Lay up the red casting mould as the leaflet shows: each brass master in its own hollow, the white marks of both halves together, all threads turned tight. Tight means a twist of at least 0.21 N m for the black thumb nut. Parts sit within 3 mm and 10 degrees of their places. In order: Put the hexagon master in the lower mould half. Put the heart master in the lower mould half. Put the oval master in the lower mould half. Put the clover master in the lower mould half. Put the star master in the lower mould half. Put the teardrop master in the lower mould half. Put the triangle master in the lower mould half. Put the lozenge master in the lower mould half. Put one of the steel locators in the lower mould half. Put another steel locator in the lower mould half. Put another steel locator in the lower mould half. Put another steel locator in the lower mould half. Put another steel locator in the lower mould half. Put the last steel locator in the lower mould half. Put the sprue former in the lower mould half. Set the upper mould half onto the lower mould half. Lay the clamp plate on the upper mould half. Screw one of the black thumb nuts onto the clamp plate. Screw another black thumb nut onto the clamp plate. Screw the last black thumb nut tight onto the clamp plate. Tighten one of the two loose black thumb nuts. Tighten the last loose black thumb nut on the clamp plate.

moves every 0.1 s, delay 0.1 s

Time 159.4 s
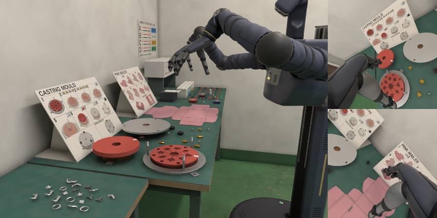C514 R523533618500600500400500499096t515488623i521606624m504606625r487607622l472604602e593528669 L527524505500600500600500501096t515512623i521394624m504394625r487393622l472396602e574502432

hold
R500497500 L500497500
R500491500e500491500 L500491500e500491500
R500484500e501483500 L500484500e500483500
R501477500e500478500 L501477500e500478500
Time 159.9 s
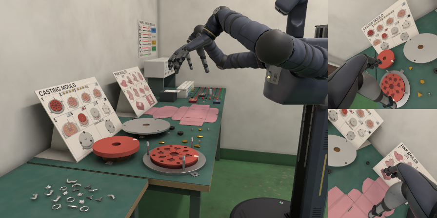C514 R523530618500600500400500499096t515488623i521606624m504606625r487607622l472604602e593527668 L527522505500600500600500501096t515512623i521394624m504394625r487393622l472396602e574500432

R501473500e498477499 L501473500e500477501
R500476500e498479499 L500476500e500478501
R500480500e499481500 L500480500e500480500
R500483500e500482500 L500483500e500482500
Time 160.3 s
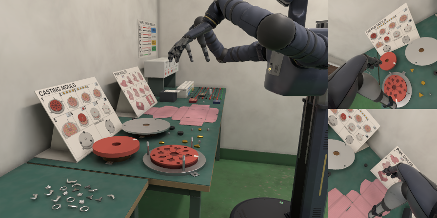C514 R523518618500600500400500499096t515488623i521606624m504606625r487607622l472604602e592515668 L527510505500600500600500501096t515512623i521394624m504394625r487393622l472396602e574488432

R500483500e500482500 L500483500e500483500
R500483500e500483500 L500483500e500484500
R500484500e500484500 L500485500e500484500
R500490500e503486501 L500490500e500486498
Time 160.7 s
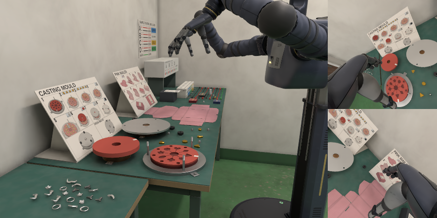C514 R523511618500600500400500499096t515488623i521606624m504606625r487607622l472604602e592509668 L527503505500600500600500501096t515512623i521394624m504394625r487393622l472396602e574482432

Re503492501
hold
hold
hold
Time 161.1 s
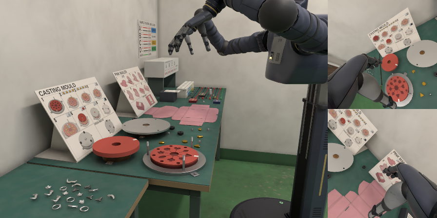C514 R523510618500600500400500499096t515488623i521606624m504606625r487607622l472604602e593505669 L527502505500600500600500501096t515512623i521394624m504394625r487393622l472396602e574479432

hold
B498500502
B493500509
B485500519
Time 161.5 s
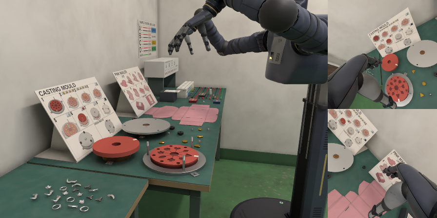C514 R523510618500600500400500499096t515488623i521606624m504606625r487607622l472604602e593505668 L527502505500600500600500502096t515512623i521394624m504394625r487393622l472396602e575479432

B476499530
R503498498 L504498498 B468499540
R503498497 B461498548
L503499499 B454498556
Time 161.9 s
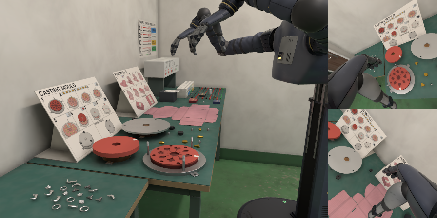C514 R528510605500600500401500489096t515488623i521606624m504606625r487607622l472604602e592505663 L543502493500600500599500512096t515512623i521394624m504394625r487393622l472396602e594479426

B448497563
L502499500 B444496569
B440496573
L502499500 B437496574
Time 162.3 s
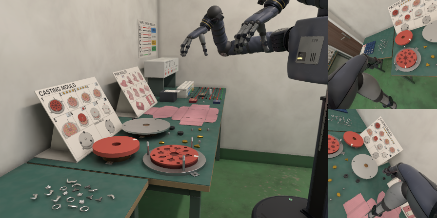C514 R541510580500600500405500469096t515488623i521606624m504606625r487607622l472604602e592505652 L579502474500600500595500532096t515512623i521394624m504394625r487393622l472396602e640479419

R501499501 B436496577
B436495579
B437495577
B440496573
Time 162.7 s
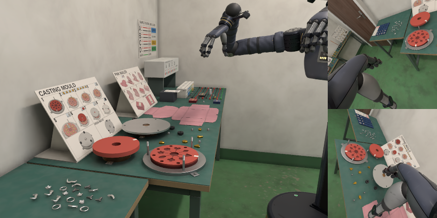C514 R563510556500600500415500447096t515488623i521606624m504606625r487607622l472604602e595505638 L626502462500600500585500553096t515512623i521394624m504394625r487393622l472396602e697479423

B443496568
B447496564
B452497557
B459497548
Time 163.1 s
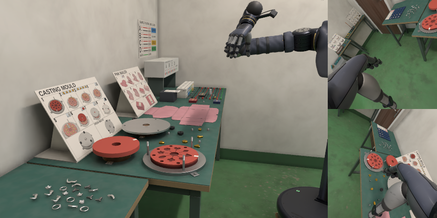C514 R587510540500600500428500431096t515488623i521606624m504606625r487607622l472604602e601505626 L668502461500600500572500570096t515512623i521394624m504394625r487393622l472396602e748479439

R498501500 B466498540
L497501499 B474498530
R497501500 B482499520
L497500500 B491499511
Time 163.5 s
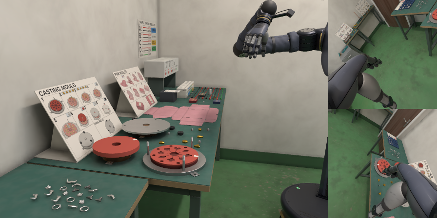C514 R601509534500600500437500423096t515488623i521606624m504606625r487607622l472604602e606505620 L691502465500600500563500578096t515512623i521394624m504394625r487393622l472396602e776479453

R498501501 L497500500 B499499503
R498502500 B507499498
B515499494
B522499491
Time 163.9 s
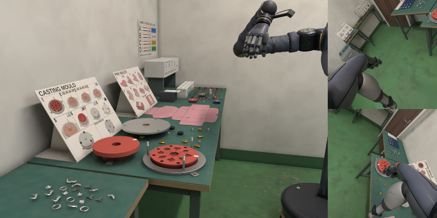C514 R600510535500600500436500423096t515488623i521606624m504606625r487607622l472604602e607505621 L689501465500600500564500577096t515512623i521394624m504394625r487393622l472396602e777479454

B529499489
B536499485
B543499481
L498501499 B549499476
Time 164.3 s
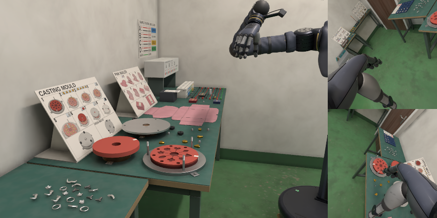C514 R589510533500600500432500427096t515488623i521606624m504606625r487607622l472604602e601505618 L674501458500600500568500573096t515512623i521394624m504394625r487393622l472396602e762479443

B554499472
R498500500 B558498467
B562498464
B565498464
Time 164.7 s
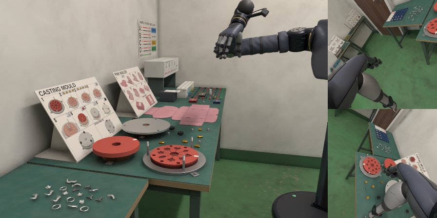C514 R565510530500600500424500435096t515488623i521606624m504606625r487607622l472604602e585505613 L640502446500600500576500565096t515512623i521394624m504394625r487393622l472396602e723479420

B568498463
L499500500 B569498460
B570498459
R500501501 B570497459
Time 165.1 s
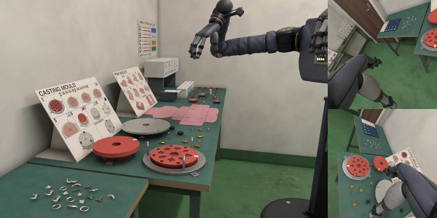C514 R542510529500600500417500444096t515488623i521606624m504606625r487607622l472604602e573505610 L608502437500600500582500557096t515512623i521394624m504394625r487393622l472396602e693479405

B569497459
B568498461
B565498463
B562498463
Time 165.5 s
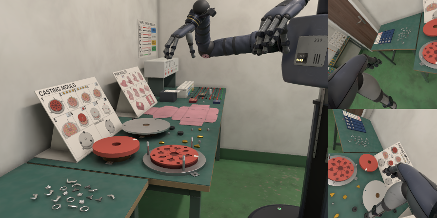C514 R512510533500600500410500456096t515488623i521606624m504606625r487607622l472604602e553505609 L565502433500600500589500545096t515512623i521394624m504394625r487393622l472396602e640479388

R501499501 B558498465
B553498469
B548499472
B542499476
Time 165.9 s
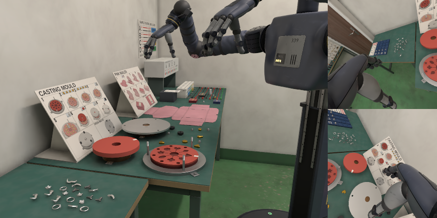C514 R492510538500600500406500465096t515488623i521606624m504606625r487607622l472604602e541505610 L535502434500600500593500536096t515512623i521394624m504394625r487393622l472396602e605479381

B536499479
B529499483
R502499500 L502499500 B522499488
B514500493
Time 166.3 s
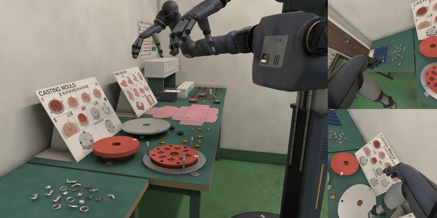C514 R481510542500600500405500470096t515488623i521606624m504606625r487607622l472604602e534505611 L518502435501600500595499530096t515512623i521394624m504394625r487393622l472396602e585479379

B506500497
hold
hold
hold
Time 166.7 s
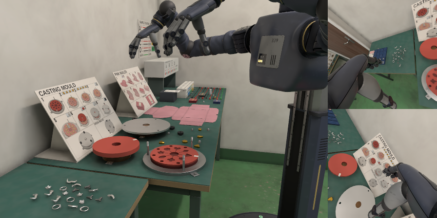C514 R481510542500600500405500470096t515488623i521606624m504606625r487607622l472604602e532505610 L517502434500600500595500530096t515512623i521394624m504394625r487393622l472396602e583479378

hold
hold
hold
hold
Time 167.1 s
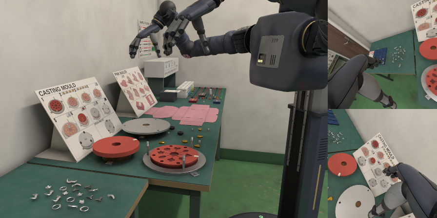C514 R480510542500600500404500471096t515488623i521606624m504606625r487607622l472604602e533505611 L516502435500600500595500530096t515512623i521394624m504394625r487393622l472396602e583479378

hold
hold
hold
Rm500497500
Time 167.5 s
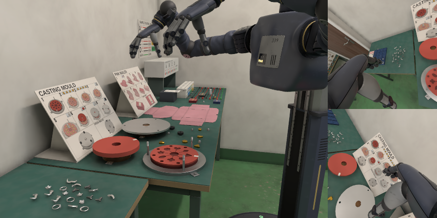C514 R481510542500600500404500471096t515488623i521606624m504606625r487607622l472604602e533505611 L516502435500600500595500530096t515512623i521394624m504394625r487393622l472396602e583479378

Ri498500500m500480498r500487501l500497502
Ri496500500m500453483r500460494l502476507
Ri495500500m502445459r502440468l506444494
Rm503463455r503452451l507441464
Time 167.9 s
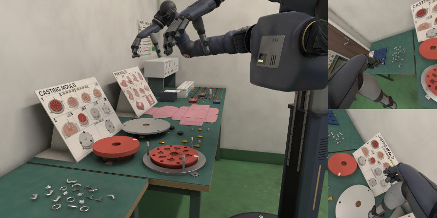C514 R481510542500600500404500471078t515488623i517606624m504557605r487561612l474573609e533505611 L516502435500600500595500530096t515512623i521394624m504394625r487393622l472396602e583479378

Ri498500500m502487470r502479456l504465454
Rm500499489r501496477l501494469
Rm500500496l500501487
Rt500501500i500498500r500500497
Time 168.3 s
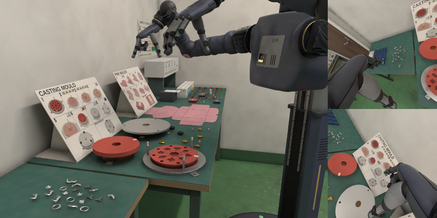C514 R481510542500600500404500471072t515488623i515605624m506544576r490540568l478539563e533505611 L516502435500600500595500530096t515512623i521394624m504394625r487393622l472396602e583479378

R503505499500498500500t500510501i500490501 L502504496
R507512497500496500500t500514501i500487501 L505510491500501500500
R513523494500493500500t500513499i500485494 L509519482500503500500
R519534491500489500500t500511493i500486487 L513528473500504500500
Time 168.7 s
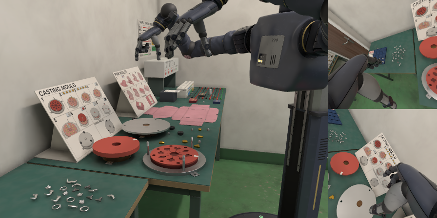C514 R483514541500600500406500467054t515500624i515593625m506544574r490540566l479539560e534506612 L518505433500600500596500528096t515512623i521394624m504394625r487393622l472396602e585480377

R523542489500486500500t500513485i500488484 L515534468500504500500
R524546489500485500500t500511485i501490489 L516537466500505500500
R524547489500486500500t501511490i501490496 L516538467500505500500
R524547489499486500500t500503498i500501500 L516539468500505500500
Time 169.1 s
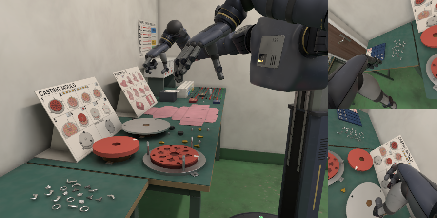C514 R492533537500600500415500448029t516515609i516575608m506544574r490540566l479539560e543510619 L524520418500600500598500521096t515512623i521394624m504394625r487393622l472396602e601490368

R523548490499486500500t501508497i501493497m500500498r500500498l500501498 L515541468500505500500
R522548490500487500500t501504499i501497500m500500501r500501500l500501500 L515541468500504500500
R522548490500487500500m500500501r500500501 L515541469500504500500
R522548490500487500500t500501500i500500501r500500501 L514542469500504500500
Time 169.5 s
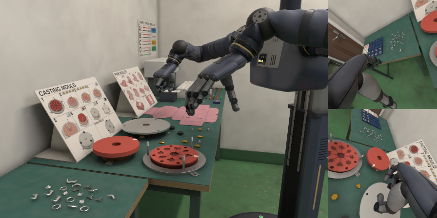C514 R504557531500600500429500429019t517523607i517570608m506544574r490540566l478539560e551514623 L532540403500600500599500514096t515512623i521394624m504394625r487393622l472396602e625497365

R522549490500487500500 L514542470500504500500
R521549490500487500500t500506498i501492497m500500498r500500498l501500498 L514542470500504500500
R521548491499487500500t500501500i499500500m500500499r500500499l501500500 L513541472500504501500
R521548491499487500500i499502501m500500501r500500501 L513539474500504501500
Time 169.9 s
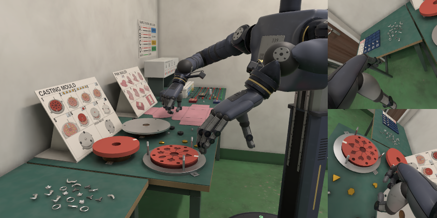C514 R512575528500600500443500418013t517526606i518566606m506544573r490540565l479540559e553519623 L537557391501600500600499508096t515512623i521394624m504394625r487393622l472396602e635498365

R520547491500488500500m500500501r500500501e502518493 L510531479500503500500
R518545492500489500500 L506521486
R514536493500491500500t500499500 L503512493
R510525495500494500500 L502504497
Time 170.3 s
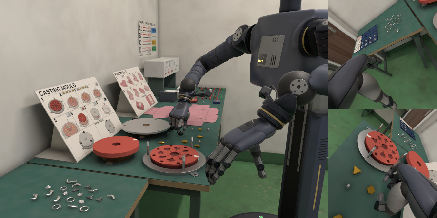C514 R521596524500600500458500409017t517525606i517569608m506544574r490540566l479539560e555527620 L541569383500600500600500504096t515512623i521394624m504394625r487393622l472396602e640498366

R505513498 L501500499
R502504500
R500500500500500500500
hold
L500500501500501500500
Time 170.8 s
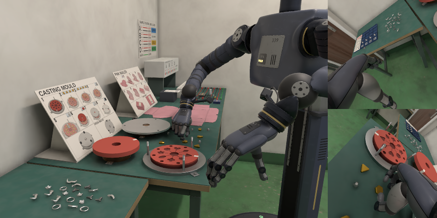C514 R522601523500600500462500408017t517524606i517569608m506544574r490540566l479539560e555531618 L541569383500600500600500504096t515512623i521394624m504394625r487393622l472396602e640498366

hold
L500500500
R500502500
R500504500
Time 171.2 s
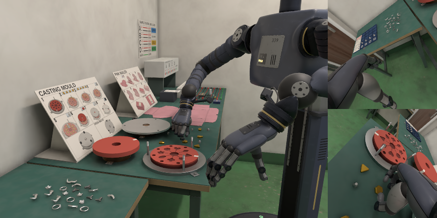C514 R522601523500600500462500408017t517524606i517569608m506544574r490540566l479539560e555531618 L541569383500600500600500504096t515512623i521394624m504394625r487393622l472396602e640498366

R500507500
R500508500
R500506500
R500504500
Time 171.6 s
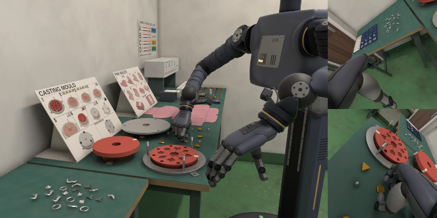C514 R522604523500600500462500408017t517524606i517569608m506544574r490540566l479539560e555532618 L541569383500600500600500504096t515512623i521394624m504394625r487393622l472396602e640498366

hold
hold
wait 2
R500501500
R500502500
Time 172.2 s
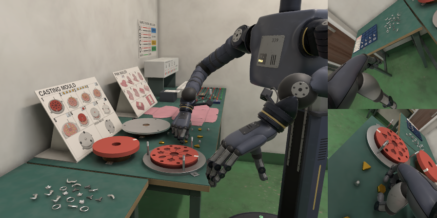C514 R522604523500600500462500408017t517524606i517569608m506544574r490540566l479539560e555532617 L541569383500600500600500504096t515512623i521394624m504394625r487393622l472396602e640498366

R500503500
hold
R500502500
R500502500
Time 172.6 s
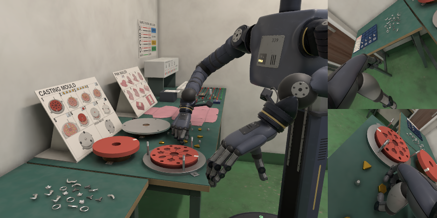C514 R522605523500600500462500408017t517524606i517569608m506544574r490540566l479539560e555533617 L541569383500600500600500504096t515512623i521394624m504394625r487393622l472396602e640498366

R501503500
hold
R500500500
hold
Ri500501500
hold
Ri500502500
hold
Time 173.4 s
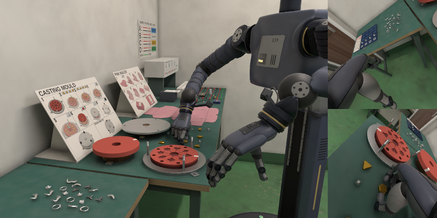C514 R522606523500600500462500408018t517524606i517570607m506544574r490540566l479539560e555533617 L541569383500600500600500504096t515512623i521394624m504394625r487393622l472396602e640498366

Rt501502500i500499501
R501500501t501505500i500496501
hold
Ri500495500
Ri501495500
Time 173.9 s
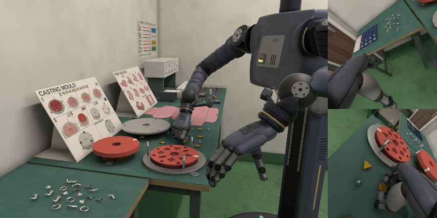C514 R522606523500600500462500408012t518528606i517567608m506544574r490540566l479539560e556533617 L541569383500600500600500504096t515512623i521394624m504394625r487393622l472396602e640498366

Rt500501500i501495500
Rt500498500i500499500
Rt500500499i500498499m500500499r500500499l500500499
Rt500503498i500497498m500500497r500500497l500500497
hold
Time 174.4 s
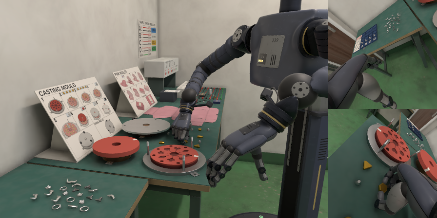C514 R522606523500600500462500408011t518528606i518563608m506544574r490540566l479539560e556533617 L541569383500600500600500504096t515512623i521394624m504394625r487393622l472396602e640498366

Rt500504499i500496499m500500497r500500497l501500497
Rt500504499i501495499m500500497r500500497
Rm500500497r500500497l501500498
Rm500500497r500500497l500500498
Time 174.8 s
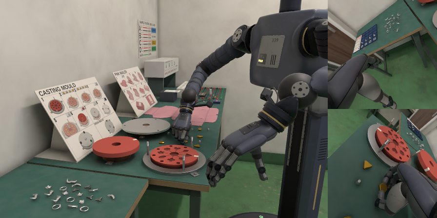C514 R522606523500600500462500408009t518530606i518563608m506544570r490540562l479540556e556533617 L541569383500600500600500504096t515512623i521394624m504394625r487393622l472396602e640498366

R499498499
R499495498m500500497r500501497l500500498
R496490492500501500500
R491485484500502500500m500500497l500501498
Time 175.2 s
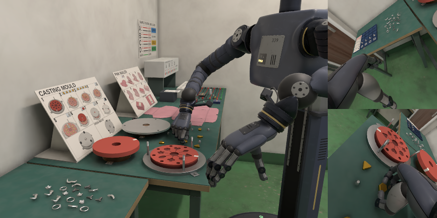C514 R522605523500600500462500408009t518530607i518563608m506544566r490540559l479540554e555533617 L541569383500600500600500504096t515512623i521394624m504394625r487393622l472396602e640498366

R484482473500503500500
R478481462500504500500m500501498r499501499
R474484456500504500500
R473487454500504500500r500501499l500501499
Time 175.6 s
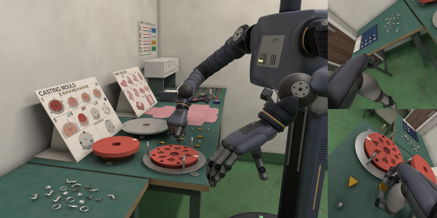C514 R516597511500600500458500409009t518530607i518563608m506544563r490541557l478541552e549539609 L541569383500600500600500504096t515512623i521394624m504394625r487393622l472396602e640498366

R475493456500504500500
R478499460500504501500
R484503471500503501500r500501499
R491504484
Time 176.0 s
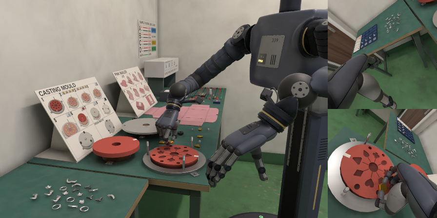C514 R505594492501600500452500412009t518530607i518563608m506545563r490542556l478542551e540547590 L541569383500600500600500504096t515512623i521394624m504394625r487393622l472396602e640498366

R496503494
hold
hold
hold
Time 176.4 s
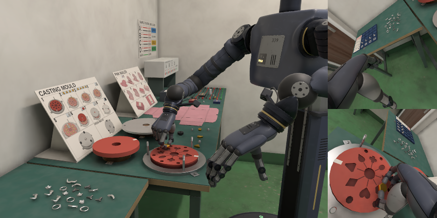C514 R502596488500600500451500413009t518530607i518563608m506545563r490543556l478542551e539549585 L541569383500600500600500504096t515512623i521394624m504394625r487393622l472396602e640498366

R500501500
R500503501500499500500
R501505502500498500500
R501506502
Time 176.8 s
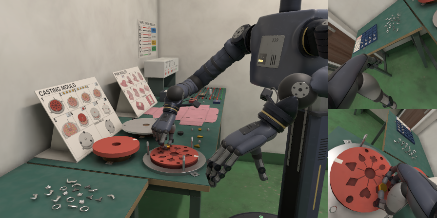C514 R502597488500600500452500412009t518530607i518563608m506545563r490543556l478542551e539549585 L541569383500600500600500504096t515512623i521394624m504394625r487393622l472396602e640498366

R501504501500499500500
R500503500
hold
hold
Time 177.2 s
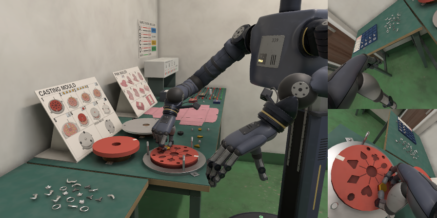C514 R502598488500600500453500412009t518530607i518563608m506545563r490543556l478542551e539549585 L541569383500600500600500504096t515512623i521394624m504394625r487393622l472396602e640498366

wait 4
Rt500502499i500497499
Rt500499500i500499500
Rt500498500i500502500
Rt500497501i500503500
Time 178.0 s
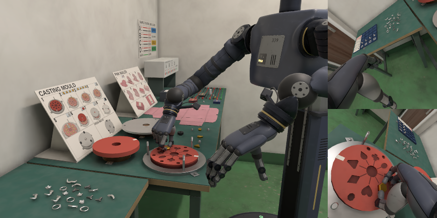C514 R502598488500600500453500412010t518529607i518563608m506545563r490543556l478542551e539549585 L541569383500600500600500504096t515512623i521394624m504394625r487393622l472396602e640498366

R501500501t500496500i500505500
Rt499496500i499505500m500499504r500500503l500499503
R500500500m500498507r500499503
Rm500498507r500498507l501498506
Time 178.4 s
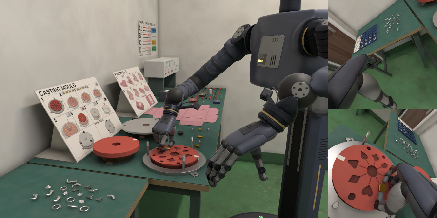C514 R503598488500600500453500412017t517524607i517569608m506544565r490542557l478541552e539549586 L541569383500600500600500504096t515512623i521394624m504394625r487393622l472396602e640498366

R500499500m500500506r500499504
R500497500m500501504r500500504l500500503
R500493502500498500500m500501503r500500502l500500502
R499489504499494500500r500500502
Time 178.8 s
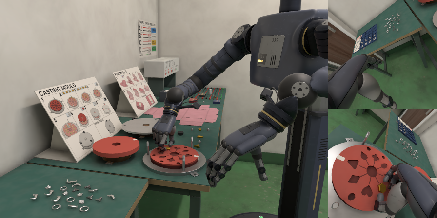C514 R503598488500600500454500411018t517524607i517570608m506543573r490541563l478540558e539548586 L541569383500600500600500504096t515512623i521394624m504394625r487393622l472396602e640498366

R498490507499487500500r500500502
R498493512500479500500l500500501
R498496516501473500500r500499501
R497498518500469500500
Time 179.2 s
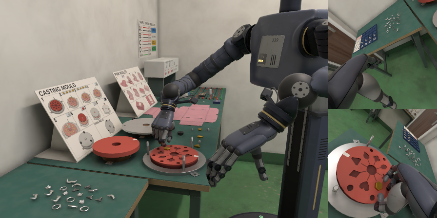C514 R502594491500600500472500404018t517524607i517570608m506544574r490541565l478539559e536543589 L541569383500600500600500504096t515512623i521394624m504394625r487393622l472396602e640498366

R496501519500467500500
R496502520500467500500
R497503520500467499500
R497504519500467499500
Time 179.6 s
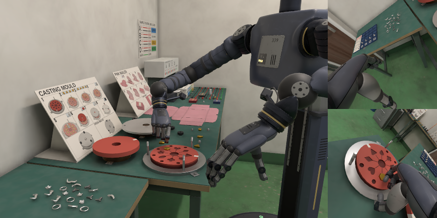C514 R500594500499600500519500402018t517524607i517570608m506544574r490540566l478539559e532537591 L541569383500600500600500504096t515512623i521394624m504394625r487393622l472396602e640498366

R497505518500466500500
R496505518500466500500
R496506519500467500500
R497507519501467500500
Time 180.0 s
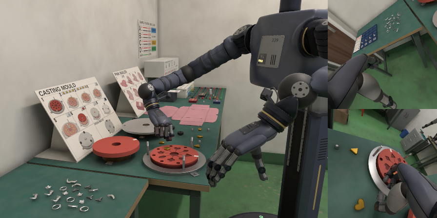C514 R499596509500600499569499428018t517524607i517570608m506544574r490540566l478539559e528536583 L541569383500600500600500504096t515512623i521394624m504394625r487393622l472396602e640498366

R497507518501467500500
R497507517501469501500
R497505514501475501500
R498504510501483500500
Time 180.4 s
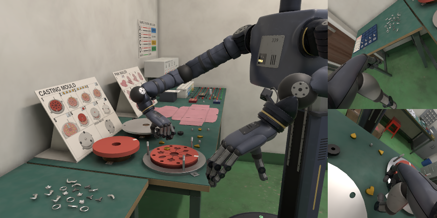C514 R498599516500600499593500463018t517524607i517570608m506544574r490540566l478539559e525535578 L541569383500600500600500504096t515512623i521394624m504394625r487393622l472396602e640498366

R499503506500490500500
hold
hold
R500500500
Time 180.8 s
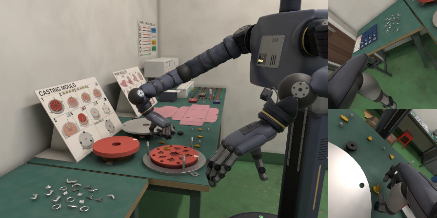C514 R497600519500600499598500480018t517524607i517570608m506544574r490540566l478539559e524534575 L541569383500600500600500504096t515512623i521394624m504394625r487393622l472396602e640498366

hold
R500501500
R501502501501500500500e499497500
R502505502
R502508502
R503510501
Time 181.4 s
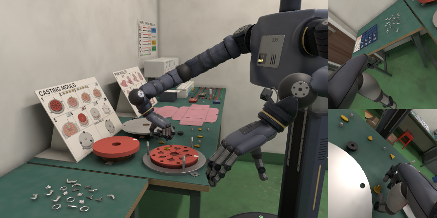C514 R498602520500600500598500480018t517524607i517570608m506544574r490540566l478539559e524534575 L541569383500600500600500504096t515512623i521394624m504394625r487393622l472396602e640498366

R502509501
R500507501
R499504500
R500502500
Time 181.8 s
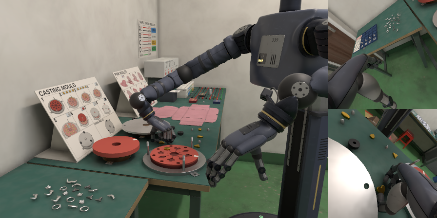C514 R498605520500600500598500480018t517524607i517570608m506544574r490540566l478539559e524535575 L541569383500600500600500504096t515512623i521394624m504394625r487393622l472396602e640498366

R500501500
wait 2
Rt501505499i501495500
hold
Ri501495500
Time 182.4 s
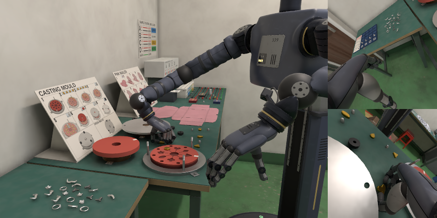C514 R498606520500600500598500480014t517526606i518567608m506544574r490540566l478539559e524536574 L541569383500600500600500504096t515512623i521394624m504394625r487393622l472396602e640498366

Rt500502500i500495500
Rt500502500
Rt500498500i500499500
Rt500501499i500498499m500500498r500500499l501500499
Rt500503498i500497498m500500497r500500497l501500497
Rm500500497
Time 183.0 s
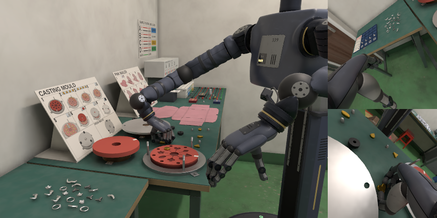C514 R498606520500600500598500480011t517527606i518563608m506544573r490540565l479539559e524536574 L541569383500600500600500504096t515512623i521394624m504394625r487393622l472396602e640498366

Rt501504499i501495499m500500497r500500497l501500497
Rm500500497r500500497
Rt500503499m500500497l500500498
Ri501495498m500500497r500500497l500500498
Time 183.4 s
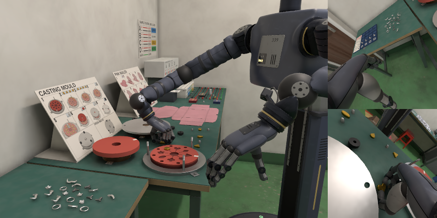C514 R498606520500600500598500480009t518529606i518563608m507544569r491540561l479539555e524535574 L541569383500600500600500504096t515512623i521394624m504394625r487393622l472396602e640498366

R500500500
R500498500m500500497r500501497l500501498
R502493496500498499500
R505487490500493499500
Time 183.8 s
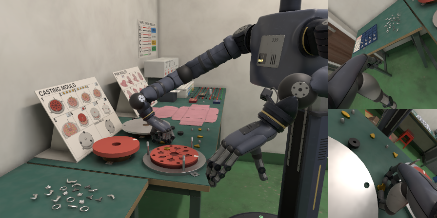C514 R498605520500600500598500480008t518530607i518563608m507544565r491540558l479540553e524535574 L541569383500600500600500504096t515512623i521394624m504394625r487393622l472396602e640498366

R510483480500486500500m500501498r499501499l500501499
R516482469500479500500
R520483461500474500500
R522486457500471500500r500502499l500501499e489490457
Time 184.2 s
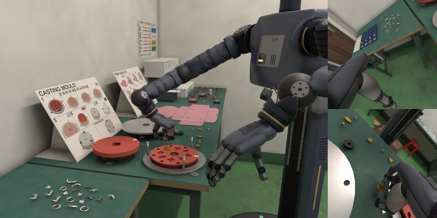C514 R502599511500600500600500500009t518530607i518563608m507545563r490541557l478541552e522534568 L541569383500600500600500504096t515512623i521394624m504394625r487393622l472396602e640498366

R521490458500471500500e489485455
R518496463500474500500e493485456
R514501472500480499500e498489465
R509503483500488500500
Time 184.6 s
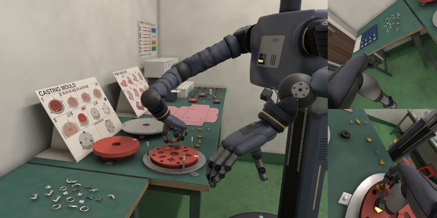C514 R511595493500600500591500542009t518530607i518563608m507545563r490543556l478542551e518529549 L541569383500600500600500504096t515512623i521394624m504394625r487393622l472396602e640498366

R504503493500494500500
R501502498
hold
hold
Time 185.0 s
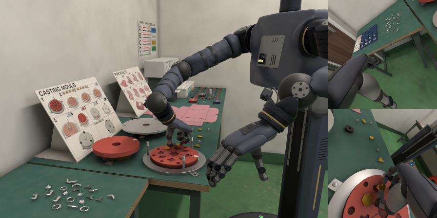C514 R514596489500600500585499552009t518530607i518563608m507545563r490543556l478542551e518528542 L541569383500600500600500504096t515512623i521394624m504394625r487393622l472396602e640498366

hold
R500501501
R500503502
R500505503500499500500
R500505503
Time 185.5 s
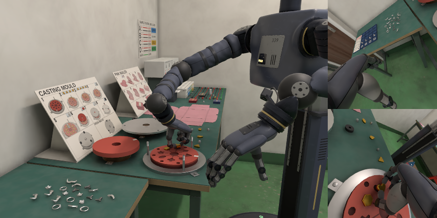C514 R514597489500600500585499552009t518530607i518563608m507545563r490543556l478542551e518528543 L541569383500600500600500504096t515512623i521394624m504394625r487393622l472396602e640498366

R500504501
R500503500
hold
hold
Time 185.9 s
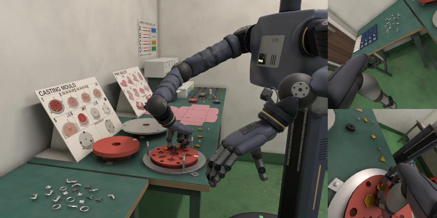C514 R514598490501600500585499553009t518530607i518563608m507545563r490543556l478542551e519529543 L541569383500600500600500504096t515512623i521394624m504394625r487393622l472396602e640498366

hold
R499499500500499501500
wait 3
Rt500501499i500497499
Rt500501500i500499500
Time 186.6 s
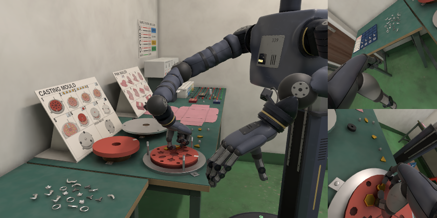C514 R513598489500600500584500554009t518530607i518563608m507545563r490543556l478542551e519529543 L541569383500600500600500504096t515512623i521394624m504394625r487393622l472396602e640498366

Rt500498500i500502500
Rt500496501i500503500
Rt500495500i500504500
Rt499497500i499504500m500499503r500499502l500499501
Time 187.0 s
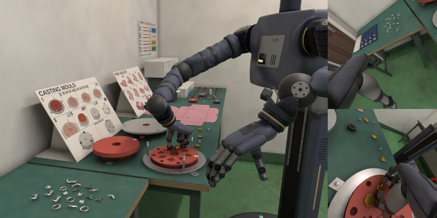C514 R513598489500600500584500554012t518528607i518565608m507545563r490543556l478542551e519529543 L541569383500600500600500504096t515512623i521394624m504394625r487393622l472396602e640498366

Rm500499506r500497503l501497503
Rm500500506r500499505l500499503
Rm500500506r500499503l501498504
R500498501m500500505r500500502l501499505
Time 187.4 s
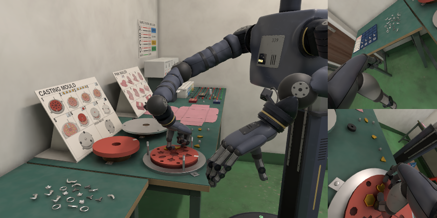C514 R513598489500600500584500554016t517525607i517568608m507544568r490541559l478540553e519529543 L541569383500600500600500504096t515512623i521394624m504394625r487393622l472396602e640498366

R501493503500501500500m500500504r500500502
R502486506500503500500r500500502l500500503e495492512
R506483515500506500500r500500502e492487524
R511484526500511499500m500500501r500500502e493488539
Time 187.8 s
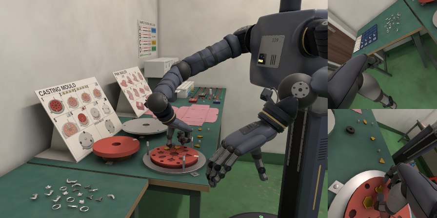C514 R514595491499600500585500552016t517525607i517569608m507544573r490541562l479539558e518527545 L541569383500600500600500504096t515512623i521394624m504394625r487393622l472396602e640498366

R514489536500516499500r500500502e498494551
R517497544500519499500r500500502e504499559
R519503547500520499500
R520505547500521499500
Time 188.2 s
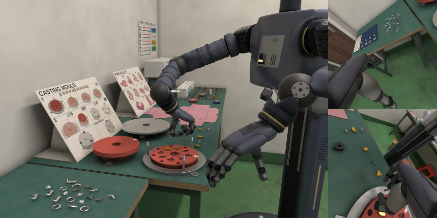C514 R520590505500600500595500532016t517525607i517569608m507544574r490541565l479539559e517524566 L541570383500600500600500504096t515512623i521394624m504394625r487393622l472396602e640498366

R520506547500521499500
R519506547500521500500
R519506547500521500500
R519506547500520499500
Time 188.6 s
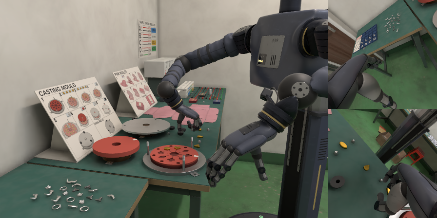C514 R529593529500600500600500496016t517525607i517569608m507544574r490541566l479539559e529522599 L541569383500600500600500504096t515512623i521394624m504394625r487393622l472396602e640498366

R519507547500520499500
R519508547500521500500
R519508545500520500500
R518508542500518500500
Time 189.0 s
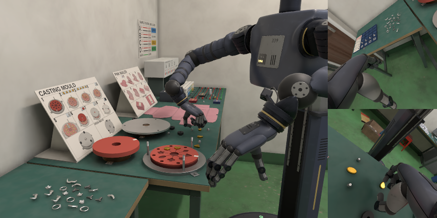C514 R537596547500600500595500469016t517525607i517569608m507544574r490541566l479539559e542517616 L541569383500600500600500504096t515512623i521394624m504394625r487393622l472396602e640498366

R514507535500515500500
R510505524499511500500
R505503513500506500500
R502501505500502499500
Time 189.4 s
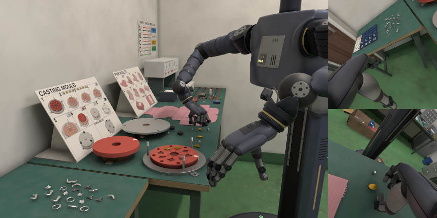C514 R543599563500600500585500447016t517525607i517569608m507544574r490541566l479539559e556507627 L541569383500600500600500504096t515512623i521394624m504394625r487393622l472396602e640498366

hold
hold
R501502501t500501499i500499499
R502505502
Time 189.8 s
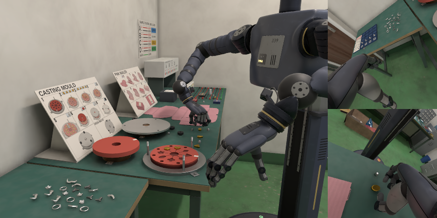C514 R544599563501600499584499446016t517525607i517569608m507544574r490541566l479539559e556507627 L541569383500600500600500504096t515512623i521394624m504394625r487393622l472396602e640498366

R502509503t500501500i500499500
R503511503501500501500
R503511502t500501500
R502509500
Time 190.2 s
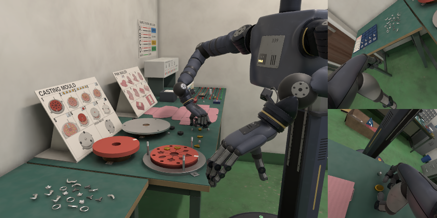C514 R545603565500600500584500446015t517526607i517568608m507544574r490541566l479539559e556508627 L541569383500600500600500504096t515512623i521394624m504394625r487393622l472396602e640498366

R500506500
R499504500
hold
hold
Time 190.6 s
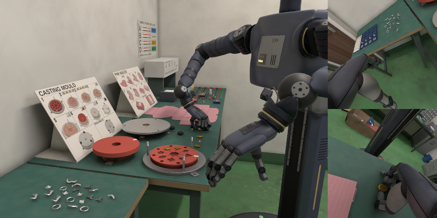C514 R545606565500600500584500446014t517526606i517567607m507544574r490541566l479539559e555510626 L541569383500600500600500504096t515512623i521394624m504394625r487393622l472396602e640498366

Rt500504500i500496500
hold
Rt501504500i501495500
Ri500496501
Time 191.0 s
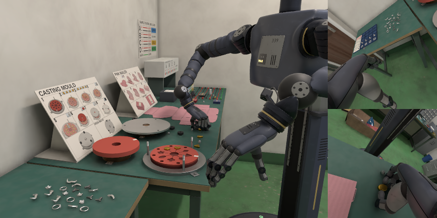C514 R545606565500600500584500446009t517530606i518564607m507544574r490541566l479539559e555510626 L541569383500600500600500504096t515512623i521394624m504394625r487393622l472396602e640498366

Rt500502500i500496501
Rt500499500i500500501
R500501501t500500499i500499499m500500499
Rt501503498i501497498m500500497r500500497l501500498
Rt500503498
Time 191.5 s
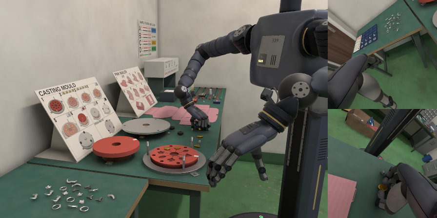C514 R545606565500600500584500446007t517530606i518561608m507544574r490541566l479539559e555510626 L541569383500600500600500504096t515512623i521394624m504394625r487393622l472396602e640498366

Rt500504499i501495499m500500497r500500497l501500497
Rm500500497r500500497
Rm500500497l500500497
Rm500500497r500500497
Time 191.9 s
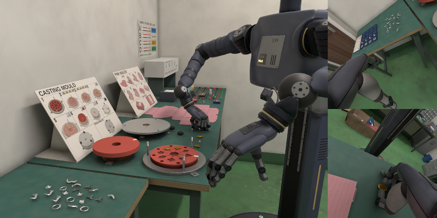C514 R545606565500600500584500446005t518532606i518561608m507544569r490541561l479539556e555510626 L541569383500600500600500504096t515512623i521394624m504394625r487393622l472396602e640498366

R500500500m500500497l500501498
R500498500m500500497r500501497l500501498
R500495500
R498491497500501500500i501495497m500500497l500501498
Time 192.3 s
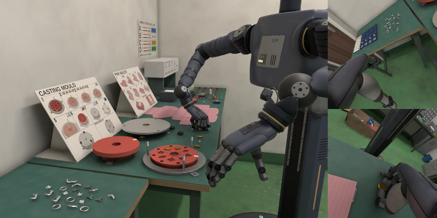C514 R545605565500600500584500446005t518532606i518561608m507544566r491541558l479540553e555509627 L541569383500600500600500504096t515512623i521394624m504394625r487393622l472396602e640498366

R495487491500502500500m500501498r499501498
R490486480499505500500
R485487469499509500500
R480490460500511499500
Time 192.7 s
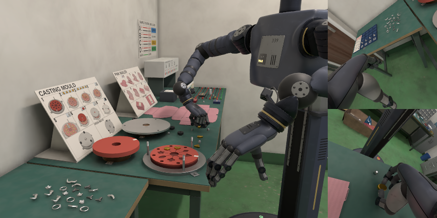C514 R543600560500600500582500443005t518532606i519561608m507545563r490542556l478541551e554509626 L541569383500600500600500504096t515512623i521394624m504394625r487393622l472396602e640498366

R477493454500513500500
R476495452500514500500e476515479
R476495452500513500500
R476495452500513500500
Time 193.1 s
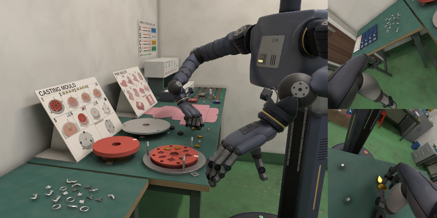C514 R532597538501600500568500427005t518532606i519561608m507545563r490542556l478541551e543517616 L541569383500600500600500504096t515512623i521394624m504394625r487393622l472396602e640498366

R476495453500513501500
R476495453499513501500
R476495452499514501500
R476495452500514500500
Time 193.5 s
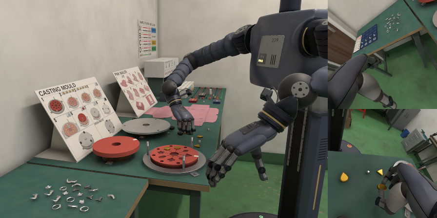C514 R522595520501600500555500416005t518532606i519561608m507545563r490542556l478541551e535522607 L541569383500600500600500504096t515512623i521394624m504394625r487393622l472396602e640498366

R476496452500513500500e479507466
R476497452500513501500
R476498453500513501500
R476499453499513501500
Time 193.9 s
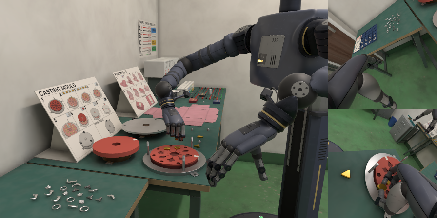C514 R512593499501600500536500407005t518532606i519561608m507545563r490542556l478541551e526526591 L541569383500600500600500504096t515512623i521394624m504394625r487393622l472396602e640498366

R476501453499513501500
R478502456500513501500
R482504463500511501500
R488505475500507501500
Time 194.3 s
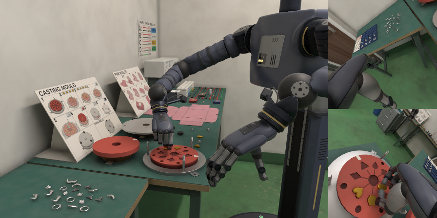C514 R501594478501600500517500401005t518532606i519561608m507545563r490542556l478541551e521530574 L541569383500600500600500504096t515512623i521394624m504394625r487393622l472396602e640498366

R493505487500504501500
R497504496
hold
hold
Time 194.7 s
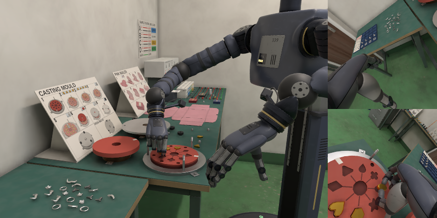C514 R498596470501600500510500400005t518532606i519561608m507545563r490542556l478541551e520531566 L541569383500600500600500504096t515512623i521394624m504394625r487393622l472396602e640498366

hold
R500500500499498500500
R499501500499495500500e498498497
R499503500500492500500
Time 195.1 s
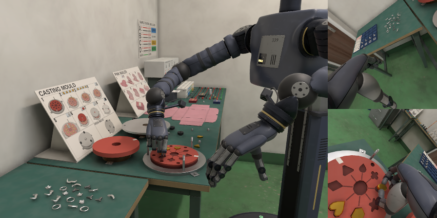C514 R498596470500600500511500401005t518532606i519561608m507545563r490542556l478541551e520531566 L541569383500600500600500504096t515512623i521394624m504394625r487393622l472396602e640498366

R499503500500490501500
R500504500500491500500
R500504500500494500500
R500503501
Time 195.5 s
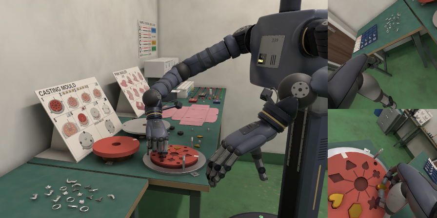C514 R497597470500600499524499403005t518532606i519561608m507545563r490542556l478541551e520531564 L541569383500600500600500504096t515512623i521394624m504394625r487393622l472396602e640498366

R500502501
hold
R500501500
hold
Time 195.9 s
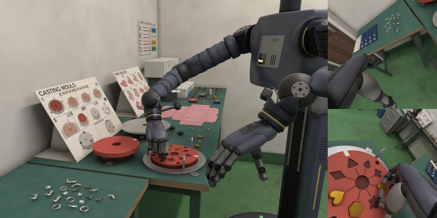C514 R497598471500600499526500403005t518532606i519561608m507545563r490542556l478541551e520532563 L541569383500600500600500504096t515512623i521394624m504394625r487393622l472396602e640498366

hold
Rt499502500i500496498m500500499r500501500l500501500
Rt500501500i500498499m500500499
Rt500499500i500501500m500500501r500499500l500499500
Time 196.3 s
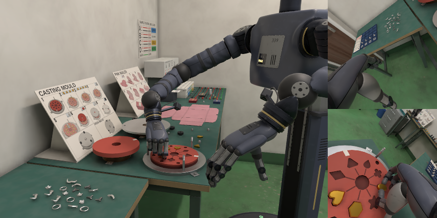C514 R497598470500600500526500403005t518532606i518561608m507545563r490542556l478541551e520532563 L541569383500600500600500504096t515512623i521394624m504394625r487393622l472396602e640498366

Rt500498499i500502500m500500501r500499500l500499500
Rt500496501i500504500
Rt499494501i499507500m500499502r500499502l501500502
Rm500499505r500498503l501499505
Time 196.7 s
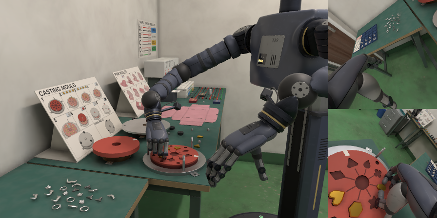C514 R497598470500600500526500403009t518530606i518563608m507545564r490542556l478541551e520532563 L541569383500600500600500504096t515512623i521394624m504394625r487393622l472396602e640498366

Rt499498499m500499507r500499506
Rm500500506r500500504l500499502
Rm500500505r500500502l500500502
Rr500500502
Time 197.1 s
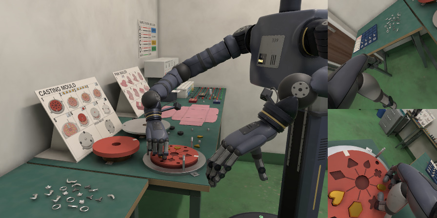C514 R497598470500600500526500403015t517525606i517569608m507544571r490540562l478539556e520532563 L541569383500600500600500504096t515512623i521394624m504394625r487393622l472396602e640498366

R500497500r500500502
R500494501m500500501r500500502l501500502
R502491508500501501500r500500502
R505489516500502501500r500500502
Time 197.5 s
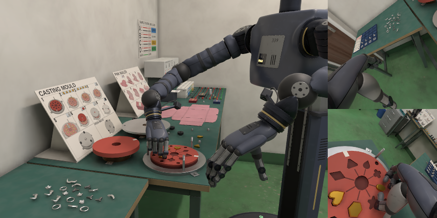C514 R497597471499600500526500403015t517526606i517569608m507544574r490540564l479539558e520531565 L541569383500600500600500504096t515512623i521394624m504394625r487393622l472396602e640498366

R508490530500504502500l500500501
R511493542500506503500
R514496550499507503500
R514498552499507503500e519488554
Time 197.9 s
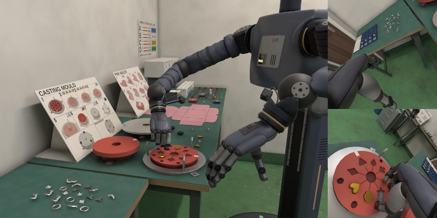C514 R501593486495600500518500402015t517526606i517569608m507544574r490540566l479539559e524528585 L541569383500600500600500504096t515512623i521394624m504394625r487393622l472396602e640498366

R514498552500507503500e522485552
R515499552500507503500e526485550
R515499553500507504500e530483548
R514498553500508504500
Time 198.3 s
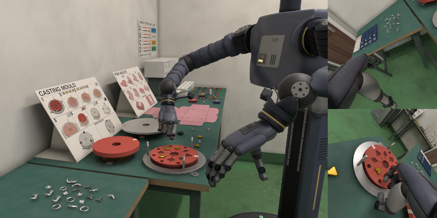C514 R506592506490600499509500400015t517526606i517569608m507544574r490540566l479539559e532523602 L541570383500600500600500504096t515512623i521394624m504394625r487393622l472396602e640498366

R514498553500508503500
R514499553500507503500
R514499552500507504500
R514499552500507504500
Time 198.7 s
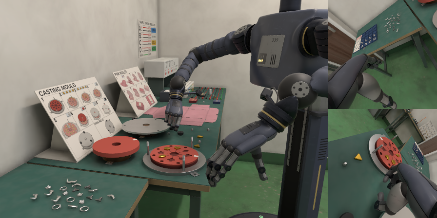C514 R512591530484599500497500400015t517526606i517569608m507544574r490540566l479539559e547513621 L541569383500600500600500504096t515512623i521394624m504394625r487393622l472396602e640498366

R514499552501507503500
R514500552501508503500
R515501552501508503500
R514500551501507503500
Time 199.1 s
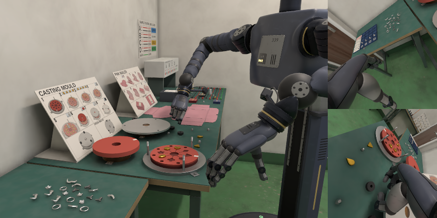C514 R518591553479598503485500401015t517526606i517569608m507544574r490540566l479539559e563498632 L541569383500600500600500504096t515512623i521394624m504394625r487393622l472396602e640498366

R511500541501505503500
R508501532501504502500e518483504
R507501528501504502500e518489503
R507500529501504502500e525494504
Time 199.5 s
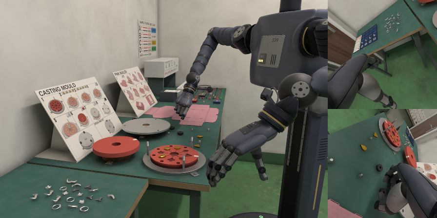C514 R524591571475597506477500403015t517526606i517569608m507544574r490540566l479539559e574487635 L541569383500600500600500504096t515512623i521394624m504394625r487393622l472396602e640498366

R508500533501504502500e534500505
R509501536500505503500e539504504
R511501539500505503500e547506503
R513502545501506503500e555511500
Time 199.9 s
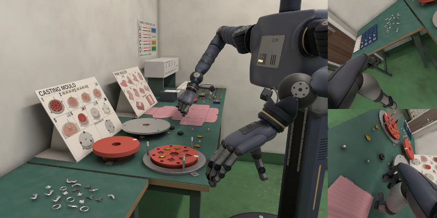C514 R527591586472596509470500405015t517526606i517569608m507544574r490540566l479539559e588486637 L541569383500600500600500504096t515512623i521394624m504394625r487393622l472396602e640498366

R514502550502507503500
R514503552502507503500
R514503552501507504500
R514503552502508504500
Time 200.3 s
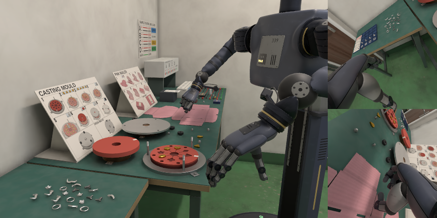C514 R532592607468594514460500408015t517526606i517569608m507544574r490540566l479539559e611492635 L541569383500600500600500504096t515512623i521394624m504394625r487393622l472396602e640498366

R514503551502508503500
R513503549502507503500e521513491
R511503543502506502500
R508503531502505501500
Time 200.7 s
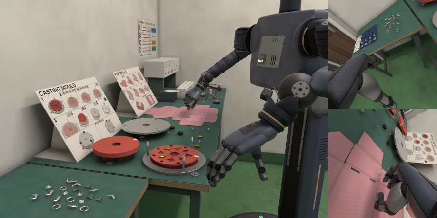C514 R539593632465591520449500414015t517526606i517569608m507544574r490540566l479539559e626501630 L541569383500600500600500504096t515512623i521394624m504394625r487393622l472396602e640498366

R504501519501503501500
R502500508
hold
R500500500
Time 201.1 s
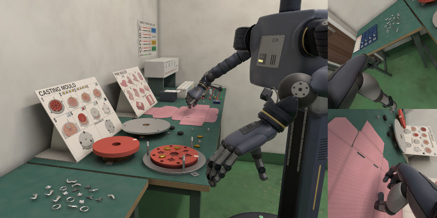C514 R541594639464591522446500416015t517526606i517569608m507544574r490540566l479539559e627502629 L541569383500600500600500504096t515512623i521394624m504394625r487393622l472396602e640498366

hold
hold
Re507512495
Re513523490
Re513527488
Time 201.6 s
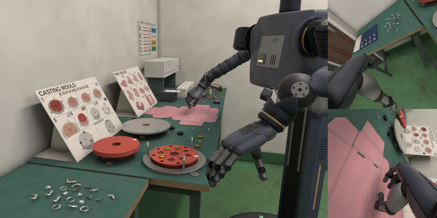C514 R541594639465591523446500416015t517526606i517569608m507544574r490540566l479539559e630507627 L541569383500600500600500504096t515512623i521394624m504394625r487393622l472396602e640498366

Re511528487
Re510530485
Re507530485
R499497499 L499496504500503500500
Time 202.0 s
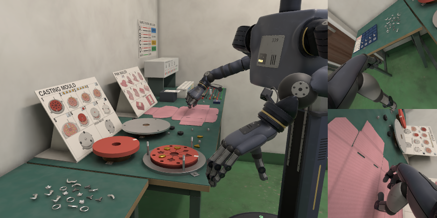C514 R541594639465591523446500416015t517526606i517569608m507544574r490540566l479539559e634520621 L541569383500600500600500504096t515512623i521394624m504394625r487393622l472396602e640498366

R497492496 L498491510500507500500
R492485489500501499500 L495483520500513500500
R486480480499503498500 L492476529500519500500
R480476471498504497500 L491472536500524500500
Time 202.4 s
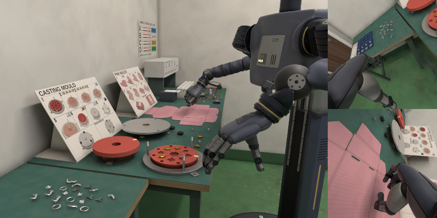C514 R538589636466591523445500417015t517526606i517569608m507544574r490540566l479539559e635518621 L540564389500600500599500489096t515512623i521394624m504394625r487393622l472396602e639498366

R476474465498504497500 L490471540500526500500
R475473461497504497500 L489473542500528500500
R475473459497505496500 L489475543500529500500
R476474459497505496500 L490478542501528500500
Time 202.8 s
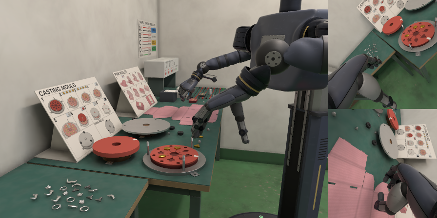C514 R528578620472594522440500420015t517526606i517569608m507544574r490540566l479539559e630507627 L535552407500600499587500450096t515512623i521394624m504394625r487393622l472396602e631499365

R477475458496505497500 L490481540501526500500
R479474457496505497500 L492487531500521500500
R480474457497505497500e470493509 L495492521500514500500e477500503
R481475456497505497500e469501508 L497496511500507500500e489498501
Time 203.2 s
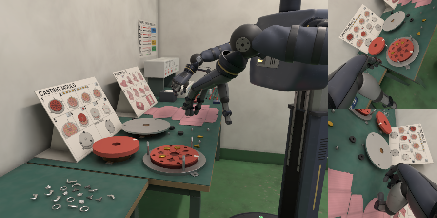C514 R518565599480596519434501425015t517526606i517569608m507544574r490540566l479539559e614497634 L531544423500600500562500422096t515512623i521394624m504394625r487393622l472396602e614501366

R482475456496505497500e465502507
R483476456496505497500e461501506
R484476455496505496500e456503504
R485476454496505496500
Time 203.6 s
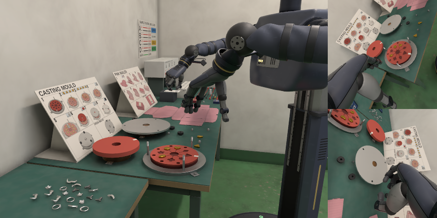C514 R511556582485598516429500430015t517526606i517569608m507544574r490540566l479539559e602497637 L531544424499600500561500420096t515512623i521394624m504394625r487393622l472396602e613501366

R486477454496505497500
R488478453496505497500
R489478452496506497500
R490478452496505497500
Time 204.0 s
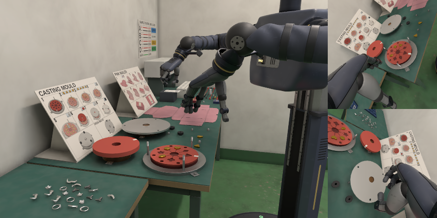C514 R506546561491599511424500435015t517526606i517569608m507544574r490540566l479539559e579496636 L531544424499600500561500421096t515512623i521394624m504394625r487393622l472396602e613501366

R492479451496505497500
R493480451496505497500
R494480451496505498500
R496481453496505498500
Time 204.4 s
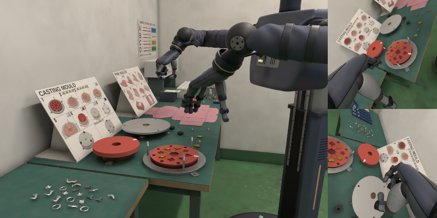C514 R502537539496600506419500441015t517526606i517569608m507544574r490540566l479539559e555491628 L531544424499600500561500421096t515512623i521394624m504394625r487393622l472396602e613501366

R497483455496504498500
R498487465497503498500
R499491477498502499500e481490481
R500495489
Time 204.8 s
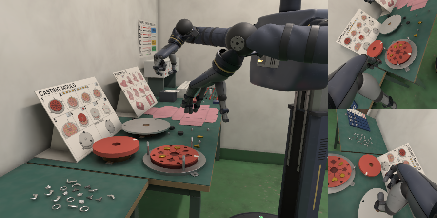C514 R501530522499600501416500446015t517526606i517569608m507544574r490540566l479539559e537487615 L531544424499600500561500421096t515512623i521394624m504394625r487393622l472396602e613501366

R500498497499501500500
R500500500
hold
hold
B499500498
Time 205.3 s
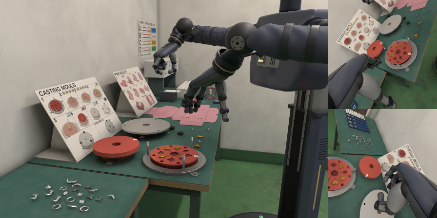C514 R501529520500600500415500447015t517526606i517569608m507544574r490540566l479539559e535485613 L531544424499600500561500421096t515512623i521394624m504394625r487393622l472396602e613501366

B497500493
B494500487
B491500482
B488500476
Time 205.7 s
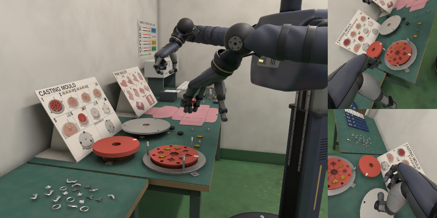C514 R502529522500600500414500449015t517526606i517569608m507544574r490540566l479539559e538485615 L530544426500600500559500419096t515512623i521394624m504394625r487393622l472396602e611501367

L501500501500501500500 B485500471
R501500501 B482501465
B480501460
B478501456
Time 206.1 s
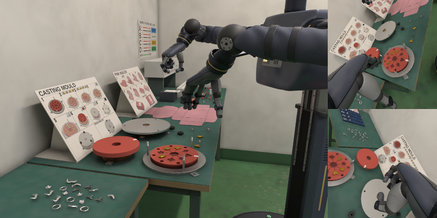C514 R512529537500600500409500458015t517526606i517569608m507544574r490540566l479539559e560485627 L530544439500600500550500413096t515512623i521394624m504394625r487393622l472396602e603501372

R501499501 B475501452
B472501447
L501499501 B471502443
L501499501 B469502438
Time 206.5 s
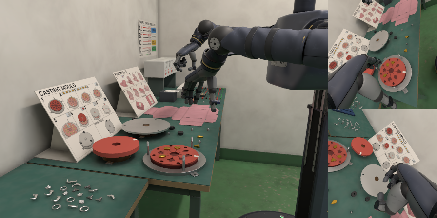C514 R527529554500600500405500470015t517526606i517569608m507544574r490540566l479539559e583485636 L531544454500600500538500408096t515512623i521394624m504394625r487393622l472396602e596501377

B467502435
B465502433
B463502428
B462503425
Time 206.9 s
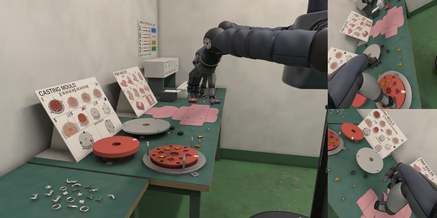C514 R552529576500600500401500490015t517526606i517569608m507544574r490540566l479539559e624485645 L537544477500600500519500402096t515512623i521394624m504394625r487393622l472396602e585501389

R501500500 B461503422
R501500501 B460503422
L500500500 B459503421
B458503418
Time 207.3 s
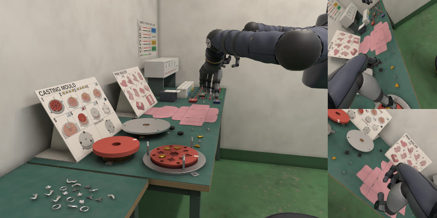C514 R588529595500600500401500513015t517526606i517569608m507544574r490540566l479539559e674485645 L550544502500600500495500400096t515512623i521394624m504394625r487393622l472396602e575501405

B457504417
B457504416
B457504417
B457504418
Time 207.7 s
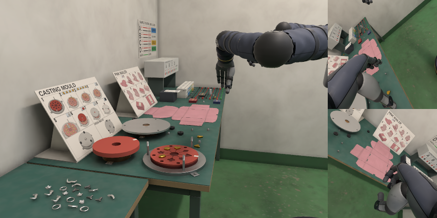C514 R631529605500600500408500539015t517526606i517569608m507544574r490540566l479539559e727485631 L570544525500600500470500405096t515512623i521394624m504394625r487393622l472396602e569501425

B458504417
B458504418
B458504420
B459504422
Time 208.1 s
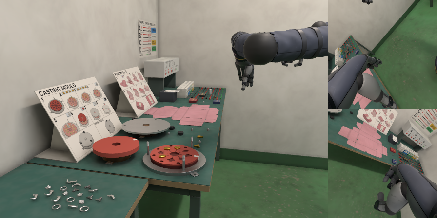C514 R680529602500600500423500563015t517526606i517569608m507544574r490540566l479539559e784485595 L599544544500600500443500418096t515512623i521394624m504394625r487393622l472396602e570501450

B461503424
B462503426
B463503427
B464503429
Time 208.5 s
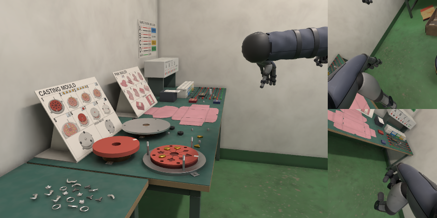C514 R714529592500600500438500578015t517526606i517569608m507544574r490540566l479539559e811485569 L623544551500600500428500431096t515512623i521394624m504394625r487393622l472396602e574501464

B466503434
B468503438
R498500500 B470503442
B471502447
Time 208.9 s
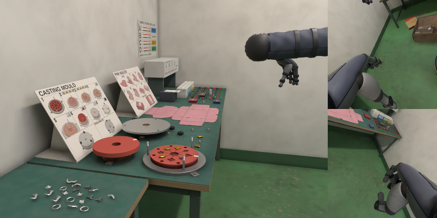C514 R746529574500600500456500590015t517526606i517569608m507544574r490540566l479539559e835485531 L648544554500600500414500448096t515512623i521394624m504394625r487393622l472396602e581501479

L499500500 B474502452
B477502456
L499500500 B479502461
B481501466
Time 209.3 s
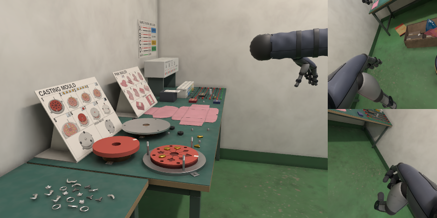C514 R767529556500600500471500596015t517526606i517569608m507544574r490540566l479539559e848485500 L667544553500600501407500463096t515512623i521394624m504394625r487393622l472396602e589501489

B484501471
B487501475
R499500501 B489501480
B492501485
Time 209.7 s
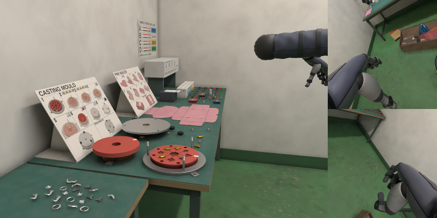C514 R778529543500600500481500598015t517526606i517569608m507544574r490540566l479539559e853485476 L679544549500600501404500473096t515512623i521394624m504394625r487393622l472396602e595501495

R499500501 L499500500 B495501490
B498501494
B501501497
B506501500
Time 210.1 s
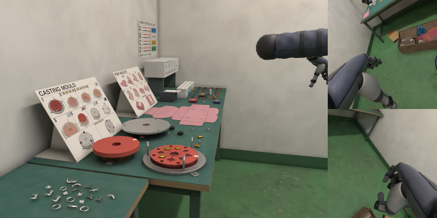C514 R780529540500600500483500599015t517526606i517569608m507544574r490540566l479539559e854485473 L681544548500600501403500475096t515512623i521394624m504394625r487393622l472396602e596501495

B511501503
B516501503
B521501504
B526501506
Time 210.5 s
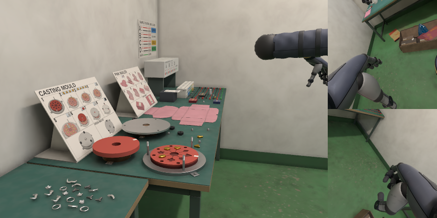C514 R778529545500600500481500598015t517526606i517569608m507544574r490540566l479539559e853485481 L678544552500600501404500472096t515512623i521394624m504394625r487393622l472396602e594501496

B530501507
B534500508
B539500510
B544500514
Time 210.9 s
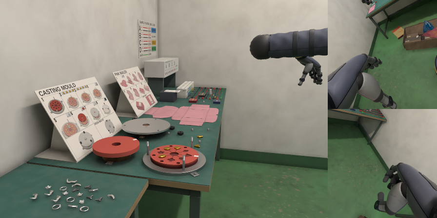C514 R772529563500600500476500597015t517526606i517569608m507544574r490540566l479539559e850485507 L672544564500600501406500467096t515512623i521394624m504394625r487393622l472396602e591501506

B548500518
B551500521
R499500501 L499501501 B555500523
L499500500 B558500526
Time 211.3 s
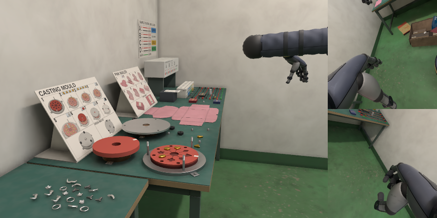C514 R763529589500600500469500595015t517526606i517569608m507544574r490540566l479539559e845485539 L664544582500600501408500460096t515512623i521394624m504394625r487393622l472396602e587501519

B561500529
B563501532
B566501534
B568501535
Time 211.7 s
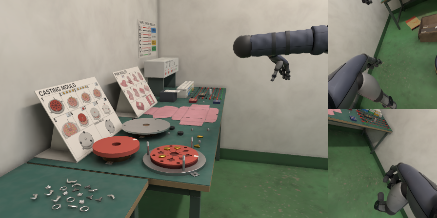C514 R752529616500600500461500592015t517526606i517569608m507544574r490540566l479539559e838485568 L653544601500600501412500453096t515512623i521394624m504394625r487393622l472396602e582501529

L499501500 B570501537
B571502539
R499500500 L499500500500499500500 B572502539
B573502539
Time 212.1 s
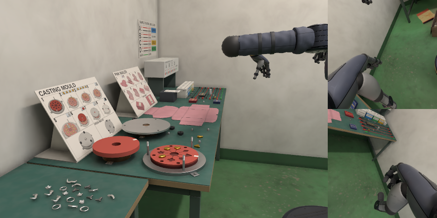C514 R732529649500600500451500587015t517526606i517569608m507544574r490540566l479539559e823485611 L635544623500600501417500444096t515512623i521394624m504394625r487393622l472396602e573501544

B574502539
B574502539
B573502539
B572503539
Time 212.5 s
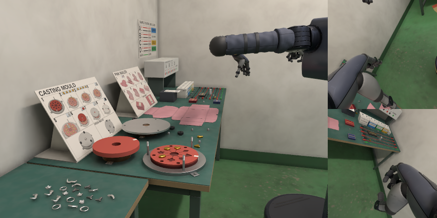C514 R704529685500600500440500580015t517526606i517569608m507544574r490540566l479539559e796485665 L611544647500600500426500433096t515512623i521394624m504394625r487393622l472396602e559501562

B571503538
B570502535
B568502534
B566502535
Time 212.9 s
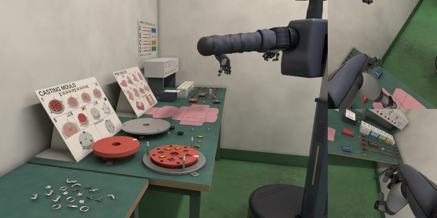C514 R679529710500600500432500574015t517526606i517569608m507544574r490540566l479539559e777485694 L591544663500600500433500426096t515512623i521394624m504394625r487393622l472396602e549501571

B564502534
B561502532
L500500499 B558502530
B555502528
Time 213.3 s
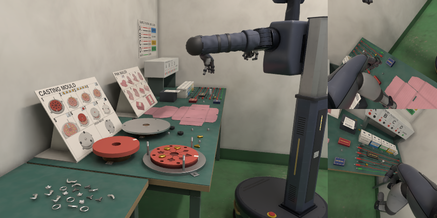C514 R652529732500600500425500566015t517526606i517569608m507544574r490540566l479539559e750485727 L569544676500600500441500419096t515512623i521394624m504394625r487393622l472396602e537501581

B551502526
B547502524
B543501521
B539501518
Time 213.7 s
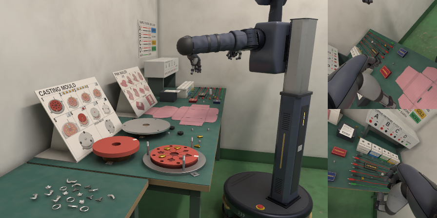C514 R625529750500600500419500559015t517526606i517569608m507544574r490540566l479539559e722485756 L548544686500600500449500414096t515512623i521394624m504394625r487393622l472396602e524501589

R502500499 L501499500 B535501517
B530501516
B525501512
R501499499 B521501509
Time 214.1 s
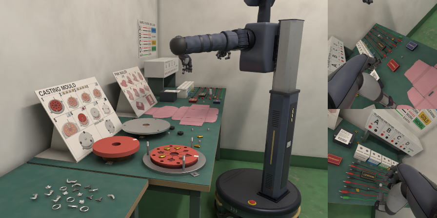C514 R611529758500600500416500555015t517526606i517569608m507544574r490540566l479539559e709485767 L536544691500600500454500411096t515512623i521394624m504394625r487393622l472396602e518501592

B516501507
B511500505
B505500503
hold
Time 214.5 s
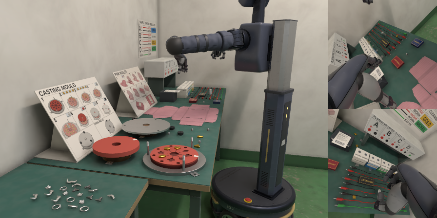C514 R603529763500600500415500553015t517526606i517569608m507544574r490540566l479539559e702485774 L530544694500600500455500411096t515512623i521394624m504394625r487393622l472396602e514501595

hold
hold
hold
hold
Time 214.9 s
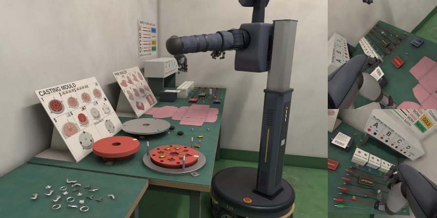C514 R603529763500600501415500553015t517526606i517569608m507544574r490540566l479539559e701485774 L531544694499600500455500410096t515512623i521394624m504394625r487393622l472396602e514501595

hold
hold
B501500500
B509500500
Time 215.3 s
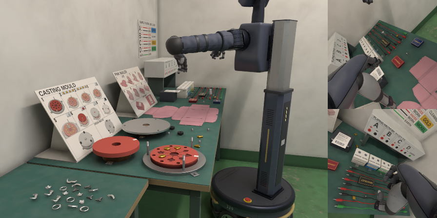C514 R603529763500600500415500553015t517526606i517569608m507544574r490540566l479539559e701485774 L530544694499600500456500410096t515512623i521394624m504394625r487393622l472396602e514501595

B524500499
B539500498
B547500496
B548500496
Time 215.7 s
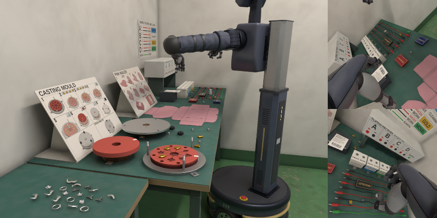C514 R596529769500600501415499552015t517526606i517569608m507544574r490540566l479539559e694485781 L524543699499600501456500410096t515512623i521394624m504394625r487393622l472396602e508501601

B541499497
B527499498
B511500500
hold
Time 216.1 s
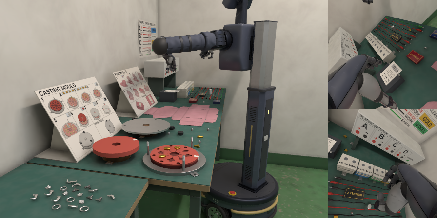C514 R584530784500600500415500553015t517526606i517569608m507544574r490540566l479539559e683485794 L511544715500600500455500411096t515512623i521394624m504394625r487393622l472396602e495501615

hold
hold
hold
hold
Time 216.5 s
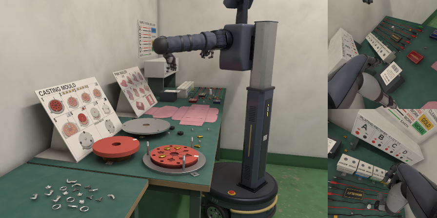C514 R585529782500600501415500553015t517526606i517569608m507544574r490540566l479539559e683485794 L512544714499600500455500411096t515512623i521394624m504394625r487393622l472396602e495501615

hold
hold
hold
hold
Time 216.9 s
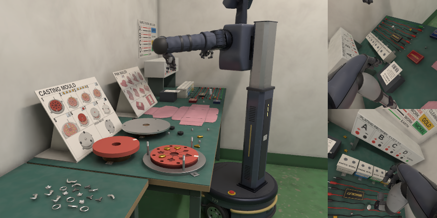C514 R584529783500600501415500553015t517526606i517569608m507544574r490540566l479539559e683485794 L512544714499600500456500410096t515512623i521394624m504394625r487393622l472396602e495501615

hold
Li499500500m500508500r500502501
Li497500500m500530494r500525500l501510505
Li495500500m501552474r501555484l504540505
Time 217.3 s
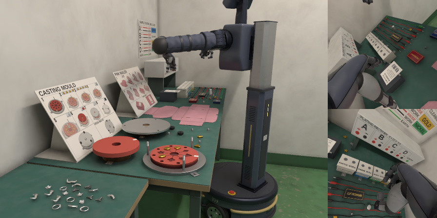C514 R584529783500600500415500553015t517526606i517569608m507544574r490540566l479539559e683485794 L511544714499600500456500410096t515512623i521394624m504396625r488394622l472396602e495501615

Lm502549454r502558458l507562483
Li497500500m502528459r502535447l506549456
Lm501508477l503521458
Lr501501486l500501479
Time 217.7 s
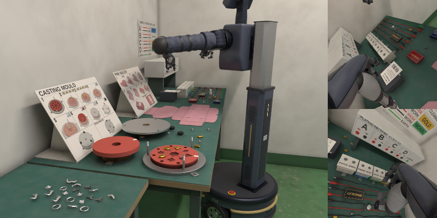C514 R584529783500600500415500553015t517526606i517569608m507544574r490540566l479539559e683485794 L511544714499600500456500410072t515512623i516396624m506455582r489459581l478460585e495501615

Lr500500497l500500494
L501501501t500495501i500509501r500500499l500500495
L506504505501497501500t500488501i500516500
L513508511501494503500t500487501i500515496
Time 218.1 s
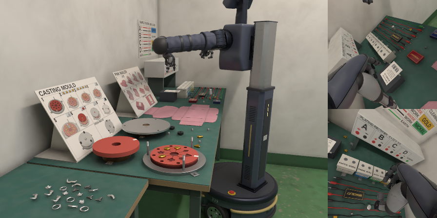C514 R584529783500600500415500553015t517526606i517569608m507544574r490540566l479539559e683485794 L512544714499600500456500410069t515511623i515398625m506456575r490460567l478462562e495501615

L521515519501490504500t500489498i500514487
L528521525502486506500t500490492i501512484
L533525528502484507500t500487483i501510488
L534528530502484507500t501490485i501505495
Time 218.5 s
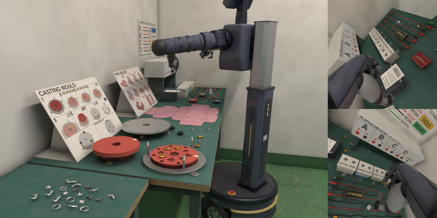C514 R584529783500600501415500553015t517526606i517569608m507544574r490540566l479539559e683485794 L520550722493600501469499405041t515494622i515421612m506456575r490460566l478461560e494504622

L533531530502484507500t501489490i501503499
L532533529502485507500t499499500i500503499m500500499r500500499
L531534528501485507500t500492499i502511497m500500497r500500497l501499498
L526533526501486507500t500498499i500502500m500501500r500500499l501500500
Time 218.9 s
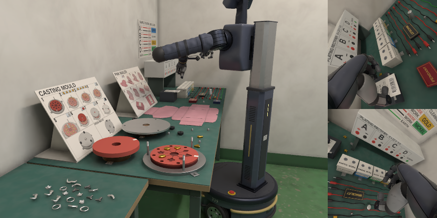C514 R584529783500600501415500553015t517526606i517569608m507544574r490540566l479539559e683485794 L534564735483599501492499400025t516481607i517427607m506456574r490460566l478461559e494515643

L515529522501488506500t501489496i501507498m500500499r500500499l500500499e516523538
L500524517500491504500t500500499i499496502m500500501r500500502l500500501
L481515511500495502500m500500501
L467508506500498501500t500504501r500500501
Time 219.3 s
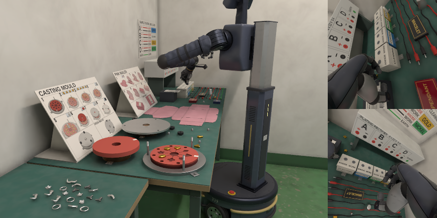C514 R584529783500600500415500553015t517526606i517569608m507544574r490540566l479539559e683485794 L540576745475597497511500401014t516474605i518433606m506456573r490460565l479461559e501526660

L459503503
L456502503i500499500
L456501503
L456501504e493487487
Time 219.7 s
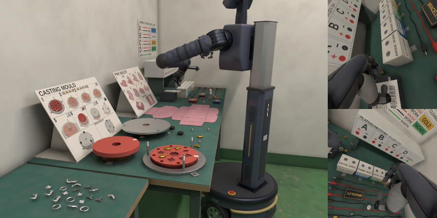C514 R584529783500600501415500553015t517526606i517569608m507544574r490540566l479539559e683485794 L521579747475597496512500401020t516478606i517428608m506457574r490460566l479461559e498523652

L456501504
L456502503
L456502503
L456501503
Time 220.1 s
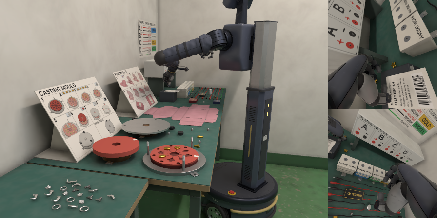C514 R584529783500600500415500553015t517526606i517569608m507544574r490540566l479539559e683485794 L501580748475597496512500401021t516478606i517428608m506457574r490460566l479461559e496518649

L456501503
L457502504
L460503505
L464503506
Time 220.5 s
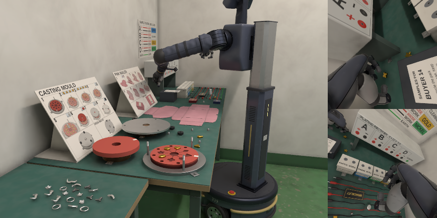C514 R584529783500600500415500553015t517526606i517569608m507544574r490540566l479539559e683485794 L484580750475597497512500401021t516478606i517428608m506457574r490460566l479461559e495517649

L471505509
L480507512e503500517
L488510515e505502519
L495513517e507506520
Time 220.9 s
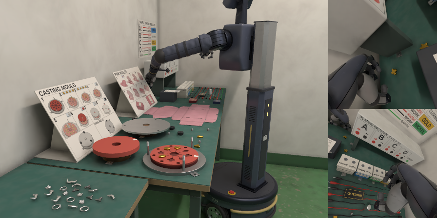C514 R584529783500600501415500553015t517526606i517569608m507544574r490540566l479539559e683485794 L471583754475597497512500401021t516478606i517428608m506457574r490460566l479461559e496516655

L500516517e508508521
L502517517
L501518514
L500519510
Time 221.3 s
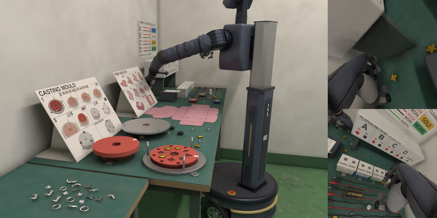C514 R584529783500600500415500553015t517526606i517569608m507544574r490540566l479539559e683485794 L470589761475597497512500401021t516478606i517428608m506457574r490460566l479461559e500519664

L498519504
L497517501
L496513500
L498508500
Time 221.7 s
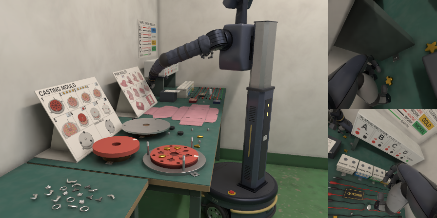C514 R584529783500600500415500553015t517526606i517569608m507544574r490540566l479539559e683485794 L469598764475597497512500401021t516478606i517428608m506457574r490460566l479461559e503524669

L499503500
hold
hold
L500500499
L500502499
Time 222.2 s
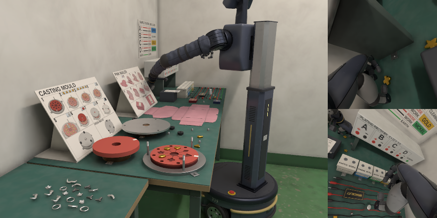C514 R584529783500600500415500553015t517526606i517569608m507544574r490540566l479539559e683485794 L469600764475597497512500401021t516478606i517428608m506457574r490460566l479461559e504525670

L499505500
L499507500
L499508500
L499507500500500501500
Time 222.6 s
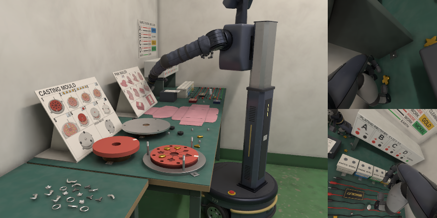C514 R584529783500600500415500553015t517526606i517569608m507544574r490540566l479539559e683485794 L468602764475597497512500401021t516478606i517428608m506457574r490460566l479461559e505526671

L499505500
hold
hold
L500500500
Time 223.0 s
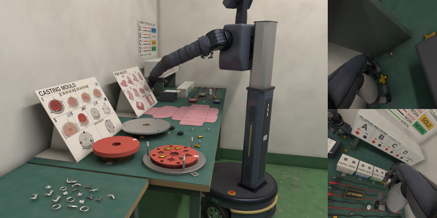C514 R584529783500600500415500553015t517526606i517569608m507544574r490540566l479539559e683485794 L468604764474596497512500401021t516478606i517428608m506457574r490460566l479461559e506527671

L500500500
hold
L500501500
L500502500500500499500
L500502500
L500502500
L500502500
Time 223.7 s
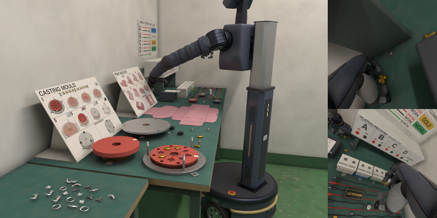C514 R584529783500600500415500553015t517526606i517569608m507544574r490540566l479539559e683485794 L468605764475597497512500401021t516478606i517428608m506457574r490460566l479461559e506528672

L500502500
L500502500
L501502500
L501503500
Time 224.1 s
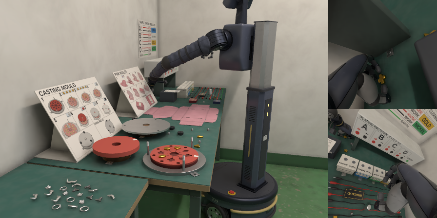C514 R584529783500600500415500553015t517526606i517569608m507544574r490540566l479539559e683485794 L468606764475597497512500401021t516478606i517428607m506457574r490460566l479461559e507528672

hold
L501504499
L501505499
L500500500
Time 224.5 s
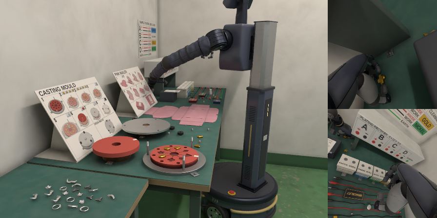C514 R584529783500600501415500553015t517526606i517569608m507544574r490540566l479539559e683485794 L468606764474597497512501401020t516478606i517429607m506457574r490460566l479461559e507528673

hold
Li500499501
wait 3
L500501499t501495500i500504501
hold
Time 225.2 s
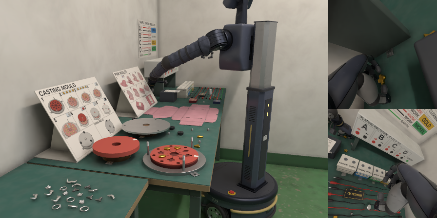C514 R584529783500600500415500553015t517526606i517569608m507544574r490540566l479539559e683485794 L468606764475597497512500401021t516478606i517428607m506457574r490460566l479461559e507528673

L500501499i501505500
Lt500498500i501505500
Li501505500
Li500505500
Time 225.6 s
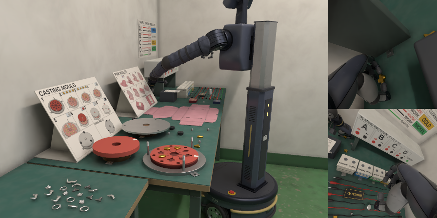C514 R584529783500600500415500553015t517526606i517569608m507544574r490540566l479539559e683485794 L468606764475597497512500401013t517473606i518433608m506457574r490460566l479461559e507528672

Lt500501499i500501499
Lt500499499i500502499m500500497r500500497l500500498
Li500501499
Lt500498500i500502500m500500497r500500497l501500497
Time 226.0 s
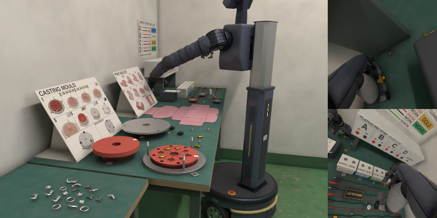C514 R584529783500600500415500553015t517526606i517569608m507544574r490540566l479539559e683485794 L468606764475597497512500401012t517473606i518435607m506457572r490460564l478461558e507528672

Lm500500497r500499497l501499498
hold
Ll500499499
Rt500501500i500499499 L500500500i500503499
Rt500503499i500497498m500500499r500500499l500500499 L501497500m500499499l500500499
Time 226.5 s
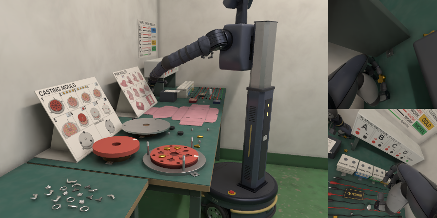C514 R584529783500600500415500553015t517526606i517569608m507544574r490540566l479539559e683485794 L468606764475597497512500401012t517472606i517435608m506457569r490459561l479460555e507528672

Rt500501500i500499500m499500500r500500501l500499500 L502492500
Rt500502500i500498500m500500499r500500499l501500500 L503485501
Rt501504499i501496499m500500497r500500497l501500497 L504481501
Rt500499500i500500501m500500499r500500499l500500499 L505479500
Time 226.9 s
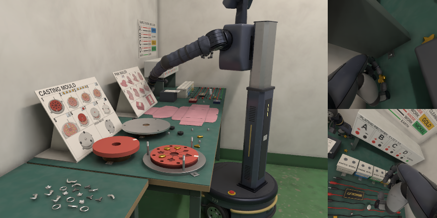C514 R584529783500600500415500553012t517528606i517566607m506543573r490540565l479539559e683485794 L469601764475597497512500401012t517472607i517435608m506456568r490459561l479460555e504526670

Rt500499501i500501501m500500502r500500502l500500501 L505478498
Rr500500502 L502478494
L499479490
L498480486
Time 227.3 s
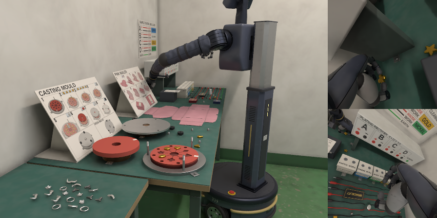C514 R584529783500600500415500553012t517528607i518566608m506543574r490540566l479539559e683485794 L471593763474597497512500401012t517472607i517435608m506456568r490459561l479460555e501522666

L499481484
L502483483
L506485483e492490479
L512489485e493490483
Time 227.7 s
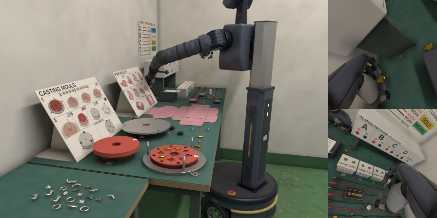C514 R584529783500600500415500553012t517528607i518566608m506543574r490540566l479539559e683485794 L471585756474597497512500401012t517472607i517435608m506456568r490459561l479460555e497519657

L520492488e496495484
L530494491
L538496493
L543498496
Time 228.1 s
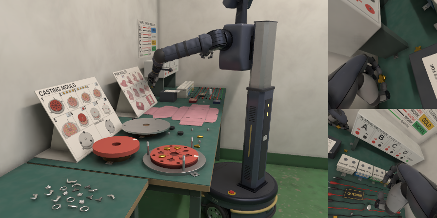C514 R584529783500600500415500553012t517528607i518566608m506543574r490540566l479539559e683485794 L479581751474597497512500401012t517472607i517435608m506456568r490459561l479460555e495516650

L544499497
L545498497t500498499
L545498496m500500499r500499499
L545498496l500500499e503506507
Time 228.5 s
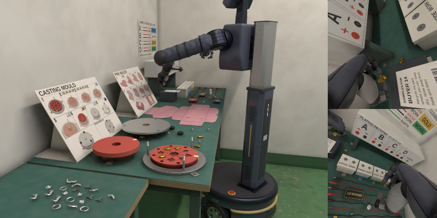C514 R584529783500600500415500553012t517528607i518566608m506543574r490540566l479539559e683485794 L499580749474597497512500401012t517472607i517435608m506456568r490459561l479460555e496519649

L545498497i501504499r500499498e503505511
L545498497m500500499
L545499496
L545499496
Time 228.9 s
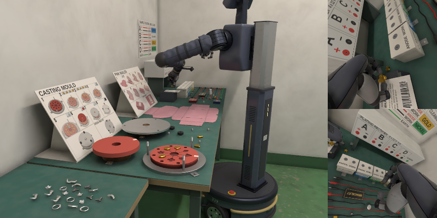C514 R584529783500600500415500553012t517528607i518566608m506543574r490540566l479539559e683485794 L521579747474597497512500401012t517472607i518435608m506456567r490458559l478460554e499524654

R500501499 L543498496
R498503497 L538497494
R496508493 L529496489500498499500t500499499i500503499e505505508
R491516487501499499500 L510495479500496498500m500500501r500500501e497499490
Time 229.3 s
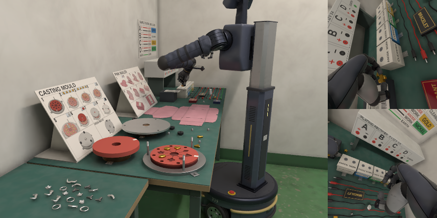C514 R584530782500600501415500553012t517528607i518566608m506543574r490540566l479539559e682485794 L537578745475597497512500401012t517472607i518435608m506456566r490458559l478460554e501528659

R487523481 L492494469500496496500l501500501e491495471
R483528476502499499500 L477493462500494495500e486490454
R482530473502498499500 L469493458501493495500r500501501e488485445
R482531473 L467494457501493496500
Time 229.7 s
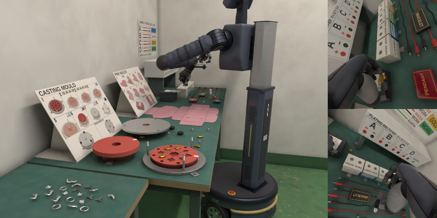C514 R578541773502600503414500551012t517528607i518566608m506543574r490540566l479539559e668488798 L534575731480598496521500402012t518472607i517435608m506456567r490458560l479460554e497524642

R483532474501499500500 L468495457501494496500
R484532475502498499500 L468496457501494495500
R482531475 L467498456501493495500
R479529476501499500500e458517496 L467499456501493495500
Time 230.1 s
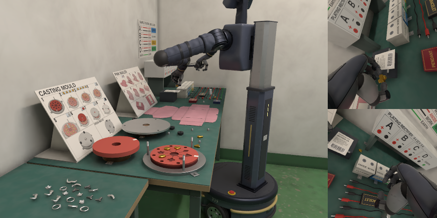C514 R571553763503600504413500549012t517528607i518566608m506543574r490540566l479539559e655494799 L522573714487599496529500404012t518472607i517435608m506456567r490459561l479460555e497517621

R475526480501499500500 L468501457501493495500
R468521487501499500500 L467502457502493496500
R461517492 L468503457502493496500
R456513495e461509487 L469504459501494496500
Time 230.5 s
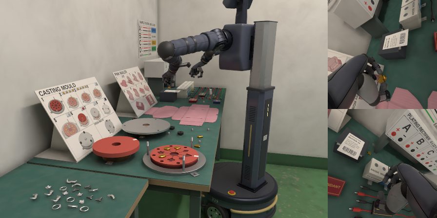C514 R557566754504600506412500548012t517528607i518566608m506543574r490540566l479539559e633503795 L506574692494600498541500409012t518472607i517435608m506456567r490459561l479460555e506501592

R454512497e463507486 L473504464501495496500
R454512500e466506485 L480503474501496497500
R456512504 L487502484501497498500
R458513508 L494501493
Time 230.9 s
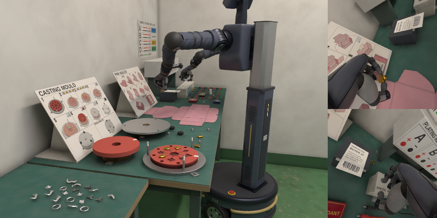C514 R540571753504600506412501548012t517528607i518566608m506543574r490540566l479539559e621505790 L496575679500600500547500412012t518472607i517435608m506456567r490459561l479460555e512495584

R460513510 L499501498
R465514511
R470515512e482508486
R476517512e486507488
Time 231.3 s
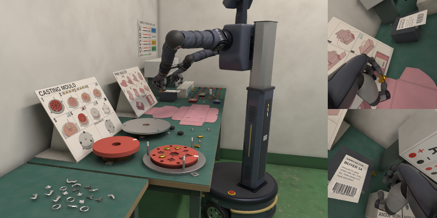C514 R520578758504600506412501548012t517528607i518566608m506543574r490540566l479539559e608510781 L495575677500600500548500412012t518472607i517435608m506456567r490459561l479460555e513493583

R481518511
R486519510
R490519509
R492519508
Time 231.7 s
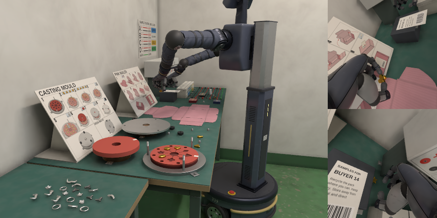C514 R512586762504600506412501548012t517528607i518566608m506543574r490540566l479539559e604514777 L495575677500600500548500412012t518472607i517435608m506456567r490459561l479460555e513493583

R493518508
R495516507
R496514506
R496513505
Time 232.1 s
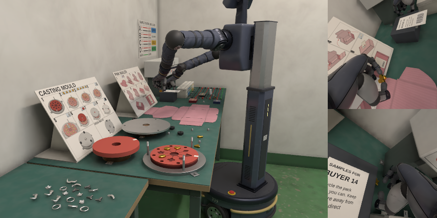C514 R510594765503600506412500548012t517528607i518566608m506543574r490540566l479539559e602519774 L495575677500600500548500412012t518472607i517435608m506456567r490459561l479460555e513493583

R496511504
R497508503
R498505503
R499502501
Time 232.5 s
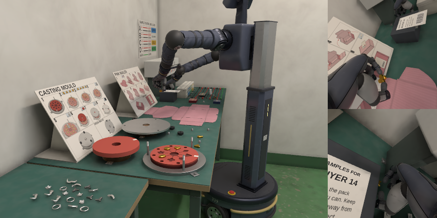C514 R508598767503600506412500548012t517528607i518566608m506543574r490540566l479539559e601521772 L495575677500600500548500412012t518472607i517435608m506456567r490459561l479460555e513493583

hold
hold
hold
R500501501
R499502502
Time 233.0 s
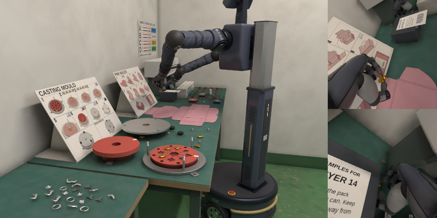C514 R508599767503600506412500548012t517528607i518566608m506543574r490540566l479539559e601521771 L495575677500600500548500412012t518472607i517435608m506456567r490459561l479460555e513493583

R497504502
R495506503
R494507503
R495507503501500500500
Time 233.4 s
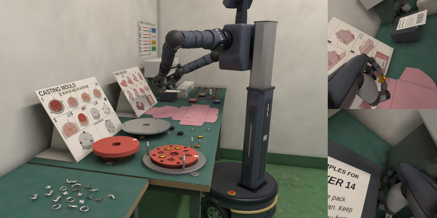C514 R506601768503600506412500548012t517528607i518566608m506543574r490540566l479539559e600523769 L495575677500600500548500412012t518472607i517435608m506456567r490459561l479460555e513493583

R496506503
R497506502
R499505501500500500500
R500504501
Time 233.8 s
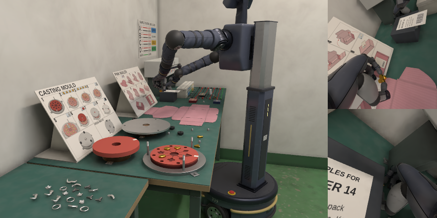C514 R505604769503600507412500548012t517528607i518566608m506543574r490540566l479539559e598524767 L495575677500600500548500412012t518472607i517435608m506456567r490459561l479460555e513493583

hold
hold
Lt499499499m500500501
Rm499501502
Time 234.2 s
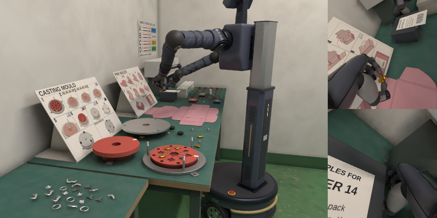C514 R505604769503600507412500548012t517528607i518566608m506543573r490540566l479539559e598525766 L495575677500600500548500412012t518472607i517435608m506456567r490459561l479460555e513493583

Rm499502502
R499501501
R499502501499500500500e501506498
R499502501m500502502e502508498
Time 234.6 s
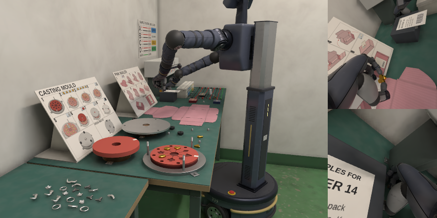C514 R505605769503600506412500548012t517528607i518566608m506543574r490540566l479539559e599526766 L495575677500600500548500412012t517472607i517435608m506456568r490459561l479460555e513493583

R500502502e502506499
R500503502e500504498
Re499502498
R500502502
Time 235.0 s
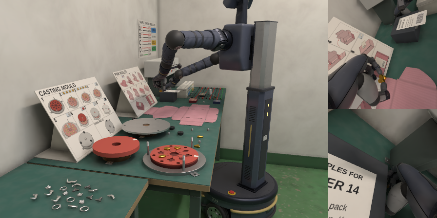C514 R505605769503600506412500548012t517528607i518567608m506543574r490540566l479539559e599528766 L495575677500600500548500412012t517472607i517435608m506456568r490459561l479460555e513493583

R500502502m501502502e501505498
R500502502e501507497
R500503503e501506497
hold
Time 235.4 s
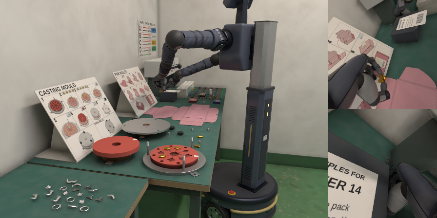C514 R504606768503600506412499548012t517528607i518566607m507544574r490540566l479539559e600530765 L495575677500600500548500412012t517472607i517435608m506456568r490459561l479460555e513493583

R500501501500500500500
hold
Ri499499501
Rt501500500m499501501
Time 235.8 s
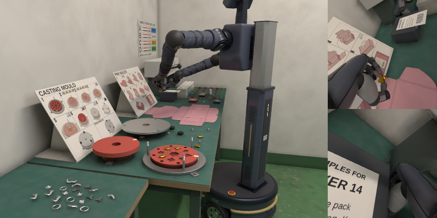C514 R504606768502600507412499547012t517528607i517566607m507544575r490540566l479539559e600530765 L495575677500600500548500412012t517472607i517435608m506456568r490459561l479460555e513493583

hold
hold
Rt500504500i500496500m500500501
Rt500505500i501495500m500499500
Ri501495500
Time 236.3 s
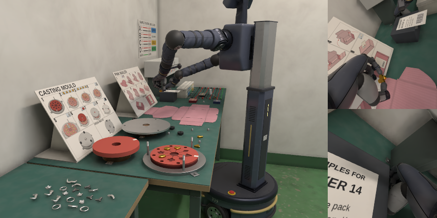C514 R504606768502600506412499547011t518529607i517565608m506544575r490540566l479539559e600530765 L495575677500600500548500412012t517472607i517435608m506456568r490459561l479460555e513493583

Rt500499499i500499499m500500499
Rt500501499i500498499m500501498r500501498l500500499
Rt500502499m500500497r500500497l500500497
R500500500m500500497r500500497
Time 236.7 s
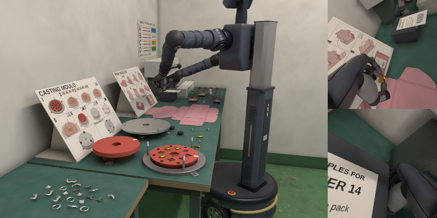C514 R504606768502600506412499547006t518531606i518561607m506543573r490540565l479539559e600530765 L495575677500600500548500412012t517472607i517435608m506456568r490459561l479460555e513493583

Ri500498500m500500497r500500497l501500498
Rm500500497l500501498
Rr500501498
hold
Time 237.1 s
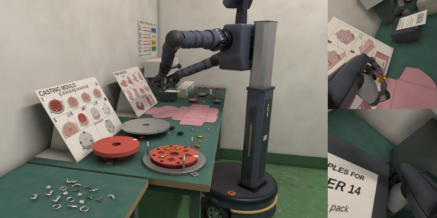C514 R504606768503600506412499548005t518532606i518561607m506543569r490540561l478540555e600530765 L495575677500600500548500412012t517472607i517435608m506456568r490459561l479460555e513493583

hold
R501499500
R501497500
R501494500
R502492500
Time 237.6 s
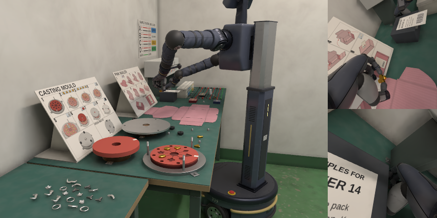C514 R505605768503600506412499548005t518532606i518561608m506543568r490541560l478540555e600530766 L495575677500600500548500412012t517472607i517435608m506456568r490459561l479460555e513493583

R504491499500500499500
R505490498i500497499
R506489497
R507488496
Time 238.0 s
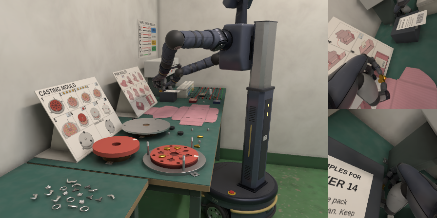C514 R506601768503600506412500548005t518532606i518561608m506543568r490541560l478540555e602528768 L495575677500600500548500412012t517472607i517435608m506456568r490459561l479460555e513493583

R507487495e505492510
R507486495e505491510
R507484494e505492509
R506483493
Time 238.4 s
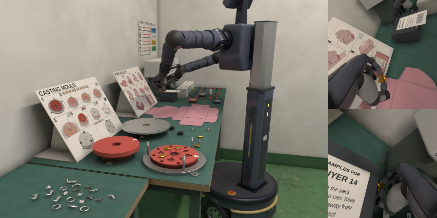C514 R509596766503600506412500548005t518532606i518561608m506543568r490541560l478540555e604525772 L495575677500600500548500412012t517472607i517435608m506456568r490459561l479460555e513494583

R506482494
R507481493
R509480493
R511480492
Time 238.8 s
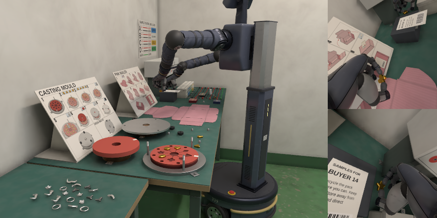C514 R512588763503600506412500548005t518532606i518561608m506543568r490541560l478540555e606522776 L495575677500600500548500412012t517472607i517435608m506456568r490459561l479460555e513493583

R515480490
R520480490e511490512
R526481490e515490514
R531482489e517492514 L501498502
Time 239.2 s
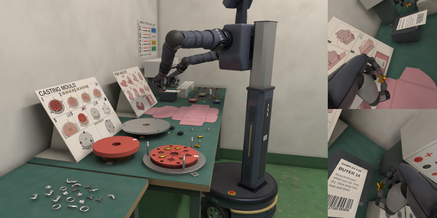C514 R520578758503600507412500548005t518532606i518561608m506543568r490541560l478540555e612518782 L495575677500600500548500412012t517472607i517435608m506456568r490459561l479460555e513493583

R536484491t500502499i501497498e522494515 L504495509
R539487495499501500500t500503499i501496498m500501499e526495516 L508491517
R541492503m500501498r500501499l501500499e532496517 L514487529
R542497512498501500500t500504499i500495498m500501498r500501498e539497517 L518484538
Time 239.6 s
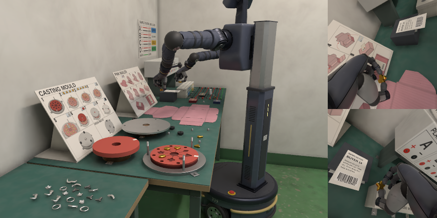C514 R534572755503600506412499548005t518532606i518561608m506544568r490541560l478540555e620516787 L496573681500600500548500412012t517472607i517435608m506456568r490459561l479460555e511495585

R542502521m500500498l500501498e545497516 L520485544
R543505526498501500500t500504498m500500498r499501498e550497514 L521488546
R543506526498501500500i501496498e553495512 L521492545
R543506526498501500500 L519496541500500501500
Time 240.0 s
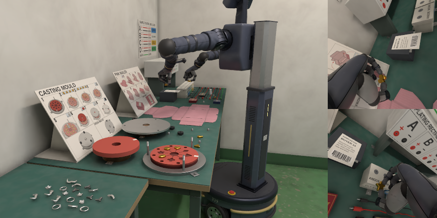C514 R552572763502600504413500549005t518532607i518560608m506544565r490542558l478541553e640515794 L505567699500600500548500412012t517472607i517435608m506456568r490459561l479460555e502505599

R543506526498501500500 L514498530
R542505526498502501500 L509499519
R541504525 L505500509
R538504523499501500500t500503499i500497498
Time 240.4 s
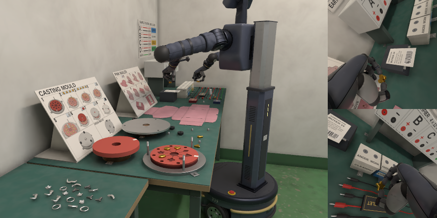C514 R571574774501600501414500551005t518532607i518560608m506544565r490542558l478541553e664512796 L511566713500600500548500412012t517472607i517435608m506456568r490459561l479460555e497512615

R528503517499501500500t500502499m500500502r500499501l501499501e534488495
R517502511r500499502
R508501506m500500502l501499502
hold
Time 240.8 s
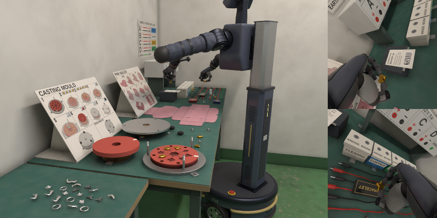C514 R584576782500600500415500552005t518532607i518561608m506544566r490542559l479540553e680508794 L512566714500600500548500412012t517472607i517435608m506456568r490459561l479460555e497513615

hold
hold
B498500497
B491500487
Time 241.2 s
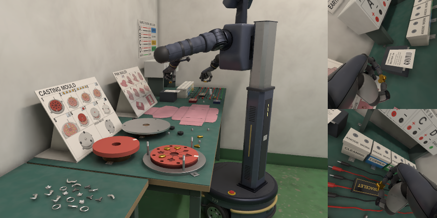C514 R584576783500600500415500552005t518532607i518561608m506544567r490541560l479540555e680508794 L512566714500600500548500412012t517472607i517435608m506456568r490459561l479460555e497513615

B481500472
R503498499 L503498500 B472501458
R504498498500500501500 B464502446
R503499499 B458502437
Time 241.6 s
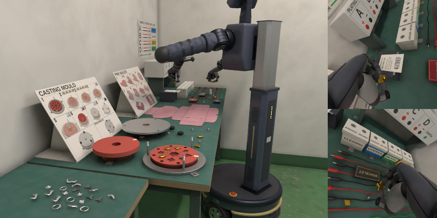C514 R602576779501600500420501560005t518532607i518561608m506544567r490541560l479540555e695508783 L523567718500600500539500408012t517472607i517435608m506456568r490459561l479460555e499513620

B454503433
R500499499 B453503429
B453503430
L500500500 B454503433
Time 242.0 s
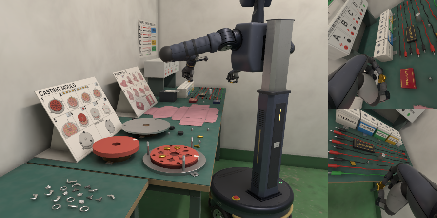C514 R640576766500600500435500576005t518532607i518561608m506544567r490541560l479540555e730508751 L549566723500600500518500402012t517472607i517435608m506456568r490459561l479460555e504513632

B458503439
B465502449
B473501462
L498501501 B482501475
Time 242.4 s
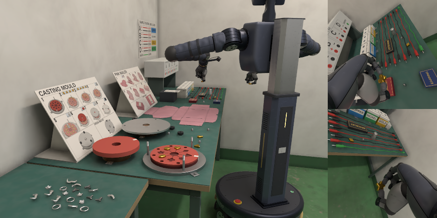C514 R670576747500600500450500587005t518532607i518561608m506544567r490541560l479540555e759508710 L573566721499600500500500400012t517472607i517435608m506456568r490459561l479460555e513513642

R497501502 L498501501 B492501488
L498501501 B496500497
B493500500
B487500500
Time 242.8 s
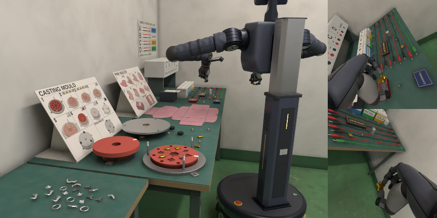C514 R672576744500600499452501588005t518532607i518561608m506544567r490541560l479540555e762508705 L575567720500600500498500400012t517472607i517435608m506456568r490459561l479460555e514513641

B480501500
R501498497 B473500500
B467500502
B461500502
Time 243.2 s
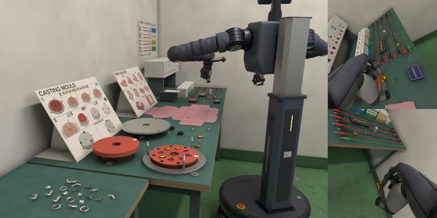C514 R675576734500600500452500588005t518532607i518561608m506544567r490541560l479540555e764508697 L578566711500600500497500400012t517472607i517435608m506456568r490459561l479460555e516513635

B456500500
B451500500
B447500500
B443500500
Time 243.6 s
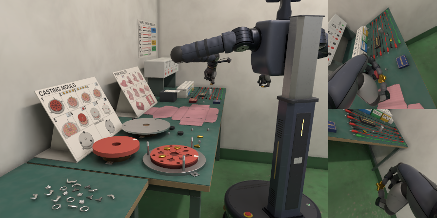C514 R680576715500600500452500588005t518532607i518561608m506544567r490541560l479540555e768508679 L582567691500600500497500400012t517472607i517435608m506456568r490459561l479460555e520513616

B439500500
B435500499
B432500499
B431500499
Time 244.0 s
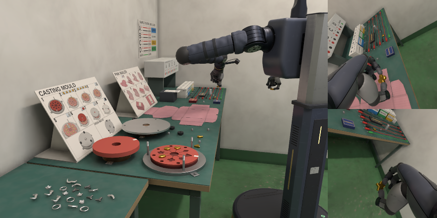C514 R686576688500600500452500588005t518532607i518561608m506544567r490541560l479540555e774508653 L589567665500600500497500400012t517472607i517435608m506456568r490459561l479460555e526513590

B429500499
B428500499
B428500500
B428500500
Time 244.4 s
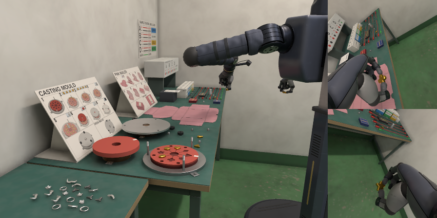C514 R694576657500600500453500588005t518532607i518561608m506544567r490541560l479540555e782508622 L596566634500600500497500400012t517472607i517435608m506456568r490459561l479460555e534513560

B429500499
B430500499
B432500499
B435500500
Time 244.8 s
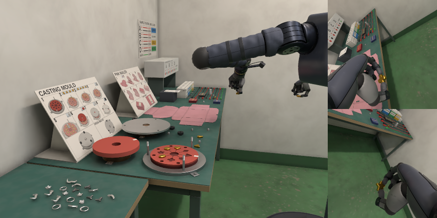C514 R702576623500600500453500588005t518532607i518561608m506544567r490541560l479540555e791508584 L605566600500600500497500400012t517472607i517435608m506456568r490459561l479460555e543513522

B438500500
B441500500
B445500499
B450500499
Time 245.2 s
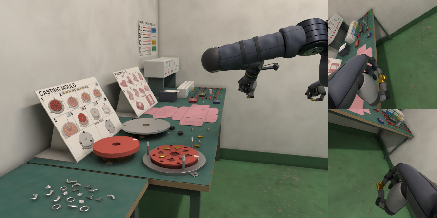C514 R707576600500600500453500588005t518532607i518561608m506544567r490541560l479540555e795508564 L610566577500600500497500400012t517472607i517435608m506456568r490459561l479460555e547513503

B455500499
B460500500
B466500500
B472500500
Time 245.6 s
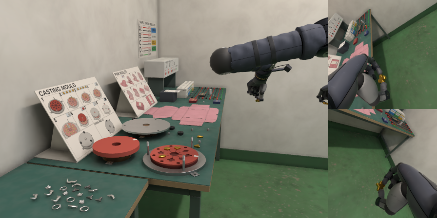C514 R712576581500600500453500588005t518532607i518561608m506544567r490541560l479540555e800508544 L614566559500600500497500400012t517472607i517435608m506456568r490459561l479460555e552513483

B477500500
B484500500
B491500500
hold
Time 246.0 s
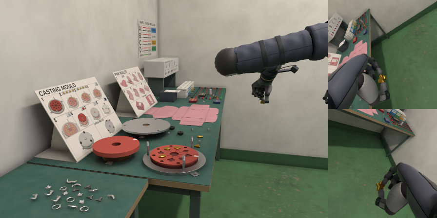C514 R714576572500600500453500588005t518532607i518561608m506544567r490541560l479540555e802508534 L616566550500600500497500400012t517472607i517435608m506456568r490459561l479460555e554513473

B501500503
B506500510
B510501519
B513501527
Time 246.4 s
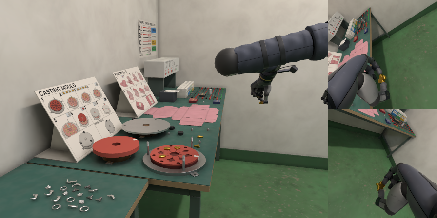C514 R711576574500600500451500587005t518532607i518561608m506544567r490541560l479540555e801508536 L614566550500600500499500400012t517472607i517435608m506456568r490459561l479460555e554513471

R498500501 L498501500 B517501533
B521501540
L499500500 B524501546
B526502552
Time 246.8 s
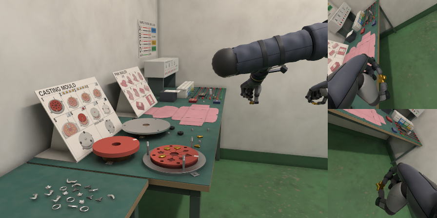C514 R694576584500600500441500581005t518532607i518561608m506544567r490541560l479540555e789508554 L600566548500600500510500401012t517472607i517435608m506456568r490459561l479460555e550513463

R499500500 B529502558
B532502562
B534502567
B536503572
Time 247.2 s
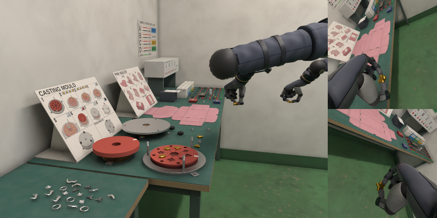C514 R665576594500600500427500569005t518532607i518561608m506544567r490541560l479540555e765508582 L580566542500600500529500404012t517472607i517435608m506456568r490459561l479460555e546513450

R499500499 B538503576
L499500499 B539503577
B540503579
L500500499 B540503581
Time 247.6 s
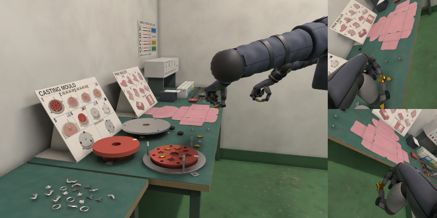C514 R620576600500600500412500547005t518532607i518561608m506544567r490541560l479540555e715508617 L552566527500600500553500415012t517472607i517435608m506456568r490459561l479460555e544513427

B540504582
B540504582
B540504579
B539503576
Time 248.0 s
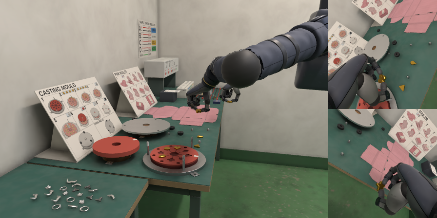C514 R578576594500600500403500523005t518532607i518561608m506544567r490541560l479540555e666508635 L531567506500600500573500432012t517472607i517435608m506456568r490459561l479460555e549513408

B538503574
B536503573
B535503570
B532503564
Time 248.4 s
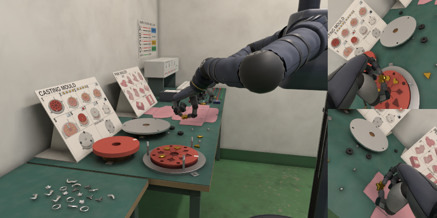C514 R546576582500600500400500503005t518532607i518561608m506544567r490541560l479540555e630508639 L518567486500600500585500448012t517472607i517435608m506456568r490459561l479460555e554513395

B530502559
B527502552
B524502547
R501499501 B521502540
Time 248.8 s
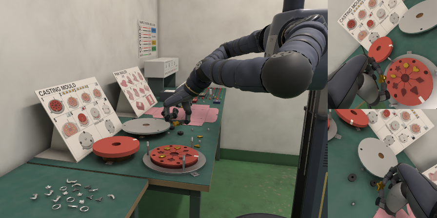C514 R520576566500600500401500485005t518532607i518561608m506544567r490541560l479540555e590508637 L510567466500600500593500464012t517472607i517435608m506456568r490459561l479460555e562513383

B517502533
L500499501 B513501526
B510501520
R502500501 B507501513
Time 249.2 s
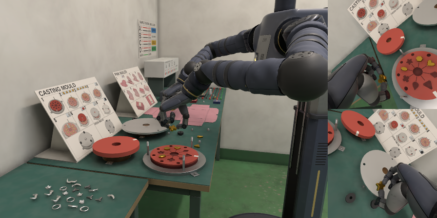C514 R508576555500600500403500475005t518532607i518561608m506544567r490541560l479540555e568508633 L507567455500600500596500473012t517472607i517435608m506456568r490459561l479460555e568513377

R501500501 L500500501 B503501507
hold
hold
hold
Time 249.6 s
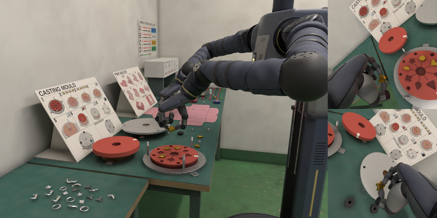C514 R506576554500600500404500474005t518532607i518561608m506544567r490541560l479540555e564508632 L506567454500600500597500475012t517472607i517435608m506456568r490459561l479460555e568513376

hold
L500500500
hold
hold
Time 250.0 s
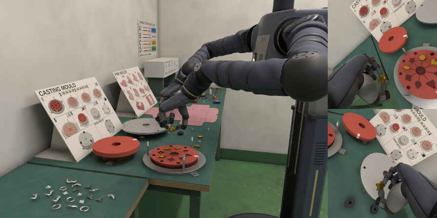C514 R506576553500600500404500473005t518532607i518561608m506544567r490541560l479540555e563508631 L506567453500600500597500475012t517472607i517435608m506456568r490459561l479460555e569513376

R500500492500503500500 L500498492 B500500500
R498501482500506500500 L499496481
R496502468501510500500 L498495466
R495504456502515501500 L498496454
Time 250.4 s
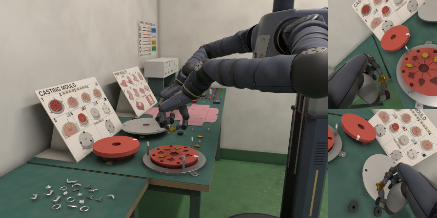C514 R505576548500600500402500479005t518532607i518561608m506544567r490541560l479540555e560510629 L506565448500600500597500475012t517472607i517435608m506456568r490459561l479460555e572511374

R495506449502517501500e453525448 L498499447
R494507447502518500500e456524440 L498502445
R494509447502518500500e463524434 L497506447
R495511447502518500500t501503498e471523432 L497509452
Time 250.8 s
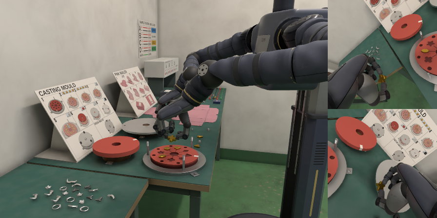C514 R503579526501600502400501505005t518532607i518561607m506544567r490541560l479540555e541521607 L505565425500600500597500475012t517472607i517435608m506456568r490459561l479460555e587502368

R494513448502518500500t501504498l500501499e479522431 L499508464
R495515448502517500500i501496499m500500499r500500499e487520431 L500506477
R495516449501517500500r500501498l500501498e494517431 L500503489
R495517450501517500500m500500498e500514433 L500501497
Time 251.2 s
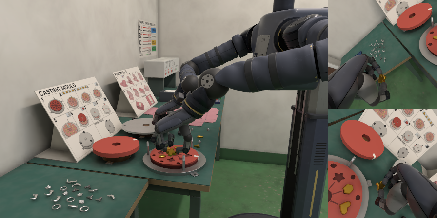C514 R500587500503600505406501535005t518532607i518560608m506544566r490542559l478541553e531532569 L505569411500600500597500475012t517472607i517435608m506456568r490459561l479460555e595498366

R495518455501515500500e505512437
R496518461501513500500i500496498r500500499e509509446
R497514474501509501500e508505463
R499510487500504501500
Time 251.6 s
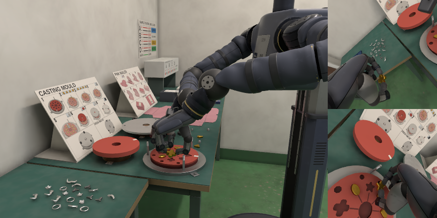C514 R498593484504600506415501552005t518532607i518560608m506544565r490542558l478541552e533535549 L505569410500600500597500475012t517472607i517435608m506456568r490459561l479460555e595498366

R499505496
R500502499t500503499i501497499
R500500500500500500500i501497498m500500501r500500501l501500501
hold
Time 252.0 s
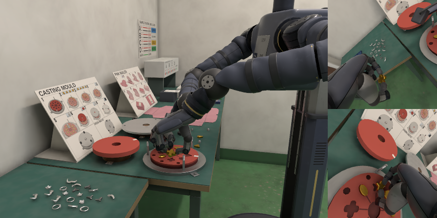C514 R498596482504600506416500554005t518532607i518560608m506544565r490542557l478541552e535536544 L505569411500600500597500475012t517472607i517435608m506456568r490459561l479460555e595498366

R500500500m500500502r500500502l500499501
R500501501499499500500l500499501
R499503501499498500500m500500502r500499501
R499505501500498500500
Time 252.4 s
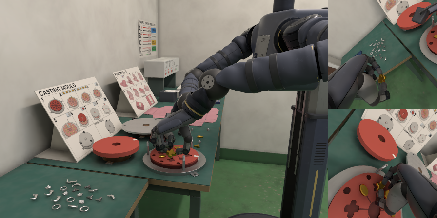C514 R498596482504600505415500553005t518532607i518560608m506544567r490542560l478540554e535537545 L505569411500600500597500475012t517472607i517435608m506456568r490459561l479460555e595498366

R499506500500498500500
R500505500
R500503500
hold
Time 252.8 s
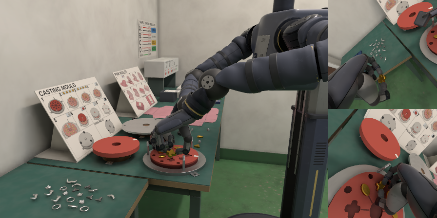C514 R498598482504600506414500551005t518532607i518560608m506544568r490541560l478540554e535537545 L505569411500600500597500475012t517472607i517435608m506456568r490459561l479460555e595498366

hold
hold
R500500501
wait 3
Rt500501499i500499499
Rt501500500i500499500
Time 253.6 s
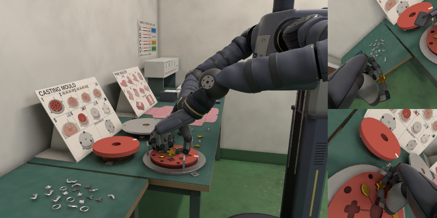C514 R498598483504600505414500551005t518532607i518560608m506544568r490541560l478540554e535537545 L505569411500600500597500475012t517472607i517435608m506456568r490459561l479460555e595498366

Rt500498500i500501500
Rt500497500i500503500
Rt500495501i500505500
Rt499495500i499507500m500500503r500500502l500500502
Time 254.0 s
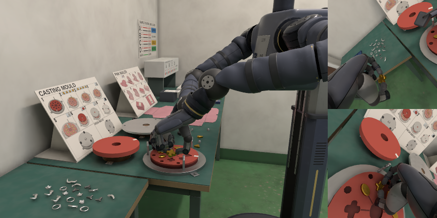C514 R498598483504600506414500551008t519530607i518562608m506544568r490541560l478540554e535537545 L505569411500600500597500475012t517472607i517435608m506456568r490459561l479460555e595498366

Rm500499504r500498503l500499504
Rm500499504r500498503
Rm500500503r500499503l501499503
Rl501500502
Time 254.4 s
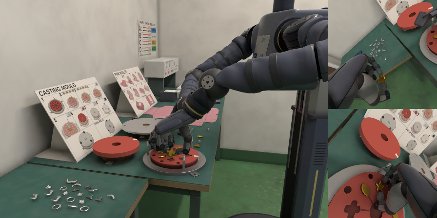C514 R498598483504600506414500551016t518525607i517569608m506543572r490539563l478539557e535537545 L505569411500600500597500475012t517472607i517435608m506456568r490459561l479460555e595498366

R501498500
R501496500m500500501r500501501
R500491504500499501500r500501501
R500486512500497501500
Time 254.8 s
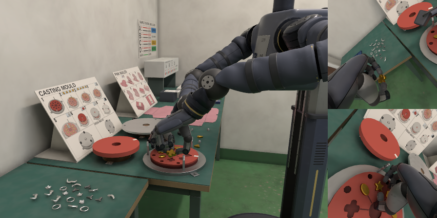C514 R498597483504600506414500551016t518525607i517569608m506544574r490540565l479539559e535537545 L505569411500600500597500475012t517472607i517435608m506456568r490459561l479460555e595498366

R501484525500495500500r500500501 L500500503500502500500
R502484538500493500500e491491546 L500501509499507500500
R502484547499491500500e493488557 L500503519498514500500
R502485552499489500500e499488563 L500506529496522501500
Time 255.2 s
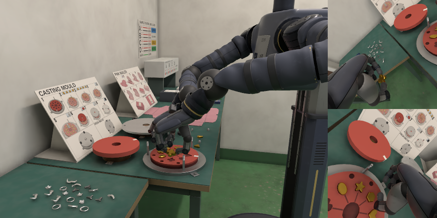C514 R498590495502600506410499543016t518525607i517569608m506544574r490540566l479539559e532535558 L505569413500600499595500468012t517472607i517435608m506456568r490459561l479460555e594499366

R502486554500489500500e504486564 L501509535496528503500
R503486554500489500500e509484563 L501511539496532503500
R503485553499489499500e514481563 L501513540496533504500
R503486553499489499500e520479561 L501515541497533504500
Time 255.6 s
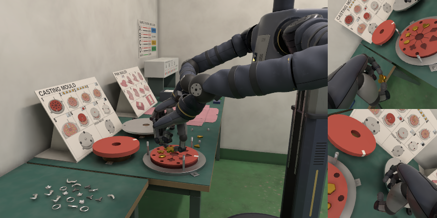C514 R499584519500600505404499527016t518525607i517569608m506544574r490540566l479539559e533529586 L505574429494600494572500431012t517472607i517435608m506456568r490459561l479460555e587503368

R502486554499489500500e527477559 L502517540497533505500
R502487554499489500500e533476557 L502518539498533505500
R503488554499489500500e538475552 L502520539498533505500
R503488554499489500500 L501522539499534506500t501499500i501504498
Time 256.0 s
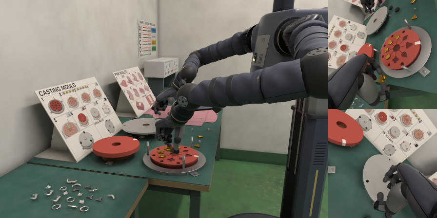C514 R500578542500600503401499510016t518525607i517569608m506544574r490540566l479539559e545519613 L505581446484599495530500404012t517472607i517435608m506456568r490459561l479460555e575511373

R503489554499489500500 L501523537500532506500t501499499m500500499r500499499
R502489554499489500500 L501524533500528505500l500500499
R502490555499489499500 L501521525500522504500t500498499
R502491555499489499500 L501515515501514502500m500500499
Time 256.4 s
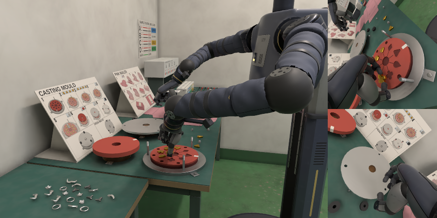C514 R501573566500600502400500493016t518525607i517569608m506544574r490540566l479539559e566508633 L505592462476597504484500401012t518473607i518436608m506456567r490458560l479460554e563521382

R503492553499489500500 L500508507501507501500
R503492551499490500500 L500503502500502501500t499499499i500503499
R502494543499491500500 Lm500500501
R501496530500494500500 Ll500500501
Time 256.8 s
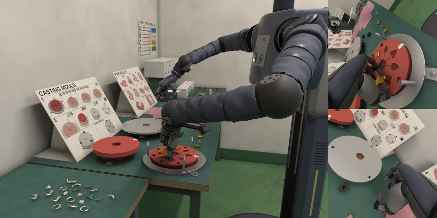C514 R502569589500600500403500478016t518525607i517569608m506544574r490540566l479539559e586499641 L505595465475597507475500403012t518473607i518436608m506456567r490458560l479460554e560524386

R500498517500496500500 L500500500
hold
R500500501
hold
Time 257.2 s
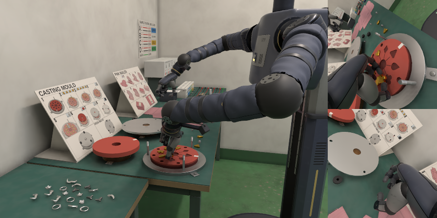C514 R502568595500600500404500473016t518525607i517569608m506544574r490540566l479539559e592497642 L505595465475597507475500403012t518473607i518436608m506456568r490458560l478460555e560524386

hold
L501501500500501500500
L502503500500502500500
L502506500500502500500
L501507500499502500500e497499502
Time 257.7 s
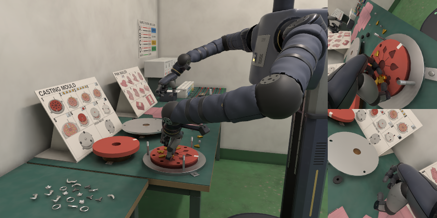C514 R503568596500600500404500473016t518525607i517569608m506544574r490540566l479539559e592497642 L505596465475597507474500404012t518473607i518436608m506456568r490458560l478460555e560525386

L501505500
L500502500
hold
hold
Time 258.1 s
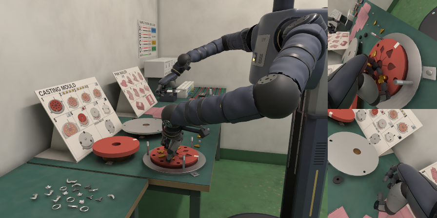C514 R503569596500600500404500473016t518525607i517569608m506544574r490540566l479539559e591497642 L506598465475597507472499404012t518473607i518436608m506456568r490458560l478460555e559525386

L500501499500499500500
hold
L501500498500498500500
hold
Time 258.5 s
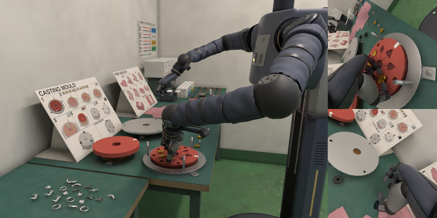C514 R503569596500600500404500473016t518525607i517569608m506544574r490540566l479539559e591497642 L506598465475597506473499404012t517473607i518435608m506456568r490458560l478460555e559525386

L501500498500498500500
L500500499500498500500
hold
hold
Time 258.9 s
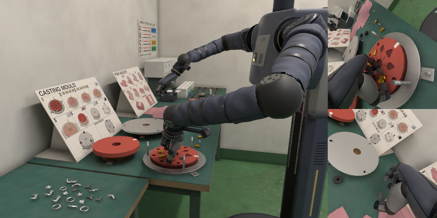C514 R503568595500600500404500473016t518525607i517569608m506544574r490540566l479539559e591497642 L506598464475597506476499403012t518473607i518435608m506456568r490458560l478460555e560524385

L500500500501499500500
L501501500501498500500
L501501500500498500500
hold
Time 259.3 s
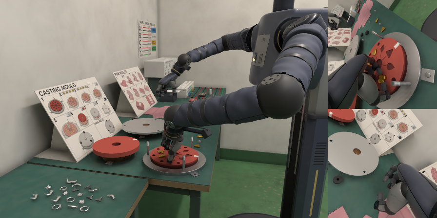C514 R503568595500600500404500473016t518525607i517569608m506544574r490540566l479539559e591497642 L506598464475597506478500402012t517473607i518436608m506456568r490458560l478460555e561524385

hold
L500500501i500502499r500500501
Li500501500r500501500
Lt500501500i500499500r500500499
Lt500503500i500498500r500500499
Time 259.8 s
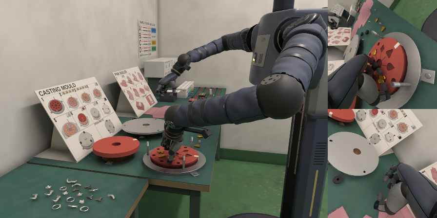C514 R503568595500600500404500473016t518525607i517569608m506544574r490540566l479539559e591497642 L506598465475597505479500402012t517473607i517435608m506456568r490458560l478460555e561524385

Lt500504500i500496500
Lt499504500i499495500
hold
Lt500501500
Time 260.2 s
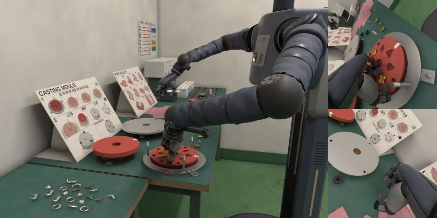C514 R503568595500600500404500473016t518525607i517569608m506544574r490540566l479539559e591497642 L506598465475597505478500402019t517477607i517431608m506456568r490458559l478460555e561524385

hold
L500498500
L500495500500499500500
L502490505500497499500i500499500m500500502r500500502l500500502
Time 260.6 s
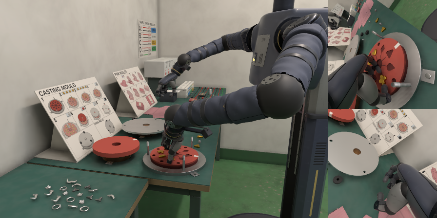C514 R503569595500600500404500473016t518525607i517569608m506544574r490540566l479539559e591497642 L506598465475597505479500402020t517478607i517430608m506456568r490458559l478460555e561524385

L505486512500496499500m500501504r500500503
L510485523499492498500t500499500m500501505r499500503
L515485534499488497500m500500504l500500502
L518485542500485496500r500500502
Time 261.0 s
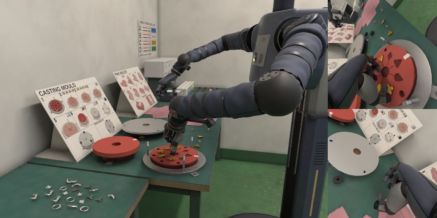C514 R503568595500600500404500473016t518525607i517569608m506544574r490540566l479539559e591497642 L509592472477597502488499401020t517477607i517429608m506457572r490458563l478460557e559523385

L519487545501483495500r500500502
L520488547501482495500m500500501l501500501
L520490547500482495500r500501501
L520495547501482495500r500501501l500501501
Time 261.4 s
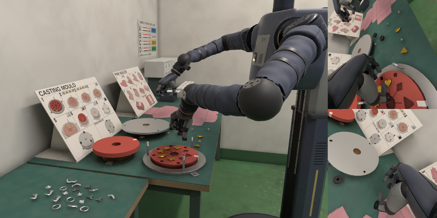C514 R503568595500600500404500473016t518525607i517569608m506544574r490540566l479539559e591497642 L518587492484599498513500401020t517477607i517429608m506456574r490459565l479460558e553528393

L520500547502483496500l500501501
L519507546502483496500r500501501
L519512545502483496500
L519517544502483496500e504533545
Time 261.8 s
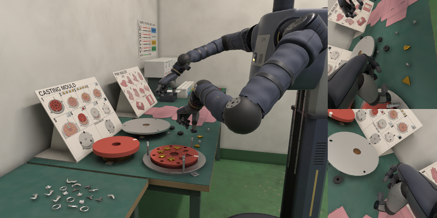C514 R503568595500600500404500473016t518525607i517569608m506544574r490540566l479539559e591497642 L527588512492600497539500408019t517477607i517429608m506456574r490460566l478461560e549541410

L519519543502484496500e508530545
L518519541502485497500e513528544
L517518537502486498500e515525540
L513514527502490498500
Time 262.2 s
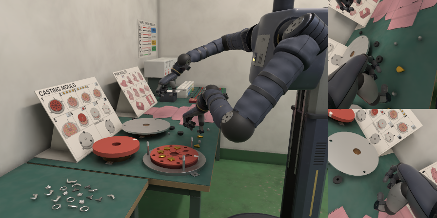C514 R503569596500600500404500473016t518525607i517569608m506544574r490540566l479539559e591497642 L536597533499600499562500421019t517477607i517429608m506456574r490460566l478461560e554558434

L508508517501493499500
L503504508
hold
R500500500
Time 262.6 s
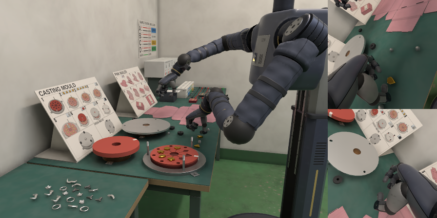C514 R503568596500600500404500473016t518525607i517569608m506544574r490540566l479539559e592497642 L538599538500600499566500425019t517477607i517429608m506456574r490460566l478461560e557560439

hold
L501500500t500499500i500501500
L502502500t500497499i501503499m500500499r500500499l501500499
L503504500501501499500t500498500i500503500m500501500r500499500l501500500
L505508501t500498499i500502499m500500499r500500499
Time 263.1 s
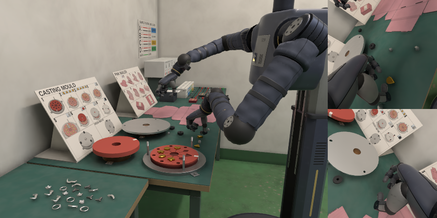C514 R503569596500600500404500473016t518525607i517569608m506544574r490540566l479539559e592497642 L539600538500600499566500425017t517475606i517431607m506456574r490460566l479461559e557561439

L506511501t500499500i500501500m500500501r500500501
L504511501t500499499i500502499m500500499r500500499
L502509500t500501500i500500501m500500501r500500501
L501506500
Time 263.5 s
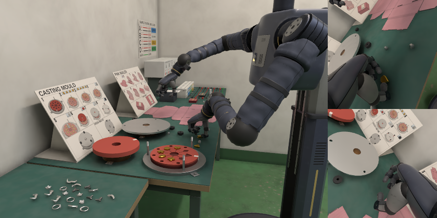C514 R503569596500600500404500473016t518525607i517569608m506544574r490540566l479539559e592497642 L540604538500600500566500425014t517474606i517433607m506457574r490460566l479461559e559562439

L500504500
hold
hold
Lt500496500i500504500
Lt500495500i500505500
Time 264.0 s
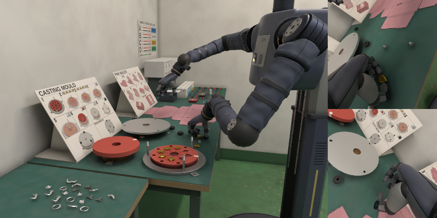C514 R503569596500600500404500473016t518525607i517569608m506544574r490540566l479539559e592497642 L540606538500600500566500425015t517475606i517432608m506457575r490460566l479461560e560562439

Li500505500
Li501505500
Lt501498500i501505500
Lt500502500i500501499
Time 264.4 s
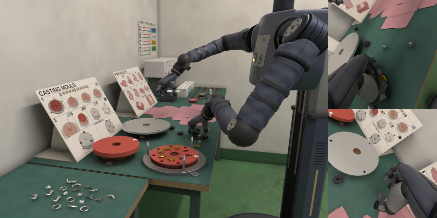C514 R503569596500600500404500473016t518525607i517569608m506544574r490540566l479539559e592497642 L541606538500600500566500425008t517470606i518437608m506457575r490460566l479461560e560562439

Lt500500499i500502498m500500498r500500498l500500499
Lt500497498i500504497m500500497r500500497l500500497
Lm500500497r500500497
Lt500496499m500500497r500500497l501500497
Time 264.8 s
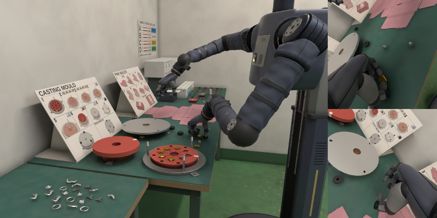C514 R503569596500600500404500473016t518525607i517569608m506544574r490540566l479539559e592497642 L540606538500600500566500425007t518470606i518439607m506457572r490460564l479461558e560562439

Lt500498499i501504499m500500497r500500497
Lt499499500i500503500m500500497r500500497l500499498
Lm500500497r500499498
Lt499500500
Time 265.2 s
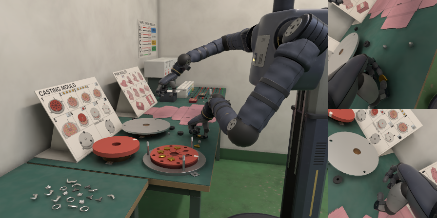C514 R503569596500600500404500473016t518525607i517569608m506544574r490540566l479539559e592497642 L541606538500600500566500425007t518469606i518438608m506457569r490460561l479461555e560562439

L500498499i501503498r500499499
L500495498500501500500
L498490492501503500500
L494486485500506500500t500498499i500503500m500500501r500500501
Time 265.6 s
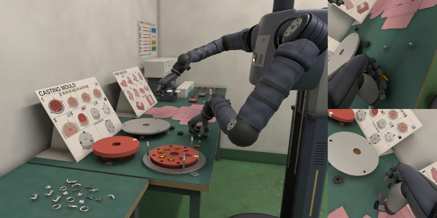C514 R503569596500600500404500473016t518525607i517569608m506544574r490540566l479539559e592497642 L541605538501600500565500424007t517469606i518439608m506457567r490459560l479460554e559562439

L490482474500510500500
L487479465500513500500e482475459
L486478459500514500500e483468454
L485478457500515500500
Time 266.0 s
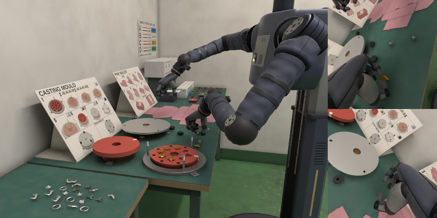C514 R503569596500600500404500473016t518525607i517569608m506544574r490540566l479539559e592497642 L537597528500600500554500416006t518469607i518439609m506457568r490459561l479460554e554555426

L484478456500516500500t500498499i501504498m500499499r499499499
L484480456500517499500t500497498i501505497r499499498l500499499
L484486455500517499500m500499498l500499498
L483492453500517500500m500500497r500499498
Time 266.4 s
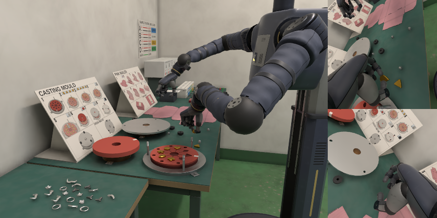C514 R503569596500600500404500473016t518525607i517569608m506544574r490540566l479539559e592497642 L530588508500600500532501405006t518469607i518439608m506456567r490458560l479460554e550539406

L483498452500517500500m500500497r500499498l500499498
L482504453500517499500t500496498r500499498
L483510454500517499500r500499498
L484515455500517500500
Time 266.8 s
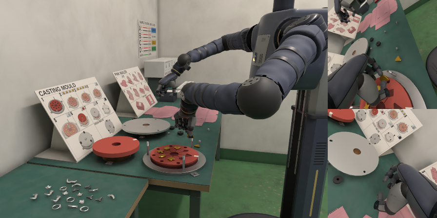C514 R503568596500600500404500473016t518525607i517569608m506544574r490540566l479539559e592497642 L523586488500600501507501400006t518469607i518439608m506456564r490457557l478458552e553526392

L486517460500515500500
L488517467500513500500
L492513478499509500500
L496509488499505500500
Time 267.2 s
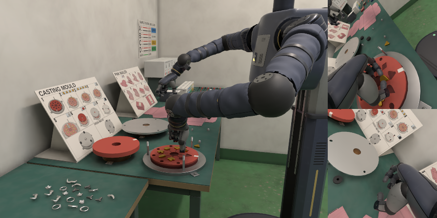C514 R503568595500600500404500473016t518525607i517569608m506544574r490540566l479539559e592497642 L516593470500600501485501401006t518469607i518439608m506456564r490457556l478458551e557524388

L498505495
hold
hold
hold
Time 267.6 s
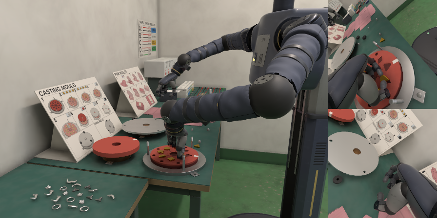C514 R503569596500600500404500473016t518525607i517569608m506544574r490540566l479539559e592497642 L515596467500600501480501402006t518469607i518439608m506456564r490457556l478458551e557525388

L500500500500503500500
L499501501500507500500
L499501501500511500500
L499502502499514500500
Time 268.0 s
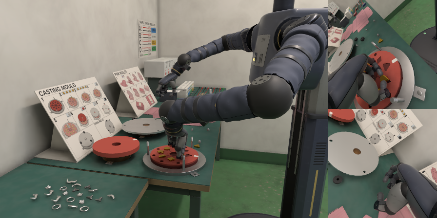C514 R503569596500600500404500473016t518525607i517569608m506544574r490540566l479539559e592497642 L515596467500600501471501404006t518469607i518439608m506456564r490457556l478458551e556526390

L499503501499512500500
L500504501500509500500
L500504500
L500503500
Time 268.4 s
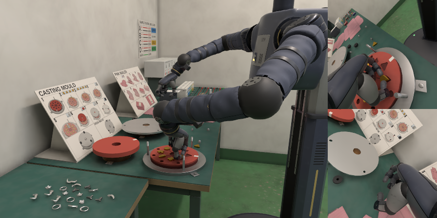C514 R502569596500600500404500473016t518525607i517569608m506544574r490540566l479539559e592497642 L515598467500600500458500409006t518469607i518439608m506456564r490457556l478458551e553527392

hold
hold
L500500500
L500499500
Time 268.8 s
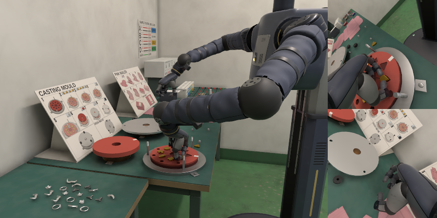C514 R503569596500600500404500473016t518525607i517569608m506544574r490540566l479539559e591497642 L515598467500600500458500409006t518468607i518439608m506456564r490457556l478458551e553527393

L500499501500501500500
L500499502500502500500
L500500501
L500501500
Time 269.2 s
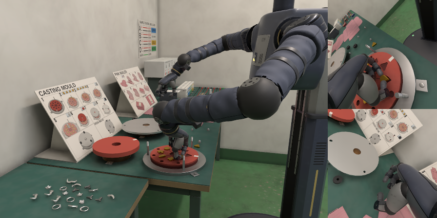C514 R503569596500600500404500473016t518525607i517569608m506544574r490540566l479539559e591497642 L515598468500600500456500410006t518469607i518439608m506456564r490457556l478458551e552527393

hold
L500501500
hold
hold
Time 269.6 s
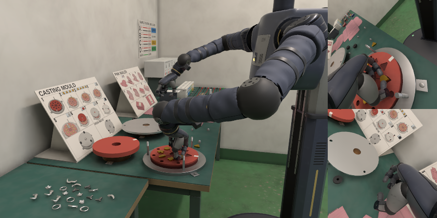C514 R503568596500600500404500473016t518525607i517569608m506544574r490540566l479539559e592497642 L515598468500600500456500410006t518468607i518439608m506456564r490457556l478458551e552527393

L500501499
L501501498
L501501498500499500500
hold
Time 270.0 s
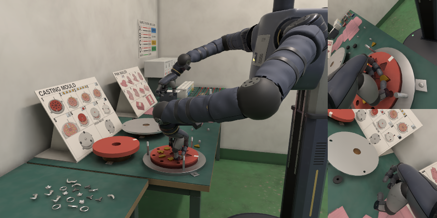C514 R503569596500600500404500473016t518525607i517569608m506544574r490540566l479539559e592497642 L515598468500600500457500410006t518468606i518439608m506456564r490457556l478458551e553527393

L500500499
hold
hold
hold
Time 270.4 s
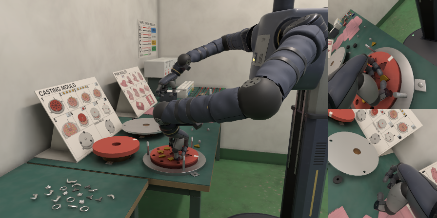C514 R503569596500600500404500473016t518525607i517569608m506544574r490540566l479539559e592497642 L515598467500600500457500410006t518468607i518439608m506456564r490457556l478458551e553527393

Lt500498499i501503499
Lt500500499i500501500
Lt500502500i500498500
Lt500503501i499497500
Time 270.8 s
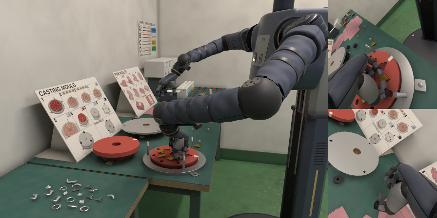C514 R503569596500600500404500473016t518525607i517569608m506544574r490540566l479539559e591497642 L515598467500600500457500410007t518469606i518439608m506456564r490457556l478458551e553527393

Lt500505502i499496500
Lt499507500i499492500m500501504r500501502l500501501
Lt499505499i499494499m500500506r500500504l501503503
Lm500500506r500501504l500501503
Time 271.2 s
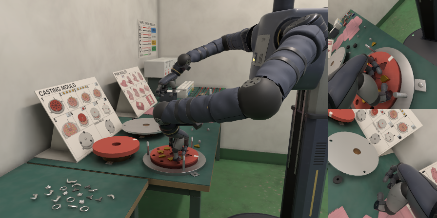C514 R503569596500600500404500473016t518525607i517569608m506544574r490540566l479539559e591497642 L515598467500600500457500410018t517476607i517431608m506456567r490458558l478460553e553527393

Lm500500506r500503504l501501505
Lr500503504
Lm500500503r500502503l501501504
L500498500r500500502l500500502
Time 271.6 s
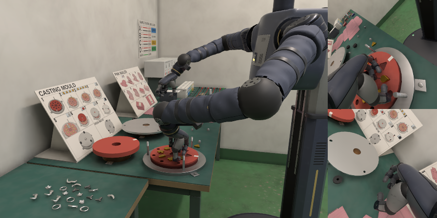C514 R503569596500600500404500473016t518525607i517569608m506544574r490540566l479539559e592497642 L515598467500600500457500410019t517477606i517430608m506456573r490461563l479461558e553527393

L501493502500499500500r500500502l500500502
L503488505500496500500
L507484513500491500500r500499501e501491494
L512481523500484500500r500499501
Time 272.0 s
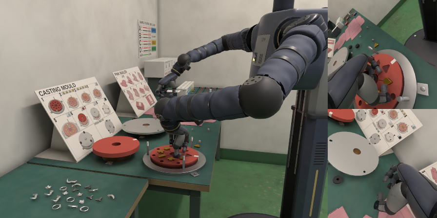C514 R502569596500600500404500473016t518525607i517569608m506544574r490540566l479539559e592497642 L516595469500600500461500408019t517477606i517430608m506456574r490461565l479461560e553526392

L515481531500478500500
L519483537500474500500
L521487541500472500500
L522493542501472500500e500521512
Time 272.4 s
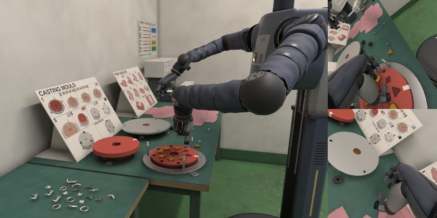C514 R503569596500600500404500473016t518525607i517569608m506544574r490540566l479539559e591497642 L524587486500600499500499400019t517477606i517430608m506456574r490460566l479461560e553524391

L520501541501473500500e504535518
L518511537501474500500
L515519533501476501500
L512527527500480501500
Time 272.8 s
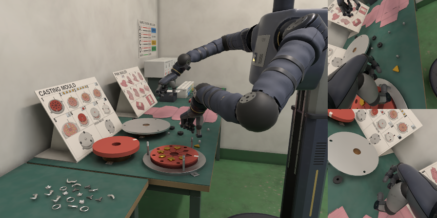C514 R503568596500600500404500473016t518525607i517569608m506544574r490540566l479539559e592497642 L531589501500600500534500406019t517477606i517430608m506456574r490460566l479461560e554536398

L509529520500486500500
L507523512500491500500
L504514506500495500500
hold
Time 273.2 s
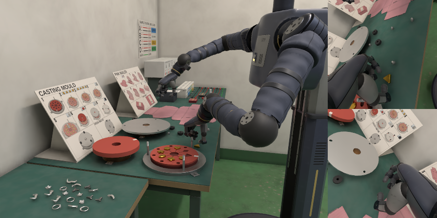C514 R503569596500600500404500473016t518525607i517569608m506544574r490540566l479539559e592497642 L535600509500600500551500414019t517477606i517430608m506456574r490460566l479461560e560551408

hold
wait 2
L500503500499499500500
L500505500
L500508501
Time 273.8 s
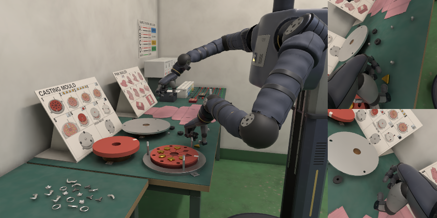C514 R503569596500600500404500473016t518525607i517569608m506544574r490540566l479539559e592497642 L535601509500600500552500415019t517477606i517430608m506456574r490460566l479461560e560551409

L500510501
L500510500
L499508500
L500505500
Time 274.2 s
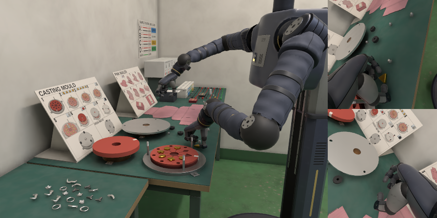C514 R503569596500600500404500473016t518525607i517569608m506544574r490540566l479539559e592497642 L535605509500600499552499415019t517477606i517430608m506456574r490460566l479461560e561552409

L500502500
L500501500
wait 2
Lt501495500i501504501
hold
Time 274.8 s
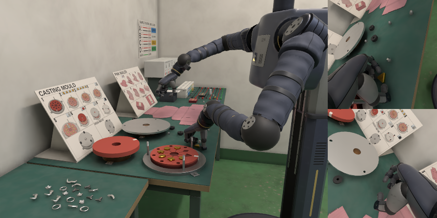C514 R503569596500600500404500473016t518525607i517569608m506544574r490540566l479539559e592497642 L535606509500600500552500415019t517477606i517430607m506456574r490460566l479461560e562553409

Li500505501
Lt500498500i500505500
Lt500498500i500505500
Lt500498500i500503500
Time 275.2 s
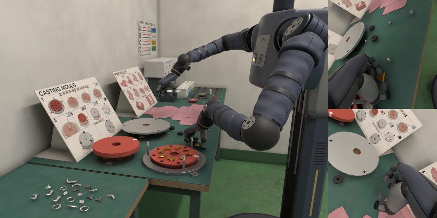C514 R503569596500600500404500473016t518525607i517569608m506544574r490540566l479539559e592497642 L535606509500600500552500415011t518472607i518436608m506456574r490460566l479461560e562553409

Lt500500499i500501499l500500499
Lt500498498i501503498m500500497r500500497l500500497
Li501504498l501500497
Lt500496499i500505499m500500497r500500497l501499497
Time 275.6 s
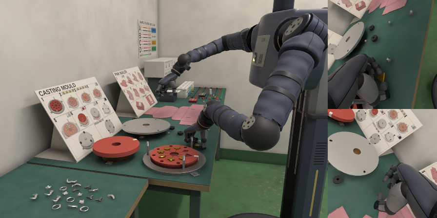C514 R503569596500600500404500473016t518525607i517569608m506544574r490540566l479539559e592497642 L535606509500600500552500415010t517471606i518437607m506456573r490460565l478461559e562553410

Li500505499m500500497r500500497l501499498
Lm500500497r500500497l500500498
Li501505498m500500497r500500497l500500498
L500499500m500500497r500500497l500500498
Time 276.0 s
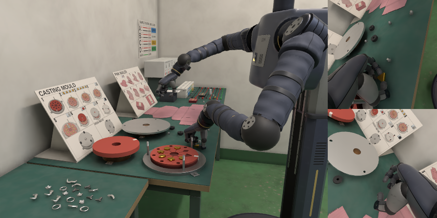C514 R503568596500600500404500473016t518525607i517569608m506544574r490540566l479539559e592497642 L535606509500600500552500415009t518470606i518437608m506456569r490460561l479460555e562553409

L500497500
L499491499500499501500m500500497r500499498l500499498
L498483496500497501500
L497474490500494500500
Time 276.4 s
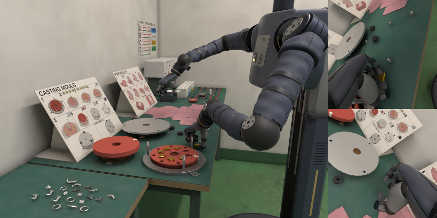C514 R502569596500600500404500473016t518525607i517569608m506544574r490540566l479539559e592497642 L535603509499600500553500415009t518470607i518437608m506456565r490459558l479459552e561552409

L495465483500490500500m500499498r500499499l500499499e498489486
L491464474500485500500e501487482
L488471466500479500500e508489479
L487484460500475500500r499499499
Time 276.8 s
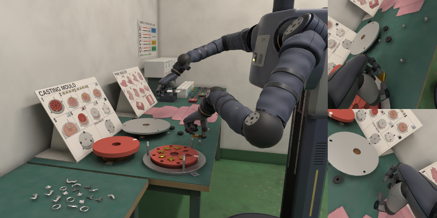C514 R503569596500600500404500473016t518525607i517569608m506544574r490540566l479539559e592497642 L532591502499600500565500424009t518470607i518437608m506455563r490458557l478458551e562548404

L485499455500473500500
L484512455500473500500
L486520459500475500500
L489521469500480500500
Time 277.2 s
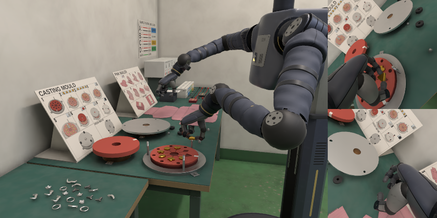C514 R503568596500600500404500473016t518525607i517569608m506544574r490540566l479539559e592497642 L526589483500600500590501456009t518470607i518437608m506455562r490458556l478458551e571546394

L493516481500488500500
L497509491499494500500
L499504497
hold
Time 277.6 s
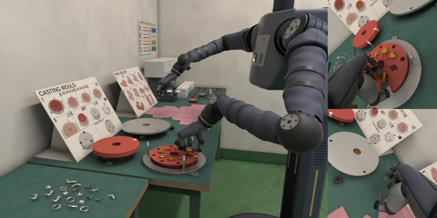C514 R503569596500600500404500473016t518525607i517569608m506544574r490540566l479539559e592497642 L523596473500600500597500475009t518470607i518437608m506455562r490458556l478458551e577546391

hold
hold
L500501500
L500503500
L500505500500501500500
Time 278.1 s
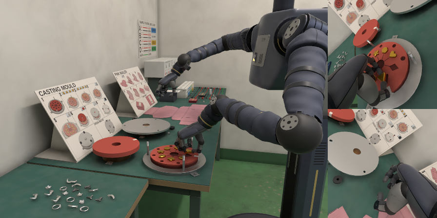C514 R503569596500600500404500473016t518525607i517569608m506544574r490540566l479539559e592497642 L522596473500600500597500476009t518470607i518437608m506455562r490458556l478458551e577547392

L501505500
L501504500
L500503500
hold
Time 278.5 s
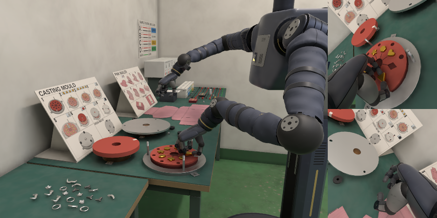C514 R503569596500600500404500473016t518525607i517569608m506544574r490540566l479539559e592497642 L523598473500600500597500475009t518470607i518437608m506455562r490458556l478458551e577547392

hold
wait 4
Lt500499499i500503499
L500500499t499500500i500501500
Lt500502500i500498500
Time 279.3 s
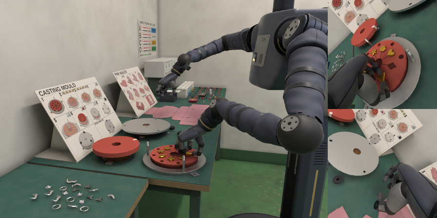C514 R503569596500600500404500473016t518525607i517569608m506544574r490540566l479539559e592497642 L523599473500600500597500475009t518470606i518437608m506455562r490458556l478458551e577547392

Lt500503501i500497500
Lt500504500i500496500
Li500496500m500501503r500501502l500501502
Lm500501506r501503503l501502503
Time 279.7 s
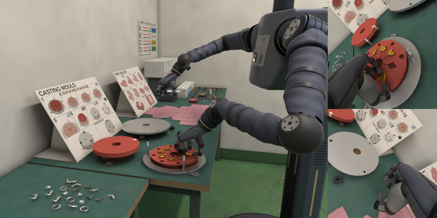C514 R503569596500600500404500473016t518525607i517569608m506544574r490540566l479539559e592497642 L523599473500600500597500475015t517474607i518433608m506455562r490458556l478458551e577547392

Lm500500507r500501506l501502506
L500499500m500500506r500501504l500500504
L500497500i499500500m500500505l500500503
L499493499m500501504r500500502l500500502
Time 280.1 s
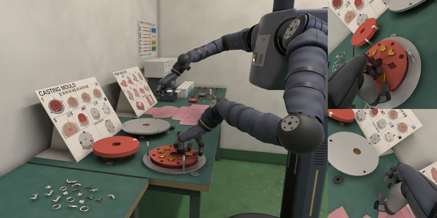C514 R503569596500600500404500473016t518525607i517569608m506544574r490540566l479539559e592497642 L523598473500600500597500475017t517475607i517431608m506456571r490460562l478460557e577547392

L497487497r500499503e494492495
L493479491m500500501r500500502
L488472484r500500502l501500501
L483468479
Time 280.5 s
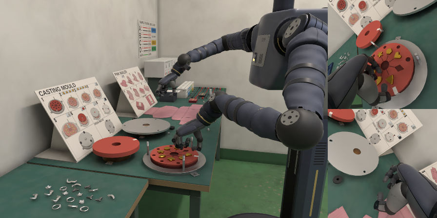C514 R503569596500600500404500473016t518525607i517569608m506544574r490540566l479539559e592497642 L520591470500600500597500475016t517475607i517431608m506457574r490460565l478460559e575544389

L480467475l500501501
L478467473
L478470473
L482476477
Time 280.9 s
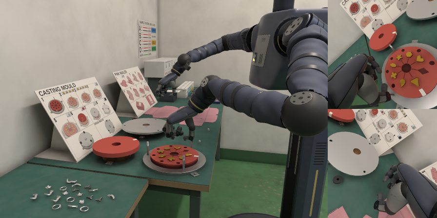C514 R503569596500600500404500473016t518525607i517569608m506544574r490540566l479539559e592497642 L511577459499600500597500475017t517475607i517431608m506457574r490460566l478461560e574533382

L488484484
L493491491
L497497496
hold
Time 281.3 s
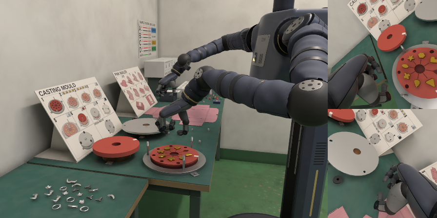C514 R503569596500600500404500473016t518525607i517569608m506544574r490540566l479539559e592497642 L507571453500600500597500475017t517475607i517431608m506457574r490460566l478461560e574526379

hold
hold
B495500494
B485500484
L502499501501500500500 B475501472
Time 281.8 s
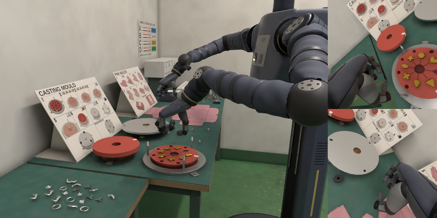C514 R506569598500600500403500475016t518525607i517569608m506544574r490540566l479539559e597497643 L507571455500600500596500473017t517475607i517431608m506457574r490460566l478461560e575526379

R505498502 B466501462
L503498501 B457502453
L501499501 B449502445
B443503438
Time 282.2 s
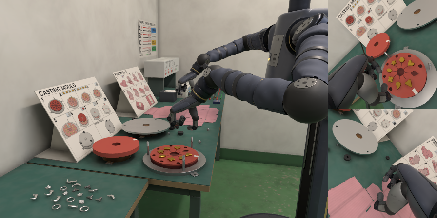C514 R534569610500600500401500486016t518525607i517569608m506544574r490540566l479539559e623497644 L518571469500600501592500462017t517475607i517431608m506457574r490460566l478461560e575526384

B438504433
R502499500 B435504430
B433504430
B433504429
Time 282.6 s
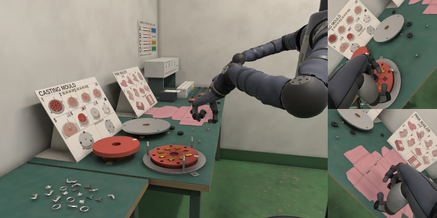C514 R593569625500600500400500510016t518525607i517569608m506544574r490540566l479539559e693497635 L544571490500600500581500441017t517475607i517431608m506457574r490460566l478461560e580527396

R500499499 B435504429
B439504433
B444504439
R498500499 B450503448
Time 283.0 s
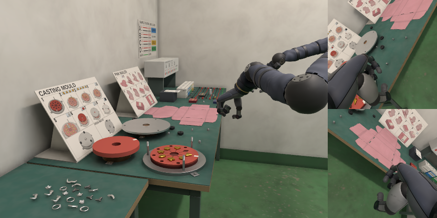C514 R640568626500600500404500528016t518525607i517569608m506544574r490540566l479539559e734497620 L567571503500600501569500427017t517475607i517431608m506457574r490460566l478461560e584527403

B458502457
B467502466
R497501501 L498501500 B476501475
R497501501 L498501500 B486501487
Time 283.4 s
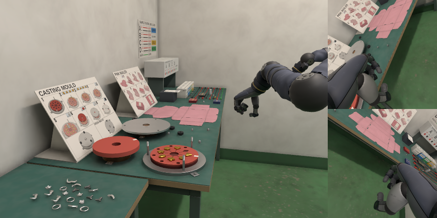C514 R673568621499600500408499540016t518525607i517569608m506544574r490540566l479539559e769497602 L585570509500600501558501419017t517475607i517431608m506457574r490460566l478461560e589527408

B497501495
B506501496
R497501501 B513501492
B519501486
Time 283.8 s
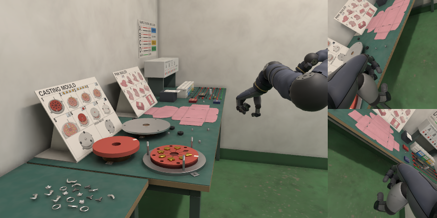C514 R675568621500600500409500541016t518525607i517569608m506544574r490540566l479539559e773497599 L585571510500600501557500418017t517475607i517431608m506457574r490460566l478461560e589526408

B525500481
B532500477
R500501501 B539500475
B545499472
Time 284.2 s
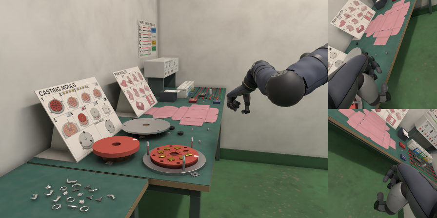C514 R672568630500600500411499546016t518525607i517569608m506544574r490540566l479539559e770497603 L578570523500600501554501416017t517475607i517431608m506457574r490460566l478461560e579526420

B550499467
R501501501 B554498466
B558498464
L500500501 B562497462
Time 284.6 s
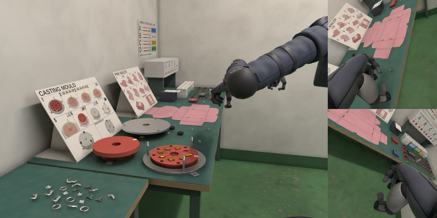C514 R670568648500600500416500554016t518525607i517569608m506544574r490540566l479539559e764497611 L566571550500600501546500411017t517475607i517431608m506457574r490460566l478461560e559526446

B566497461
B569497461
B570497461
B571497460
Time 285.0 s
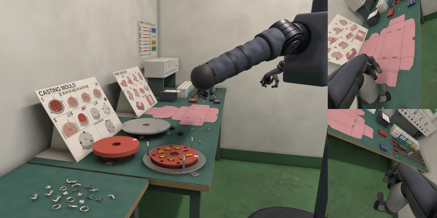C514 R669569671500600500422500563016t518525607i517569608m506544574r490540566l479539559e759497623 L554571586501600501535500406017t517475607i517431608m506457574r490460566l478461560e535526482

B572497460
B571497460
B570497461
B569497463
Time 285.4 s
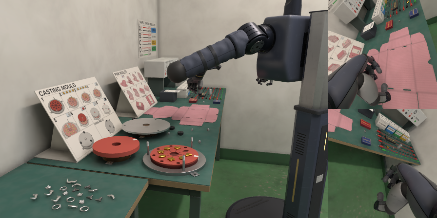C514 R671569696500600500431500572016t518525607i517569608m506544574r490540566l479539559e754497637 L546571626501600500523500403017t517475607i517431608m506457574r490460566l478461560e515526525

B567497465
B563497466
B560498469
B556498472
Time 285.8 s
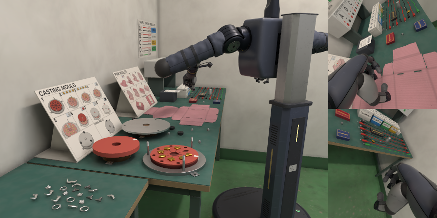C514 R675569718500600500440500580016t518525607i517569608m506544574r490540566l479539559e751497651 L543571663501600500512500401017t517475607i517431608m506457574r490460566l478461560e500526567

B551498473
B545498475
B540498479
R500499499 B534499483
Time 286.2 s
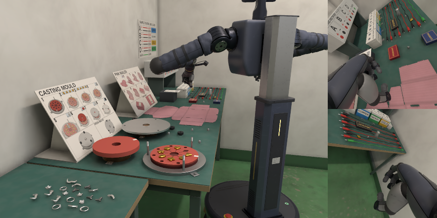C514 R679569735500600500446500584016t518525607i517569608m506544574r490540566l479539559e750497661 L544571691501600500503500400017t517475607i517431608m506457574r490460566l478461560e492526601

L500499498 B527499487
B520499490
B514499493
B507499497
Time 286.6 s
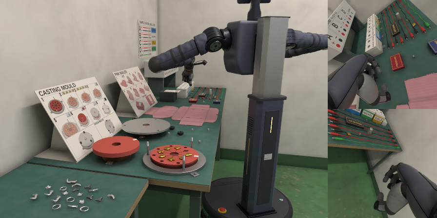C514 R682569744500600500450500586016t518525607i517569608m506544574r490540566l479539559e749497669 L545571705501600500499500400017t517475607i517431608m506457574r490460566l478461560e489526620

R500499499
hold
hold
hold
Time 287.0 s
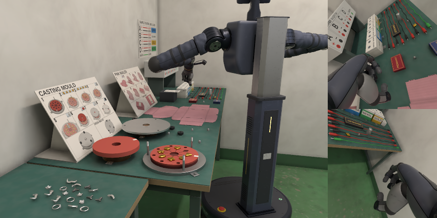C514 R681568744500600500450500586016t518525607i517569608m506544574r490540566l479539559e749497670 L544571705501600500499500400017t517475607i517431608m506457574r490460566l478461560e489526621

hold
hold
hold
hold
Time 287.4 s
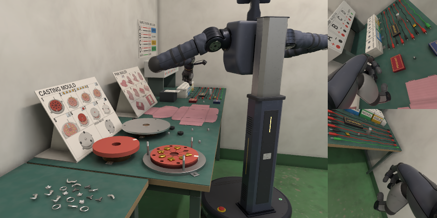C514 R682569744500600500450500587016t518525607i517569608m506544574r490540566l479539559e749497669 L545571705501600500499500400017t517475607i517431608m506457574r490460566l478461560e489526621

hold
R499500500t500501500i500499500 B500500500
R492502502500498500500t500502499i500498499
R483504505500495500500t500504499i500496499m500500497r500500497l500500498
R470507508500491500500t500501500i500499500m500500499r499500500l500499500
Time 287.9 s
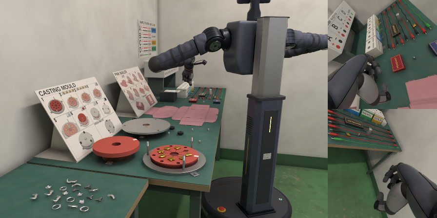C514 R680569744500600500448500585014t518526606i517567607m506544574r490540566l479539559e748498672 L545571705501600500499500400017t517475607i517431608m506457574r490460566l478461560e489526621

R459510511500488500500t500503499i500498499m500500498r500500499l500500499
R453513513500487500500t500499501i500501501m500500502r500500502l500500501
R451514513500486500500
R450515513500485500500
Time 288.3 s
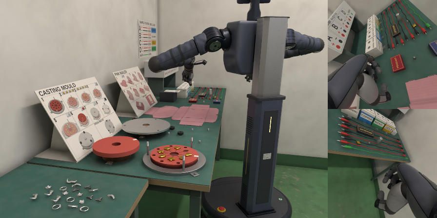C514 R664573749500600500436500576011t518529606i518566607m506543572r490540565l479539559e741503683 L545571705501600500499500400017t517475607i517431608m506457574r490460566l478461560e489526621

R451516513501486500500t500499500e466513535
R451518513501486500500e463513533
R451518513500486500500e461514530
R452520512500486500500e458515527
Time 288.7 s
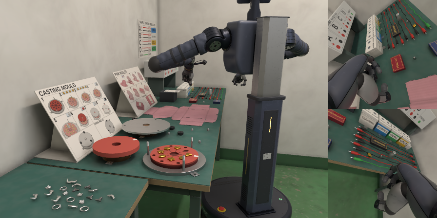C514 R642580755500600500420500560013t518527607i517567608m506543574r490540566l478539559e726509699 L545571705501600500499500400017t517475607i517431608m506457574r490460566l478461560e489526621

R453521513501486501500e457515523
R453522513501487501500
R454522512500487500500
R456522512500487500500
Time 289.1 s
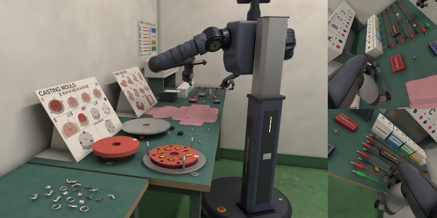C514 R621590760500600500409500542013t518527607i517567608m506543574r490540566l478539559e706516710 L545571705501600500499500400017t517475607i517431608m506457574r490460566l478461560e489526621

R460521511501488500500
R470516508501491500500
R482510504501495501500
R492505502501498501500
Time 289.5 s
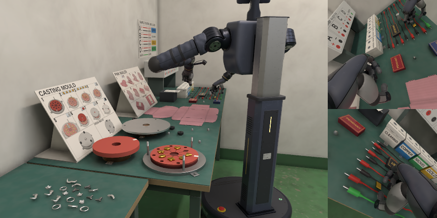C514 R604599765500600499403501525013t518527607i517567608m506543574r490540566l478539559e685525713 L545571705501600500499500400017t517475607i517431608m506457574r490460566l478461560e489526621

hold
hold
hold
R500501500
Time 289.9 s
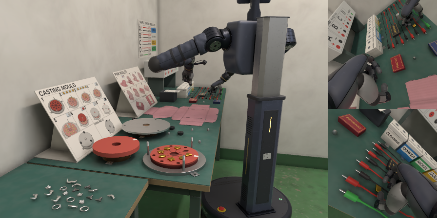C514 R602600765500600500403500524013t518527607i517567608m506543574r490540566l478539559e682526713 L545571705501600500499500400017t517475607i517431608m506457574r490460566l478461560e489526621

R500504501
R501507501
R501508501500501499500
R500507500
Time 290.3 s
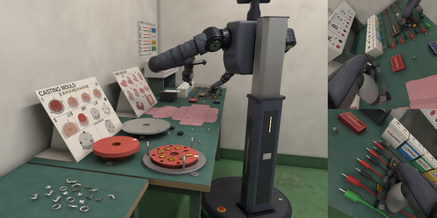C514 R602602766500600500403500524013t518527607i517567608m506543574r490540566l478539559e681527712 L545571705501600500499500400017t517475607i517431608m506457574r490460566l478461560e489526621

R500505500
R501503500
hold
hold
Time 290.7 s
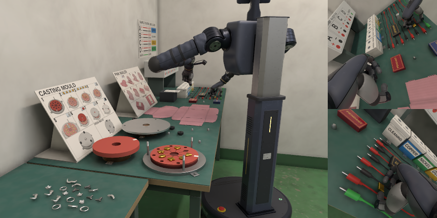C514 R602604766501600500403501525013t518527607i517567608m506543574r490540566l478539559e680528712 L545571705501600500499500400017t517475607i517431608m506457574r490460566l478461560e489526621

hold
R500500500
R500501500500500501500
R500502500
R500502500
R499502500
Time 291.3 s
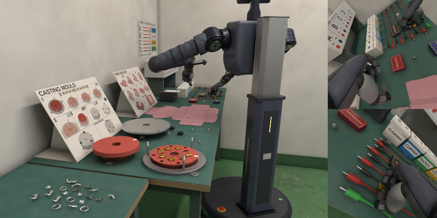C514 R602605766500600500403500525013t518527607i517567608m506543574r490540566l478539559e680529712 L545571705501600500499500400017t517475607i517431608m506457574r490460566l478461560e489526621

R500502500
R500502500
R500502500
R500503500
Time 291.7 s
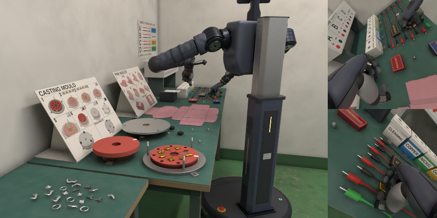C514 R602606766500600500403500525013t518527607i518567608m506543574r490540566l478539559e679529712 L545571705501600500499500400017t517475607i517431608m506457574r490460566l478461560e489526621

R501504499
R501504499
R501505499
R500500500500500500500i499501501
hold
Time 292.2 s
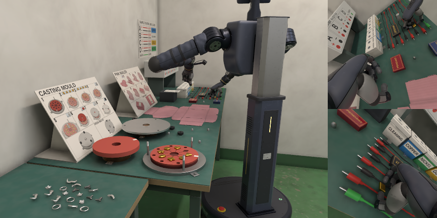C514 R602606766499600500403499525013t517527606i518566607m506543574r490540566l478539559e679530711 L545571705501600500499500400017t517475607i517431608m506457574r490460566l478461560e489526621

hold
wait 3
R501501500t500505500i500495500
hold
Ri501495500
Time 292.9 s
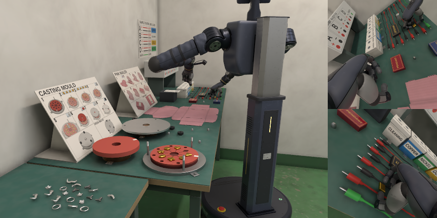C514 R602606766499600500403499525010t518529607i518564608m506543574r490540566l478539559e680530711 L545571705501600500499500400017t517475607i517431608m506457574r490460566l478461560e489526621

Rt500502500i501495500
Ri501495500
Rt500499500i499500500
Rt500500499i500499499m500500499r500500499l501500499
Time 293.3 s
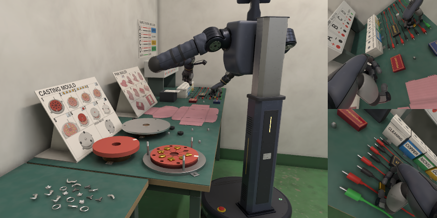C514 R602606766499600500403499525005t517531607i518560608m506543574r490540566l478539559e680530711 L545571705501600500499500400017t517475607i517431608m506457574r490460566l478461560e489526621

Rt500501499i500498499m500500497r500500497l501500497
Rt500503499i500497499
Rm500500497r500500497l500500497
Ri500497499m500500497r500500497
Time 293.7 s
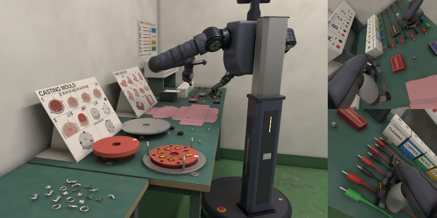C514 R602606766499600500403499525005t517532606i518560607m506544572r490540564l479539557e680530711 L545571705501600500499500400017t517475607i517431608m506457574r490460566l478461560e489526621

Rm500500497l500501498
Rm500500497r500501498
R501499499l500501499 Lt500496500i500502500
R502496499500501499500 Lt500497499i501503499r500500499l501500499
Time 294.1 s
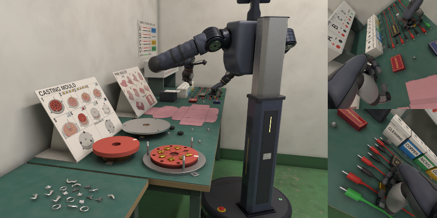C514 R602606766499600500403499525004t517532606i518560607m506544568r490540561l479540555e680530711 L545571705501600500499500400017t517475607i517431608m506457574r490460566l478461560e489526621

R507490498500502499500r500501499 Lt500499500i500502500r500500501l501500500
R516482496500505500500 Lt500501499i500501499r500500501
R527478493500508500500 Lt500498499i500503499m500500499r500500499l500500499
R536476490500510500500 Lt500498500i500501500m500500501r500500499l500499500
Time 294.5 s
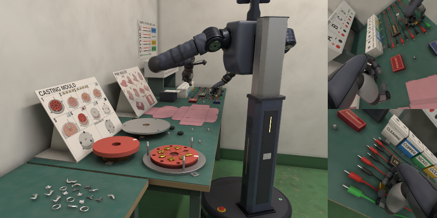C514 R606602765500600500404500528004t517533606i518560608m506544567r490541560l478540554e686527712 L545571705501600500499500400013t517473606i517434608m506457574r490460566l479461560e489526621

R542475488500512500500 L502500500t500499500i500502500m499500500
R544477487499513500500e548478488 L504502502t500500501i500501501m500500501r500500501l500500501
R544477488499513500500e545480484 L509507506500502500500t500499500i500501500
R545478487499513500500e543482480 L517514511500503500500
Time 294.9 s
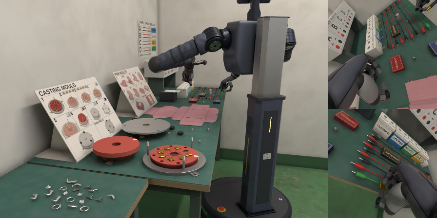C514 R623591760500600501411500545004t517533606i518560608m506544567r490541560l478540554e708517708 L546571706501600500499500400010t517471606i518435608m506457574r490460565l479460560e489527622

R545479487500513500500e541483477 L524520516500504500500
R546481487500513500500 L529526519500505501500
R546482487499513500500 L531530521500505501500
R546482488499513500500 L531532520500504500500
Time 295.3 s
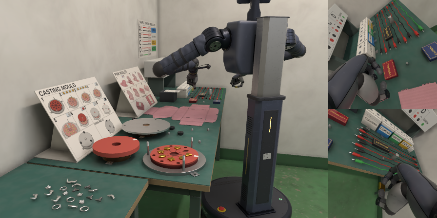C514 R643582754500600501421500562004t517533606i518560608m506544567r490541560l478540554e727510698 L555580712500600500493500400009t517470606i518436608m506457574r490460566l479461560e496535630

R547483487499513500500 L529533519500504500500
R547484486500513500500 L526532516501504500500
R546485487500513500500 L522527513501504500500
R544487488499513499500 L515519509
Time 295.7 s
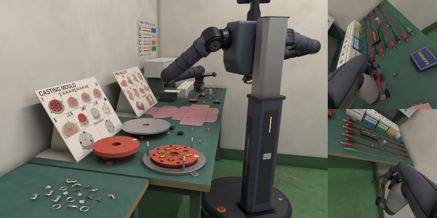C514 R664574748500600501436499576004t517533606i518560608m506544567r490541560l478540554e741503683 L568594721500600499486499401009t517470606i518436608m506457574r490460566l479461560e507545639

R538489490499511499500 L508512505501501500500
R527492492500508500500
R516496495500505500500
R507499498 L499500501500500500500
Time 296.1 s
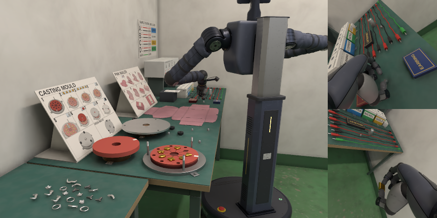C514 R681569744500600501450499587004t517532606i518560608m506544567r490541560l478540554e749497669 L572600723500600500484500401009t517470606i518436608m506457574r490460566l479461560e511548641

hold
hold
hold
L500501499
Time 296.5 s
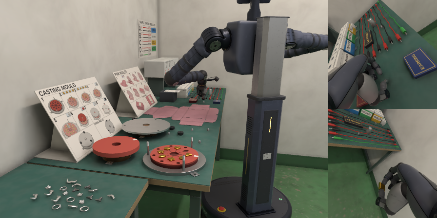C514 R682569743500600500451500587004t517532606i518560608m506544567r490541560l478540554e749497669 L572600723500600500484500401009t517470606i518436608m506457574r490460566l479461560e512548642

L500504499
L499508499
L499510499
L500508499
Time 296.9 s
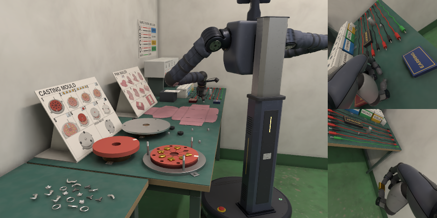C514 R682569743500600500451500587004t517532606i518560608m506544567r490541560l478540554e749497669 L572603723500600500484500401009t517470606i518436608m506457574r490460566l479461560e512549641

L500505499
hold
L500501500
hold
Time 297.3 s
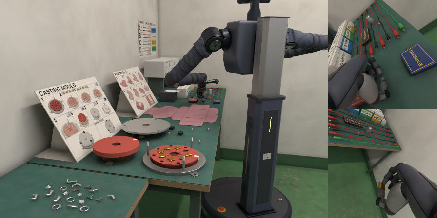C514 R682569743500600500451500587004t517532606i518560608m506544567r490541560l478540554e749497669 L572604723500600500484500401009t517470606i518436608m506457574r490460566l479461560e512550640

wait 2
L499501500
L499502500500500499500
Ri501496498m500501499r500501499l500500499 L500502500
L500502500
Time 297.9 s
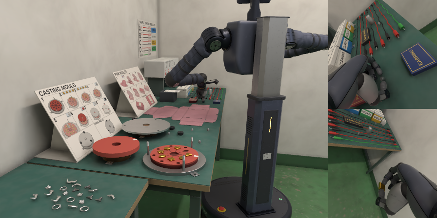C514 R682569743500600500451500587004t517532606i518560608m506544567r490541560l478540554e749497669 L572605723501600500484500401009t517470606i518436608m506457574r490460566l479461560e512550640

L500502500
L500502500e499498502
L500502500
L500502500
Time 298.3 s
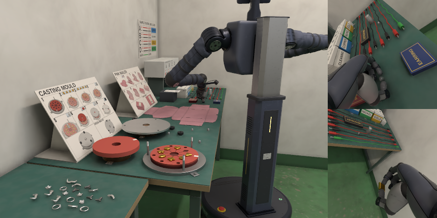C514 R682569743500600500451500587005t518532606i518560608m506545566r490542559l478540553e749497669 L572606723501600500484500401009t517470606i518436608m506457574r490460566l479461560e512550640

L500502499
L500503499i500500501
L500504499
L500500500t500500501
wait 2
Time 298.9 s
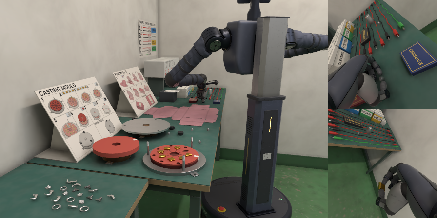C514 R682569743500600500451500587005t518532606i518560608m506545566r490542559l478540553e749497669 L572606723501600500484500401009t517470606i518436607m506457574r490460566l479461560e512550641

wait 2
Li499499501
L500501499
L500500499500500501500t501500500
L500500499
hold
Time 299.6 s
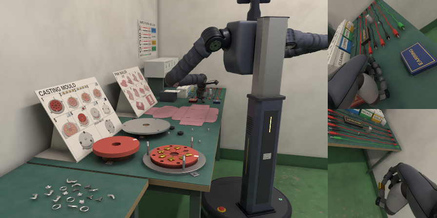C514 R682569743500600500451500587005t518532606i518560608m506545566r490542559l478540553e749497669 L572606723500600500484500401009t517470607i518436608m506457574r490460566l479461560e512550641

L500500500
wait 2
Lt500495500i501505500
Li501506500
Li501506500
Lt499498500i500506500
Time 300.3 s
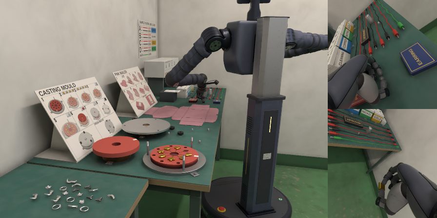C514 R682569743500600500451500587005t518532606i518560608m506545566r490542559l478540553e749497669 L572606723500600500484500401004t518467607i518439608m506457574r490460566l479461560e512550641

Lt499501499i500501499
Lt500501498i501502498m500500499r500500499l500500499
Lt501499498m500500497r500500497l501500497
Li500503499
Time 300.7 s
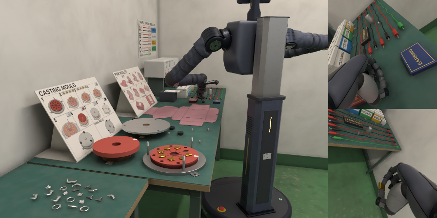C514 R682569743500600500451500587005t518532606i518560608m506545566r490542559l478540553e749497669 L572606723500600500484500401003t517467606i519442608m506457574r490460566l479461560e512550641

Li500502500m500500497r500500497l501500497
Lm500500497r500499497
Li500503499m500500497l500499498
Lt499499500
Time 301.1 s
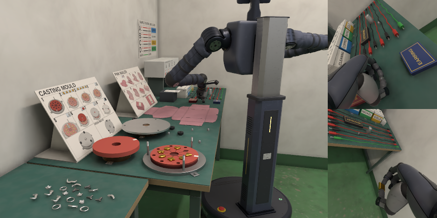C514 R682569743500600500451500587005t518532606i518560608m506545566r490542559l478540553e749497669 L572606723500600500484500401002t518466606i519443608m507457570r490460562l479461556e512550641

hold
L499497499
L498493498
L495485496500499500500
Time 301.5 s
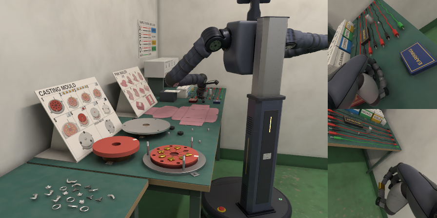C514 R682569743500600500451500587005t518532606i518560608m506545566r490542559l478540553e749497669 L572605723500600500484500401001t518466606i518443608m507457568r490459561l479460555e512549641

L489475493500498500500
L482467488500497500500
L474463484500496500500
L471463481499496500500
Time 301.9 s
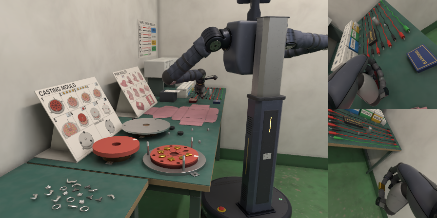C514 R682569743500600500451500587005t518532606i518560608m506545566r490542559l478540553e749497669 L567595720500600500487500401001t518466606i518443608m507457568r490459561l479460555e507546638

L469463480499495500500
L469465480500495500500e474472479
L469468480500495500500t501498499
L474474483499496500500t501497499i501504498m500499499r500499499l500500499
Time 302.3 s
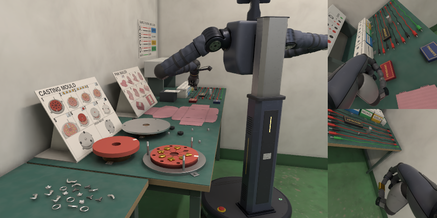C514 R682569743500600500451500587005t518532606i518560608m506545566r490542559l478540553e749497669 L554579711500600501494501400001t518466606i518443608m507457568r490459561l479460555e495535629

L482483488499497500500
L490490493t500497499m500500499
L496496497m500500499r500500499
hold
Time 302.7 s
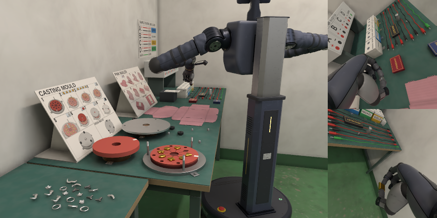C514 R682569743500600500451500587005t518532606i518560608m506545566r490542559l478540553e749497669 L546571705500600500498500400002t518466606i519443608m507456567r490458560l479460554e490527622

hold
B498500501
B494500504
B487500509
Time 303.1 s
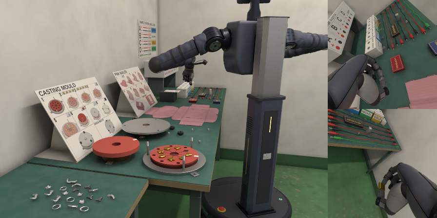C514 R682569743500600500451500587005t518532606i518560608m506545566r490542559l478540553e749497668 L545571705500600500498500400002t518466606i519443608m507456567r490458559l479460554e489527621

B480500513
L500499498 B473500517
B466499522
R500499499 L500500498500499500500 B460499526
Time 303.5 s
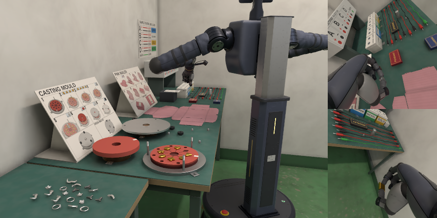C514 R679569736500600500447500585005t518532606i518560608m506545566r490542559l478540553e749497664 L544571692500600500503500400002t518466606i519443608m507456567r490458559l479460554e492527602

R499499499 B455499528
L500499499 B450499531
B445498536
L500499499 B440498539
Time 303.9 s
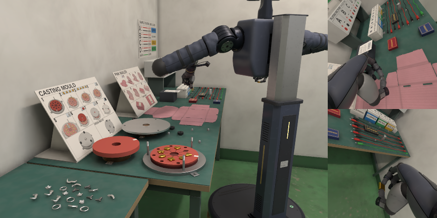C514 R673569723500600500440500580005t518532606i518560608m506545566r490542559l478540553e749497657 L542571668500600499512499401002t518466606i519443608m507456567r490458559l479460554e497527579

B437498540
B434497541
B432497544
B430497544
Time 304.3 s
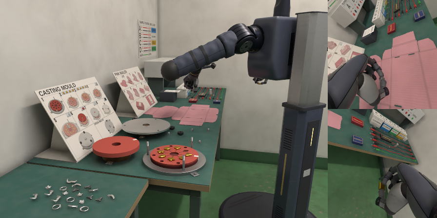C514 R667569702500600500431500572005t518532606i518560608m506545566r490542559l478540553e750497647 L543571631500600500524500403002t518466606i519443608m507456567r490458559l479460554e510527537

B429497544
B428497545
B429497544
B430497544
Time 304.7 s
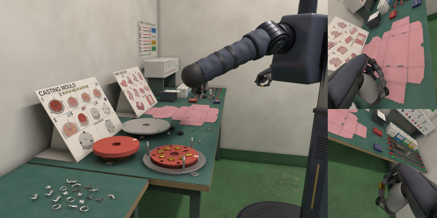C514 R663569678500600501421500562005t518532606i518560608m506545566r490542559l478540553e753497634 L551571590500600500537500407002t518466606i519443608m507456567r490458559l479460554e531527492

B432497543
B435497541
B438497539
B442498536
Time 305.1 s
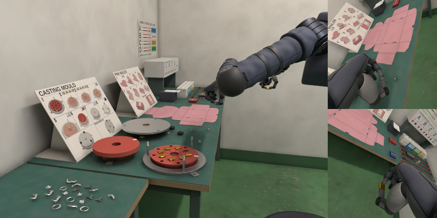C514 R663569654500600501414500550005t518532606i518560608m506545566r490542559l478540553e758497623 L563571552500600500549500413002t518466606i519443608m507456567r490458559l479460554e557527452

B446498533
B451498531
B456498528
B462499522
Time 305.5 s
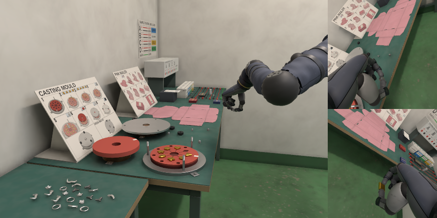C514 R665569635500600501409500541005t518532606i518560608m506545566r490542559l478540553e763497614 L577571523500600500559500419002t518466606i519443608m507456567r490458559l479460554e581527423

B468499518
B474499516
R500501501 L500500502 B481499512
B489499506
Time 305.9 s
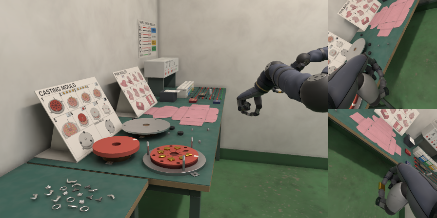C514 R667569623500600501406500535005t518532606i518560608m506545566r490542559l478540553e766497609 L587570506500600500564500423002t518466606i519443608m507456567r490458559l479460554e597527407

B496499503
B503499507
B513500515
L498501500 B523500525
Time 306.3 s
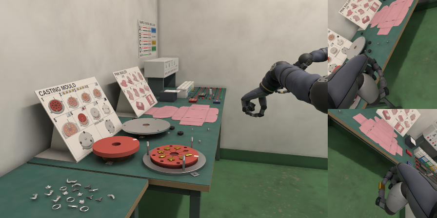C514 R668569622500600501406500534005t518532606i518560608m506545566r490542559l478540553e767497608 L589570504500600500564500423002t518466606i519443608m507456567r490458559l479460554e600527404

L497502500 B533501535
R496501501 L497502500 B542501544
B549502550
B555503556
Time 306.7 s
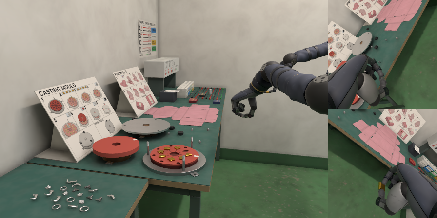C514 R644569625500600501403500526005t518532606i518560608m506545566r490542559l478540553e744497620 L575570501500600500571500429002t518466606i519443608m507456567r490458559l479460554e595527402

L499500499 B560504561
B564504562
R498500499 L499501499 B567505563
R499500499 B568505564
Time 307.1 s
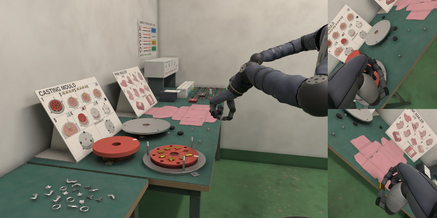C514 R598569624500600500400500509005t518532606i518560608m506545566r490542559l478540553e697497637 L551570490500600499582500442002t518466606i519443608m507456567r490458559l479460554e588527396

B567505562
B564504559
B560504555
B555504550
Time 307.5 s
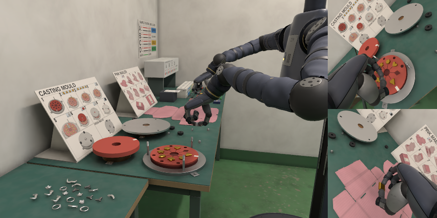C514 R546569614500600500401500489005t518532606i518560608m506545566r490542559l478540553e641497646 L526571473500600500591500459002t518466606i519443608m507456567r490458559l479460554e581527389

B549503544
L501499500 B541503535
R502499501 B532502527
B523502518
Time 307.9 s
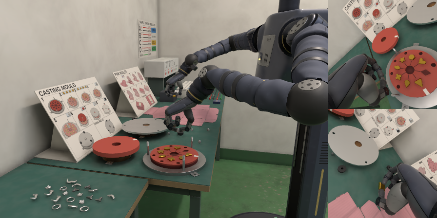C514 R506569598500600501403500474005t518532606i518560608m506545566r490542559l478540553e593497645 L509571456501600500597499474002t518466606i519443608m507456567r490458559l479460554e576527381

R504498502 L502498501 B513501509
hold
L502499501
hold
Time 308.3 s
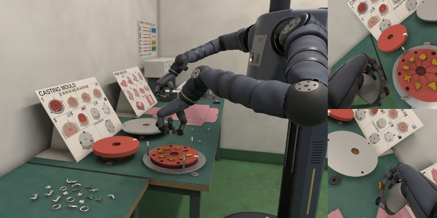C514 R500569596500600501404500472005t518532606i518560608m506545566r490542559l478540553e588497644 L505571454501600500597499476002t518466606i519443608m507456567r490458559l479460554e574527381

hold
hold
hold
hold
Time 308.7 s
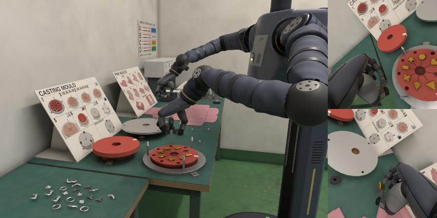C514 R500569596500600501404500472005t518532606i518560608m506545566r490542559l478540553e589497644 L506571454500600500597500476002t518466606i519443608m507456567r490458559l479460554e574527381

hold
hold
hold
R501501492500501500500 L500498492 B500500500
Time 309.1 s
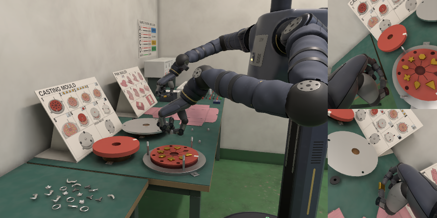C514 R500569596500600501404500472005t518532606i518560608m506545566r490542559l478540553e588497644 L506571454500600500597500476002t518466606i519443608m507456567r490458559l479460554e574527381

R503501483500503500500 L500495482
R506502470500506500500 L499492468
R508504459500507500500 L498491455
R509505452500508500500 L498494448
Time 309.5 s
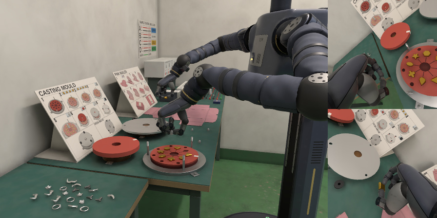C514 R502570589500600500403500476005t518532606i518560608m506545566r490542559l478540553e585499643 L506569446500600499597500476002t518466606i519443608m507456567r490458559l479460554e579522376

R509506449500509500500 L498497446
R508507449500510500500 L498501447
R509508449500510500500e456525477 L498504452
R509509449500509500500 L498505463
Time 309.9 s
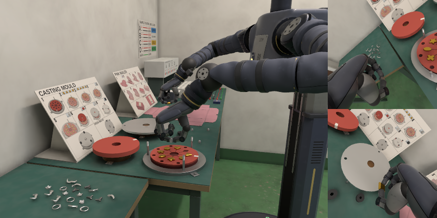C514 R506573564500600500400500492005t518532606i518560608m506545566r490542559l478540553e566510635 L505568420500600500597500476002t518466606i519443608m507456567r490458559l479460554e594504369

R509509449500509500500 L499505476
R510509449500509500500 L500503488
R510509449500509500500e460530452
R510509449500509499500e464529447
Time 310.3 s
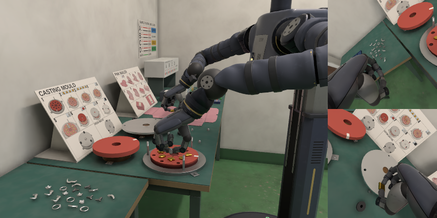C514 R510577542500600500400500505005t518532606i518560608m506545566r490542559l478540553e548524618 L504569411500600500597500476002t518466606i519443608m507456567r490458559l479460554e596502368

R509509450501509500500e470529444
R509509449500509500500e476527441
R509509449500509500500e482524440
R509509450500509500500e487521439
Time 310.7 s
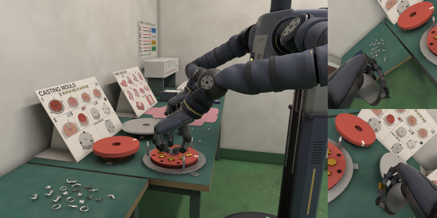C514 R514580522500600500402500518005t518532606i518560608m506545566r490542559l478540553e539533599 L504569411500600500597500476002t518466606i519443608m507456567r490458559l479460554e596502368

R510510450500509500500e493520439
R510512451500509500500e499518441
R509515453500508500500e504515445
R507519459500507501500e508513454
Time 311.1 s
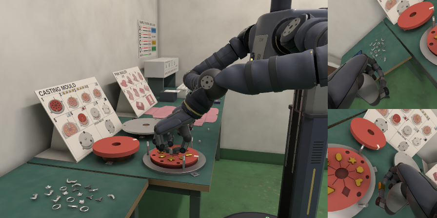C514 R518585500501600500405500532005t518532606i518560608m506545566r490542559l478540553e535542572 L504569411500600500597500476002t518466606i519443608m507456567r490458559l479460554e596502368

R506523468500506500500e510512463
R504519479499504500500e508508477
R503513489
R501506496
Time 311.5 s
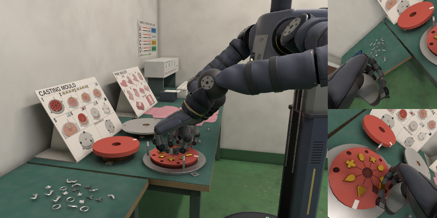C514 R520594485500600501408500540005t518532606i518560608m506545566r490542559l478540553e539547555 L504569411500600500597500476002t518466606i519443608m507456567r490458559l479460554e596502368

R500502500500500500500
hold
hold
R500501501500501500500
R500503501500502501500
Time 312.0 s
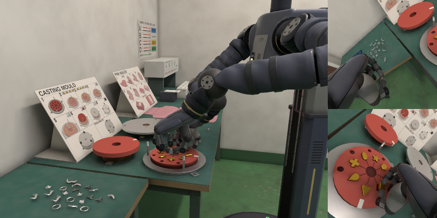C514 R521596484500600500408500540005t518532606i518560608m506545566r490542559l478540553e539548554 L504569411500600500597500476002t518466606i519443608m507456567r490458559l479460554e596502368

R500505501
R500505501500501500500
R500504501500501500500
R500503501
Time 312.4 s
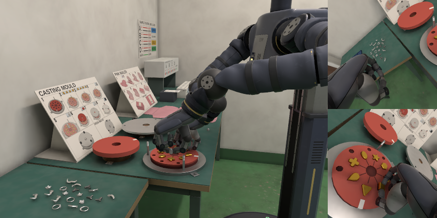C514 R521598485500600500409500542005t518532606i518560608m506545566r490542559l478540553e540549554 L504569411500600500597500476002t518466606i519443608m507456567r490458559l479460554e596502368

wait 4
R501500500
hold
hold
R500500500
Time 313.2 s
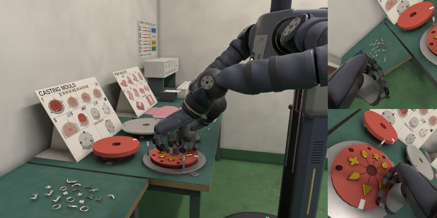C514 R521598485499600500410499543005t518532606i518560608m506545566r490542559l478540553e541549554 L504569411500600500597500476002t518466606i519443608m507456567r490458559l479460554e596502368

Rt500501500
Rt500501500i500499500
Rt500499500i500501500
Rt500498500i500502500
Rt500496501i500504500
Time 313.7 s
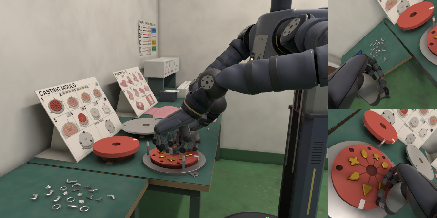C514 R521598485500600500410499543006t518531607i518561608m506545566r490542559l478540553e541549554 L504569411500600500597500476002t518466606i519443608m507456567r490458559l479460554e596502368

Rt500495500i500505500
Rt500495499i499508500m500499504r500500502l500499502
Ri498507500m500499505l501498503
Ri498506500m500500506l501498503
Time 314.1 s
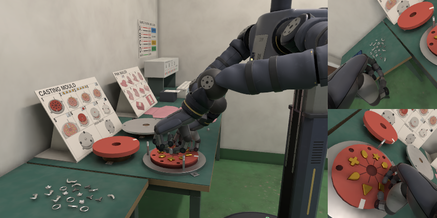C514 R521598485499600500410499543014t518526607i518566608m506544567r490542559l478540554e541549554 L504569411500600500597500476002t518466606i519443608m507456567r490458559l479460554e596502368

Ri499501500m500500504r499500502l501499502
Ri500499500l500500502
R500498500m500500501r500500502
R500495501m500500501r500500502l500500501
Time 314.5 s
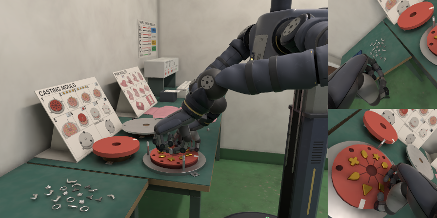C514 R521598485499600500410499543017t518525606i517570608m506544573r490542562l479538557e541549554 L504569411500600500597500476002t518466606i519443608m507456567r490458559l479460554e596502368

R499488505500499500500i500499500l500500501
R498482510500498499500r500500502 L500500501
R496477520500496499500r500499501l500501501 L500501506500501500500
R494475531500494500500r500499501e488487535 L499502513500502500500
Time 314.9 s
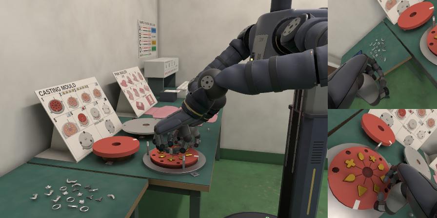C514 R520593487500600500409500541016t518525606i517569607m506544574r490542564l478538559e539548557 L504569411500600500597500476002t518466606i519443608m507456567r490458559l479460554e596502368

R492479540500493500500r500499501e489484546 L497506524500504500500
R491484546500492500500e494484553 L495509536500505501500
R491488549500491500500r500499501e500483558 L494514543500507501500
R491490550500490500500e506481560 L493517546500507500500
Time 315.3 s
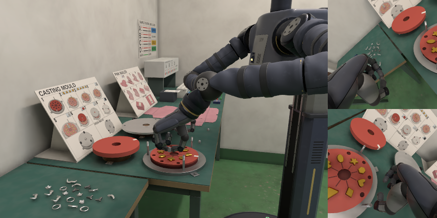C514 R517584503500600500405500531016t518525606i517569607m506544574r490541565l478539559e535541576 L503572421500600500596500471002t518466606i519443608m507456567r490458559l479460554e592508370

R490492550500490499500e512479560 L493519547500507500500
R490492550500491499500e517476559 L494522546500507500500
R491492550500491500500e522473558 L495524545500507500500
R491492550500491500500e527471556 L495526543500507500500
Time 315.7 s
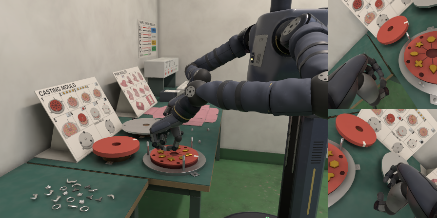C514 R513580525500600500401500517016t518525606i517569607m506544574r490540566l478539559e540532602 L500580442500600500592500461002t518466606i519443608m507456567r490458559l479460554e580524377

R491492551500491500500 L495526538500506501500
R490491551500491500500 L496525531500505501500
R491491550500490500500 L498519521500504500500
R491492550500490500500 L499512511e494506507
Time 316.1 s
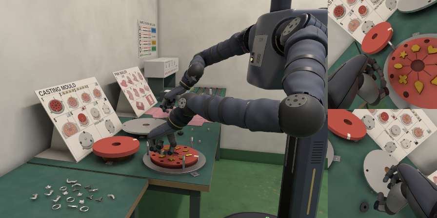C514 R509577548500600500400500503016t518525606i517569607m506544574r490540566l478539559e554519625 L498592459500600500588500452002t518466606i519443608m507456567r490458559l479460554e572536387

R491492550500491500500 L500506504
R490491550500491500500
R490492550499491500500 L500500500
R491493550499491500500
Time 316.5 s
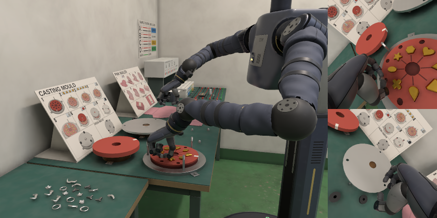C514 R504573570500600500401500488016t518525606i517569607m506544574r490540566l478539559e573507639 L498595462500600500587500451002t518466606i519443608m507456567r490458559l479460554e571538389

R491493548500491500500
R491494544500492500500
R494496532500494500500
R496498521500496501500
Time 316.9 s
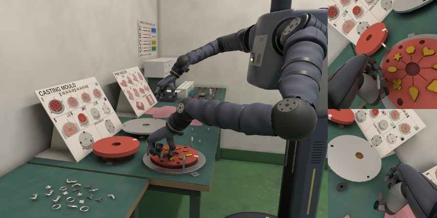C514 R500570591501600499403500475016t518525606i517569607m506544574r490540566l478539559e586499644 L498595462500600500587500451002t518466606i519443608m507456567r490458559l479460554e571538389

R498499510
hold
hold
L500501500
L500502500
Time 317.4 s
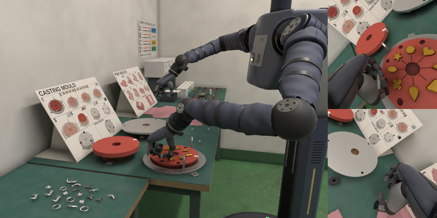C514 R499569596500600499404499472016t518525606i517569607m506544574r490540566l478539559e588498644 L497595462500600500587500451002t518466606i519443608m507456567r490458559l479460554e571538389

L500504500
L500505500
L500505500
L500503500
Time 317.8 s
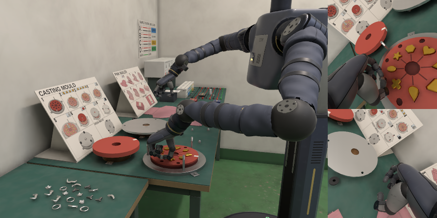C514 R499569596500600499404500472016t518525606i517569607m506544574r490540566l478539559e588498644 L497597462500600500587500451002t518466606i519443608m507456567r490458559l479460554e571538389

L500501500
hold
L500500500
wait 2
L500500500
L500501500
L500502500
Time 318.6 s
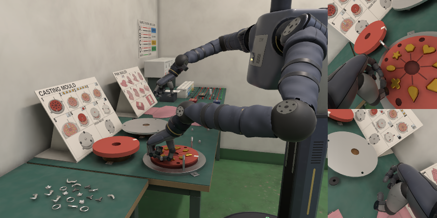C514 R499569596500600499404500472016t518525606i517569607m506544574r490540566l478539559e588498644 L497598462500600500587500451002t518466606i519443608m507456567r490458559l479460554e571539389

L500503500
hold
hold
hold
Lt500499500i500502499
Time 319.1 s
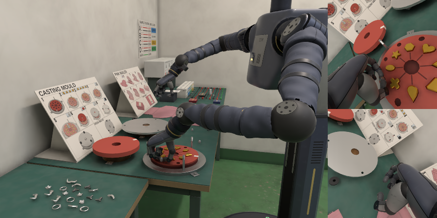C514 R499569596500600499404500472016t518525606i517569607m506544574r490540566l478539559e588498644 L497599462500600500587500451002t518466606i519443608m507456567r490458559l479460554e571539390

Lt499500500i500501500
Lt500502500i500498500
Lt500503501i500497500
Lt501504501i500496500
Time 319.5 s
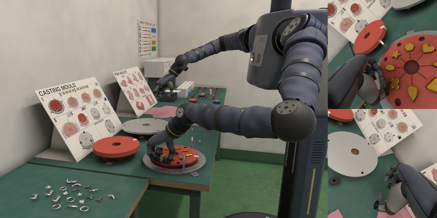C514 R499569596500600499404500472016t518525606i517569607m506544574r490540566l478539559e588498644 L497599462500600500587500451004t518467606i519442608m507456567r490458559l479460554e571539390

Lt500503500i499494500m500500502r500500502l500500501
Lt500501499m500501505r500501504l500500502
Lm500500505r500501505
L500499500m500500504r500501503l500500502
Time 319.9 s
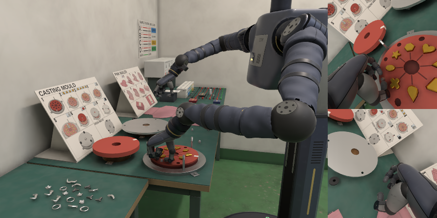C514 R499569596500600499404500472016t518525606i517569607m506544574r490540566l478539559e588498644 L497599462500600500587500451010t518471607i518436608m507457570r490459562l478460555e571539390

L500497500m500500503r500500502
L502494502500502500500r500500502l500500502
L504489505500504500500t499500500
L509486512500508500500
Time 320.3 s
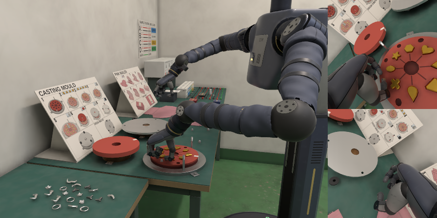C514 R499569596500600499404500472016t518525606i517569607m506544574r490540566l478539559e588498644 L498597462500600500586500449010t518470606i518435608m507457574r490460565l478460558e571539389

L515485522500514500500l501501502
L521487531500520500500
L526489537500525500500
L528490540500527499500
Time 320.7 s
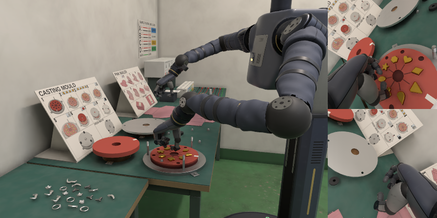C514 R499569596500600499404500472016t518525606i517569607m506544574r490540566l478539559e588498644 L505591473499600500571500430010t517470606i518435608m507457574r491460566l479461560e568537390

L528490541501528499500
L528490541501528500500
L529491541500527500500
L528495541500527500500
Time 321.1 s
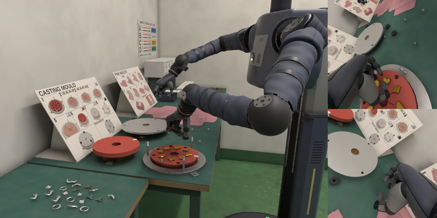C514 R499569596500600500404500472016t518525606i517569607m506544574r490540566l478539559e588498644 L518587491499600500536500407010t517470606i518435608m507457574r491460566l479461560e560537395

L528500541500527499500
L527507540500526499500
L526515537500525500500
L524521534501523500500
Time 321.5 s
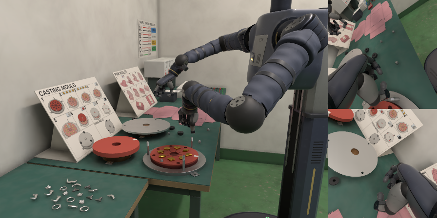C514 R499569596500600500404500472016t518525606i517569607m506544574r490540566l478539559e588498644 L530588509500600500496500400010t517470606i518435608m507457574r491460566l479461560e551540408

L520525529501520500500
L516523522500515500500
L510517515500509500500
L505509508500505500500e497501509
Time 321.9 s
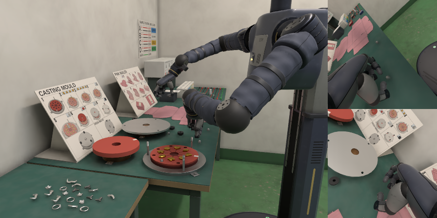C514 R499569596500600499404500472016t518525606i517569607m506544574r490540566l478539559e588498644 L538598521500600500469500405010t517470606i518435608m507457574r491460566l479461560e546545421

hold
L500500500
hold
hold
L500502500
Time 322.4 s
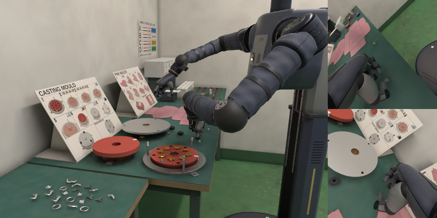C514 R499569596500600499404500472016t518525606i517569607m506544574r490540566l478539559e588498644 L539600522500600500466500406010t517470606i518435608m507457574r491460566l479461560e546546424

L500504500
L500506500
L500508500
L501510500
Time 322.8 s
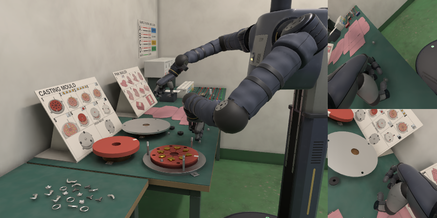C514 R499569596500600499404500472016t518525606i517569607m506544574r490540566l478539559e588498644 L539602522500600500467500406010t517470606i518435608m507457574r491460566l479461560e546546424

L501509501
L500506500
L500504500
L500502500
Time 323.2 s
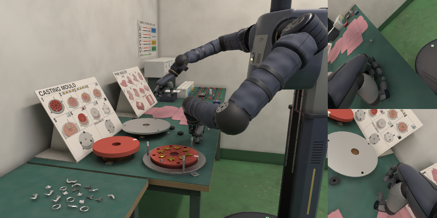C514 R499569596500600499404500472016t518525606i517569607m506544574r490540566l478539559e588498644 L539605522500600500467500406010t517470606i518435608m507457574r491460566l479461560e547547425

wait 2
Lt500495500i500506500
hold
Li501506499
Li501506499
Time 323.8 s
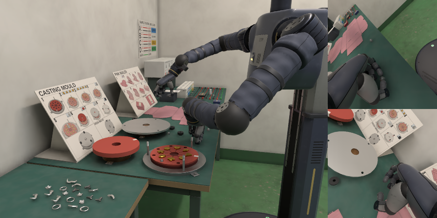C514 R499569596500600499404500472016t518525606i517569607m506544574r490540566l478539559e588498644 L539605522500600500467500406004t517467606i518440608m507457574r491460566l479461560e547548425

Lt500502500i500501500
Lt500501499i500502499m500500499r500500499l500500499
Lt501497497i501503497m500500497r500500497l500500497
Li501503498
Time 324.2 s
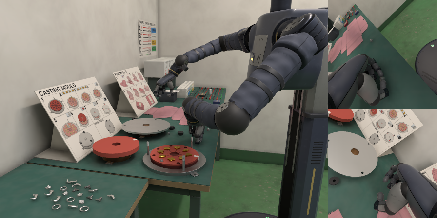C514 R499569596500600499404500472016t518525606i517569607m506544574r490540566l478539559e588498644 L539605522500600500467500406003t517468606i518442608m507457574r491460566l479461560e547548425

Lt501496499i501504499m500500497r500500497l501500497
Lm500500497r499500497
Lt500497499i500505498m500500497l501499498
Lt500496499i500505498m500500497r500500497l500500498
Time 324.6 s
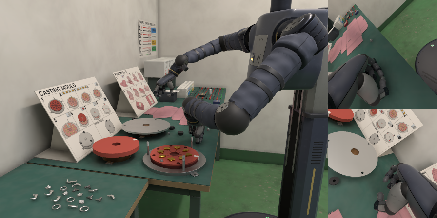C514 R499569596500600499404500472016t518525606i517569607m506544574r490540566l478539559e588498644 L539605522500600500467500406001t518466606i519443608m507456569r490460561l479461556e547548425

hold
L500499500m500500497r500499497l500500498
L500497500
L497493497i501505497m500500497r500499498l500499498
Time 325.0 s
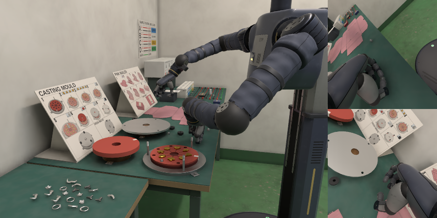C514 R499569596500600499404500472016t518525606i517569607m506544574r490540566l478539559e588498644 L539605522500600500467500406001t518466606i518443608m507456566r490460559l479461553e547548425

L491489493
L482486487500502500500
L473484480500503500500m500499499r499499499l500499499
L466485475500503500500
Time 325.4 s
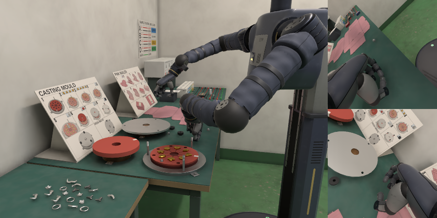C514 R499569596500600499404499472016t518525606i517569607m506544574r490540566l478539559e588498644 L535601519500600500465500406001t518466606i518444608m507456563r490459557l479460552e546545422

L463487472500504499500
L461489471500505499500
L460492471500505500500
L460495471500504500500
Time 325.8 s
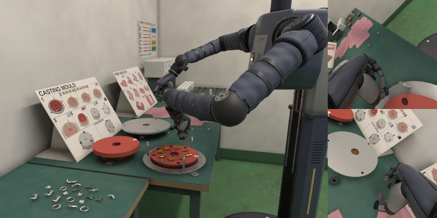C514 R499569596500600499404500472016t518525606i517569607m506544574r490540566l478539559e588498644 L516594506500600501459501409002t518466606i518444608m507455563r490458556l478459551e542537417

L460496470500504500500
L463499472500504500500
L467503476499504500500
L475506482499503500500
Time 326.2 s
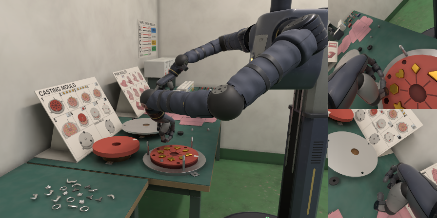C514 R499569596500600499404500472016t518525606i517569607m506544574r490540566l478539559e588498644 L500594493501600501453501411002t518466606i518444608m507455563r490458556l478459551e539534419

L485505489
L493504495
Le498497500
hold
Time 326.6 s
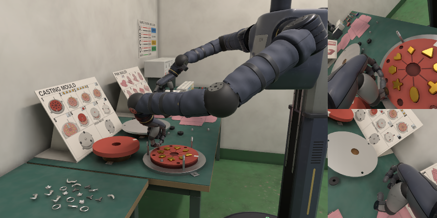C514 R499569596500600499404500472016t518525606i517569607m506544574r490540566l478539559e588498644 L494596489501600501452501412002t518466606i518444608m507455563r490458556l478459551e538533421

L500499499500500501500
hold
hold
L500502501
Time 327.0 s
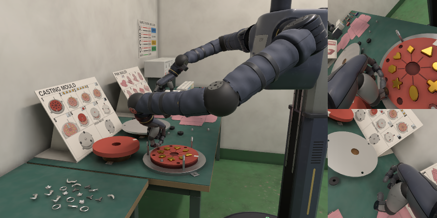C514 R499569596500600499404500472016t518525606i517569607m506544574r490540566l478539559e588498644 L494596489500600501452500412002t518466606i518444608m507455563r490458556l478459551e538533420

L500503502500501500500
L501504501
L501504501
L500504500499500500500
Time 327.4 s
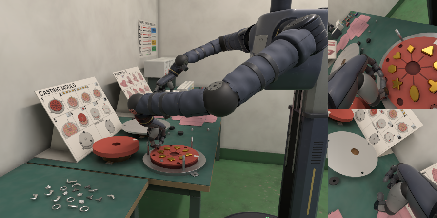C514 R499569596500600499404500472016t518525606i517569607m506544574r490540566l478539559e588498644 L494597489500600501451500413002t518466606i518444608m507455563r490458556l478459551e538533421

L500503500
hold
hold
hold
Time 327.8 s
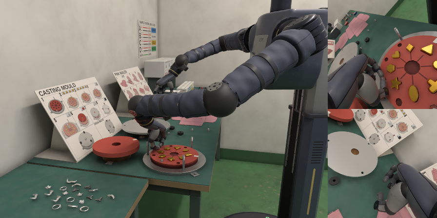C514 R499569596500600499404500472016t518525606i517569607m506544574r490540566l478539559e588498644 L494598489500600500451500413002t518466606i518444608m507455563r490458556l478459551e538534422

L500500500
L500501500
L500502500
L500502500
L500502500
hold
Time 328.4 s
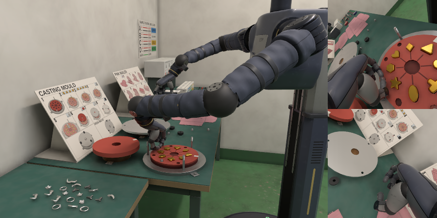C514 R499569596500600499404500472016t518525606i517569607m506544574r490540566l478539559e588498644 L494599489500600500451500413002t518466606i518444608m507455563r490458556l478459551e538534422

hold
R506503495500499499500t499501500 Lt500498499i501503499
R513507489t500503499i501497499m500500498r500500498l501500499 L500500500t500499500i500501500
R522513482501499500500t500503500i500497500m499500500r500501500l501500500 L500498500t500502500i500498500
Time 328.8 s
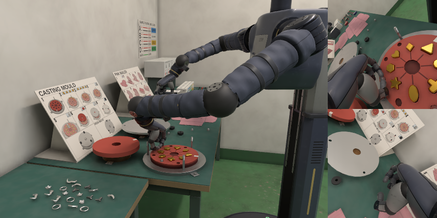C514 R501570595501600499404500471015t517525606i517568607m506544574r490540566l478539559e588498644 L494599489500600500451500413002t518466606i519444608m507455563r490458556l478459551e538534422

R531518475501498500500t500501500i500499500m500500501r500501500 L500496499t500503500i499497500
R535523471500498500500t500502500i500498500m500500498r500500498l500500499 L501489495500497500500t500504499i499496499
R536526470500498500500t500499500i500499500m500500501r500499500l500500501 L502483489500492500500t500507501i499491500m500501503r500501502l500501501
R535529470500497500500t500501500i500497500m500500499r500500499l500500499 L503481476500484500500t499506500i499491500m500501506l501503503
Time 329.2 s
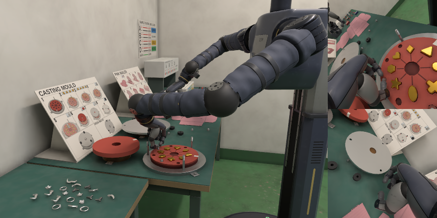C514 R517581582500600500405501468011t517528606i517565607m506543573r490540565l479539559e589499644 L494594487500600500456500410010t518472606i518438608m507456563r490458557l478459551e539533417

R533531471t500502501i500499501m500500502r500500501l500500501 L505481465501477500500m500500506r500501506l501502505
R532532473500498500500t500501500i500499500m500500501e487516496 L506481457501471500500m499500506r500501504e532488447
R529530476500498500500t500501500r500500501 L506481453500468500500m499500506e537484447
R520523483 L507482451500467500500r500500502l500500502e540482451
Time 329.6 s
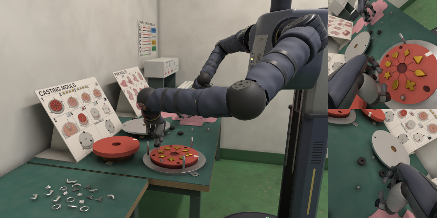C514 R529593572500600500406500465009t517529606i518564608m506543574r490540565l478539559e586504643 L496587472500600500490500401016t517475606i517432608m506456571r490460562l479461556e548530401

R514516490 L507482452501467500500
R507507495 L507482452501467500500r500500502l500500502
L507483452500467499500r500500502l501500502
R500500500 L506485452500467499500r500500502
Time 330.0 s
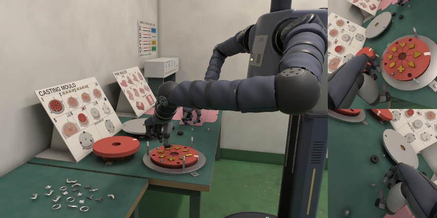C514 R534598568500600500406500465009t517530606i518564608m506543574r490540566l478539560e583510641 L500578448500600500545500411017t517475606i517431608m506456574r490460564l479461558e571518378

L506486452500467500500r500500502
L507487452500467500500
L506488452500467500500
L506490454500469500500
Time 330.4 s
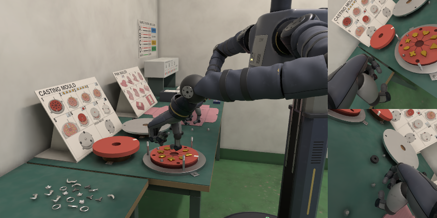C514 R534599568500600500406500465009t517530606i518564608m506543574r490540566l478539560e583510641 L502573429499600500579500439017t517475606i517431608m506456574r490460566l479461559e584510372

L505492458500471500500
L504494469500478499500
L503497480500486499500
L501499490500493500500
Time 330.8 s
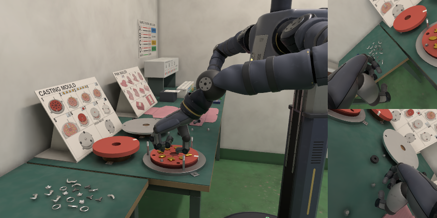C514 R534599568500600500406500465009t517530606i518564608m506543574r490540566l478539560e583510642 L504569412500600500597500475017t517475606i517431608m506456574r490460566l479461559e595500368

hold
hold
hold
R500502498
R500504495
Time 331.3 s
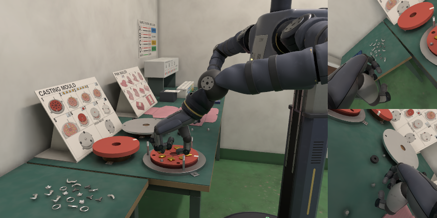C514 R534599568500600500406500465009t517530606i518564608m506543574r490540566l478539560e583510642 L504569411500600500597500476017t517475606i517431608m506456574r490460566l479461559e596500368

R501506493
R501508492
R501510492500499500500
R501511495
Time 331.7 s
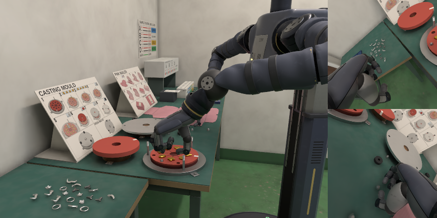C514 R535602564500600500407501465009t517530606i518564608m506543574r490540566l478539560e580514640 L504569411500600500597500476017t517475606i517431608m506456574r490460566l479461559e596500368

R501509498
R500506500
hold
hold
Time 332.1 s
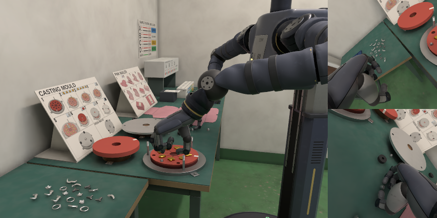C514 R535605564501600500407501464009t517530606i518564608m506543574r490540566l478539560e579516639 L504569411500600500597500476017t517475606i517431608m506456574r490460566l479461559e596500368

hold
Rt500504500i500495500
hold
Rt500504500i500495500
Ri500495500
Rt500502500i500495500
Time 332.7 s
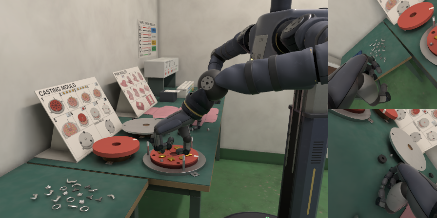C514 R535605564500600500407501464003t517533606i518560608m506543574r490540566l478539560e579516639 L504569411500600500597500476017t517475606i517431608m506456574r490460566l479461559e596500368

Rt500498499i500499499
Rt501501499i501498498m500500499r500500499l501500499
Rt501503498i501497497m500500497r500500497l501500497
hold
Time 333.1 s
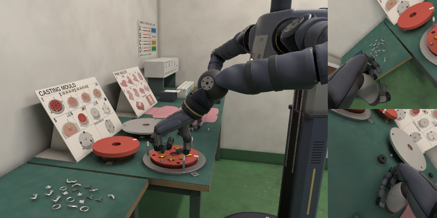C514 R535605564500600500407501464002t518533606i519558607m506543573r490540565l479539559e579516639 L504569411500600500597500476017t517475606i517431608m506456574r490460566l479461559e596500368

Rt500504499i500496499m500500497r500500497l501500497
Rm500500497r500500497
Rm500500497l500500498
Rt500505498i501495498m500500497r500500497l500500498
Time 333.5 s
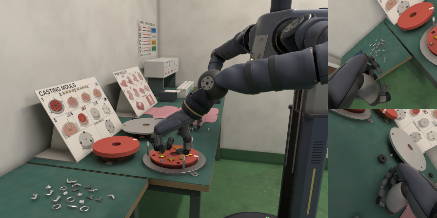C514 R535605564500600500407501464001t518534606i518557608m506543569r490540561l479539555e579516639 L504569411500600500597500476017t517475606i517431608m506456574r490460566l479461559e596500368

R500499499m500500497l500500498
R500497499m500500497r500501497l500501498
R498493495500500501500
R495489488m500501498l500501498
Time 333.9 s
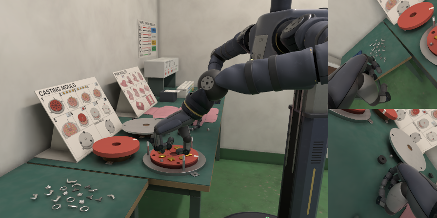C514 R534604563500600500407500464001t517534606i519557608m506543565r490541558l479540553e579516639 L504569411500600500597500476017t517475606i517431608m506456574r490460566l479461559e596500368

R491486477m500501498r499501499l500501499
R485485466
R482487457e463521477
R480488453m500501499r500501499l500501499e459522471
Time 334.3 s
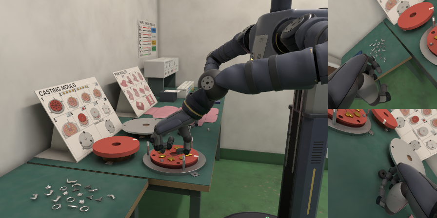C514 R529598551500600500407500464001t517535606i519557608m506544563r490541557l478541552e573520635 L504569412500600500597500476017t517475606i517431608m506456574r490460566l479461559e596500368

R479490452e459521467
R480491452e461520463
R480492452e464518460
R479494452e467516457
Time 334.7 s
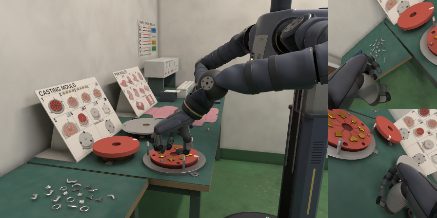C514 R519594527500600500407500464001t517535606i519557608m506545563r490542556l478542551e551532616 L504569411500600500597500476017t517475606i517431608m506456574r490460566l479461559e596500368

R479496452e470513455
R480497452e473511454
R481499454e478509456
R483503459499501501500e484508460
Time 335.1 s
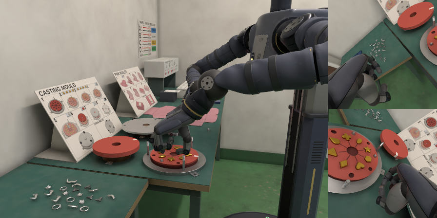C514 R511593509500600500407500464001t517535606i519557608m506545563r490542556l478542551e541536601 L504570411500600500597500476017t517475606i517431608m506456574r490460566l479461559e596500368

R487505469
R492505481
R496504491500500500500
hold
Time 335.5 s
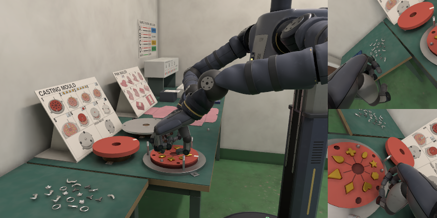C514 R506595497500600500406500465001t517535606i519557608m506545563r490542556l478542551e536538587 L504569411500600500597500476017t517475606i517431608m506456574r490460566l479461559e596500368

hold
hold
R500501500
R500503500
R500504501
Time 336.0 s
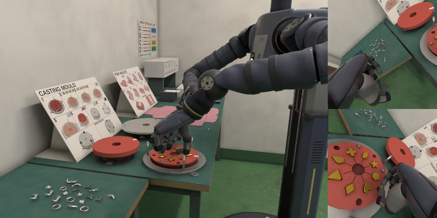C514 R506595497500600500406500465001t517535606i519557608m506545563r490542556l478542551e536539586 L504569411500600500597500476017t517475606i517431608m506456574r490460566l479461559e596500368

R500505501499499500500
R499505501
R499503501500500500500
R500501500
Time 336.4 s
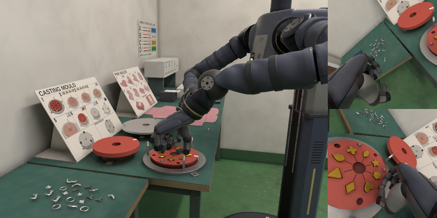C514 R506598497500600499407500464001t517535606i519557608m506545563r490542556l478542551e537540587 L504569411500600500597500476017t517475606i517431608m506456574r490460566l479461559e596500368

hold
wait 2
R500500500
R500501500
R500502500
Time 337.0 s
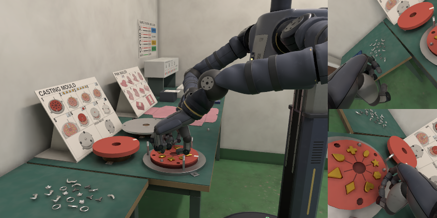C514 R506598497500600499406500465001t517535606i519557608m506545563r490542556l478542551e537540586 L504569411500600500597500476017t517475606i517431608m506456574r490460566l479461559e596500368

R500502500
hold
R500501500
hold
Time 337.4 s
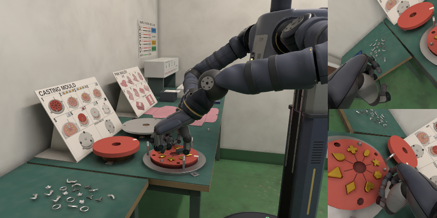C514 R506598497500600499406500465001t517535606i519557608m506545563r490542556l478542551e537540586 L504569411500600500597500476017t517475606i517431608m506456574r490460566l479461559e596500368

hold
Rt501503499i501496498r500501500
Rt500501499i500499499r500501500
Rt500499500i500501500r500499500
Rt500498500i500502500r500499500
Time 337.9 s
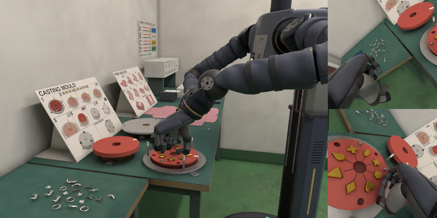C514 R506599497500600499406500465002t518534606i519557608m506545563r490543556l478542551e537540586 L504569411500600500597500476017t517475606i517431608m506456574r490460566l479461559e596500368

Rt500496501i500503500
Rt500495500i500504500
Rt500498500i499505500m500499505r500500503l500498504
Rm500498507r500499503l500499503
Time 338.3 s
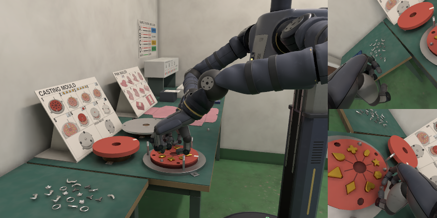C514 R506599497500600499406500465009t518529606i519561608m506545563r490542556l478542551e537540586 L504569411500600500597500476017t517475606i517431608m506456574r490460566l479461559e596500368

R500499500m500498507r500499507l501498505
R500498500m500500506r500499505l501499503
R500495501m500500504
R503491505500499500500m500501503r500500502l500500502
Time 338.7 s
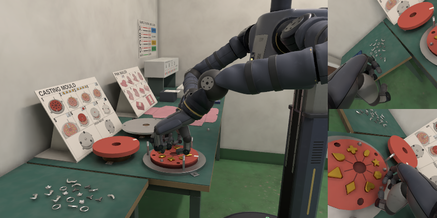C514 R506598497500600500406500465009t518530606i518564608m506543572r490540563l478539556e537540587 L504569411500600500597500476017t517475606i517431608m506456574r490460566l479461559e596500368

R506489510500497500500m500500502r500500502
R513490520500494500500r500500502l500500502
R520493530500491500500e509487536
R526497538500489499500r500500501l501500501e515485544
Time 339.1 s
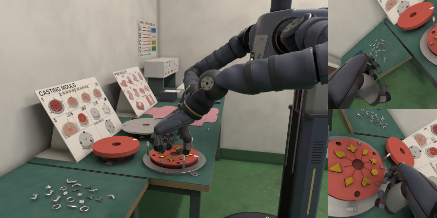C514 R509594501499600500408499460009t518530606i518564608m506543574r490540565l478539558e538538593 L504570411500600500597500476017t517475606i517431608m506456574r490460566l479461559e596500368

R529499542500488499500l501500501e522484548
R529500543500488500500e526481548
R529501543500487500500
R529501542500487499500
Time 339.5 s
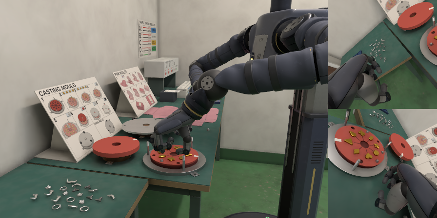C514 R521593519499600500417499445009t518530606i518564608m506543574r490540566l479539559e547530613 L504569412500600500597500476017t517475606i517431608m506456574r490460566l479461559e596500368

R529502543500487499500
R529503543500488500500
R530505543500488500500
R529506542500487499500
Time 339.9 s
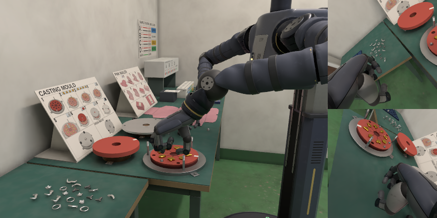C514 R534594538499600500429499430009t518530606i518564608m506543574r490540566l479539559e564520631 L504569411500600500597500476017t517475606i517431608m506456574r490460566l479461559e596500368

R528507542500487499500
R527508540500489499500
R525508536500490500500
R518506527500492500500
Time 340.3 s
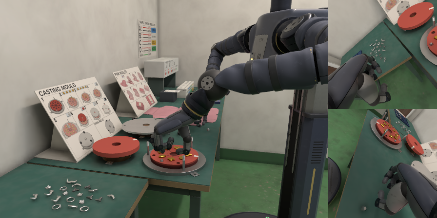C514 R546597557500600500443500418009t518530606i518564608m506543574r490540566l479539559e582507642 L504569411500600500597500476017t517475606i517431608m506456574r490460566l479461559e596500368

R511504518500495500500
R505502508
R501501502501499499500
hold
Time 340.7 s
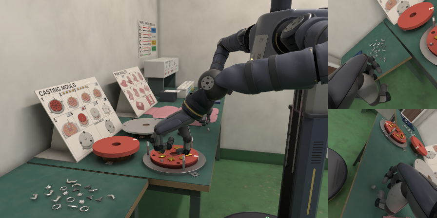C514 R552599565499600499450499413009t518530606i518564608m506543574r490540566l479539559e589501644 L504569411500600500597500476017t517475606i517431608m506456574r490460566l479461559e596500368

hold
R502502499
R504504498
R506506498
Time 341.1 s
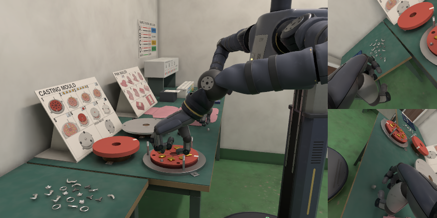C514 R552599565500600500451500413009t518530606i518564608m506543574r490540566l479539559e589502644 L504569411500600500597500476017t517475606i517431608m506456574r490460566l479461559e596500368

R506509497
R505511497
R503510498
R501508499
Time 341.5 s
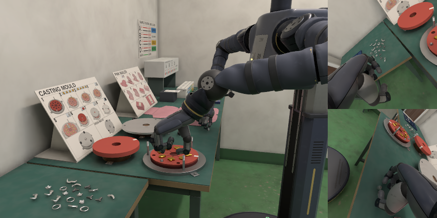C514 R555603564500600500451500413009t518530606i518564608m506543574r490540566l479539559e587504643 L504569411500600500597500476017t517475606i517431608m506456574r490460566l479461559e596500368

R500505500
R501502500
hold
hold
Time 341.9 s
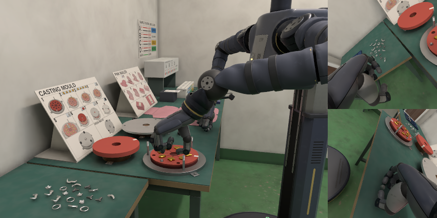C514 R555605564500600500451500413009t518530606i518564608m506543574r490540566l479539559e586506643 L504569411500600500597500476017t517475606i517431608m506456574r490460566l479461559e596500368

R500500500
Rt500504500i501495500
Rt500505500
Ri501495500
Ri500495500
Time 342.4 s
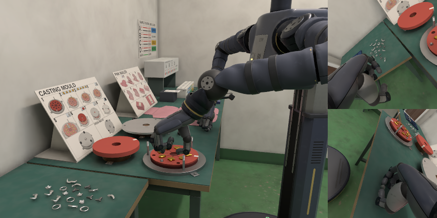C514 R555605564500600500451500413003t518534606i519560608m506543574r490540566l479539559e586506643 L504569411500600500597500476017t517475606i517431608m506456574r490460566l479461559e596500368

Rt500501500i500495500
Rt500498499i500498498
Rt500501498i500497497m500500498r500500498l500500498
Rt501503497i501497497m500500497r500500497
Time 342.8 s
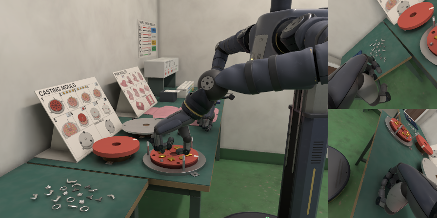C514 R555605563500600500451500413002t517533606i519557607m506543574r490540566l479539559e586506643 L504569411500600500597500476017t517475606i517431608m506456574r490460566l479461559e596500368

Rt501505498m500500497r500500497l501500497
Rt500504499i501496499m500500497r500500497
Rt499502500m500500497r500500497l501500498
Rt500501500i500497499m500500497r500500497l500500498
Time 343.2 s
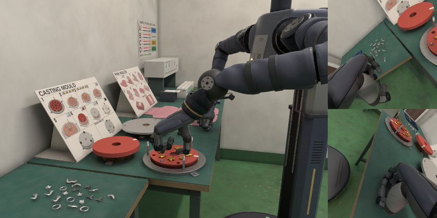C514 R555605564500600500451500413001t518534606i519557608m506543570r490540562l479539556e586506643 L504569411500600500597500476017t517475606i517431608m506456574r490460566l479461559e596500368

Rm500500497
Rm500501498r500501499l500501499
R500498500
R498495498
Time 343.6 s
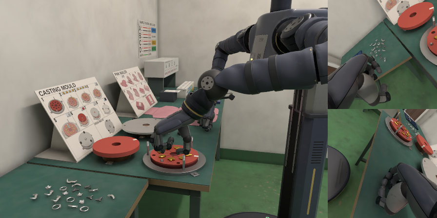C514 R555605564500600500451500413001t518534606i518557608m507544567r490541560l479540554e586506643 L504569411500600500597500476017t517475606i517431608m506456574r490460566l479461559e596500368

R494492491500498500500
R488489483500497500500t500502499e482502496
R480488473500496500500r499501499
R473489464500494500500
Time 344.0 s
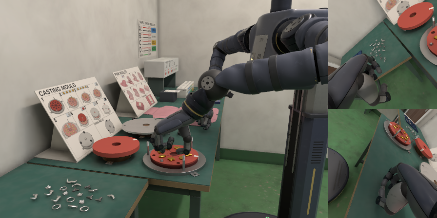C514 R550601556500600500454500411001t518534606i518557608m507544567r490541560l479540554e579507641 L504569412500600500597500476017t517475606i517431608m506456574r490460566l479461559e596500368

R470491459500493500500
R468491458500493500500l500500499
R468491457500493500500i501497498m500500499
R469492457500492500500t500503499i501496498r500500499
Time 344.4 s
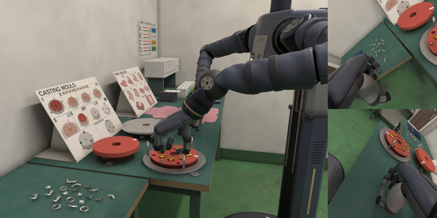C514 R538597540500600500463500407001t518534606i518557608m507544567r490542559l479540553e563511634 L504569412500600500597500476017t517475606i517431608m506456574r490460566l479461559e596500368

R469493457500493500500
R468494457500493500500t500504499e454493459
R468495457500493501500m500500499r500501499l500501500e457489456
R468495457499493501500i501495498l500501499
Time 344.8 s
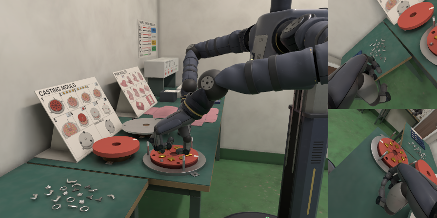C514 R524594521501600500474501403001t518534606i519557608m507544566r490542558l478540553e541510617 L504569411500600500597500476017t517475606i517431608m506456574r490460566l479461559e596500368

R469496457499493500500t500504498
R469496457500493500500m500501499r500500499
R469497457500493500500m500501498r500501498l500500499
R468497457500493501500i500495497
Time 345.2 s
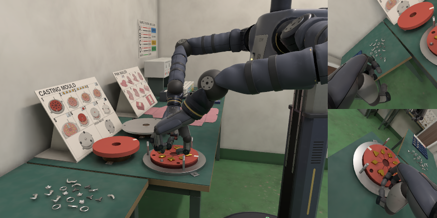C514 R508593499501600500486501401001t518534606i519557608m507545564r490543557l478541552e523503590 L504569411500600500597500476017t517475606i517431608m506456574r490460566l479461559e596500368

R468498457500493501500
R469499458499493500500
R472502461499493500500
R476506467500494501500
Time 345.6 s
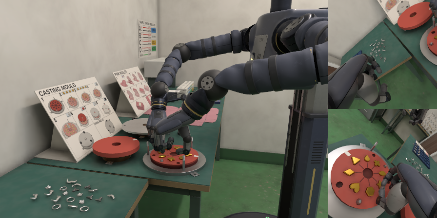C514 R496592483501600500496500400002t518534606i518557608m507545563r490543556l478541551e521509576 L504569411500600500597500476017t517475606i517431608m506456574r490460566l479461559e596500368

R484507478500496501500
R491507488
R496504496
Rt500503499i501496498
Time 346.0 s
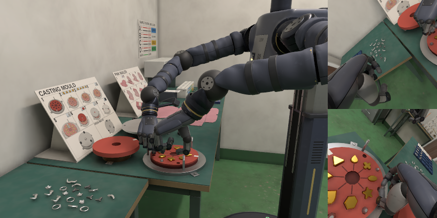C514 R490595474501600500501500400002t518534606i518557608m507545563r490543556l478541551e522517563 L504570411500600500597500476017t517475606i517431608m506456574r490460566l479461559e596500368

Rt500502499i501497498m500499502r500499502l501500501
Rm500499503r500499503l501499502
Rm500499504r500499503l501499503
R500501501500499500500r500499502
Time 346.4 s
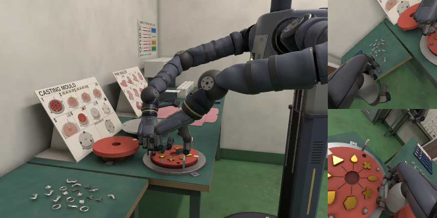C514 R490595474500600500501500400001t518534606i519557608m507544565r490542558l478541553e522518562 L504569411500600500597500476017t517475606i517431608m506456574r490460566l479461559e596500368

R500502501
R500504500
R500504500
R500504500
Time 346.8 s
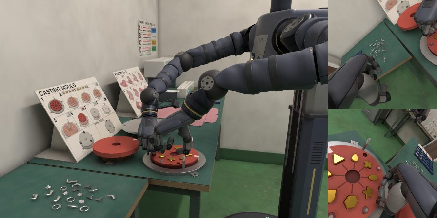C514 R490597474500600500502500400001t518534606i519557608m507544567r490541560l479540554e522519562 L504569411500600500597500476017t517475606i517431608m506456574r490460566l479461559e596500368

R500503500
hold
hold
Ri500496498
Rt500503499
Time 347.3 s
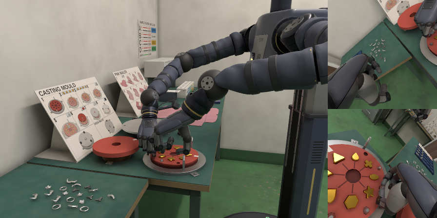C514 R490598474500600500502500400001t518534606i519557608m507544567r490541560l479540554e522519562 L504569411500600500597500476017t517475606i517431608m506456574r490460566l479461559e596500368

hold
Rm500500499r500500499l500500499
R500501501
R500502500
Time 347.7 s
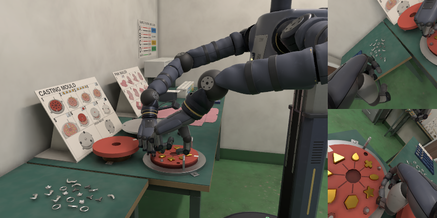C514 R490598474500600500502500400001t517534606i518557608m507544567r490541560l479540554e522519562 L504569411500600500597500476017t517475606i517431608m506456574r490460566l479461559e596500368

R500503500
hold
hold
Rt500502499i500497498
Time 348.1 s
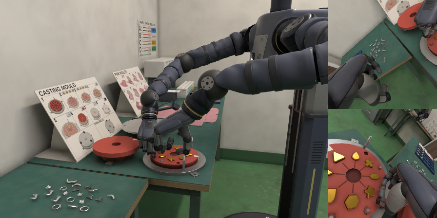C514 R490599474500600500502500400001t517534606i518557608m507544566r490541559l478540553e523520562 L504569411500600500597500476017t517475606i517431608m506456574r490460566l479461559e596500368

Rt500501500i500499500
Rt500499500i500501500
Rt500498500i500502500
Rt500496501i499504500
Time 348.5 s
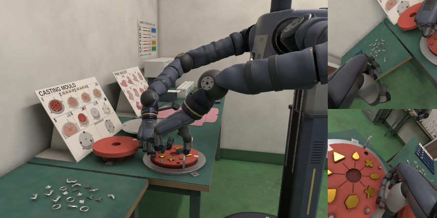C514 R490599474500600500502500400002t517534607i518557608m507544566r490541559l478540553e523520562 L504569411500600500597500476017t517475606i517431608m506456574r490460566l479461559e596500368

Rt500495501i499505500
Rt500492501i499512500m500500504r500500502l500500502
Rt500494500i499512499m500500506r500500503
Ri499510499m500500506r500500504
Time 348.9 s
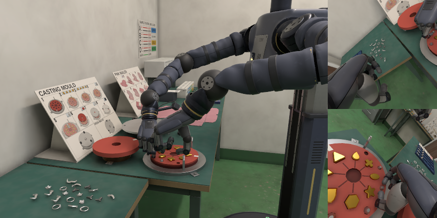C514 R490599474500600500502500400011t517528607i518564608m507544567r490541559l478540554e523520562 L504569411500600500597500476017t517475606i517431608m506456574r490460566l479461559e596500368

Rt499499499i499502500l500500502
Rt500500499i500498500m500500502r500500502
R500498500t500501500i500496501r500500502l500500502
R501495501t500501500e498493502
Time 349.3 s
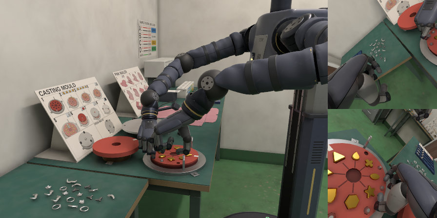C514 R490599474500600500502500400018t517524606i517571607m507544573r490541563l478540557e523520562 L504569411500600500597500476017t517475606i517431608m506456574r490460566l479461559e596500368

R502489505499503500500l500500502e496487510
R503485511500507500500r500499501
R505483522500513500500l501500501
R508485531500520500500r500499501l501499501
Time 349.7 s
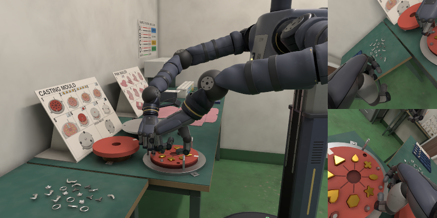C514 R491594476500600500496500400016t517525606i517569608m507544574r490541565l478540559e521515566 L504569411500600500597500476017t517475606i517431608m506456574r490460566l479461559e596500368

R510490534500521500500e497462528
R511496531500520499500e503482530
R510499529500520499500e509506536
R510500535500523499500e516521545
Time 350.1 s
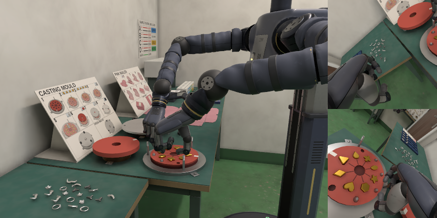C514 R495590490500600500468500405016t517525606i517569608m507544574r490540566l479539560e520501579 L504569411500600500597500476017t517475606i517431608m506456574r490460566l479461559e596500368

R512501544500528500500
R513501549500532500500
R513501550500533500500
R514502549500532500500
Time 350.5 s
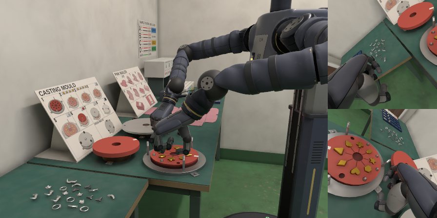C514 R500590508500600500433500426016t517525606i517569608m507544574r490540566l479539560e530512601 L504569412500600500597500476017t517475606i517431608m506456574r490460566l479461559e596500368

R514502549500532500500e528513531
R514502549501532500500e526509527
R514503549501532500500e525508523
R514503550501532500500e524505521
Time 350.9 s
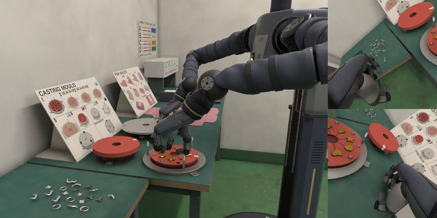C514 R507591533500600499404499473016t517525606i517569608m507544574r490540566l479539560e546520618 L504569411500600500597500476017t517475606i517431608m506456574r490460566l479461559e596500368

R514503550501532499500e523503519
R514504549501532499500e522502517
R514506548501531499500e521501515
R512510542501527499500e516501511
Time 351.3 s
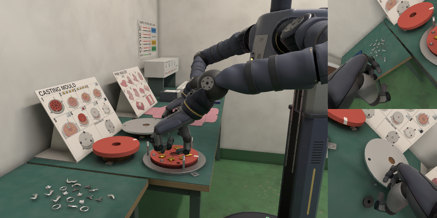C514 R512591552499600499401499515016t517525606i517569608m507544574r490540566l479539560e554520625 L504569411500600500597500476017t517475606i517431608m506456574r490460566l479461559e596500368

R510514533501522499500
R507515521501514500500
R503513510500507500500
R501508504
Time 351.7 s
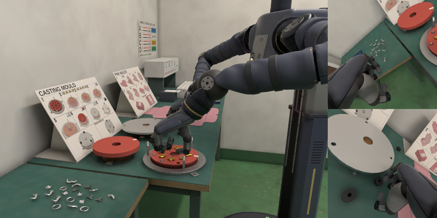C514 R516596567499600500411500546016t517525606i517569608m507544574r490540566l479539560e560521629 L504569412500600500597500476017t517475606i517431608m506456574r490460566l479461559e596500368

hold
hold
R498500499
R496500497
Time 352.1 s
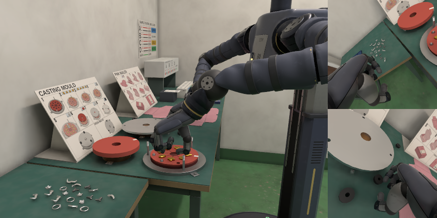C514 R517598568500600499412500548016t517525606i517569608m507544574r490540566l479539560e561522629 L504569411500600500597500476017t517475606i517431608m506456574r490460566l479461559e596500368

R493500496
R492500495
R491500494501500500500
R491499494
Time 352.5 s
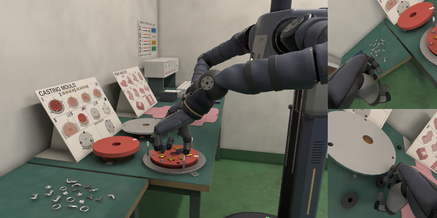C514 R514599566500600500412500548016t517525606i517568608m507544574r490540566l479539560e559523627 L504569411500600500597500476017t517475606i517431608m506456574r490460566l479461559e596500368

R490499494i500501500
R490500494
R490500494
R490500494i500501500
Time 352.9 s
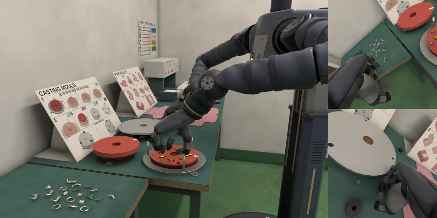C514 R509598563500600500412500548015t517525606i517568608m507544574r490540566l479539560e555524624 L504569411500600500597500476017t517475606i517431608m506456574r490460566l479461559e596500368

R490500494
R490499494
R492499496500500499500
R496500498e494497496
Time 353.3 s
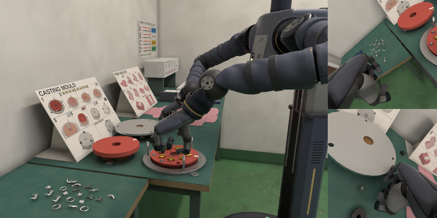C514 R506598561500600500412500548015t517525606i517568608m507544574r490540566l479539560e553525622 L504569412500600500597500476017t517475606i517431608m506456574r490460566l479461559e596500368

R501500501i500502500
R505500503
R507501504i500501500
R506500503i500499500
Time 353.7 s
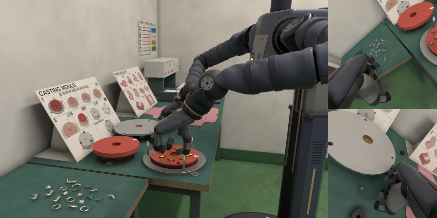C514 R507598562500600500412500548016t517525606i517570608m507544574r490540566l479539560e553524622 L504569411500600500597500476017t517475606i517431608m506456574r490460566l479461559e596500368

R504500502
hold
hold
hold
R500497500501501500500t500501500i500499500
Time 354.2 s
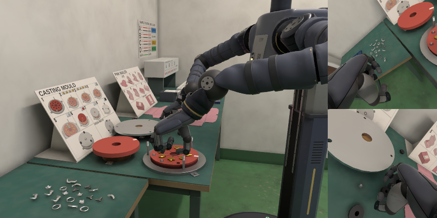C514 R508598562500600500412500548016t517525606i517569608m507544574r490540566l479539560e554524623 L504569411500600500597500476017t517475606i517431608m506456574r490460566l479461559e596500368

R500493498501503500500t500503499i500497499m500500499r500500499l500500499
R499490493500510500500t500503500i500497500m499500500r499500500l501500500
R498490489500518500500t500501500i500499500l501500500
R498495484500525500500t500503499i500497499m500500498r500501498l500500498
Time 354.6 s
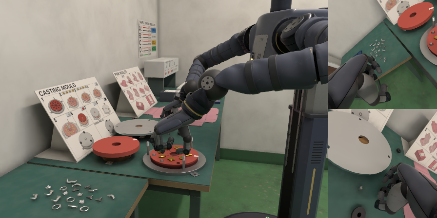C514 R508595560500600500418500558012t517528606i517566607m506544573r490540566l479539559e552525621 L504569412500600500597500476017t517475606i517431608m506456574r490460566l479461559e596500368

R497501481500530500500t500499500i500499500m500500501r501500500l499500500e479521465
R498508481500530500500t500501500i500497500m501500500r500500499l500500499e482522462
R498512483501527500500i500499501m500500502r500500501l500500501 L500499500
R499512488501520500500i500499500m500500501
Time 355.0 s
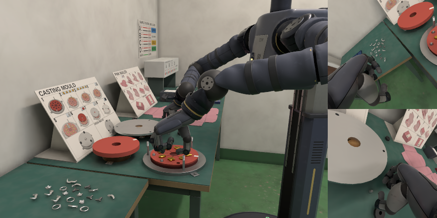C514 R507596553500600500450500587010t517529606i518564607m507543573r490540565l478539558e544533607 L504569411500600500597500476017t517475606i517431608m506456574r490460566l479461559e596500368

R499509493500512500500
R500505497
R500501499500501500500
hold
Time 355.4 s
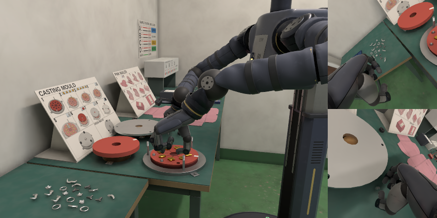C514 R506600550501600501465500593009t517529606i518564607m506543574r490540566l478539559e543539599 L504569412500600500597500476017t517475606i517431608m506456574r490460566l479461559e596500368

hold
R499503501500500501500
R499506501
R500509501
R500511500499500500500
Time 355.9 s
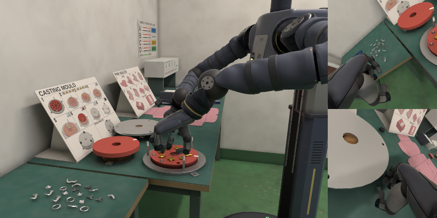C514 R506601550500600501465499594009t517529606i518564607m506543574r490540566l478539559e543539599 L504569411500600500597500476017t517475606i517431608m506456574r490460566l479461559e596500368

R499510500
R499506500
R500503500
hold
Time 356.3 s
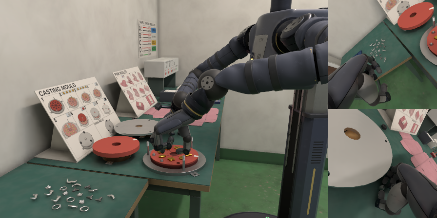C514 R506605550500600500465500594009t517529606i518564607m506543574r490540566l478539559e544541599 L504569411500600500597500476017t517475606i517431608m506456574r490460566l479461559e596500368

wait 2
Rt501504500i501495500
hold
Ri500495500
Rt500502500i500495500
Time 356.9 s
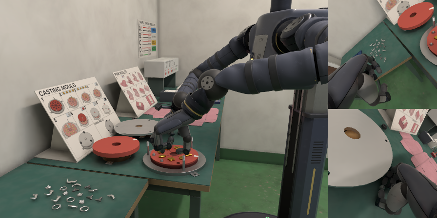C514 R506605550500600500465500594004t518532606i518560608m506543574r490540566l478539559e544541599 L504569411500600500597500476017t517475606i517431608m506456574r490460566l479461559e596500368

Rt500502500
Rt500498500i500499500
Rt500501499i500498498m500500499r500500499l501500499
Rt501503498i501497497m500500497r500500497l501500497
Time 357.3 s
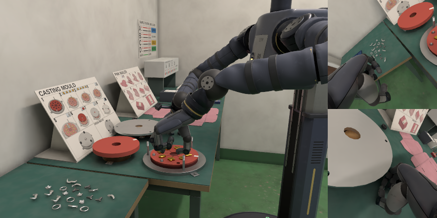C514 R506605550500600500465500594003t518532606i518557608m506543574r490540566l478539559e544541599 L504569411500600500597500476017t517475606i517431608m506456574r490460566l479461559e596500368

hold
Rt500504499i501496499m500500497r500500497l501500497
Rm500500497r500500497
Rm500500497l501501498
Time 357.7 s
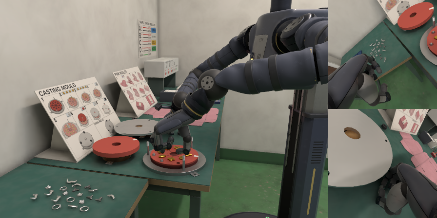C514 R506605550500600500465500594001t518534605i519557607m506543571r490540563l479539556e544541599 L504569411500600500597500476017t517475606i517431608m506456574r490460566l479461559e596500368

Rt500504499i500495498m500500497r500500497l500500498
R500499500
R500496500m500500497r500501497l500500498
R501489496500498500500
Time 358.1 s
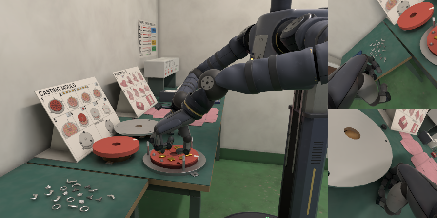C514 R506605550500600500465500594001t518534606i518557608m506543567r490540559l479539554e544541599 L504569411500600500597500476017t517475606i517431608m506456574r490460566l479461559e596500368

R503481489500496500500t501505498m500500497l500501499e493493497
R506477477500493500500m500501498r499501499l500501499e489494490
R510477464500488500500e483492481
R512480456500484500500e477486473
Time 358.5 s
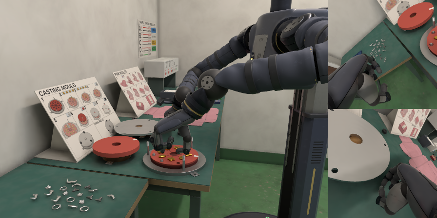C514 R507598545500600500459500591001t518534606i518557608m507544564r490541557l479540552e541539597 L504569412500600500597500476017t517475606i517431608m506456574r490460566l479461559e596500368

R513484451501482500500m500501499r500501499l500501499e476485466
R514488448500482500500e479489461
R515489447500482499500e480486459
R514490448500482499500e483484457
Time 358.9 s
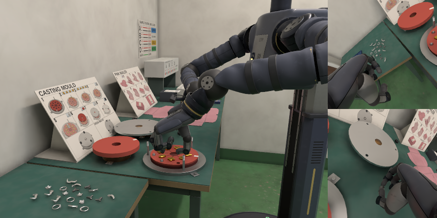C514 R513591524499600500437499578001t518534606i518557608m506545563r490542556l478542551e531533583 L504569411500600500597500476017t517475606i517431608m506456574r490460566l479461559e596500368

R514492449500482500500e489489458
R513500454500483500500e495497462
R511512461500486499500e501504469
R508518472499490499500e504507478
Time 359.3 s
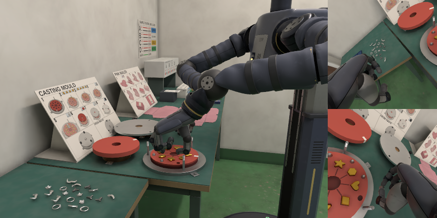C514 R519588501500600501418499558001t518534606i518557608m506545563r490542556l478542551e526529564 L504569411500600500597500476017t517475606i517431608m506456574r490460566l479461559e596500368

R504517485499494500500
R501512494
hold
hold
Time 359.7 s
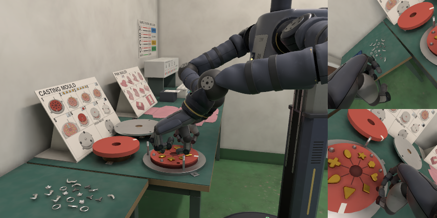C514 R521595493500600500413500549001t518534606i518557608m506545563r490542556l478542551e528531557 L504569411500600500597500476017t517475606i517431608m506456574r490460566l479461559e596500368

hold
hold
R500501501
R500503502
R499504502
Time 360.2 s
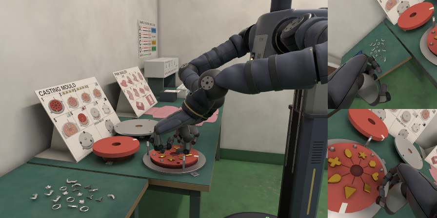C514 R521596493500600500413500549001t518534606i518557608m506545563r490542556l478542551e528532558 L504569411500600500597500476017t517475606i517431608m506456574r490460566l479461559e596500368

R499505502
R499504501
R500503500
hold
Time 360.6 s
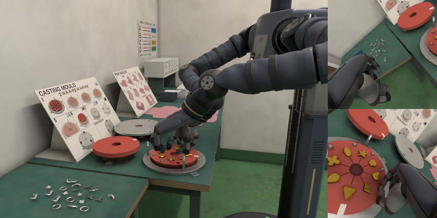C514 R521597494500600500413500549001t518534606i518557608m506545563r490542556l478542551e528532558 L504569411500600500597500476017t517475606i517431608m506456574r490460566l479461559e596500368

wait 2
R500500500
R500501499
R500502499
R500503500
hold
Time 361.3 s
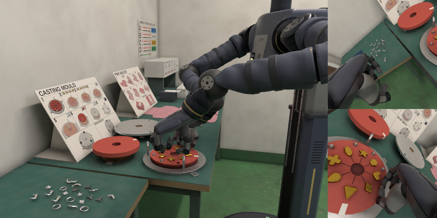C514 R521598493500600500413500549001t518534606i518557608m506545563r490542556l478542551e529533558 L504569411500600500597500476017t517475606i517431608m506456574r490460566l479461559e596500368

hold
hold
Rt500502499i500497499 L500498508
Rt500501500i500499500 L501496519
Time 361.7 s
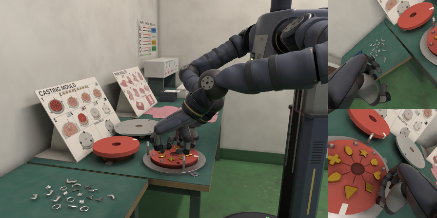C514 R521599493500600500413500549002t518534606i518557608m506545563r490542556l478542551e529533558 L504569413500600500597500476017t517475606i517431608m506456574r490460566l479461559e595500368

R500498501t500498500i500502500 L501495533
R500494501t500497500i500503500 L502494545
R500487500t500496500i499504500 L502497552
R500481500t499491501i498510499m500499504r500500503l500499503 L502501554e468525512
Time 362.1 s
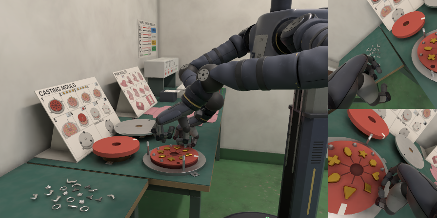C514 R521596494500600500413500549007t518531606i518560608m506545563r490542556l478542551e528532558 L505567431500600500597500476017t517475606i517431608m506456574r490460566l479461559e587508370

R498477505500498501500t500494501i499509499m500498507r500499504 L502505553e465525515
R497477512500495500500t499497500m500498507r500497504l501498506e491483515 L502507549e467527518
R493480525500491500500t500500499m500500506r500499505e491479531 L502508537
R489485537500486500500m500500505r500500504l500500503e493476548 L501506524
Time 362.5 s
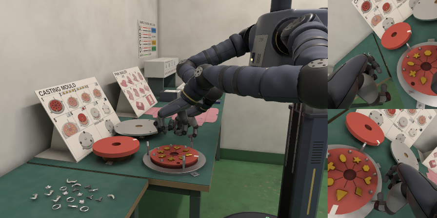C514 R520587497500600500410500544016t517525607i517568607m506543570r490540561l479540556e526528562 L506570450500600500597500476017t517475606i517431608m506456574r490460566l479461559e576516376

R487490546500483500500r500501503l500500502e498473560 L501503512
R486493551500481500500r500500502l500500502e506472567
R486494552500480500500r500500502e515472569
R486494552500480500500e523470569
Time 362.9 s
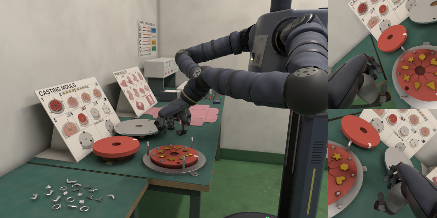C514 R513583521499600500401499515016t517525606i517569607m506543574r490541565l478539559e527513594 L506571454500600500597500476017t517475606i517431608m506456574r490460566l479461559e572521379

R486494552500481500500e531470566
R486494552500481500500e539473562
R487495550500481499500e543476554
R488495545500483500500e542479544
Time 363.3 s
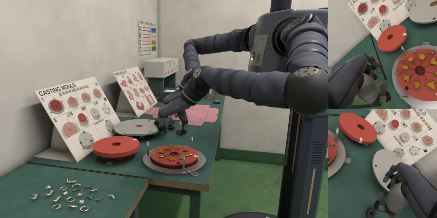C514 R507580541499600500401499489016t517525606i517569607m506543574r490541566l478539559e538504615 L506571454500600500597500476017t517475606i517431608m506456574r490460566l479461559e572520379

R490496534500487500500e532485529
R493498522500491500500e521491517
R496500511e510495508
R499500503
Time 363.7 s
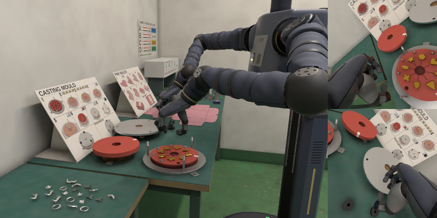C514 R504579554499600500404499472016t517525606i517569607m506543574r490541566l478539559e552497629 L506571454500600500597500476017t517475606i517431608m506456574r490460566l479461559e572521379

hold
hold
hold
B495500495
B486500487
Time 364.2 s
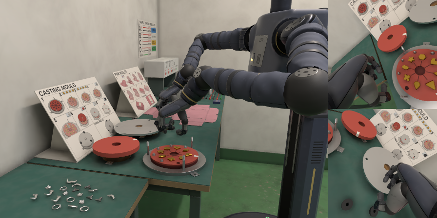C514 R504579555500600500404500473016t517525606i517569607m506543574r490541566l478539559e554496630 L506571454500600500597500476017t517475606i517431608m506456574r490460566l479461559e572521379

B476500476
R504498501 L503497501500500500500 B467501467
B459502458
R502499501 L501499501 B452502452
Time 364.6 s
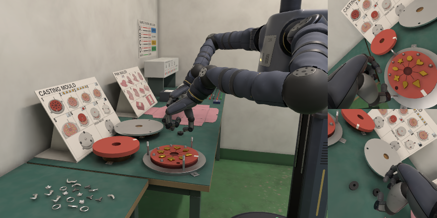C514 R523579565500600500402500482016t517525606i517569607m506543574r490541566l478539559e580496636 L515571466500600500594500467017t517475606i517431608m506456574r490460566l479461559e574521384

L501500501 B445503448
R501499500 B440503442
B436504438
B433504435
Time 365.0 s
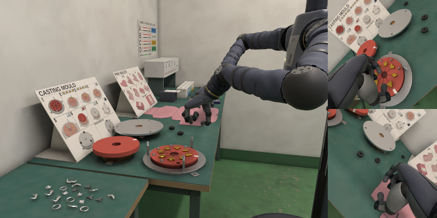C514 R556579578500600500400500497016t517525606i517569607m506543574r490541566l478539559e616496639 L533571481500600500588500453017t517475606i517431608m506456574r490460566l479461559e577521390

B432504435
B433504436
B434504437
B437504440
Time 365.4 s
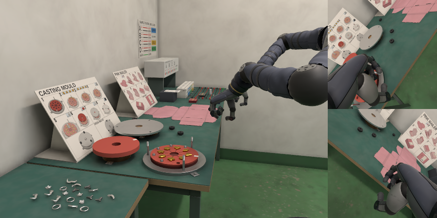C514 R601579588499600500401499517016t517525606i517569607m506543574r490541566l478539559e672496635 L559571497500600500577500436017t517475606i517431608m506456574r490460566l479461559e584521399

B442503444
B449503451
B456502457
B463502465
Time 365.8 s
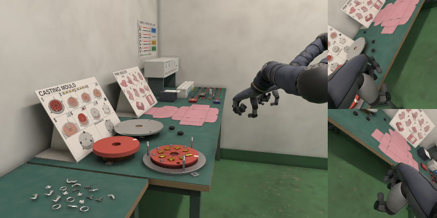C514 R640579588499600500406499534016t517525606i517569607m506543574r490541566l478539559e720496622 L583570506500600500565500424017t517475606i517431608m506456574r490460566l479461559e592521405

R498501500 L498501500 B472501474
B481501484
R497501500 L498501499 B491501492
B500501496
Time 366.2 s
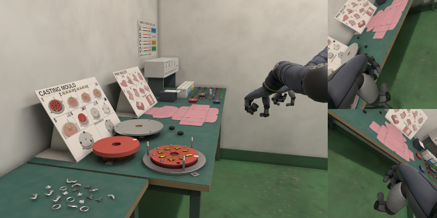C514 R657579586499600500408499540016t517525606i517569607m506543574r490541566l478539559e742496613 L594570507500600500560500420017t517475606i517431608m506456574r490460566l479461559e596521407

B507501495
B513501490
B519500484
B525500479
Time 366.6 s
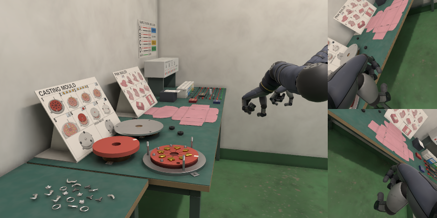C514 R654579589499600501409499541016t517525606i517569607m506543574r490541566l478539559e741496614 L591571511500600500559500419017t517475606i517431608m506456574r490460566l479461559e594521409

L499501502 B530500476
L499501502 B535500473
R500500501 B540499469
B545499466
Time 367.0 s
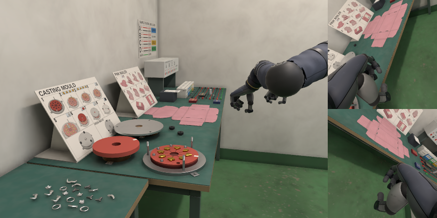C514 R651579601500600501412499547016t517525606i517569607m506543574r490541566l478539559e739496620 L583571528500600500553500415017t517475606i517431608m506456574r490460566l479461559e580521425

B550498464
B554498461
B558497459
L500500501 B561497457
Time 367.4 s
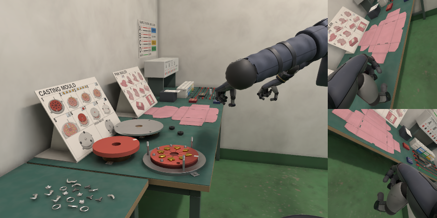C514 R648579622500600501417499556016t517525606i517569607m506543574r490541566l478539559e738496631 L572571556500600500544500410017t517475606i517431608m506456574r490460566l479461559e559521453

B564497456
B567497455
B569496454
B571496453
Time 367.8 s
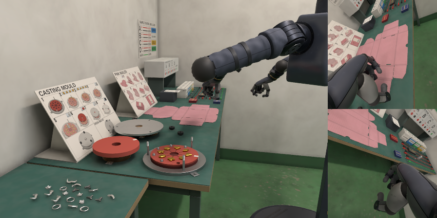C514 R647579649500600501426499567016t517525606i517569607m506543574r490541566l478539559e737496645 L563571594500600500531500405017t517475606i517431608m506456574r490460566l479461559e537521493

B572496454
B573496454
B573496453
B572496454
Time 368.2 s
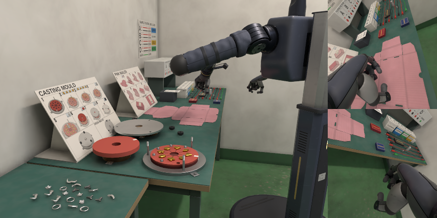C514 R650579679500600501436499577016t517525606i517569607m506543574r490541566l478539559e739496661 L559571637500600500517500401017t517475606i517431608m506456574r490460566l479461559e518521540

B571496455
B571496456
B569497457
B567497459
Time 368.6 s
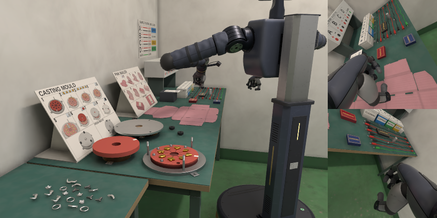C514 R657579707500600501448499586016t517525606i517569607m506543574r490541566l478539559e743496677 L561571679500600500502500400017t517475606i517431608m506456574r490460566l479461559e506521590

B564497459
B561497460
B557497464
B553498467
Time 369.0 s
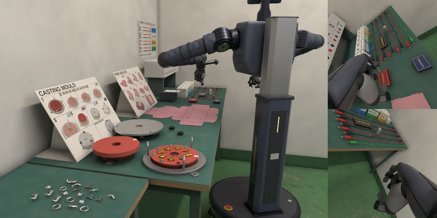C514 R668579734500600500461500592016t517525606i517569607m506543574r490541566l478539559e749496694 L569571720500600500488500401017t517475606i517431608m506456574r490460566l479461559e502521645

B549498470
B545498471
B540498474
B535499479
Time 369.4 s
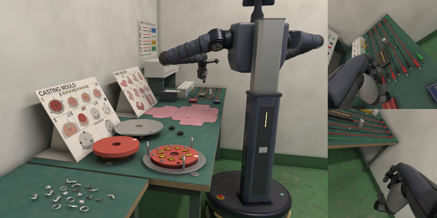C514 R676579749500600500469500595016t517525606i517569607m506543574r490541566l478539559e753496701 L576571743500600500480500402017t517475606i517431608m506456574r490460566l479461559e503521671

B529499484
R499499499 L499499498 B524499487
B518499490
B512499494
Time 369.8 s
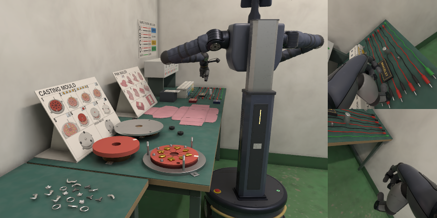C514 R682579760500600500474500597016t517525606i517569607m506543574r490541566l478539559e757496708 L582571759500600500474500403017t517475606i517431608m506456574r490460566l479461559e505521695

B506499497
hold
hold
hold
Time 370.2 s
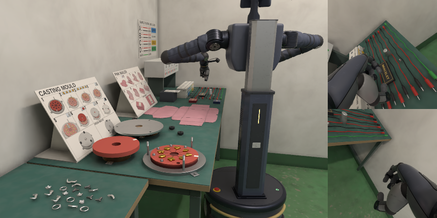C514 R682579761500600501474499597016t517525606i517569607m506543574r490541566l478539559e757496710 L582571761500600500474500403017t517475606i517431608m506456574r490460566l479461559e505521696

hold
hold
hold
hold
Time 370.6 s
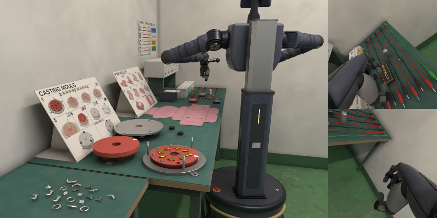C514 R683579761500600501475499597016t517525606i517569607m506543574r490541566l478539559e757496709 L583571761500600500474500403017t517475606i517431608m506456574r490460566l479461559e505521697

hold
hold
L504505505500499500500t501496500i501504499 B500500500
L509511511t500498500i500503499
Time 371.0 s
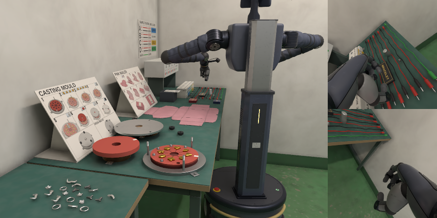C514 R683579761500600501475499597016t517525606i517569607m506543574r490541566l478539559e757496709 L583571761500600500474500403016t517475606i517431608m506456574r490460566l479461559e506521697

L516521518500498500500t500496499i500504498m500500497r500500497l500499498
L522529524500497500500t500499500i499500500m500500501r501500500l500500501
L524534528500496500500t500499500i500502500m501500500r500500499l500499500
L524537528501496500500t500499501i500501501m500500502r500500501l500500501
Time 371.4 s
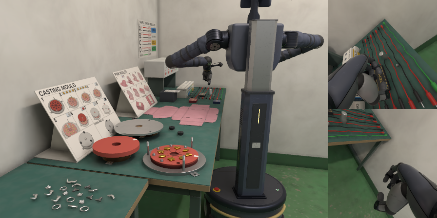C514 R683579761500600501475499597016t517525606i517569607m506543574r490541566l478539559e757496709 L591581770500600499477499403011t517471606i517435607m506457573r491460565l479461559e513528704

L523538525501496500500t500499500i500502500
L520535522501497500500t501496499i501504499m500500498r500500499l500500498
L514526516501498500500t500499500i500500501m500500501r500500501l500500501e521512510
L508517510i500499500m500500501l500500501
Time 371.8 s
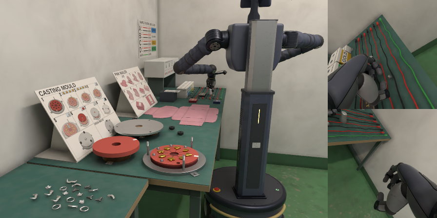C514 R683579761500600501475499597016t517525606i517569607m506543574r490541566l478539559e757496709 L600597780500600499482499402007t518469606i518438607m506457573r490460565l479461558e527539711

L503507505501499500500
Lt500501500
hold
hold
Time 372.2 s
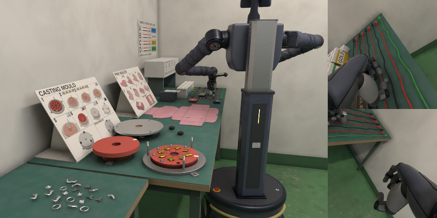C514 R683579761500600501475499597016t517525606i517569607m506543574r490541566l478539559e757496709 L601600782500600500484500401009t517470606i518436607m506457574r490460566l478461560e530541713

L500502501
L500505501
L499508500
L499510500
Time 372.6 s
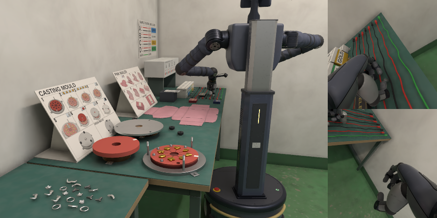C514 R683579761500600501475499597016t517525606i517569607m506543574r490541566l478539559e757496709 L601601782500600500484500401009t517470606i518436607m506457574r490460566l478461560e531541713

L500509500
L500506500
hold
hold
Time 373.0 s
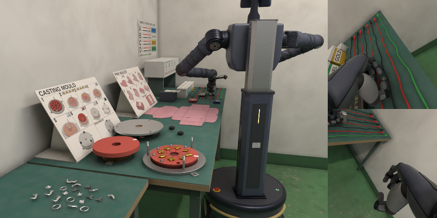C514 R683579761500600501475499597016t517525606i517569607m506543574r490541566l478539559e757496709 L601605783500600500484500401009t517470606i518436607m506457574r490460566l478461560e531543712

hold
L500501500
hold
L500502500
L500502500
L500502499
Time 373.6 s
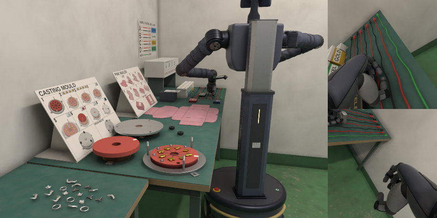C514 R683579761500600501475499597016t517525606i517569607m506543574r490541566l478539559e757496709 L601605783500600500484500401009t517470606i518436607m506457574r490460566l478461560e531543712

L500502499
L500502500
L500502500
L500502500
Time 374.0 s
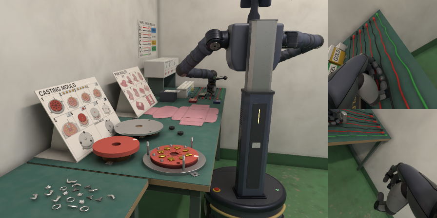C514 R683579761500600501475499597016t517525606i517569607m506543574r490541566l478539559e757496709 L601606782500600500484500401009t517470606i518436607m506457574r490460566l478461560e532543712

L500503500
L500504500i499500501
L500500500
hold
hold
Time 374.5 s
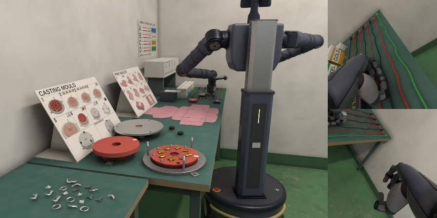C514 R683579761500600501475499597016t517525606i517569607m506543574r490541566l478539559e757496709 L601606783500600500483500401009t517470606i518436607m506457574r490460566l478461560e532543712

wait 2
Li499499501
hold
L500500500499499501500
L500500499
hold
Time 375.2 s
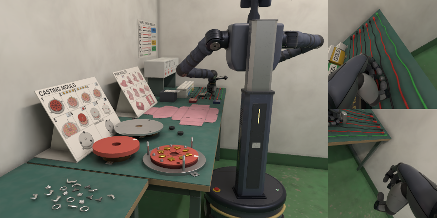C514 R683579761500600501475499597016t517525606i517569607m506543574r490541566l478539559e757496709 L601606782499600500484499401009t517470606i518436608m506457574r490460566l478461560e532543712

hold
Lt500499500i500500501
L500500500t500495500i500505500
Li501505500
Li501506500
Li501505500
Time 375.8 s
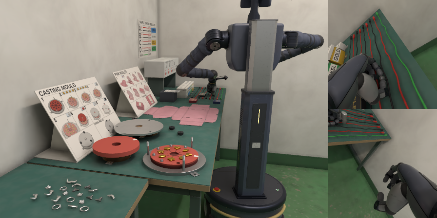C514 R683579761500600501475499597016t517525606i517569607m506543574r490541566l478539559e757496709 L601606782499600499484499401002t517466606i518440608m506457574r490460566l478461560e532543712

Lt500501500i500501500
Lt500501499i500502498m500500499r500500499l501500499
Lt501499498m500500497r500500497l501500497
Lt501497499i501503499
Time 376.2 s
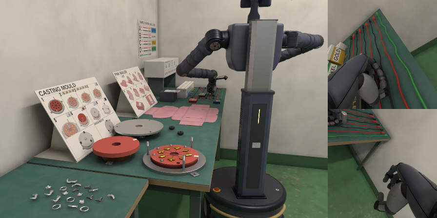C514 R683579761500600501475499597016t517525606i517569607m506543574r490541566l478539559e757496709 L601606782499600499484499401003t517467606i518442607m506457574r490460566l479461559e532543712

Lm500500497r500500497l500500497
Lm500500497r500500497
Li500503499m500500497r500500497l500500498
Lt500497499m500500497r500499498l500499498
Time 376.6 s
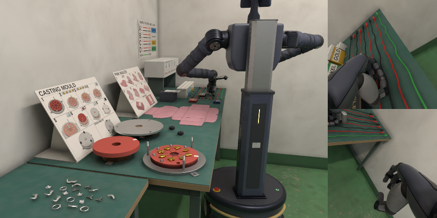C514 R683579761500600501475499597016t517525606i517569607m506543574r490541566l478539559e757496709 L601606782499600499484499401002t518466606i519443608m506457569r490460561l479461556e532544712

Rt500499500i500501500
Rt500498500i500502500 L499498500
L499494500m500499499r499499499
L496488497
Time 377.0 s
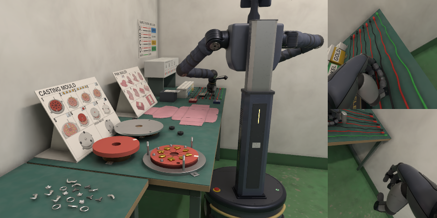C514 R683579761500600501475499597018t517524606i517570607m506543574r490541566l478539559e757496709 L601605782499600499484499401001t518466606i519443608m506457567r490459560l479460554e532543712

L490483493501501500500
L481480488
L471479482500502499500
R497499501 L465479477
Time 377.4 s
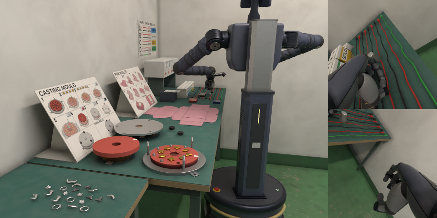C514 R683579761500600501475499597018t517523606i517571607m506543574r490541566l478539559e757496709 L595598778499600501483501401002t518466606i519443608m506456566r490459559l478460554e526540709

R492499504500499500500 L463479475499502500500
R483500510500498500500 L462480475499502500500
R472500516499497500500 L461480475499502500500e466466470
R463499521499497500500 L460481476500502500500e469463468
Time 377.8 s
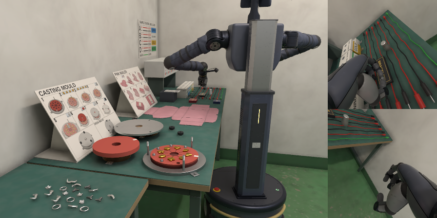C514 R677579764500600500473500596018t517523606i517571607m506543574r490541566l478539559e754496713 L578588767500600500480500402002t518466606i519443608m506456566r490459559l478460554e510530698

R457499524500496500500 L460482476500502500500e472461465
R455501524500495500500 L460484474499502500500
R455501524501496500500e460503531 L460484474499502500500
R456502524501496500500e458503528 L461486475500502499500
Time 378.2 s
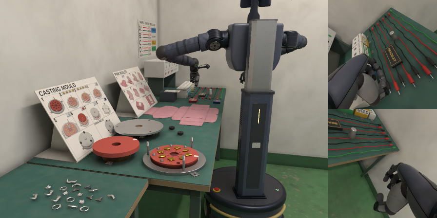C514 R659579774500600499467501594018t517523606i517571607m506543574r490541566l478539559e740497728 L561580756500600500477500403002t518466606i519443608m506456566r490459559l478460554e498513683

R456503525500496500500e459502524 L463489476500502499500
R456505525500496500500e457506521 L470492480499502500500
R456506525501495500500e456508518 L480495487
R456507525501495501500e456506515 L489497493
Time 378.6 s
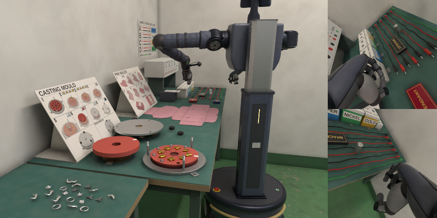C514 R639581785501600499461501592018t517523606i517571607m506543574r490541566l478539559e721498739 L546576747500600500475500403002t518466606i519443608m506456566r490459559l478460554e493495667

R456507525501496501500
R457508524501496500500
R457510524500496500500
R458510524500496500500
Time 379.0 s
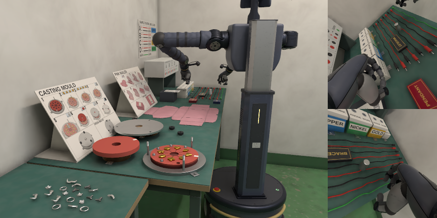C514 R619585796500600499454501589018t517523606i517571607m506543574r490541566l478539559e701502744 L544575746500600500474500403002t518466606i519443608m506456566r490459559l478460554e493492665

R461510522501496500500 L500500500
R469508518501497501500
R479506513501498501500e475520493
R490504507e487516495
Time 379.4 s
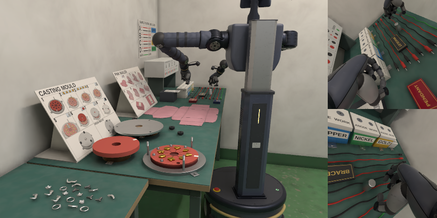C514 R602589805500600499449501586018t517523606i517571607m506543574r490541566l478539559e678511743 L544575746500600500474500403002t518466606i519443608m506456566r490459559l478460554e493492665

R498503502e496507498
hold
hold
hold
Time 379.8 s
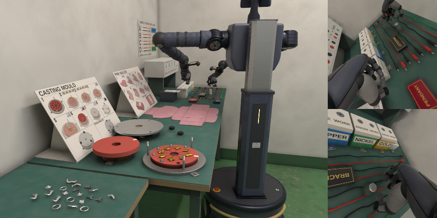C514 R602589806500600500449500586018t517523606i517571607m506543574r490541566l478539559e677513742 L544575746500600500474500403002t518466606i519443608m506456566r490459559l478460554e493492665

hold
R499502500
R498505499e497508498
R495509496e496514496
R494512495e496517494
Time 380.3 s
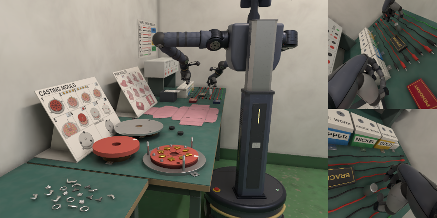C514 R601591805500600500450500586018t517523606i517571607m506543574r490541566l478539559e676515742 L544575746500600500474500403002t518466606i519443608m506456566r490459559l478460554e493492665

R495513496e495516494
R497512497501499500500e496513495
R499510498e497510496
R501507500500500500500e497508497
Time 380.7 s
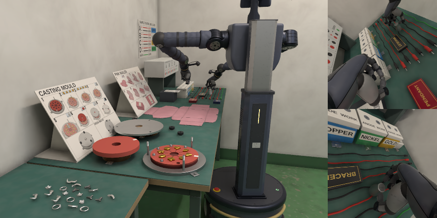C514 R599596804500600500449500586018t517523606i517571607m506543574r490541566l478539559e675521740 L544575746500600500474500403002t518466606i519443608m506456566r490459559l478460554e493492665

hold
hold
hold
Rt500505500i500495500
R500500500
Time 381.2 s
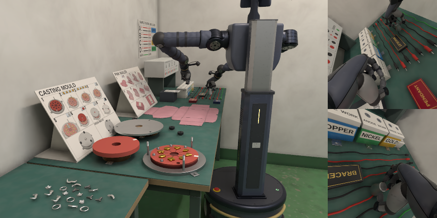C514 R599598804500600500449500586018t517523606i517570607m506543574r490541566l478539559e674523739 L544575746500600500474500403002t518466606i519443608m506456566r490459559l478460554e493492665

Ri500495500
Rt500502500i501495500
Rt500497500i501495500
Rt500498500i500499500
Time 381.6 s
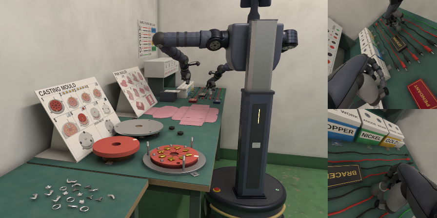C514 R599598804500600500449500586011t517527607i518564608m506543574r490541566l478539559e674523739 L544575746500600500474500403002t518466606i519443608m506456566r490459559l478460554e493492665

Rt500502499i500499499m500500499r500500499l501500499
Rt500505498i500497498m500500497r500500497l501500497
hold
Rt500504499i501495498m500500497r500500497l501500497
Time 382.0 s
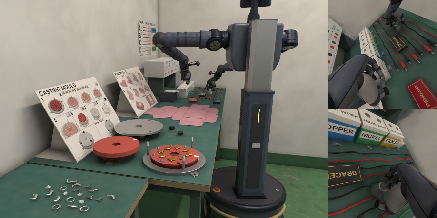C514 R599598804500600500449500586010t517528606i518563607m507543572r490541564l479540557e674523739 L544575746500600500474500403002t518466606i519443608m506456566r490459559l478460554e493492665

Rm500500497r500500497
Rm500500497l500500498
Ri501494498m500500497r500500497l500500498
R501498499 L504499502
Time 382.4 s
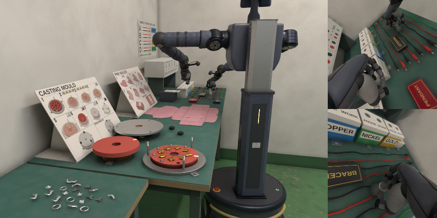C514 R599597804500600500449500586010t517529607i518564608m507543568r490540560l479540554e674523739 L544575746500600500474500403002t518466606i519443608m506456566r490459559l478460554e493492665

R503495498m500500497r500501497l500501498 L511498504
R510490495500501500500e520502502 L523497509
R521485490500502500500e534502504 L536496514
R532483485500503500500m500501498r499501499l500501499 L545498517501501500500
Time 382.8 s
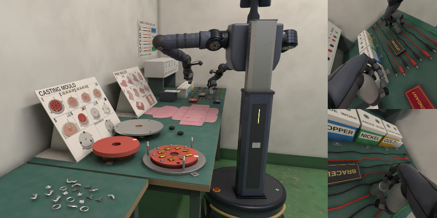C514 R602594802500600500450500586010t517529607i518564608m507543565r490541557l479541552e678523739 L551575749500600500474500403002t518466606i519443608m506456566r490459559l478460554e494496668

R541483480500504500500 L549501518
R546484477499504500500 L548505518
R547485476499504500500m500501499r500501499 L545509518
R547486475499505499500e550490491 L538510514
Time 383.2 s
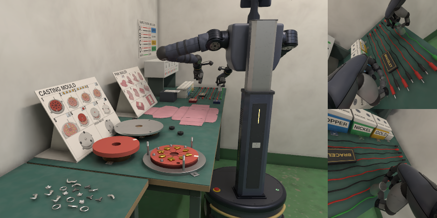C514 R620587793500600501455499589010t517529607i518564608m507544563r490542557l478541552e701522740 L572576757500600500474500404002t518466606i519443608m506456566r490459559l478460554e499514684

R547488475499505499500e548490488 L527508509
R547489475499504500500e548492483 L514505505
R547490474499504500500e546492480 L505502502
R547490474499504500500e544491477 L501500500
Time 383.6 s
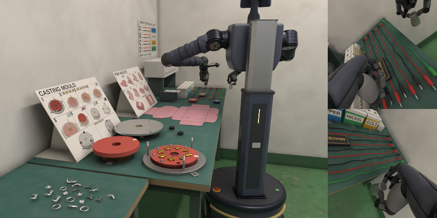C514 R641582782500600501461499592011t517529607i518564608m507545563r490543556l478541551e723519734 L582579761500600500474500404002t518466606i519443608m506456566r490459559l478460554e506524694

R548492475499504499500e543491473
R548493475499504499500e541490470
R548495475499505500500e540489467
R547496475499505500500e537490464
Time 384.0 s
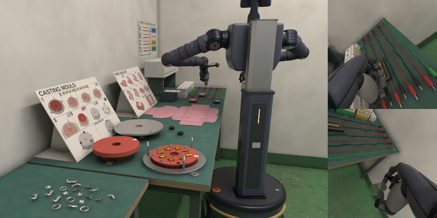C514 R664578770500600500469500595011t517529607i518564608m507545563r490543556l478541551e747513718 L582579761500600500474500404002t518466606i519443608m506456566r490459559l478460554e506525695

R545496477500504500500e532489463
R537497481500503500500
R526499486499502500500
R514499492
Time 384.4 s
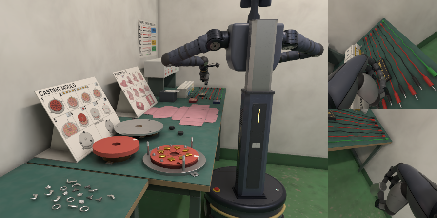C514 R681577761500600500473500596011t517529607i518564608m507545563r490543556l478541551e759509704 L582579760500600501474501404002t518466606i519443608m506456566r490459559l478460554e506524694

R505500497500501499500
R501500500
hold
R500499500499500500500
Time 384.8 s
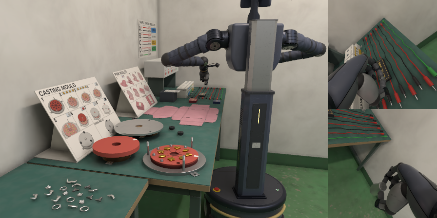C514 R682577761500600500474500597011t517529607i518564608m507545563r490543556l478541551e759509703 L582579761500600500474500404002t518466606i519443608m506456566r490459559l478460554e506524694

hold
hold
B499500501
B495500505
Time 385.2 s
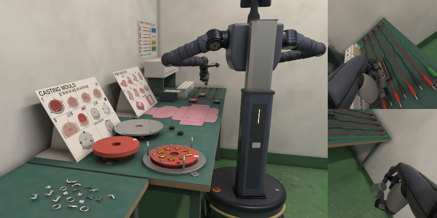C514 R682577761500600500474501597011t517529607i518564608m507545563r490543556l478541551e759509703 L582579761500600500474501404002t518466606i519443608m506456566r490459559l478460554e506524694

B488500511
B482500517
B476500522
R499499499 L499499498 B470499527
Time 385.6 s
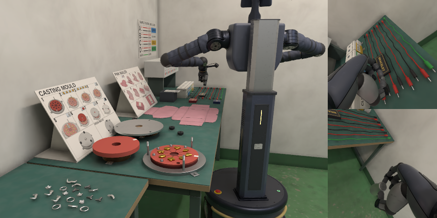C514 R678577757500600499470501596011t517529607i518564608m507545563r490543556l478541551e758509702 L578579753500600500477500403002t518466606i519443608m506456566r490459559l478460554e505525686

B465499533
B460499537
B455498541
R500499498 B450498546
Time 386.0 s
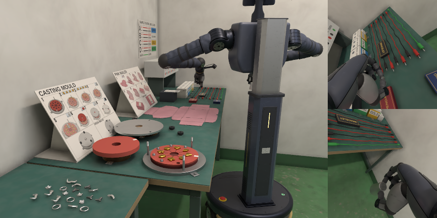C514 R664577743501600499459501591011t517529607i518564608m507545563r490543556l478541551e750509698 L566579726500600500489500401002t518466606i519443608m506456566r490459559l478460554e502524649

B445498549
R500499499 B441497552
B438497557
L500499499 B436496559
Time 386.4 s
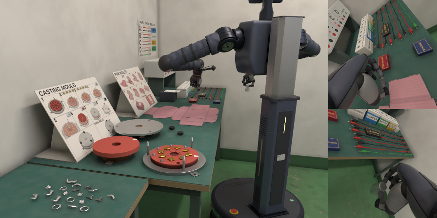C514 R652577724501600500447501585011t517529607i518564608m507545563r490543556l478541551e744509693 L557579694500600500503500400002t518466606i519443608m506456566r490459559l478460554e503524615

B433496561
B431496562
L501499499 B429496563
B428495565
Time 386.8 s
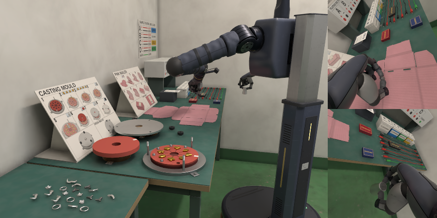C514 R639577697501600500432501573011t517529607i518564608m507545563r490543556l478541551e736509684 L552579649500600501522501403002t518466606i519443608m506456566r490459559l478460554e514524562

B428495566
B428495564
B428496563
B429496563
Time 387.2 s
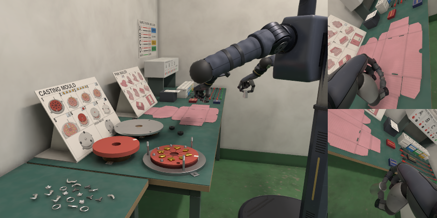C514 R632577665501600500418501557011t517529607i518564608m507545563r490543556l478541551e729509672 L556579600500600501542501409002t518466606i519443608m506456566r490459559l478460554e537524507

B431495563
L500500500499499500500 B433496561
B436496556
B439496555
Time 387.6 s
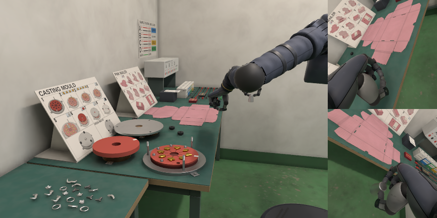C514 R631577634501600500409501541011t517529607i518564608m507545563r490543556l478541551e725509660 L569579556500600500559500419002t518466606i519443608m506456566r490459559l478460554e569524461

B443496552
L500500501 B446497547
B451497542
B456498539
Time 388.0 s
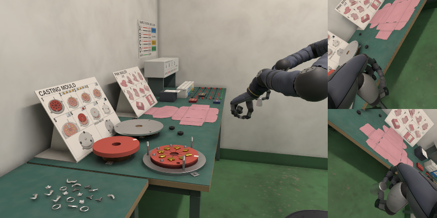C514 R635577609501600500403501525011t517529607i518564608m507545563r490543556l478541551e724509649 L586579522500600500571500430002t518466606i519443608m506456566r490459559l478460554e602524427

B461498534
L499500502 B465498529
R500500501 B471499524
L500500501 B477499517
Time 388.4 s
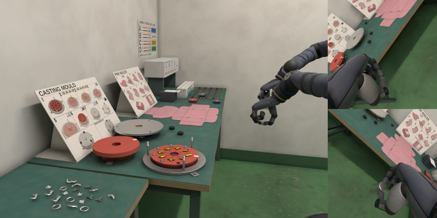C514 R640577593501600500401500515011t517529607i518564608m507545563r490543556l478541551e723509642 L600579501500600500579500438002t518466606i519443608m506456566r490459559l478460554e628524407

L500500502500501500500 B483499513
B489499509
L499501500
B503499504
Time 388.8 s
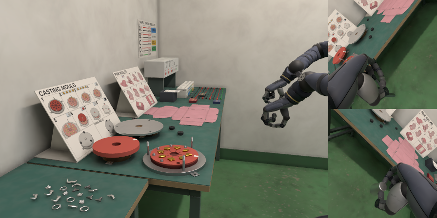C514 R643577588500600500401500511011t517529607i518564608m507545563r490543556l478541551e725509638 L607579495500600500580500440002t518466606i519443608m506456566r490459559l478460554e640525400

B511499510
R499501501 B520500520
B529500530
B537501537
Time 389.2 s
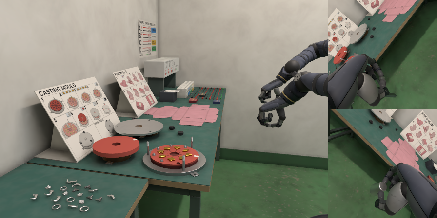C514 R636577588500600500400500509011t517529607i518564608m507545563r490543556l478541551e719509640 L602579494500600500581500442002t518466606i519443608m506456566r490459559l478460554e637525401

R498500499 L498501499 B544502542
R498500499 B550502546
B556503549
B561504553
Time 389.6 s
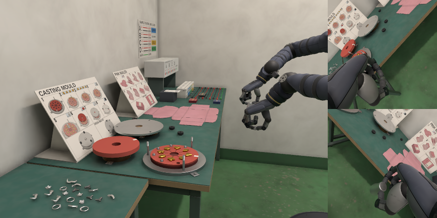C514 R607577583500600500400500498011t517529607i518564608m507545563r490543556l478541551e687509644 L584579486500600500587500451002t518466606i519443608m506456566r490459559l478460554e630524397

B565504555
B568505555
L500500499500499500500 B569505556
L500500499 B569505554
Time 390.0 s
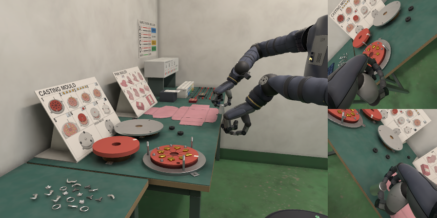C514 R567577570500600500402501481011t517529607i518564608m507545563r490543556l478541551e637509644 L560579471500600500594500467002t518466606i519443608m506456566r490459559l478460554e621524391

B568505552
B566505550
B563504546
B559504541
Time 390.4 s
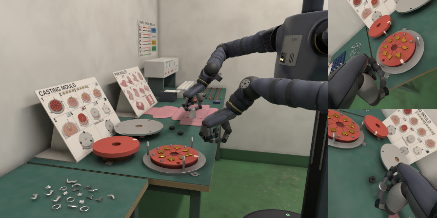C514 R529577551501600500406501466011t517529607i518564608m507545563r490543556l478541551e586509635 L539579452500600500599500483002t518466606i519443608m506456566r490459559l478460554e612525383

B553503538
B546503533
B539502527
B531502521
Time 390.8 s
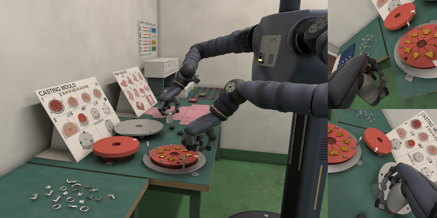C514 R503577533501600501411501455011t517529607i518564608m507545563r490543556l478541551e547509622 L524579436500600500600500495002t518466606i519443608m506456566r490459559l478460554e605525376

R502499501 L501499501 B523502515
R502499502 L501499502 B514501509
B506501502
hold
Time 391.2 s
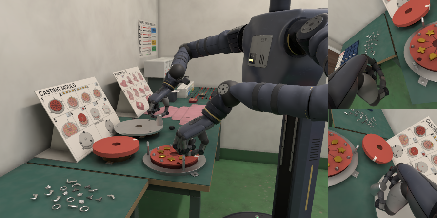C514 R493577526501600501413501451011t517529607i518564608m507545563r490543556l478541551e531509616 L518579430500600500600500499002t518466606i519443608m506456566r490459559l478460554e602525373

hold
hold
L499500499500501500500
hold
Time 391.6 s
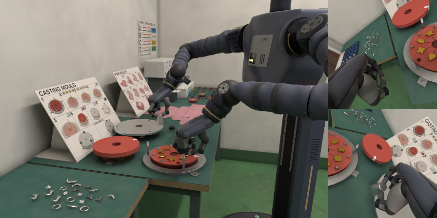C514 R494577527500600501413501451011t517529607i518564608m507545563r490543556l478541551e531509616 L519579430500600500600500499002t518466606i519443608m506456566r490459559l478460554e601525373

hold
L501500500
hold
hold
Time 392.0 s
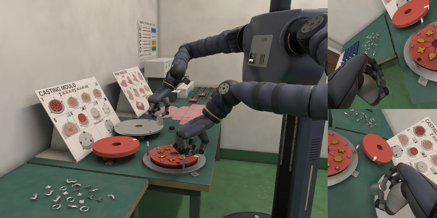C514 R494577527500600501413501451011t517529607i518564608m507545563r490543556l478541551e531509616 L519579430500600500600500498002t518466606i519443608m506456566r490459559l478460554e601525373

R498496508 L498502508 B500500500
R495492518 L495504519
R490487531 L492507533500499500500
R487485542 L490510544500498500500
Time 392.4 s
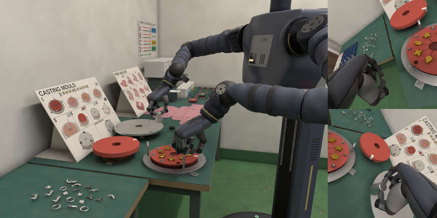C514 R492574534500600501413501451011t517529607i518564608m507545563r490543556l478541551e536505621 L517581438500600500600500499002t518466606i519443608m506456566r490459559l478460554e596530377

R485486549 L489513547
R484489552 L489516543500499500500e471526530
R484493551 L492522531e481520524
R485497547 L496525518e493515516
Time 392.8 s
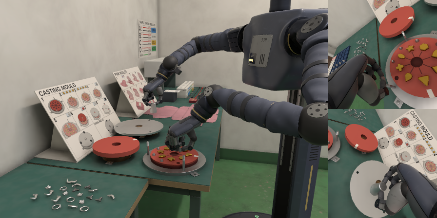C514 R485569554500600500413500451011t517529607i518564608m507545563r490543556l478541551e547500629 L513587455500600500600500501002t518466606i519443608m506456566r490459559l478460554e585540387

R489499536 L499521507t500498499i501504498e500510509
R493500523 L500514502e502505504
R496501511 L501508500
hold
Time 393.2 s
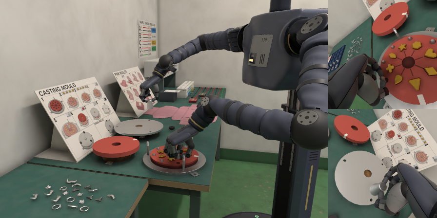C514 R481569567500600500413500451011t517529607i518564608m507545563r490543556l478541551e556497634 L512595458500600500600500501002t518466606i519443608m506456566r490459559l478460554e584545391

hold
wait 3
L500501499
L499502499500499500500
L499504499
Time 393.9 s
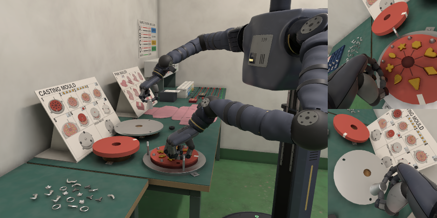C514 R481569568500600500413500451011t517529607i518564608m507545563r490543556l478541551e556497634 L512596457500600500600500501002t518466606i519443608m506456566r490459559l478460554e584545392

L500505500
L500504500
L500503500
hold
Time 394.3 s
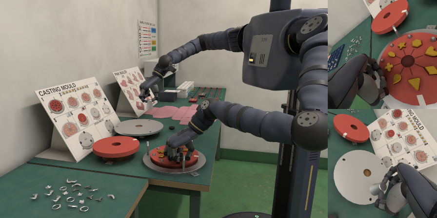C514 R481569568500600500413500451011t517529607i518564608m507545563r490543556l478541551e556497634 L512597457500600500600500502002t518466606i519443608m506456566r490459559l478460554e584546392

hold
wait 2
L501501500
L501502500
L501502500
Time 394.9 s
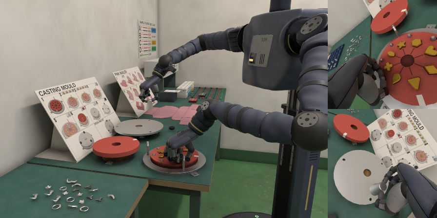C514 R481569568500600500413500451011t517529607i518564608m507545563r490543556l478541551e556497634 L512598457500600500600500502002t518466606i519443608m506456566r490459559l478460554e585546392

L500501500
hold
L500500500
hold
Li500503499
Lt500499500i500501500
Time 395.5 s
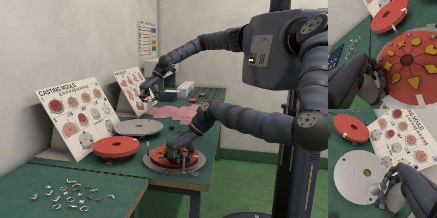C514 R481569568500600500413500451011t517529607i518564608m507545563r490543556l478541551e556497634 L512599457500600500600500502002t518466606i519443608m506456566r490459559l478460554e585546392

Lt500501500i500499500
Lt500503500i500498499
Lt500504501i500497499
Lt500505501i500496500
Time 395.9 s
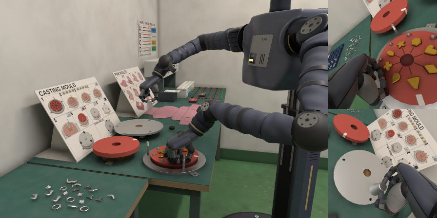C514 R481569568500600500413500451011t517529607i518564608m507545563r490543556l478541551e556497634 L512599457500600500600500502004t518467606i519441608m506456566r490459559l478460554e585546392

Lt500507501i499491500m500501504r500500502l500500502
Lt500505500m500501505r500501505
Lt500502499i499495500m500500506
Lr500501503l500500502
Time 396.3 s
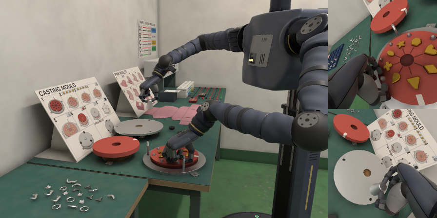C514 R481569568500600500413500451011t517529607i518564608m507545563r490543556l478541551e556497634 L512599457500600500600500502015t518475607i518433608m506457570r490459562l478460556e585546392

Lm500500503r500500502
L500498500l500500502
L500494500r500500501
L500488500
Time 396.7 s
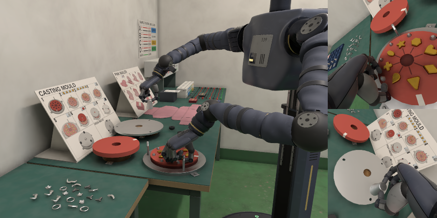C514 R481569568500600500413500451011t517529607i518564608m507545563r490543556l478541551e556497634 L512598457500600500600500502016t518475606i518432608m506457574r490460565l478460558e585546392

R501499499 L500482499l501501501
R503500494 L501478496
R505500485499500501500 L503476490
R509501471 L505477478
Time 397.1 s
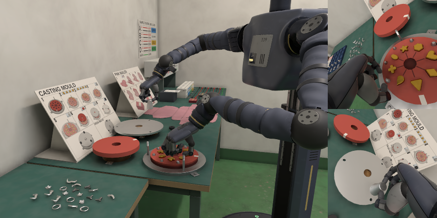C514 R481569567500600500413500451011t517529607i518564608m507545563r490543556l478541551e556497634 L512591457500600500600500502016t518475606i518432608m506457574r490460566l478460559e584544391

R512501460 L507481467500501500500e517476474
R514502453 L509485457e525471470
R515503449 L510487451e532469470
R516504449e466512477 L511487449e536467473
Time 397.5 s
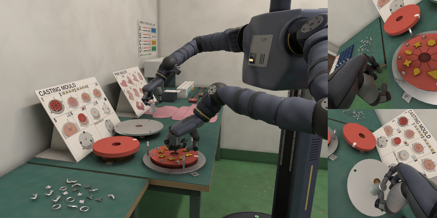C514 R486570551500600500413499451011t517529607i518564608m507545563r490543556l478541551e548500630 L515582443500600500600500501016t518475606i518432608m506457574r490460566l479461559e591534380

R516505449500499500500 L511486449500501500500
R516507450 L511487449
R516508450 L510488449
R515509450e467519460 L510487450
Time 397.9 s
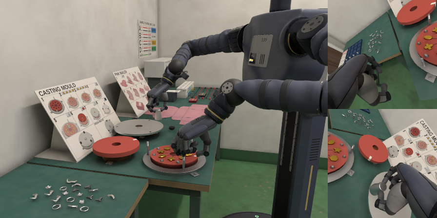C514 R493573528500600500413500450011t517529607i518564608m507545563r490543556l478541551e533507618 L520577421500600500600500500016t518475606i518432608m506457574r490460566l479461559e607519370

R515510450 L511487450500501500500
R516510450 L510488451
R516511450 L509490455
R515513451500499500500e482520450 L507493467
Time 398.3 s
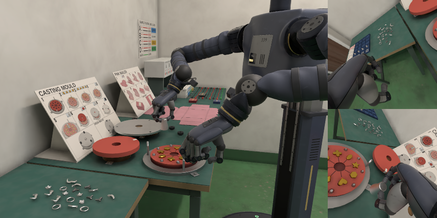C514 R501578503500600500413500450011t517529607i518564608m507545563r490543556l478541551e517519593 L525571396499600500600501499016t518475606i518432608m506457574r490460566l479461559e623503366

R515514452e486518450 L505496479
R514514456e491518454 L502498490
R512514463e496516461
R508512475e499512474 L500500500
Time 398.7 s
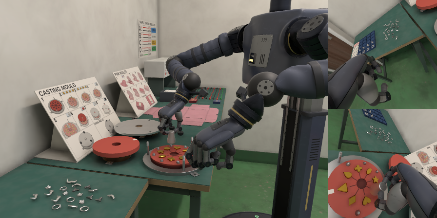C514 R507584483500600500414500450011t517529607i518564608m507545563r490543556l478541551e513527573 L527569388499600500600501499016t518475606i518432608m506457574r490460566l479461559e626500366

R505509487e501507486
R502505495
hold
hold
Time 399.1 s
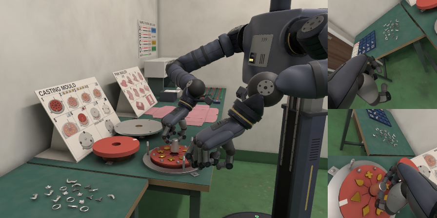C514 R509587477500600500414500450011t517529607i518564608m507545563r490543556l478541551e513528569 L526569388500600500600500499016t518475606i518432608m506457574r490460566l479461559e625500366

hold
R499501501
R499503502
R499505503
R499506502500499500500t499503498i501495498l500500499
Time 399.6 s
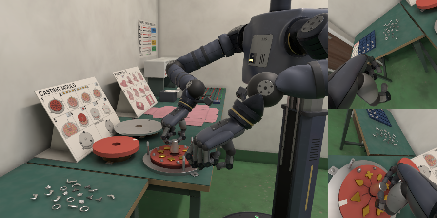C514 R509588478500600500414500450011t517529607i518564608m507545563r490543556l478541551e514529570 L527569388500600500600500499016t518475606i518432608m506457574r490460566l479461559e625500366

R499507501
R499506500
R500504500
R500504500
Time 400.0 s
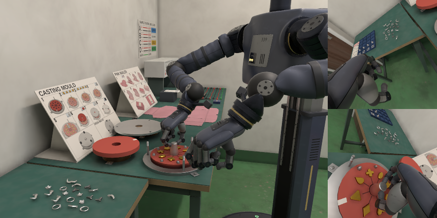C514 R508591478500600500414500449011t517529607i518564608m507545563r490543556l478541551e514530570 L527569388500600500600500499016t518475606i518432608m506457574r490460566l479461559e625500366

hold
hold
hold
hold
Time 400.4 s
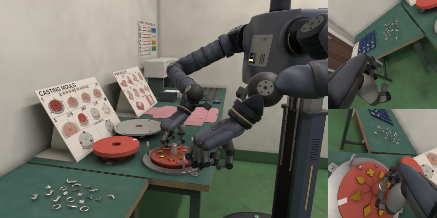C514 R508592478500600500414500449010t517529607i518564608m507545563r490543556l478541551e514530570 L527569388500600500600500499016t518475606i518432608m506457574r490460566l479461559e625500366

Rt500502499i500497499
Rt501500500i500499500
Rt500498500i500502500
Rt499497501i500503500
Rt499495501i500504500
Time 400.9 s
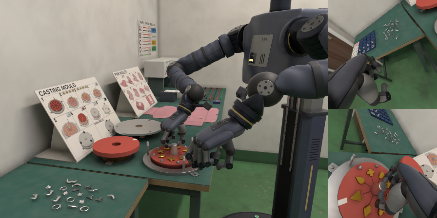C514 R508592478500600500414500449012t517528607i518565609m507545563r490543556l478541551e514530570 L527569388500600500600500499016t518475606i518432608m506457574r490460566l479461559e625500366

Rt499496500i499505500m500500501
Rt500499499m500499505r500497503l500499501
Ri500501499m500498507r500498506l501498505
R500499501t501501499m500499507r500499505l501499504
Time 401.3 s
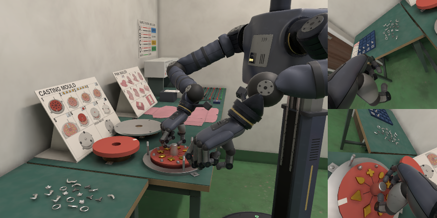C514 R508592478500600500414500449019t516523607i517570608m507545564r490542557l478541551e514530570 L527569388500600500600500499016t518475606i518432608m506457574r490460566l479461559e625500366

R501497501m500500506r500500503l501499506
R500492500r500500502
R500486500r500500502l500499504
R499480503m500500501r500500502l500500502
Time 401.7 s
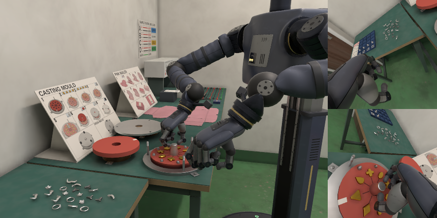C514 R508590478500600500414500449017t517524606i517570608m507544573r490540562l479539558e514530570 L527569388500600500600500499016t518475606i518432608m506457574r490460566l479461559e625500366

R496476508r500500502e494485509
R493475514r500500502e495482515
R490476519e498483520
R490481519r500500501e500486521
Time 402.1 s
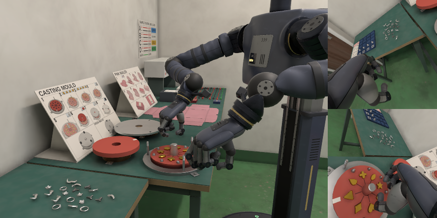C514 R507580482500600500414500449017t517524606i517570608m507544574r490540565l478539559e512524574 L527569388500600500600500499016t518475606i518432608m506457574r490460566l479461559e625500366

R493487515e500489516
R496493508
R498497503
hold
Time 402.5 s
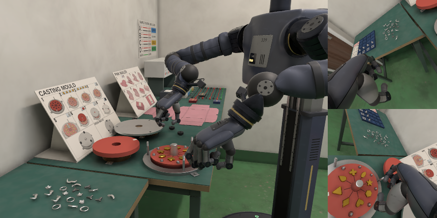C514 R503574488500600500414500449017t517524606i517570608m507544574r490540566l478539560e512519581 L527569388500600500600500499016t518475606i518432608m506457574r490460566l479461559e626500366

hold
hold
R502504492500501500500t500505500i500495500
R505509483500503500500
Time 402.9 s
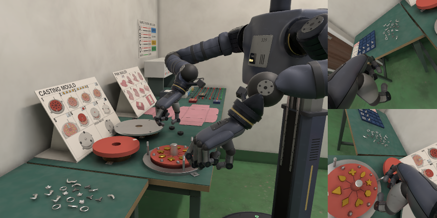C514 R503574488500600500414500449017t517525606i517569608m507544574r490540566l478539560e512519581 L527569388500600500600500499016t518475606i518432608m506457574r490460566l479461559e626500366

R508515471500504500500i500495500
R511521461500505500500
R513526457500506500500i500499500e503521449
R513529457500506501500t500499499i500498499e507520450
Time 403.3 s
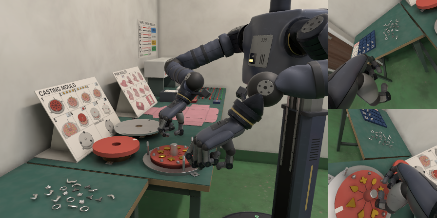C514 R507582474500600500411500455009t517530606i518564608m507544574r490540566l478539560e512526567 L527569388500600500600500499016t518475606i518432608m506457574r490460566l479461559e626500366

R511530464500505501500t501500500i500499500e511520458
R508529473500504500500i500498500e512518469
R505523485t501503499i501497499m500500498r500500498l501500498e509512482
R502516494t500501500i500501500m500500501r500500501l501500500
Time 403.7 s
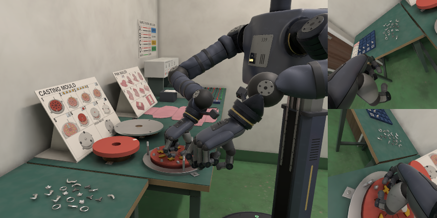C514 R512596459500600501408500461007t518530606i518562607m507544573r490540565l479539559e517535547 L527569388500600500600500499016t518475606i518432608m506457574r490460566l479461559e625500366

R501510498r500500501
R500506500l500500501
hold
hold
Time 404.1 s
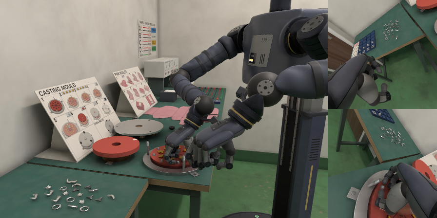C514 R512599458500600500408500461008t518531606i518564608m507544575r490540566l479539560e518537546 L527569388500600500600500499016t518475606i518432608m506457574r490460566l479461559e625500366

hold
Rt499505500i500495500
hold
R500500500500501500500t500504500i501495500
Ri501495500
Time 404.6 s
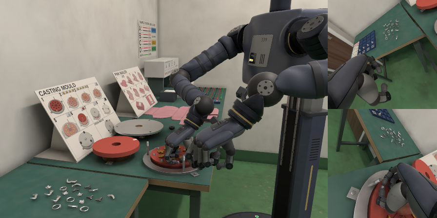C514 R512599458500600500408500462001t517535606i518559608m507544575r490540566l479539560e518537547 L527569388500600500600500499016t518475606i518432608m506457574r490460566l479461559e625500366

Ri500499500
Rt500498499i500499499m500500499
Rt500499499i500498498m500500497r500500498l500500498
Rt500500499i500497499r500500497
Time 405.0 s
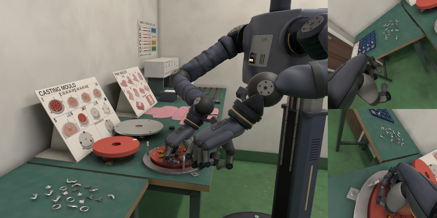C514 R512599458500600500408500462001t517535606i518558608m507544574r490540566l479539560e518537546 L527569388500600500600500499016t518475606i518432608m506457574r490460566l479461559e625500366

Rm500500497r500500497l500500497
Rm500500497r500500497
Rm500500497r500501498l500501498
Rr500501498
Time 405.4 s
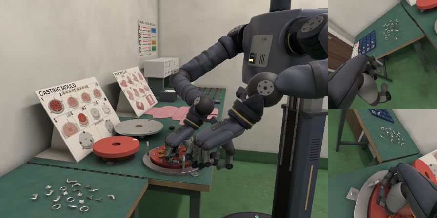C514 R512599458500600500408500462001t517535605i518558608m507544570r490540562l479539556e518537546 L526569388500600500600500499016t518475606i518432608m506457574r490460566l479461559e625500366

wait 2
Rt500499501i500501500m500500502r500500502l501500501
Rt500497501i499504500r500498503l500500502
Rt500497501i499505500m500500502r500498503l500500503
Rm499500502r500500502
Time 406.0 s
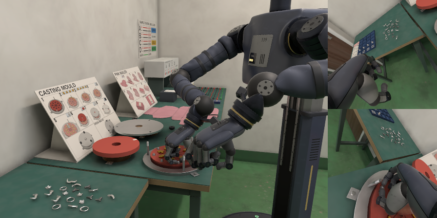C514 R512599458500600500408500462003t517534606i518559608m507544570r490540563l479540556e518537546 L527569388500600500600500499016t518475606i518432608m506457574r490460566l479461559e625500366

Rm499500502r500500502
R499499500i500502500m500500502l500499501
R500497501m500500502r500500501
R500492501i500501500m500500502r500501501
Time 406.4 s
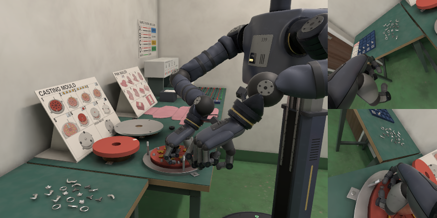C514 R512598458500600500408500462007t517532606i518564608m506543573r490539566l478539559e518537546 L527569388500600500600500499016t518475606i518432608m506457574r490460566l479461559e625500366

R500485500i500499500
R499478500l501500500
R499473500e492487501
R500473504e492486503
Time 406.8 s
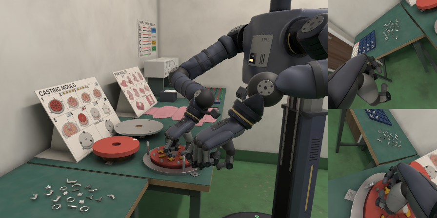C514 R512589459500600500408500462007t517532606i518563608m506543574r490540566l479539559e515533547 L527569388500600500600500499016t518475606i518432608m506457574r490460566l479461559e625500366

R498475510e492488509
R496480519e493490519
R493484528e494491528
R492487535e495490535
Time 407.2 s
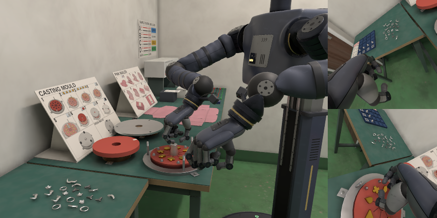C514 R510580466500600500408500462007t517532606i518563608m506543574r490540566l479539559e512529555 L527569388500600500600500499016t518475606i518432608m506457574r490460566l479461559e625500366

R491489539e497491540
R492490538e499490540
R492491535e501490538
R493493529e502491531
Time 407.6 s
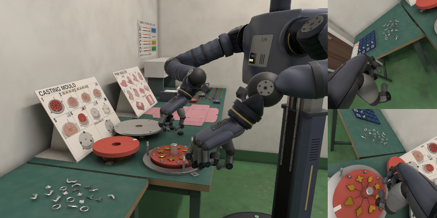C514 R506576483500600500408500462007t517532606i518563608m506543574r490540566l479539559e512524572 L527569388500600500600500499016t518475606i518432608m506457574r490460566l479461559e625500366

R495495521e502493522
R498497511
R499499504
R500500501500500500500
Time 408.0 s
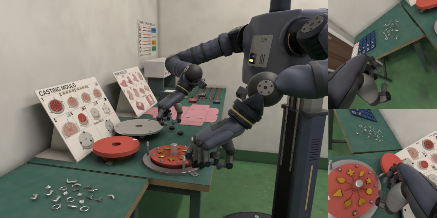C514 R505574489500600500408500462007t517532606i518563608m506543574r490540566l479539559e512522578 L527569388500600500600500499016t518475606i518432608m506457574r490460566l479461559e626500366

R500500500
hold
Lt500501501i499499502m500500501
Lt500506509i499491511m499499512
Lt501519517i501477517m498487534
Lt498530515i503469512m499456546
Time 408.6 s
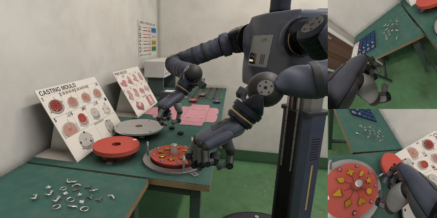C514 R505574489500600500408500462007t517532606i518563608m506543574r490540566l479539559e513522578 L527569388500600500600500499019t518477609i517428613m506457578r490460566l479461559e626500366

Lt499528507i506476504m501443535
Lt498518499i506488499m502458513
Lt499507498m502477501
hold
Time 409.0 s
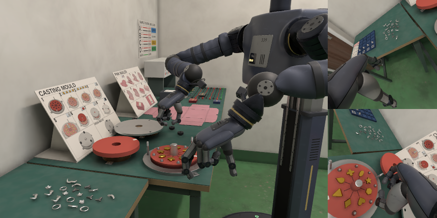C514 R505574489500600500408500462007t517532606i518563608m506543574r490540566l479539559e513522578 L527569388500600500600500499096t517510624i522395625m506403626r490460566l479461559e626500366

Lt499501500m500495500
hold
Ri500500501
Rt501495506i499507509m500500508
Rt500481517i500521517m499508528
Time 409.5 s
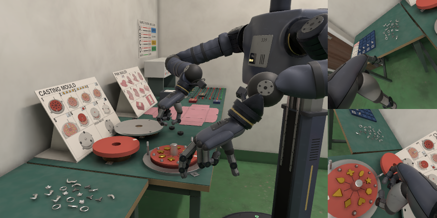C514 R505574489500600500408500462007t517532606i518563608m506543574r490540566l479539559e513522578 L527569388500600500600500499096t515512623i524395624m506394625r490460566l479461559e626500366

Rt499466517i503534514m498535545
Rt498467509i504531505m499557539
Rt498476500i503518499m501545520
Ri504508499m502526503
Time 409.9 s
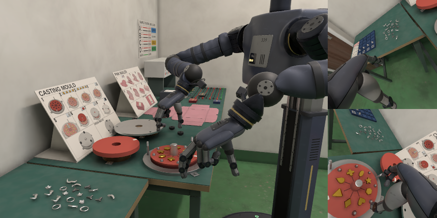C514 R505574489500600500408500462073t517499625i520598626m505577622r490540566l479539559e513522578 L527569388500600500600500499096t515512623i524395624m506394625r490460566l479461559e626500366

Rm501512500
Rm501508499
hold
Rm500501500
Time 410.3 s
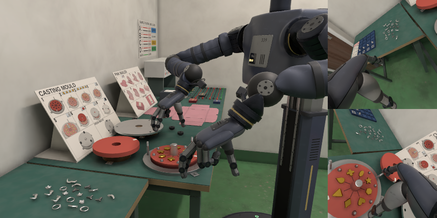C514 R505574489500600500408500462096t515488623i523605625m506605626r490540566l479539559e513522578 L527569388500600500600500499096t515512623i524395624m506394625r490460566l479461559e626500366

hold
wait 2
R493499503499501500500t500506502i500493501m500493500 L495500506501500500500t500489501i500511501m500507500
R484499507497502499500t500511502i500488501m500488500 L487500514502499500500t500484501i500516501m500512500
R472500513495504498500t499511501m500489500 L477500524503498500500t500486501i500513501m500512500
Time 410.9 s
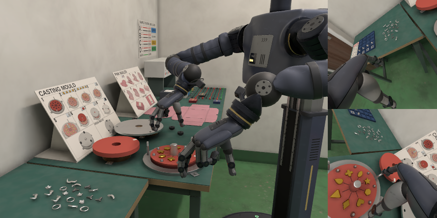C514 R503574490500600499407500463094t516491624i523599627m506602626r490540566l479539559e513522579 L525569390500600501600500499090t515506624i524402625m506398625r490460566l479461559e625501366

R462501518494506497500t499511500i500495498m500489500 L470501532504497499500t500495500i500505500m500511500
R455502521493508497500i500500499m500495500e508493525 L465502538505496500500t500497500i500502500m500505500e460528505
R453503521492508498500t500503500i500497500m500496500e508493523 L463503540505496500500t500497500i500499500m500499500
R453505521491508498500i500499500m500499500e508496519 L463504539505496500500t500492500i500502500m500501500r500500499l500500499
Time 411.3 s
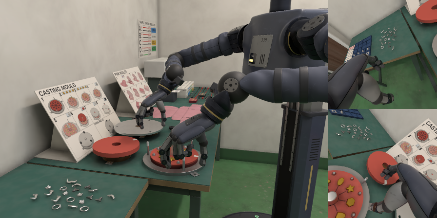C514 R486575497504599489404501472072t515504625i523592626m506590626r490540566l479539559e515520589 L511570405500600508600500504070t515496624i524411625m506410625r490460566l479461559e611512368

R453508522491508498500t500502500i500498500m500498500r500500498l500500499e507499515 L464505539505496501500t500499500i500501500m500502500r500500501l500500501
R453510522492508499500t500500499i500501500m500499500r500500499l500500501 L464506540505496501500t500502500
R455512521492507499500t500503500i500499500m500498500r500500498l500500499 L463506540505496501500
R458514520492507499500t500501500m500499500r500500501l500500501 L464507539505496501500
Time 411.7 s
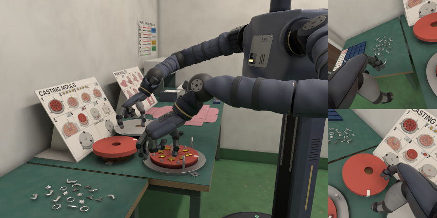C514 R463579507505597474401501484069t515505624i523590626m506588626r490540565l479539559e519520596 L493573425499599517599499511068t515494624i524412625m506411625r490460567l478461560e587526377

R463514517493507499500t501500500m500501500 L464509539505496501500r500500499
R473510512495505499500t500499500m500501500 L464509539506496502500
R483507507497503499500 L465510539506496502500e466513531
R492503503 L465511538505496502500
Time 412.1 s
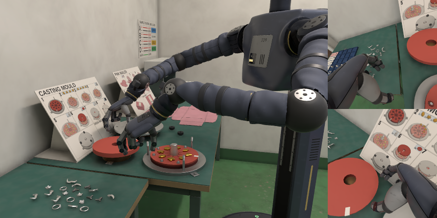C514 R450584512505594466400502492068t515505624i523589626m506588626r490540566l479539560e519522595 L477577442496597525599499517068t515495624i524412625m506411625r490460566l478461560e571534390

L465512538505496502500
R501500500 L467513536505496501500
L469511533504496501500
L477508524503497500500
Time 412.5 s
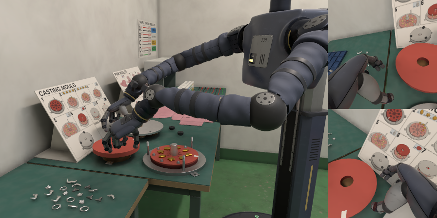C514 R449584512504594466400502492068t515505625i523589626m506588626r490540566l479539560e519522595 L464582457494595531598499522068t515495624i524412625m506411625r490460566l478461560e561537403

L486505514
L494503505501499500500
L499501501
hold
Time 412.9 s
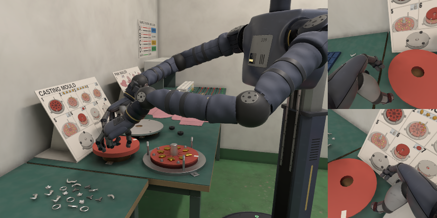C514 R449584512504594466400502492068t515505625i523589626m506588626r490540566l479539560e519522595 L458584463494594533597497524068t515495624i524412625m506411625r490460566l478461560e555538412

hold
R500504500 L500505500500500501500
R500509500 L499510500
R501514500 L499515500
R501517500e500505496 L498517501
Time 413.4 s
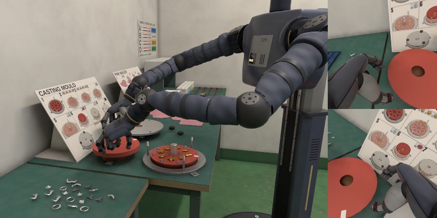C514 R449586512504594466400502492068t515505625i523589626m506588626r490540566l479539560e519523594 L458586463493594534597498524068t515495624i524412625m506411625r490460566l478461560e556539412

R501517499e500505495 L499516502500501501500
R501513497e500506495 L499513503
R501508495500501500500e500505495 L499509504
R501504493 L499504506
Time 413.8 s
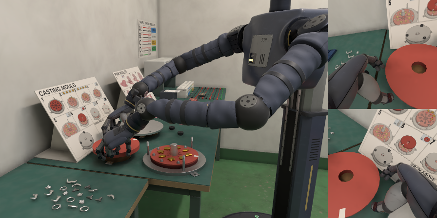C514 R450593512504594466400502492068t515505625i523589626m506588626r490540566l479539560e519525592 L457593463493594534597499523068t515495624i524412625m506411625r490460566l478461560e556541415

R501501493 L499501507
R502501492 L499500508
R502501490i502499500 L499500510
R502501489t502500500 L499500512
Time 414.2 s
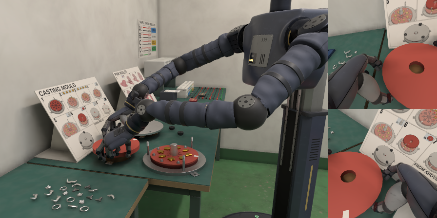C514 R450594510504594467400502494068t513505624i522589625m506588626r490540566l479539560e519526590 L457594465493594533597499524069t513495624i522412625m506411625r490460566l478461560e555541417

R503501488 L499500512t504500500
R503501488t505501500 L499500512
Lt507500501
Rt507501500 Lt508500501i505500500
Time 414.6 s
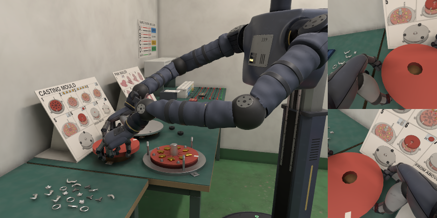C514 R450594509503594467400502495069t511505624i521589625m506588626r490540566l479539560e519527589 L457594466493594532597499524069t510495624i520412625m506411625r490460566l478461560e555542418

Rt508501501i504498500 Lt509500501i506500500
R503500490t509501501 Lt510500501
Rt510501501i505498500
Re503510496 Lt510500500i505500501
Rt511501501e508519495 Lt510500500i506500501e497498502
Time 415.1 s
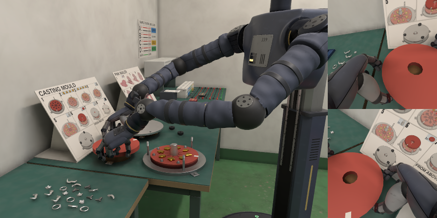C514 R450594509504594467400502494069t512505624i522589625m506588626r490540566l479539560e518527589 L457594466493594532597499524068t512495625i522412625m506411625r490460566l478461560e555541418

Ri506497501e511524494 Lt511499500
R503500489t511502501e512524493
Rt512502500i506497501e512524491 Lt511499500i505499500
Re512524489 Li505499500
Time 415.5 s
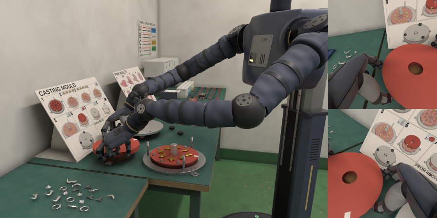C514 R450594509504594468400502494069t513505624i523589625m506588626r490540566l479539560e523535588 L457594466493594532597499525068t513495624i523412626m506411625r490460566l478461560e554541418

Rt512502500e513525487 Lt511499500
Ri505497500e514524485
Re514523484
Rt512502500i505496500e514523482 Lt511499501
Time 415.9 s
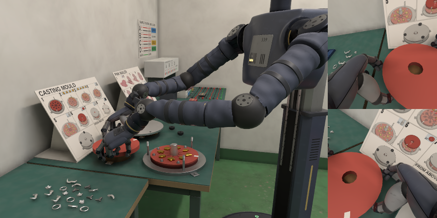C514 R450594509504595468400502494069t514505624i524589625m506588626r490540566l479539560e530547583 L457594466493594532597499525068t514495624i524412626m506411625r490460566l478461560e555541418

Re513521482 Li505498500
R503498489 L499497512t512499501
R503496488 L499495512
R503491488t512502501i504496501 L500491512t512499500
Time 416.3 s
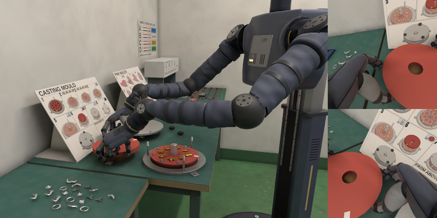C514 R450594509504595468400502495068t514505624i524589625m506588626r490540566l479539560e533552580 L456594466493595532597499524068t514495625i524412626m506411625r490460566l478461560e554541417

R504485489 L500485512t504498500i501501500m500502500l501500499
R504478489 L500478513t502496500i500503500m500503500r500500497l501500497
R504475489t512502500 L501474513t502496500
R505474490t503503500i501499500m500498500r500500499l500500499 L502473511r500500497l500500497
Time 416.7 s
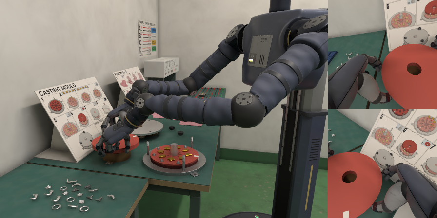C514 R450588509504595468400502494069t516505625i524588626m506588626r490540566l479539560e532551580 L456588466493595532597499525065t509492624i521411625m506413625r490460564l479461558e554540416

R508475490498500500500t500504500i500499500r500500497l500500497 L503474510502504500500t506499500i503503500r500499497l500500498
R515479489498503500500i500499500 L507478509502506500500m500499499r500499498
R522483489498505500500t503503500i502499500r500500497l501500497 L511483506502508501500t506501501m500499500r500499500
R531489488498508500500t504502500l500501498 L516489505502512501500i504503501l500500501
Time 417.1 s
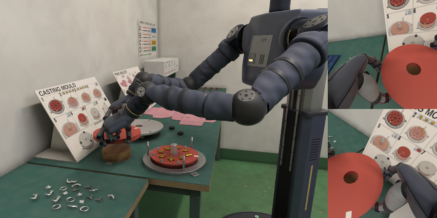C514 R454580508502594467400502499067t510507624i520590625m506587626r490540563l479539557e532550581 L458580466495594533598498521065t509492624i520410625m506414625r490459561l479460556e554537413

R537494488499510500500 L519493504501514501500m500499500r500500502
R540497487499511500500r499501499 L521496504501515500500t506501500i504502500e509496483
R541497486499511500500t506500501 L522498504502516500500t506499500i504503500m500501500l501500501e509495483
R541498486499511500500t506499501 L522498504502516500500t506497500i504504500m500502500r500500499l501500500
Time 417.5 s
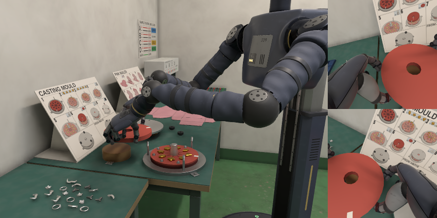C514 R471578505495594467402502519067t509507624i520591625m506587626r490541561l478540555e540557581 L467578464501594533600499501066t509492624i520410625m506413625r490459563l478460557e559535404

R541498485498511500500i504499500m500501499r500500501l501499501 L523499505502516500500t506498501m500501500l500500499
R541499485498512501500t506501500i504498500m500500499 L524499506502516500500t506499501i504503501
R540499485499512501500 L524500506501516500500t506500501m500499500
R539499485499511500500t506502501i504497501r500500499l500500499 L524500506501516500500t506501500l501500501
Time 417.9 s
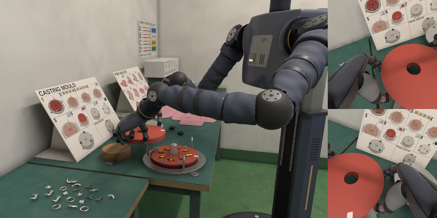C514 R486579502489594468407502537067t509507624i520591625m506587625r490541562l479539556e547562577 L475579462507594532598499483065t509492624i520410625m506414625r490460562l478460556e563535399

R539499485499511500500e515512478 L525501507502516499500i504503500r500500501
R539500484499512500500t506500501i504498501e515511477 L525501507502516499500
R538500484499512501500t506501500e516510475 L526501508501516499500m500499500r500500501l500500501
R537500484499512501500i504497500 L526502508501516499500r500500501
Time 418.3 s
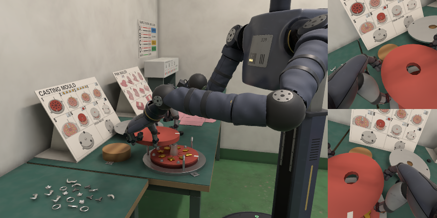C514 R505580497482594472417502556067t508507624i519592625m506587625r490540561l478539555e556569566 L486580461514594530592499461066t509493624i519410625m506413625r490460563l479461557e568534393

R536500484499511500500t507502500e532513468 L526502508501515499500t506501501r500500501l500500501
R531500485499510500500e545514464 L524502508501514499500r500500501
R525500487499508501500t507500501e545510468 L522502508501512499500
R517500490499505501500i504497501e533505477 L517501508501509499500
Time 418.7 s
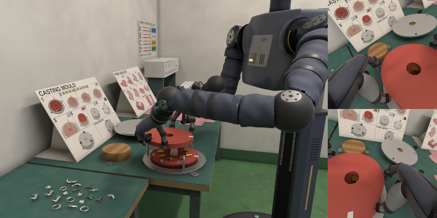C514 R519581493478594475428502570067t508507624i519592625m506587625r490540561l478539555e573575553 L494581461519595527584499446067t509493624i519411625m506412625r490460564l479461558e571534391

R509499493499503501500t507499501i504498501m500500501r500500501l501500501e519502485 L512501508502507499500
R502498495e508500492 L508500508t506499500m500501500
Rt507500500r500500501 Lt506498500i504503501r500500499l500500499
Rt507502501i505497501 L506499507
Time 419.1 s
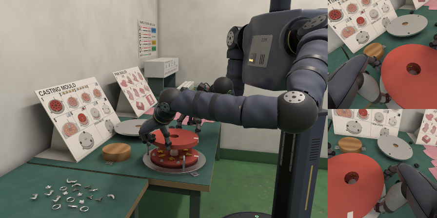C514 R522581492477594476431502572068t508507624i519592625m506587625r490540562l479539556e579575550 L496581461520594527582499442066t509493624i519411625m506413625r490460564l479461558e572534390

Rm500499500r500501499 Lt506500501
Rl500500499 Li504503500
R497499496 L506501507i504502500m500499500
R498501496499498500500r500500499 L506504507500501498500t506501500
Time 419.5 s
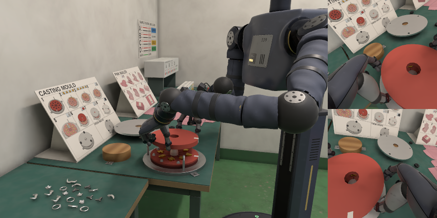C514 R522581492477594476431502572067t508507624i519592626m506586626r490541562l479540556e579575550 L496581461520594527582499442066t509493624i519410625m506413625r490460563l478461557e572534390

R498504497 L507508507t506500500l501500501
R497508497499498500500 L507510507501501498500t506499500i504503500l501500500
R497512497 L506513507t506500501
R497513496 L505515508i504502501
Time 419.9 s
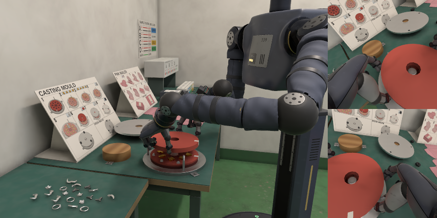C514 R523585493479595476431503572067t508507624i519592626m506586626r490541561l479539555e580575551 L496585461521594526582497443066t509492624i519410625m506412625r490460563l479461557e572535391

R497513496 L505516508
R497512496 L505514507t506501500r500500501l500500501
R497509496 L506512508t507498500i504504500m501501500
R497507496 L506510508t507496500i504505500m500502500r500500499l500500499
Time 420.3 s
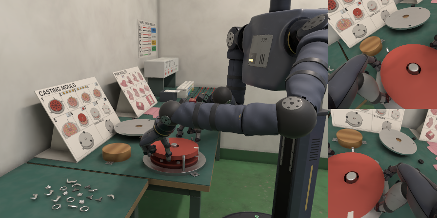C514 R523592493479595476431503572067t508507624i519592626m506586626r490541561l479539555e583576553 L496592461521594526582498443067t508493624i519410625m506412625r490460564l479461558e573538393

R497506496 L506508508r500500497l500500498
R497504496 L506506508t507498501i504504501m500501500
R497502496e495500503 L506505509t507499501r500499499
R496502495 L506505509t507500501i505504501m501499500
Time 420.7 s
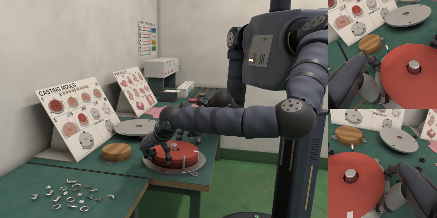C514 R523595493479595476431503572068t508507624i519593625m506586626r490541561l479539555e584576554 L496595461521594526582498443066t508492624i519409625m506413625r490460561l479461556e573539393

Lr500500501l500500501
hold
R496499495 Lt508500500r500500502
hold
Ri502495500l500501500 L507502508t507499501i502504500
R498499497t508501500i502496500m501501499r500500501l500500501 L505502507t507500501i502503500m500499500l501500501
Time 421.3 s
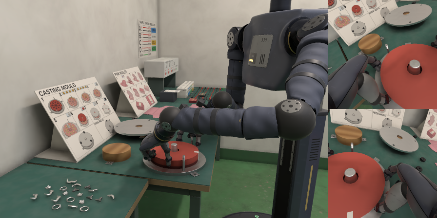C514 R523595493479595476431503572069t507506624i519593625m506586626r490541561l479540555e583576555 L496595461520594526582498443068t508494623i519409625m506413625r490459564l478461557e573540394

R500499499t508498500i502497500m501503500r500500502l500500502 L503501504t507502501i502501500m500497500r500500502l500500502
R503498503t507496500i502498500m501505500l500500503 L500500500t507504501i502500501m500496500l500500502
R506496506t507496500i502498500r500500502l500500502 L497498496t507504501i503499501
R508491508499499500500t506497501i503498501m500502500r500500502l500500502 L495492493t507503500r500501501
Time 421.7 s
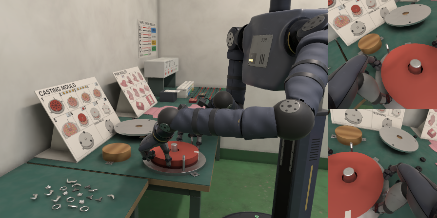C514 R524595494479594475430503571072t512504624i520592625m506590625r490541563l478540558e584576556 L495595460522594527582497442072t511496624i520409625m506410625r490459565l478461559e573539394

R508485509i504499501r500500502 L494485492t505502500i504500500
R505479507t500501500r500500502 L494479493t501500500i502501500
R503477504t499501500i501500500r500499501l501499501 L496476496t499500500
R502480502r500499501 L498480497e497489494
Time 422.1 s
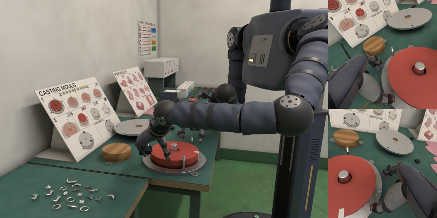C514 R527587497479594474429504571074t516502625i524591626m506591625r490541565l478540559e585576558 L493588457522594527581497442075t516498624i524409625m506409625r491460566l478461559e571537393

R501486501e501500493 L500486498t499499500
R500493501
L500498500
R500500500
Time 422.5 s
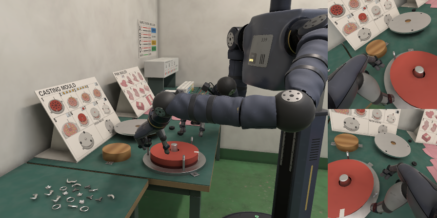C514 R527582498479594474429504571074t515502625i524591626m506591625r490540566l479539560e585576556 L493583457522594527581497442074t515498624i524409625m506409625r491460566l478461559e571534391

hold
R499500501t500503500i500497500m500497500 L500500502
R495499506501498501500i500499500m500498500r500500499l500501499 L498498509501497501500t500495500i500502500m500503500r500500499
R490498514502496502500i500498500m500498500r499500500 L495497518501492502500t500497500i500503500r499500500
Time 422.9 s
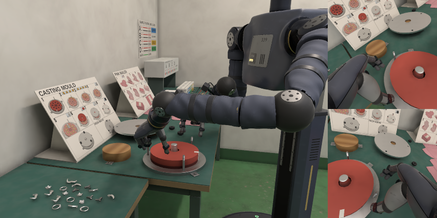C514 R527582498479594474429503570071t515504625i524589626m506590625r490540566l479539560e585576556 L492583457522594527582498442074t515497624i524409625m506409625r491460566l478461559e570534391

R482497525502493502500t500503500m500498500r500500499l500500499 L492496531500487501500t500496500i500502500r500500499
R476497533501491501500t500503500i500498500r500501498l500500498 L489495542500483501500t499500500r500500501
R472497539500489501500t500502500i500499500r500501500l500499500e487493547 L487496549500481501500t500501500
R470498542500488501500t499499500m500501500r500500501l500500501e487489552 L487498551500479501500t500501500
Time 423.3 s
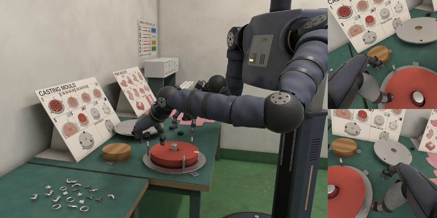C514 R518581510480594474421500562066t516507625i524588626m506588625r490540564l479539558e582575567 L488581472514594531592499461068t515494624i524411625m506412625r490460566l478461559e567536396

R469498542500488500500i500501500m500501500e489484553 L487500551500478501500
R469498542500488500500e491480552 L487502551500479500500
R469499542500488501500e494476552 L486504551500479500500
R470500542500488500500e495473550 L487507551500479500500
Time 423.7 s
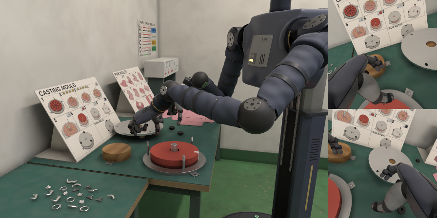C514 R504580528485594471411500546067t515506625i524588626m506588625r490540566l478539559e577568590 L482582495503594534600500492068t515495624i524411625m506412625r490460567l478461559e559542412

R470500542500488500500e496469547 L487509548500480500500
R470502541499488500500e497467543 L489509542499482500500
R469503541499488500500e497466539 L492507530499487499500e490497537
R469503541500488501500e495465534 L495505518500493499500e490492520
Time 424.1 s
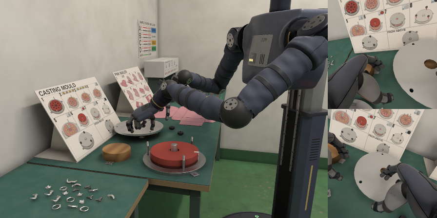C514 R491581546491594468404500528067t515506625i524589626m506588625r490540566l478539559e574555610 L476585515494594534598499519068t515495624i524411625m506412625r490460567l478461559e553547436

R470503540500488501500 L497503507500497500500e494494507
R470505540500489500500
R470506541500489500500
R470506541499488500500
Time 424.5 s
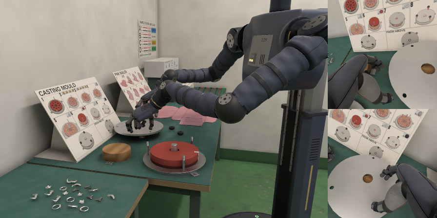C514 R476583566497594467400500508067t515506625i524589626m506588625r490540566l478539559e569537625 L475586518493594533597499524068t515495624i524411625m506412625r490460567l478461559e550545442

R472506538499489500500
R475506534500491500500
R482505524500493499500
R489502514500495499500
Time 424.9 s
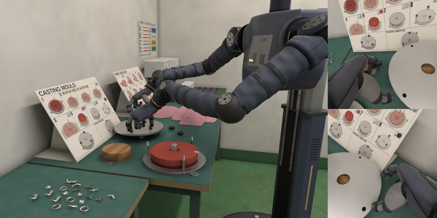C514 R465585581503594466400501494067t515506625i524589626m506588625r490540566l478539559e563530627 L475586518493594533597499524068t515495624i524411625m506412625r490460567l478461559e550545442

R496501505
hold
hold
hold
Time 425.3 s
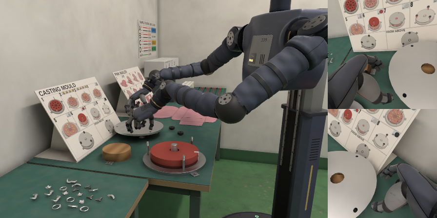C514 R464586582504594466400501492067t515506625i524589626m506588625r490540566l478539559e562530627 L475586518493594533597499524068t515495624i524411625m506412625r490460567l478461559e550545442

R500505500 L500504500
R500510500 L500509501500499499500e498497500
R501515500 L500515501e496494499
R501518500501500499500 L499517501e496494499
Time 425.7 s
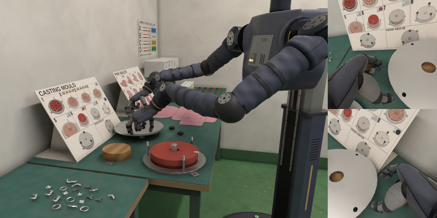C514 R464589582504594466400501492067t515506625i524589626m506588625r490540566l478539559e562532626 L475589518494594533597498524068t515495624i524411625m506412625r490460567l478461559e550544442

R501518499 L500517502e497496501
R500513497 L500512504e498497503
R501508495 L499508505e497496504
R501503493 L499504506e496495505
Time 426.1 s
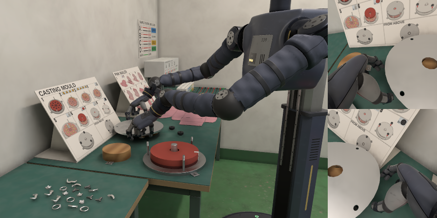C514 R464596582505594467400502492067t515506625i524589626m506588625r490540566l478539559e561535624 L475595519494594533597498524068t515495624i524411625m506412625r490460567l478461559e548542442

R501501492 L499501506e496494505
R501500492 L499499508e496493506
R502500491 L499499509e497495507
R502500489499500500500t502499500i502499500 L500499511
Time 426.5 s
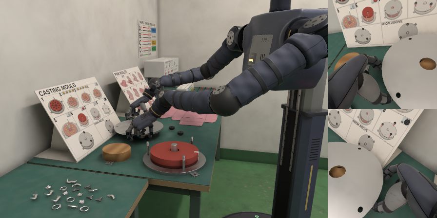C514 R465596579505594467400502492068t513506624i522589625m506588625r490540566l478539559e561536623 L474596521494594533597498525069t512495624i522411625m506412625r490460567l478461559e547540445

R502500489t504499500 L500498511t504499500
R502500489i503498500 L500497511t506498501
Rt507500500 L501497511t508498501i505502500
Rt509500500i504498500 Lt510497501
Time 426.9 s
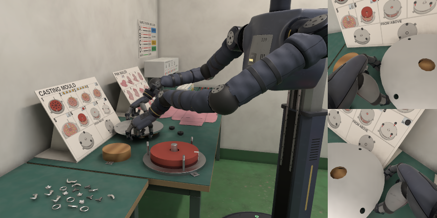C514 R465596578504594467400502494069t510505624i519590625m506588625r490540566l478539559e561537622 L473597522494594532597498526071t509497624i520410625m506412625r490460567l478461559e546539446

Rt510501500i505497500 Lt509497501
Rt511501501i506497501 Lt507493501i503503501m500503500r500500498l501500499
R502499490t512501501 Li503504501r500500497l501500497
R502497490t513501501i507497501 L501495510t507493501r500500497
R502495490t513501501i507496500 L501493510r500500497l500500498
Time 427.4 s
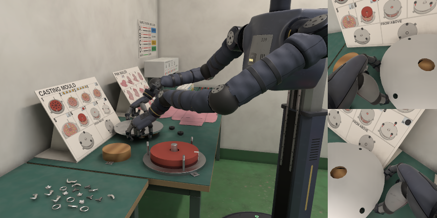C514 R465596578504594467400502494069t512505624i520590625m506588625r490540566l478539559e561537623 L473597522494595532597498526068t507494624i520409625m506414625r490460564l479461557e546539446

R502491490t513501501 L502488511t508496501r500500497l500500498
R503486491i507495500 L503482512502502501500t509497501i504505500m500499500r500499498l500499498
R503480491t512502500i507495500 L503476512t509498501l500499499e492487499
R503476490t512503500i507495501 L503473511e488480497
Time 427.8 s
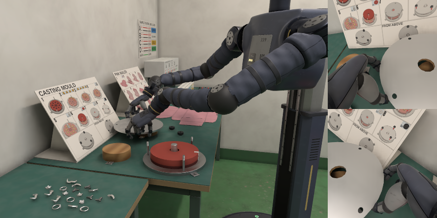C514 R465593578504594467400502494070t514504624i523589625m506588625r490540566l478539559e562535623 L473593522494595532596497527068t506494624i519408625m506414625r490460561l479460555e546539446

R502474490t512503500i507496501 L502470511i504504501l500500501e490482498
R504474488 L503470510t510499501r500500501e493487498
R507476484499499500500t511503500i506495500 L505473506502503501500m500499500l500501502e495490494
R511480479499500500500i506494500 L508477500502504501500t510498501r500500502
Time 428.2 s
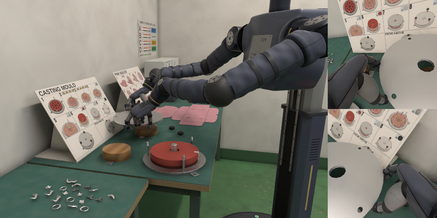C514 R465582578504594467400502494070t515504624i524590625m506588625r490540566l478539559e561531626 L473583521493594532596498527069t505494623i519408625m506413625r490459562l478460556e542532442

R515486471499501500500t511503500 L511482493502505500500t510496501i505506501m501501500r499500500
R519491465499501500500 L513487486502506500500t510495501r499499499l501500499
R523495460498502500500t511504500i505494501 L515492481502507501500t510496501r500499498l501499498
R525497458498502500500 L517494479502507501500t510498501
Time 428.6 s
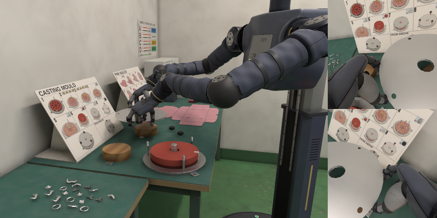C514 R472578567502595468400502499069t515504624i525589625m506588625r490540566l478539559e564530627 L478579510495594533598498522067t505493623i519408625m506413625r490459561l479460556e544531428

R526498457499502500500 L518495479502507501500m500499500e509497468
R526499457499503500500i504494500 L517496479501508500500t510499501i505505500r500500501l500500501e513500469
R525499457498503500500t511505501 L517496479501508500500t510499501
R525498457498502500500 L517496479502508501500t510500501r500501502l500501502
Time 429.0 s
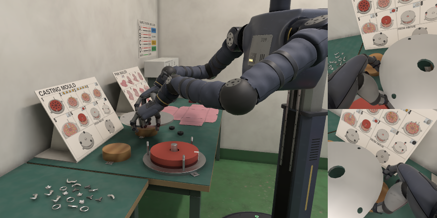C514 R481579555500595468400502505069t515504624i524588626m506588625r490540566l478539559e565536624 L483579497497595532599497516068t505493623i519408625m506413625r490459561l479460556e548531416

R525498457498502500500 L517496479502507501500i505505501
R525498457498502500500t511506500i504495500 L518497479502507500500r500500502
R524498457499503500500t504504500i501497500m500498500 L518497479502508500500l500500501
R524498457499503501500t501504500i500497500r500500498l501500498 L517497480502508501500e517491473
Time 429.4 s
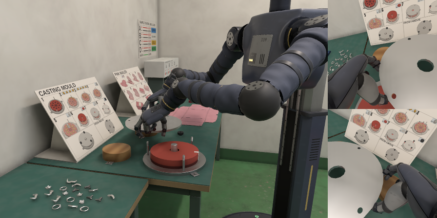C514 R490579540498595468401502511069t514504624i524588625m506588625r490540566l478539559e566546617 L489580483499594533599497510069t505494623i519407624m506412625r490459564l479461557e557530402

R524498458498502501500i500497500r500500497 L517498479502507501500
R524499459498502500500t505504501r500500497l501500497 L517498478501507500500t510500501
R524499459499503500500t506503501i504497501r500501498 L517498478501508500500
R524499459499503500500t507502501 L517498478502508500500
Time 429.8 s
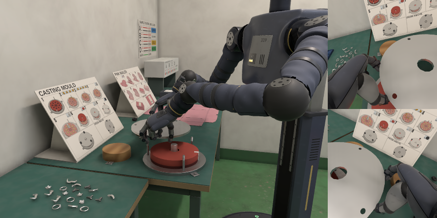C514 R500580525496594468402502518068t508505624i519590625m506587625r490540563l479539557e567558605 L496580469501594533600498503069t506494623i519408625m506412625r490459564l478460558e566527390

R523499459499502501500 L517499478502507500500r500501501l501500501
R522499460499502501500t507503501l500501500 L517499479501507500500
R520499464498502500500r500500499l500501499e501514467 L516499483501506500500i505504501e517487485
R517499469498501500500e500510473 L513499488501506500500
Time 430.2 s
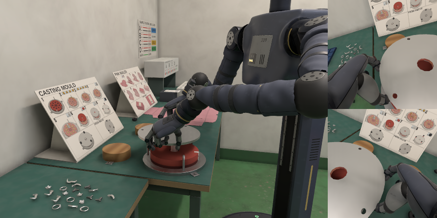C514 R509581511494595468403502525068t507506624i519591625m506587625r490541562l479540556e568567589 L502581455503594533600498497069t506494623i519408625m506412625r490460565l479461559e577523380

R512498476499500501500 L510498494
R508498482 L507498500502504500500
R505497488 L505497506
R502497492
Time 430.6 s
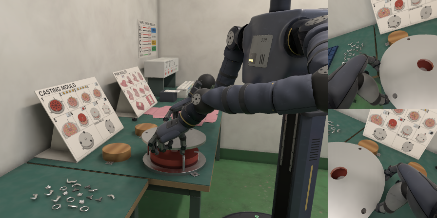C514 R514582504493595468404502527068t507506624i519591625m506587625r490541561l479540555e569570581 L504582449504594533600498494069t506494623i519408625m506412625r490460565l479461559e583519376

L503497511501503500500
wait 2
R501498493499499500500 L503498511
R502499494 L503500511501503499500
R502502494499498499500 L503503512502504498500
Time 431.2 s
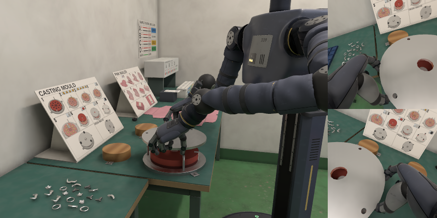C514 R514582504493595469404502528068t507506624i519591625m506587625r490541561l479540555e570571581 L504582449504594533600498493069t507494623i519408625m506412625r490460565l479461559e583519376

R502505495499498499500 L503506512
R502507494 L503508512
R501508494 L504509511
R501507494 L504507511
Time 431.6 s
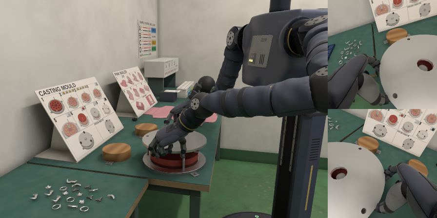C514 R514586505494595469404504528068t507506624i519591625m506587625r490541561l479540555e572571582 L505586449507594534600496492069t507494623i519408625m506412625r490460565l479461559e583520377

R501505494 L503505511
R501504493 L503504511
R500505493 L503505511
R500505494 L503506511
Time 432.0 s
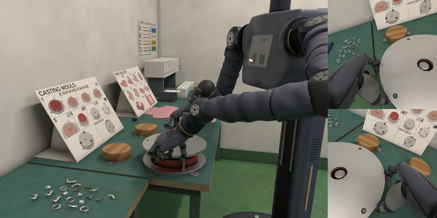C514 R515589505495595469404504528067t507506624i519591625m506587625r490541561l479540555e573571582 L505589449507594534600496492069t507494623i519408625m506412625r490460565l479461559e583522377

R501506494 L503506511
R501506494 L503506511
R501505493 L503505511
R500503493 L503503511
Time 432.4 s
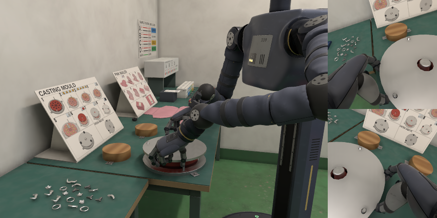C514 R515593505495595469404504528067t507506624i519591625m506587625r490541561l479540555e574571583 L505593449507594534600496492069t507494623i519408625m506412625r490460565l479461559e583524378

R500501493 L502501511
hold
hold
R501500496i503495501 L502499508i503504500
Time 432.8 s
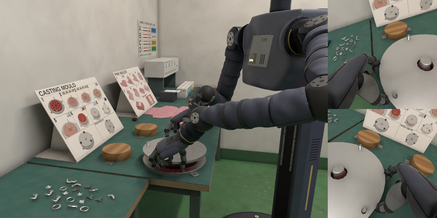C514 R515594505494595469404503528068t507506624i519591625m506587625r490541561l479540555e575571584 L505594450506594534600496492070t507495623i519408625m506412625r490460565l479461559e582524379

R501499499t508501501i503496501m500501500r500500501l500500501 L502499505t508500501m500499500
R502499504t507498500i503499500m500503500r500500502l500499502e498497508 L501498500t508502501i503502501m500497500r500500501
R503497508t506497500i503500500m500504500l500498503e499495511 L500497495t507503501i503501501m500496500l500500501
R504492511t505497500i502501500r500500502e501495511 L499492491i503501501
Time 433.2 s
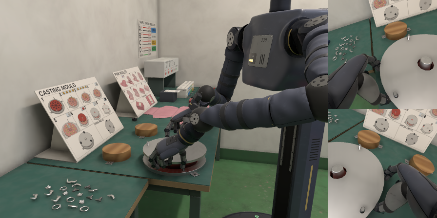C514 R515594506494595468404503527069t511505624i521591626m506588625r490541562l479540556e575570586 L505595449507594535599496491071t510495624i520408625m506411625r490460565l479461559e583524378

R504487513500500500500i502501500m500502500r500500502l500500502e500495510 L499485489t504502500i503501500
R502481510t501499500e496497506 L499479491t502500500i502500500
R500476506t500499500r500500502e492499500 L499476493t501500500
R500479503e492500497 L499479496t499500500
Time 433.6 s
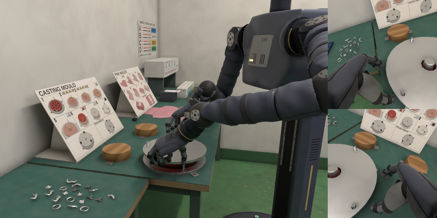C514 R516588510494594467404503527073t516503624i524591625m506591625r490541565l478539559e574568590 L504589445507593535599496490074t516498624i524409625m506409625r490460566l479461560e584519376

R501485502 L499485498
R501492501 L500492500
L500497500
R500500500
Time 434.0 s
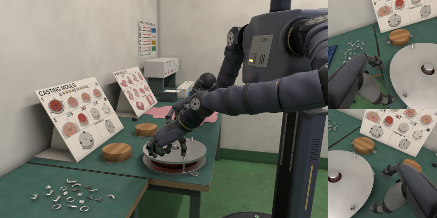C514 R516582511494594468404503527074t515502624i524591625m506591625r490541566l478539559e572568589 L504582444507593535599496490074t515498624i524409625m506409625r490460566l479461560e585516374

hold
R499500501t500504500i500496500m500496500 L501500499
R498500504502496501500t500512500i500488500m500488500 L503497494499500501500
R496500509504491501500i500488500m500488500 L506493487497499502500
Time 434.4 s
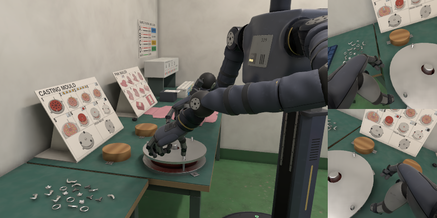C514 R516582511494594468404504527072t515503624i524590625m506590625r490541566l478539559e572568589 L504582444507593535599496490074t515498624i524409625m506409625r490460566l479461560e585516374

R494502517506483501500t499511500i500489500m500488500 L510488476495498503500
R493504525507476501500t500503500i500495500m500495500 L515485466494498503500e527481487
R495506531508471502500t500502500i500496500m500496500 L518484460493499502500
R498508534509469502500t500503500m500499500 L519484457492499501500
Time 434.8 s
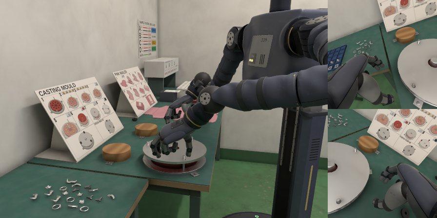C514 R514583519500597475400501503045t515516625i524576626m506576625r490541566l478539559e568560602 L508577433503596528600500492074t515498624i524409625m506409625r490460566l479461560e593511370

R503512536509469502500t500500499i500499500 L519486456491498500500
R507514537509469503500t500504499i500497499m500498499r500500499l501500499 L519488455491498500500
R510516538508471504500t500502500i500499500m501500500r500499500l501500500 L519491454491498500500
R512516536507474504500t500504500i500498500m500498500r500500499 L519493454492498500500
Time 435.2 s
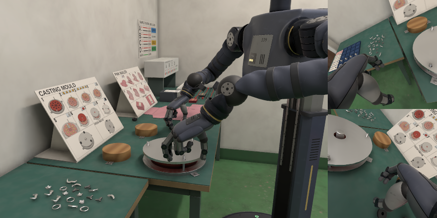C514 R515589537504600493412500452040t515518624i524573625m506574625r490541566l479539559e566529629 L517571411501599514600500495074t515498624i524409625m506409625r490460566l479461560e612502366

R511513527505480503500t500500501i500501500m500501500r500500501l500500501 L518496457492498500500
R507509517503487502500 L516498460492498500500
R503505508501494501500t500499500m500501500 L512499470494499500500
Ri500501500 L508500481496499500500
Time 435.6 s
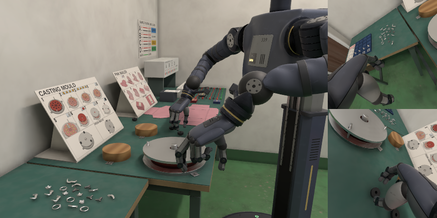C514 R519593547501600500427500431039t515519625i524573625m506574625r491540566l479539560e566517633 L524569394500600503600500498074t515498624i524409625m506409625r490460566l479461560e621498366

L504500491
L501500497
hold
hold
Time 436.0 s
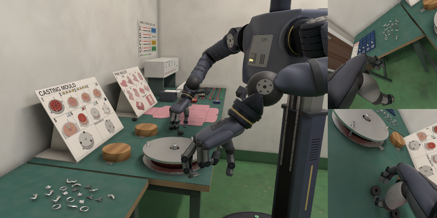C514 R519594548500600500428500430040t515519624i524574625m506574625r491540566l479539560e566516634 L526569388500600500600500499074t515498624i524409625m506409625r490460566l479461560e624497366

R501502500t500501500
R501505500t500505500i500498500m500498500r500500498l500500499
R500508500t500501500i500501500m500500501r499500500l500501500
R500510500501500500500t500504500i500498500m500498500r500500499l500500499
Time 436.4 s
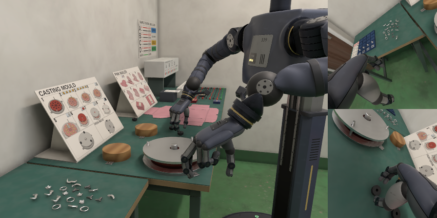C514 R520595548500600500428500430038t515521624i524574625m506574625r491540566l479539560e566517634 L526569388500600500600500499074t515498624i524409625m506409625r490460566l479461560e624497366

R500510500t500498500i500500501m500500499r500500501l500500501
R500509500m500500499
R500507500m500501500
R500504501i500500499
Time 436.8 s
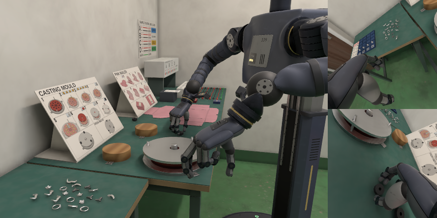C514 R520600548500600501428501430038t515521624i524573626m506573625r490540566l479539560e567521632 L526569388500600500600500499074t515498624i524409625m506409625r490460566l479461560e624497366

R500502501
hold
hold
hold
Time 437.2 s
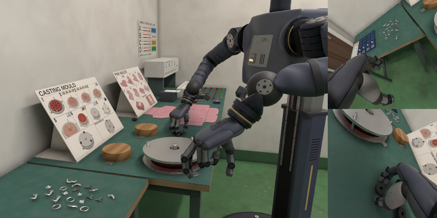C514 R519601548500600501428501430038t515520624i524573625m506574625r490540566l479539560e567521632 L526569388500600500600500499074t515498624i524409625m506409625r490460566l479461560e624497366

Rt500505500i500496500m500496500
hold
Ri500496500m500495500
Rt500504500i500496500m500496500
Ri500496500m500496500
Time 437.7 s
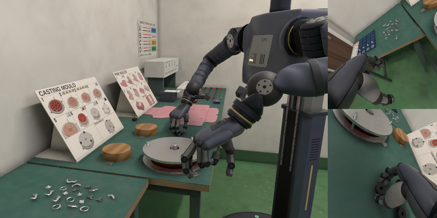C514 R519601548500600501428501430028t515525624i524568625m506568625r490540566l479539560e567521632 L526569388500600500600500499074t515498624i524409625m506409625r490460566l479461560e624497366

Rt500504500i500496500m500495500
Rt500499500i500496500m500498500
Rt499500500i500501500
Rt500505499i499500500m500498499r500500499l500500499
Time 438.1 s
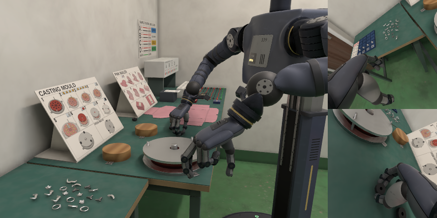C514 R519600548500600501428501430025t515525625i524565625m506566625r490540566l479539560e567521632 L526569388500600500600500499074t515498624i524409625m506409625r490460566l479461560e624497366

Rt501511497i499497499m500497498r500500497l501500497
Rt501513497i499495499m500495498
Rt501511497r500500497l501500497
Rm500494498r500500497l501500497
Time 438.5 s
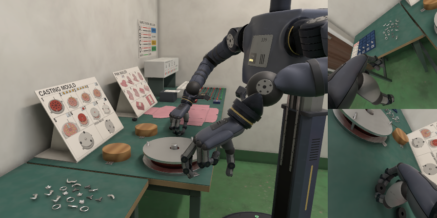C514 R519601548500600501428501430022t515529624i523565625m506566625r490540563l479539557e567521632 L526569388500600500600500499074t515498624i524409625m506409625r490460566l479461560e624497366

Rr500500497
Rr500500497l500500498
hold
Rt500509498r500500497l500500498
R500498499500499500500
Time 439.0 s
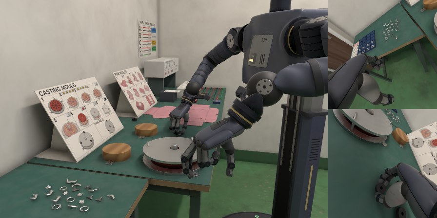C514 R519601548500600501428501430022t516529624i523565625m507566625r491540560l479539554e567521632 L526569388500600500600500499074t515498624i524409625m506409625r490460566l479461560e624497366

R501495498
R502489492499497501500t501510498r499501499l500501499
R503482483499493501500
R504476471500489500500
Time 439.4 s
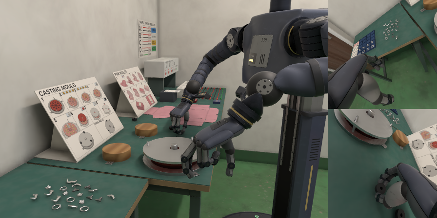C514 R520598546500600500430500429022t515528624i523565625m507566625r490540558l479540552e567521632 L526569388500600500600500499074t515498624i524409625m506409625r490460566l479461560e624497366

R506474461500485500500r500501499l500501499
R507475455500483500500
R507476453500482500500
R508478451500481500500r500502499l500501500
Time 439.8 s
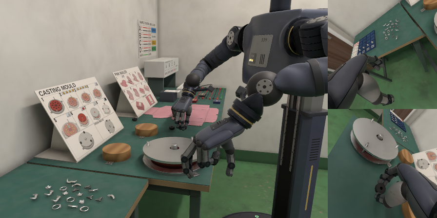C514 R522587531499600500446500416022t515528624i523565625m507566625r490541557l478541551e560529627 L526569388500600500600500499074t515498624i524409625m506409625r490460566l479461560e624497366

R508481450500481500500
R507484451500481500500e465524457
R507487453500481500500
R506490461500485499500
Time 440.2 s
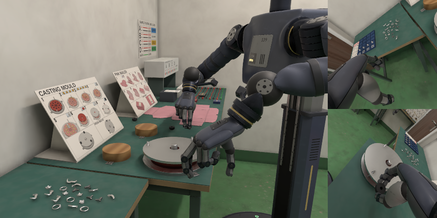C514 R526579509499600500473500404022t515528624i523565625m507566625r490543556l478542551e547543610 L526569388500600500600500499074t515498624i524409625m506409625r490460566l479461560e624497366

R505493472499490499500
R503496484499494500500
hold
hold
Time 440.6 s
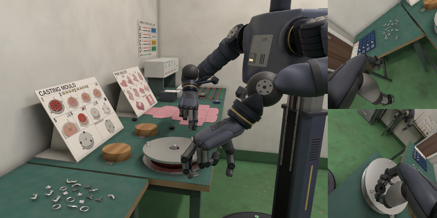C514 R528576495499600500491500400022t515528624i523565625m507566625r490543556l478542551e538547596 L526569388500600500600500499074t515498624i524409625m506409625r490460566l479461560e624497366

hold
hold
R500503500
R500506500
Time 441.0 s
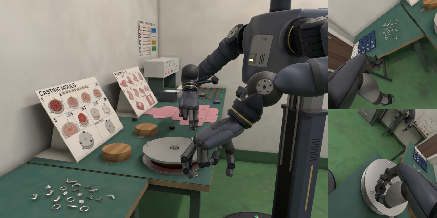C514 R528576496500600500490500400022t515528624i523565625m507566625r490543556l478542551e538547596 L526569388500600500600500499074t515498624i524409625m506409625r490460566l479461560e624497366

R500509501
R499511502
R499511501
R500510501
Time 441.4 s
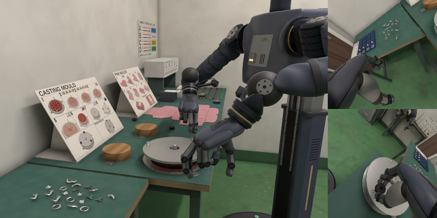C514 R528580496500600500490500400022t515528624i523565625m507566625r490543556l478542551e540548597 L526569388500600500600500499074t515498624i524409625m506409625r490460566l479461560e624497366

R500507500
R500504500
hold
hold
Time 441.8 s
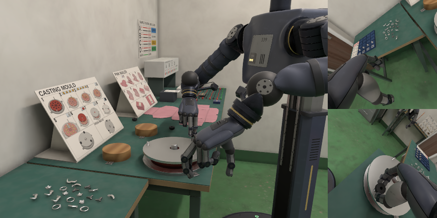C514 R528583496500600500490500400022t515528624i523565625m507566625r490543556l478542551e541548598 L526569388500600500600500499074t515498624i524409625m506409625r490460566l479461560e624497366

R500500500
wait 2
R500502500500500499500
R500504500
R500505500
R500505500
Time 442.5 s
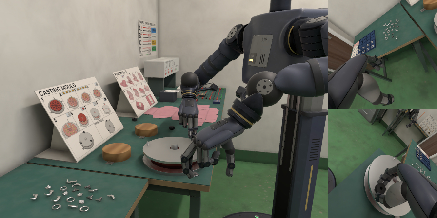C514 R528584496501600500490500400022t515528624i523565625m507566625r490543556l478542551e541549597 L526569388500600500600500499074t515498624i524409625m506409625r490460566l479461560e624497366

R500505500
R500505500
hold
R500501501
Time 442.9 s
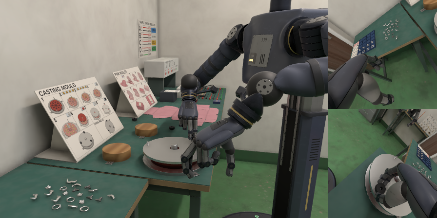C514 R528586496500600500490500400022t515528624i523565625m507566625r490543556l478542551e542549598 L526569388500600500600500499074t515498624i524409625m506409625r490460566l479461560e624497366

hold
hold
R502500494501501500500t500505499i500498499m500497499
R504499487t500499500i500499500m500499500
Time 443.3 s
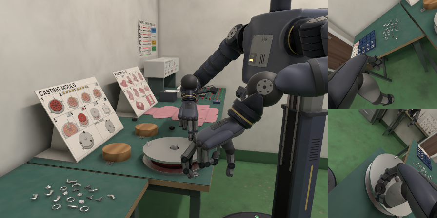C514 R528586495500600501490501401023t515527625i523564625m507565625r490543556l478542551e542550597 L526569388500600500600500499074t515498624i524409625m506409625r490460566l479461560e624497366

R507499482i500503500m500503500
R508500479t502503499i500505500m500505500
R504499478499500501500t502506499i500505500m500506500
R497499480t500505499i500508501m500508501r500499502l500499501
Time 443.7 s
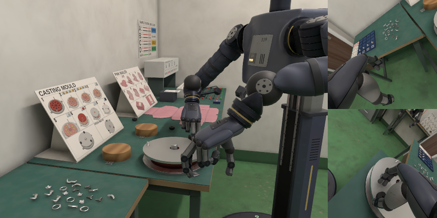C514 R531586488500600501489501401038t518516625i523568625m507569625r490543556l478542551e541553589 L527569388500600500600500499074t515498624i524409625m506409625r490460566l479461560e624497366

R489499487t497504499r500497503l501498505
R485500494t495502499r500499505l500499503
R484500500t492501499i500502500r500499503l501498503
R485500506t491498500r500500502l501498503
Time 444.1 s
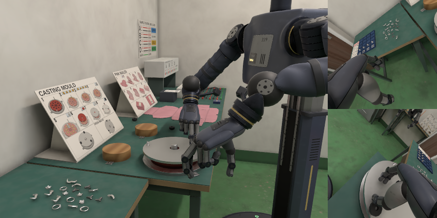C514 R526586484500600500489500401036t519524624i523575626m507575626r490541561l478540555e538553586 L527569388500600500600500499074t515498624i524409625m506409625r490460566l479461560e624497366

R489501511t491494500r500500502
R494501514t493491501r500500502
R500501514t497489501r500500502l500500502
R505501513t500488502r500500502
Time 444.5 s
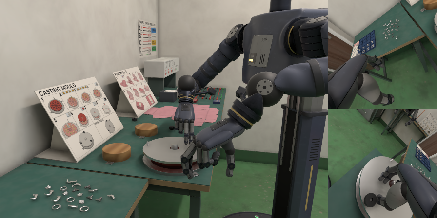C514 R523586488500600500489500401036t509524623i523575626m507575626r490541563l479538558e538552589 L526569388500600500600500499074t515498624i524409625m506409625r490460566l479461560e624497366

R510501510t503490501r500500502
R513501506t505492501r500500502l500501501
R514501500t508496501
R513500495t509500501
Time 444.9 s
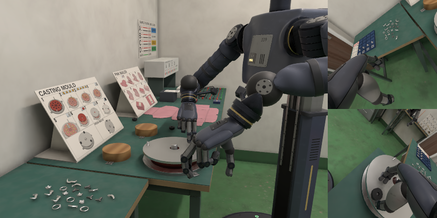C514 R527586492499600500489500401048t509512624i523575626m507575626r490541565l479539559e540551593 L526569388500600500600500499074t515498624i524409625m506409625r490460566l479461560e624497366

R510499490t507504500
R506500488t504506500
R500500487t503509500
R495499487t501511499
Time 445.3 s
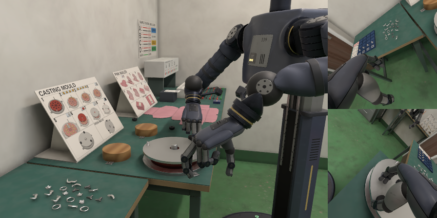C514 R531587488500600501489501401050t518510625i523575626m507575626r490541566l478539560e541553590 L526569388500600500600500499074t515498624i524409625m506409625r490460566l479461560e624497366

R490499490t499511499
R486500494t496510499
R484500500t493506499
R485500506t492502500
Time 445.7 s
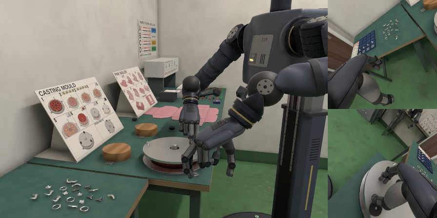C514 R526586484500600500489500401036t521524623i523575626m507575626r490541566l478539560e538554586 L527569388500600500600500499074t515498624i524409625m506409625r490460566l479461560e624497366

R489501511t492498500
R494501514t493494501
R500501514t495490501
R505501514t499487502
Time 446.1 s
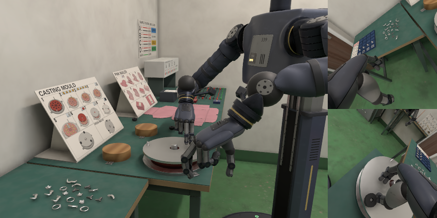C514 R523586488500600500489500401031t511529622i523575626m507575626r490541566l478539560e538552589 L526569388500600500600500499074t515498624i524409625m506409625r490460566l479461560e624497366

R510501511t502486502
R513501507t506486502
R515501501t509491502
R514500495t510497501
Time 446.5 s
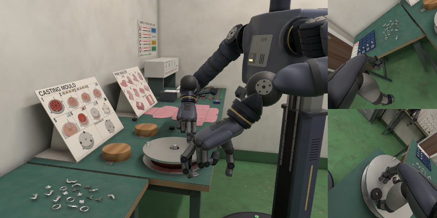C514 R527587492499600500489500401047t508513624i523575626m507575626r490541566l478539560e540551593 L526569388500600500600500499074t515498624i524409625m506409625r490460566l479461560e624497366

R510500490t509502501
R506500487t507506500
R500500487t503507500
R495500488t500509499
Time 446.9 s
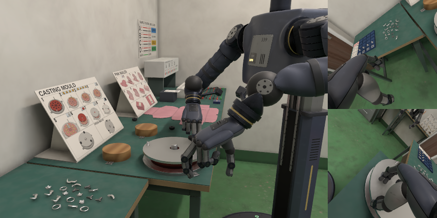C514 R530587487500600500489500401048t520512625i523575626m507575626r490541566l478539560e541554588 L527569388500600500600500499074t515498624i524409625m506409625r490460566l479461560e624497366

R490500492t498507499
R487500496t495507499
R485500501
R485500506t491501500
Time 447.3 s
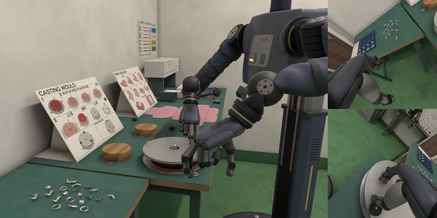C514 R527587484500600500489500401038t523522624i523575626m507575626r490541566l478539560e539554586 L527569388500600500600500499074t515498624i524409625m506409625r490460566l479461560e624497366

R489501511t490497500
R494501514t491494501
R500502515t494490501
R505502515t498488502
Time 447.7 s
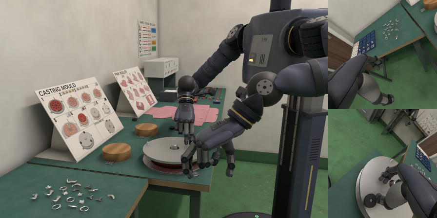C514 R523586488499600500489500401032t511528623i523575626m507575626r490541566l478539560e538552588 L526569388500600500600500499074t515498624i524409625m506409625r490460566l479461560e624497366

R510502511t501487502
R514501507t505488502
R515500501t508492501
R514500496t510498501
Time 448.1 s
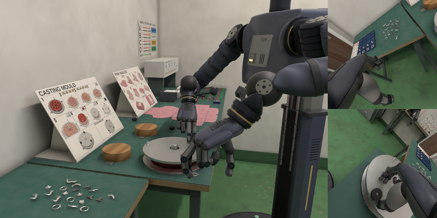C514 R527587492499600500489500401049t508511624i523575626m507575626r490541566l478539560e541552593 L526569388500600500600500499074t515498624i524409625m506409625r490460566l479461560e624497366

R510500491t509502500
R506500487t507506500
R501500486t505509500
R496500488t502512500
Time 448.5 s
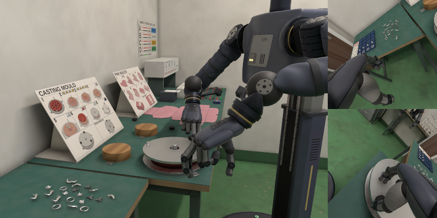C514 R530587488500600500489500401052t518508625i523575626m507575626r490541566l478539560e541554590 L526569388500600500600500499074t515498624i524409625m506409625r490460566l479461560e624497366

R491500491t499512499
R487500495t496511499
R485500501t494507499
R485500506t492503500
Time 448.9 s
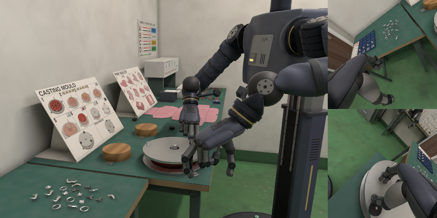C514 R527587484500600500489500401037t522523624i523575626m507575626r490541566l478539560e539554586 L527569388500600500600500499074t515498624i524409625m506409625r490460566l479461560e624497366

R489501511t491498500
R494501514t492494500
R500501515t494491501
R505501514t498488502
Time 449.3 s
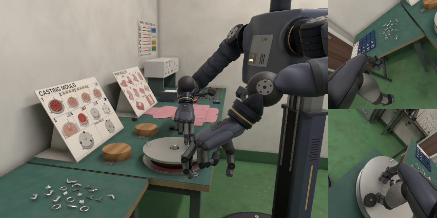C514 R523587488499600500489500401031t512529622i523575626m507575626r490541566l478539560e538552588 L526569388500600500600500499074t515498624i524409625m506409625r490460566l479461560e624497366

R510502511t501486502
R513502507t504487502
R511501503t508490501
R506500501t510496501
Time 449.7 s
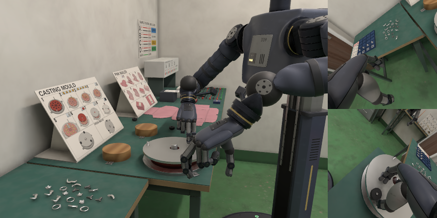C514 R526587492499600500489500401046t507514624i523575626m507575626r490541566l478539560e541551593 L526569388500600500600500499074t515498624i524409625m506409625r490460566l479461560e624497366

Rt509501500
Rt507504500
R501500500t504505500
R506500498t502506500
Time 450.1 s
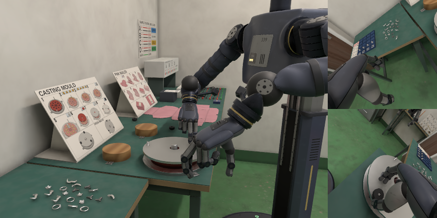C514 R527587492500600500489500401048t518512624i523575626m507575626r490541566l478539560e541552593 L526569388500600500600500499074t515498624i524409625m506409625r490460566l479461560e624497366

R510500494500499499500t501507500
R509500490t500507500
R506500487t500508500
R500500487t499508500
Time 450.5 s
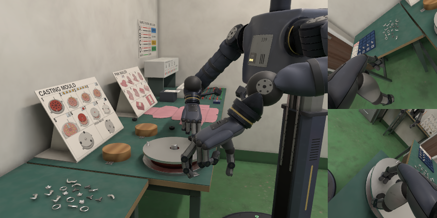C514 R531587489501600500490501400046t518514625i523575626m507575626r490541566l478539560e541553591 L527569388500600500600500499074t515498624i524409625m506409625r490460566l479461560e624497366

R494500488t498508499
R490500492t497505499
R487500496t495503499
R486500501t494500500
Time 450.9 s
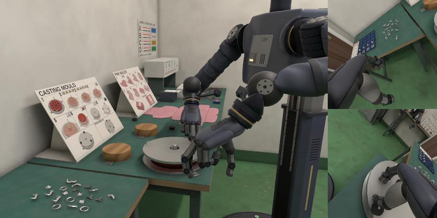C514 R528587484501600500490500400036t519524624i523575626m507575626r490541566l478539560e539554586 L527569388500600500600500499074t515498624i524409625m506409625r490460566l479461560e624497366

R487501506t494497500
R490501510t494495500
R493501513t495492501
R493499515t496489501
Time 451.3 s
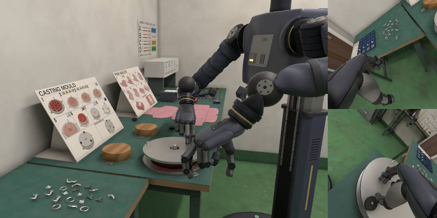C514 R524587486501600500490500400032t514528623i523575626m507575626r490541566l478539560e538553587 L527569388500600500600500499074t515498624i524409625m506409625r490460566l479461560e624497366

R492498514t499486502
R495498508t501487501
R498499503t503497501
R500500500t503502500
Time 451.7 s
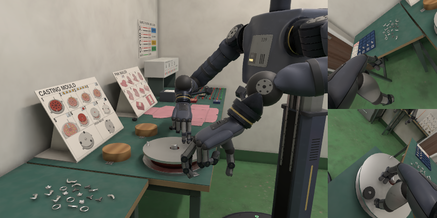C514 R521586491500600500490500400045t512515624i523575626m507575626r490541566l478539560e538550591 L526569388500600500600500499074t515498624i524409625m506409625r490460566l479461560e624497366

Rt502504500
R500499500t501502500i500499500m500499500
R500496500t501505499i500497499m500497499l500500499
R500492502t501502500i500499500m500499500l501500500
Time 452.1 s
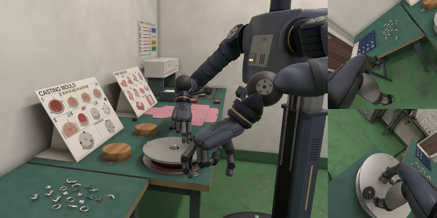C514 R521586491501600500490500400040t515519624i523574625m507574625r490541566l478539559e538550591 L526569388500600500600500499074t515498624i524409625m506409625r490460566l479461560e624497366

R499488509
R497487520499499500500m500501500
R495492534499497500500
R494499546500497500500
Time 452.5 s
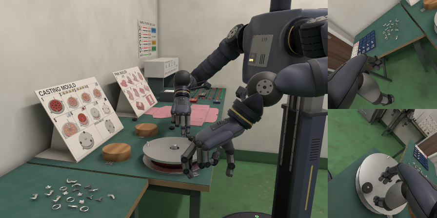C514 R520581497500600499491499400039t515520624i523574626m507574625r490541566l479539560e538547596 L526569388500600500600500499074t515498624i524409625m506409625r490460566l479461560e624497366

R492503551500497500500
R492507553500497500500
R492510554500496500500
R492511554500496500500
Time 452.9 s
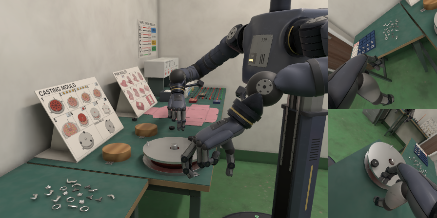C514 R517583519500600499496499400040t515519624i523574626m507574625r490541566l479539560e545536614 L526569388500600500600500499074t515498624i524409625m506409625r490460566l479461560e624497366

R492512553501497500500
R492512553501497500500
R492512554500496500500
R492512553500496500500
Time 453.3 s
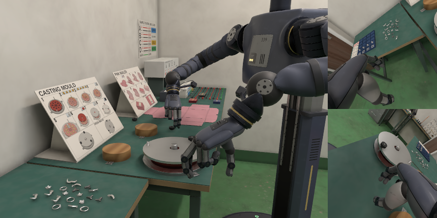C514 R513588543500600500502500400040t515519624i523574626m507574625r490541566l479539560e554521628 L526569388500600500600500499074t515498624i524409625m506409625r490460566l479461560e624497366

R493512551500497500500
R493511547500497500500
R495509535500497500500
R497506522
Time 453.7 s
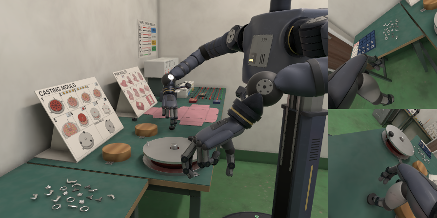C514 R510593565500600499506499400040t515519624i523574626m507574625r490541566l479539560e559510633 L526569388500600500600500499074t515498624i524409625m506409625r490460566l479461560e624497366

R498503511501499500500
hold
R500500500
hold
Rt500502500i500499500
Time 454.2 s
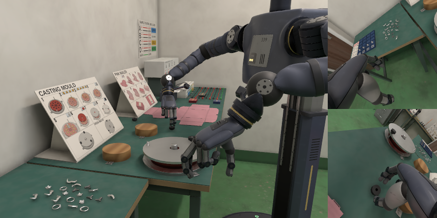C514 R509594569500600500508500400040t515519624i523574626m507574625r490541566l479539560e560509634 L526569388500600500600500499074t515498624i524409625m506409625r490460566l479461560e624497366

R501502499t500501500m500499500
R501505499
R500508499
R500510499500500499500
R500510499
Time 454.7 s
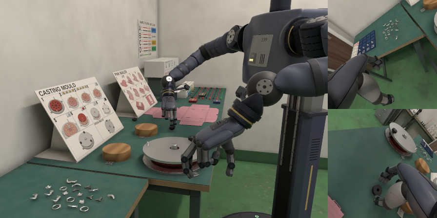C514 R510597568500600500508500400038t515521624i523573626m507573625r490541566l479539560e560511633 L526569388500600500600500499074t515498624i524409625m506409625r490460566l479461560e624497366

R500509499
R500506500
R500504500
hold
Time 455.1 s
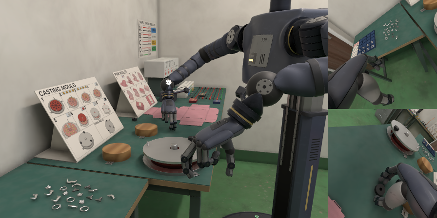C514 R510600568501600500508500400038t515521624i523573626m507573625r490541566l479539560e560514632 L526569388500600500600500499074t515498624i524409625m506409625r490460566l479461560e624497366

hold
hold
Rt500505500i500494500m500495500
hold
Rt500505500i500494500m500495500
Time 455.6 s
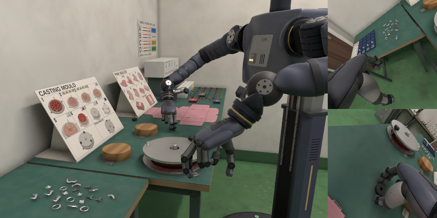C514 R510601568500600500508500400032t515523624i523570626m507570625r490541566l479539560e559514632 L526569388500600500600500499074t515498624i524409625m506409625r490460566l479461560e624497366

Rt500504500i500494500m500495500
Rt500504500i500494500m500495500
Rt499500500i500494500m500495500
Rt500504499i500498499m500499499
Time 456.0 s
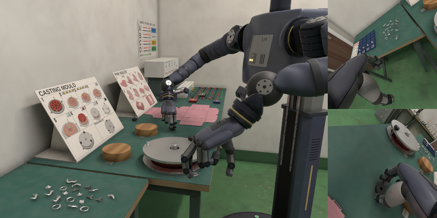C514 R510600568501600500508500400024t515526625i524564626m507565626r490541566l479539560e559514632 L526569388500600500600500499074t515498624i524409625m506409625r490460566l479461560e624497366

Rt501510497i499497498m500498498r500500498l500500498
Rt502515496i499497498m499497498r500500497
Rt501512497i499495499l500500497
Ri499494499m500495499r500500497
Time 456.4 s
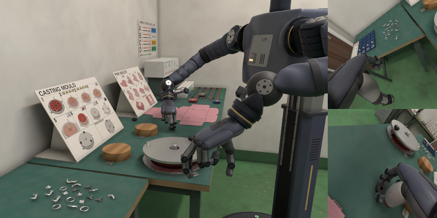C514 R510601568500600500508500400022t515528624i524564625m506566625r490541563l479539558e559514632 L526569388500600500600500499074t515498624i524409625m506409625r490460566l479461560e624497366

Ri499493498r500500497l501501498
Rl501501498
Rr500500497l500501498
hold
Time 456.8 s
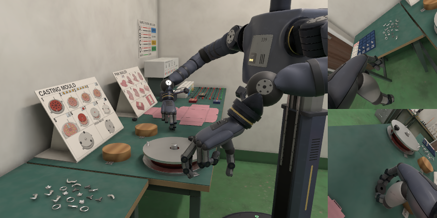C514 R510601568500600500508500400021t515528624i523564625m507566625r490541560l479540555e559514632 L526569388500600500600500499074t515498624i524409625m506409625r490460566l479461560e624497366

R500498499r499501497l500500498
R500495498
R498491492501500501500m499495498l500501498
R495486481
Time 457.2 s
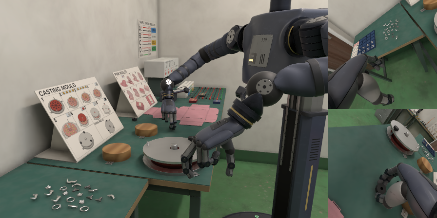C514 R510599567500600500508500400021t515528624i523564625m507566625r490541557l479540553e559513632 L526569388500600500600500499074t515498624i524409625m506409625r490460566l479461560e624497366

R491483470r500501499
R488482460
R486482454
R486483452
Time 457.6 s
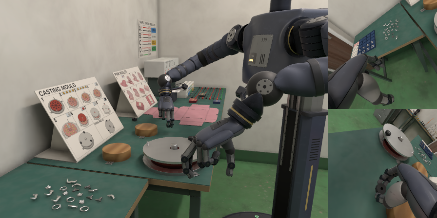C514 R504591550500600501508501400021t515528624i523563625m506565625r490542556l478541552e553522627 L526569388500600500600500499074t515498624i524409625m506409625r490460566l479461560e624497366

R486484452
R485485452
R485486451e470518468
R485487451
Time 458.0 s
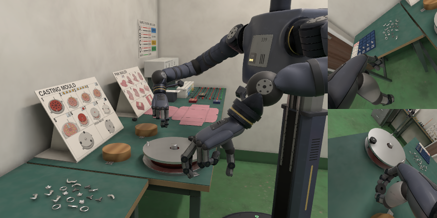C514 R499585532500600501508501400021t515528624i523563625m506565625r490542556l478541552e545530618 L526569388500600500600500499074t515498624i524409625m506409625r490460566l479461560e624497366

R485488451
R486489451
R486490450
R485491450
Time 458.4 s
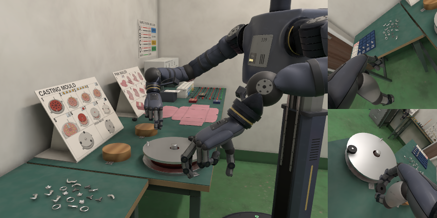C514 R492580507500600501508501400021t515528624i523563625m506565625r490542556l478541552e529537596 L526569388500600500600500499074t515498624i524409625m506409625r490460566l479461560e624497366

R485492452
R486494454
R489496462
R493497474
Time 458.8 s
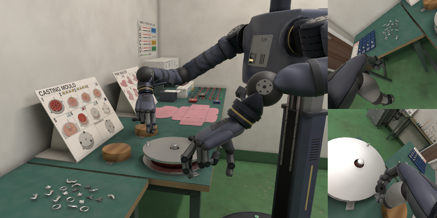C514 R486577489500600501508501400021t515528624i523563625m506565625r490542556l478541552e522538581 L526569388500600500600500499074t515498624i524409625m506409625r490460566l479461560e624497366

R496498486
R498499495
hold
hold
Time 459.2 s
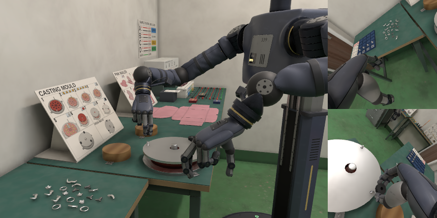C514 R484576483500600501508501400021t515528624i523563625m506565625r490542556l478541552e519538574 L526569388500600500600500499074t515498624i524409625m506409625r490460566l479461560e624497366

hold
R501503501
R501507501
R501511502
R501513502
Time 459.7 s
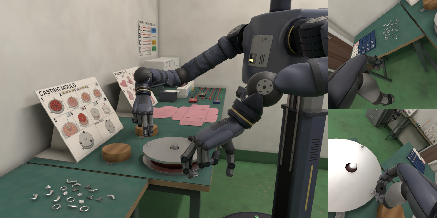C514 R484578484500600501508501400021t515528624i523563625m506565625r490542556l478541552e520539574 L526569388500600500600500499074t515498624i524409625m506409625r490460566l479461560e624497366

R501512501
R500507500
R500503500
hold
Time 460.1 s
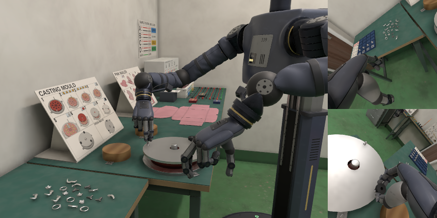C514 R485583484500600501508501400021t515528624i523563625m506565625r490542556l478541552e521540574 L526569388500600500600500499074t515498624i524409625m506409625r490460566l479461560e624497366

hold
hold
R499501500499500500500
R499503500
R500504500
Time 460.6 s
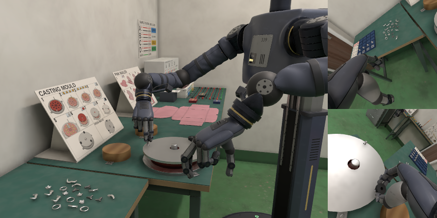C514 R485583484500600500508500400021t515528624i523563625m506565625r490542556l478541552e521541574 L526569388500600500600500499074t515498624i524409625m506409625r490460566l479461560e624497366

R500505500
R500505501
R500505501
R500504500
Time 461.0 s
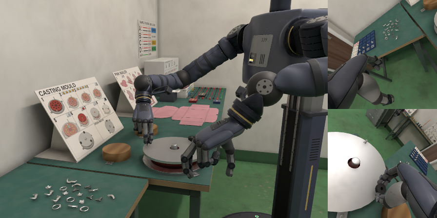C514 R484585484500600500508500400021t515528624i523563625m506565625r490542556l478541552e522541574 L526569388500600500600500499074t515498624i524409625m506409625r490460566l479461560e624497366

R500502500
hold
hold
hold
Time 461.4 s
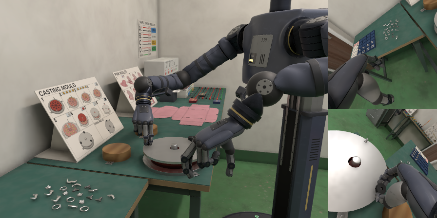C514 R484586484500600500508500400021t515528624i523564625m506565625r490542556l478541552e522542574 L526569388500600500600500499074t515498624i524409625m506409625r490460566l479461560e624497366

hold
R502499495t500508498i499495499r500501499
R505498488500501500500t500503500i500498500m500499500r500501500
R509498483t500501500i500502500m500502500r500499500
R512498479t501502499i500505500m500505500r500499500
R508499478t502506498i500506500m500505500
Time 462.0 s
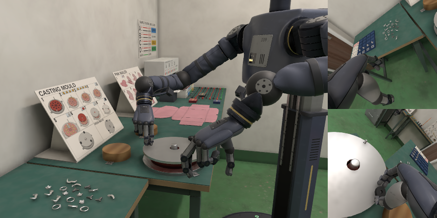C514 R486586481500600500506500400030t513518625i523562625m506564625r490542556l478541551e522542572 L526569389500600500600500499074t515498624i524409625m506409625r490460566l479461560e624497366

R501499478t501509498i500505500m500505500
R493499483t496506499i500509501m500507501r500500503l500499501 L500501499
R488500491t493502499i500508500r500499504l500498505
R486500499t492499500r500499507l500499504
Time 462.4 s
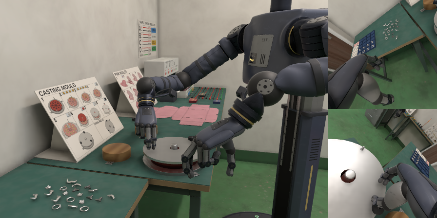C514 R487586473500600500507500400036t521520624i523570625m506572625r490542557l478541552e521542566 L527569388500600500600500499074t515498624i524409625m506409625r490460566l479461560e624497366

R486500504t492497500
R488501509t493495500m501501500r500499504l501500502
R492502513t495492501r500500502 L499500501
R497502516t497490501r500500502l500500502
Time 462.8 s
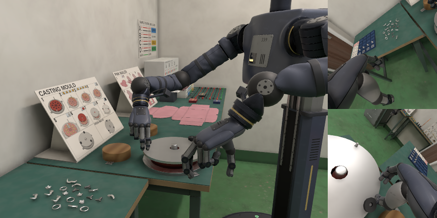C514 R482586473500600499507499400035t514525623i523576625m506575625r490540564l478540556e520541564 L527569388500600500600500499074t515498624i524409625m506409625r490460566l479461560e625497366

R504502515t500489501l500500502 L500499501
R509502511t503490501 L501499500
R512501507t505493501 L501499500
R514500502t507497501l500499501e502501508
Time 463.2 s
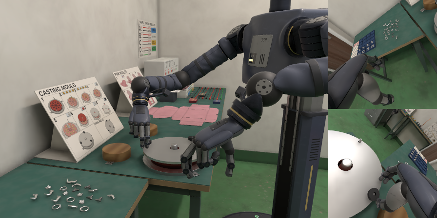C514 R482586479500600500507500400045t508515624i523576625m507575625r490540566l478540559e521542569 L526569388500600500600500499074t515498624i524409625m506409625r490460566l479461560e624497366

R514501497t508500501e501500504
R511500492t506504501
R508500489t505507500
R503500487t504509500
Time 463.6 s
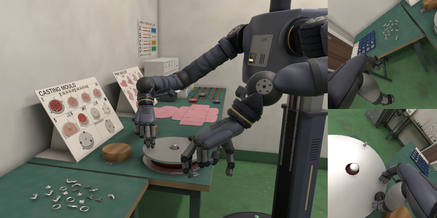C514 R487586478500600500507500400052t514508625i523576625m507575625r490540566l478539560e522542571 L526569388500600500600500499074t515498624i524409625m506409625r490460566l479461560e624497366

R498500486t501511499
R492500488t498512499
R488500492t495511499
R485500499t493507499
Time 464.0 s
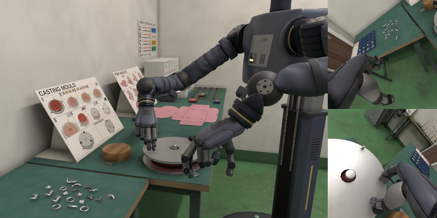C514 R487586473500600500507500400044t522517624i523576625m507575625r490540566l478539560e521542566 L527569388500600500600500499074t515498624i524409625m506409625r490460566l479461560e624497366

R486500504t492501500
R488501509t493497500
R491501512t494494501
R497501515t495491501
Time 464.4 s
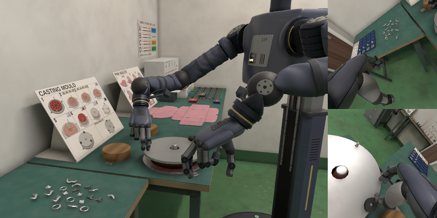C514 R482586473500600499507499400033t516527623i523576625m507575625r490540566l478539560e520541564 L527569388500600500600500499074t515498624i524409625m506409625r490460566l479461560e624497366

R503501515t498489502
R508502513t502487502
R512502509t505487502
R515502504t509490501
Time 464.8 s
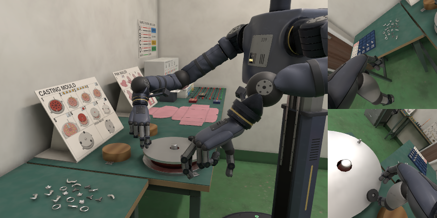C514 R482586478499600499507499400039t506521623i523576625m507575625r490540566l478539560e521541569 L526569388500600500600500499074t515498624i524409625m506409625r490460566l479461560e624497366

R514501497t511496501
R512501492t510501500
R508500488t508505500
R503500487t505508500
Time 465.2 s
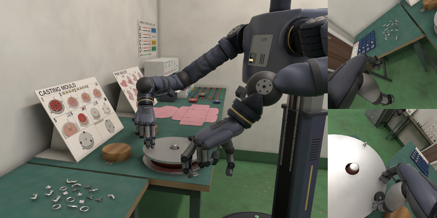C514 R487586478500600500507500400053t515508625i523576625m507575625r490540566l478539560e522542571 L526569388500600500600500499074t515498624i524409625m506409625r490460566l479461560e624497366

R497500487t501509500
R492500490t498509500
R489500493t495509499
R486500498t493507499
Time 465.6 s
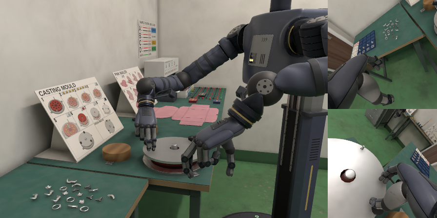C514 R487586473500600500507500400043t524517625i523576625m507575625r490540566l478539560e521542565 L527569388500600500600500499074t515498624i524409625m506409625r490460566l479461560e624497366

R485500503t491502500
R487501509t491498500
R491501513t492495501
R497502516t493492501
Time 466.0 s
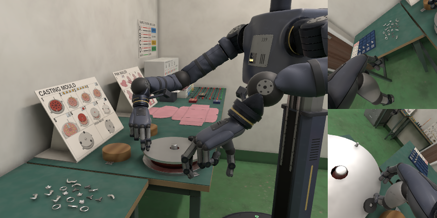C514 R482586473500600499507499400034t517526623i523576625m507575625r490540566l478539560e520541564 L527569388500600500600500499074t515498624i524409625m506409625r490460566l479461560e624497366

R503502516t497489501
R508502513t501488501
R512501509t505488501
R515501503t508492501
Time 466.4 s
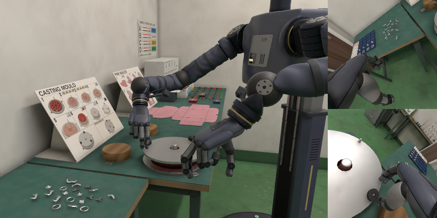C514 R482586478499600499507499400040t506520623i523576625m507575625r490540566l478539560e521541569 L526569388500600500600500499074t515498624i524409625m506409625r490460566l479461560e624497366

R515501498t510497501
R512501492t509502501
R508500488t508506501
R503500486t506509500
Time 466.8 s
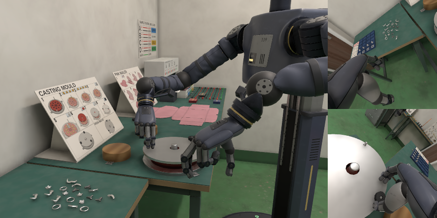C514 R487587479500600500507500400052t514508624i523576625m507575625r490540566l478539560e522543570 L526569389500600500600500499074t515498624i524409625m506409625r490460566l479461560e624497366

R498500487t502511500
R492500489t499511500
R488500493t496510500
R486500498t494507499
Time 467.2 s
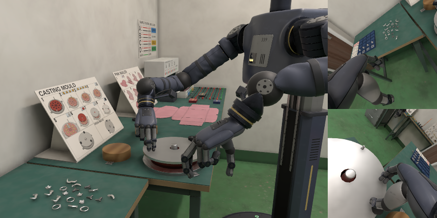C514 R487587473500600500507500400045t524515625i523576625m507575625r490540566l478539560e521543565 L527569388500600500600500499074t515498624i524409625m506409625r490460566l479461560e624497366

R486500504t492503499
R488501509t491499500
R491501513t491495500
R496501515t493492501
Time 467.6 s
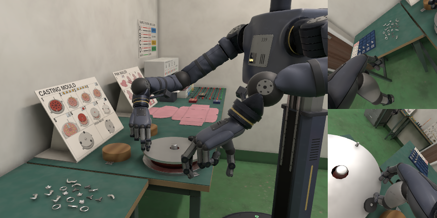C514 R482586473500600499507499400033t518527623i523576625m507575625r490540566l478539560e520541564 L527569388500600500600500499074t515498624i524409625m506409625r490460566l479461560e624497366

R502501515t496488501
R508502513t500487502
R511502510t504486502
R509502506t508489502
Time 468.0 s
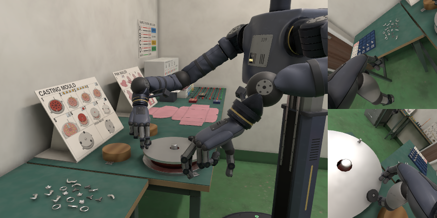C514 R482586478499600499507499400038t506523623i523576625m507575625r490540566l478539560e521542568 L526569388500600500600500499074t515498624i524409625m506409625r490460566l479461560e624497366

Rt511494501
R502500500t509499500
Rt505502500
R500500500t502505500
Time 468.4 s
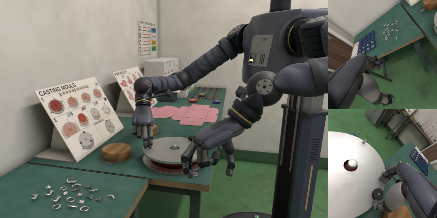C514 R484587480500600500507500400050t515511625i523576625m507575625r490540566l478539560e522542570 L526569388500600500600500499074t515498624i524409625m506409625r490460566l479461560e624497366

Rt500507500
Rt500507500
Rt500508500
R505500497500499500500t500508499e498498501
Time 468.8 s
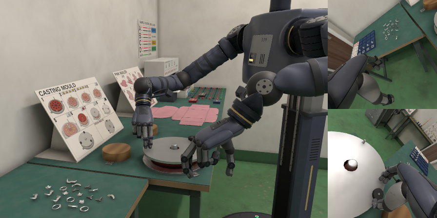C514 R484587480500600500507500400048t516513625i523576625m507575625r490540566l478539560e522542570 L526569388500600500600500499074t515498624i524409625m506409625r490460566l479461560e624497366

R510501495t499509499
R511501491
R509500487t501512499
R504500485t500513499
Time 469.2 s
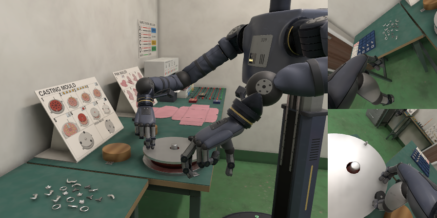C514 R487587479500600500507500400049t515512625i523576625m507575625r490540566l478539560e522542571 L526569389500600500600500499074t515498624i524409625m506409625r490460566l479461560e624497366

R498500484t498514499
R492500488t496510499
R488501493t495505499
R488500498t499497500
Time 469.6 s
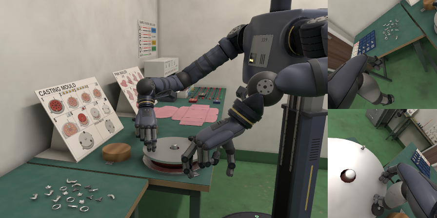C514 R487587473500600500508500400036t516525624i523576625m507575625r490540566l478539560e521542566 L527569388500600500600500499074t515498624i524409625m506409625r490460566l479461560e624497366

R488499502t500493501
R490500507t500493501
R492501511501500500500t500493501
R491500513t500491501
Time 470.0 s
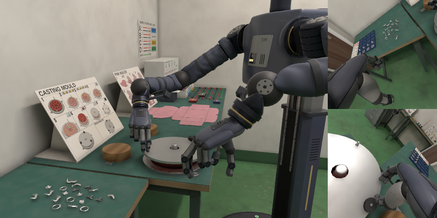C514 R482587473500600499508499400035t515525624i523576625m507575625r490540566l478539560e520541563 L527569388500600500600500499074t515498624i524409625m506409625r490460566l479461560e624497366

R489498513t501489501
R492498509t501488501
Rt501495500
Rt500501500
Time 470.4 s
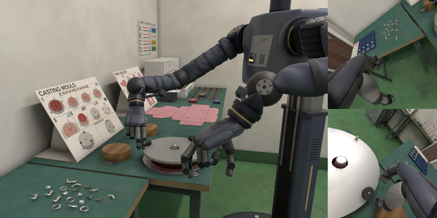C514 R478586477500600500508500400044t515516624i523576625m507575625r490540566l478539560e519540565 L526569388500600500600500499074t515498624i524409625m506409625r490460566l479461560e624497366

Rt500504500
Ri500499500m500499500
R500497504500501500500t500504499m500498499
R499494509499502500500t500502500m500499500
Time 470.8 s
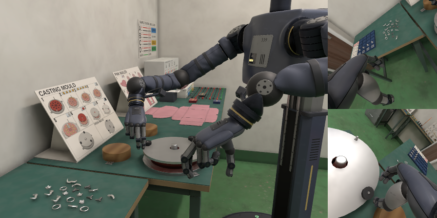C514 R478586477500600501508500400043t515518624i523575625m507575625r490540566l478539560e519540565 L526569388500600500600500499074t515498624i524409625m506409625r490460566l479461560e624497366

R497491520499505500500t500503500m500498500
R495488532500509500500t500500501m500501500
R493490542500511500500t500499500m500501500
R493496549500513499500
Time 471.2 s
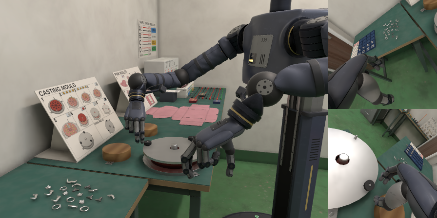C514 R477582486500600500500500400038t515521624i523575625m507574625r490540566l478539560e520539574 L526569388500600500600500499074t515498624i524409625m506409625r490460566l479461560e624497366

R492501552500514499500
R492504552500514500500
R492506552500514500500e518493539
R492506552500514500500
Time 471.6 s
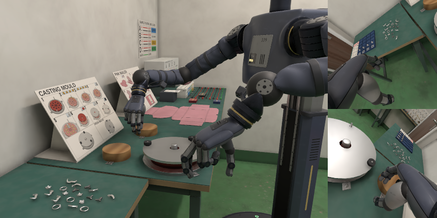C514 R473582508500600500479500402040t515519624i523575625m507575625r490540566l478539560e527538592 L526569388500600500600500499074t515498624i524409625m506409625r490460566l479461560e624497366

R491506553500515500500
R491506553500515500500
R492506552500514500500
R492506552501514500500
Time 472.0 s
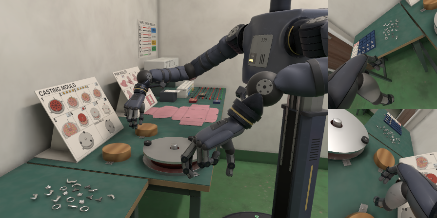C514 R469585534500600499455499411040t515519624i523575625m507575625r490540566l478539560e538533611 L526569388500600500600500499074t515498624i524409625m506409625r490460566l479461560e624497366

R492506552501514500500
R492506552500514500500
R492506552500514500500
R492506553500514500500
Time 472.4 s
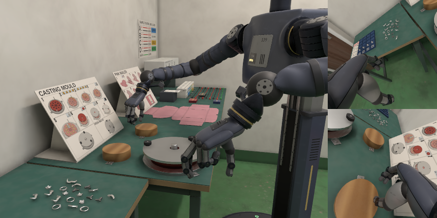C514 R466587554500600500439500421040t515519624i523575625m507575625r490540566l478539560e544529618 L526569388500600500600500499074t515498624i524409625m506409625r490460566l479461560e624497366

R491506553500514500500
R492506552500514500500
R492507551501515500500e508487510
R492508552501515500500
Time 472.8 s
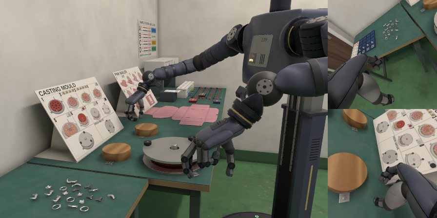C514 R462590580500600499422499438040t515519624i523575625m507575625r490540566l478539560e551523626 L526569388500600500600500499074t515498624i524409625m506409625r490460566l479461560e624497366

R492507550500513500500
R493508547500512500500
R494505537501510500500
R496504524501507500500
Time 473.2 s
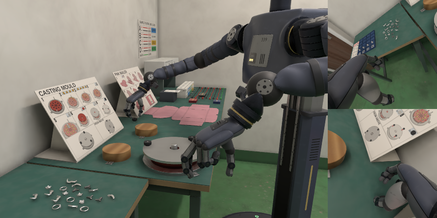C514 R459594602500600499411500454040t515519624i523575625m507575625r490540566l478539560e553521627 L526569388500600500600500499074t515498624i524409625m506409625r490460566l479461560e624497366

R498502512500504500500
hold
hold
R500503500t500501500i501499500m500499500
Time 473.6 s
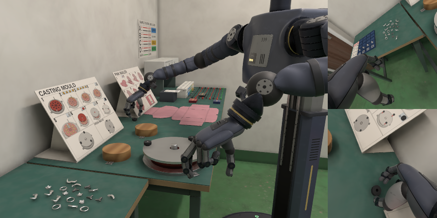C514 R458594606500600499409500459040t515519624i523575625m507575625r490540566l478539560e553521627 L526569388500600500600500499074t515498624i524409625m506409625r490460566l479461560e624497366

R499507501501500500500t500504500i500499500m500498500
R499511501t500501500i500499500m500499500
R499512500t500504500i500498500m500498500
R500510500t500499500i500499500m499500500
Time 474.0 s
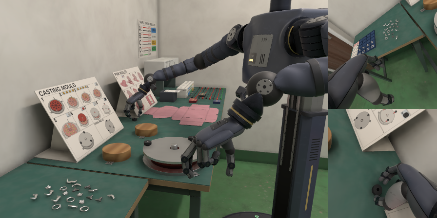C514 R457598607500600500409500459037t515521624i523574625m507573625r490540566l478539560e553524626 L526569388500600500600500499074t515498624i524409625m506409625r490460566l479461560e624497366

R501506501
R501503500m500501500
R500501499
hold
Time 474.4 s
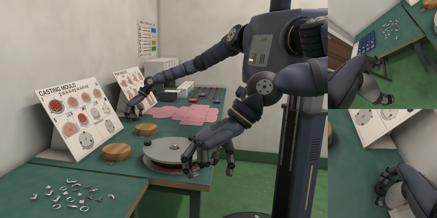C514 R458600607500600500409500459037t515521624i523573625m506573625r490540566l478539560e553525625 L526569388500600500600500499074t515498624i524409625m506409625r490460566l479461560e624497366

hold
Rt500504500i500497500m500496500
Rt500505500i500496500m500495500
Ri500496500m500495500
Rt500504500i500496500m500495500
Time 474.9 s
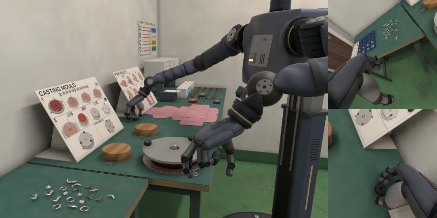C514 R458600607500600500409500459031t515524624i523570625m506570625r490540566l478539560e552525625 L526569388500600500600500499074t515498624i524409625m506409625r490460566l479461560e624497366

Rt500504500i500496500m500495500
Rt500504500i500496500m500495500
Rt500499500i500496500m500500499
Rt500504499i500499500m500498499
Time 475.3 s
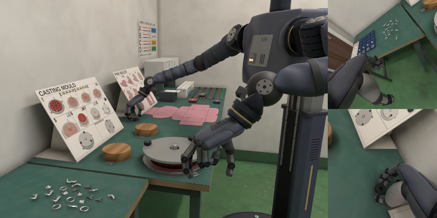C514 R457600607500600500409500459024t515526625i524566625m506565626r490540566l478539560e552525625 L526569388500600500600500499074t515498624i524409625m506409625r490460566l479461560e624497366

Rt500509497i500498499m500496498r500500498l501501498
Rt501510498m500496499r500500497
Rr500500497l501501497
Ri499497499r500500497
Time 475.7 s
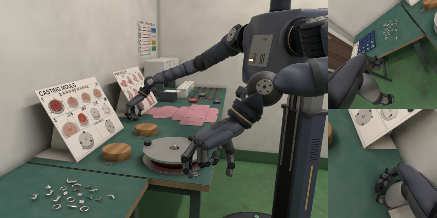C514 R457600607500600500409500459023t515528624i524566625m506566625r490540564l479540558e552525625 L526569388500600500600500499074t515498624i524409625m506409625r490460566l479461560e624497366

Rr500500497l500500498
Rt500507498m500495498r500500497l500500498
hold
Rr500500497l500501498
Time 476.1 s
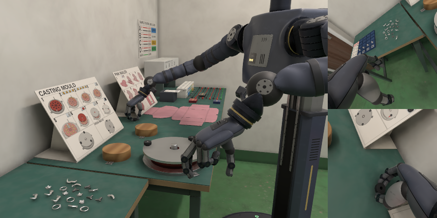C514 R458600607500600500409500459023t515528624i523566625m507565625r490540560l479540555e552525625 L526569388500600500600500499074t515498624i524409625m506409625r490460566l479461560e624497366

R501497499
R502493495m499496499r500501498l500501498
R506489486
R510487475
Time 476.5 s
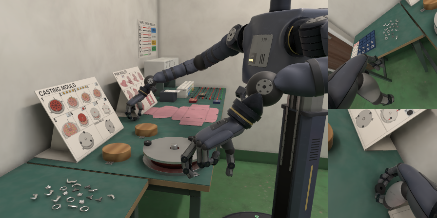C514 R458598605500600500409500459023t515528624i523566625m506565625r490541558l478541553e553524626 L526569388500600500600500499074t515498624i524409625m506409625r490460566l479461560e624497366

R515487463500499500500r499501499l500501499
R518488454t501509498m500495498
R519488451t501510498i500496499r500501499
R519488451t501511498i500495499m500494498r500501499
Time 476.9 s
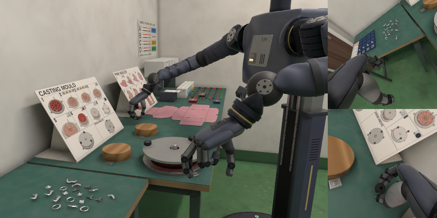C514 R465593588500600501409500458023t515528624i523566625m506565625r490542557l478542552e555519629 L527569388500600500600500499074t515498624i524409625m506409625r490460566l479461560e624497366

R519489450
R519490450
R519491450
R519492450
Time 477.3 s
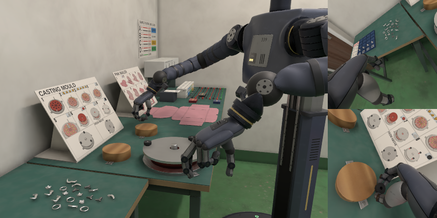C514 R475588563500600500409500458022t515528624i524565625m506565625r490542556l478542551e554524627 L526569388500600500600500499074t515498624i524409625m506409625r490460566l479461560e624497366

R519493450
R519493449e489524482
R519493449e487525478
R519493450e487527473
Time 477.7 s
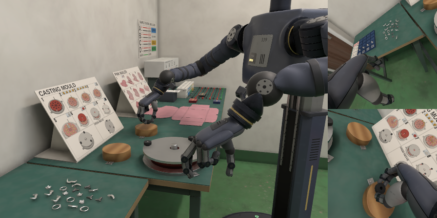C514 R482585543500600500409500458022t515528624i524565625m506565625r490542556l478542551e551532621 L526569388500600500600500499074t515498624i524409625m506409625r490460566l479461560e624497366

R520493450e486528469
R520493450e485527465
R519494450e485526461
R519494449e486524458
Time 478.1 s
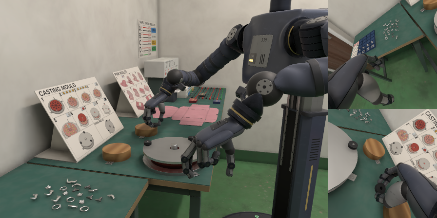C514 R491582521500600500409500458022t515528624i524565625m506565625r490542556l478542551e545544608 L526569388500600500600500499074t515498624i524409625m506409625r490460566l479461560e624497366

R519494449t500509498i499496499m500495499e487522455
R520494450t500508498i499497499e488519453
R520495450t500507498e490517451
R519495449e491514450
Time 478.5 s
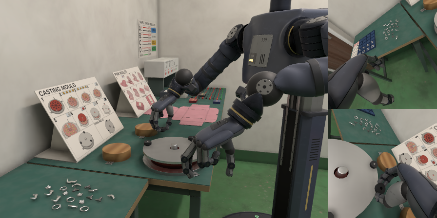C514 R499580499500600500409500458022t515528624i524565625m506565626r490542556l478542551e539553588 L526569388500600500600500499074t515498624i524409625m506409625r490460566l479461560e624497366

R519496449m500496498e493510449
R520496450e496507449
R520496450e499505449
R519496450e501502450
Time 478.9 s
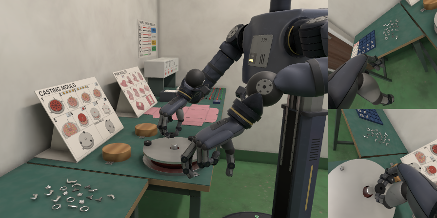C514 R508578477500600500409500458023t515527624i524565625m506565625r490542556l478542551e536558565 L526569388500600500600500499074t515498624i524409625m506409625r490460566l479461560e624497366

R519497452e503499452
R518497456e504497457
R513498467
R508499479
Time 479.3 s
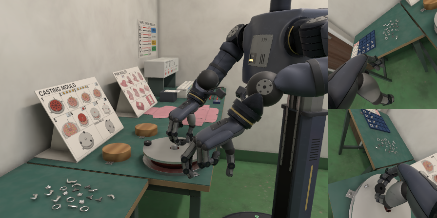C514 R516576455500600501409501458023t515527624i524565625m506565625r490542556l478542551e538558541 L527569388500600500600500499074t515498624i524409625m506409625r490460566l479461560e624497366

R504499490
hold
R500500501
hold
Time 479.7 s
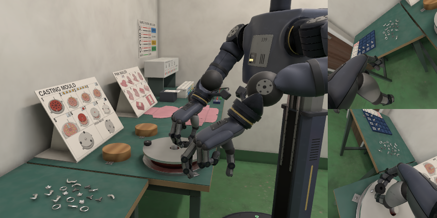C514 R517576452500600500409500458023t515527624i524565625m506565625r490542556l478542551e538557538 L526569388500600500600500499074t515498624i524409625m506409625r490460566l479461560e624497366

hold
hold
R499503500
R498507500
R498511500500501501500
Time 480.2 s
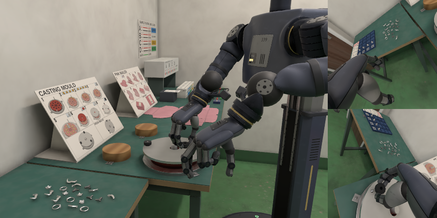C514 R517577452500600500409500458023t515527624i524565625m506565625r490542556l478542551e539557538 L526569388500600500600500499074t515498624i524409625m506409625r490460566l479461560e624497366

R498513500
R499511500
R500507500
R500504500
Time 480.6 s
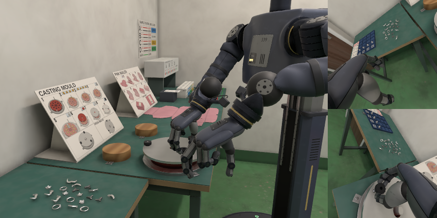C514 R516582452500600500409500459023t515527624i524565625m506565625r490542556l478542551e540559540 L526569388500600500600500499074t515498624i524409625m506409625r490460566l479461560e624497366

hold
hold
hold
R501500500499500500500
R501503500
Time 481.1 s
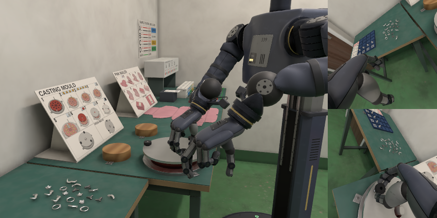C514 R516583452499600500409500459023t515527624i524565625m506565625r490542556l478542551e540559540 L526569388500600500600500499074t515498624i524409625m506409625r490460566l479461560e624497366

R501505500
R500505500500500499500
R500505500
R501505500
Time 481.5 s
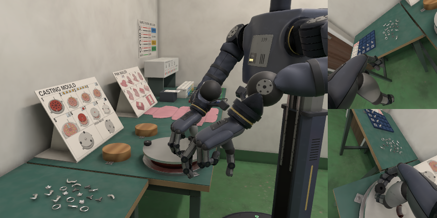C514 R516585452500600500409500459023t515528624i524565625m506565625r490542556l478542551e541560540 L526569388500600500600500499074t515498624i524409625m506409625r490460566l479461560e624497366

R501504500
hold
hold
hold
R496500496t501504500i500499500m500498500
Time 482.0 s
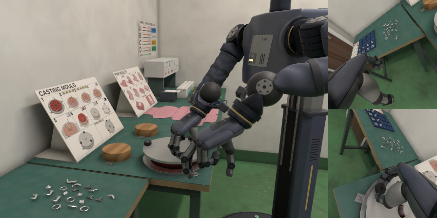C514 R517586452500600500409500459022t515528624i524565625m506566625r490542556l478542551e541560541 L526569388500600500600500499074t515498624i524409625m506409625r490460566l479461560e624497366

R492499491t501500500i500500501m500499500e494494492
R489498486500499501500t500500499i500502500m500502500e488489489
R486500483t501502499i500504500m500505500e484484488
R482500487t501504499i500505500m500506500e481483492
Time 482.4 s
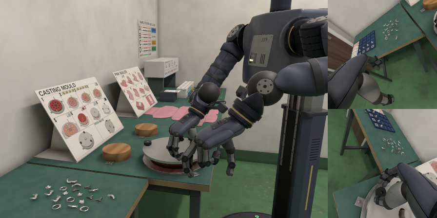C514 R515586449500600500409500458032t514519625i524565625m506565625r490542556l478542551e539558538 L527569389500600500600500499074t515498624i524409625m506409625r490460566l479461560e624497366

R480499495t500503499i500508500m500508500r500499502l500499501e482484499
R482499504t498503499r500497503l501497503e487490505
R487499510t495502499i500504500m500504500r500499506l500499503e492496509
R492500514t492501499r500499504l501499505
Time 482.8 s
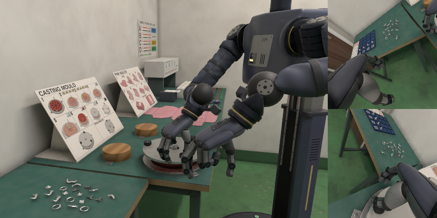C514 R508586445500600500409500458040t522519624i524574625m506574625r490540559l478540553e532551537 L527569388500600500600500499074t515498624i524409625m506409625r490460566l479461560e624497366

R496501516t489498500
R502502516t489494500r500500502l501499504
R508502514t491490501r500500502l500500502
R513501508t495487501r500500502l500500502
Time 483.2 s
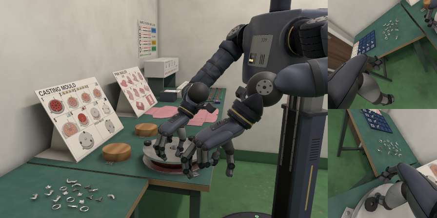C514 R506586450500600500409500459032t514528622i524575625m506575625r490540563l479539558e531552541 L526569388500600500600500499074t515498624i524409625m506409625r490460566l479461560e624497366

R514501502t499487502r500500502
R513501496t502489502r500500502
R511500492t505493501
R507500489t507497501
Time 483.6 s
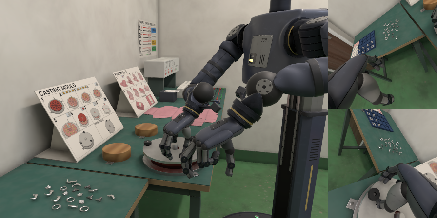C514 R511586452500600500409500458045t507514624i524575625m506575625r490540565l479539560e533554542 L526569388500600500600500499074t515498624i524409625m506409625r490460566l479461560e624497366

R502500488t506501500
R496500488t505504500
R492500490t503506500
R488499495t503509500
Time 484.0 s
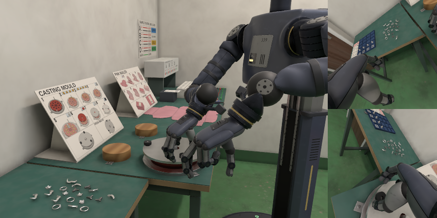C514 R513587447500600500409500458051t514509625i524575625m506575625r490540566l479539560e534553537 L527569388500600500600500499074t515498624i524409625m506409625r490460566l479461560e624497366

R486499499t501511500
R486500504t499512499
R488500509t496511499e494496509
R491501514t492508499e494498513
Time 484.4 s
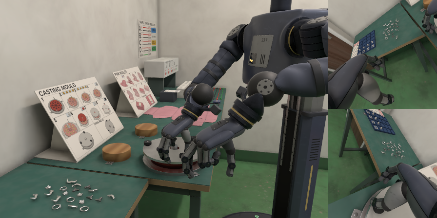C514 R508586445500600500409500458044t522516625i524575625m506575625r490540566l479539560e533552536 L527569388500600500600500499074t515498624i524409625m506409625r490460566l479461560e624497366

R496501516t490502500
R503501515t490497500
R508502513t493493501
R512502508t495491501
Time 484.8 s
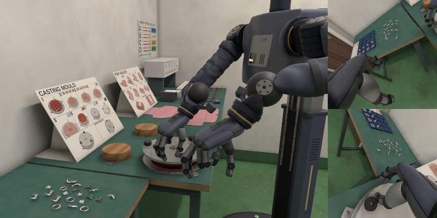C514 R506586450500600500409499459031t515528623i524575625m506575625r490540566l479539560e531552541 L526569388500600500600500499074t515498624i524409625m506409625r490460566l479461560e624497366

R514502503t499488501
R514501497t502487501
R513500492t505489501
R509500488t508492502
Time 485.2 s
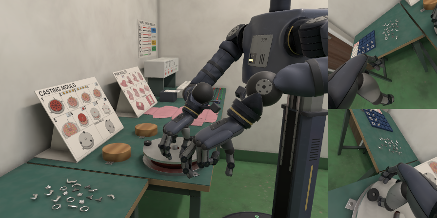C514 R511586452500600500409500458039t507520623i524575625m506575625r490540566l479539560e533554542 L526569389500600500600500499074t515498624i524409625m506409625r490460566l479461560e624497366

R504500486t510497501
R498500486t509502501
R492500489t507506500
R488500495t504508500
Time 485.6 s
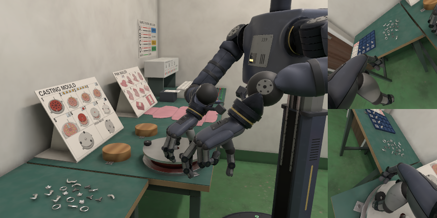C514 R513587447500600500409500458050t515510625i524575625m506575625r490540566l479539560e534553537 L527569388500600500600500499074t515498624i524409625m506409625r490460566l479461560e624497366

R487500500t501508500
R488500504t498509500
R489500509t495509499
R491501513t493507499
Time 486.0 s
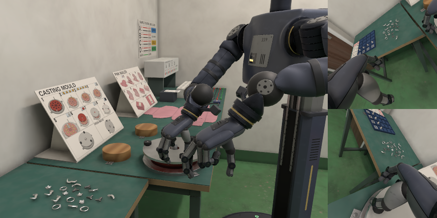C514 R508586446500600500409500458043t524517625i524575625m506575625r490540566l479539560e533552537 L527569388500600500600500499074t515498624i524409625m506409625r490460566l479461560e624497366

R496501516e495500514
R503502516t489498500
R508502514t490494501
R513502508t492490501
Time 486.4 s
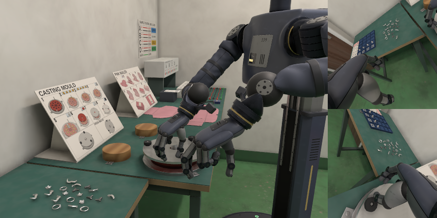C514 R506586450499600499409499459031t518529623i524575625m506575625r490540566l479539560e531552541 L526569388500600500600500499074t515498624i524409625m506409625r490460566l479461560e624497366

R515502502t496488501
R515501497t500487502
R513501492t504488502
R509501488t508492501
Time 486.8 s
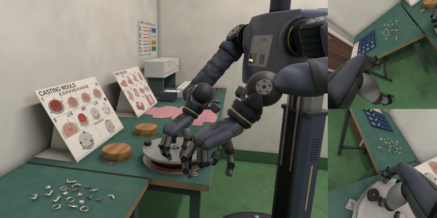C514 R511587452500600500409500458042t505518624i524575625m506575625r490540566l479539560e533554541 L526569388500600500600500499074t515498624i524409625m506409625r490460566l479461560e624497366

R504500486t510497501
R498500487t510502501
R493500490t509506500
R489500494t506509500
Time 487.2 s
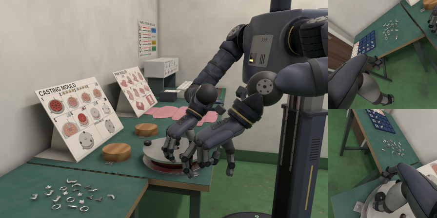C514 R513587447500600500409500458052t513508625i524575625m506575625r490540566l479539560e534553537 L527569388500600500600500499074t515498624i524409625m506409625r490460566l479461560e624497366

R487500498t503511500
R487500504t499512499
R488500509t496511499
R492500513t494508499
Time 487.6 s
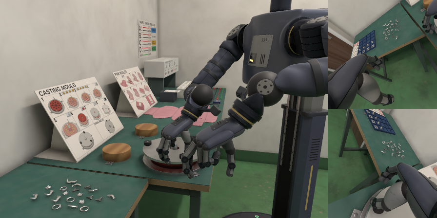C514 R508587445500600500409500458045t523515625i524575625m506575625r490540566l479539560e533552536 L527569388500600500600500499074t515498624i524409625m506409625r490460566l479461560e624497366

R497501516t492503500e496500514
R503501515t491498500
R508502513t491494501
R513502508t493491501
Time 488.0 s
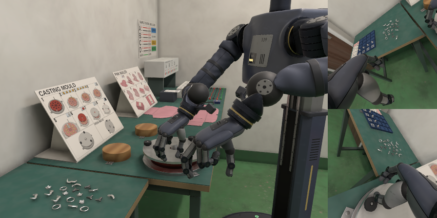C514 R506586450500600499409499459031t518529623i524575625m506575625r490540566l479539560e531552541 L526569388500600500600500499074t515498624i524409625m506409625r490460566l479461560e624497366

R515501503t496487502
R515501497t500486502
R514501493t503486502
R510501493t508490501
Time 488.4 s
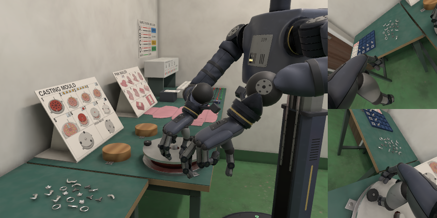C514 R510587452499600500409499458038t506522623i524575625m506575625r490540566l479539560e533554542 L526569389500600500600500499074t515498624i524409625m506409625r490460566l479461560e624497366

Rt510496501
Rt509500500
Rt504503500
Rt500506500
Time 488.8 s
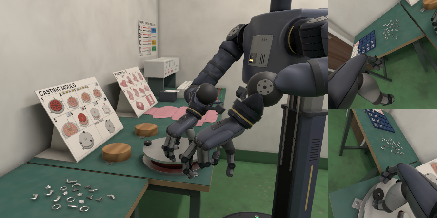C514 R513587450500600500409500458048t516512625i524575625m506575625r490540566l479539560e534554541 L527569388500600500600500499074t515498624i524409625m506409625r490460566l479461560e624497366

Rt499507500
R500500498500501500500t499507500
R499500493t499507499
R496500490500501500500t500508499
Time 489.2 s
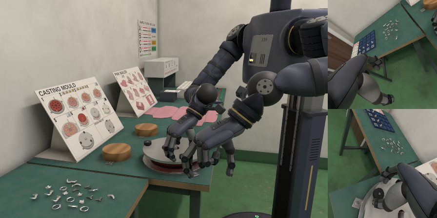C514 R513587450500600500409500459046t515514625i524575625m506575625r490540566l479539560e534554540 L527569388500600500600500499074t515498624i524409625m506409625r490460566l479461560e624497366

R492500489t502509499
R488500491t502512499
R485500496t500513499
R485500502t497513499
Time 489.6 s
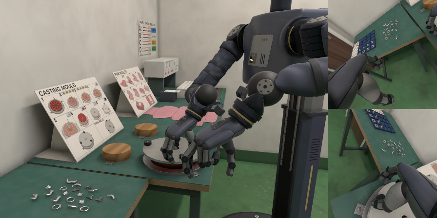C514 R511587446500600500409500459047t518513625i524575625m506575625r490540566l479539560e534553536 L527569388500600500600500499074t515498624i524409625m506409625r490460566l479461560e624497366

R486500508t495510499
R490501512t493504499
R495501514t494499500e495500513
R501500513t498494501e496501513
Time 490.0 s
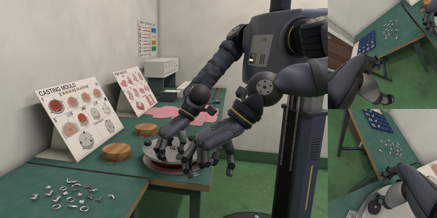C514 R506587448500600500409500460033t516527623i524575625m506575625r490540566l479539560e533552538 L526569388500600500600500499074t515498624i524409625m506409625r490460566l479461560e624497366

R506500511t499492501
R510500507t501492501
R513501504t502490501
R515500503t503489501
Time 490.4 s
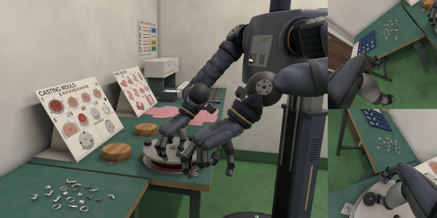C514 R508587453500600500409500460034t512526623i524575625m506575625r490540566l479539560e532554543 L526569388500600500600500499074t515498624i524409625m506409625r490460566l479461560e624497366

R516497504t504489501
R513497504t505492501
Rt502498500
Rt500503500
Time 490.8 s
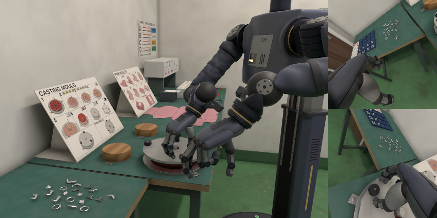C514 R513586454500600500409500459045t515514624i524575625m506575625r490540566l479539560e534555544 L527569388500600500600500499074t515498624i524409625m506409625r490460566l479461560e624497366

Rt499504500
R500499500
R500497500t500502500m500499500
R500493500t500506500i500497500m500497500r500500499l500500499
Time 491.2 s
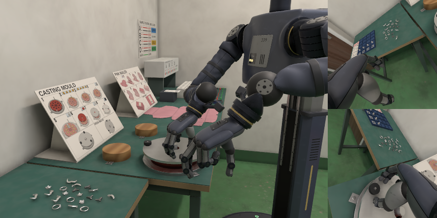C514 R513586455500600500409500459042t515517624i524575625m506575625r490540566l479539560e534555544 L526569388500600500600500499074t515498624i524409625m506409625r490460566l479461560e624497366

R500490500500497500500t500502500i500499500m500499500r500501500l500499500
R501487500500492499500t500506499i500497500m500497500r500500499l500500499
R501488500500485499500t500499500i500501500m500501500r500500501l501500500
R501493499499476499500m500501500e486489518
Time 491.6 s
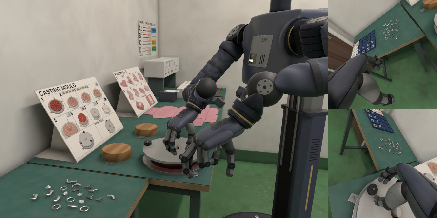C514 R514582455500600500411500454036t515522624i524573625m506573625r490540565l478539559e532554545 L527569388500600500600500499074t515498624i524409625m506409625r490460566l479461560e624497366

R501498498498470499500l500500501
R502499499498467498500
R502500499499466498500
R502500498499466498500
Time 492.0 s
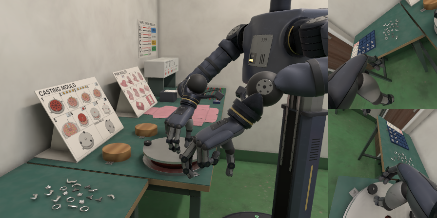C514 R515580454502600499438501422038t515520624i524574625m506574625r490540566l479539560e526549553 L526569388500600500600500499074t515498624i524409625m506409625r490460566l479461560e624497366

R502501498499466498500
R502501498499465498500
R501503498499467498500
R501505498499469498500
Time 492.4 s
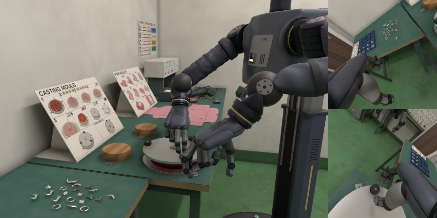C514 R516581453505600500492501400039t515520624i524574625m506574625r490540566l479539560e519540555 L526569388500600500600500499074t515498624i524409625m506409625r490460566l479461560e624497366

R502505498500475498500
R501504499500484498500
R501503499499492499500
R500501500499497500500
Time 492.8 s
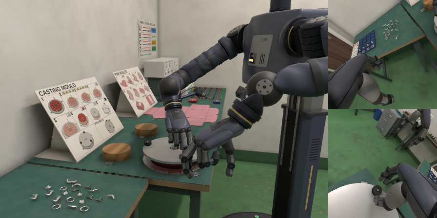C514 R516583452507600502522500402039t515520624i524574625m506574625r490540566l479539560e518539552 L526569388500600500600500499074t515498624i524409625m506409625r490460566l479461560e624497366

hold
hold
R500502501t500501500
R500505501498500501500t500505499i500498500m500498500r500500499l500500499
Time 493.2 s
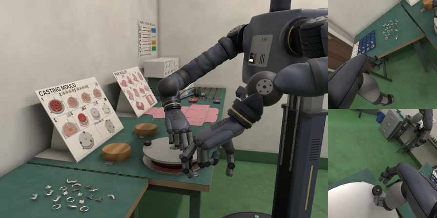C514 R516583452507600501525500403039t515520624i524574625m506574625r490540566l479539560e518539552 L526569388500600500600500499074t515498624i524409625m506409625r490460566l479461560e624497366

R500508501496500503500t500501500r500500499
R501509501495501504500t500504500
R501507501496500503500t500499500r500500501
R500505501497500502500t500499500r500500501
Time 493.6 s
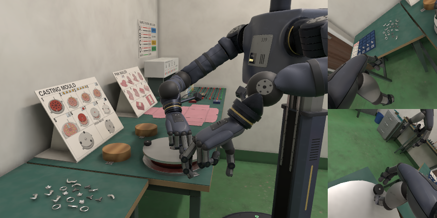C514 R516586452503600496524496403034t515523624i524572625m506572625r490540565l478539559e520541554 L526569388500600500600500499074t515498624i524409625m506409625r490460566l479461560e624497366

hold
hold
hold
Rt500504500i500496500m500495500
hold
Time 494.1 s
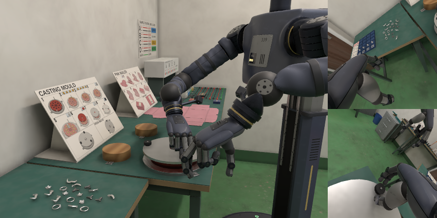C514 R516587452502600494524494403035t515522624i524572625m506572625r490540566l478539559e521542556 L526569388500600500600500499074t515498624i524409625m506409625r490460566l479461560e624497366

Rt500504500i500496500m500495500
Rt500504500i500496500m500495500
Ri500496500m500495500
Rt500499500i500495500m500501500
Rt501512497i499495499m500494498r500500499
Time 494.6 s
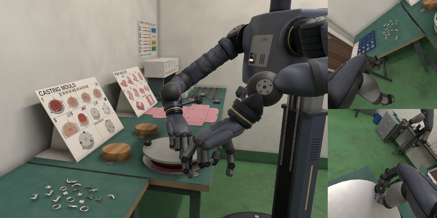C514 R516587452502600494524494403025t515526625i524566626m506566626r490540566l478539559e520542556 L527569388500600500600500499074t515498624i524409625m506409625r490460566l479461560e624497366

Rt502526491i498489496m500488494r500500497l501500497
Rt503528490i498488496m499487494
Rt502524491i499489496m499488495r500500497
Rt502523492r500500497l501501498
Rr500500497l501501498
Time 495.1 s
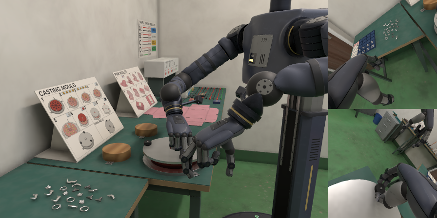C514 R516587452502600494524494403020t515529624i524565625m505565625r490540563l479539556e520542556 L526569388500600500600500499074t515498624i524409625m506409625r490460566l479461560e624497366

Rr500500497l500500498
Rr500500497l500500498
hold
Rr500501498l500501498e494492501
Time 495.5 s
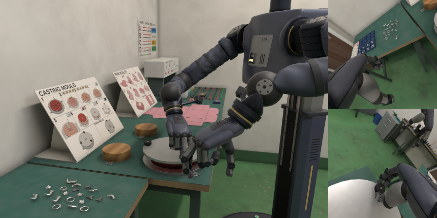C514 R516587452502600494524494403020t515529624i524565625m505565625r490540559l479540553e520542556 L526569388500600500600500499074t515498624i524409625m506409625r490460566l479461560e624497366

Re487481502
Re484475502
Rr499501499l500501499e484473500
Re484470499
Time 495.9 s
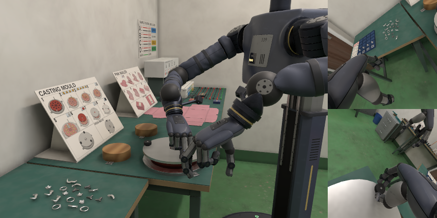C514 R516587452501600494524494403020t515529624i524564625m505564625r491541558l479541552e516535556 L526569388500600500600500499074t515498624i524409625m506409625r490460566l479461560e624497366

Re486470497
Rr500501499e488471495
R500500500500505500500e490474496
R501500501500516500500
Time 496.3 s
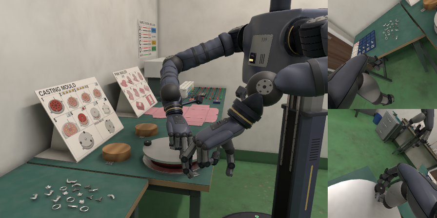C514 R516587452501600494523494403020t515529624i524564625m505564625r490542556l478542551e510523555 L526569388500600500600500499074t515498624i524409625m506409625r490460566l479461560e624497366

R501500501500524500500
R501500500500527499500
R501500500500528500500t504526490i497487496m500487495r500501499
R501500500500528500500t505530488i497486495m500486494
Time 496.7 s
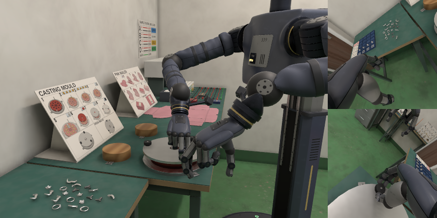C514 R516587452500600494488494401020t514529624i524564625m505565625r490542556l478542551e509521557 L526569388500600500600500499074t515498624i524409625m506409625r490460566l479461560e624497366

R500500500500528500500t505533486i497484494m500484493
R500499500500528500500t505532486
R500499500500528501500
R500499500500528501500e511518485
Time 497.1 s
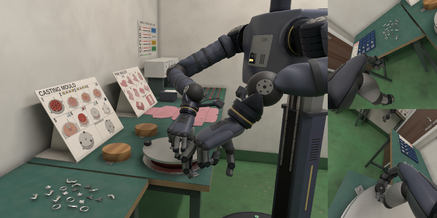C514 R516587452497600495449494414019t514530623i524565625m505565625r490543556l478542551e514532556 L527569388500600500600500499074t515498624i524409625m506409625r490460566l479461560e624497366

R500499500500528500500
R500499500500528500500t505530488
R500499500500528500500t504522492i497489496m501489495
R500499500500528500500e512510475
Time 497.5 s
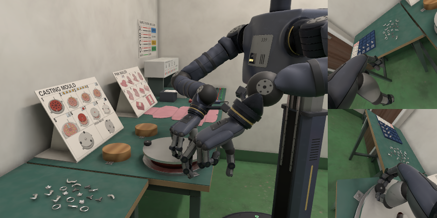C514 R516587452495600496418494443020t514530624i524565625m505565625r490543556l478542551e519540549 L526569388500600500600500499074t515498624i524409625m506409625r490460566l479461560e624497366

R500499500501527500500t504524491i497487496m500488495e509504473
R500499500501527501500t504528489i498485495m499486494
R500499500500527501500t505531487i498483494m499484493e512505473
R500499500500527500500t506532486i497482494
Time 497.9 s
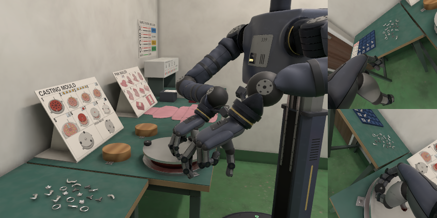C514 R517588452494600498402494481020t514530624i524565625m506565625r490543556l478542551e525544538 L526569388500600500600500499074t515498624i524409625m506409625r490460566l479461560e624497366

R500499501501528500500t507532486i497483494m500483493e509497473
R500499501501528500500e504489472
R500499501500527500500e503487473
R500499500500527500500e502485474
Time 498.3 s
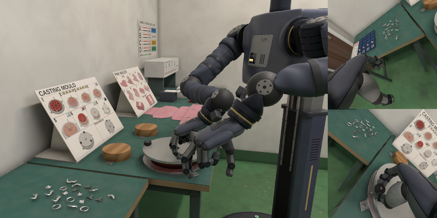C514 R516588452494600501403494523020t512530623i524564625m508565625r490543556l478542551e528543526 L526569388500600500600500499074t515498624i524409625m506409625r490460566l479461560e624497366

R500499500500524500500t511532486e496476476
R500499501500517500500e494477482
R500499501500512500500e497484488
R500499501500510499500t514533486m497482492e499488491
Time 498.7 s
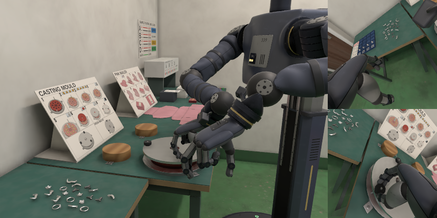C514 R516588452494600503414494551019t510530623i524564625m508565625r490543556l478542551e528534517 L526569388500600500600500499074t515498624i524409625m506409625r490460566l479461560e624497366

R500499502500509499500e499489492
R500499501500509500500e500490492
R500498501500508500500t515533485m500484492
R500498501500505500500
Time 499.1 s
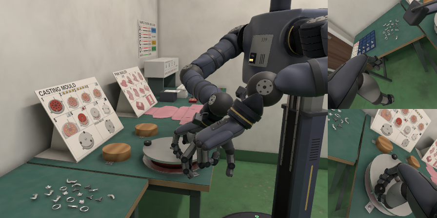C514 R516588452495600504422494562019t511530623i524564625m505564625r490543556l478542551e527530513 L526569388500600500600500499074t515498624i524409625m506409625r490460566l479461560e624497366

hold
hold
hold
Rt515534485i496483494
hold
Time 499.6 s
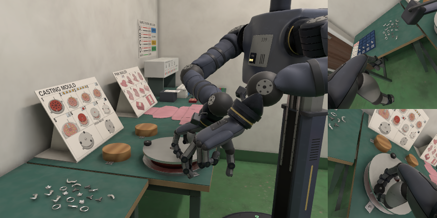C514 R516588452495600504423494564019t512530623i524564625m507564625r490543556l478542551e528529512 L526569388500600500600500499074t515498624i524409625m506409625r490460566l479461560e624497366

hold
R499498500t509520494i498490497m499491496
Rt501502500i500499500m500499500e498495499
Rt500499500i501501500m500501500
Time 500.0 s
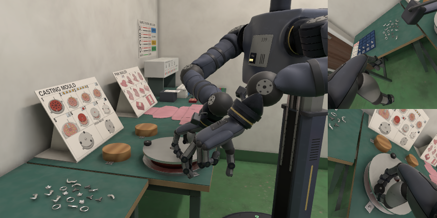C514 R516587452495600504423494564020t512529624i524564625m507564625r490543556l478542551e527529512 L526569388500600500600500499074t515498624i524409625m506409625r490460566l479461560e624497366

R500498500t500498500i501503500m500503500
Rt501498500i500504500m500504500
Rt502494500i500507500m500507500r500499502l500499501
Rt503492500i500506500m500507500r500498504l500498504
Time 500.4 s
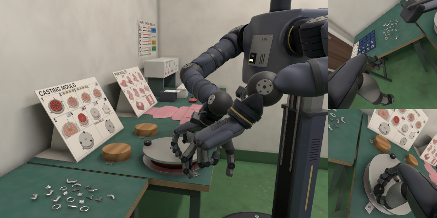C514 R516587452495600504423494564026t511525624i524567625m507567625r490543556l478542551e527528512 L526569388500600500600500499074t515498624i524409625m506409625r490460566l479461560e624497366

Rt503495500m499505500l500499503
Ri499502500r500499506l501499505
Rl500500503
R500499500t501501500r500500504l500500503
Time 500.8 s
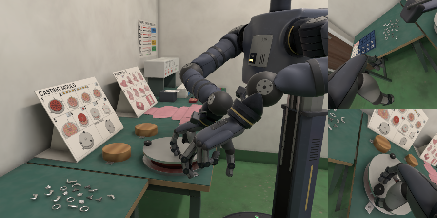C514 R516587452495600504424494564039t514519624i524573625m506574625r490541562l479540556e527528512 L526569388500600500600500499074t515498624i524409625m506409625r490460566l479461560e624497366

R500498500
R500495501499499499500r500500502l500500502
R500491501498497497500
R499489501498492497500l501500501
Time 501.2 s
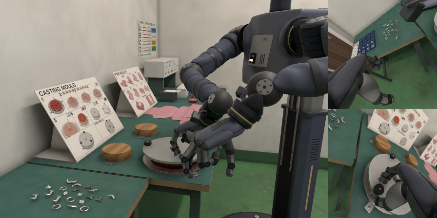C514 R516586452496600503423495564039t515520624i523573625m506574625r490541565l478540558e527528513 L527569388500600500600500499074t515498624i524409625m506409625r490460566l479461560e624497366

R499490501497485498500l501499501
R500493501498478498500e483489518
R500497501498472499500e484492521
R500499501498468500500e488505527
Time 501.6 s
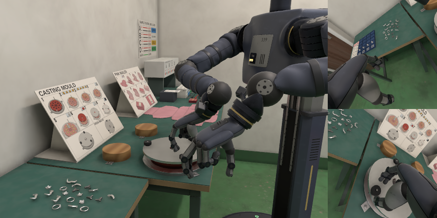C514 R516582452499600499409500541039t515520624i523573625m506574625r490540566l479539560e519524521 L527569388500600500600500499074t515498624i524409625m506409625r490460566l479461560e624497366

R500500501499467500500e491511530
R500500501499468500500e491508531
R500500500498468500500e490502531
R499500500498467500500
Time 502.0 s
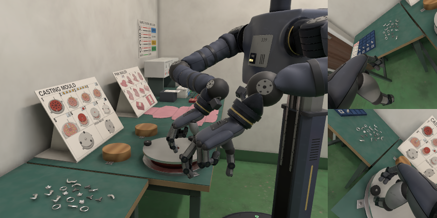C514 R516582452500600497400500498039t515520624i523573625m506574625r490540566l479539560e516527531 L526569388500600500600500499074t515498624i524409625m506409625r490460566l479461560e624497366

R499499500498467499500
R499500501498469499500
R499502501498472499500
R500503500499477499500
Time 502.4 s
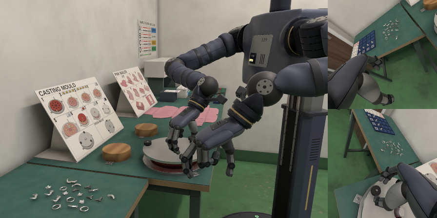C514 R516582452503600496413500451039t515520624i523573625m506574625r490540566l479539560e511524544 L526569388500600500600500499074t515498624i524409625m506409625r490460566l479461560e624497366

R500503500499485499500
R499502500499492499500
hold
R500500501500500500500
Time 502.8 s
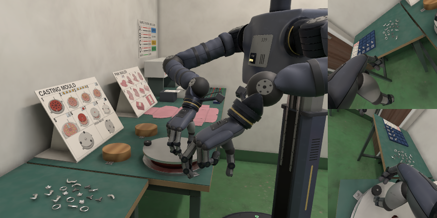C514 R516583452505600495428500430039t515520624i523573625m506574625r490540566l479539560e510522550 L526569388500600500600500499074t515498624i524409625m506409625r490460566l479461560e624497366

hold
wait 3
R500501500
R500502500
hold
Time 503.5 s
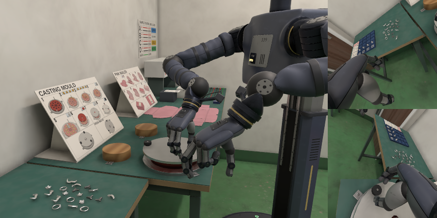C514 R516583452505600495428500430039t515520624i523573625m506574625r490540566l479539560e510522550 L526569388500600500600500499074t515498624i524409625m506409625r490460566l479461560e624497366

hold
hold
R501501500500500501500t500502500i500499500m500498500
R501503500500500503500t501511498i500495499m500494498r500500499l500500498
R502506500500500505500t500504500i500498500m500497500r500499500l500500499
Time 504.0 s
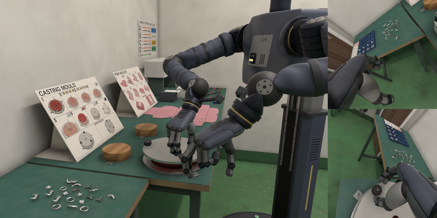C514 R516583452504600495428500431038t515520624i523573625m506574625r490540566l479539560e510523549 L526569388500600500600500499074t515498624i524409625m506409625r490460566l479461560e624497366

R502508500500500506500t501512497i500494499m500494498r500500498l500501498e502503495
R502507500500500505500t499495501i500502501m500502501r500500501l500500501
R501505500500500504500
Rt499492502
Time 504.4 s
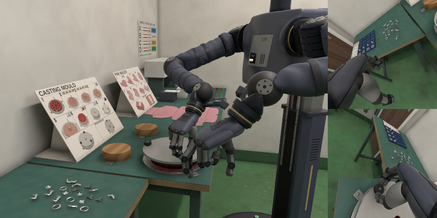C514 R517586452497600495428494430025t515528623i523569625m506568624r490540565l479539558e511524548 L527569388500600500600500499074t515498624i524409625m506409625r490460566l479461560e624497366

Rt500497501
hold
hold
Rt500507500i500494500m500495500
hold
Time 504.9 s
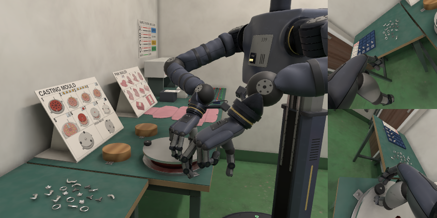C514 R517587452495600495428493431035t515521625i523572626m506571625r490540566l479539560e511525548 L527569388500600500600500499074t515498624i524409625m506409625r490460566l479461560e624497366

Rt500507500i500494500m500495500
Rt500503500i500494500m500495500
Rt500501500i500496500m500495500
R500500500t501509497i500496498m500497498
Rt502524492i499490496m499491495r500500497l500501498
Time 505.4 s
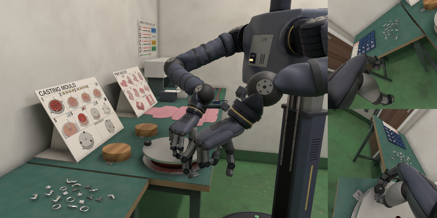C514 R516587452495600495428493431024t515526625i524565626m506565626r490540566l479539560e511525548 L526569388500600500600500499074t515498624i524409625m506409625r490460566l479461560e624497366

Rt504536485i498484494m499485493l501500497
Rt504537484i497482494m499484493r500500497l501501497
Rm500483493r500500497l501501498
Rt503535485r500500497l500500498
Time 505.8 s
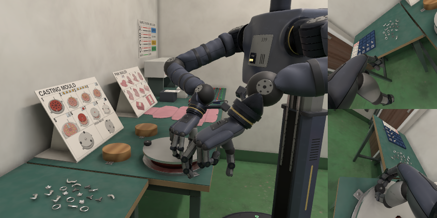C514 R517587452495600495428493431020t516530624i524564625m505565625r490540563l479540556e511525548 L527569388500600500600500499074t515498624i524409625m506409625r490460566l479461560e624497366

Rr500500497l500500498
Rt503535484r500500497l500500498
hold
R500499500500501500500r500501498l500501498
R500499500500511500500
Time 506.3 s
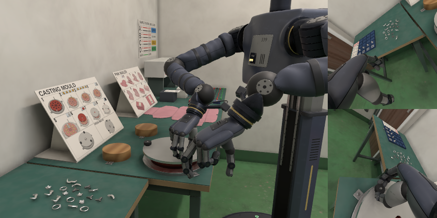C514 R517587452495600495428493431020t516529624i524564625m507565625r491540559l479540554e511525548 L527569388500600500600500499074t515498624i524409625m506409625r490460566l479461560e624497366

R500500500500522500500
R500500500500527500500m499483492r499501499l500501498e510513479
R499499500500528500500
R499499501500528500500t509534485m498481491r499501499
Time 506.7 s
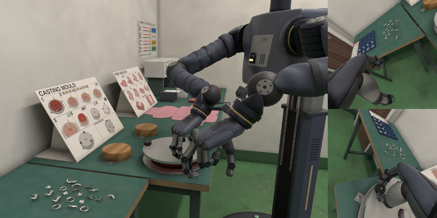C514 R517587452494600496412493452019t511530624i524563625m508566626r490541557l478541552e514529542 L527569388500600500600500499074t515498624i524409625m506409625r490460566l479461560e624497366

R499499502500526501500t513534485i497485494m497480491r500501499
R499499503501520501500
R499499503501514500500t517534485i497487495m498479490r500501499
R500499501500498500500
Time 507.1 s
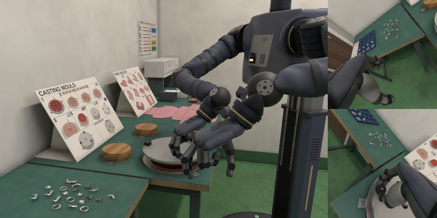C514 R517587451493600498401493486018t506531623i525561625m506567626r490542556l478542551e520534533 L527569388500600500600500499074t515498624i524409625m506409625r490460566l479461560e624497366

hold
Rt518534484i496486494
hold
hold
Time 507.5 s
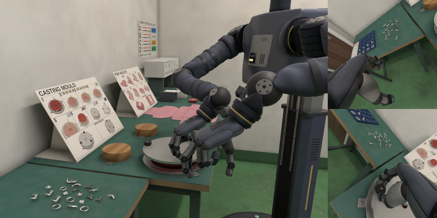C514 R517587452493600498402493484018t509531623i525561625m507567625r490543556l478542550e520535533 L526569388500600500600500499074t515498624i524409625m506409625r490460566l479461560e624497366

R500499500t515528489i497488495m499483492 L501500500
Rt506511498i499495499m499493498
Rt499499500i500501500m500501500
Rt500498500i500502500m500502500
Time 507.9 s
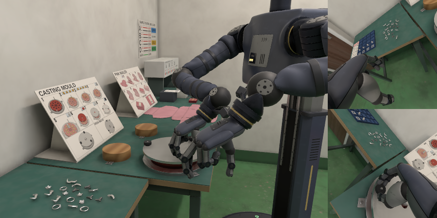C514 R517587452493600498402493484020t509530624i526561625m506567626r490543556l478542550e520534533 L527569388500600500600500499074t515498624i524409625m506409625r490460566l479461560e624497366

Rt501497500i500504500m501503500
Rt501497500i500504500m500503500
Rt503491500i499510500m500508499r500499502l500499501 L499499501
Rt504492500m500505499r500498506l501498505
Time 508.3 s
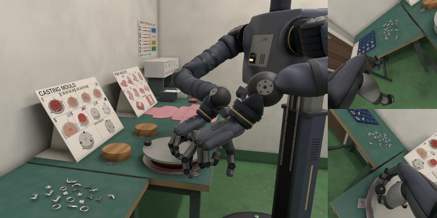C514 R517587451493600498401493484026t509527624i526565625m507571626r490543556l478542550e520534533 L527569388500600500600500499074t515498624i524409625m506409625r490460566l479461560e624497366

Rt505495501m500501500r500499505l500498504
Ri499502500r500499503l501499506
Rr500498503
R500498501t501501500r500498503l501500504
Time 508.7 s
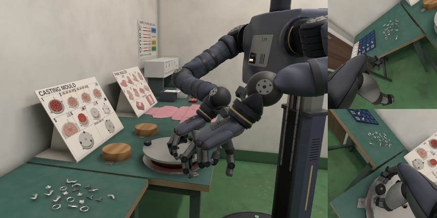C514 R517587451493600498401493484040t514519624i525574625m507575625r490541561l478540556e520535533 L526569388500600500600500499074t515498624i524409625m506409625r490460566l479461560e624497366

R500496501500500499500r500500502l500500502
R498493501500499498500r500500502
R497489503500496496500
R492487508500489496500r500501502
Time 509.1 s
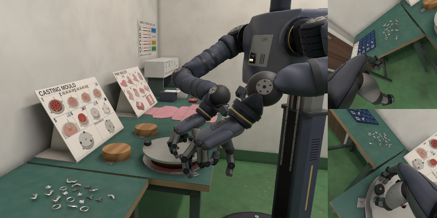C514 R517585452494600498401494484039t514520624i524574625m506574626r490540564l479539559e519534534 L526569388500600500600500499074t515498624i524409625m506409625r490460566l479461560e624497366

R487488513500482496500r500501501e483483530
R483492518500475497500
R480496521500470498500
R478499522499468499500
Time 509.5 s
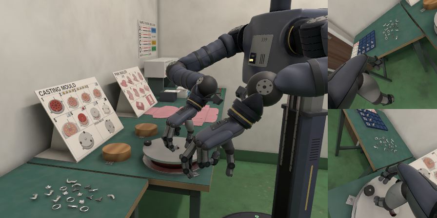C514 R512581457500600498409499459039t514520624i524574625m506574626r490540566l479539559e513528546 L526569388500600500600500499074t515498624i524409625m506409625r490460566l479461560e624497366

R478499522499468499500e492478547
R479500522499468499500e494475541
R478500521499468499500e496475534
R480501520499470498500e497476525
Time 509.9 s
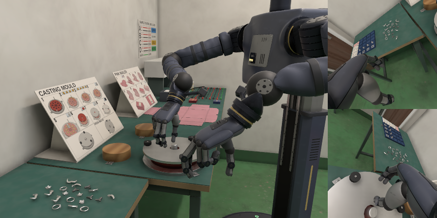C514 R502580466502600498438500421039t514520624i524574625m506574626r490540566l479539559e509518566 L526569388500600500600500499074t515498624i524409625m506409625r490460566l479461560e624497366

R481500519499473498500e496471516
R481500517499475499500e496475507
R481500516500476499500e499489505
R483501516500477499500e502507504
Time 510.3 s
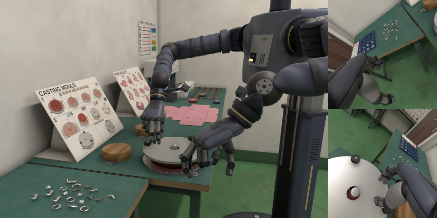C514 R493580475505600499481500402039t514520624i524574625m506574626r490540566l479539559e507507574 L526569388500600500600500499074t515498624i524409625m506409625r490460566l479461560e624497366

R484503516500476499500e504518502 L500500500
R484506517500475499500
R487506513499480499500
R492506507499487499500
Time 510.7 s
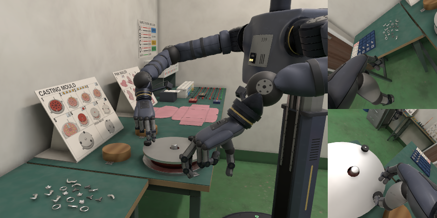C514 R486582483507600501516500401039t514520624i524574625m506574626r490540566l479539559e509514574 L526569388500600500600500499074t515498624i524409625m506409625r490460566l479461560e624497366

R497504503500493500500
hold
hold
R500502501499500501500t501502500i500499501m500498500
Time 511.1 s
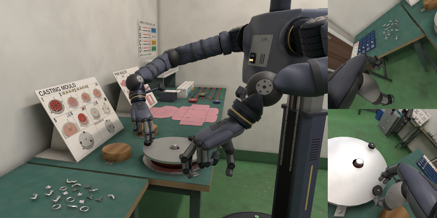C514 R484583484507600501524499403039t514520624i524574625m506574626r490540566l479539559e509515572 L526569388500600500600500499074t515498624i524409625m506409625r490460566l479461560e624497366

R500504500498500502500t501504499i500499500m500498499
R500507500497500503500t501511498i499495499m500494498r500500498l500500499
R501508501496500503500t500500501i500498500m500499500r499500500l500499500
R501507501496500502500t500497501r500500501
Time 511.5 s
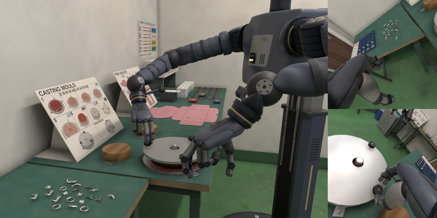C514 R484585484504600498525497403031t515525624i524572625m506571624r490540565l478539559e509517574 L526569388500600500600500499074t515498624i524409625m506409625r490460566l479461560e624497366

R500505501497500502500t499495501r500500501
R500503500t500498500l501500500
R500501500499500500500
hold
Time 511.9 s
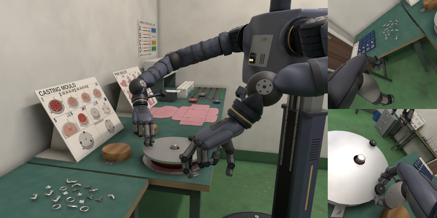C514 R484587484501600494525494403035t515522625i524571626m506571625r490540566l479539559e511519576 L526569388500600500600500499074t515498624i524409625m506409625r490460566l479461560e624497366

hold
Rt500505500i500495500m500496500
Rt500506500m500495500
Rt500506500i500494500m500495500
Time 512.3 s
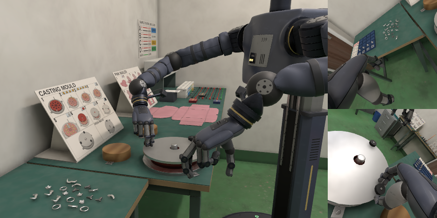C514 R484587484502600493525493403030t515524625i524569626m506569625r490540566l479539559e511519576 L526569388500600500600500499074t515498624i524409625m506409625r490460566l479461560e624497366

Rt500501500i500494500m500495500
Ri500494500m500495500
Rt500508498i499497499m500497499
Rt502523493i498491496m499492496r500500498l500501498
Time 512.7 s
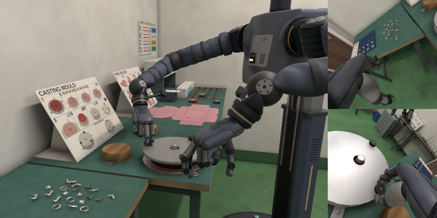C514 R484587484502600493525493403024t515525625i524563626m507564626r490540566l479539559e511519576 L526569388500600500600500499074t515498624i524409625m506409625r490460566l479461560e624497366

Rt504535486i497486494m499487493r500500497l500500497
Rt504537484i497483493m499484492r500500497l501500497
Rt503533487i498484495m500486494r500500497l501501498
Rt501525491i499488496m500489495r500500497l501501498
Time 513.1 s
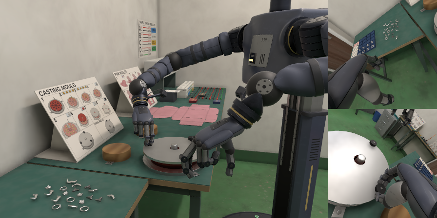C514 R484587484502600494525493403020t516529624i523563625m506564625r490540562l479539556e511519576 L526569388500600500600500499074t515498624i524409625m506409625r490460566l479461560e624497366

Rr500500497l500500498
Rt501527490i498487496m499488495r500500497l500500498
R500499499500502500500t501525491i498488496m499489495r500501497l500500498
R500499499500512500500l500501498
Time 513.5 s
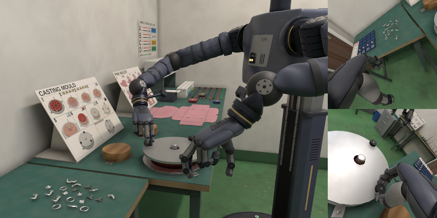C514 R484587484502600494524493403020t516528624i524563625m506564625r490540559l479540554e511519576 L526569388500600500600500499074t515498624i524409625m506409625r490460566l479461560e624497366

R500499500500522501500t502529489i498486495m500487494r500501498l500501498e499486513
R499499500500526501500t503532487i498485495m500486494
R499500500500527500500m500485494r500501499l500501499
R500499500499526500500t504533486i497485494m499484493e500492507
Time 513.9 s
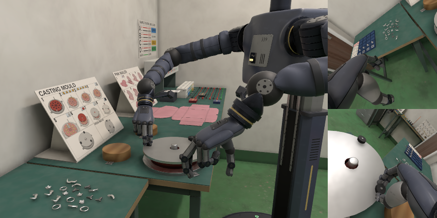C514 R484587484499600494487494401020t513529624i525562625m506565625r490541557l478541551e510513581 L527569388500600500600500499074t515498624i524409625m506409625r490460566l479461560e624497366

R500499500499525500500t506535485i496484494m499483492r499501499e504507507
R500499500500526500500t506530488i497487495m499485493r499501499
R499499500500527500500t507526491i498490497m500487495
R499499500500528500500t507524492r500501499
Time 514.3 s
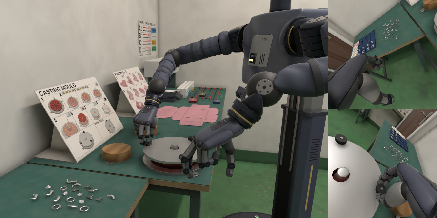C514 R485587484497600494456494411019t512529624i524562625m506565625r490542556l478542551e512516583 L526569388500600500600500499074t515498624i524409625m506409625r490460566l479461560e624497366

R499499500500529501500t507526491i497489496
R499499500500528501500t507529489i497487495m498485493
R499499500500528501500t507533486i497485494m498483492
R499499500500528500500t508535485i497484494m499482492e502515484
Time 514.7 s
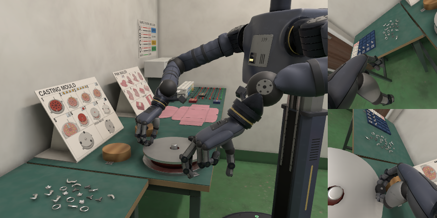C514 R485587483495600496423493437020t513529624i524562625m506565625r490543556l478542551e515526581 L526569388500600500600500499074t515498624i524409625m506409625r490460566l479461560e624497366

R499499501500528500500
R499499501500528501500
R500499501500528501500
R500499501500528500500e501509474
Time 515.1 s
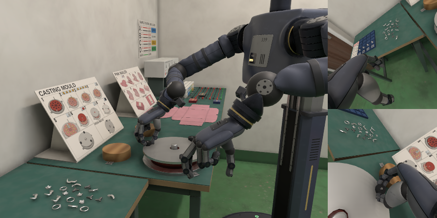C514 R484587483493600498404493474019t512529624i524562625m507565625r490543556l478542551e516533573 L526569388500600500600500499074t515498624i524409625m506409625r490460566l479461560e624497366

R500499501501528500500
R500499501501527500500t511534485m498481491e499504472
R500499502501528500500
R500499502501528500500
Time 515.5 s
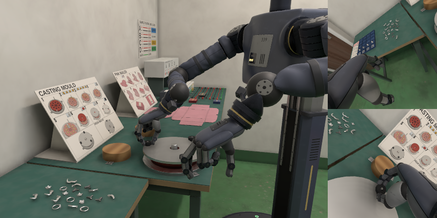C514 R484588483493600500401493515019t511529624i524561625m508566625r490543556l478542551e517536562 L526569388500600500600500499074t515498624i524409625m506409625r490460566l479461560e624497366

R501499502500528500500t513535485e505506472
R501499503500523500500
R501499503501515499500
R502499503501511499500t514534485m497480490
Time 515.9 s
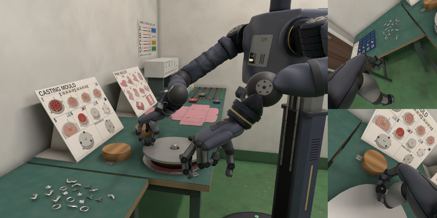C514 R484587483494600503414493550019t511530624i524560625m508566625r490543556l478542551e519539549 L526569388500600500600500499074t515498624i524409625m506409625r490460566l479461560e624497366

R501499501500499500500
hold
hold
R501499502500500500500
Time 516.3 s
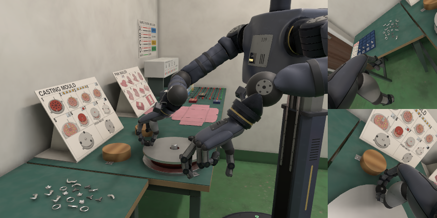C514 R484587483494600502413493549019t513530624i524561625m507566625r490543556l478542551e519540549 L526569388500600500600500499074t515498624i524409625m506409625r490460566l479461560e624497366

Rt513535484
R501499500
hold
hold
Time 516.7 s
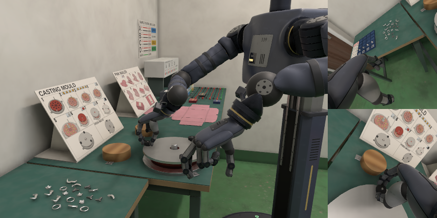C514 R484588483494600502413493549018t514530624i524561625m507566625r490543556l478542551e519540549 L526569388500600500600500499074t515498624i524409625m506409625r490460566l479461560e624497366

hold
R500500500500500500500
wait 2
Rt513534485m498479490
hold
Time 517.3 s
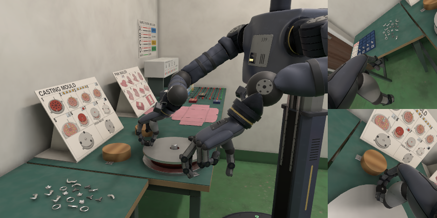C514 R484588483494600502413493548018t514530624i524560625m507566625r490543556l478542551e519540549 L526569388500600500600500499074t515498624i524409625m506409625r490460566l479461560e624497366

R501499501t507518495i498493498m500489496
R501498502t499500500i501500500m501499500
Rt499499500i500501500m501501500
R502499502t499498500i500503500m501503500
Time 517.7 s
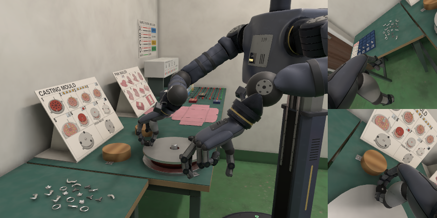C514 R484587483494600502413494548021t515528624i524561625m506567626r490543556l478542551e519539550 L526569388500600500600500499074t515498624i524409625m506409625r490460566l479461560e624497366

Rt500498499i500504499m501504499
Rt500492500i500508500m501507500r500499502l500499501
R500500500i500511500m500506500r500498506l501497503
Ri499508500m500502500r500498506l500499504
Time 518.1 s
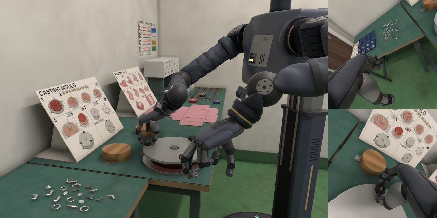C514 R484587483494600502413493549030t515524624i524567625m507572625r490543556l478541551e519540550 L526569388500600500600500499074t515498624i524409625m506409625r490460566l479461560e624497366

Rt500499500i499503500r500497504l500499503
Rr500499505l500500502
R500499500r500501503l500500503
R500497500r500501503
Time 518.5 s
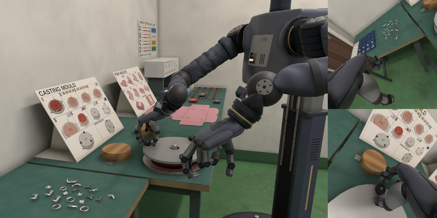C514 R484587483494600502413493549039t515520624i523574625m507574625r490539563l478539555e519540550 L526569388500600500600500499074t515498624i524409625m506409625r490460566l479461560e624497366

R501493501499499498500l501500502
R501489501498497497500l501500502
R504487502498491497500
R508487503498483497500
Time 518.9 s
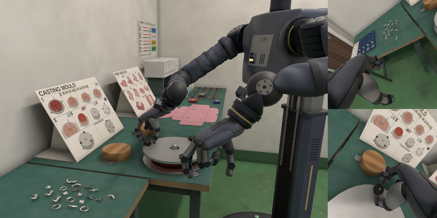C514 R484584483496600501412496547039t515520624i523574625m507574625r490540566l479539558e518539551 L526569388500600500600500499074t515498624i524409625m506409625r490460566l479461560e624497366

R512491505499476497500
R515495505499470499500e496491534
R517498505499468500500l500499500e497490537
R517500505499467499500e499490536
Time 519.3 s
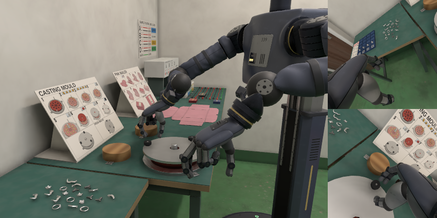C514 R489580485499600498401499514039t515520624i523574625m507574625r490540566l479540559e516536563 L526569388500600500600500499074t515498624i524409625m506409625r490460566l479461560e624497366

R516500505499467499500e501489536
R516499505499467500500
R517500505499467500500
R517500506500467499500
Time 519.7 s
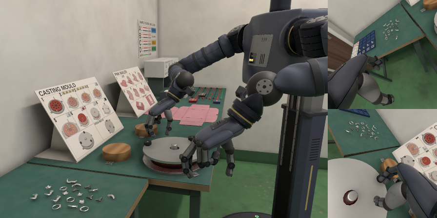C514 R497580487500600498406500465039t515520624i523574625m507574625r490540566l478539559e517531578 L526569388500600500600500499074t515498624i524409625m506409625r490460566l479461560e624497366

R516499506499467499500
R516500505499467499500e501481523
R516500505499467499500e499479518
R516500505499467499500e498479513
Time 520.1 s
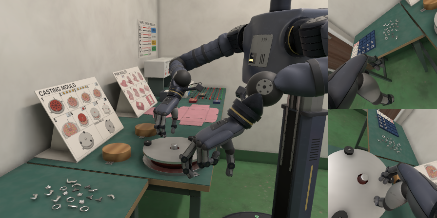C514 R505580489502600498435500424039t515520624i523574625m507574625r490540566l478539559e518525590 L526569388500600500600500499074t515498624i524409625m506409625r490460566l479461560e624497366

R516500505500467499500
R515500505500467498500
R515500504500467498500
R516501504500467499500
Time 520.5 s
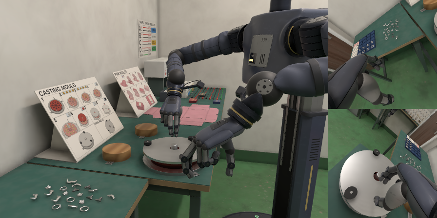C514 R512580491504600499481500402039t515520624i523574625m507574625r490540566l478539559e516515594 L526569388500600500600500499074t515498624i524409625m506409625r490460566l479461560e624497366

R517501504500467499500
R516500504500466499500
R516500505500466499500
R517501504501466499500
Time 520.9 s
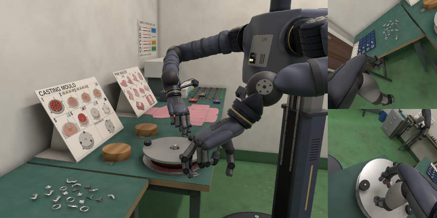C514 R520580494505600502537500407039t515520624i523574625m507574625r490540566l478539559e514513589 L526569388500600500600500499074t515498624i524409625m506409625r490460566l479461560e624497366

R516502504501468499500
R515504504501471499500
R512506503500477499500
R507506502500485500500
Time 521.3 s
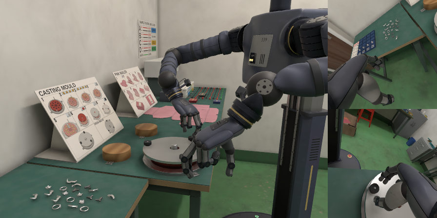C514 R526581495504600505571500430039t515520624i523574625m507574625r490540566l478539559e512515584 L526569388500600500600500499074t515498624i524409625m506409625r490460566l479461560e624497366

R504504502500492500500
hold
R500501500
hold
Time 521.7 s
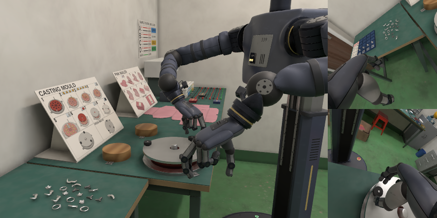C514 R529583496504600505581500442039t515520624i523574625m507574625r490540566l478539559e511517581 L526569388500600500600500499074t515498624i524409625m506409625r490460566l479461560e624497366

hold
R499502500499500500500t501503500m500498500
R499504500498500500500t501512498i500495499m499494498r500500498l500501499e500499501
R499506500496500499500t501504499i500499500m500498499r500500499l501500500
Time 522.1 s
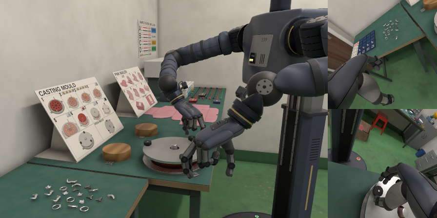C514 R528584496504600504581499441036t515522624i523574625m507573625r490540566l478539559e511517581 L526569388500600500600500499074t515498624i524409625m506409625r490460566l479461560e624497366

R498508501495500499500t501512498i500494500m500494499r500500498l501500499
R499507501495500499500t499494501i500500501m500502501r500500501l500500501
R499506500496500500500l500500501
Rt498491502
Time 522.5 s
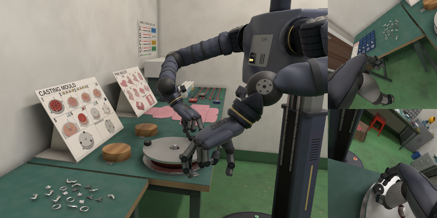C514 R527586496505600497581494442029t516526623i523570625m506570625r490540565l479539559e513519583 L526569389500600500600500499074t515498624i524409625m506409625r490460566l479461560e624497366

Ri500501500
Rt500499500
Rt500502500
hold
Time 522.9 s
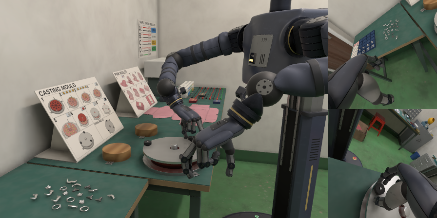C514 R527587496505600497581494442036t515520625i523571625m506572625r490540566l479539560e513520583 L526569388500600500600500499074t515498624i524409625m506409625r490460566l479461560e624497366

hold
Rt500506500i500495500m500496500
hold
Rt500506500i500495500m500496500
Rt500500499i500495500m500496500
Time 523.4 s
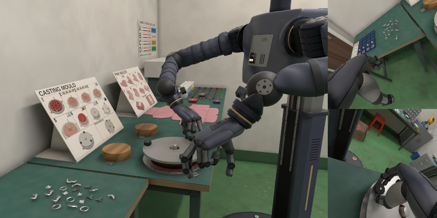C514 R527587496505600497581494442028t515525625i523568625m506569625r490540566l479539560e513520583 L526569388500600500600500499074t515498624i524409625m506409625r490460566l479461560e624497366

Ri500495500m500496500
Ri500499500m500496501
Rm500496500
Rm500495500
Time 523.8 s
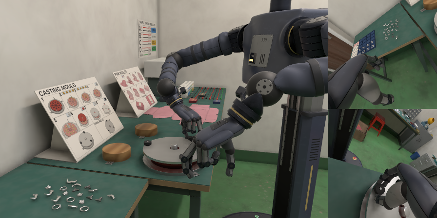C514 R528587495505600497581494442025t514524624i524565626m506564626r490540566l479539560e513520583 L526569388500600500600500499074t515498624i524409625m506409625r490460566l479461560e624497366

Rt501512498i499492498m500495498r500500499l500500499
Rt503524493i498487496m500490495r500500497l500500497
Rt504532488i498483494m499485492l501500497
Rr500500497l501501497
Ri497482494m499484493r500500497l501501498
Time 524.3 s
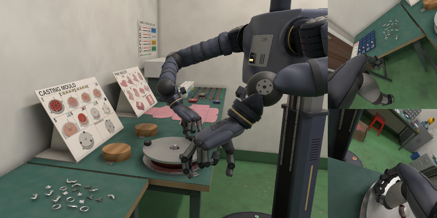C514 R527587495505600497581494442020t514528624i524563625m506562625r490540563l479539557e513520583 L526569388500600500600500499074t515498624i524409625m506409625r490460566l479461560e624497366

Rr500500497l500500498
Rr500500497l500500498
hold
Rt505530488r500501497l500501498
hold
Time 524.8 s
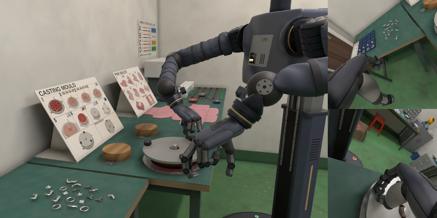C514 R527587496505600497581494442020t514528624i523563626m506562625r490540559l479540553e513520583 L526569388500600500600500499074t515498624i524409625m506409625r490460566l479461560e624497366

R500500500500502500500
R500500501500512499500r500501499l500501499
R501500501500522500500
R501500501500526500500
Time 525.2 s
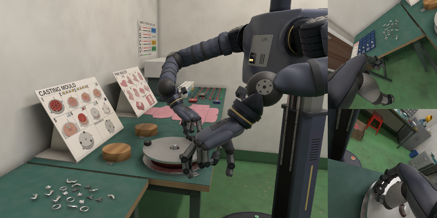C514 R527587495505600496573494432020t515528624i523563626m506562625r490541557l478541552e515519588 L526569388500600500600500499074t515498624i524409625m506409625r490460566l479461560e624497366

R501500501500525500500t504534486i498480492m500484491r499501499
R501500501500519500500l500500499e504494513
R501500501500512500500r499501499
R501500501500509500500
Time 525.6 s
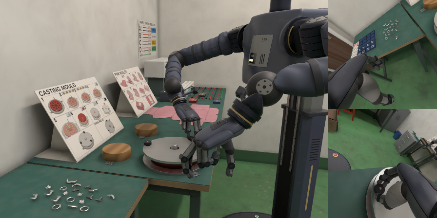C514 R527587495504600495550494414019t513528624i525562625m507562625r490542556l478542551e517518593 L526569388500600500600500499074t515498624i524409625m506409625r490460566l479461560e624497366

R501500501500509500500
R501500501500509500500
R501500501500511500500t508534486m498482491r500501500
R501500501500517500500
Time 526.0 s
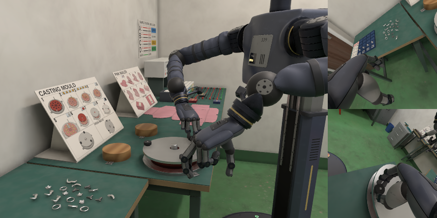C514 R527587496503600495535494407019t512528624i525562625m508563625r489543556l478542551e518517596 L526569388500600500600500499074t515498624i524409625m506409625r490460566l479461560e624497366

R501500501500521500500
R502500501500518500500
R502500501500513500500t509534486
R502500500500510500500
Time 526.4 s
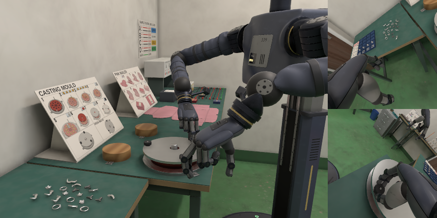C514 R527587496501600494512494401019t512528624i525562625m508563625r490543556l478542551e520519599 L526569388500600500600500499074t515498624i524409625m506409625r490460566l479461560e624497366

R502499500500508500500
R502500501500508500500
R502500500500509500500t509534485
R502499500500509500500
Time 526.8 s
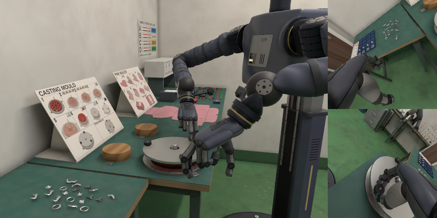C514 R527587496500600494496494400019t513528624i525562625m508562625r490543556l478542551e524524601 L526569388500600500600500499074t515498624i524409625m506409625r490460566l479461560e624497366

R502499500500509500500
R502500500500509500500
R502500500500509500500t509534485
R503499500500509500500
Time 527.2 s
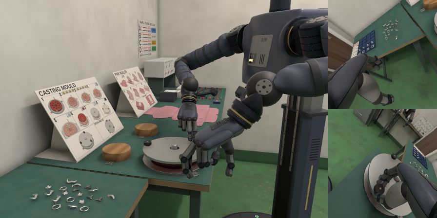C514 R527587496500600494485494401019t514527624i525562625m508562625r490543556l478542551e525527601 L526569388500600500600500499074t515498624i524409625m506409625r490460566l479461560e624497366

R503499500500510500500
R503500500500517500500e508514498
R503500500500522500500
R503499500500518500500t510535485
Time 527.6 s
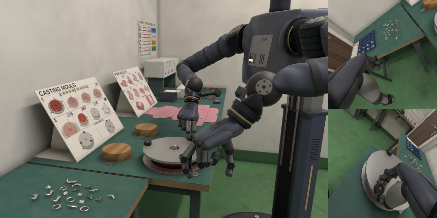C514 R527587496498600495462494408019t514528624i526562625m508562625r490543556l478542551e530533601 L526569388500600500600500499074t515498624i524409625m506409625r490460566l479461560e624497366

R503499499500512500500
R502499499500510500500
R503499499500509500500
R503499499500509500500
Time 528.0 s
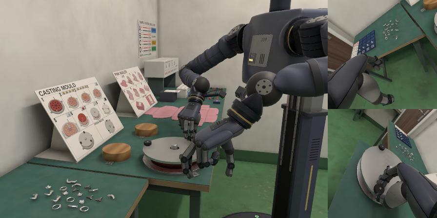C514 R527587496497600495447494415020t514528624i526562625m508562625r490543556l478542551e531537600 L526569388500600500600500499074t515498624i524409625m506409625r490460566l479461560e624497366

R502499499499511500500
R503499499499517500500
R503499499500524500500
R503499498500527500500t512535485i495480492e507524476
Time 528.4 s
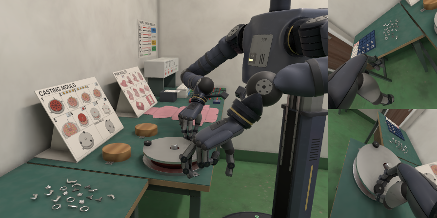C514 R527587496496600495432494427020t514528624i526562625m508563625r490543556l478542551e534542597 L526569388500600500600500499074t515498624i524409625m506409625r490460566l479461560e624497366

R502499498500527500500
R502499498500527500500
R502499499501526500500
R501499500501520500500m497479490
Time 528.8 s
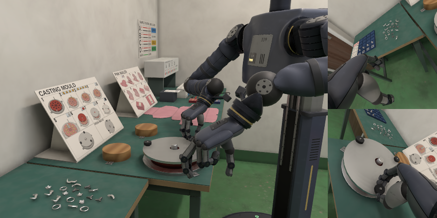C514 R527587496495600496409494458019t517528624i525561625m508564625r490543556l478542551e538552587 L526569388500600500600500499074t515498624i524409625m506409625r490460566l479461560e624497366

R501499501500513500500
R501499501500510500500
R501499501501510500500
R501499501501510500500t510534485i495483493m496478489
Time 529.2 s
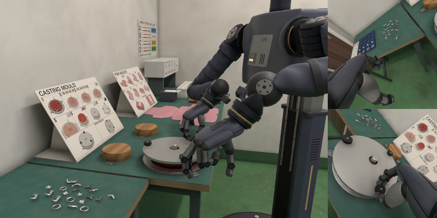C514 R528587495495600498402494479019t516528624i525560625m509565626r490543556l478542551e541558580 L526569388500600500600500499074t515498624i524409625m506409625r490460566l479461560e624497366

R501499501501510500500
R501499502500509500500e501504490
R501499502500507500500
R501499502501507500500
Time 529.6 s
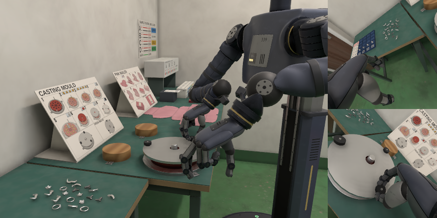C514 R527587495494600499401494492019t516528624i523561625m509565626r490543556l478542551e542560575 L526569388500600500600500499074t515498624i524409625m506409625r490460566l479461560e624497366

R501499502501507500500
R501499502500507500500
R501500501500499500500i498484493m496477488
hold
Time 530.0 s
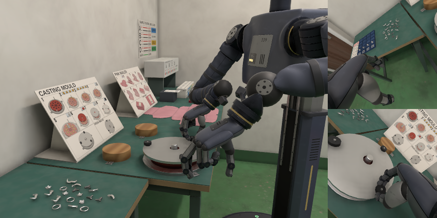C514 R527587495494600499400494500019t516528624i523560625m509565626r490543556l478542551e543561573 L526569388500600500600500499074t515498624i524409625m506409625r490460566l479461560e624497366

Rm500478489
R500499500i496483493m506486493
Rt507533486i495482493
R500499498500503500500t506532486m501483492
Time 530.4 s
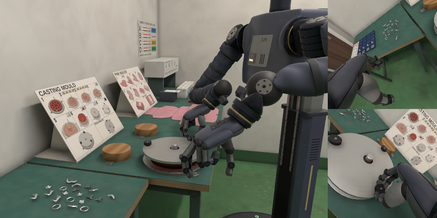C514 R528587496494600500400494496018t519529624i526561625m504562625r490543556l478542551e543561574 L526569389500600500600500499074t515498624i524409625m506409625r490460566l479461560e624497366

R500498496499509500500e514512487
R500498496499515501500e548530477
R500499498500519501500e571536469
R500499500500518500500t509533486m502481491e562525468
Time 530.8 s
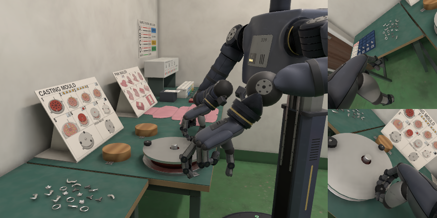C514 R528587495494600500400494508018t515529624i524561625m503563625r490543556l478542551e552567569 L526569389500600500600500499074t515498624i524409625m506409625r490460566l479461560e624497366

R500500500500511500500
R500500501t512532486m503479489
Re504501497
hold
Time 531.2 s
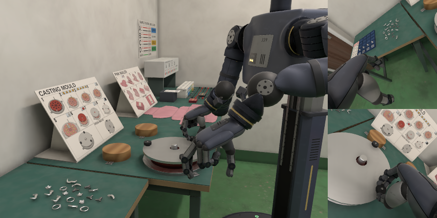C514 R528587495494600501403494523018t512529623i524560625m504565626r490543556l478542551e567573562 L526569388500600500600500499074t515498624i524409625m506409625r490460566l479461560e624497366

Rm498480491
hold
Rt512533486i495482492m498478489
R500499500
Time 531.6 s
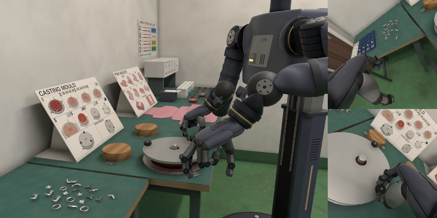C514 R528587495494600501403494524018t512529623i525560625m505565626r490543556l478542551e568574561 L526569388500600500600500499074t515498624i524409625m506409625r490460566l479461560e624497366

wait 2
Rt510522493i497488496m503485494
Rt503505499i499497499m501496499
R501498501t500499500i500501500m499501500
Rt500498500i500502500m499502500
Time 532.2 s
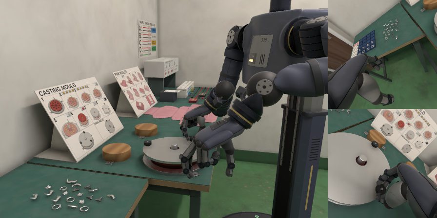C514 R528587495494600500403494524021t511528624i525561625m502566626r490543556l478542551e568574561 L526569388500600500600500499074t515498624i524409625m506409625r490460566l479461560e624497366

Rt501497500i500503500m499503500
Rt501496500i500507500m500504500r500499501l500500501
Rt502493500i499512499m502508499r500498503l500499503
Rt502494500i498512499m503505499r501497504l501497504
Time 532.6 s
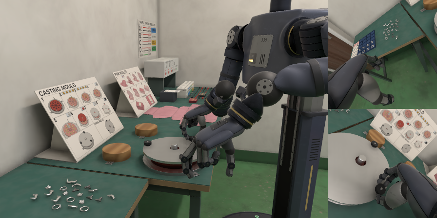C514 R528587495494600501403494524029t512524624i525567625m502570626r490542557l478541551e568574561 L526569388500600500600500499074t515498624i524409625m506409625r490460566l479461560e624497366

Rt502497501i499506500m503503500r500499506l501499504
Ri499500501m502500500l501500502
Rr500500502l500500502
R500498500t501500500m501500500r500500502l500500502e504501497
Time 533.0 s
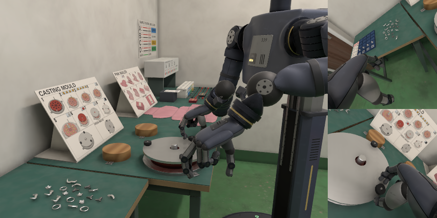C514 R528587495494600501403494524040t514520625i524575626m506574625r490541563l478540556e568574561 L526569388500600500600500499074t515498624i524409625m506409625r490460566l479461560e624497366

R499494501500500499500r500500502e507501495
R496489504500499497500r500500502l501500502e508501494
R490485511500496496500r500500502e505501498
R481484521499493497500
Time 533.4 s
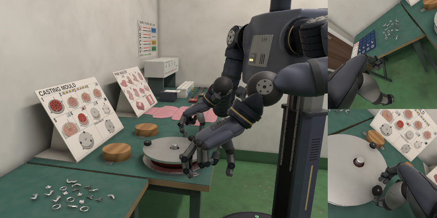C514 R527583496497600500403497523039t515520624i523574626m506574625r490541565l479539558e571574559 L526569388500600500600500499074t515498624i524409625m506409625r490460566l479461560e624497366

R472485530499491498500l500500501
R467487537500489499500
R467489541500487500500
R468490543500487500500
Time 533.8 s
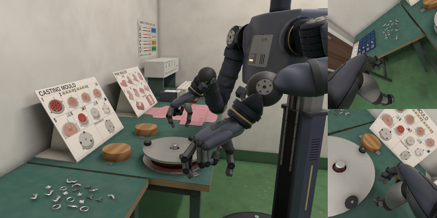C514 R512577512500600500400500505039t515520624i523574626m506574625r490541566l479539559e565571574 L526569388500600500600500499074t515498624i524409625m506409625r490460566l479461560e624497366

R469491544500487500500e490482549
R469490545500487500500
R470490546500487500500
R473492546500487500500
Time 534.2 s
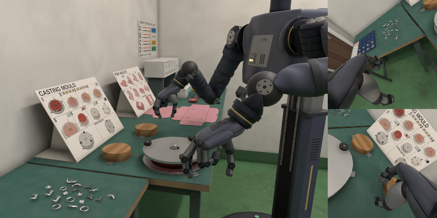C514 R499572532501600500401501485039t515520624i523574626m506574625r490541566l479539559e562562595 L526569388500600500600500499074t515498624i524409625m506409625r490460566l479461560e624497366

R475493547500486501500
R476494549500486501500
R477494549500487500500
R479496547500488500500
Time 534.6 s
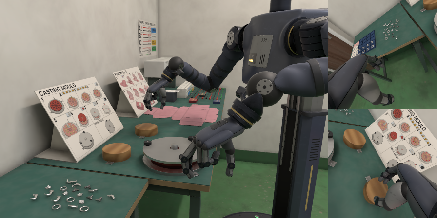C514 R488569553500600501407500465039t515520624i523574626m506574625r490541566l479539559e565550613 L526569388500600500600500499074t515498624i524409625m506409625r490460566l479461560e624497366

R482497542500489500500
R488498531500491500500
R493499520500495500500
R497500509500498500500
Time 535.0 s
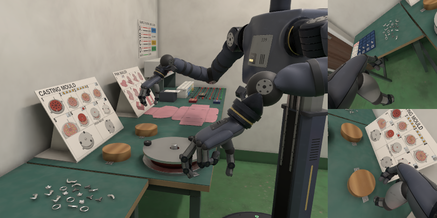C514 R482568568500600500412500453039t515520624i523574626m506574625r490541566l479539559e567542621 L526569388500600500600500499074t515498624i524409625m506409625r490460566l479461560e624497366

hold
hold
hold
hold
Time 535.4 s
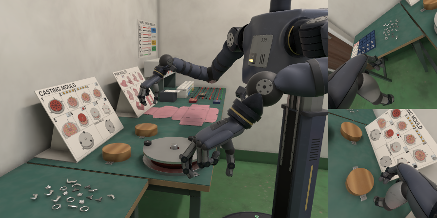C514 R482568568500600500412500452039t515520624i523574626m506574625r490541566l479539559e567541621 L526569388500600500600500499074t515498624i524409625m506409625r490460566l479461560e624497366

hold
hold
hold
hold
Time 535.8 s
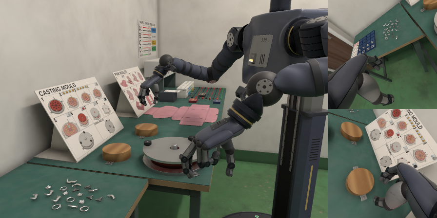C514 R482568568500600500412500452039t515520624i523574626m506574625r490541566l479539559e567541621 L526569388500600500600500499074t515498624i524409625m506409625r490460566l479461560e624497366

done
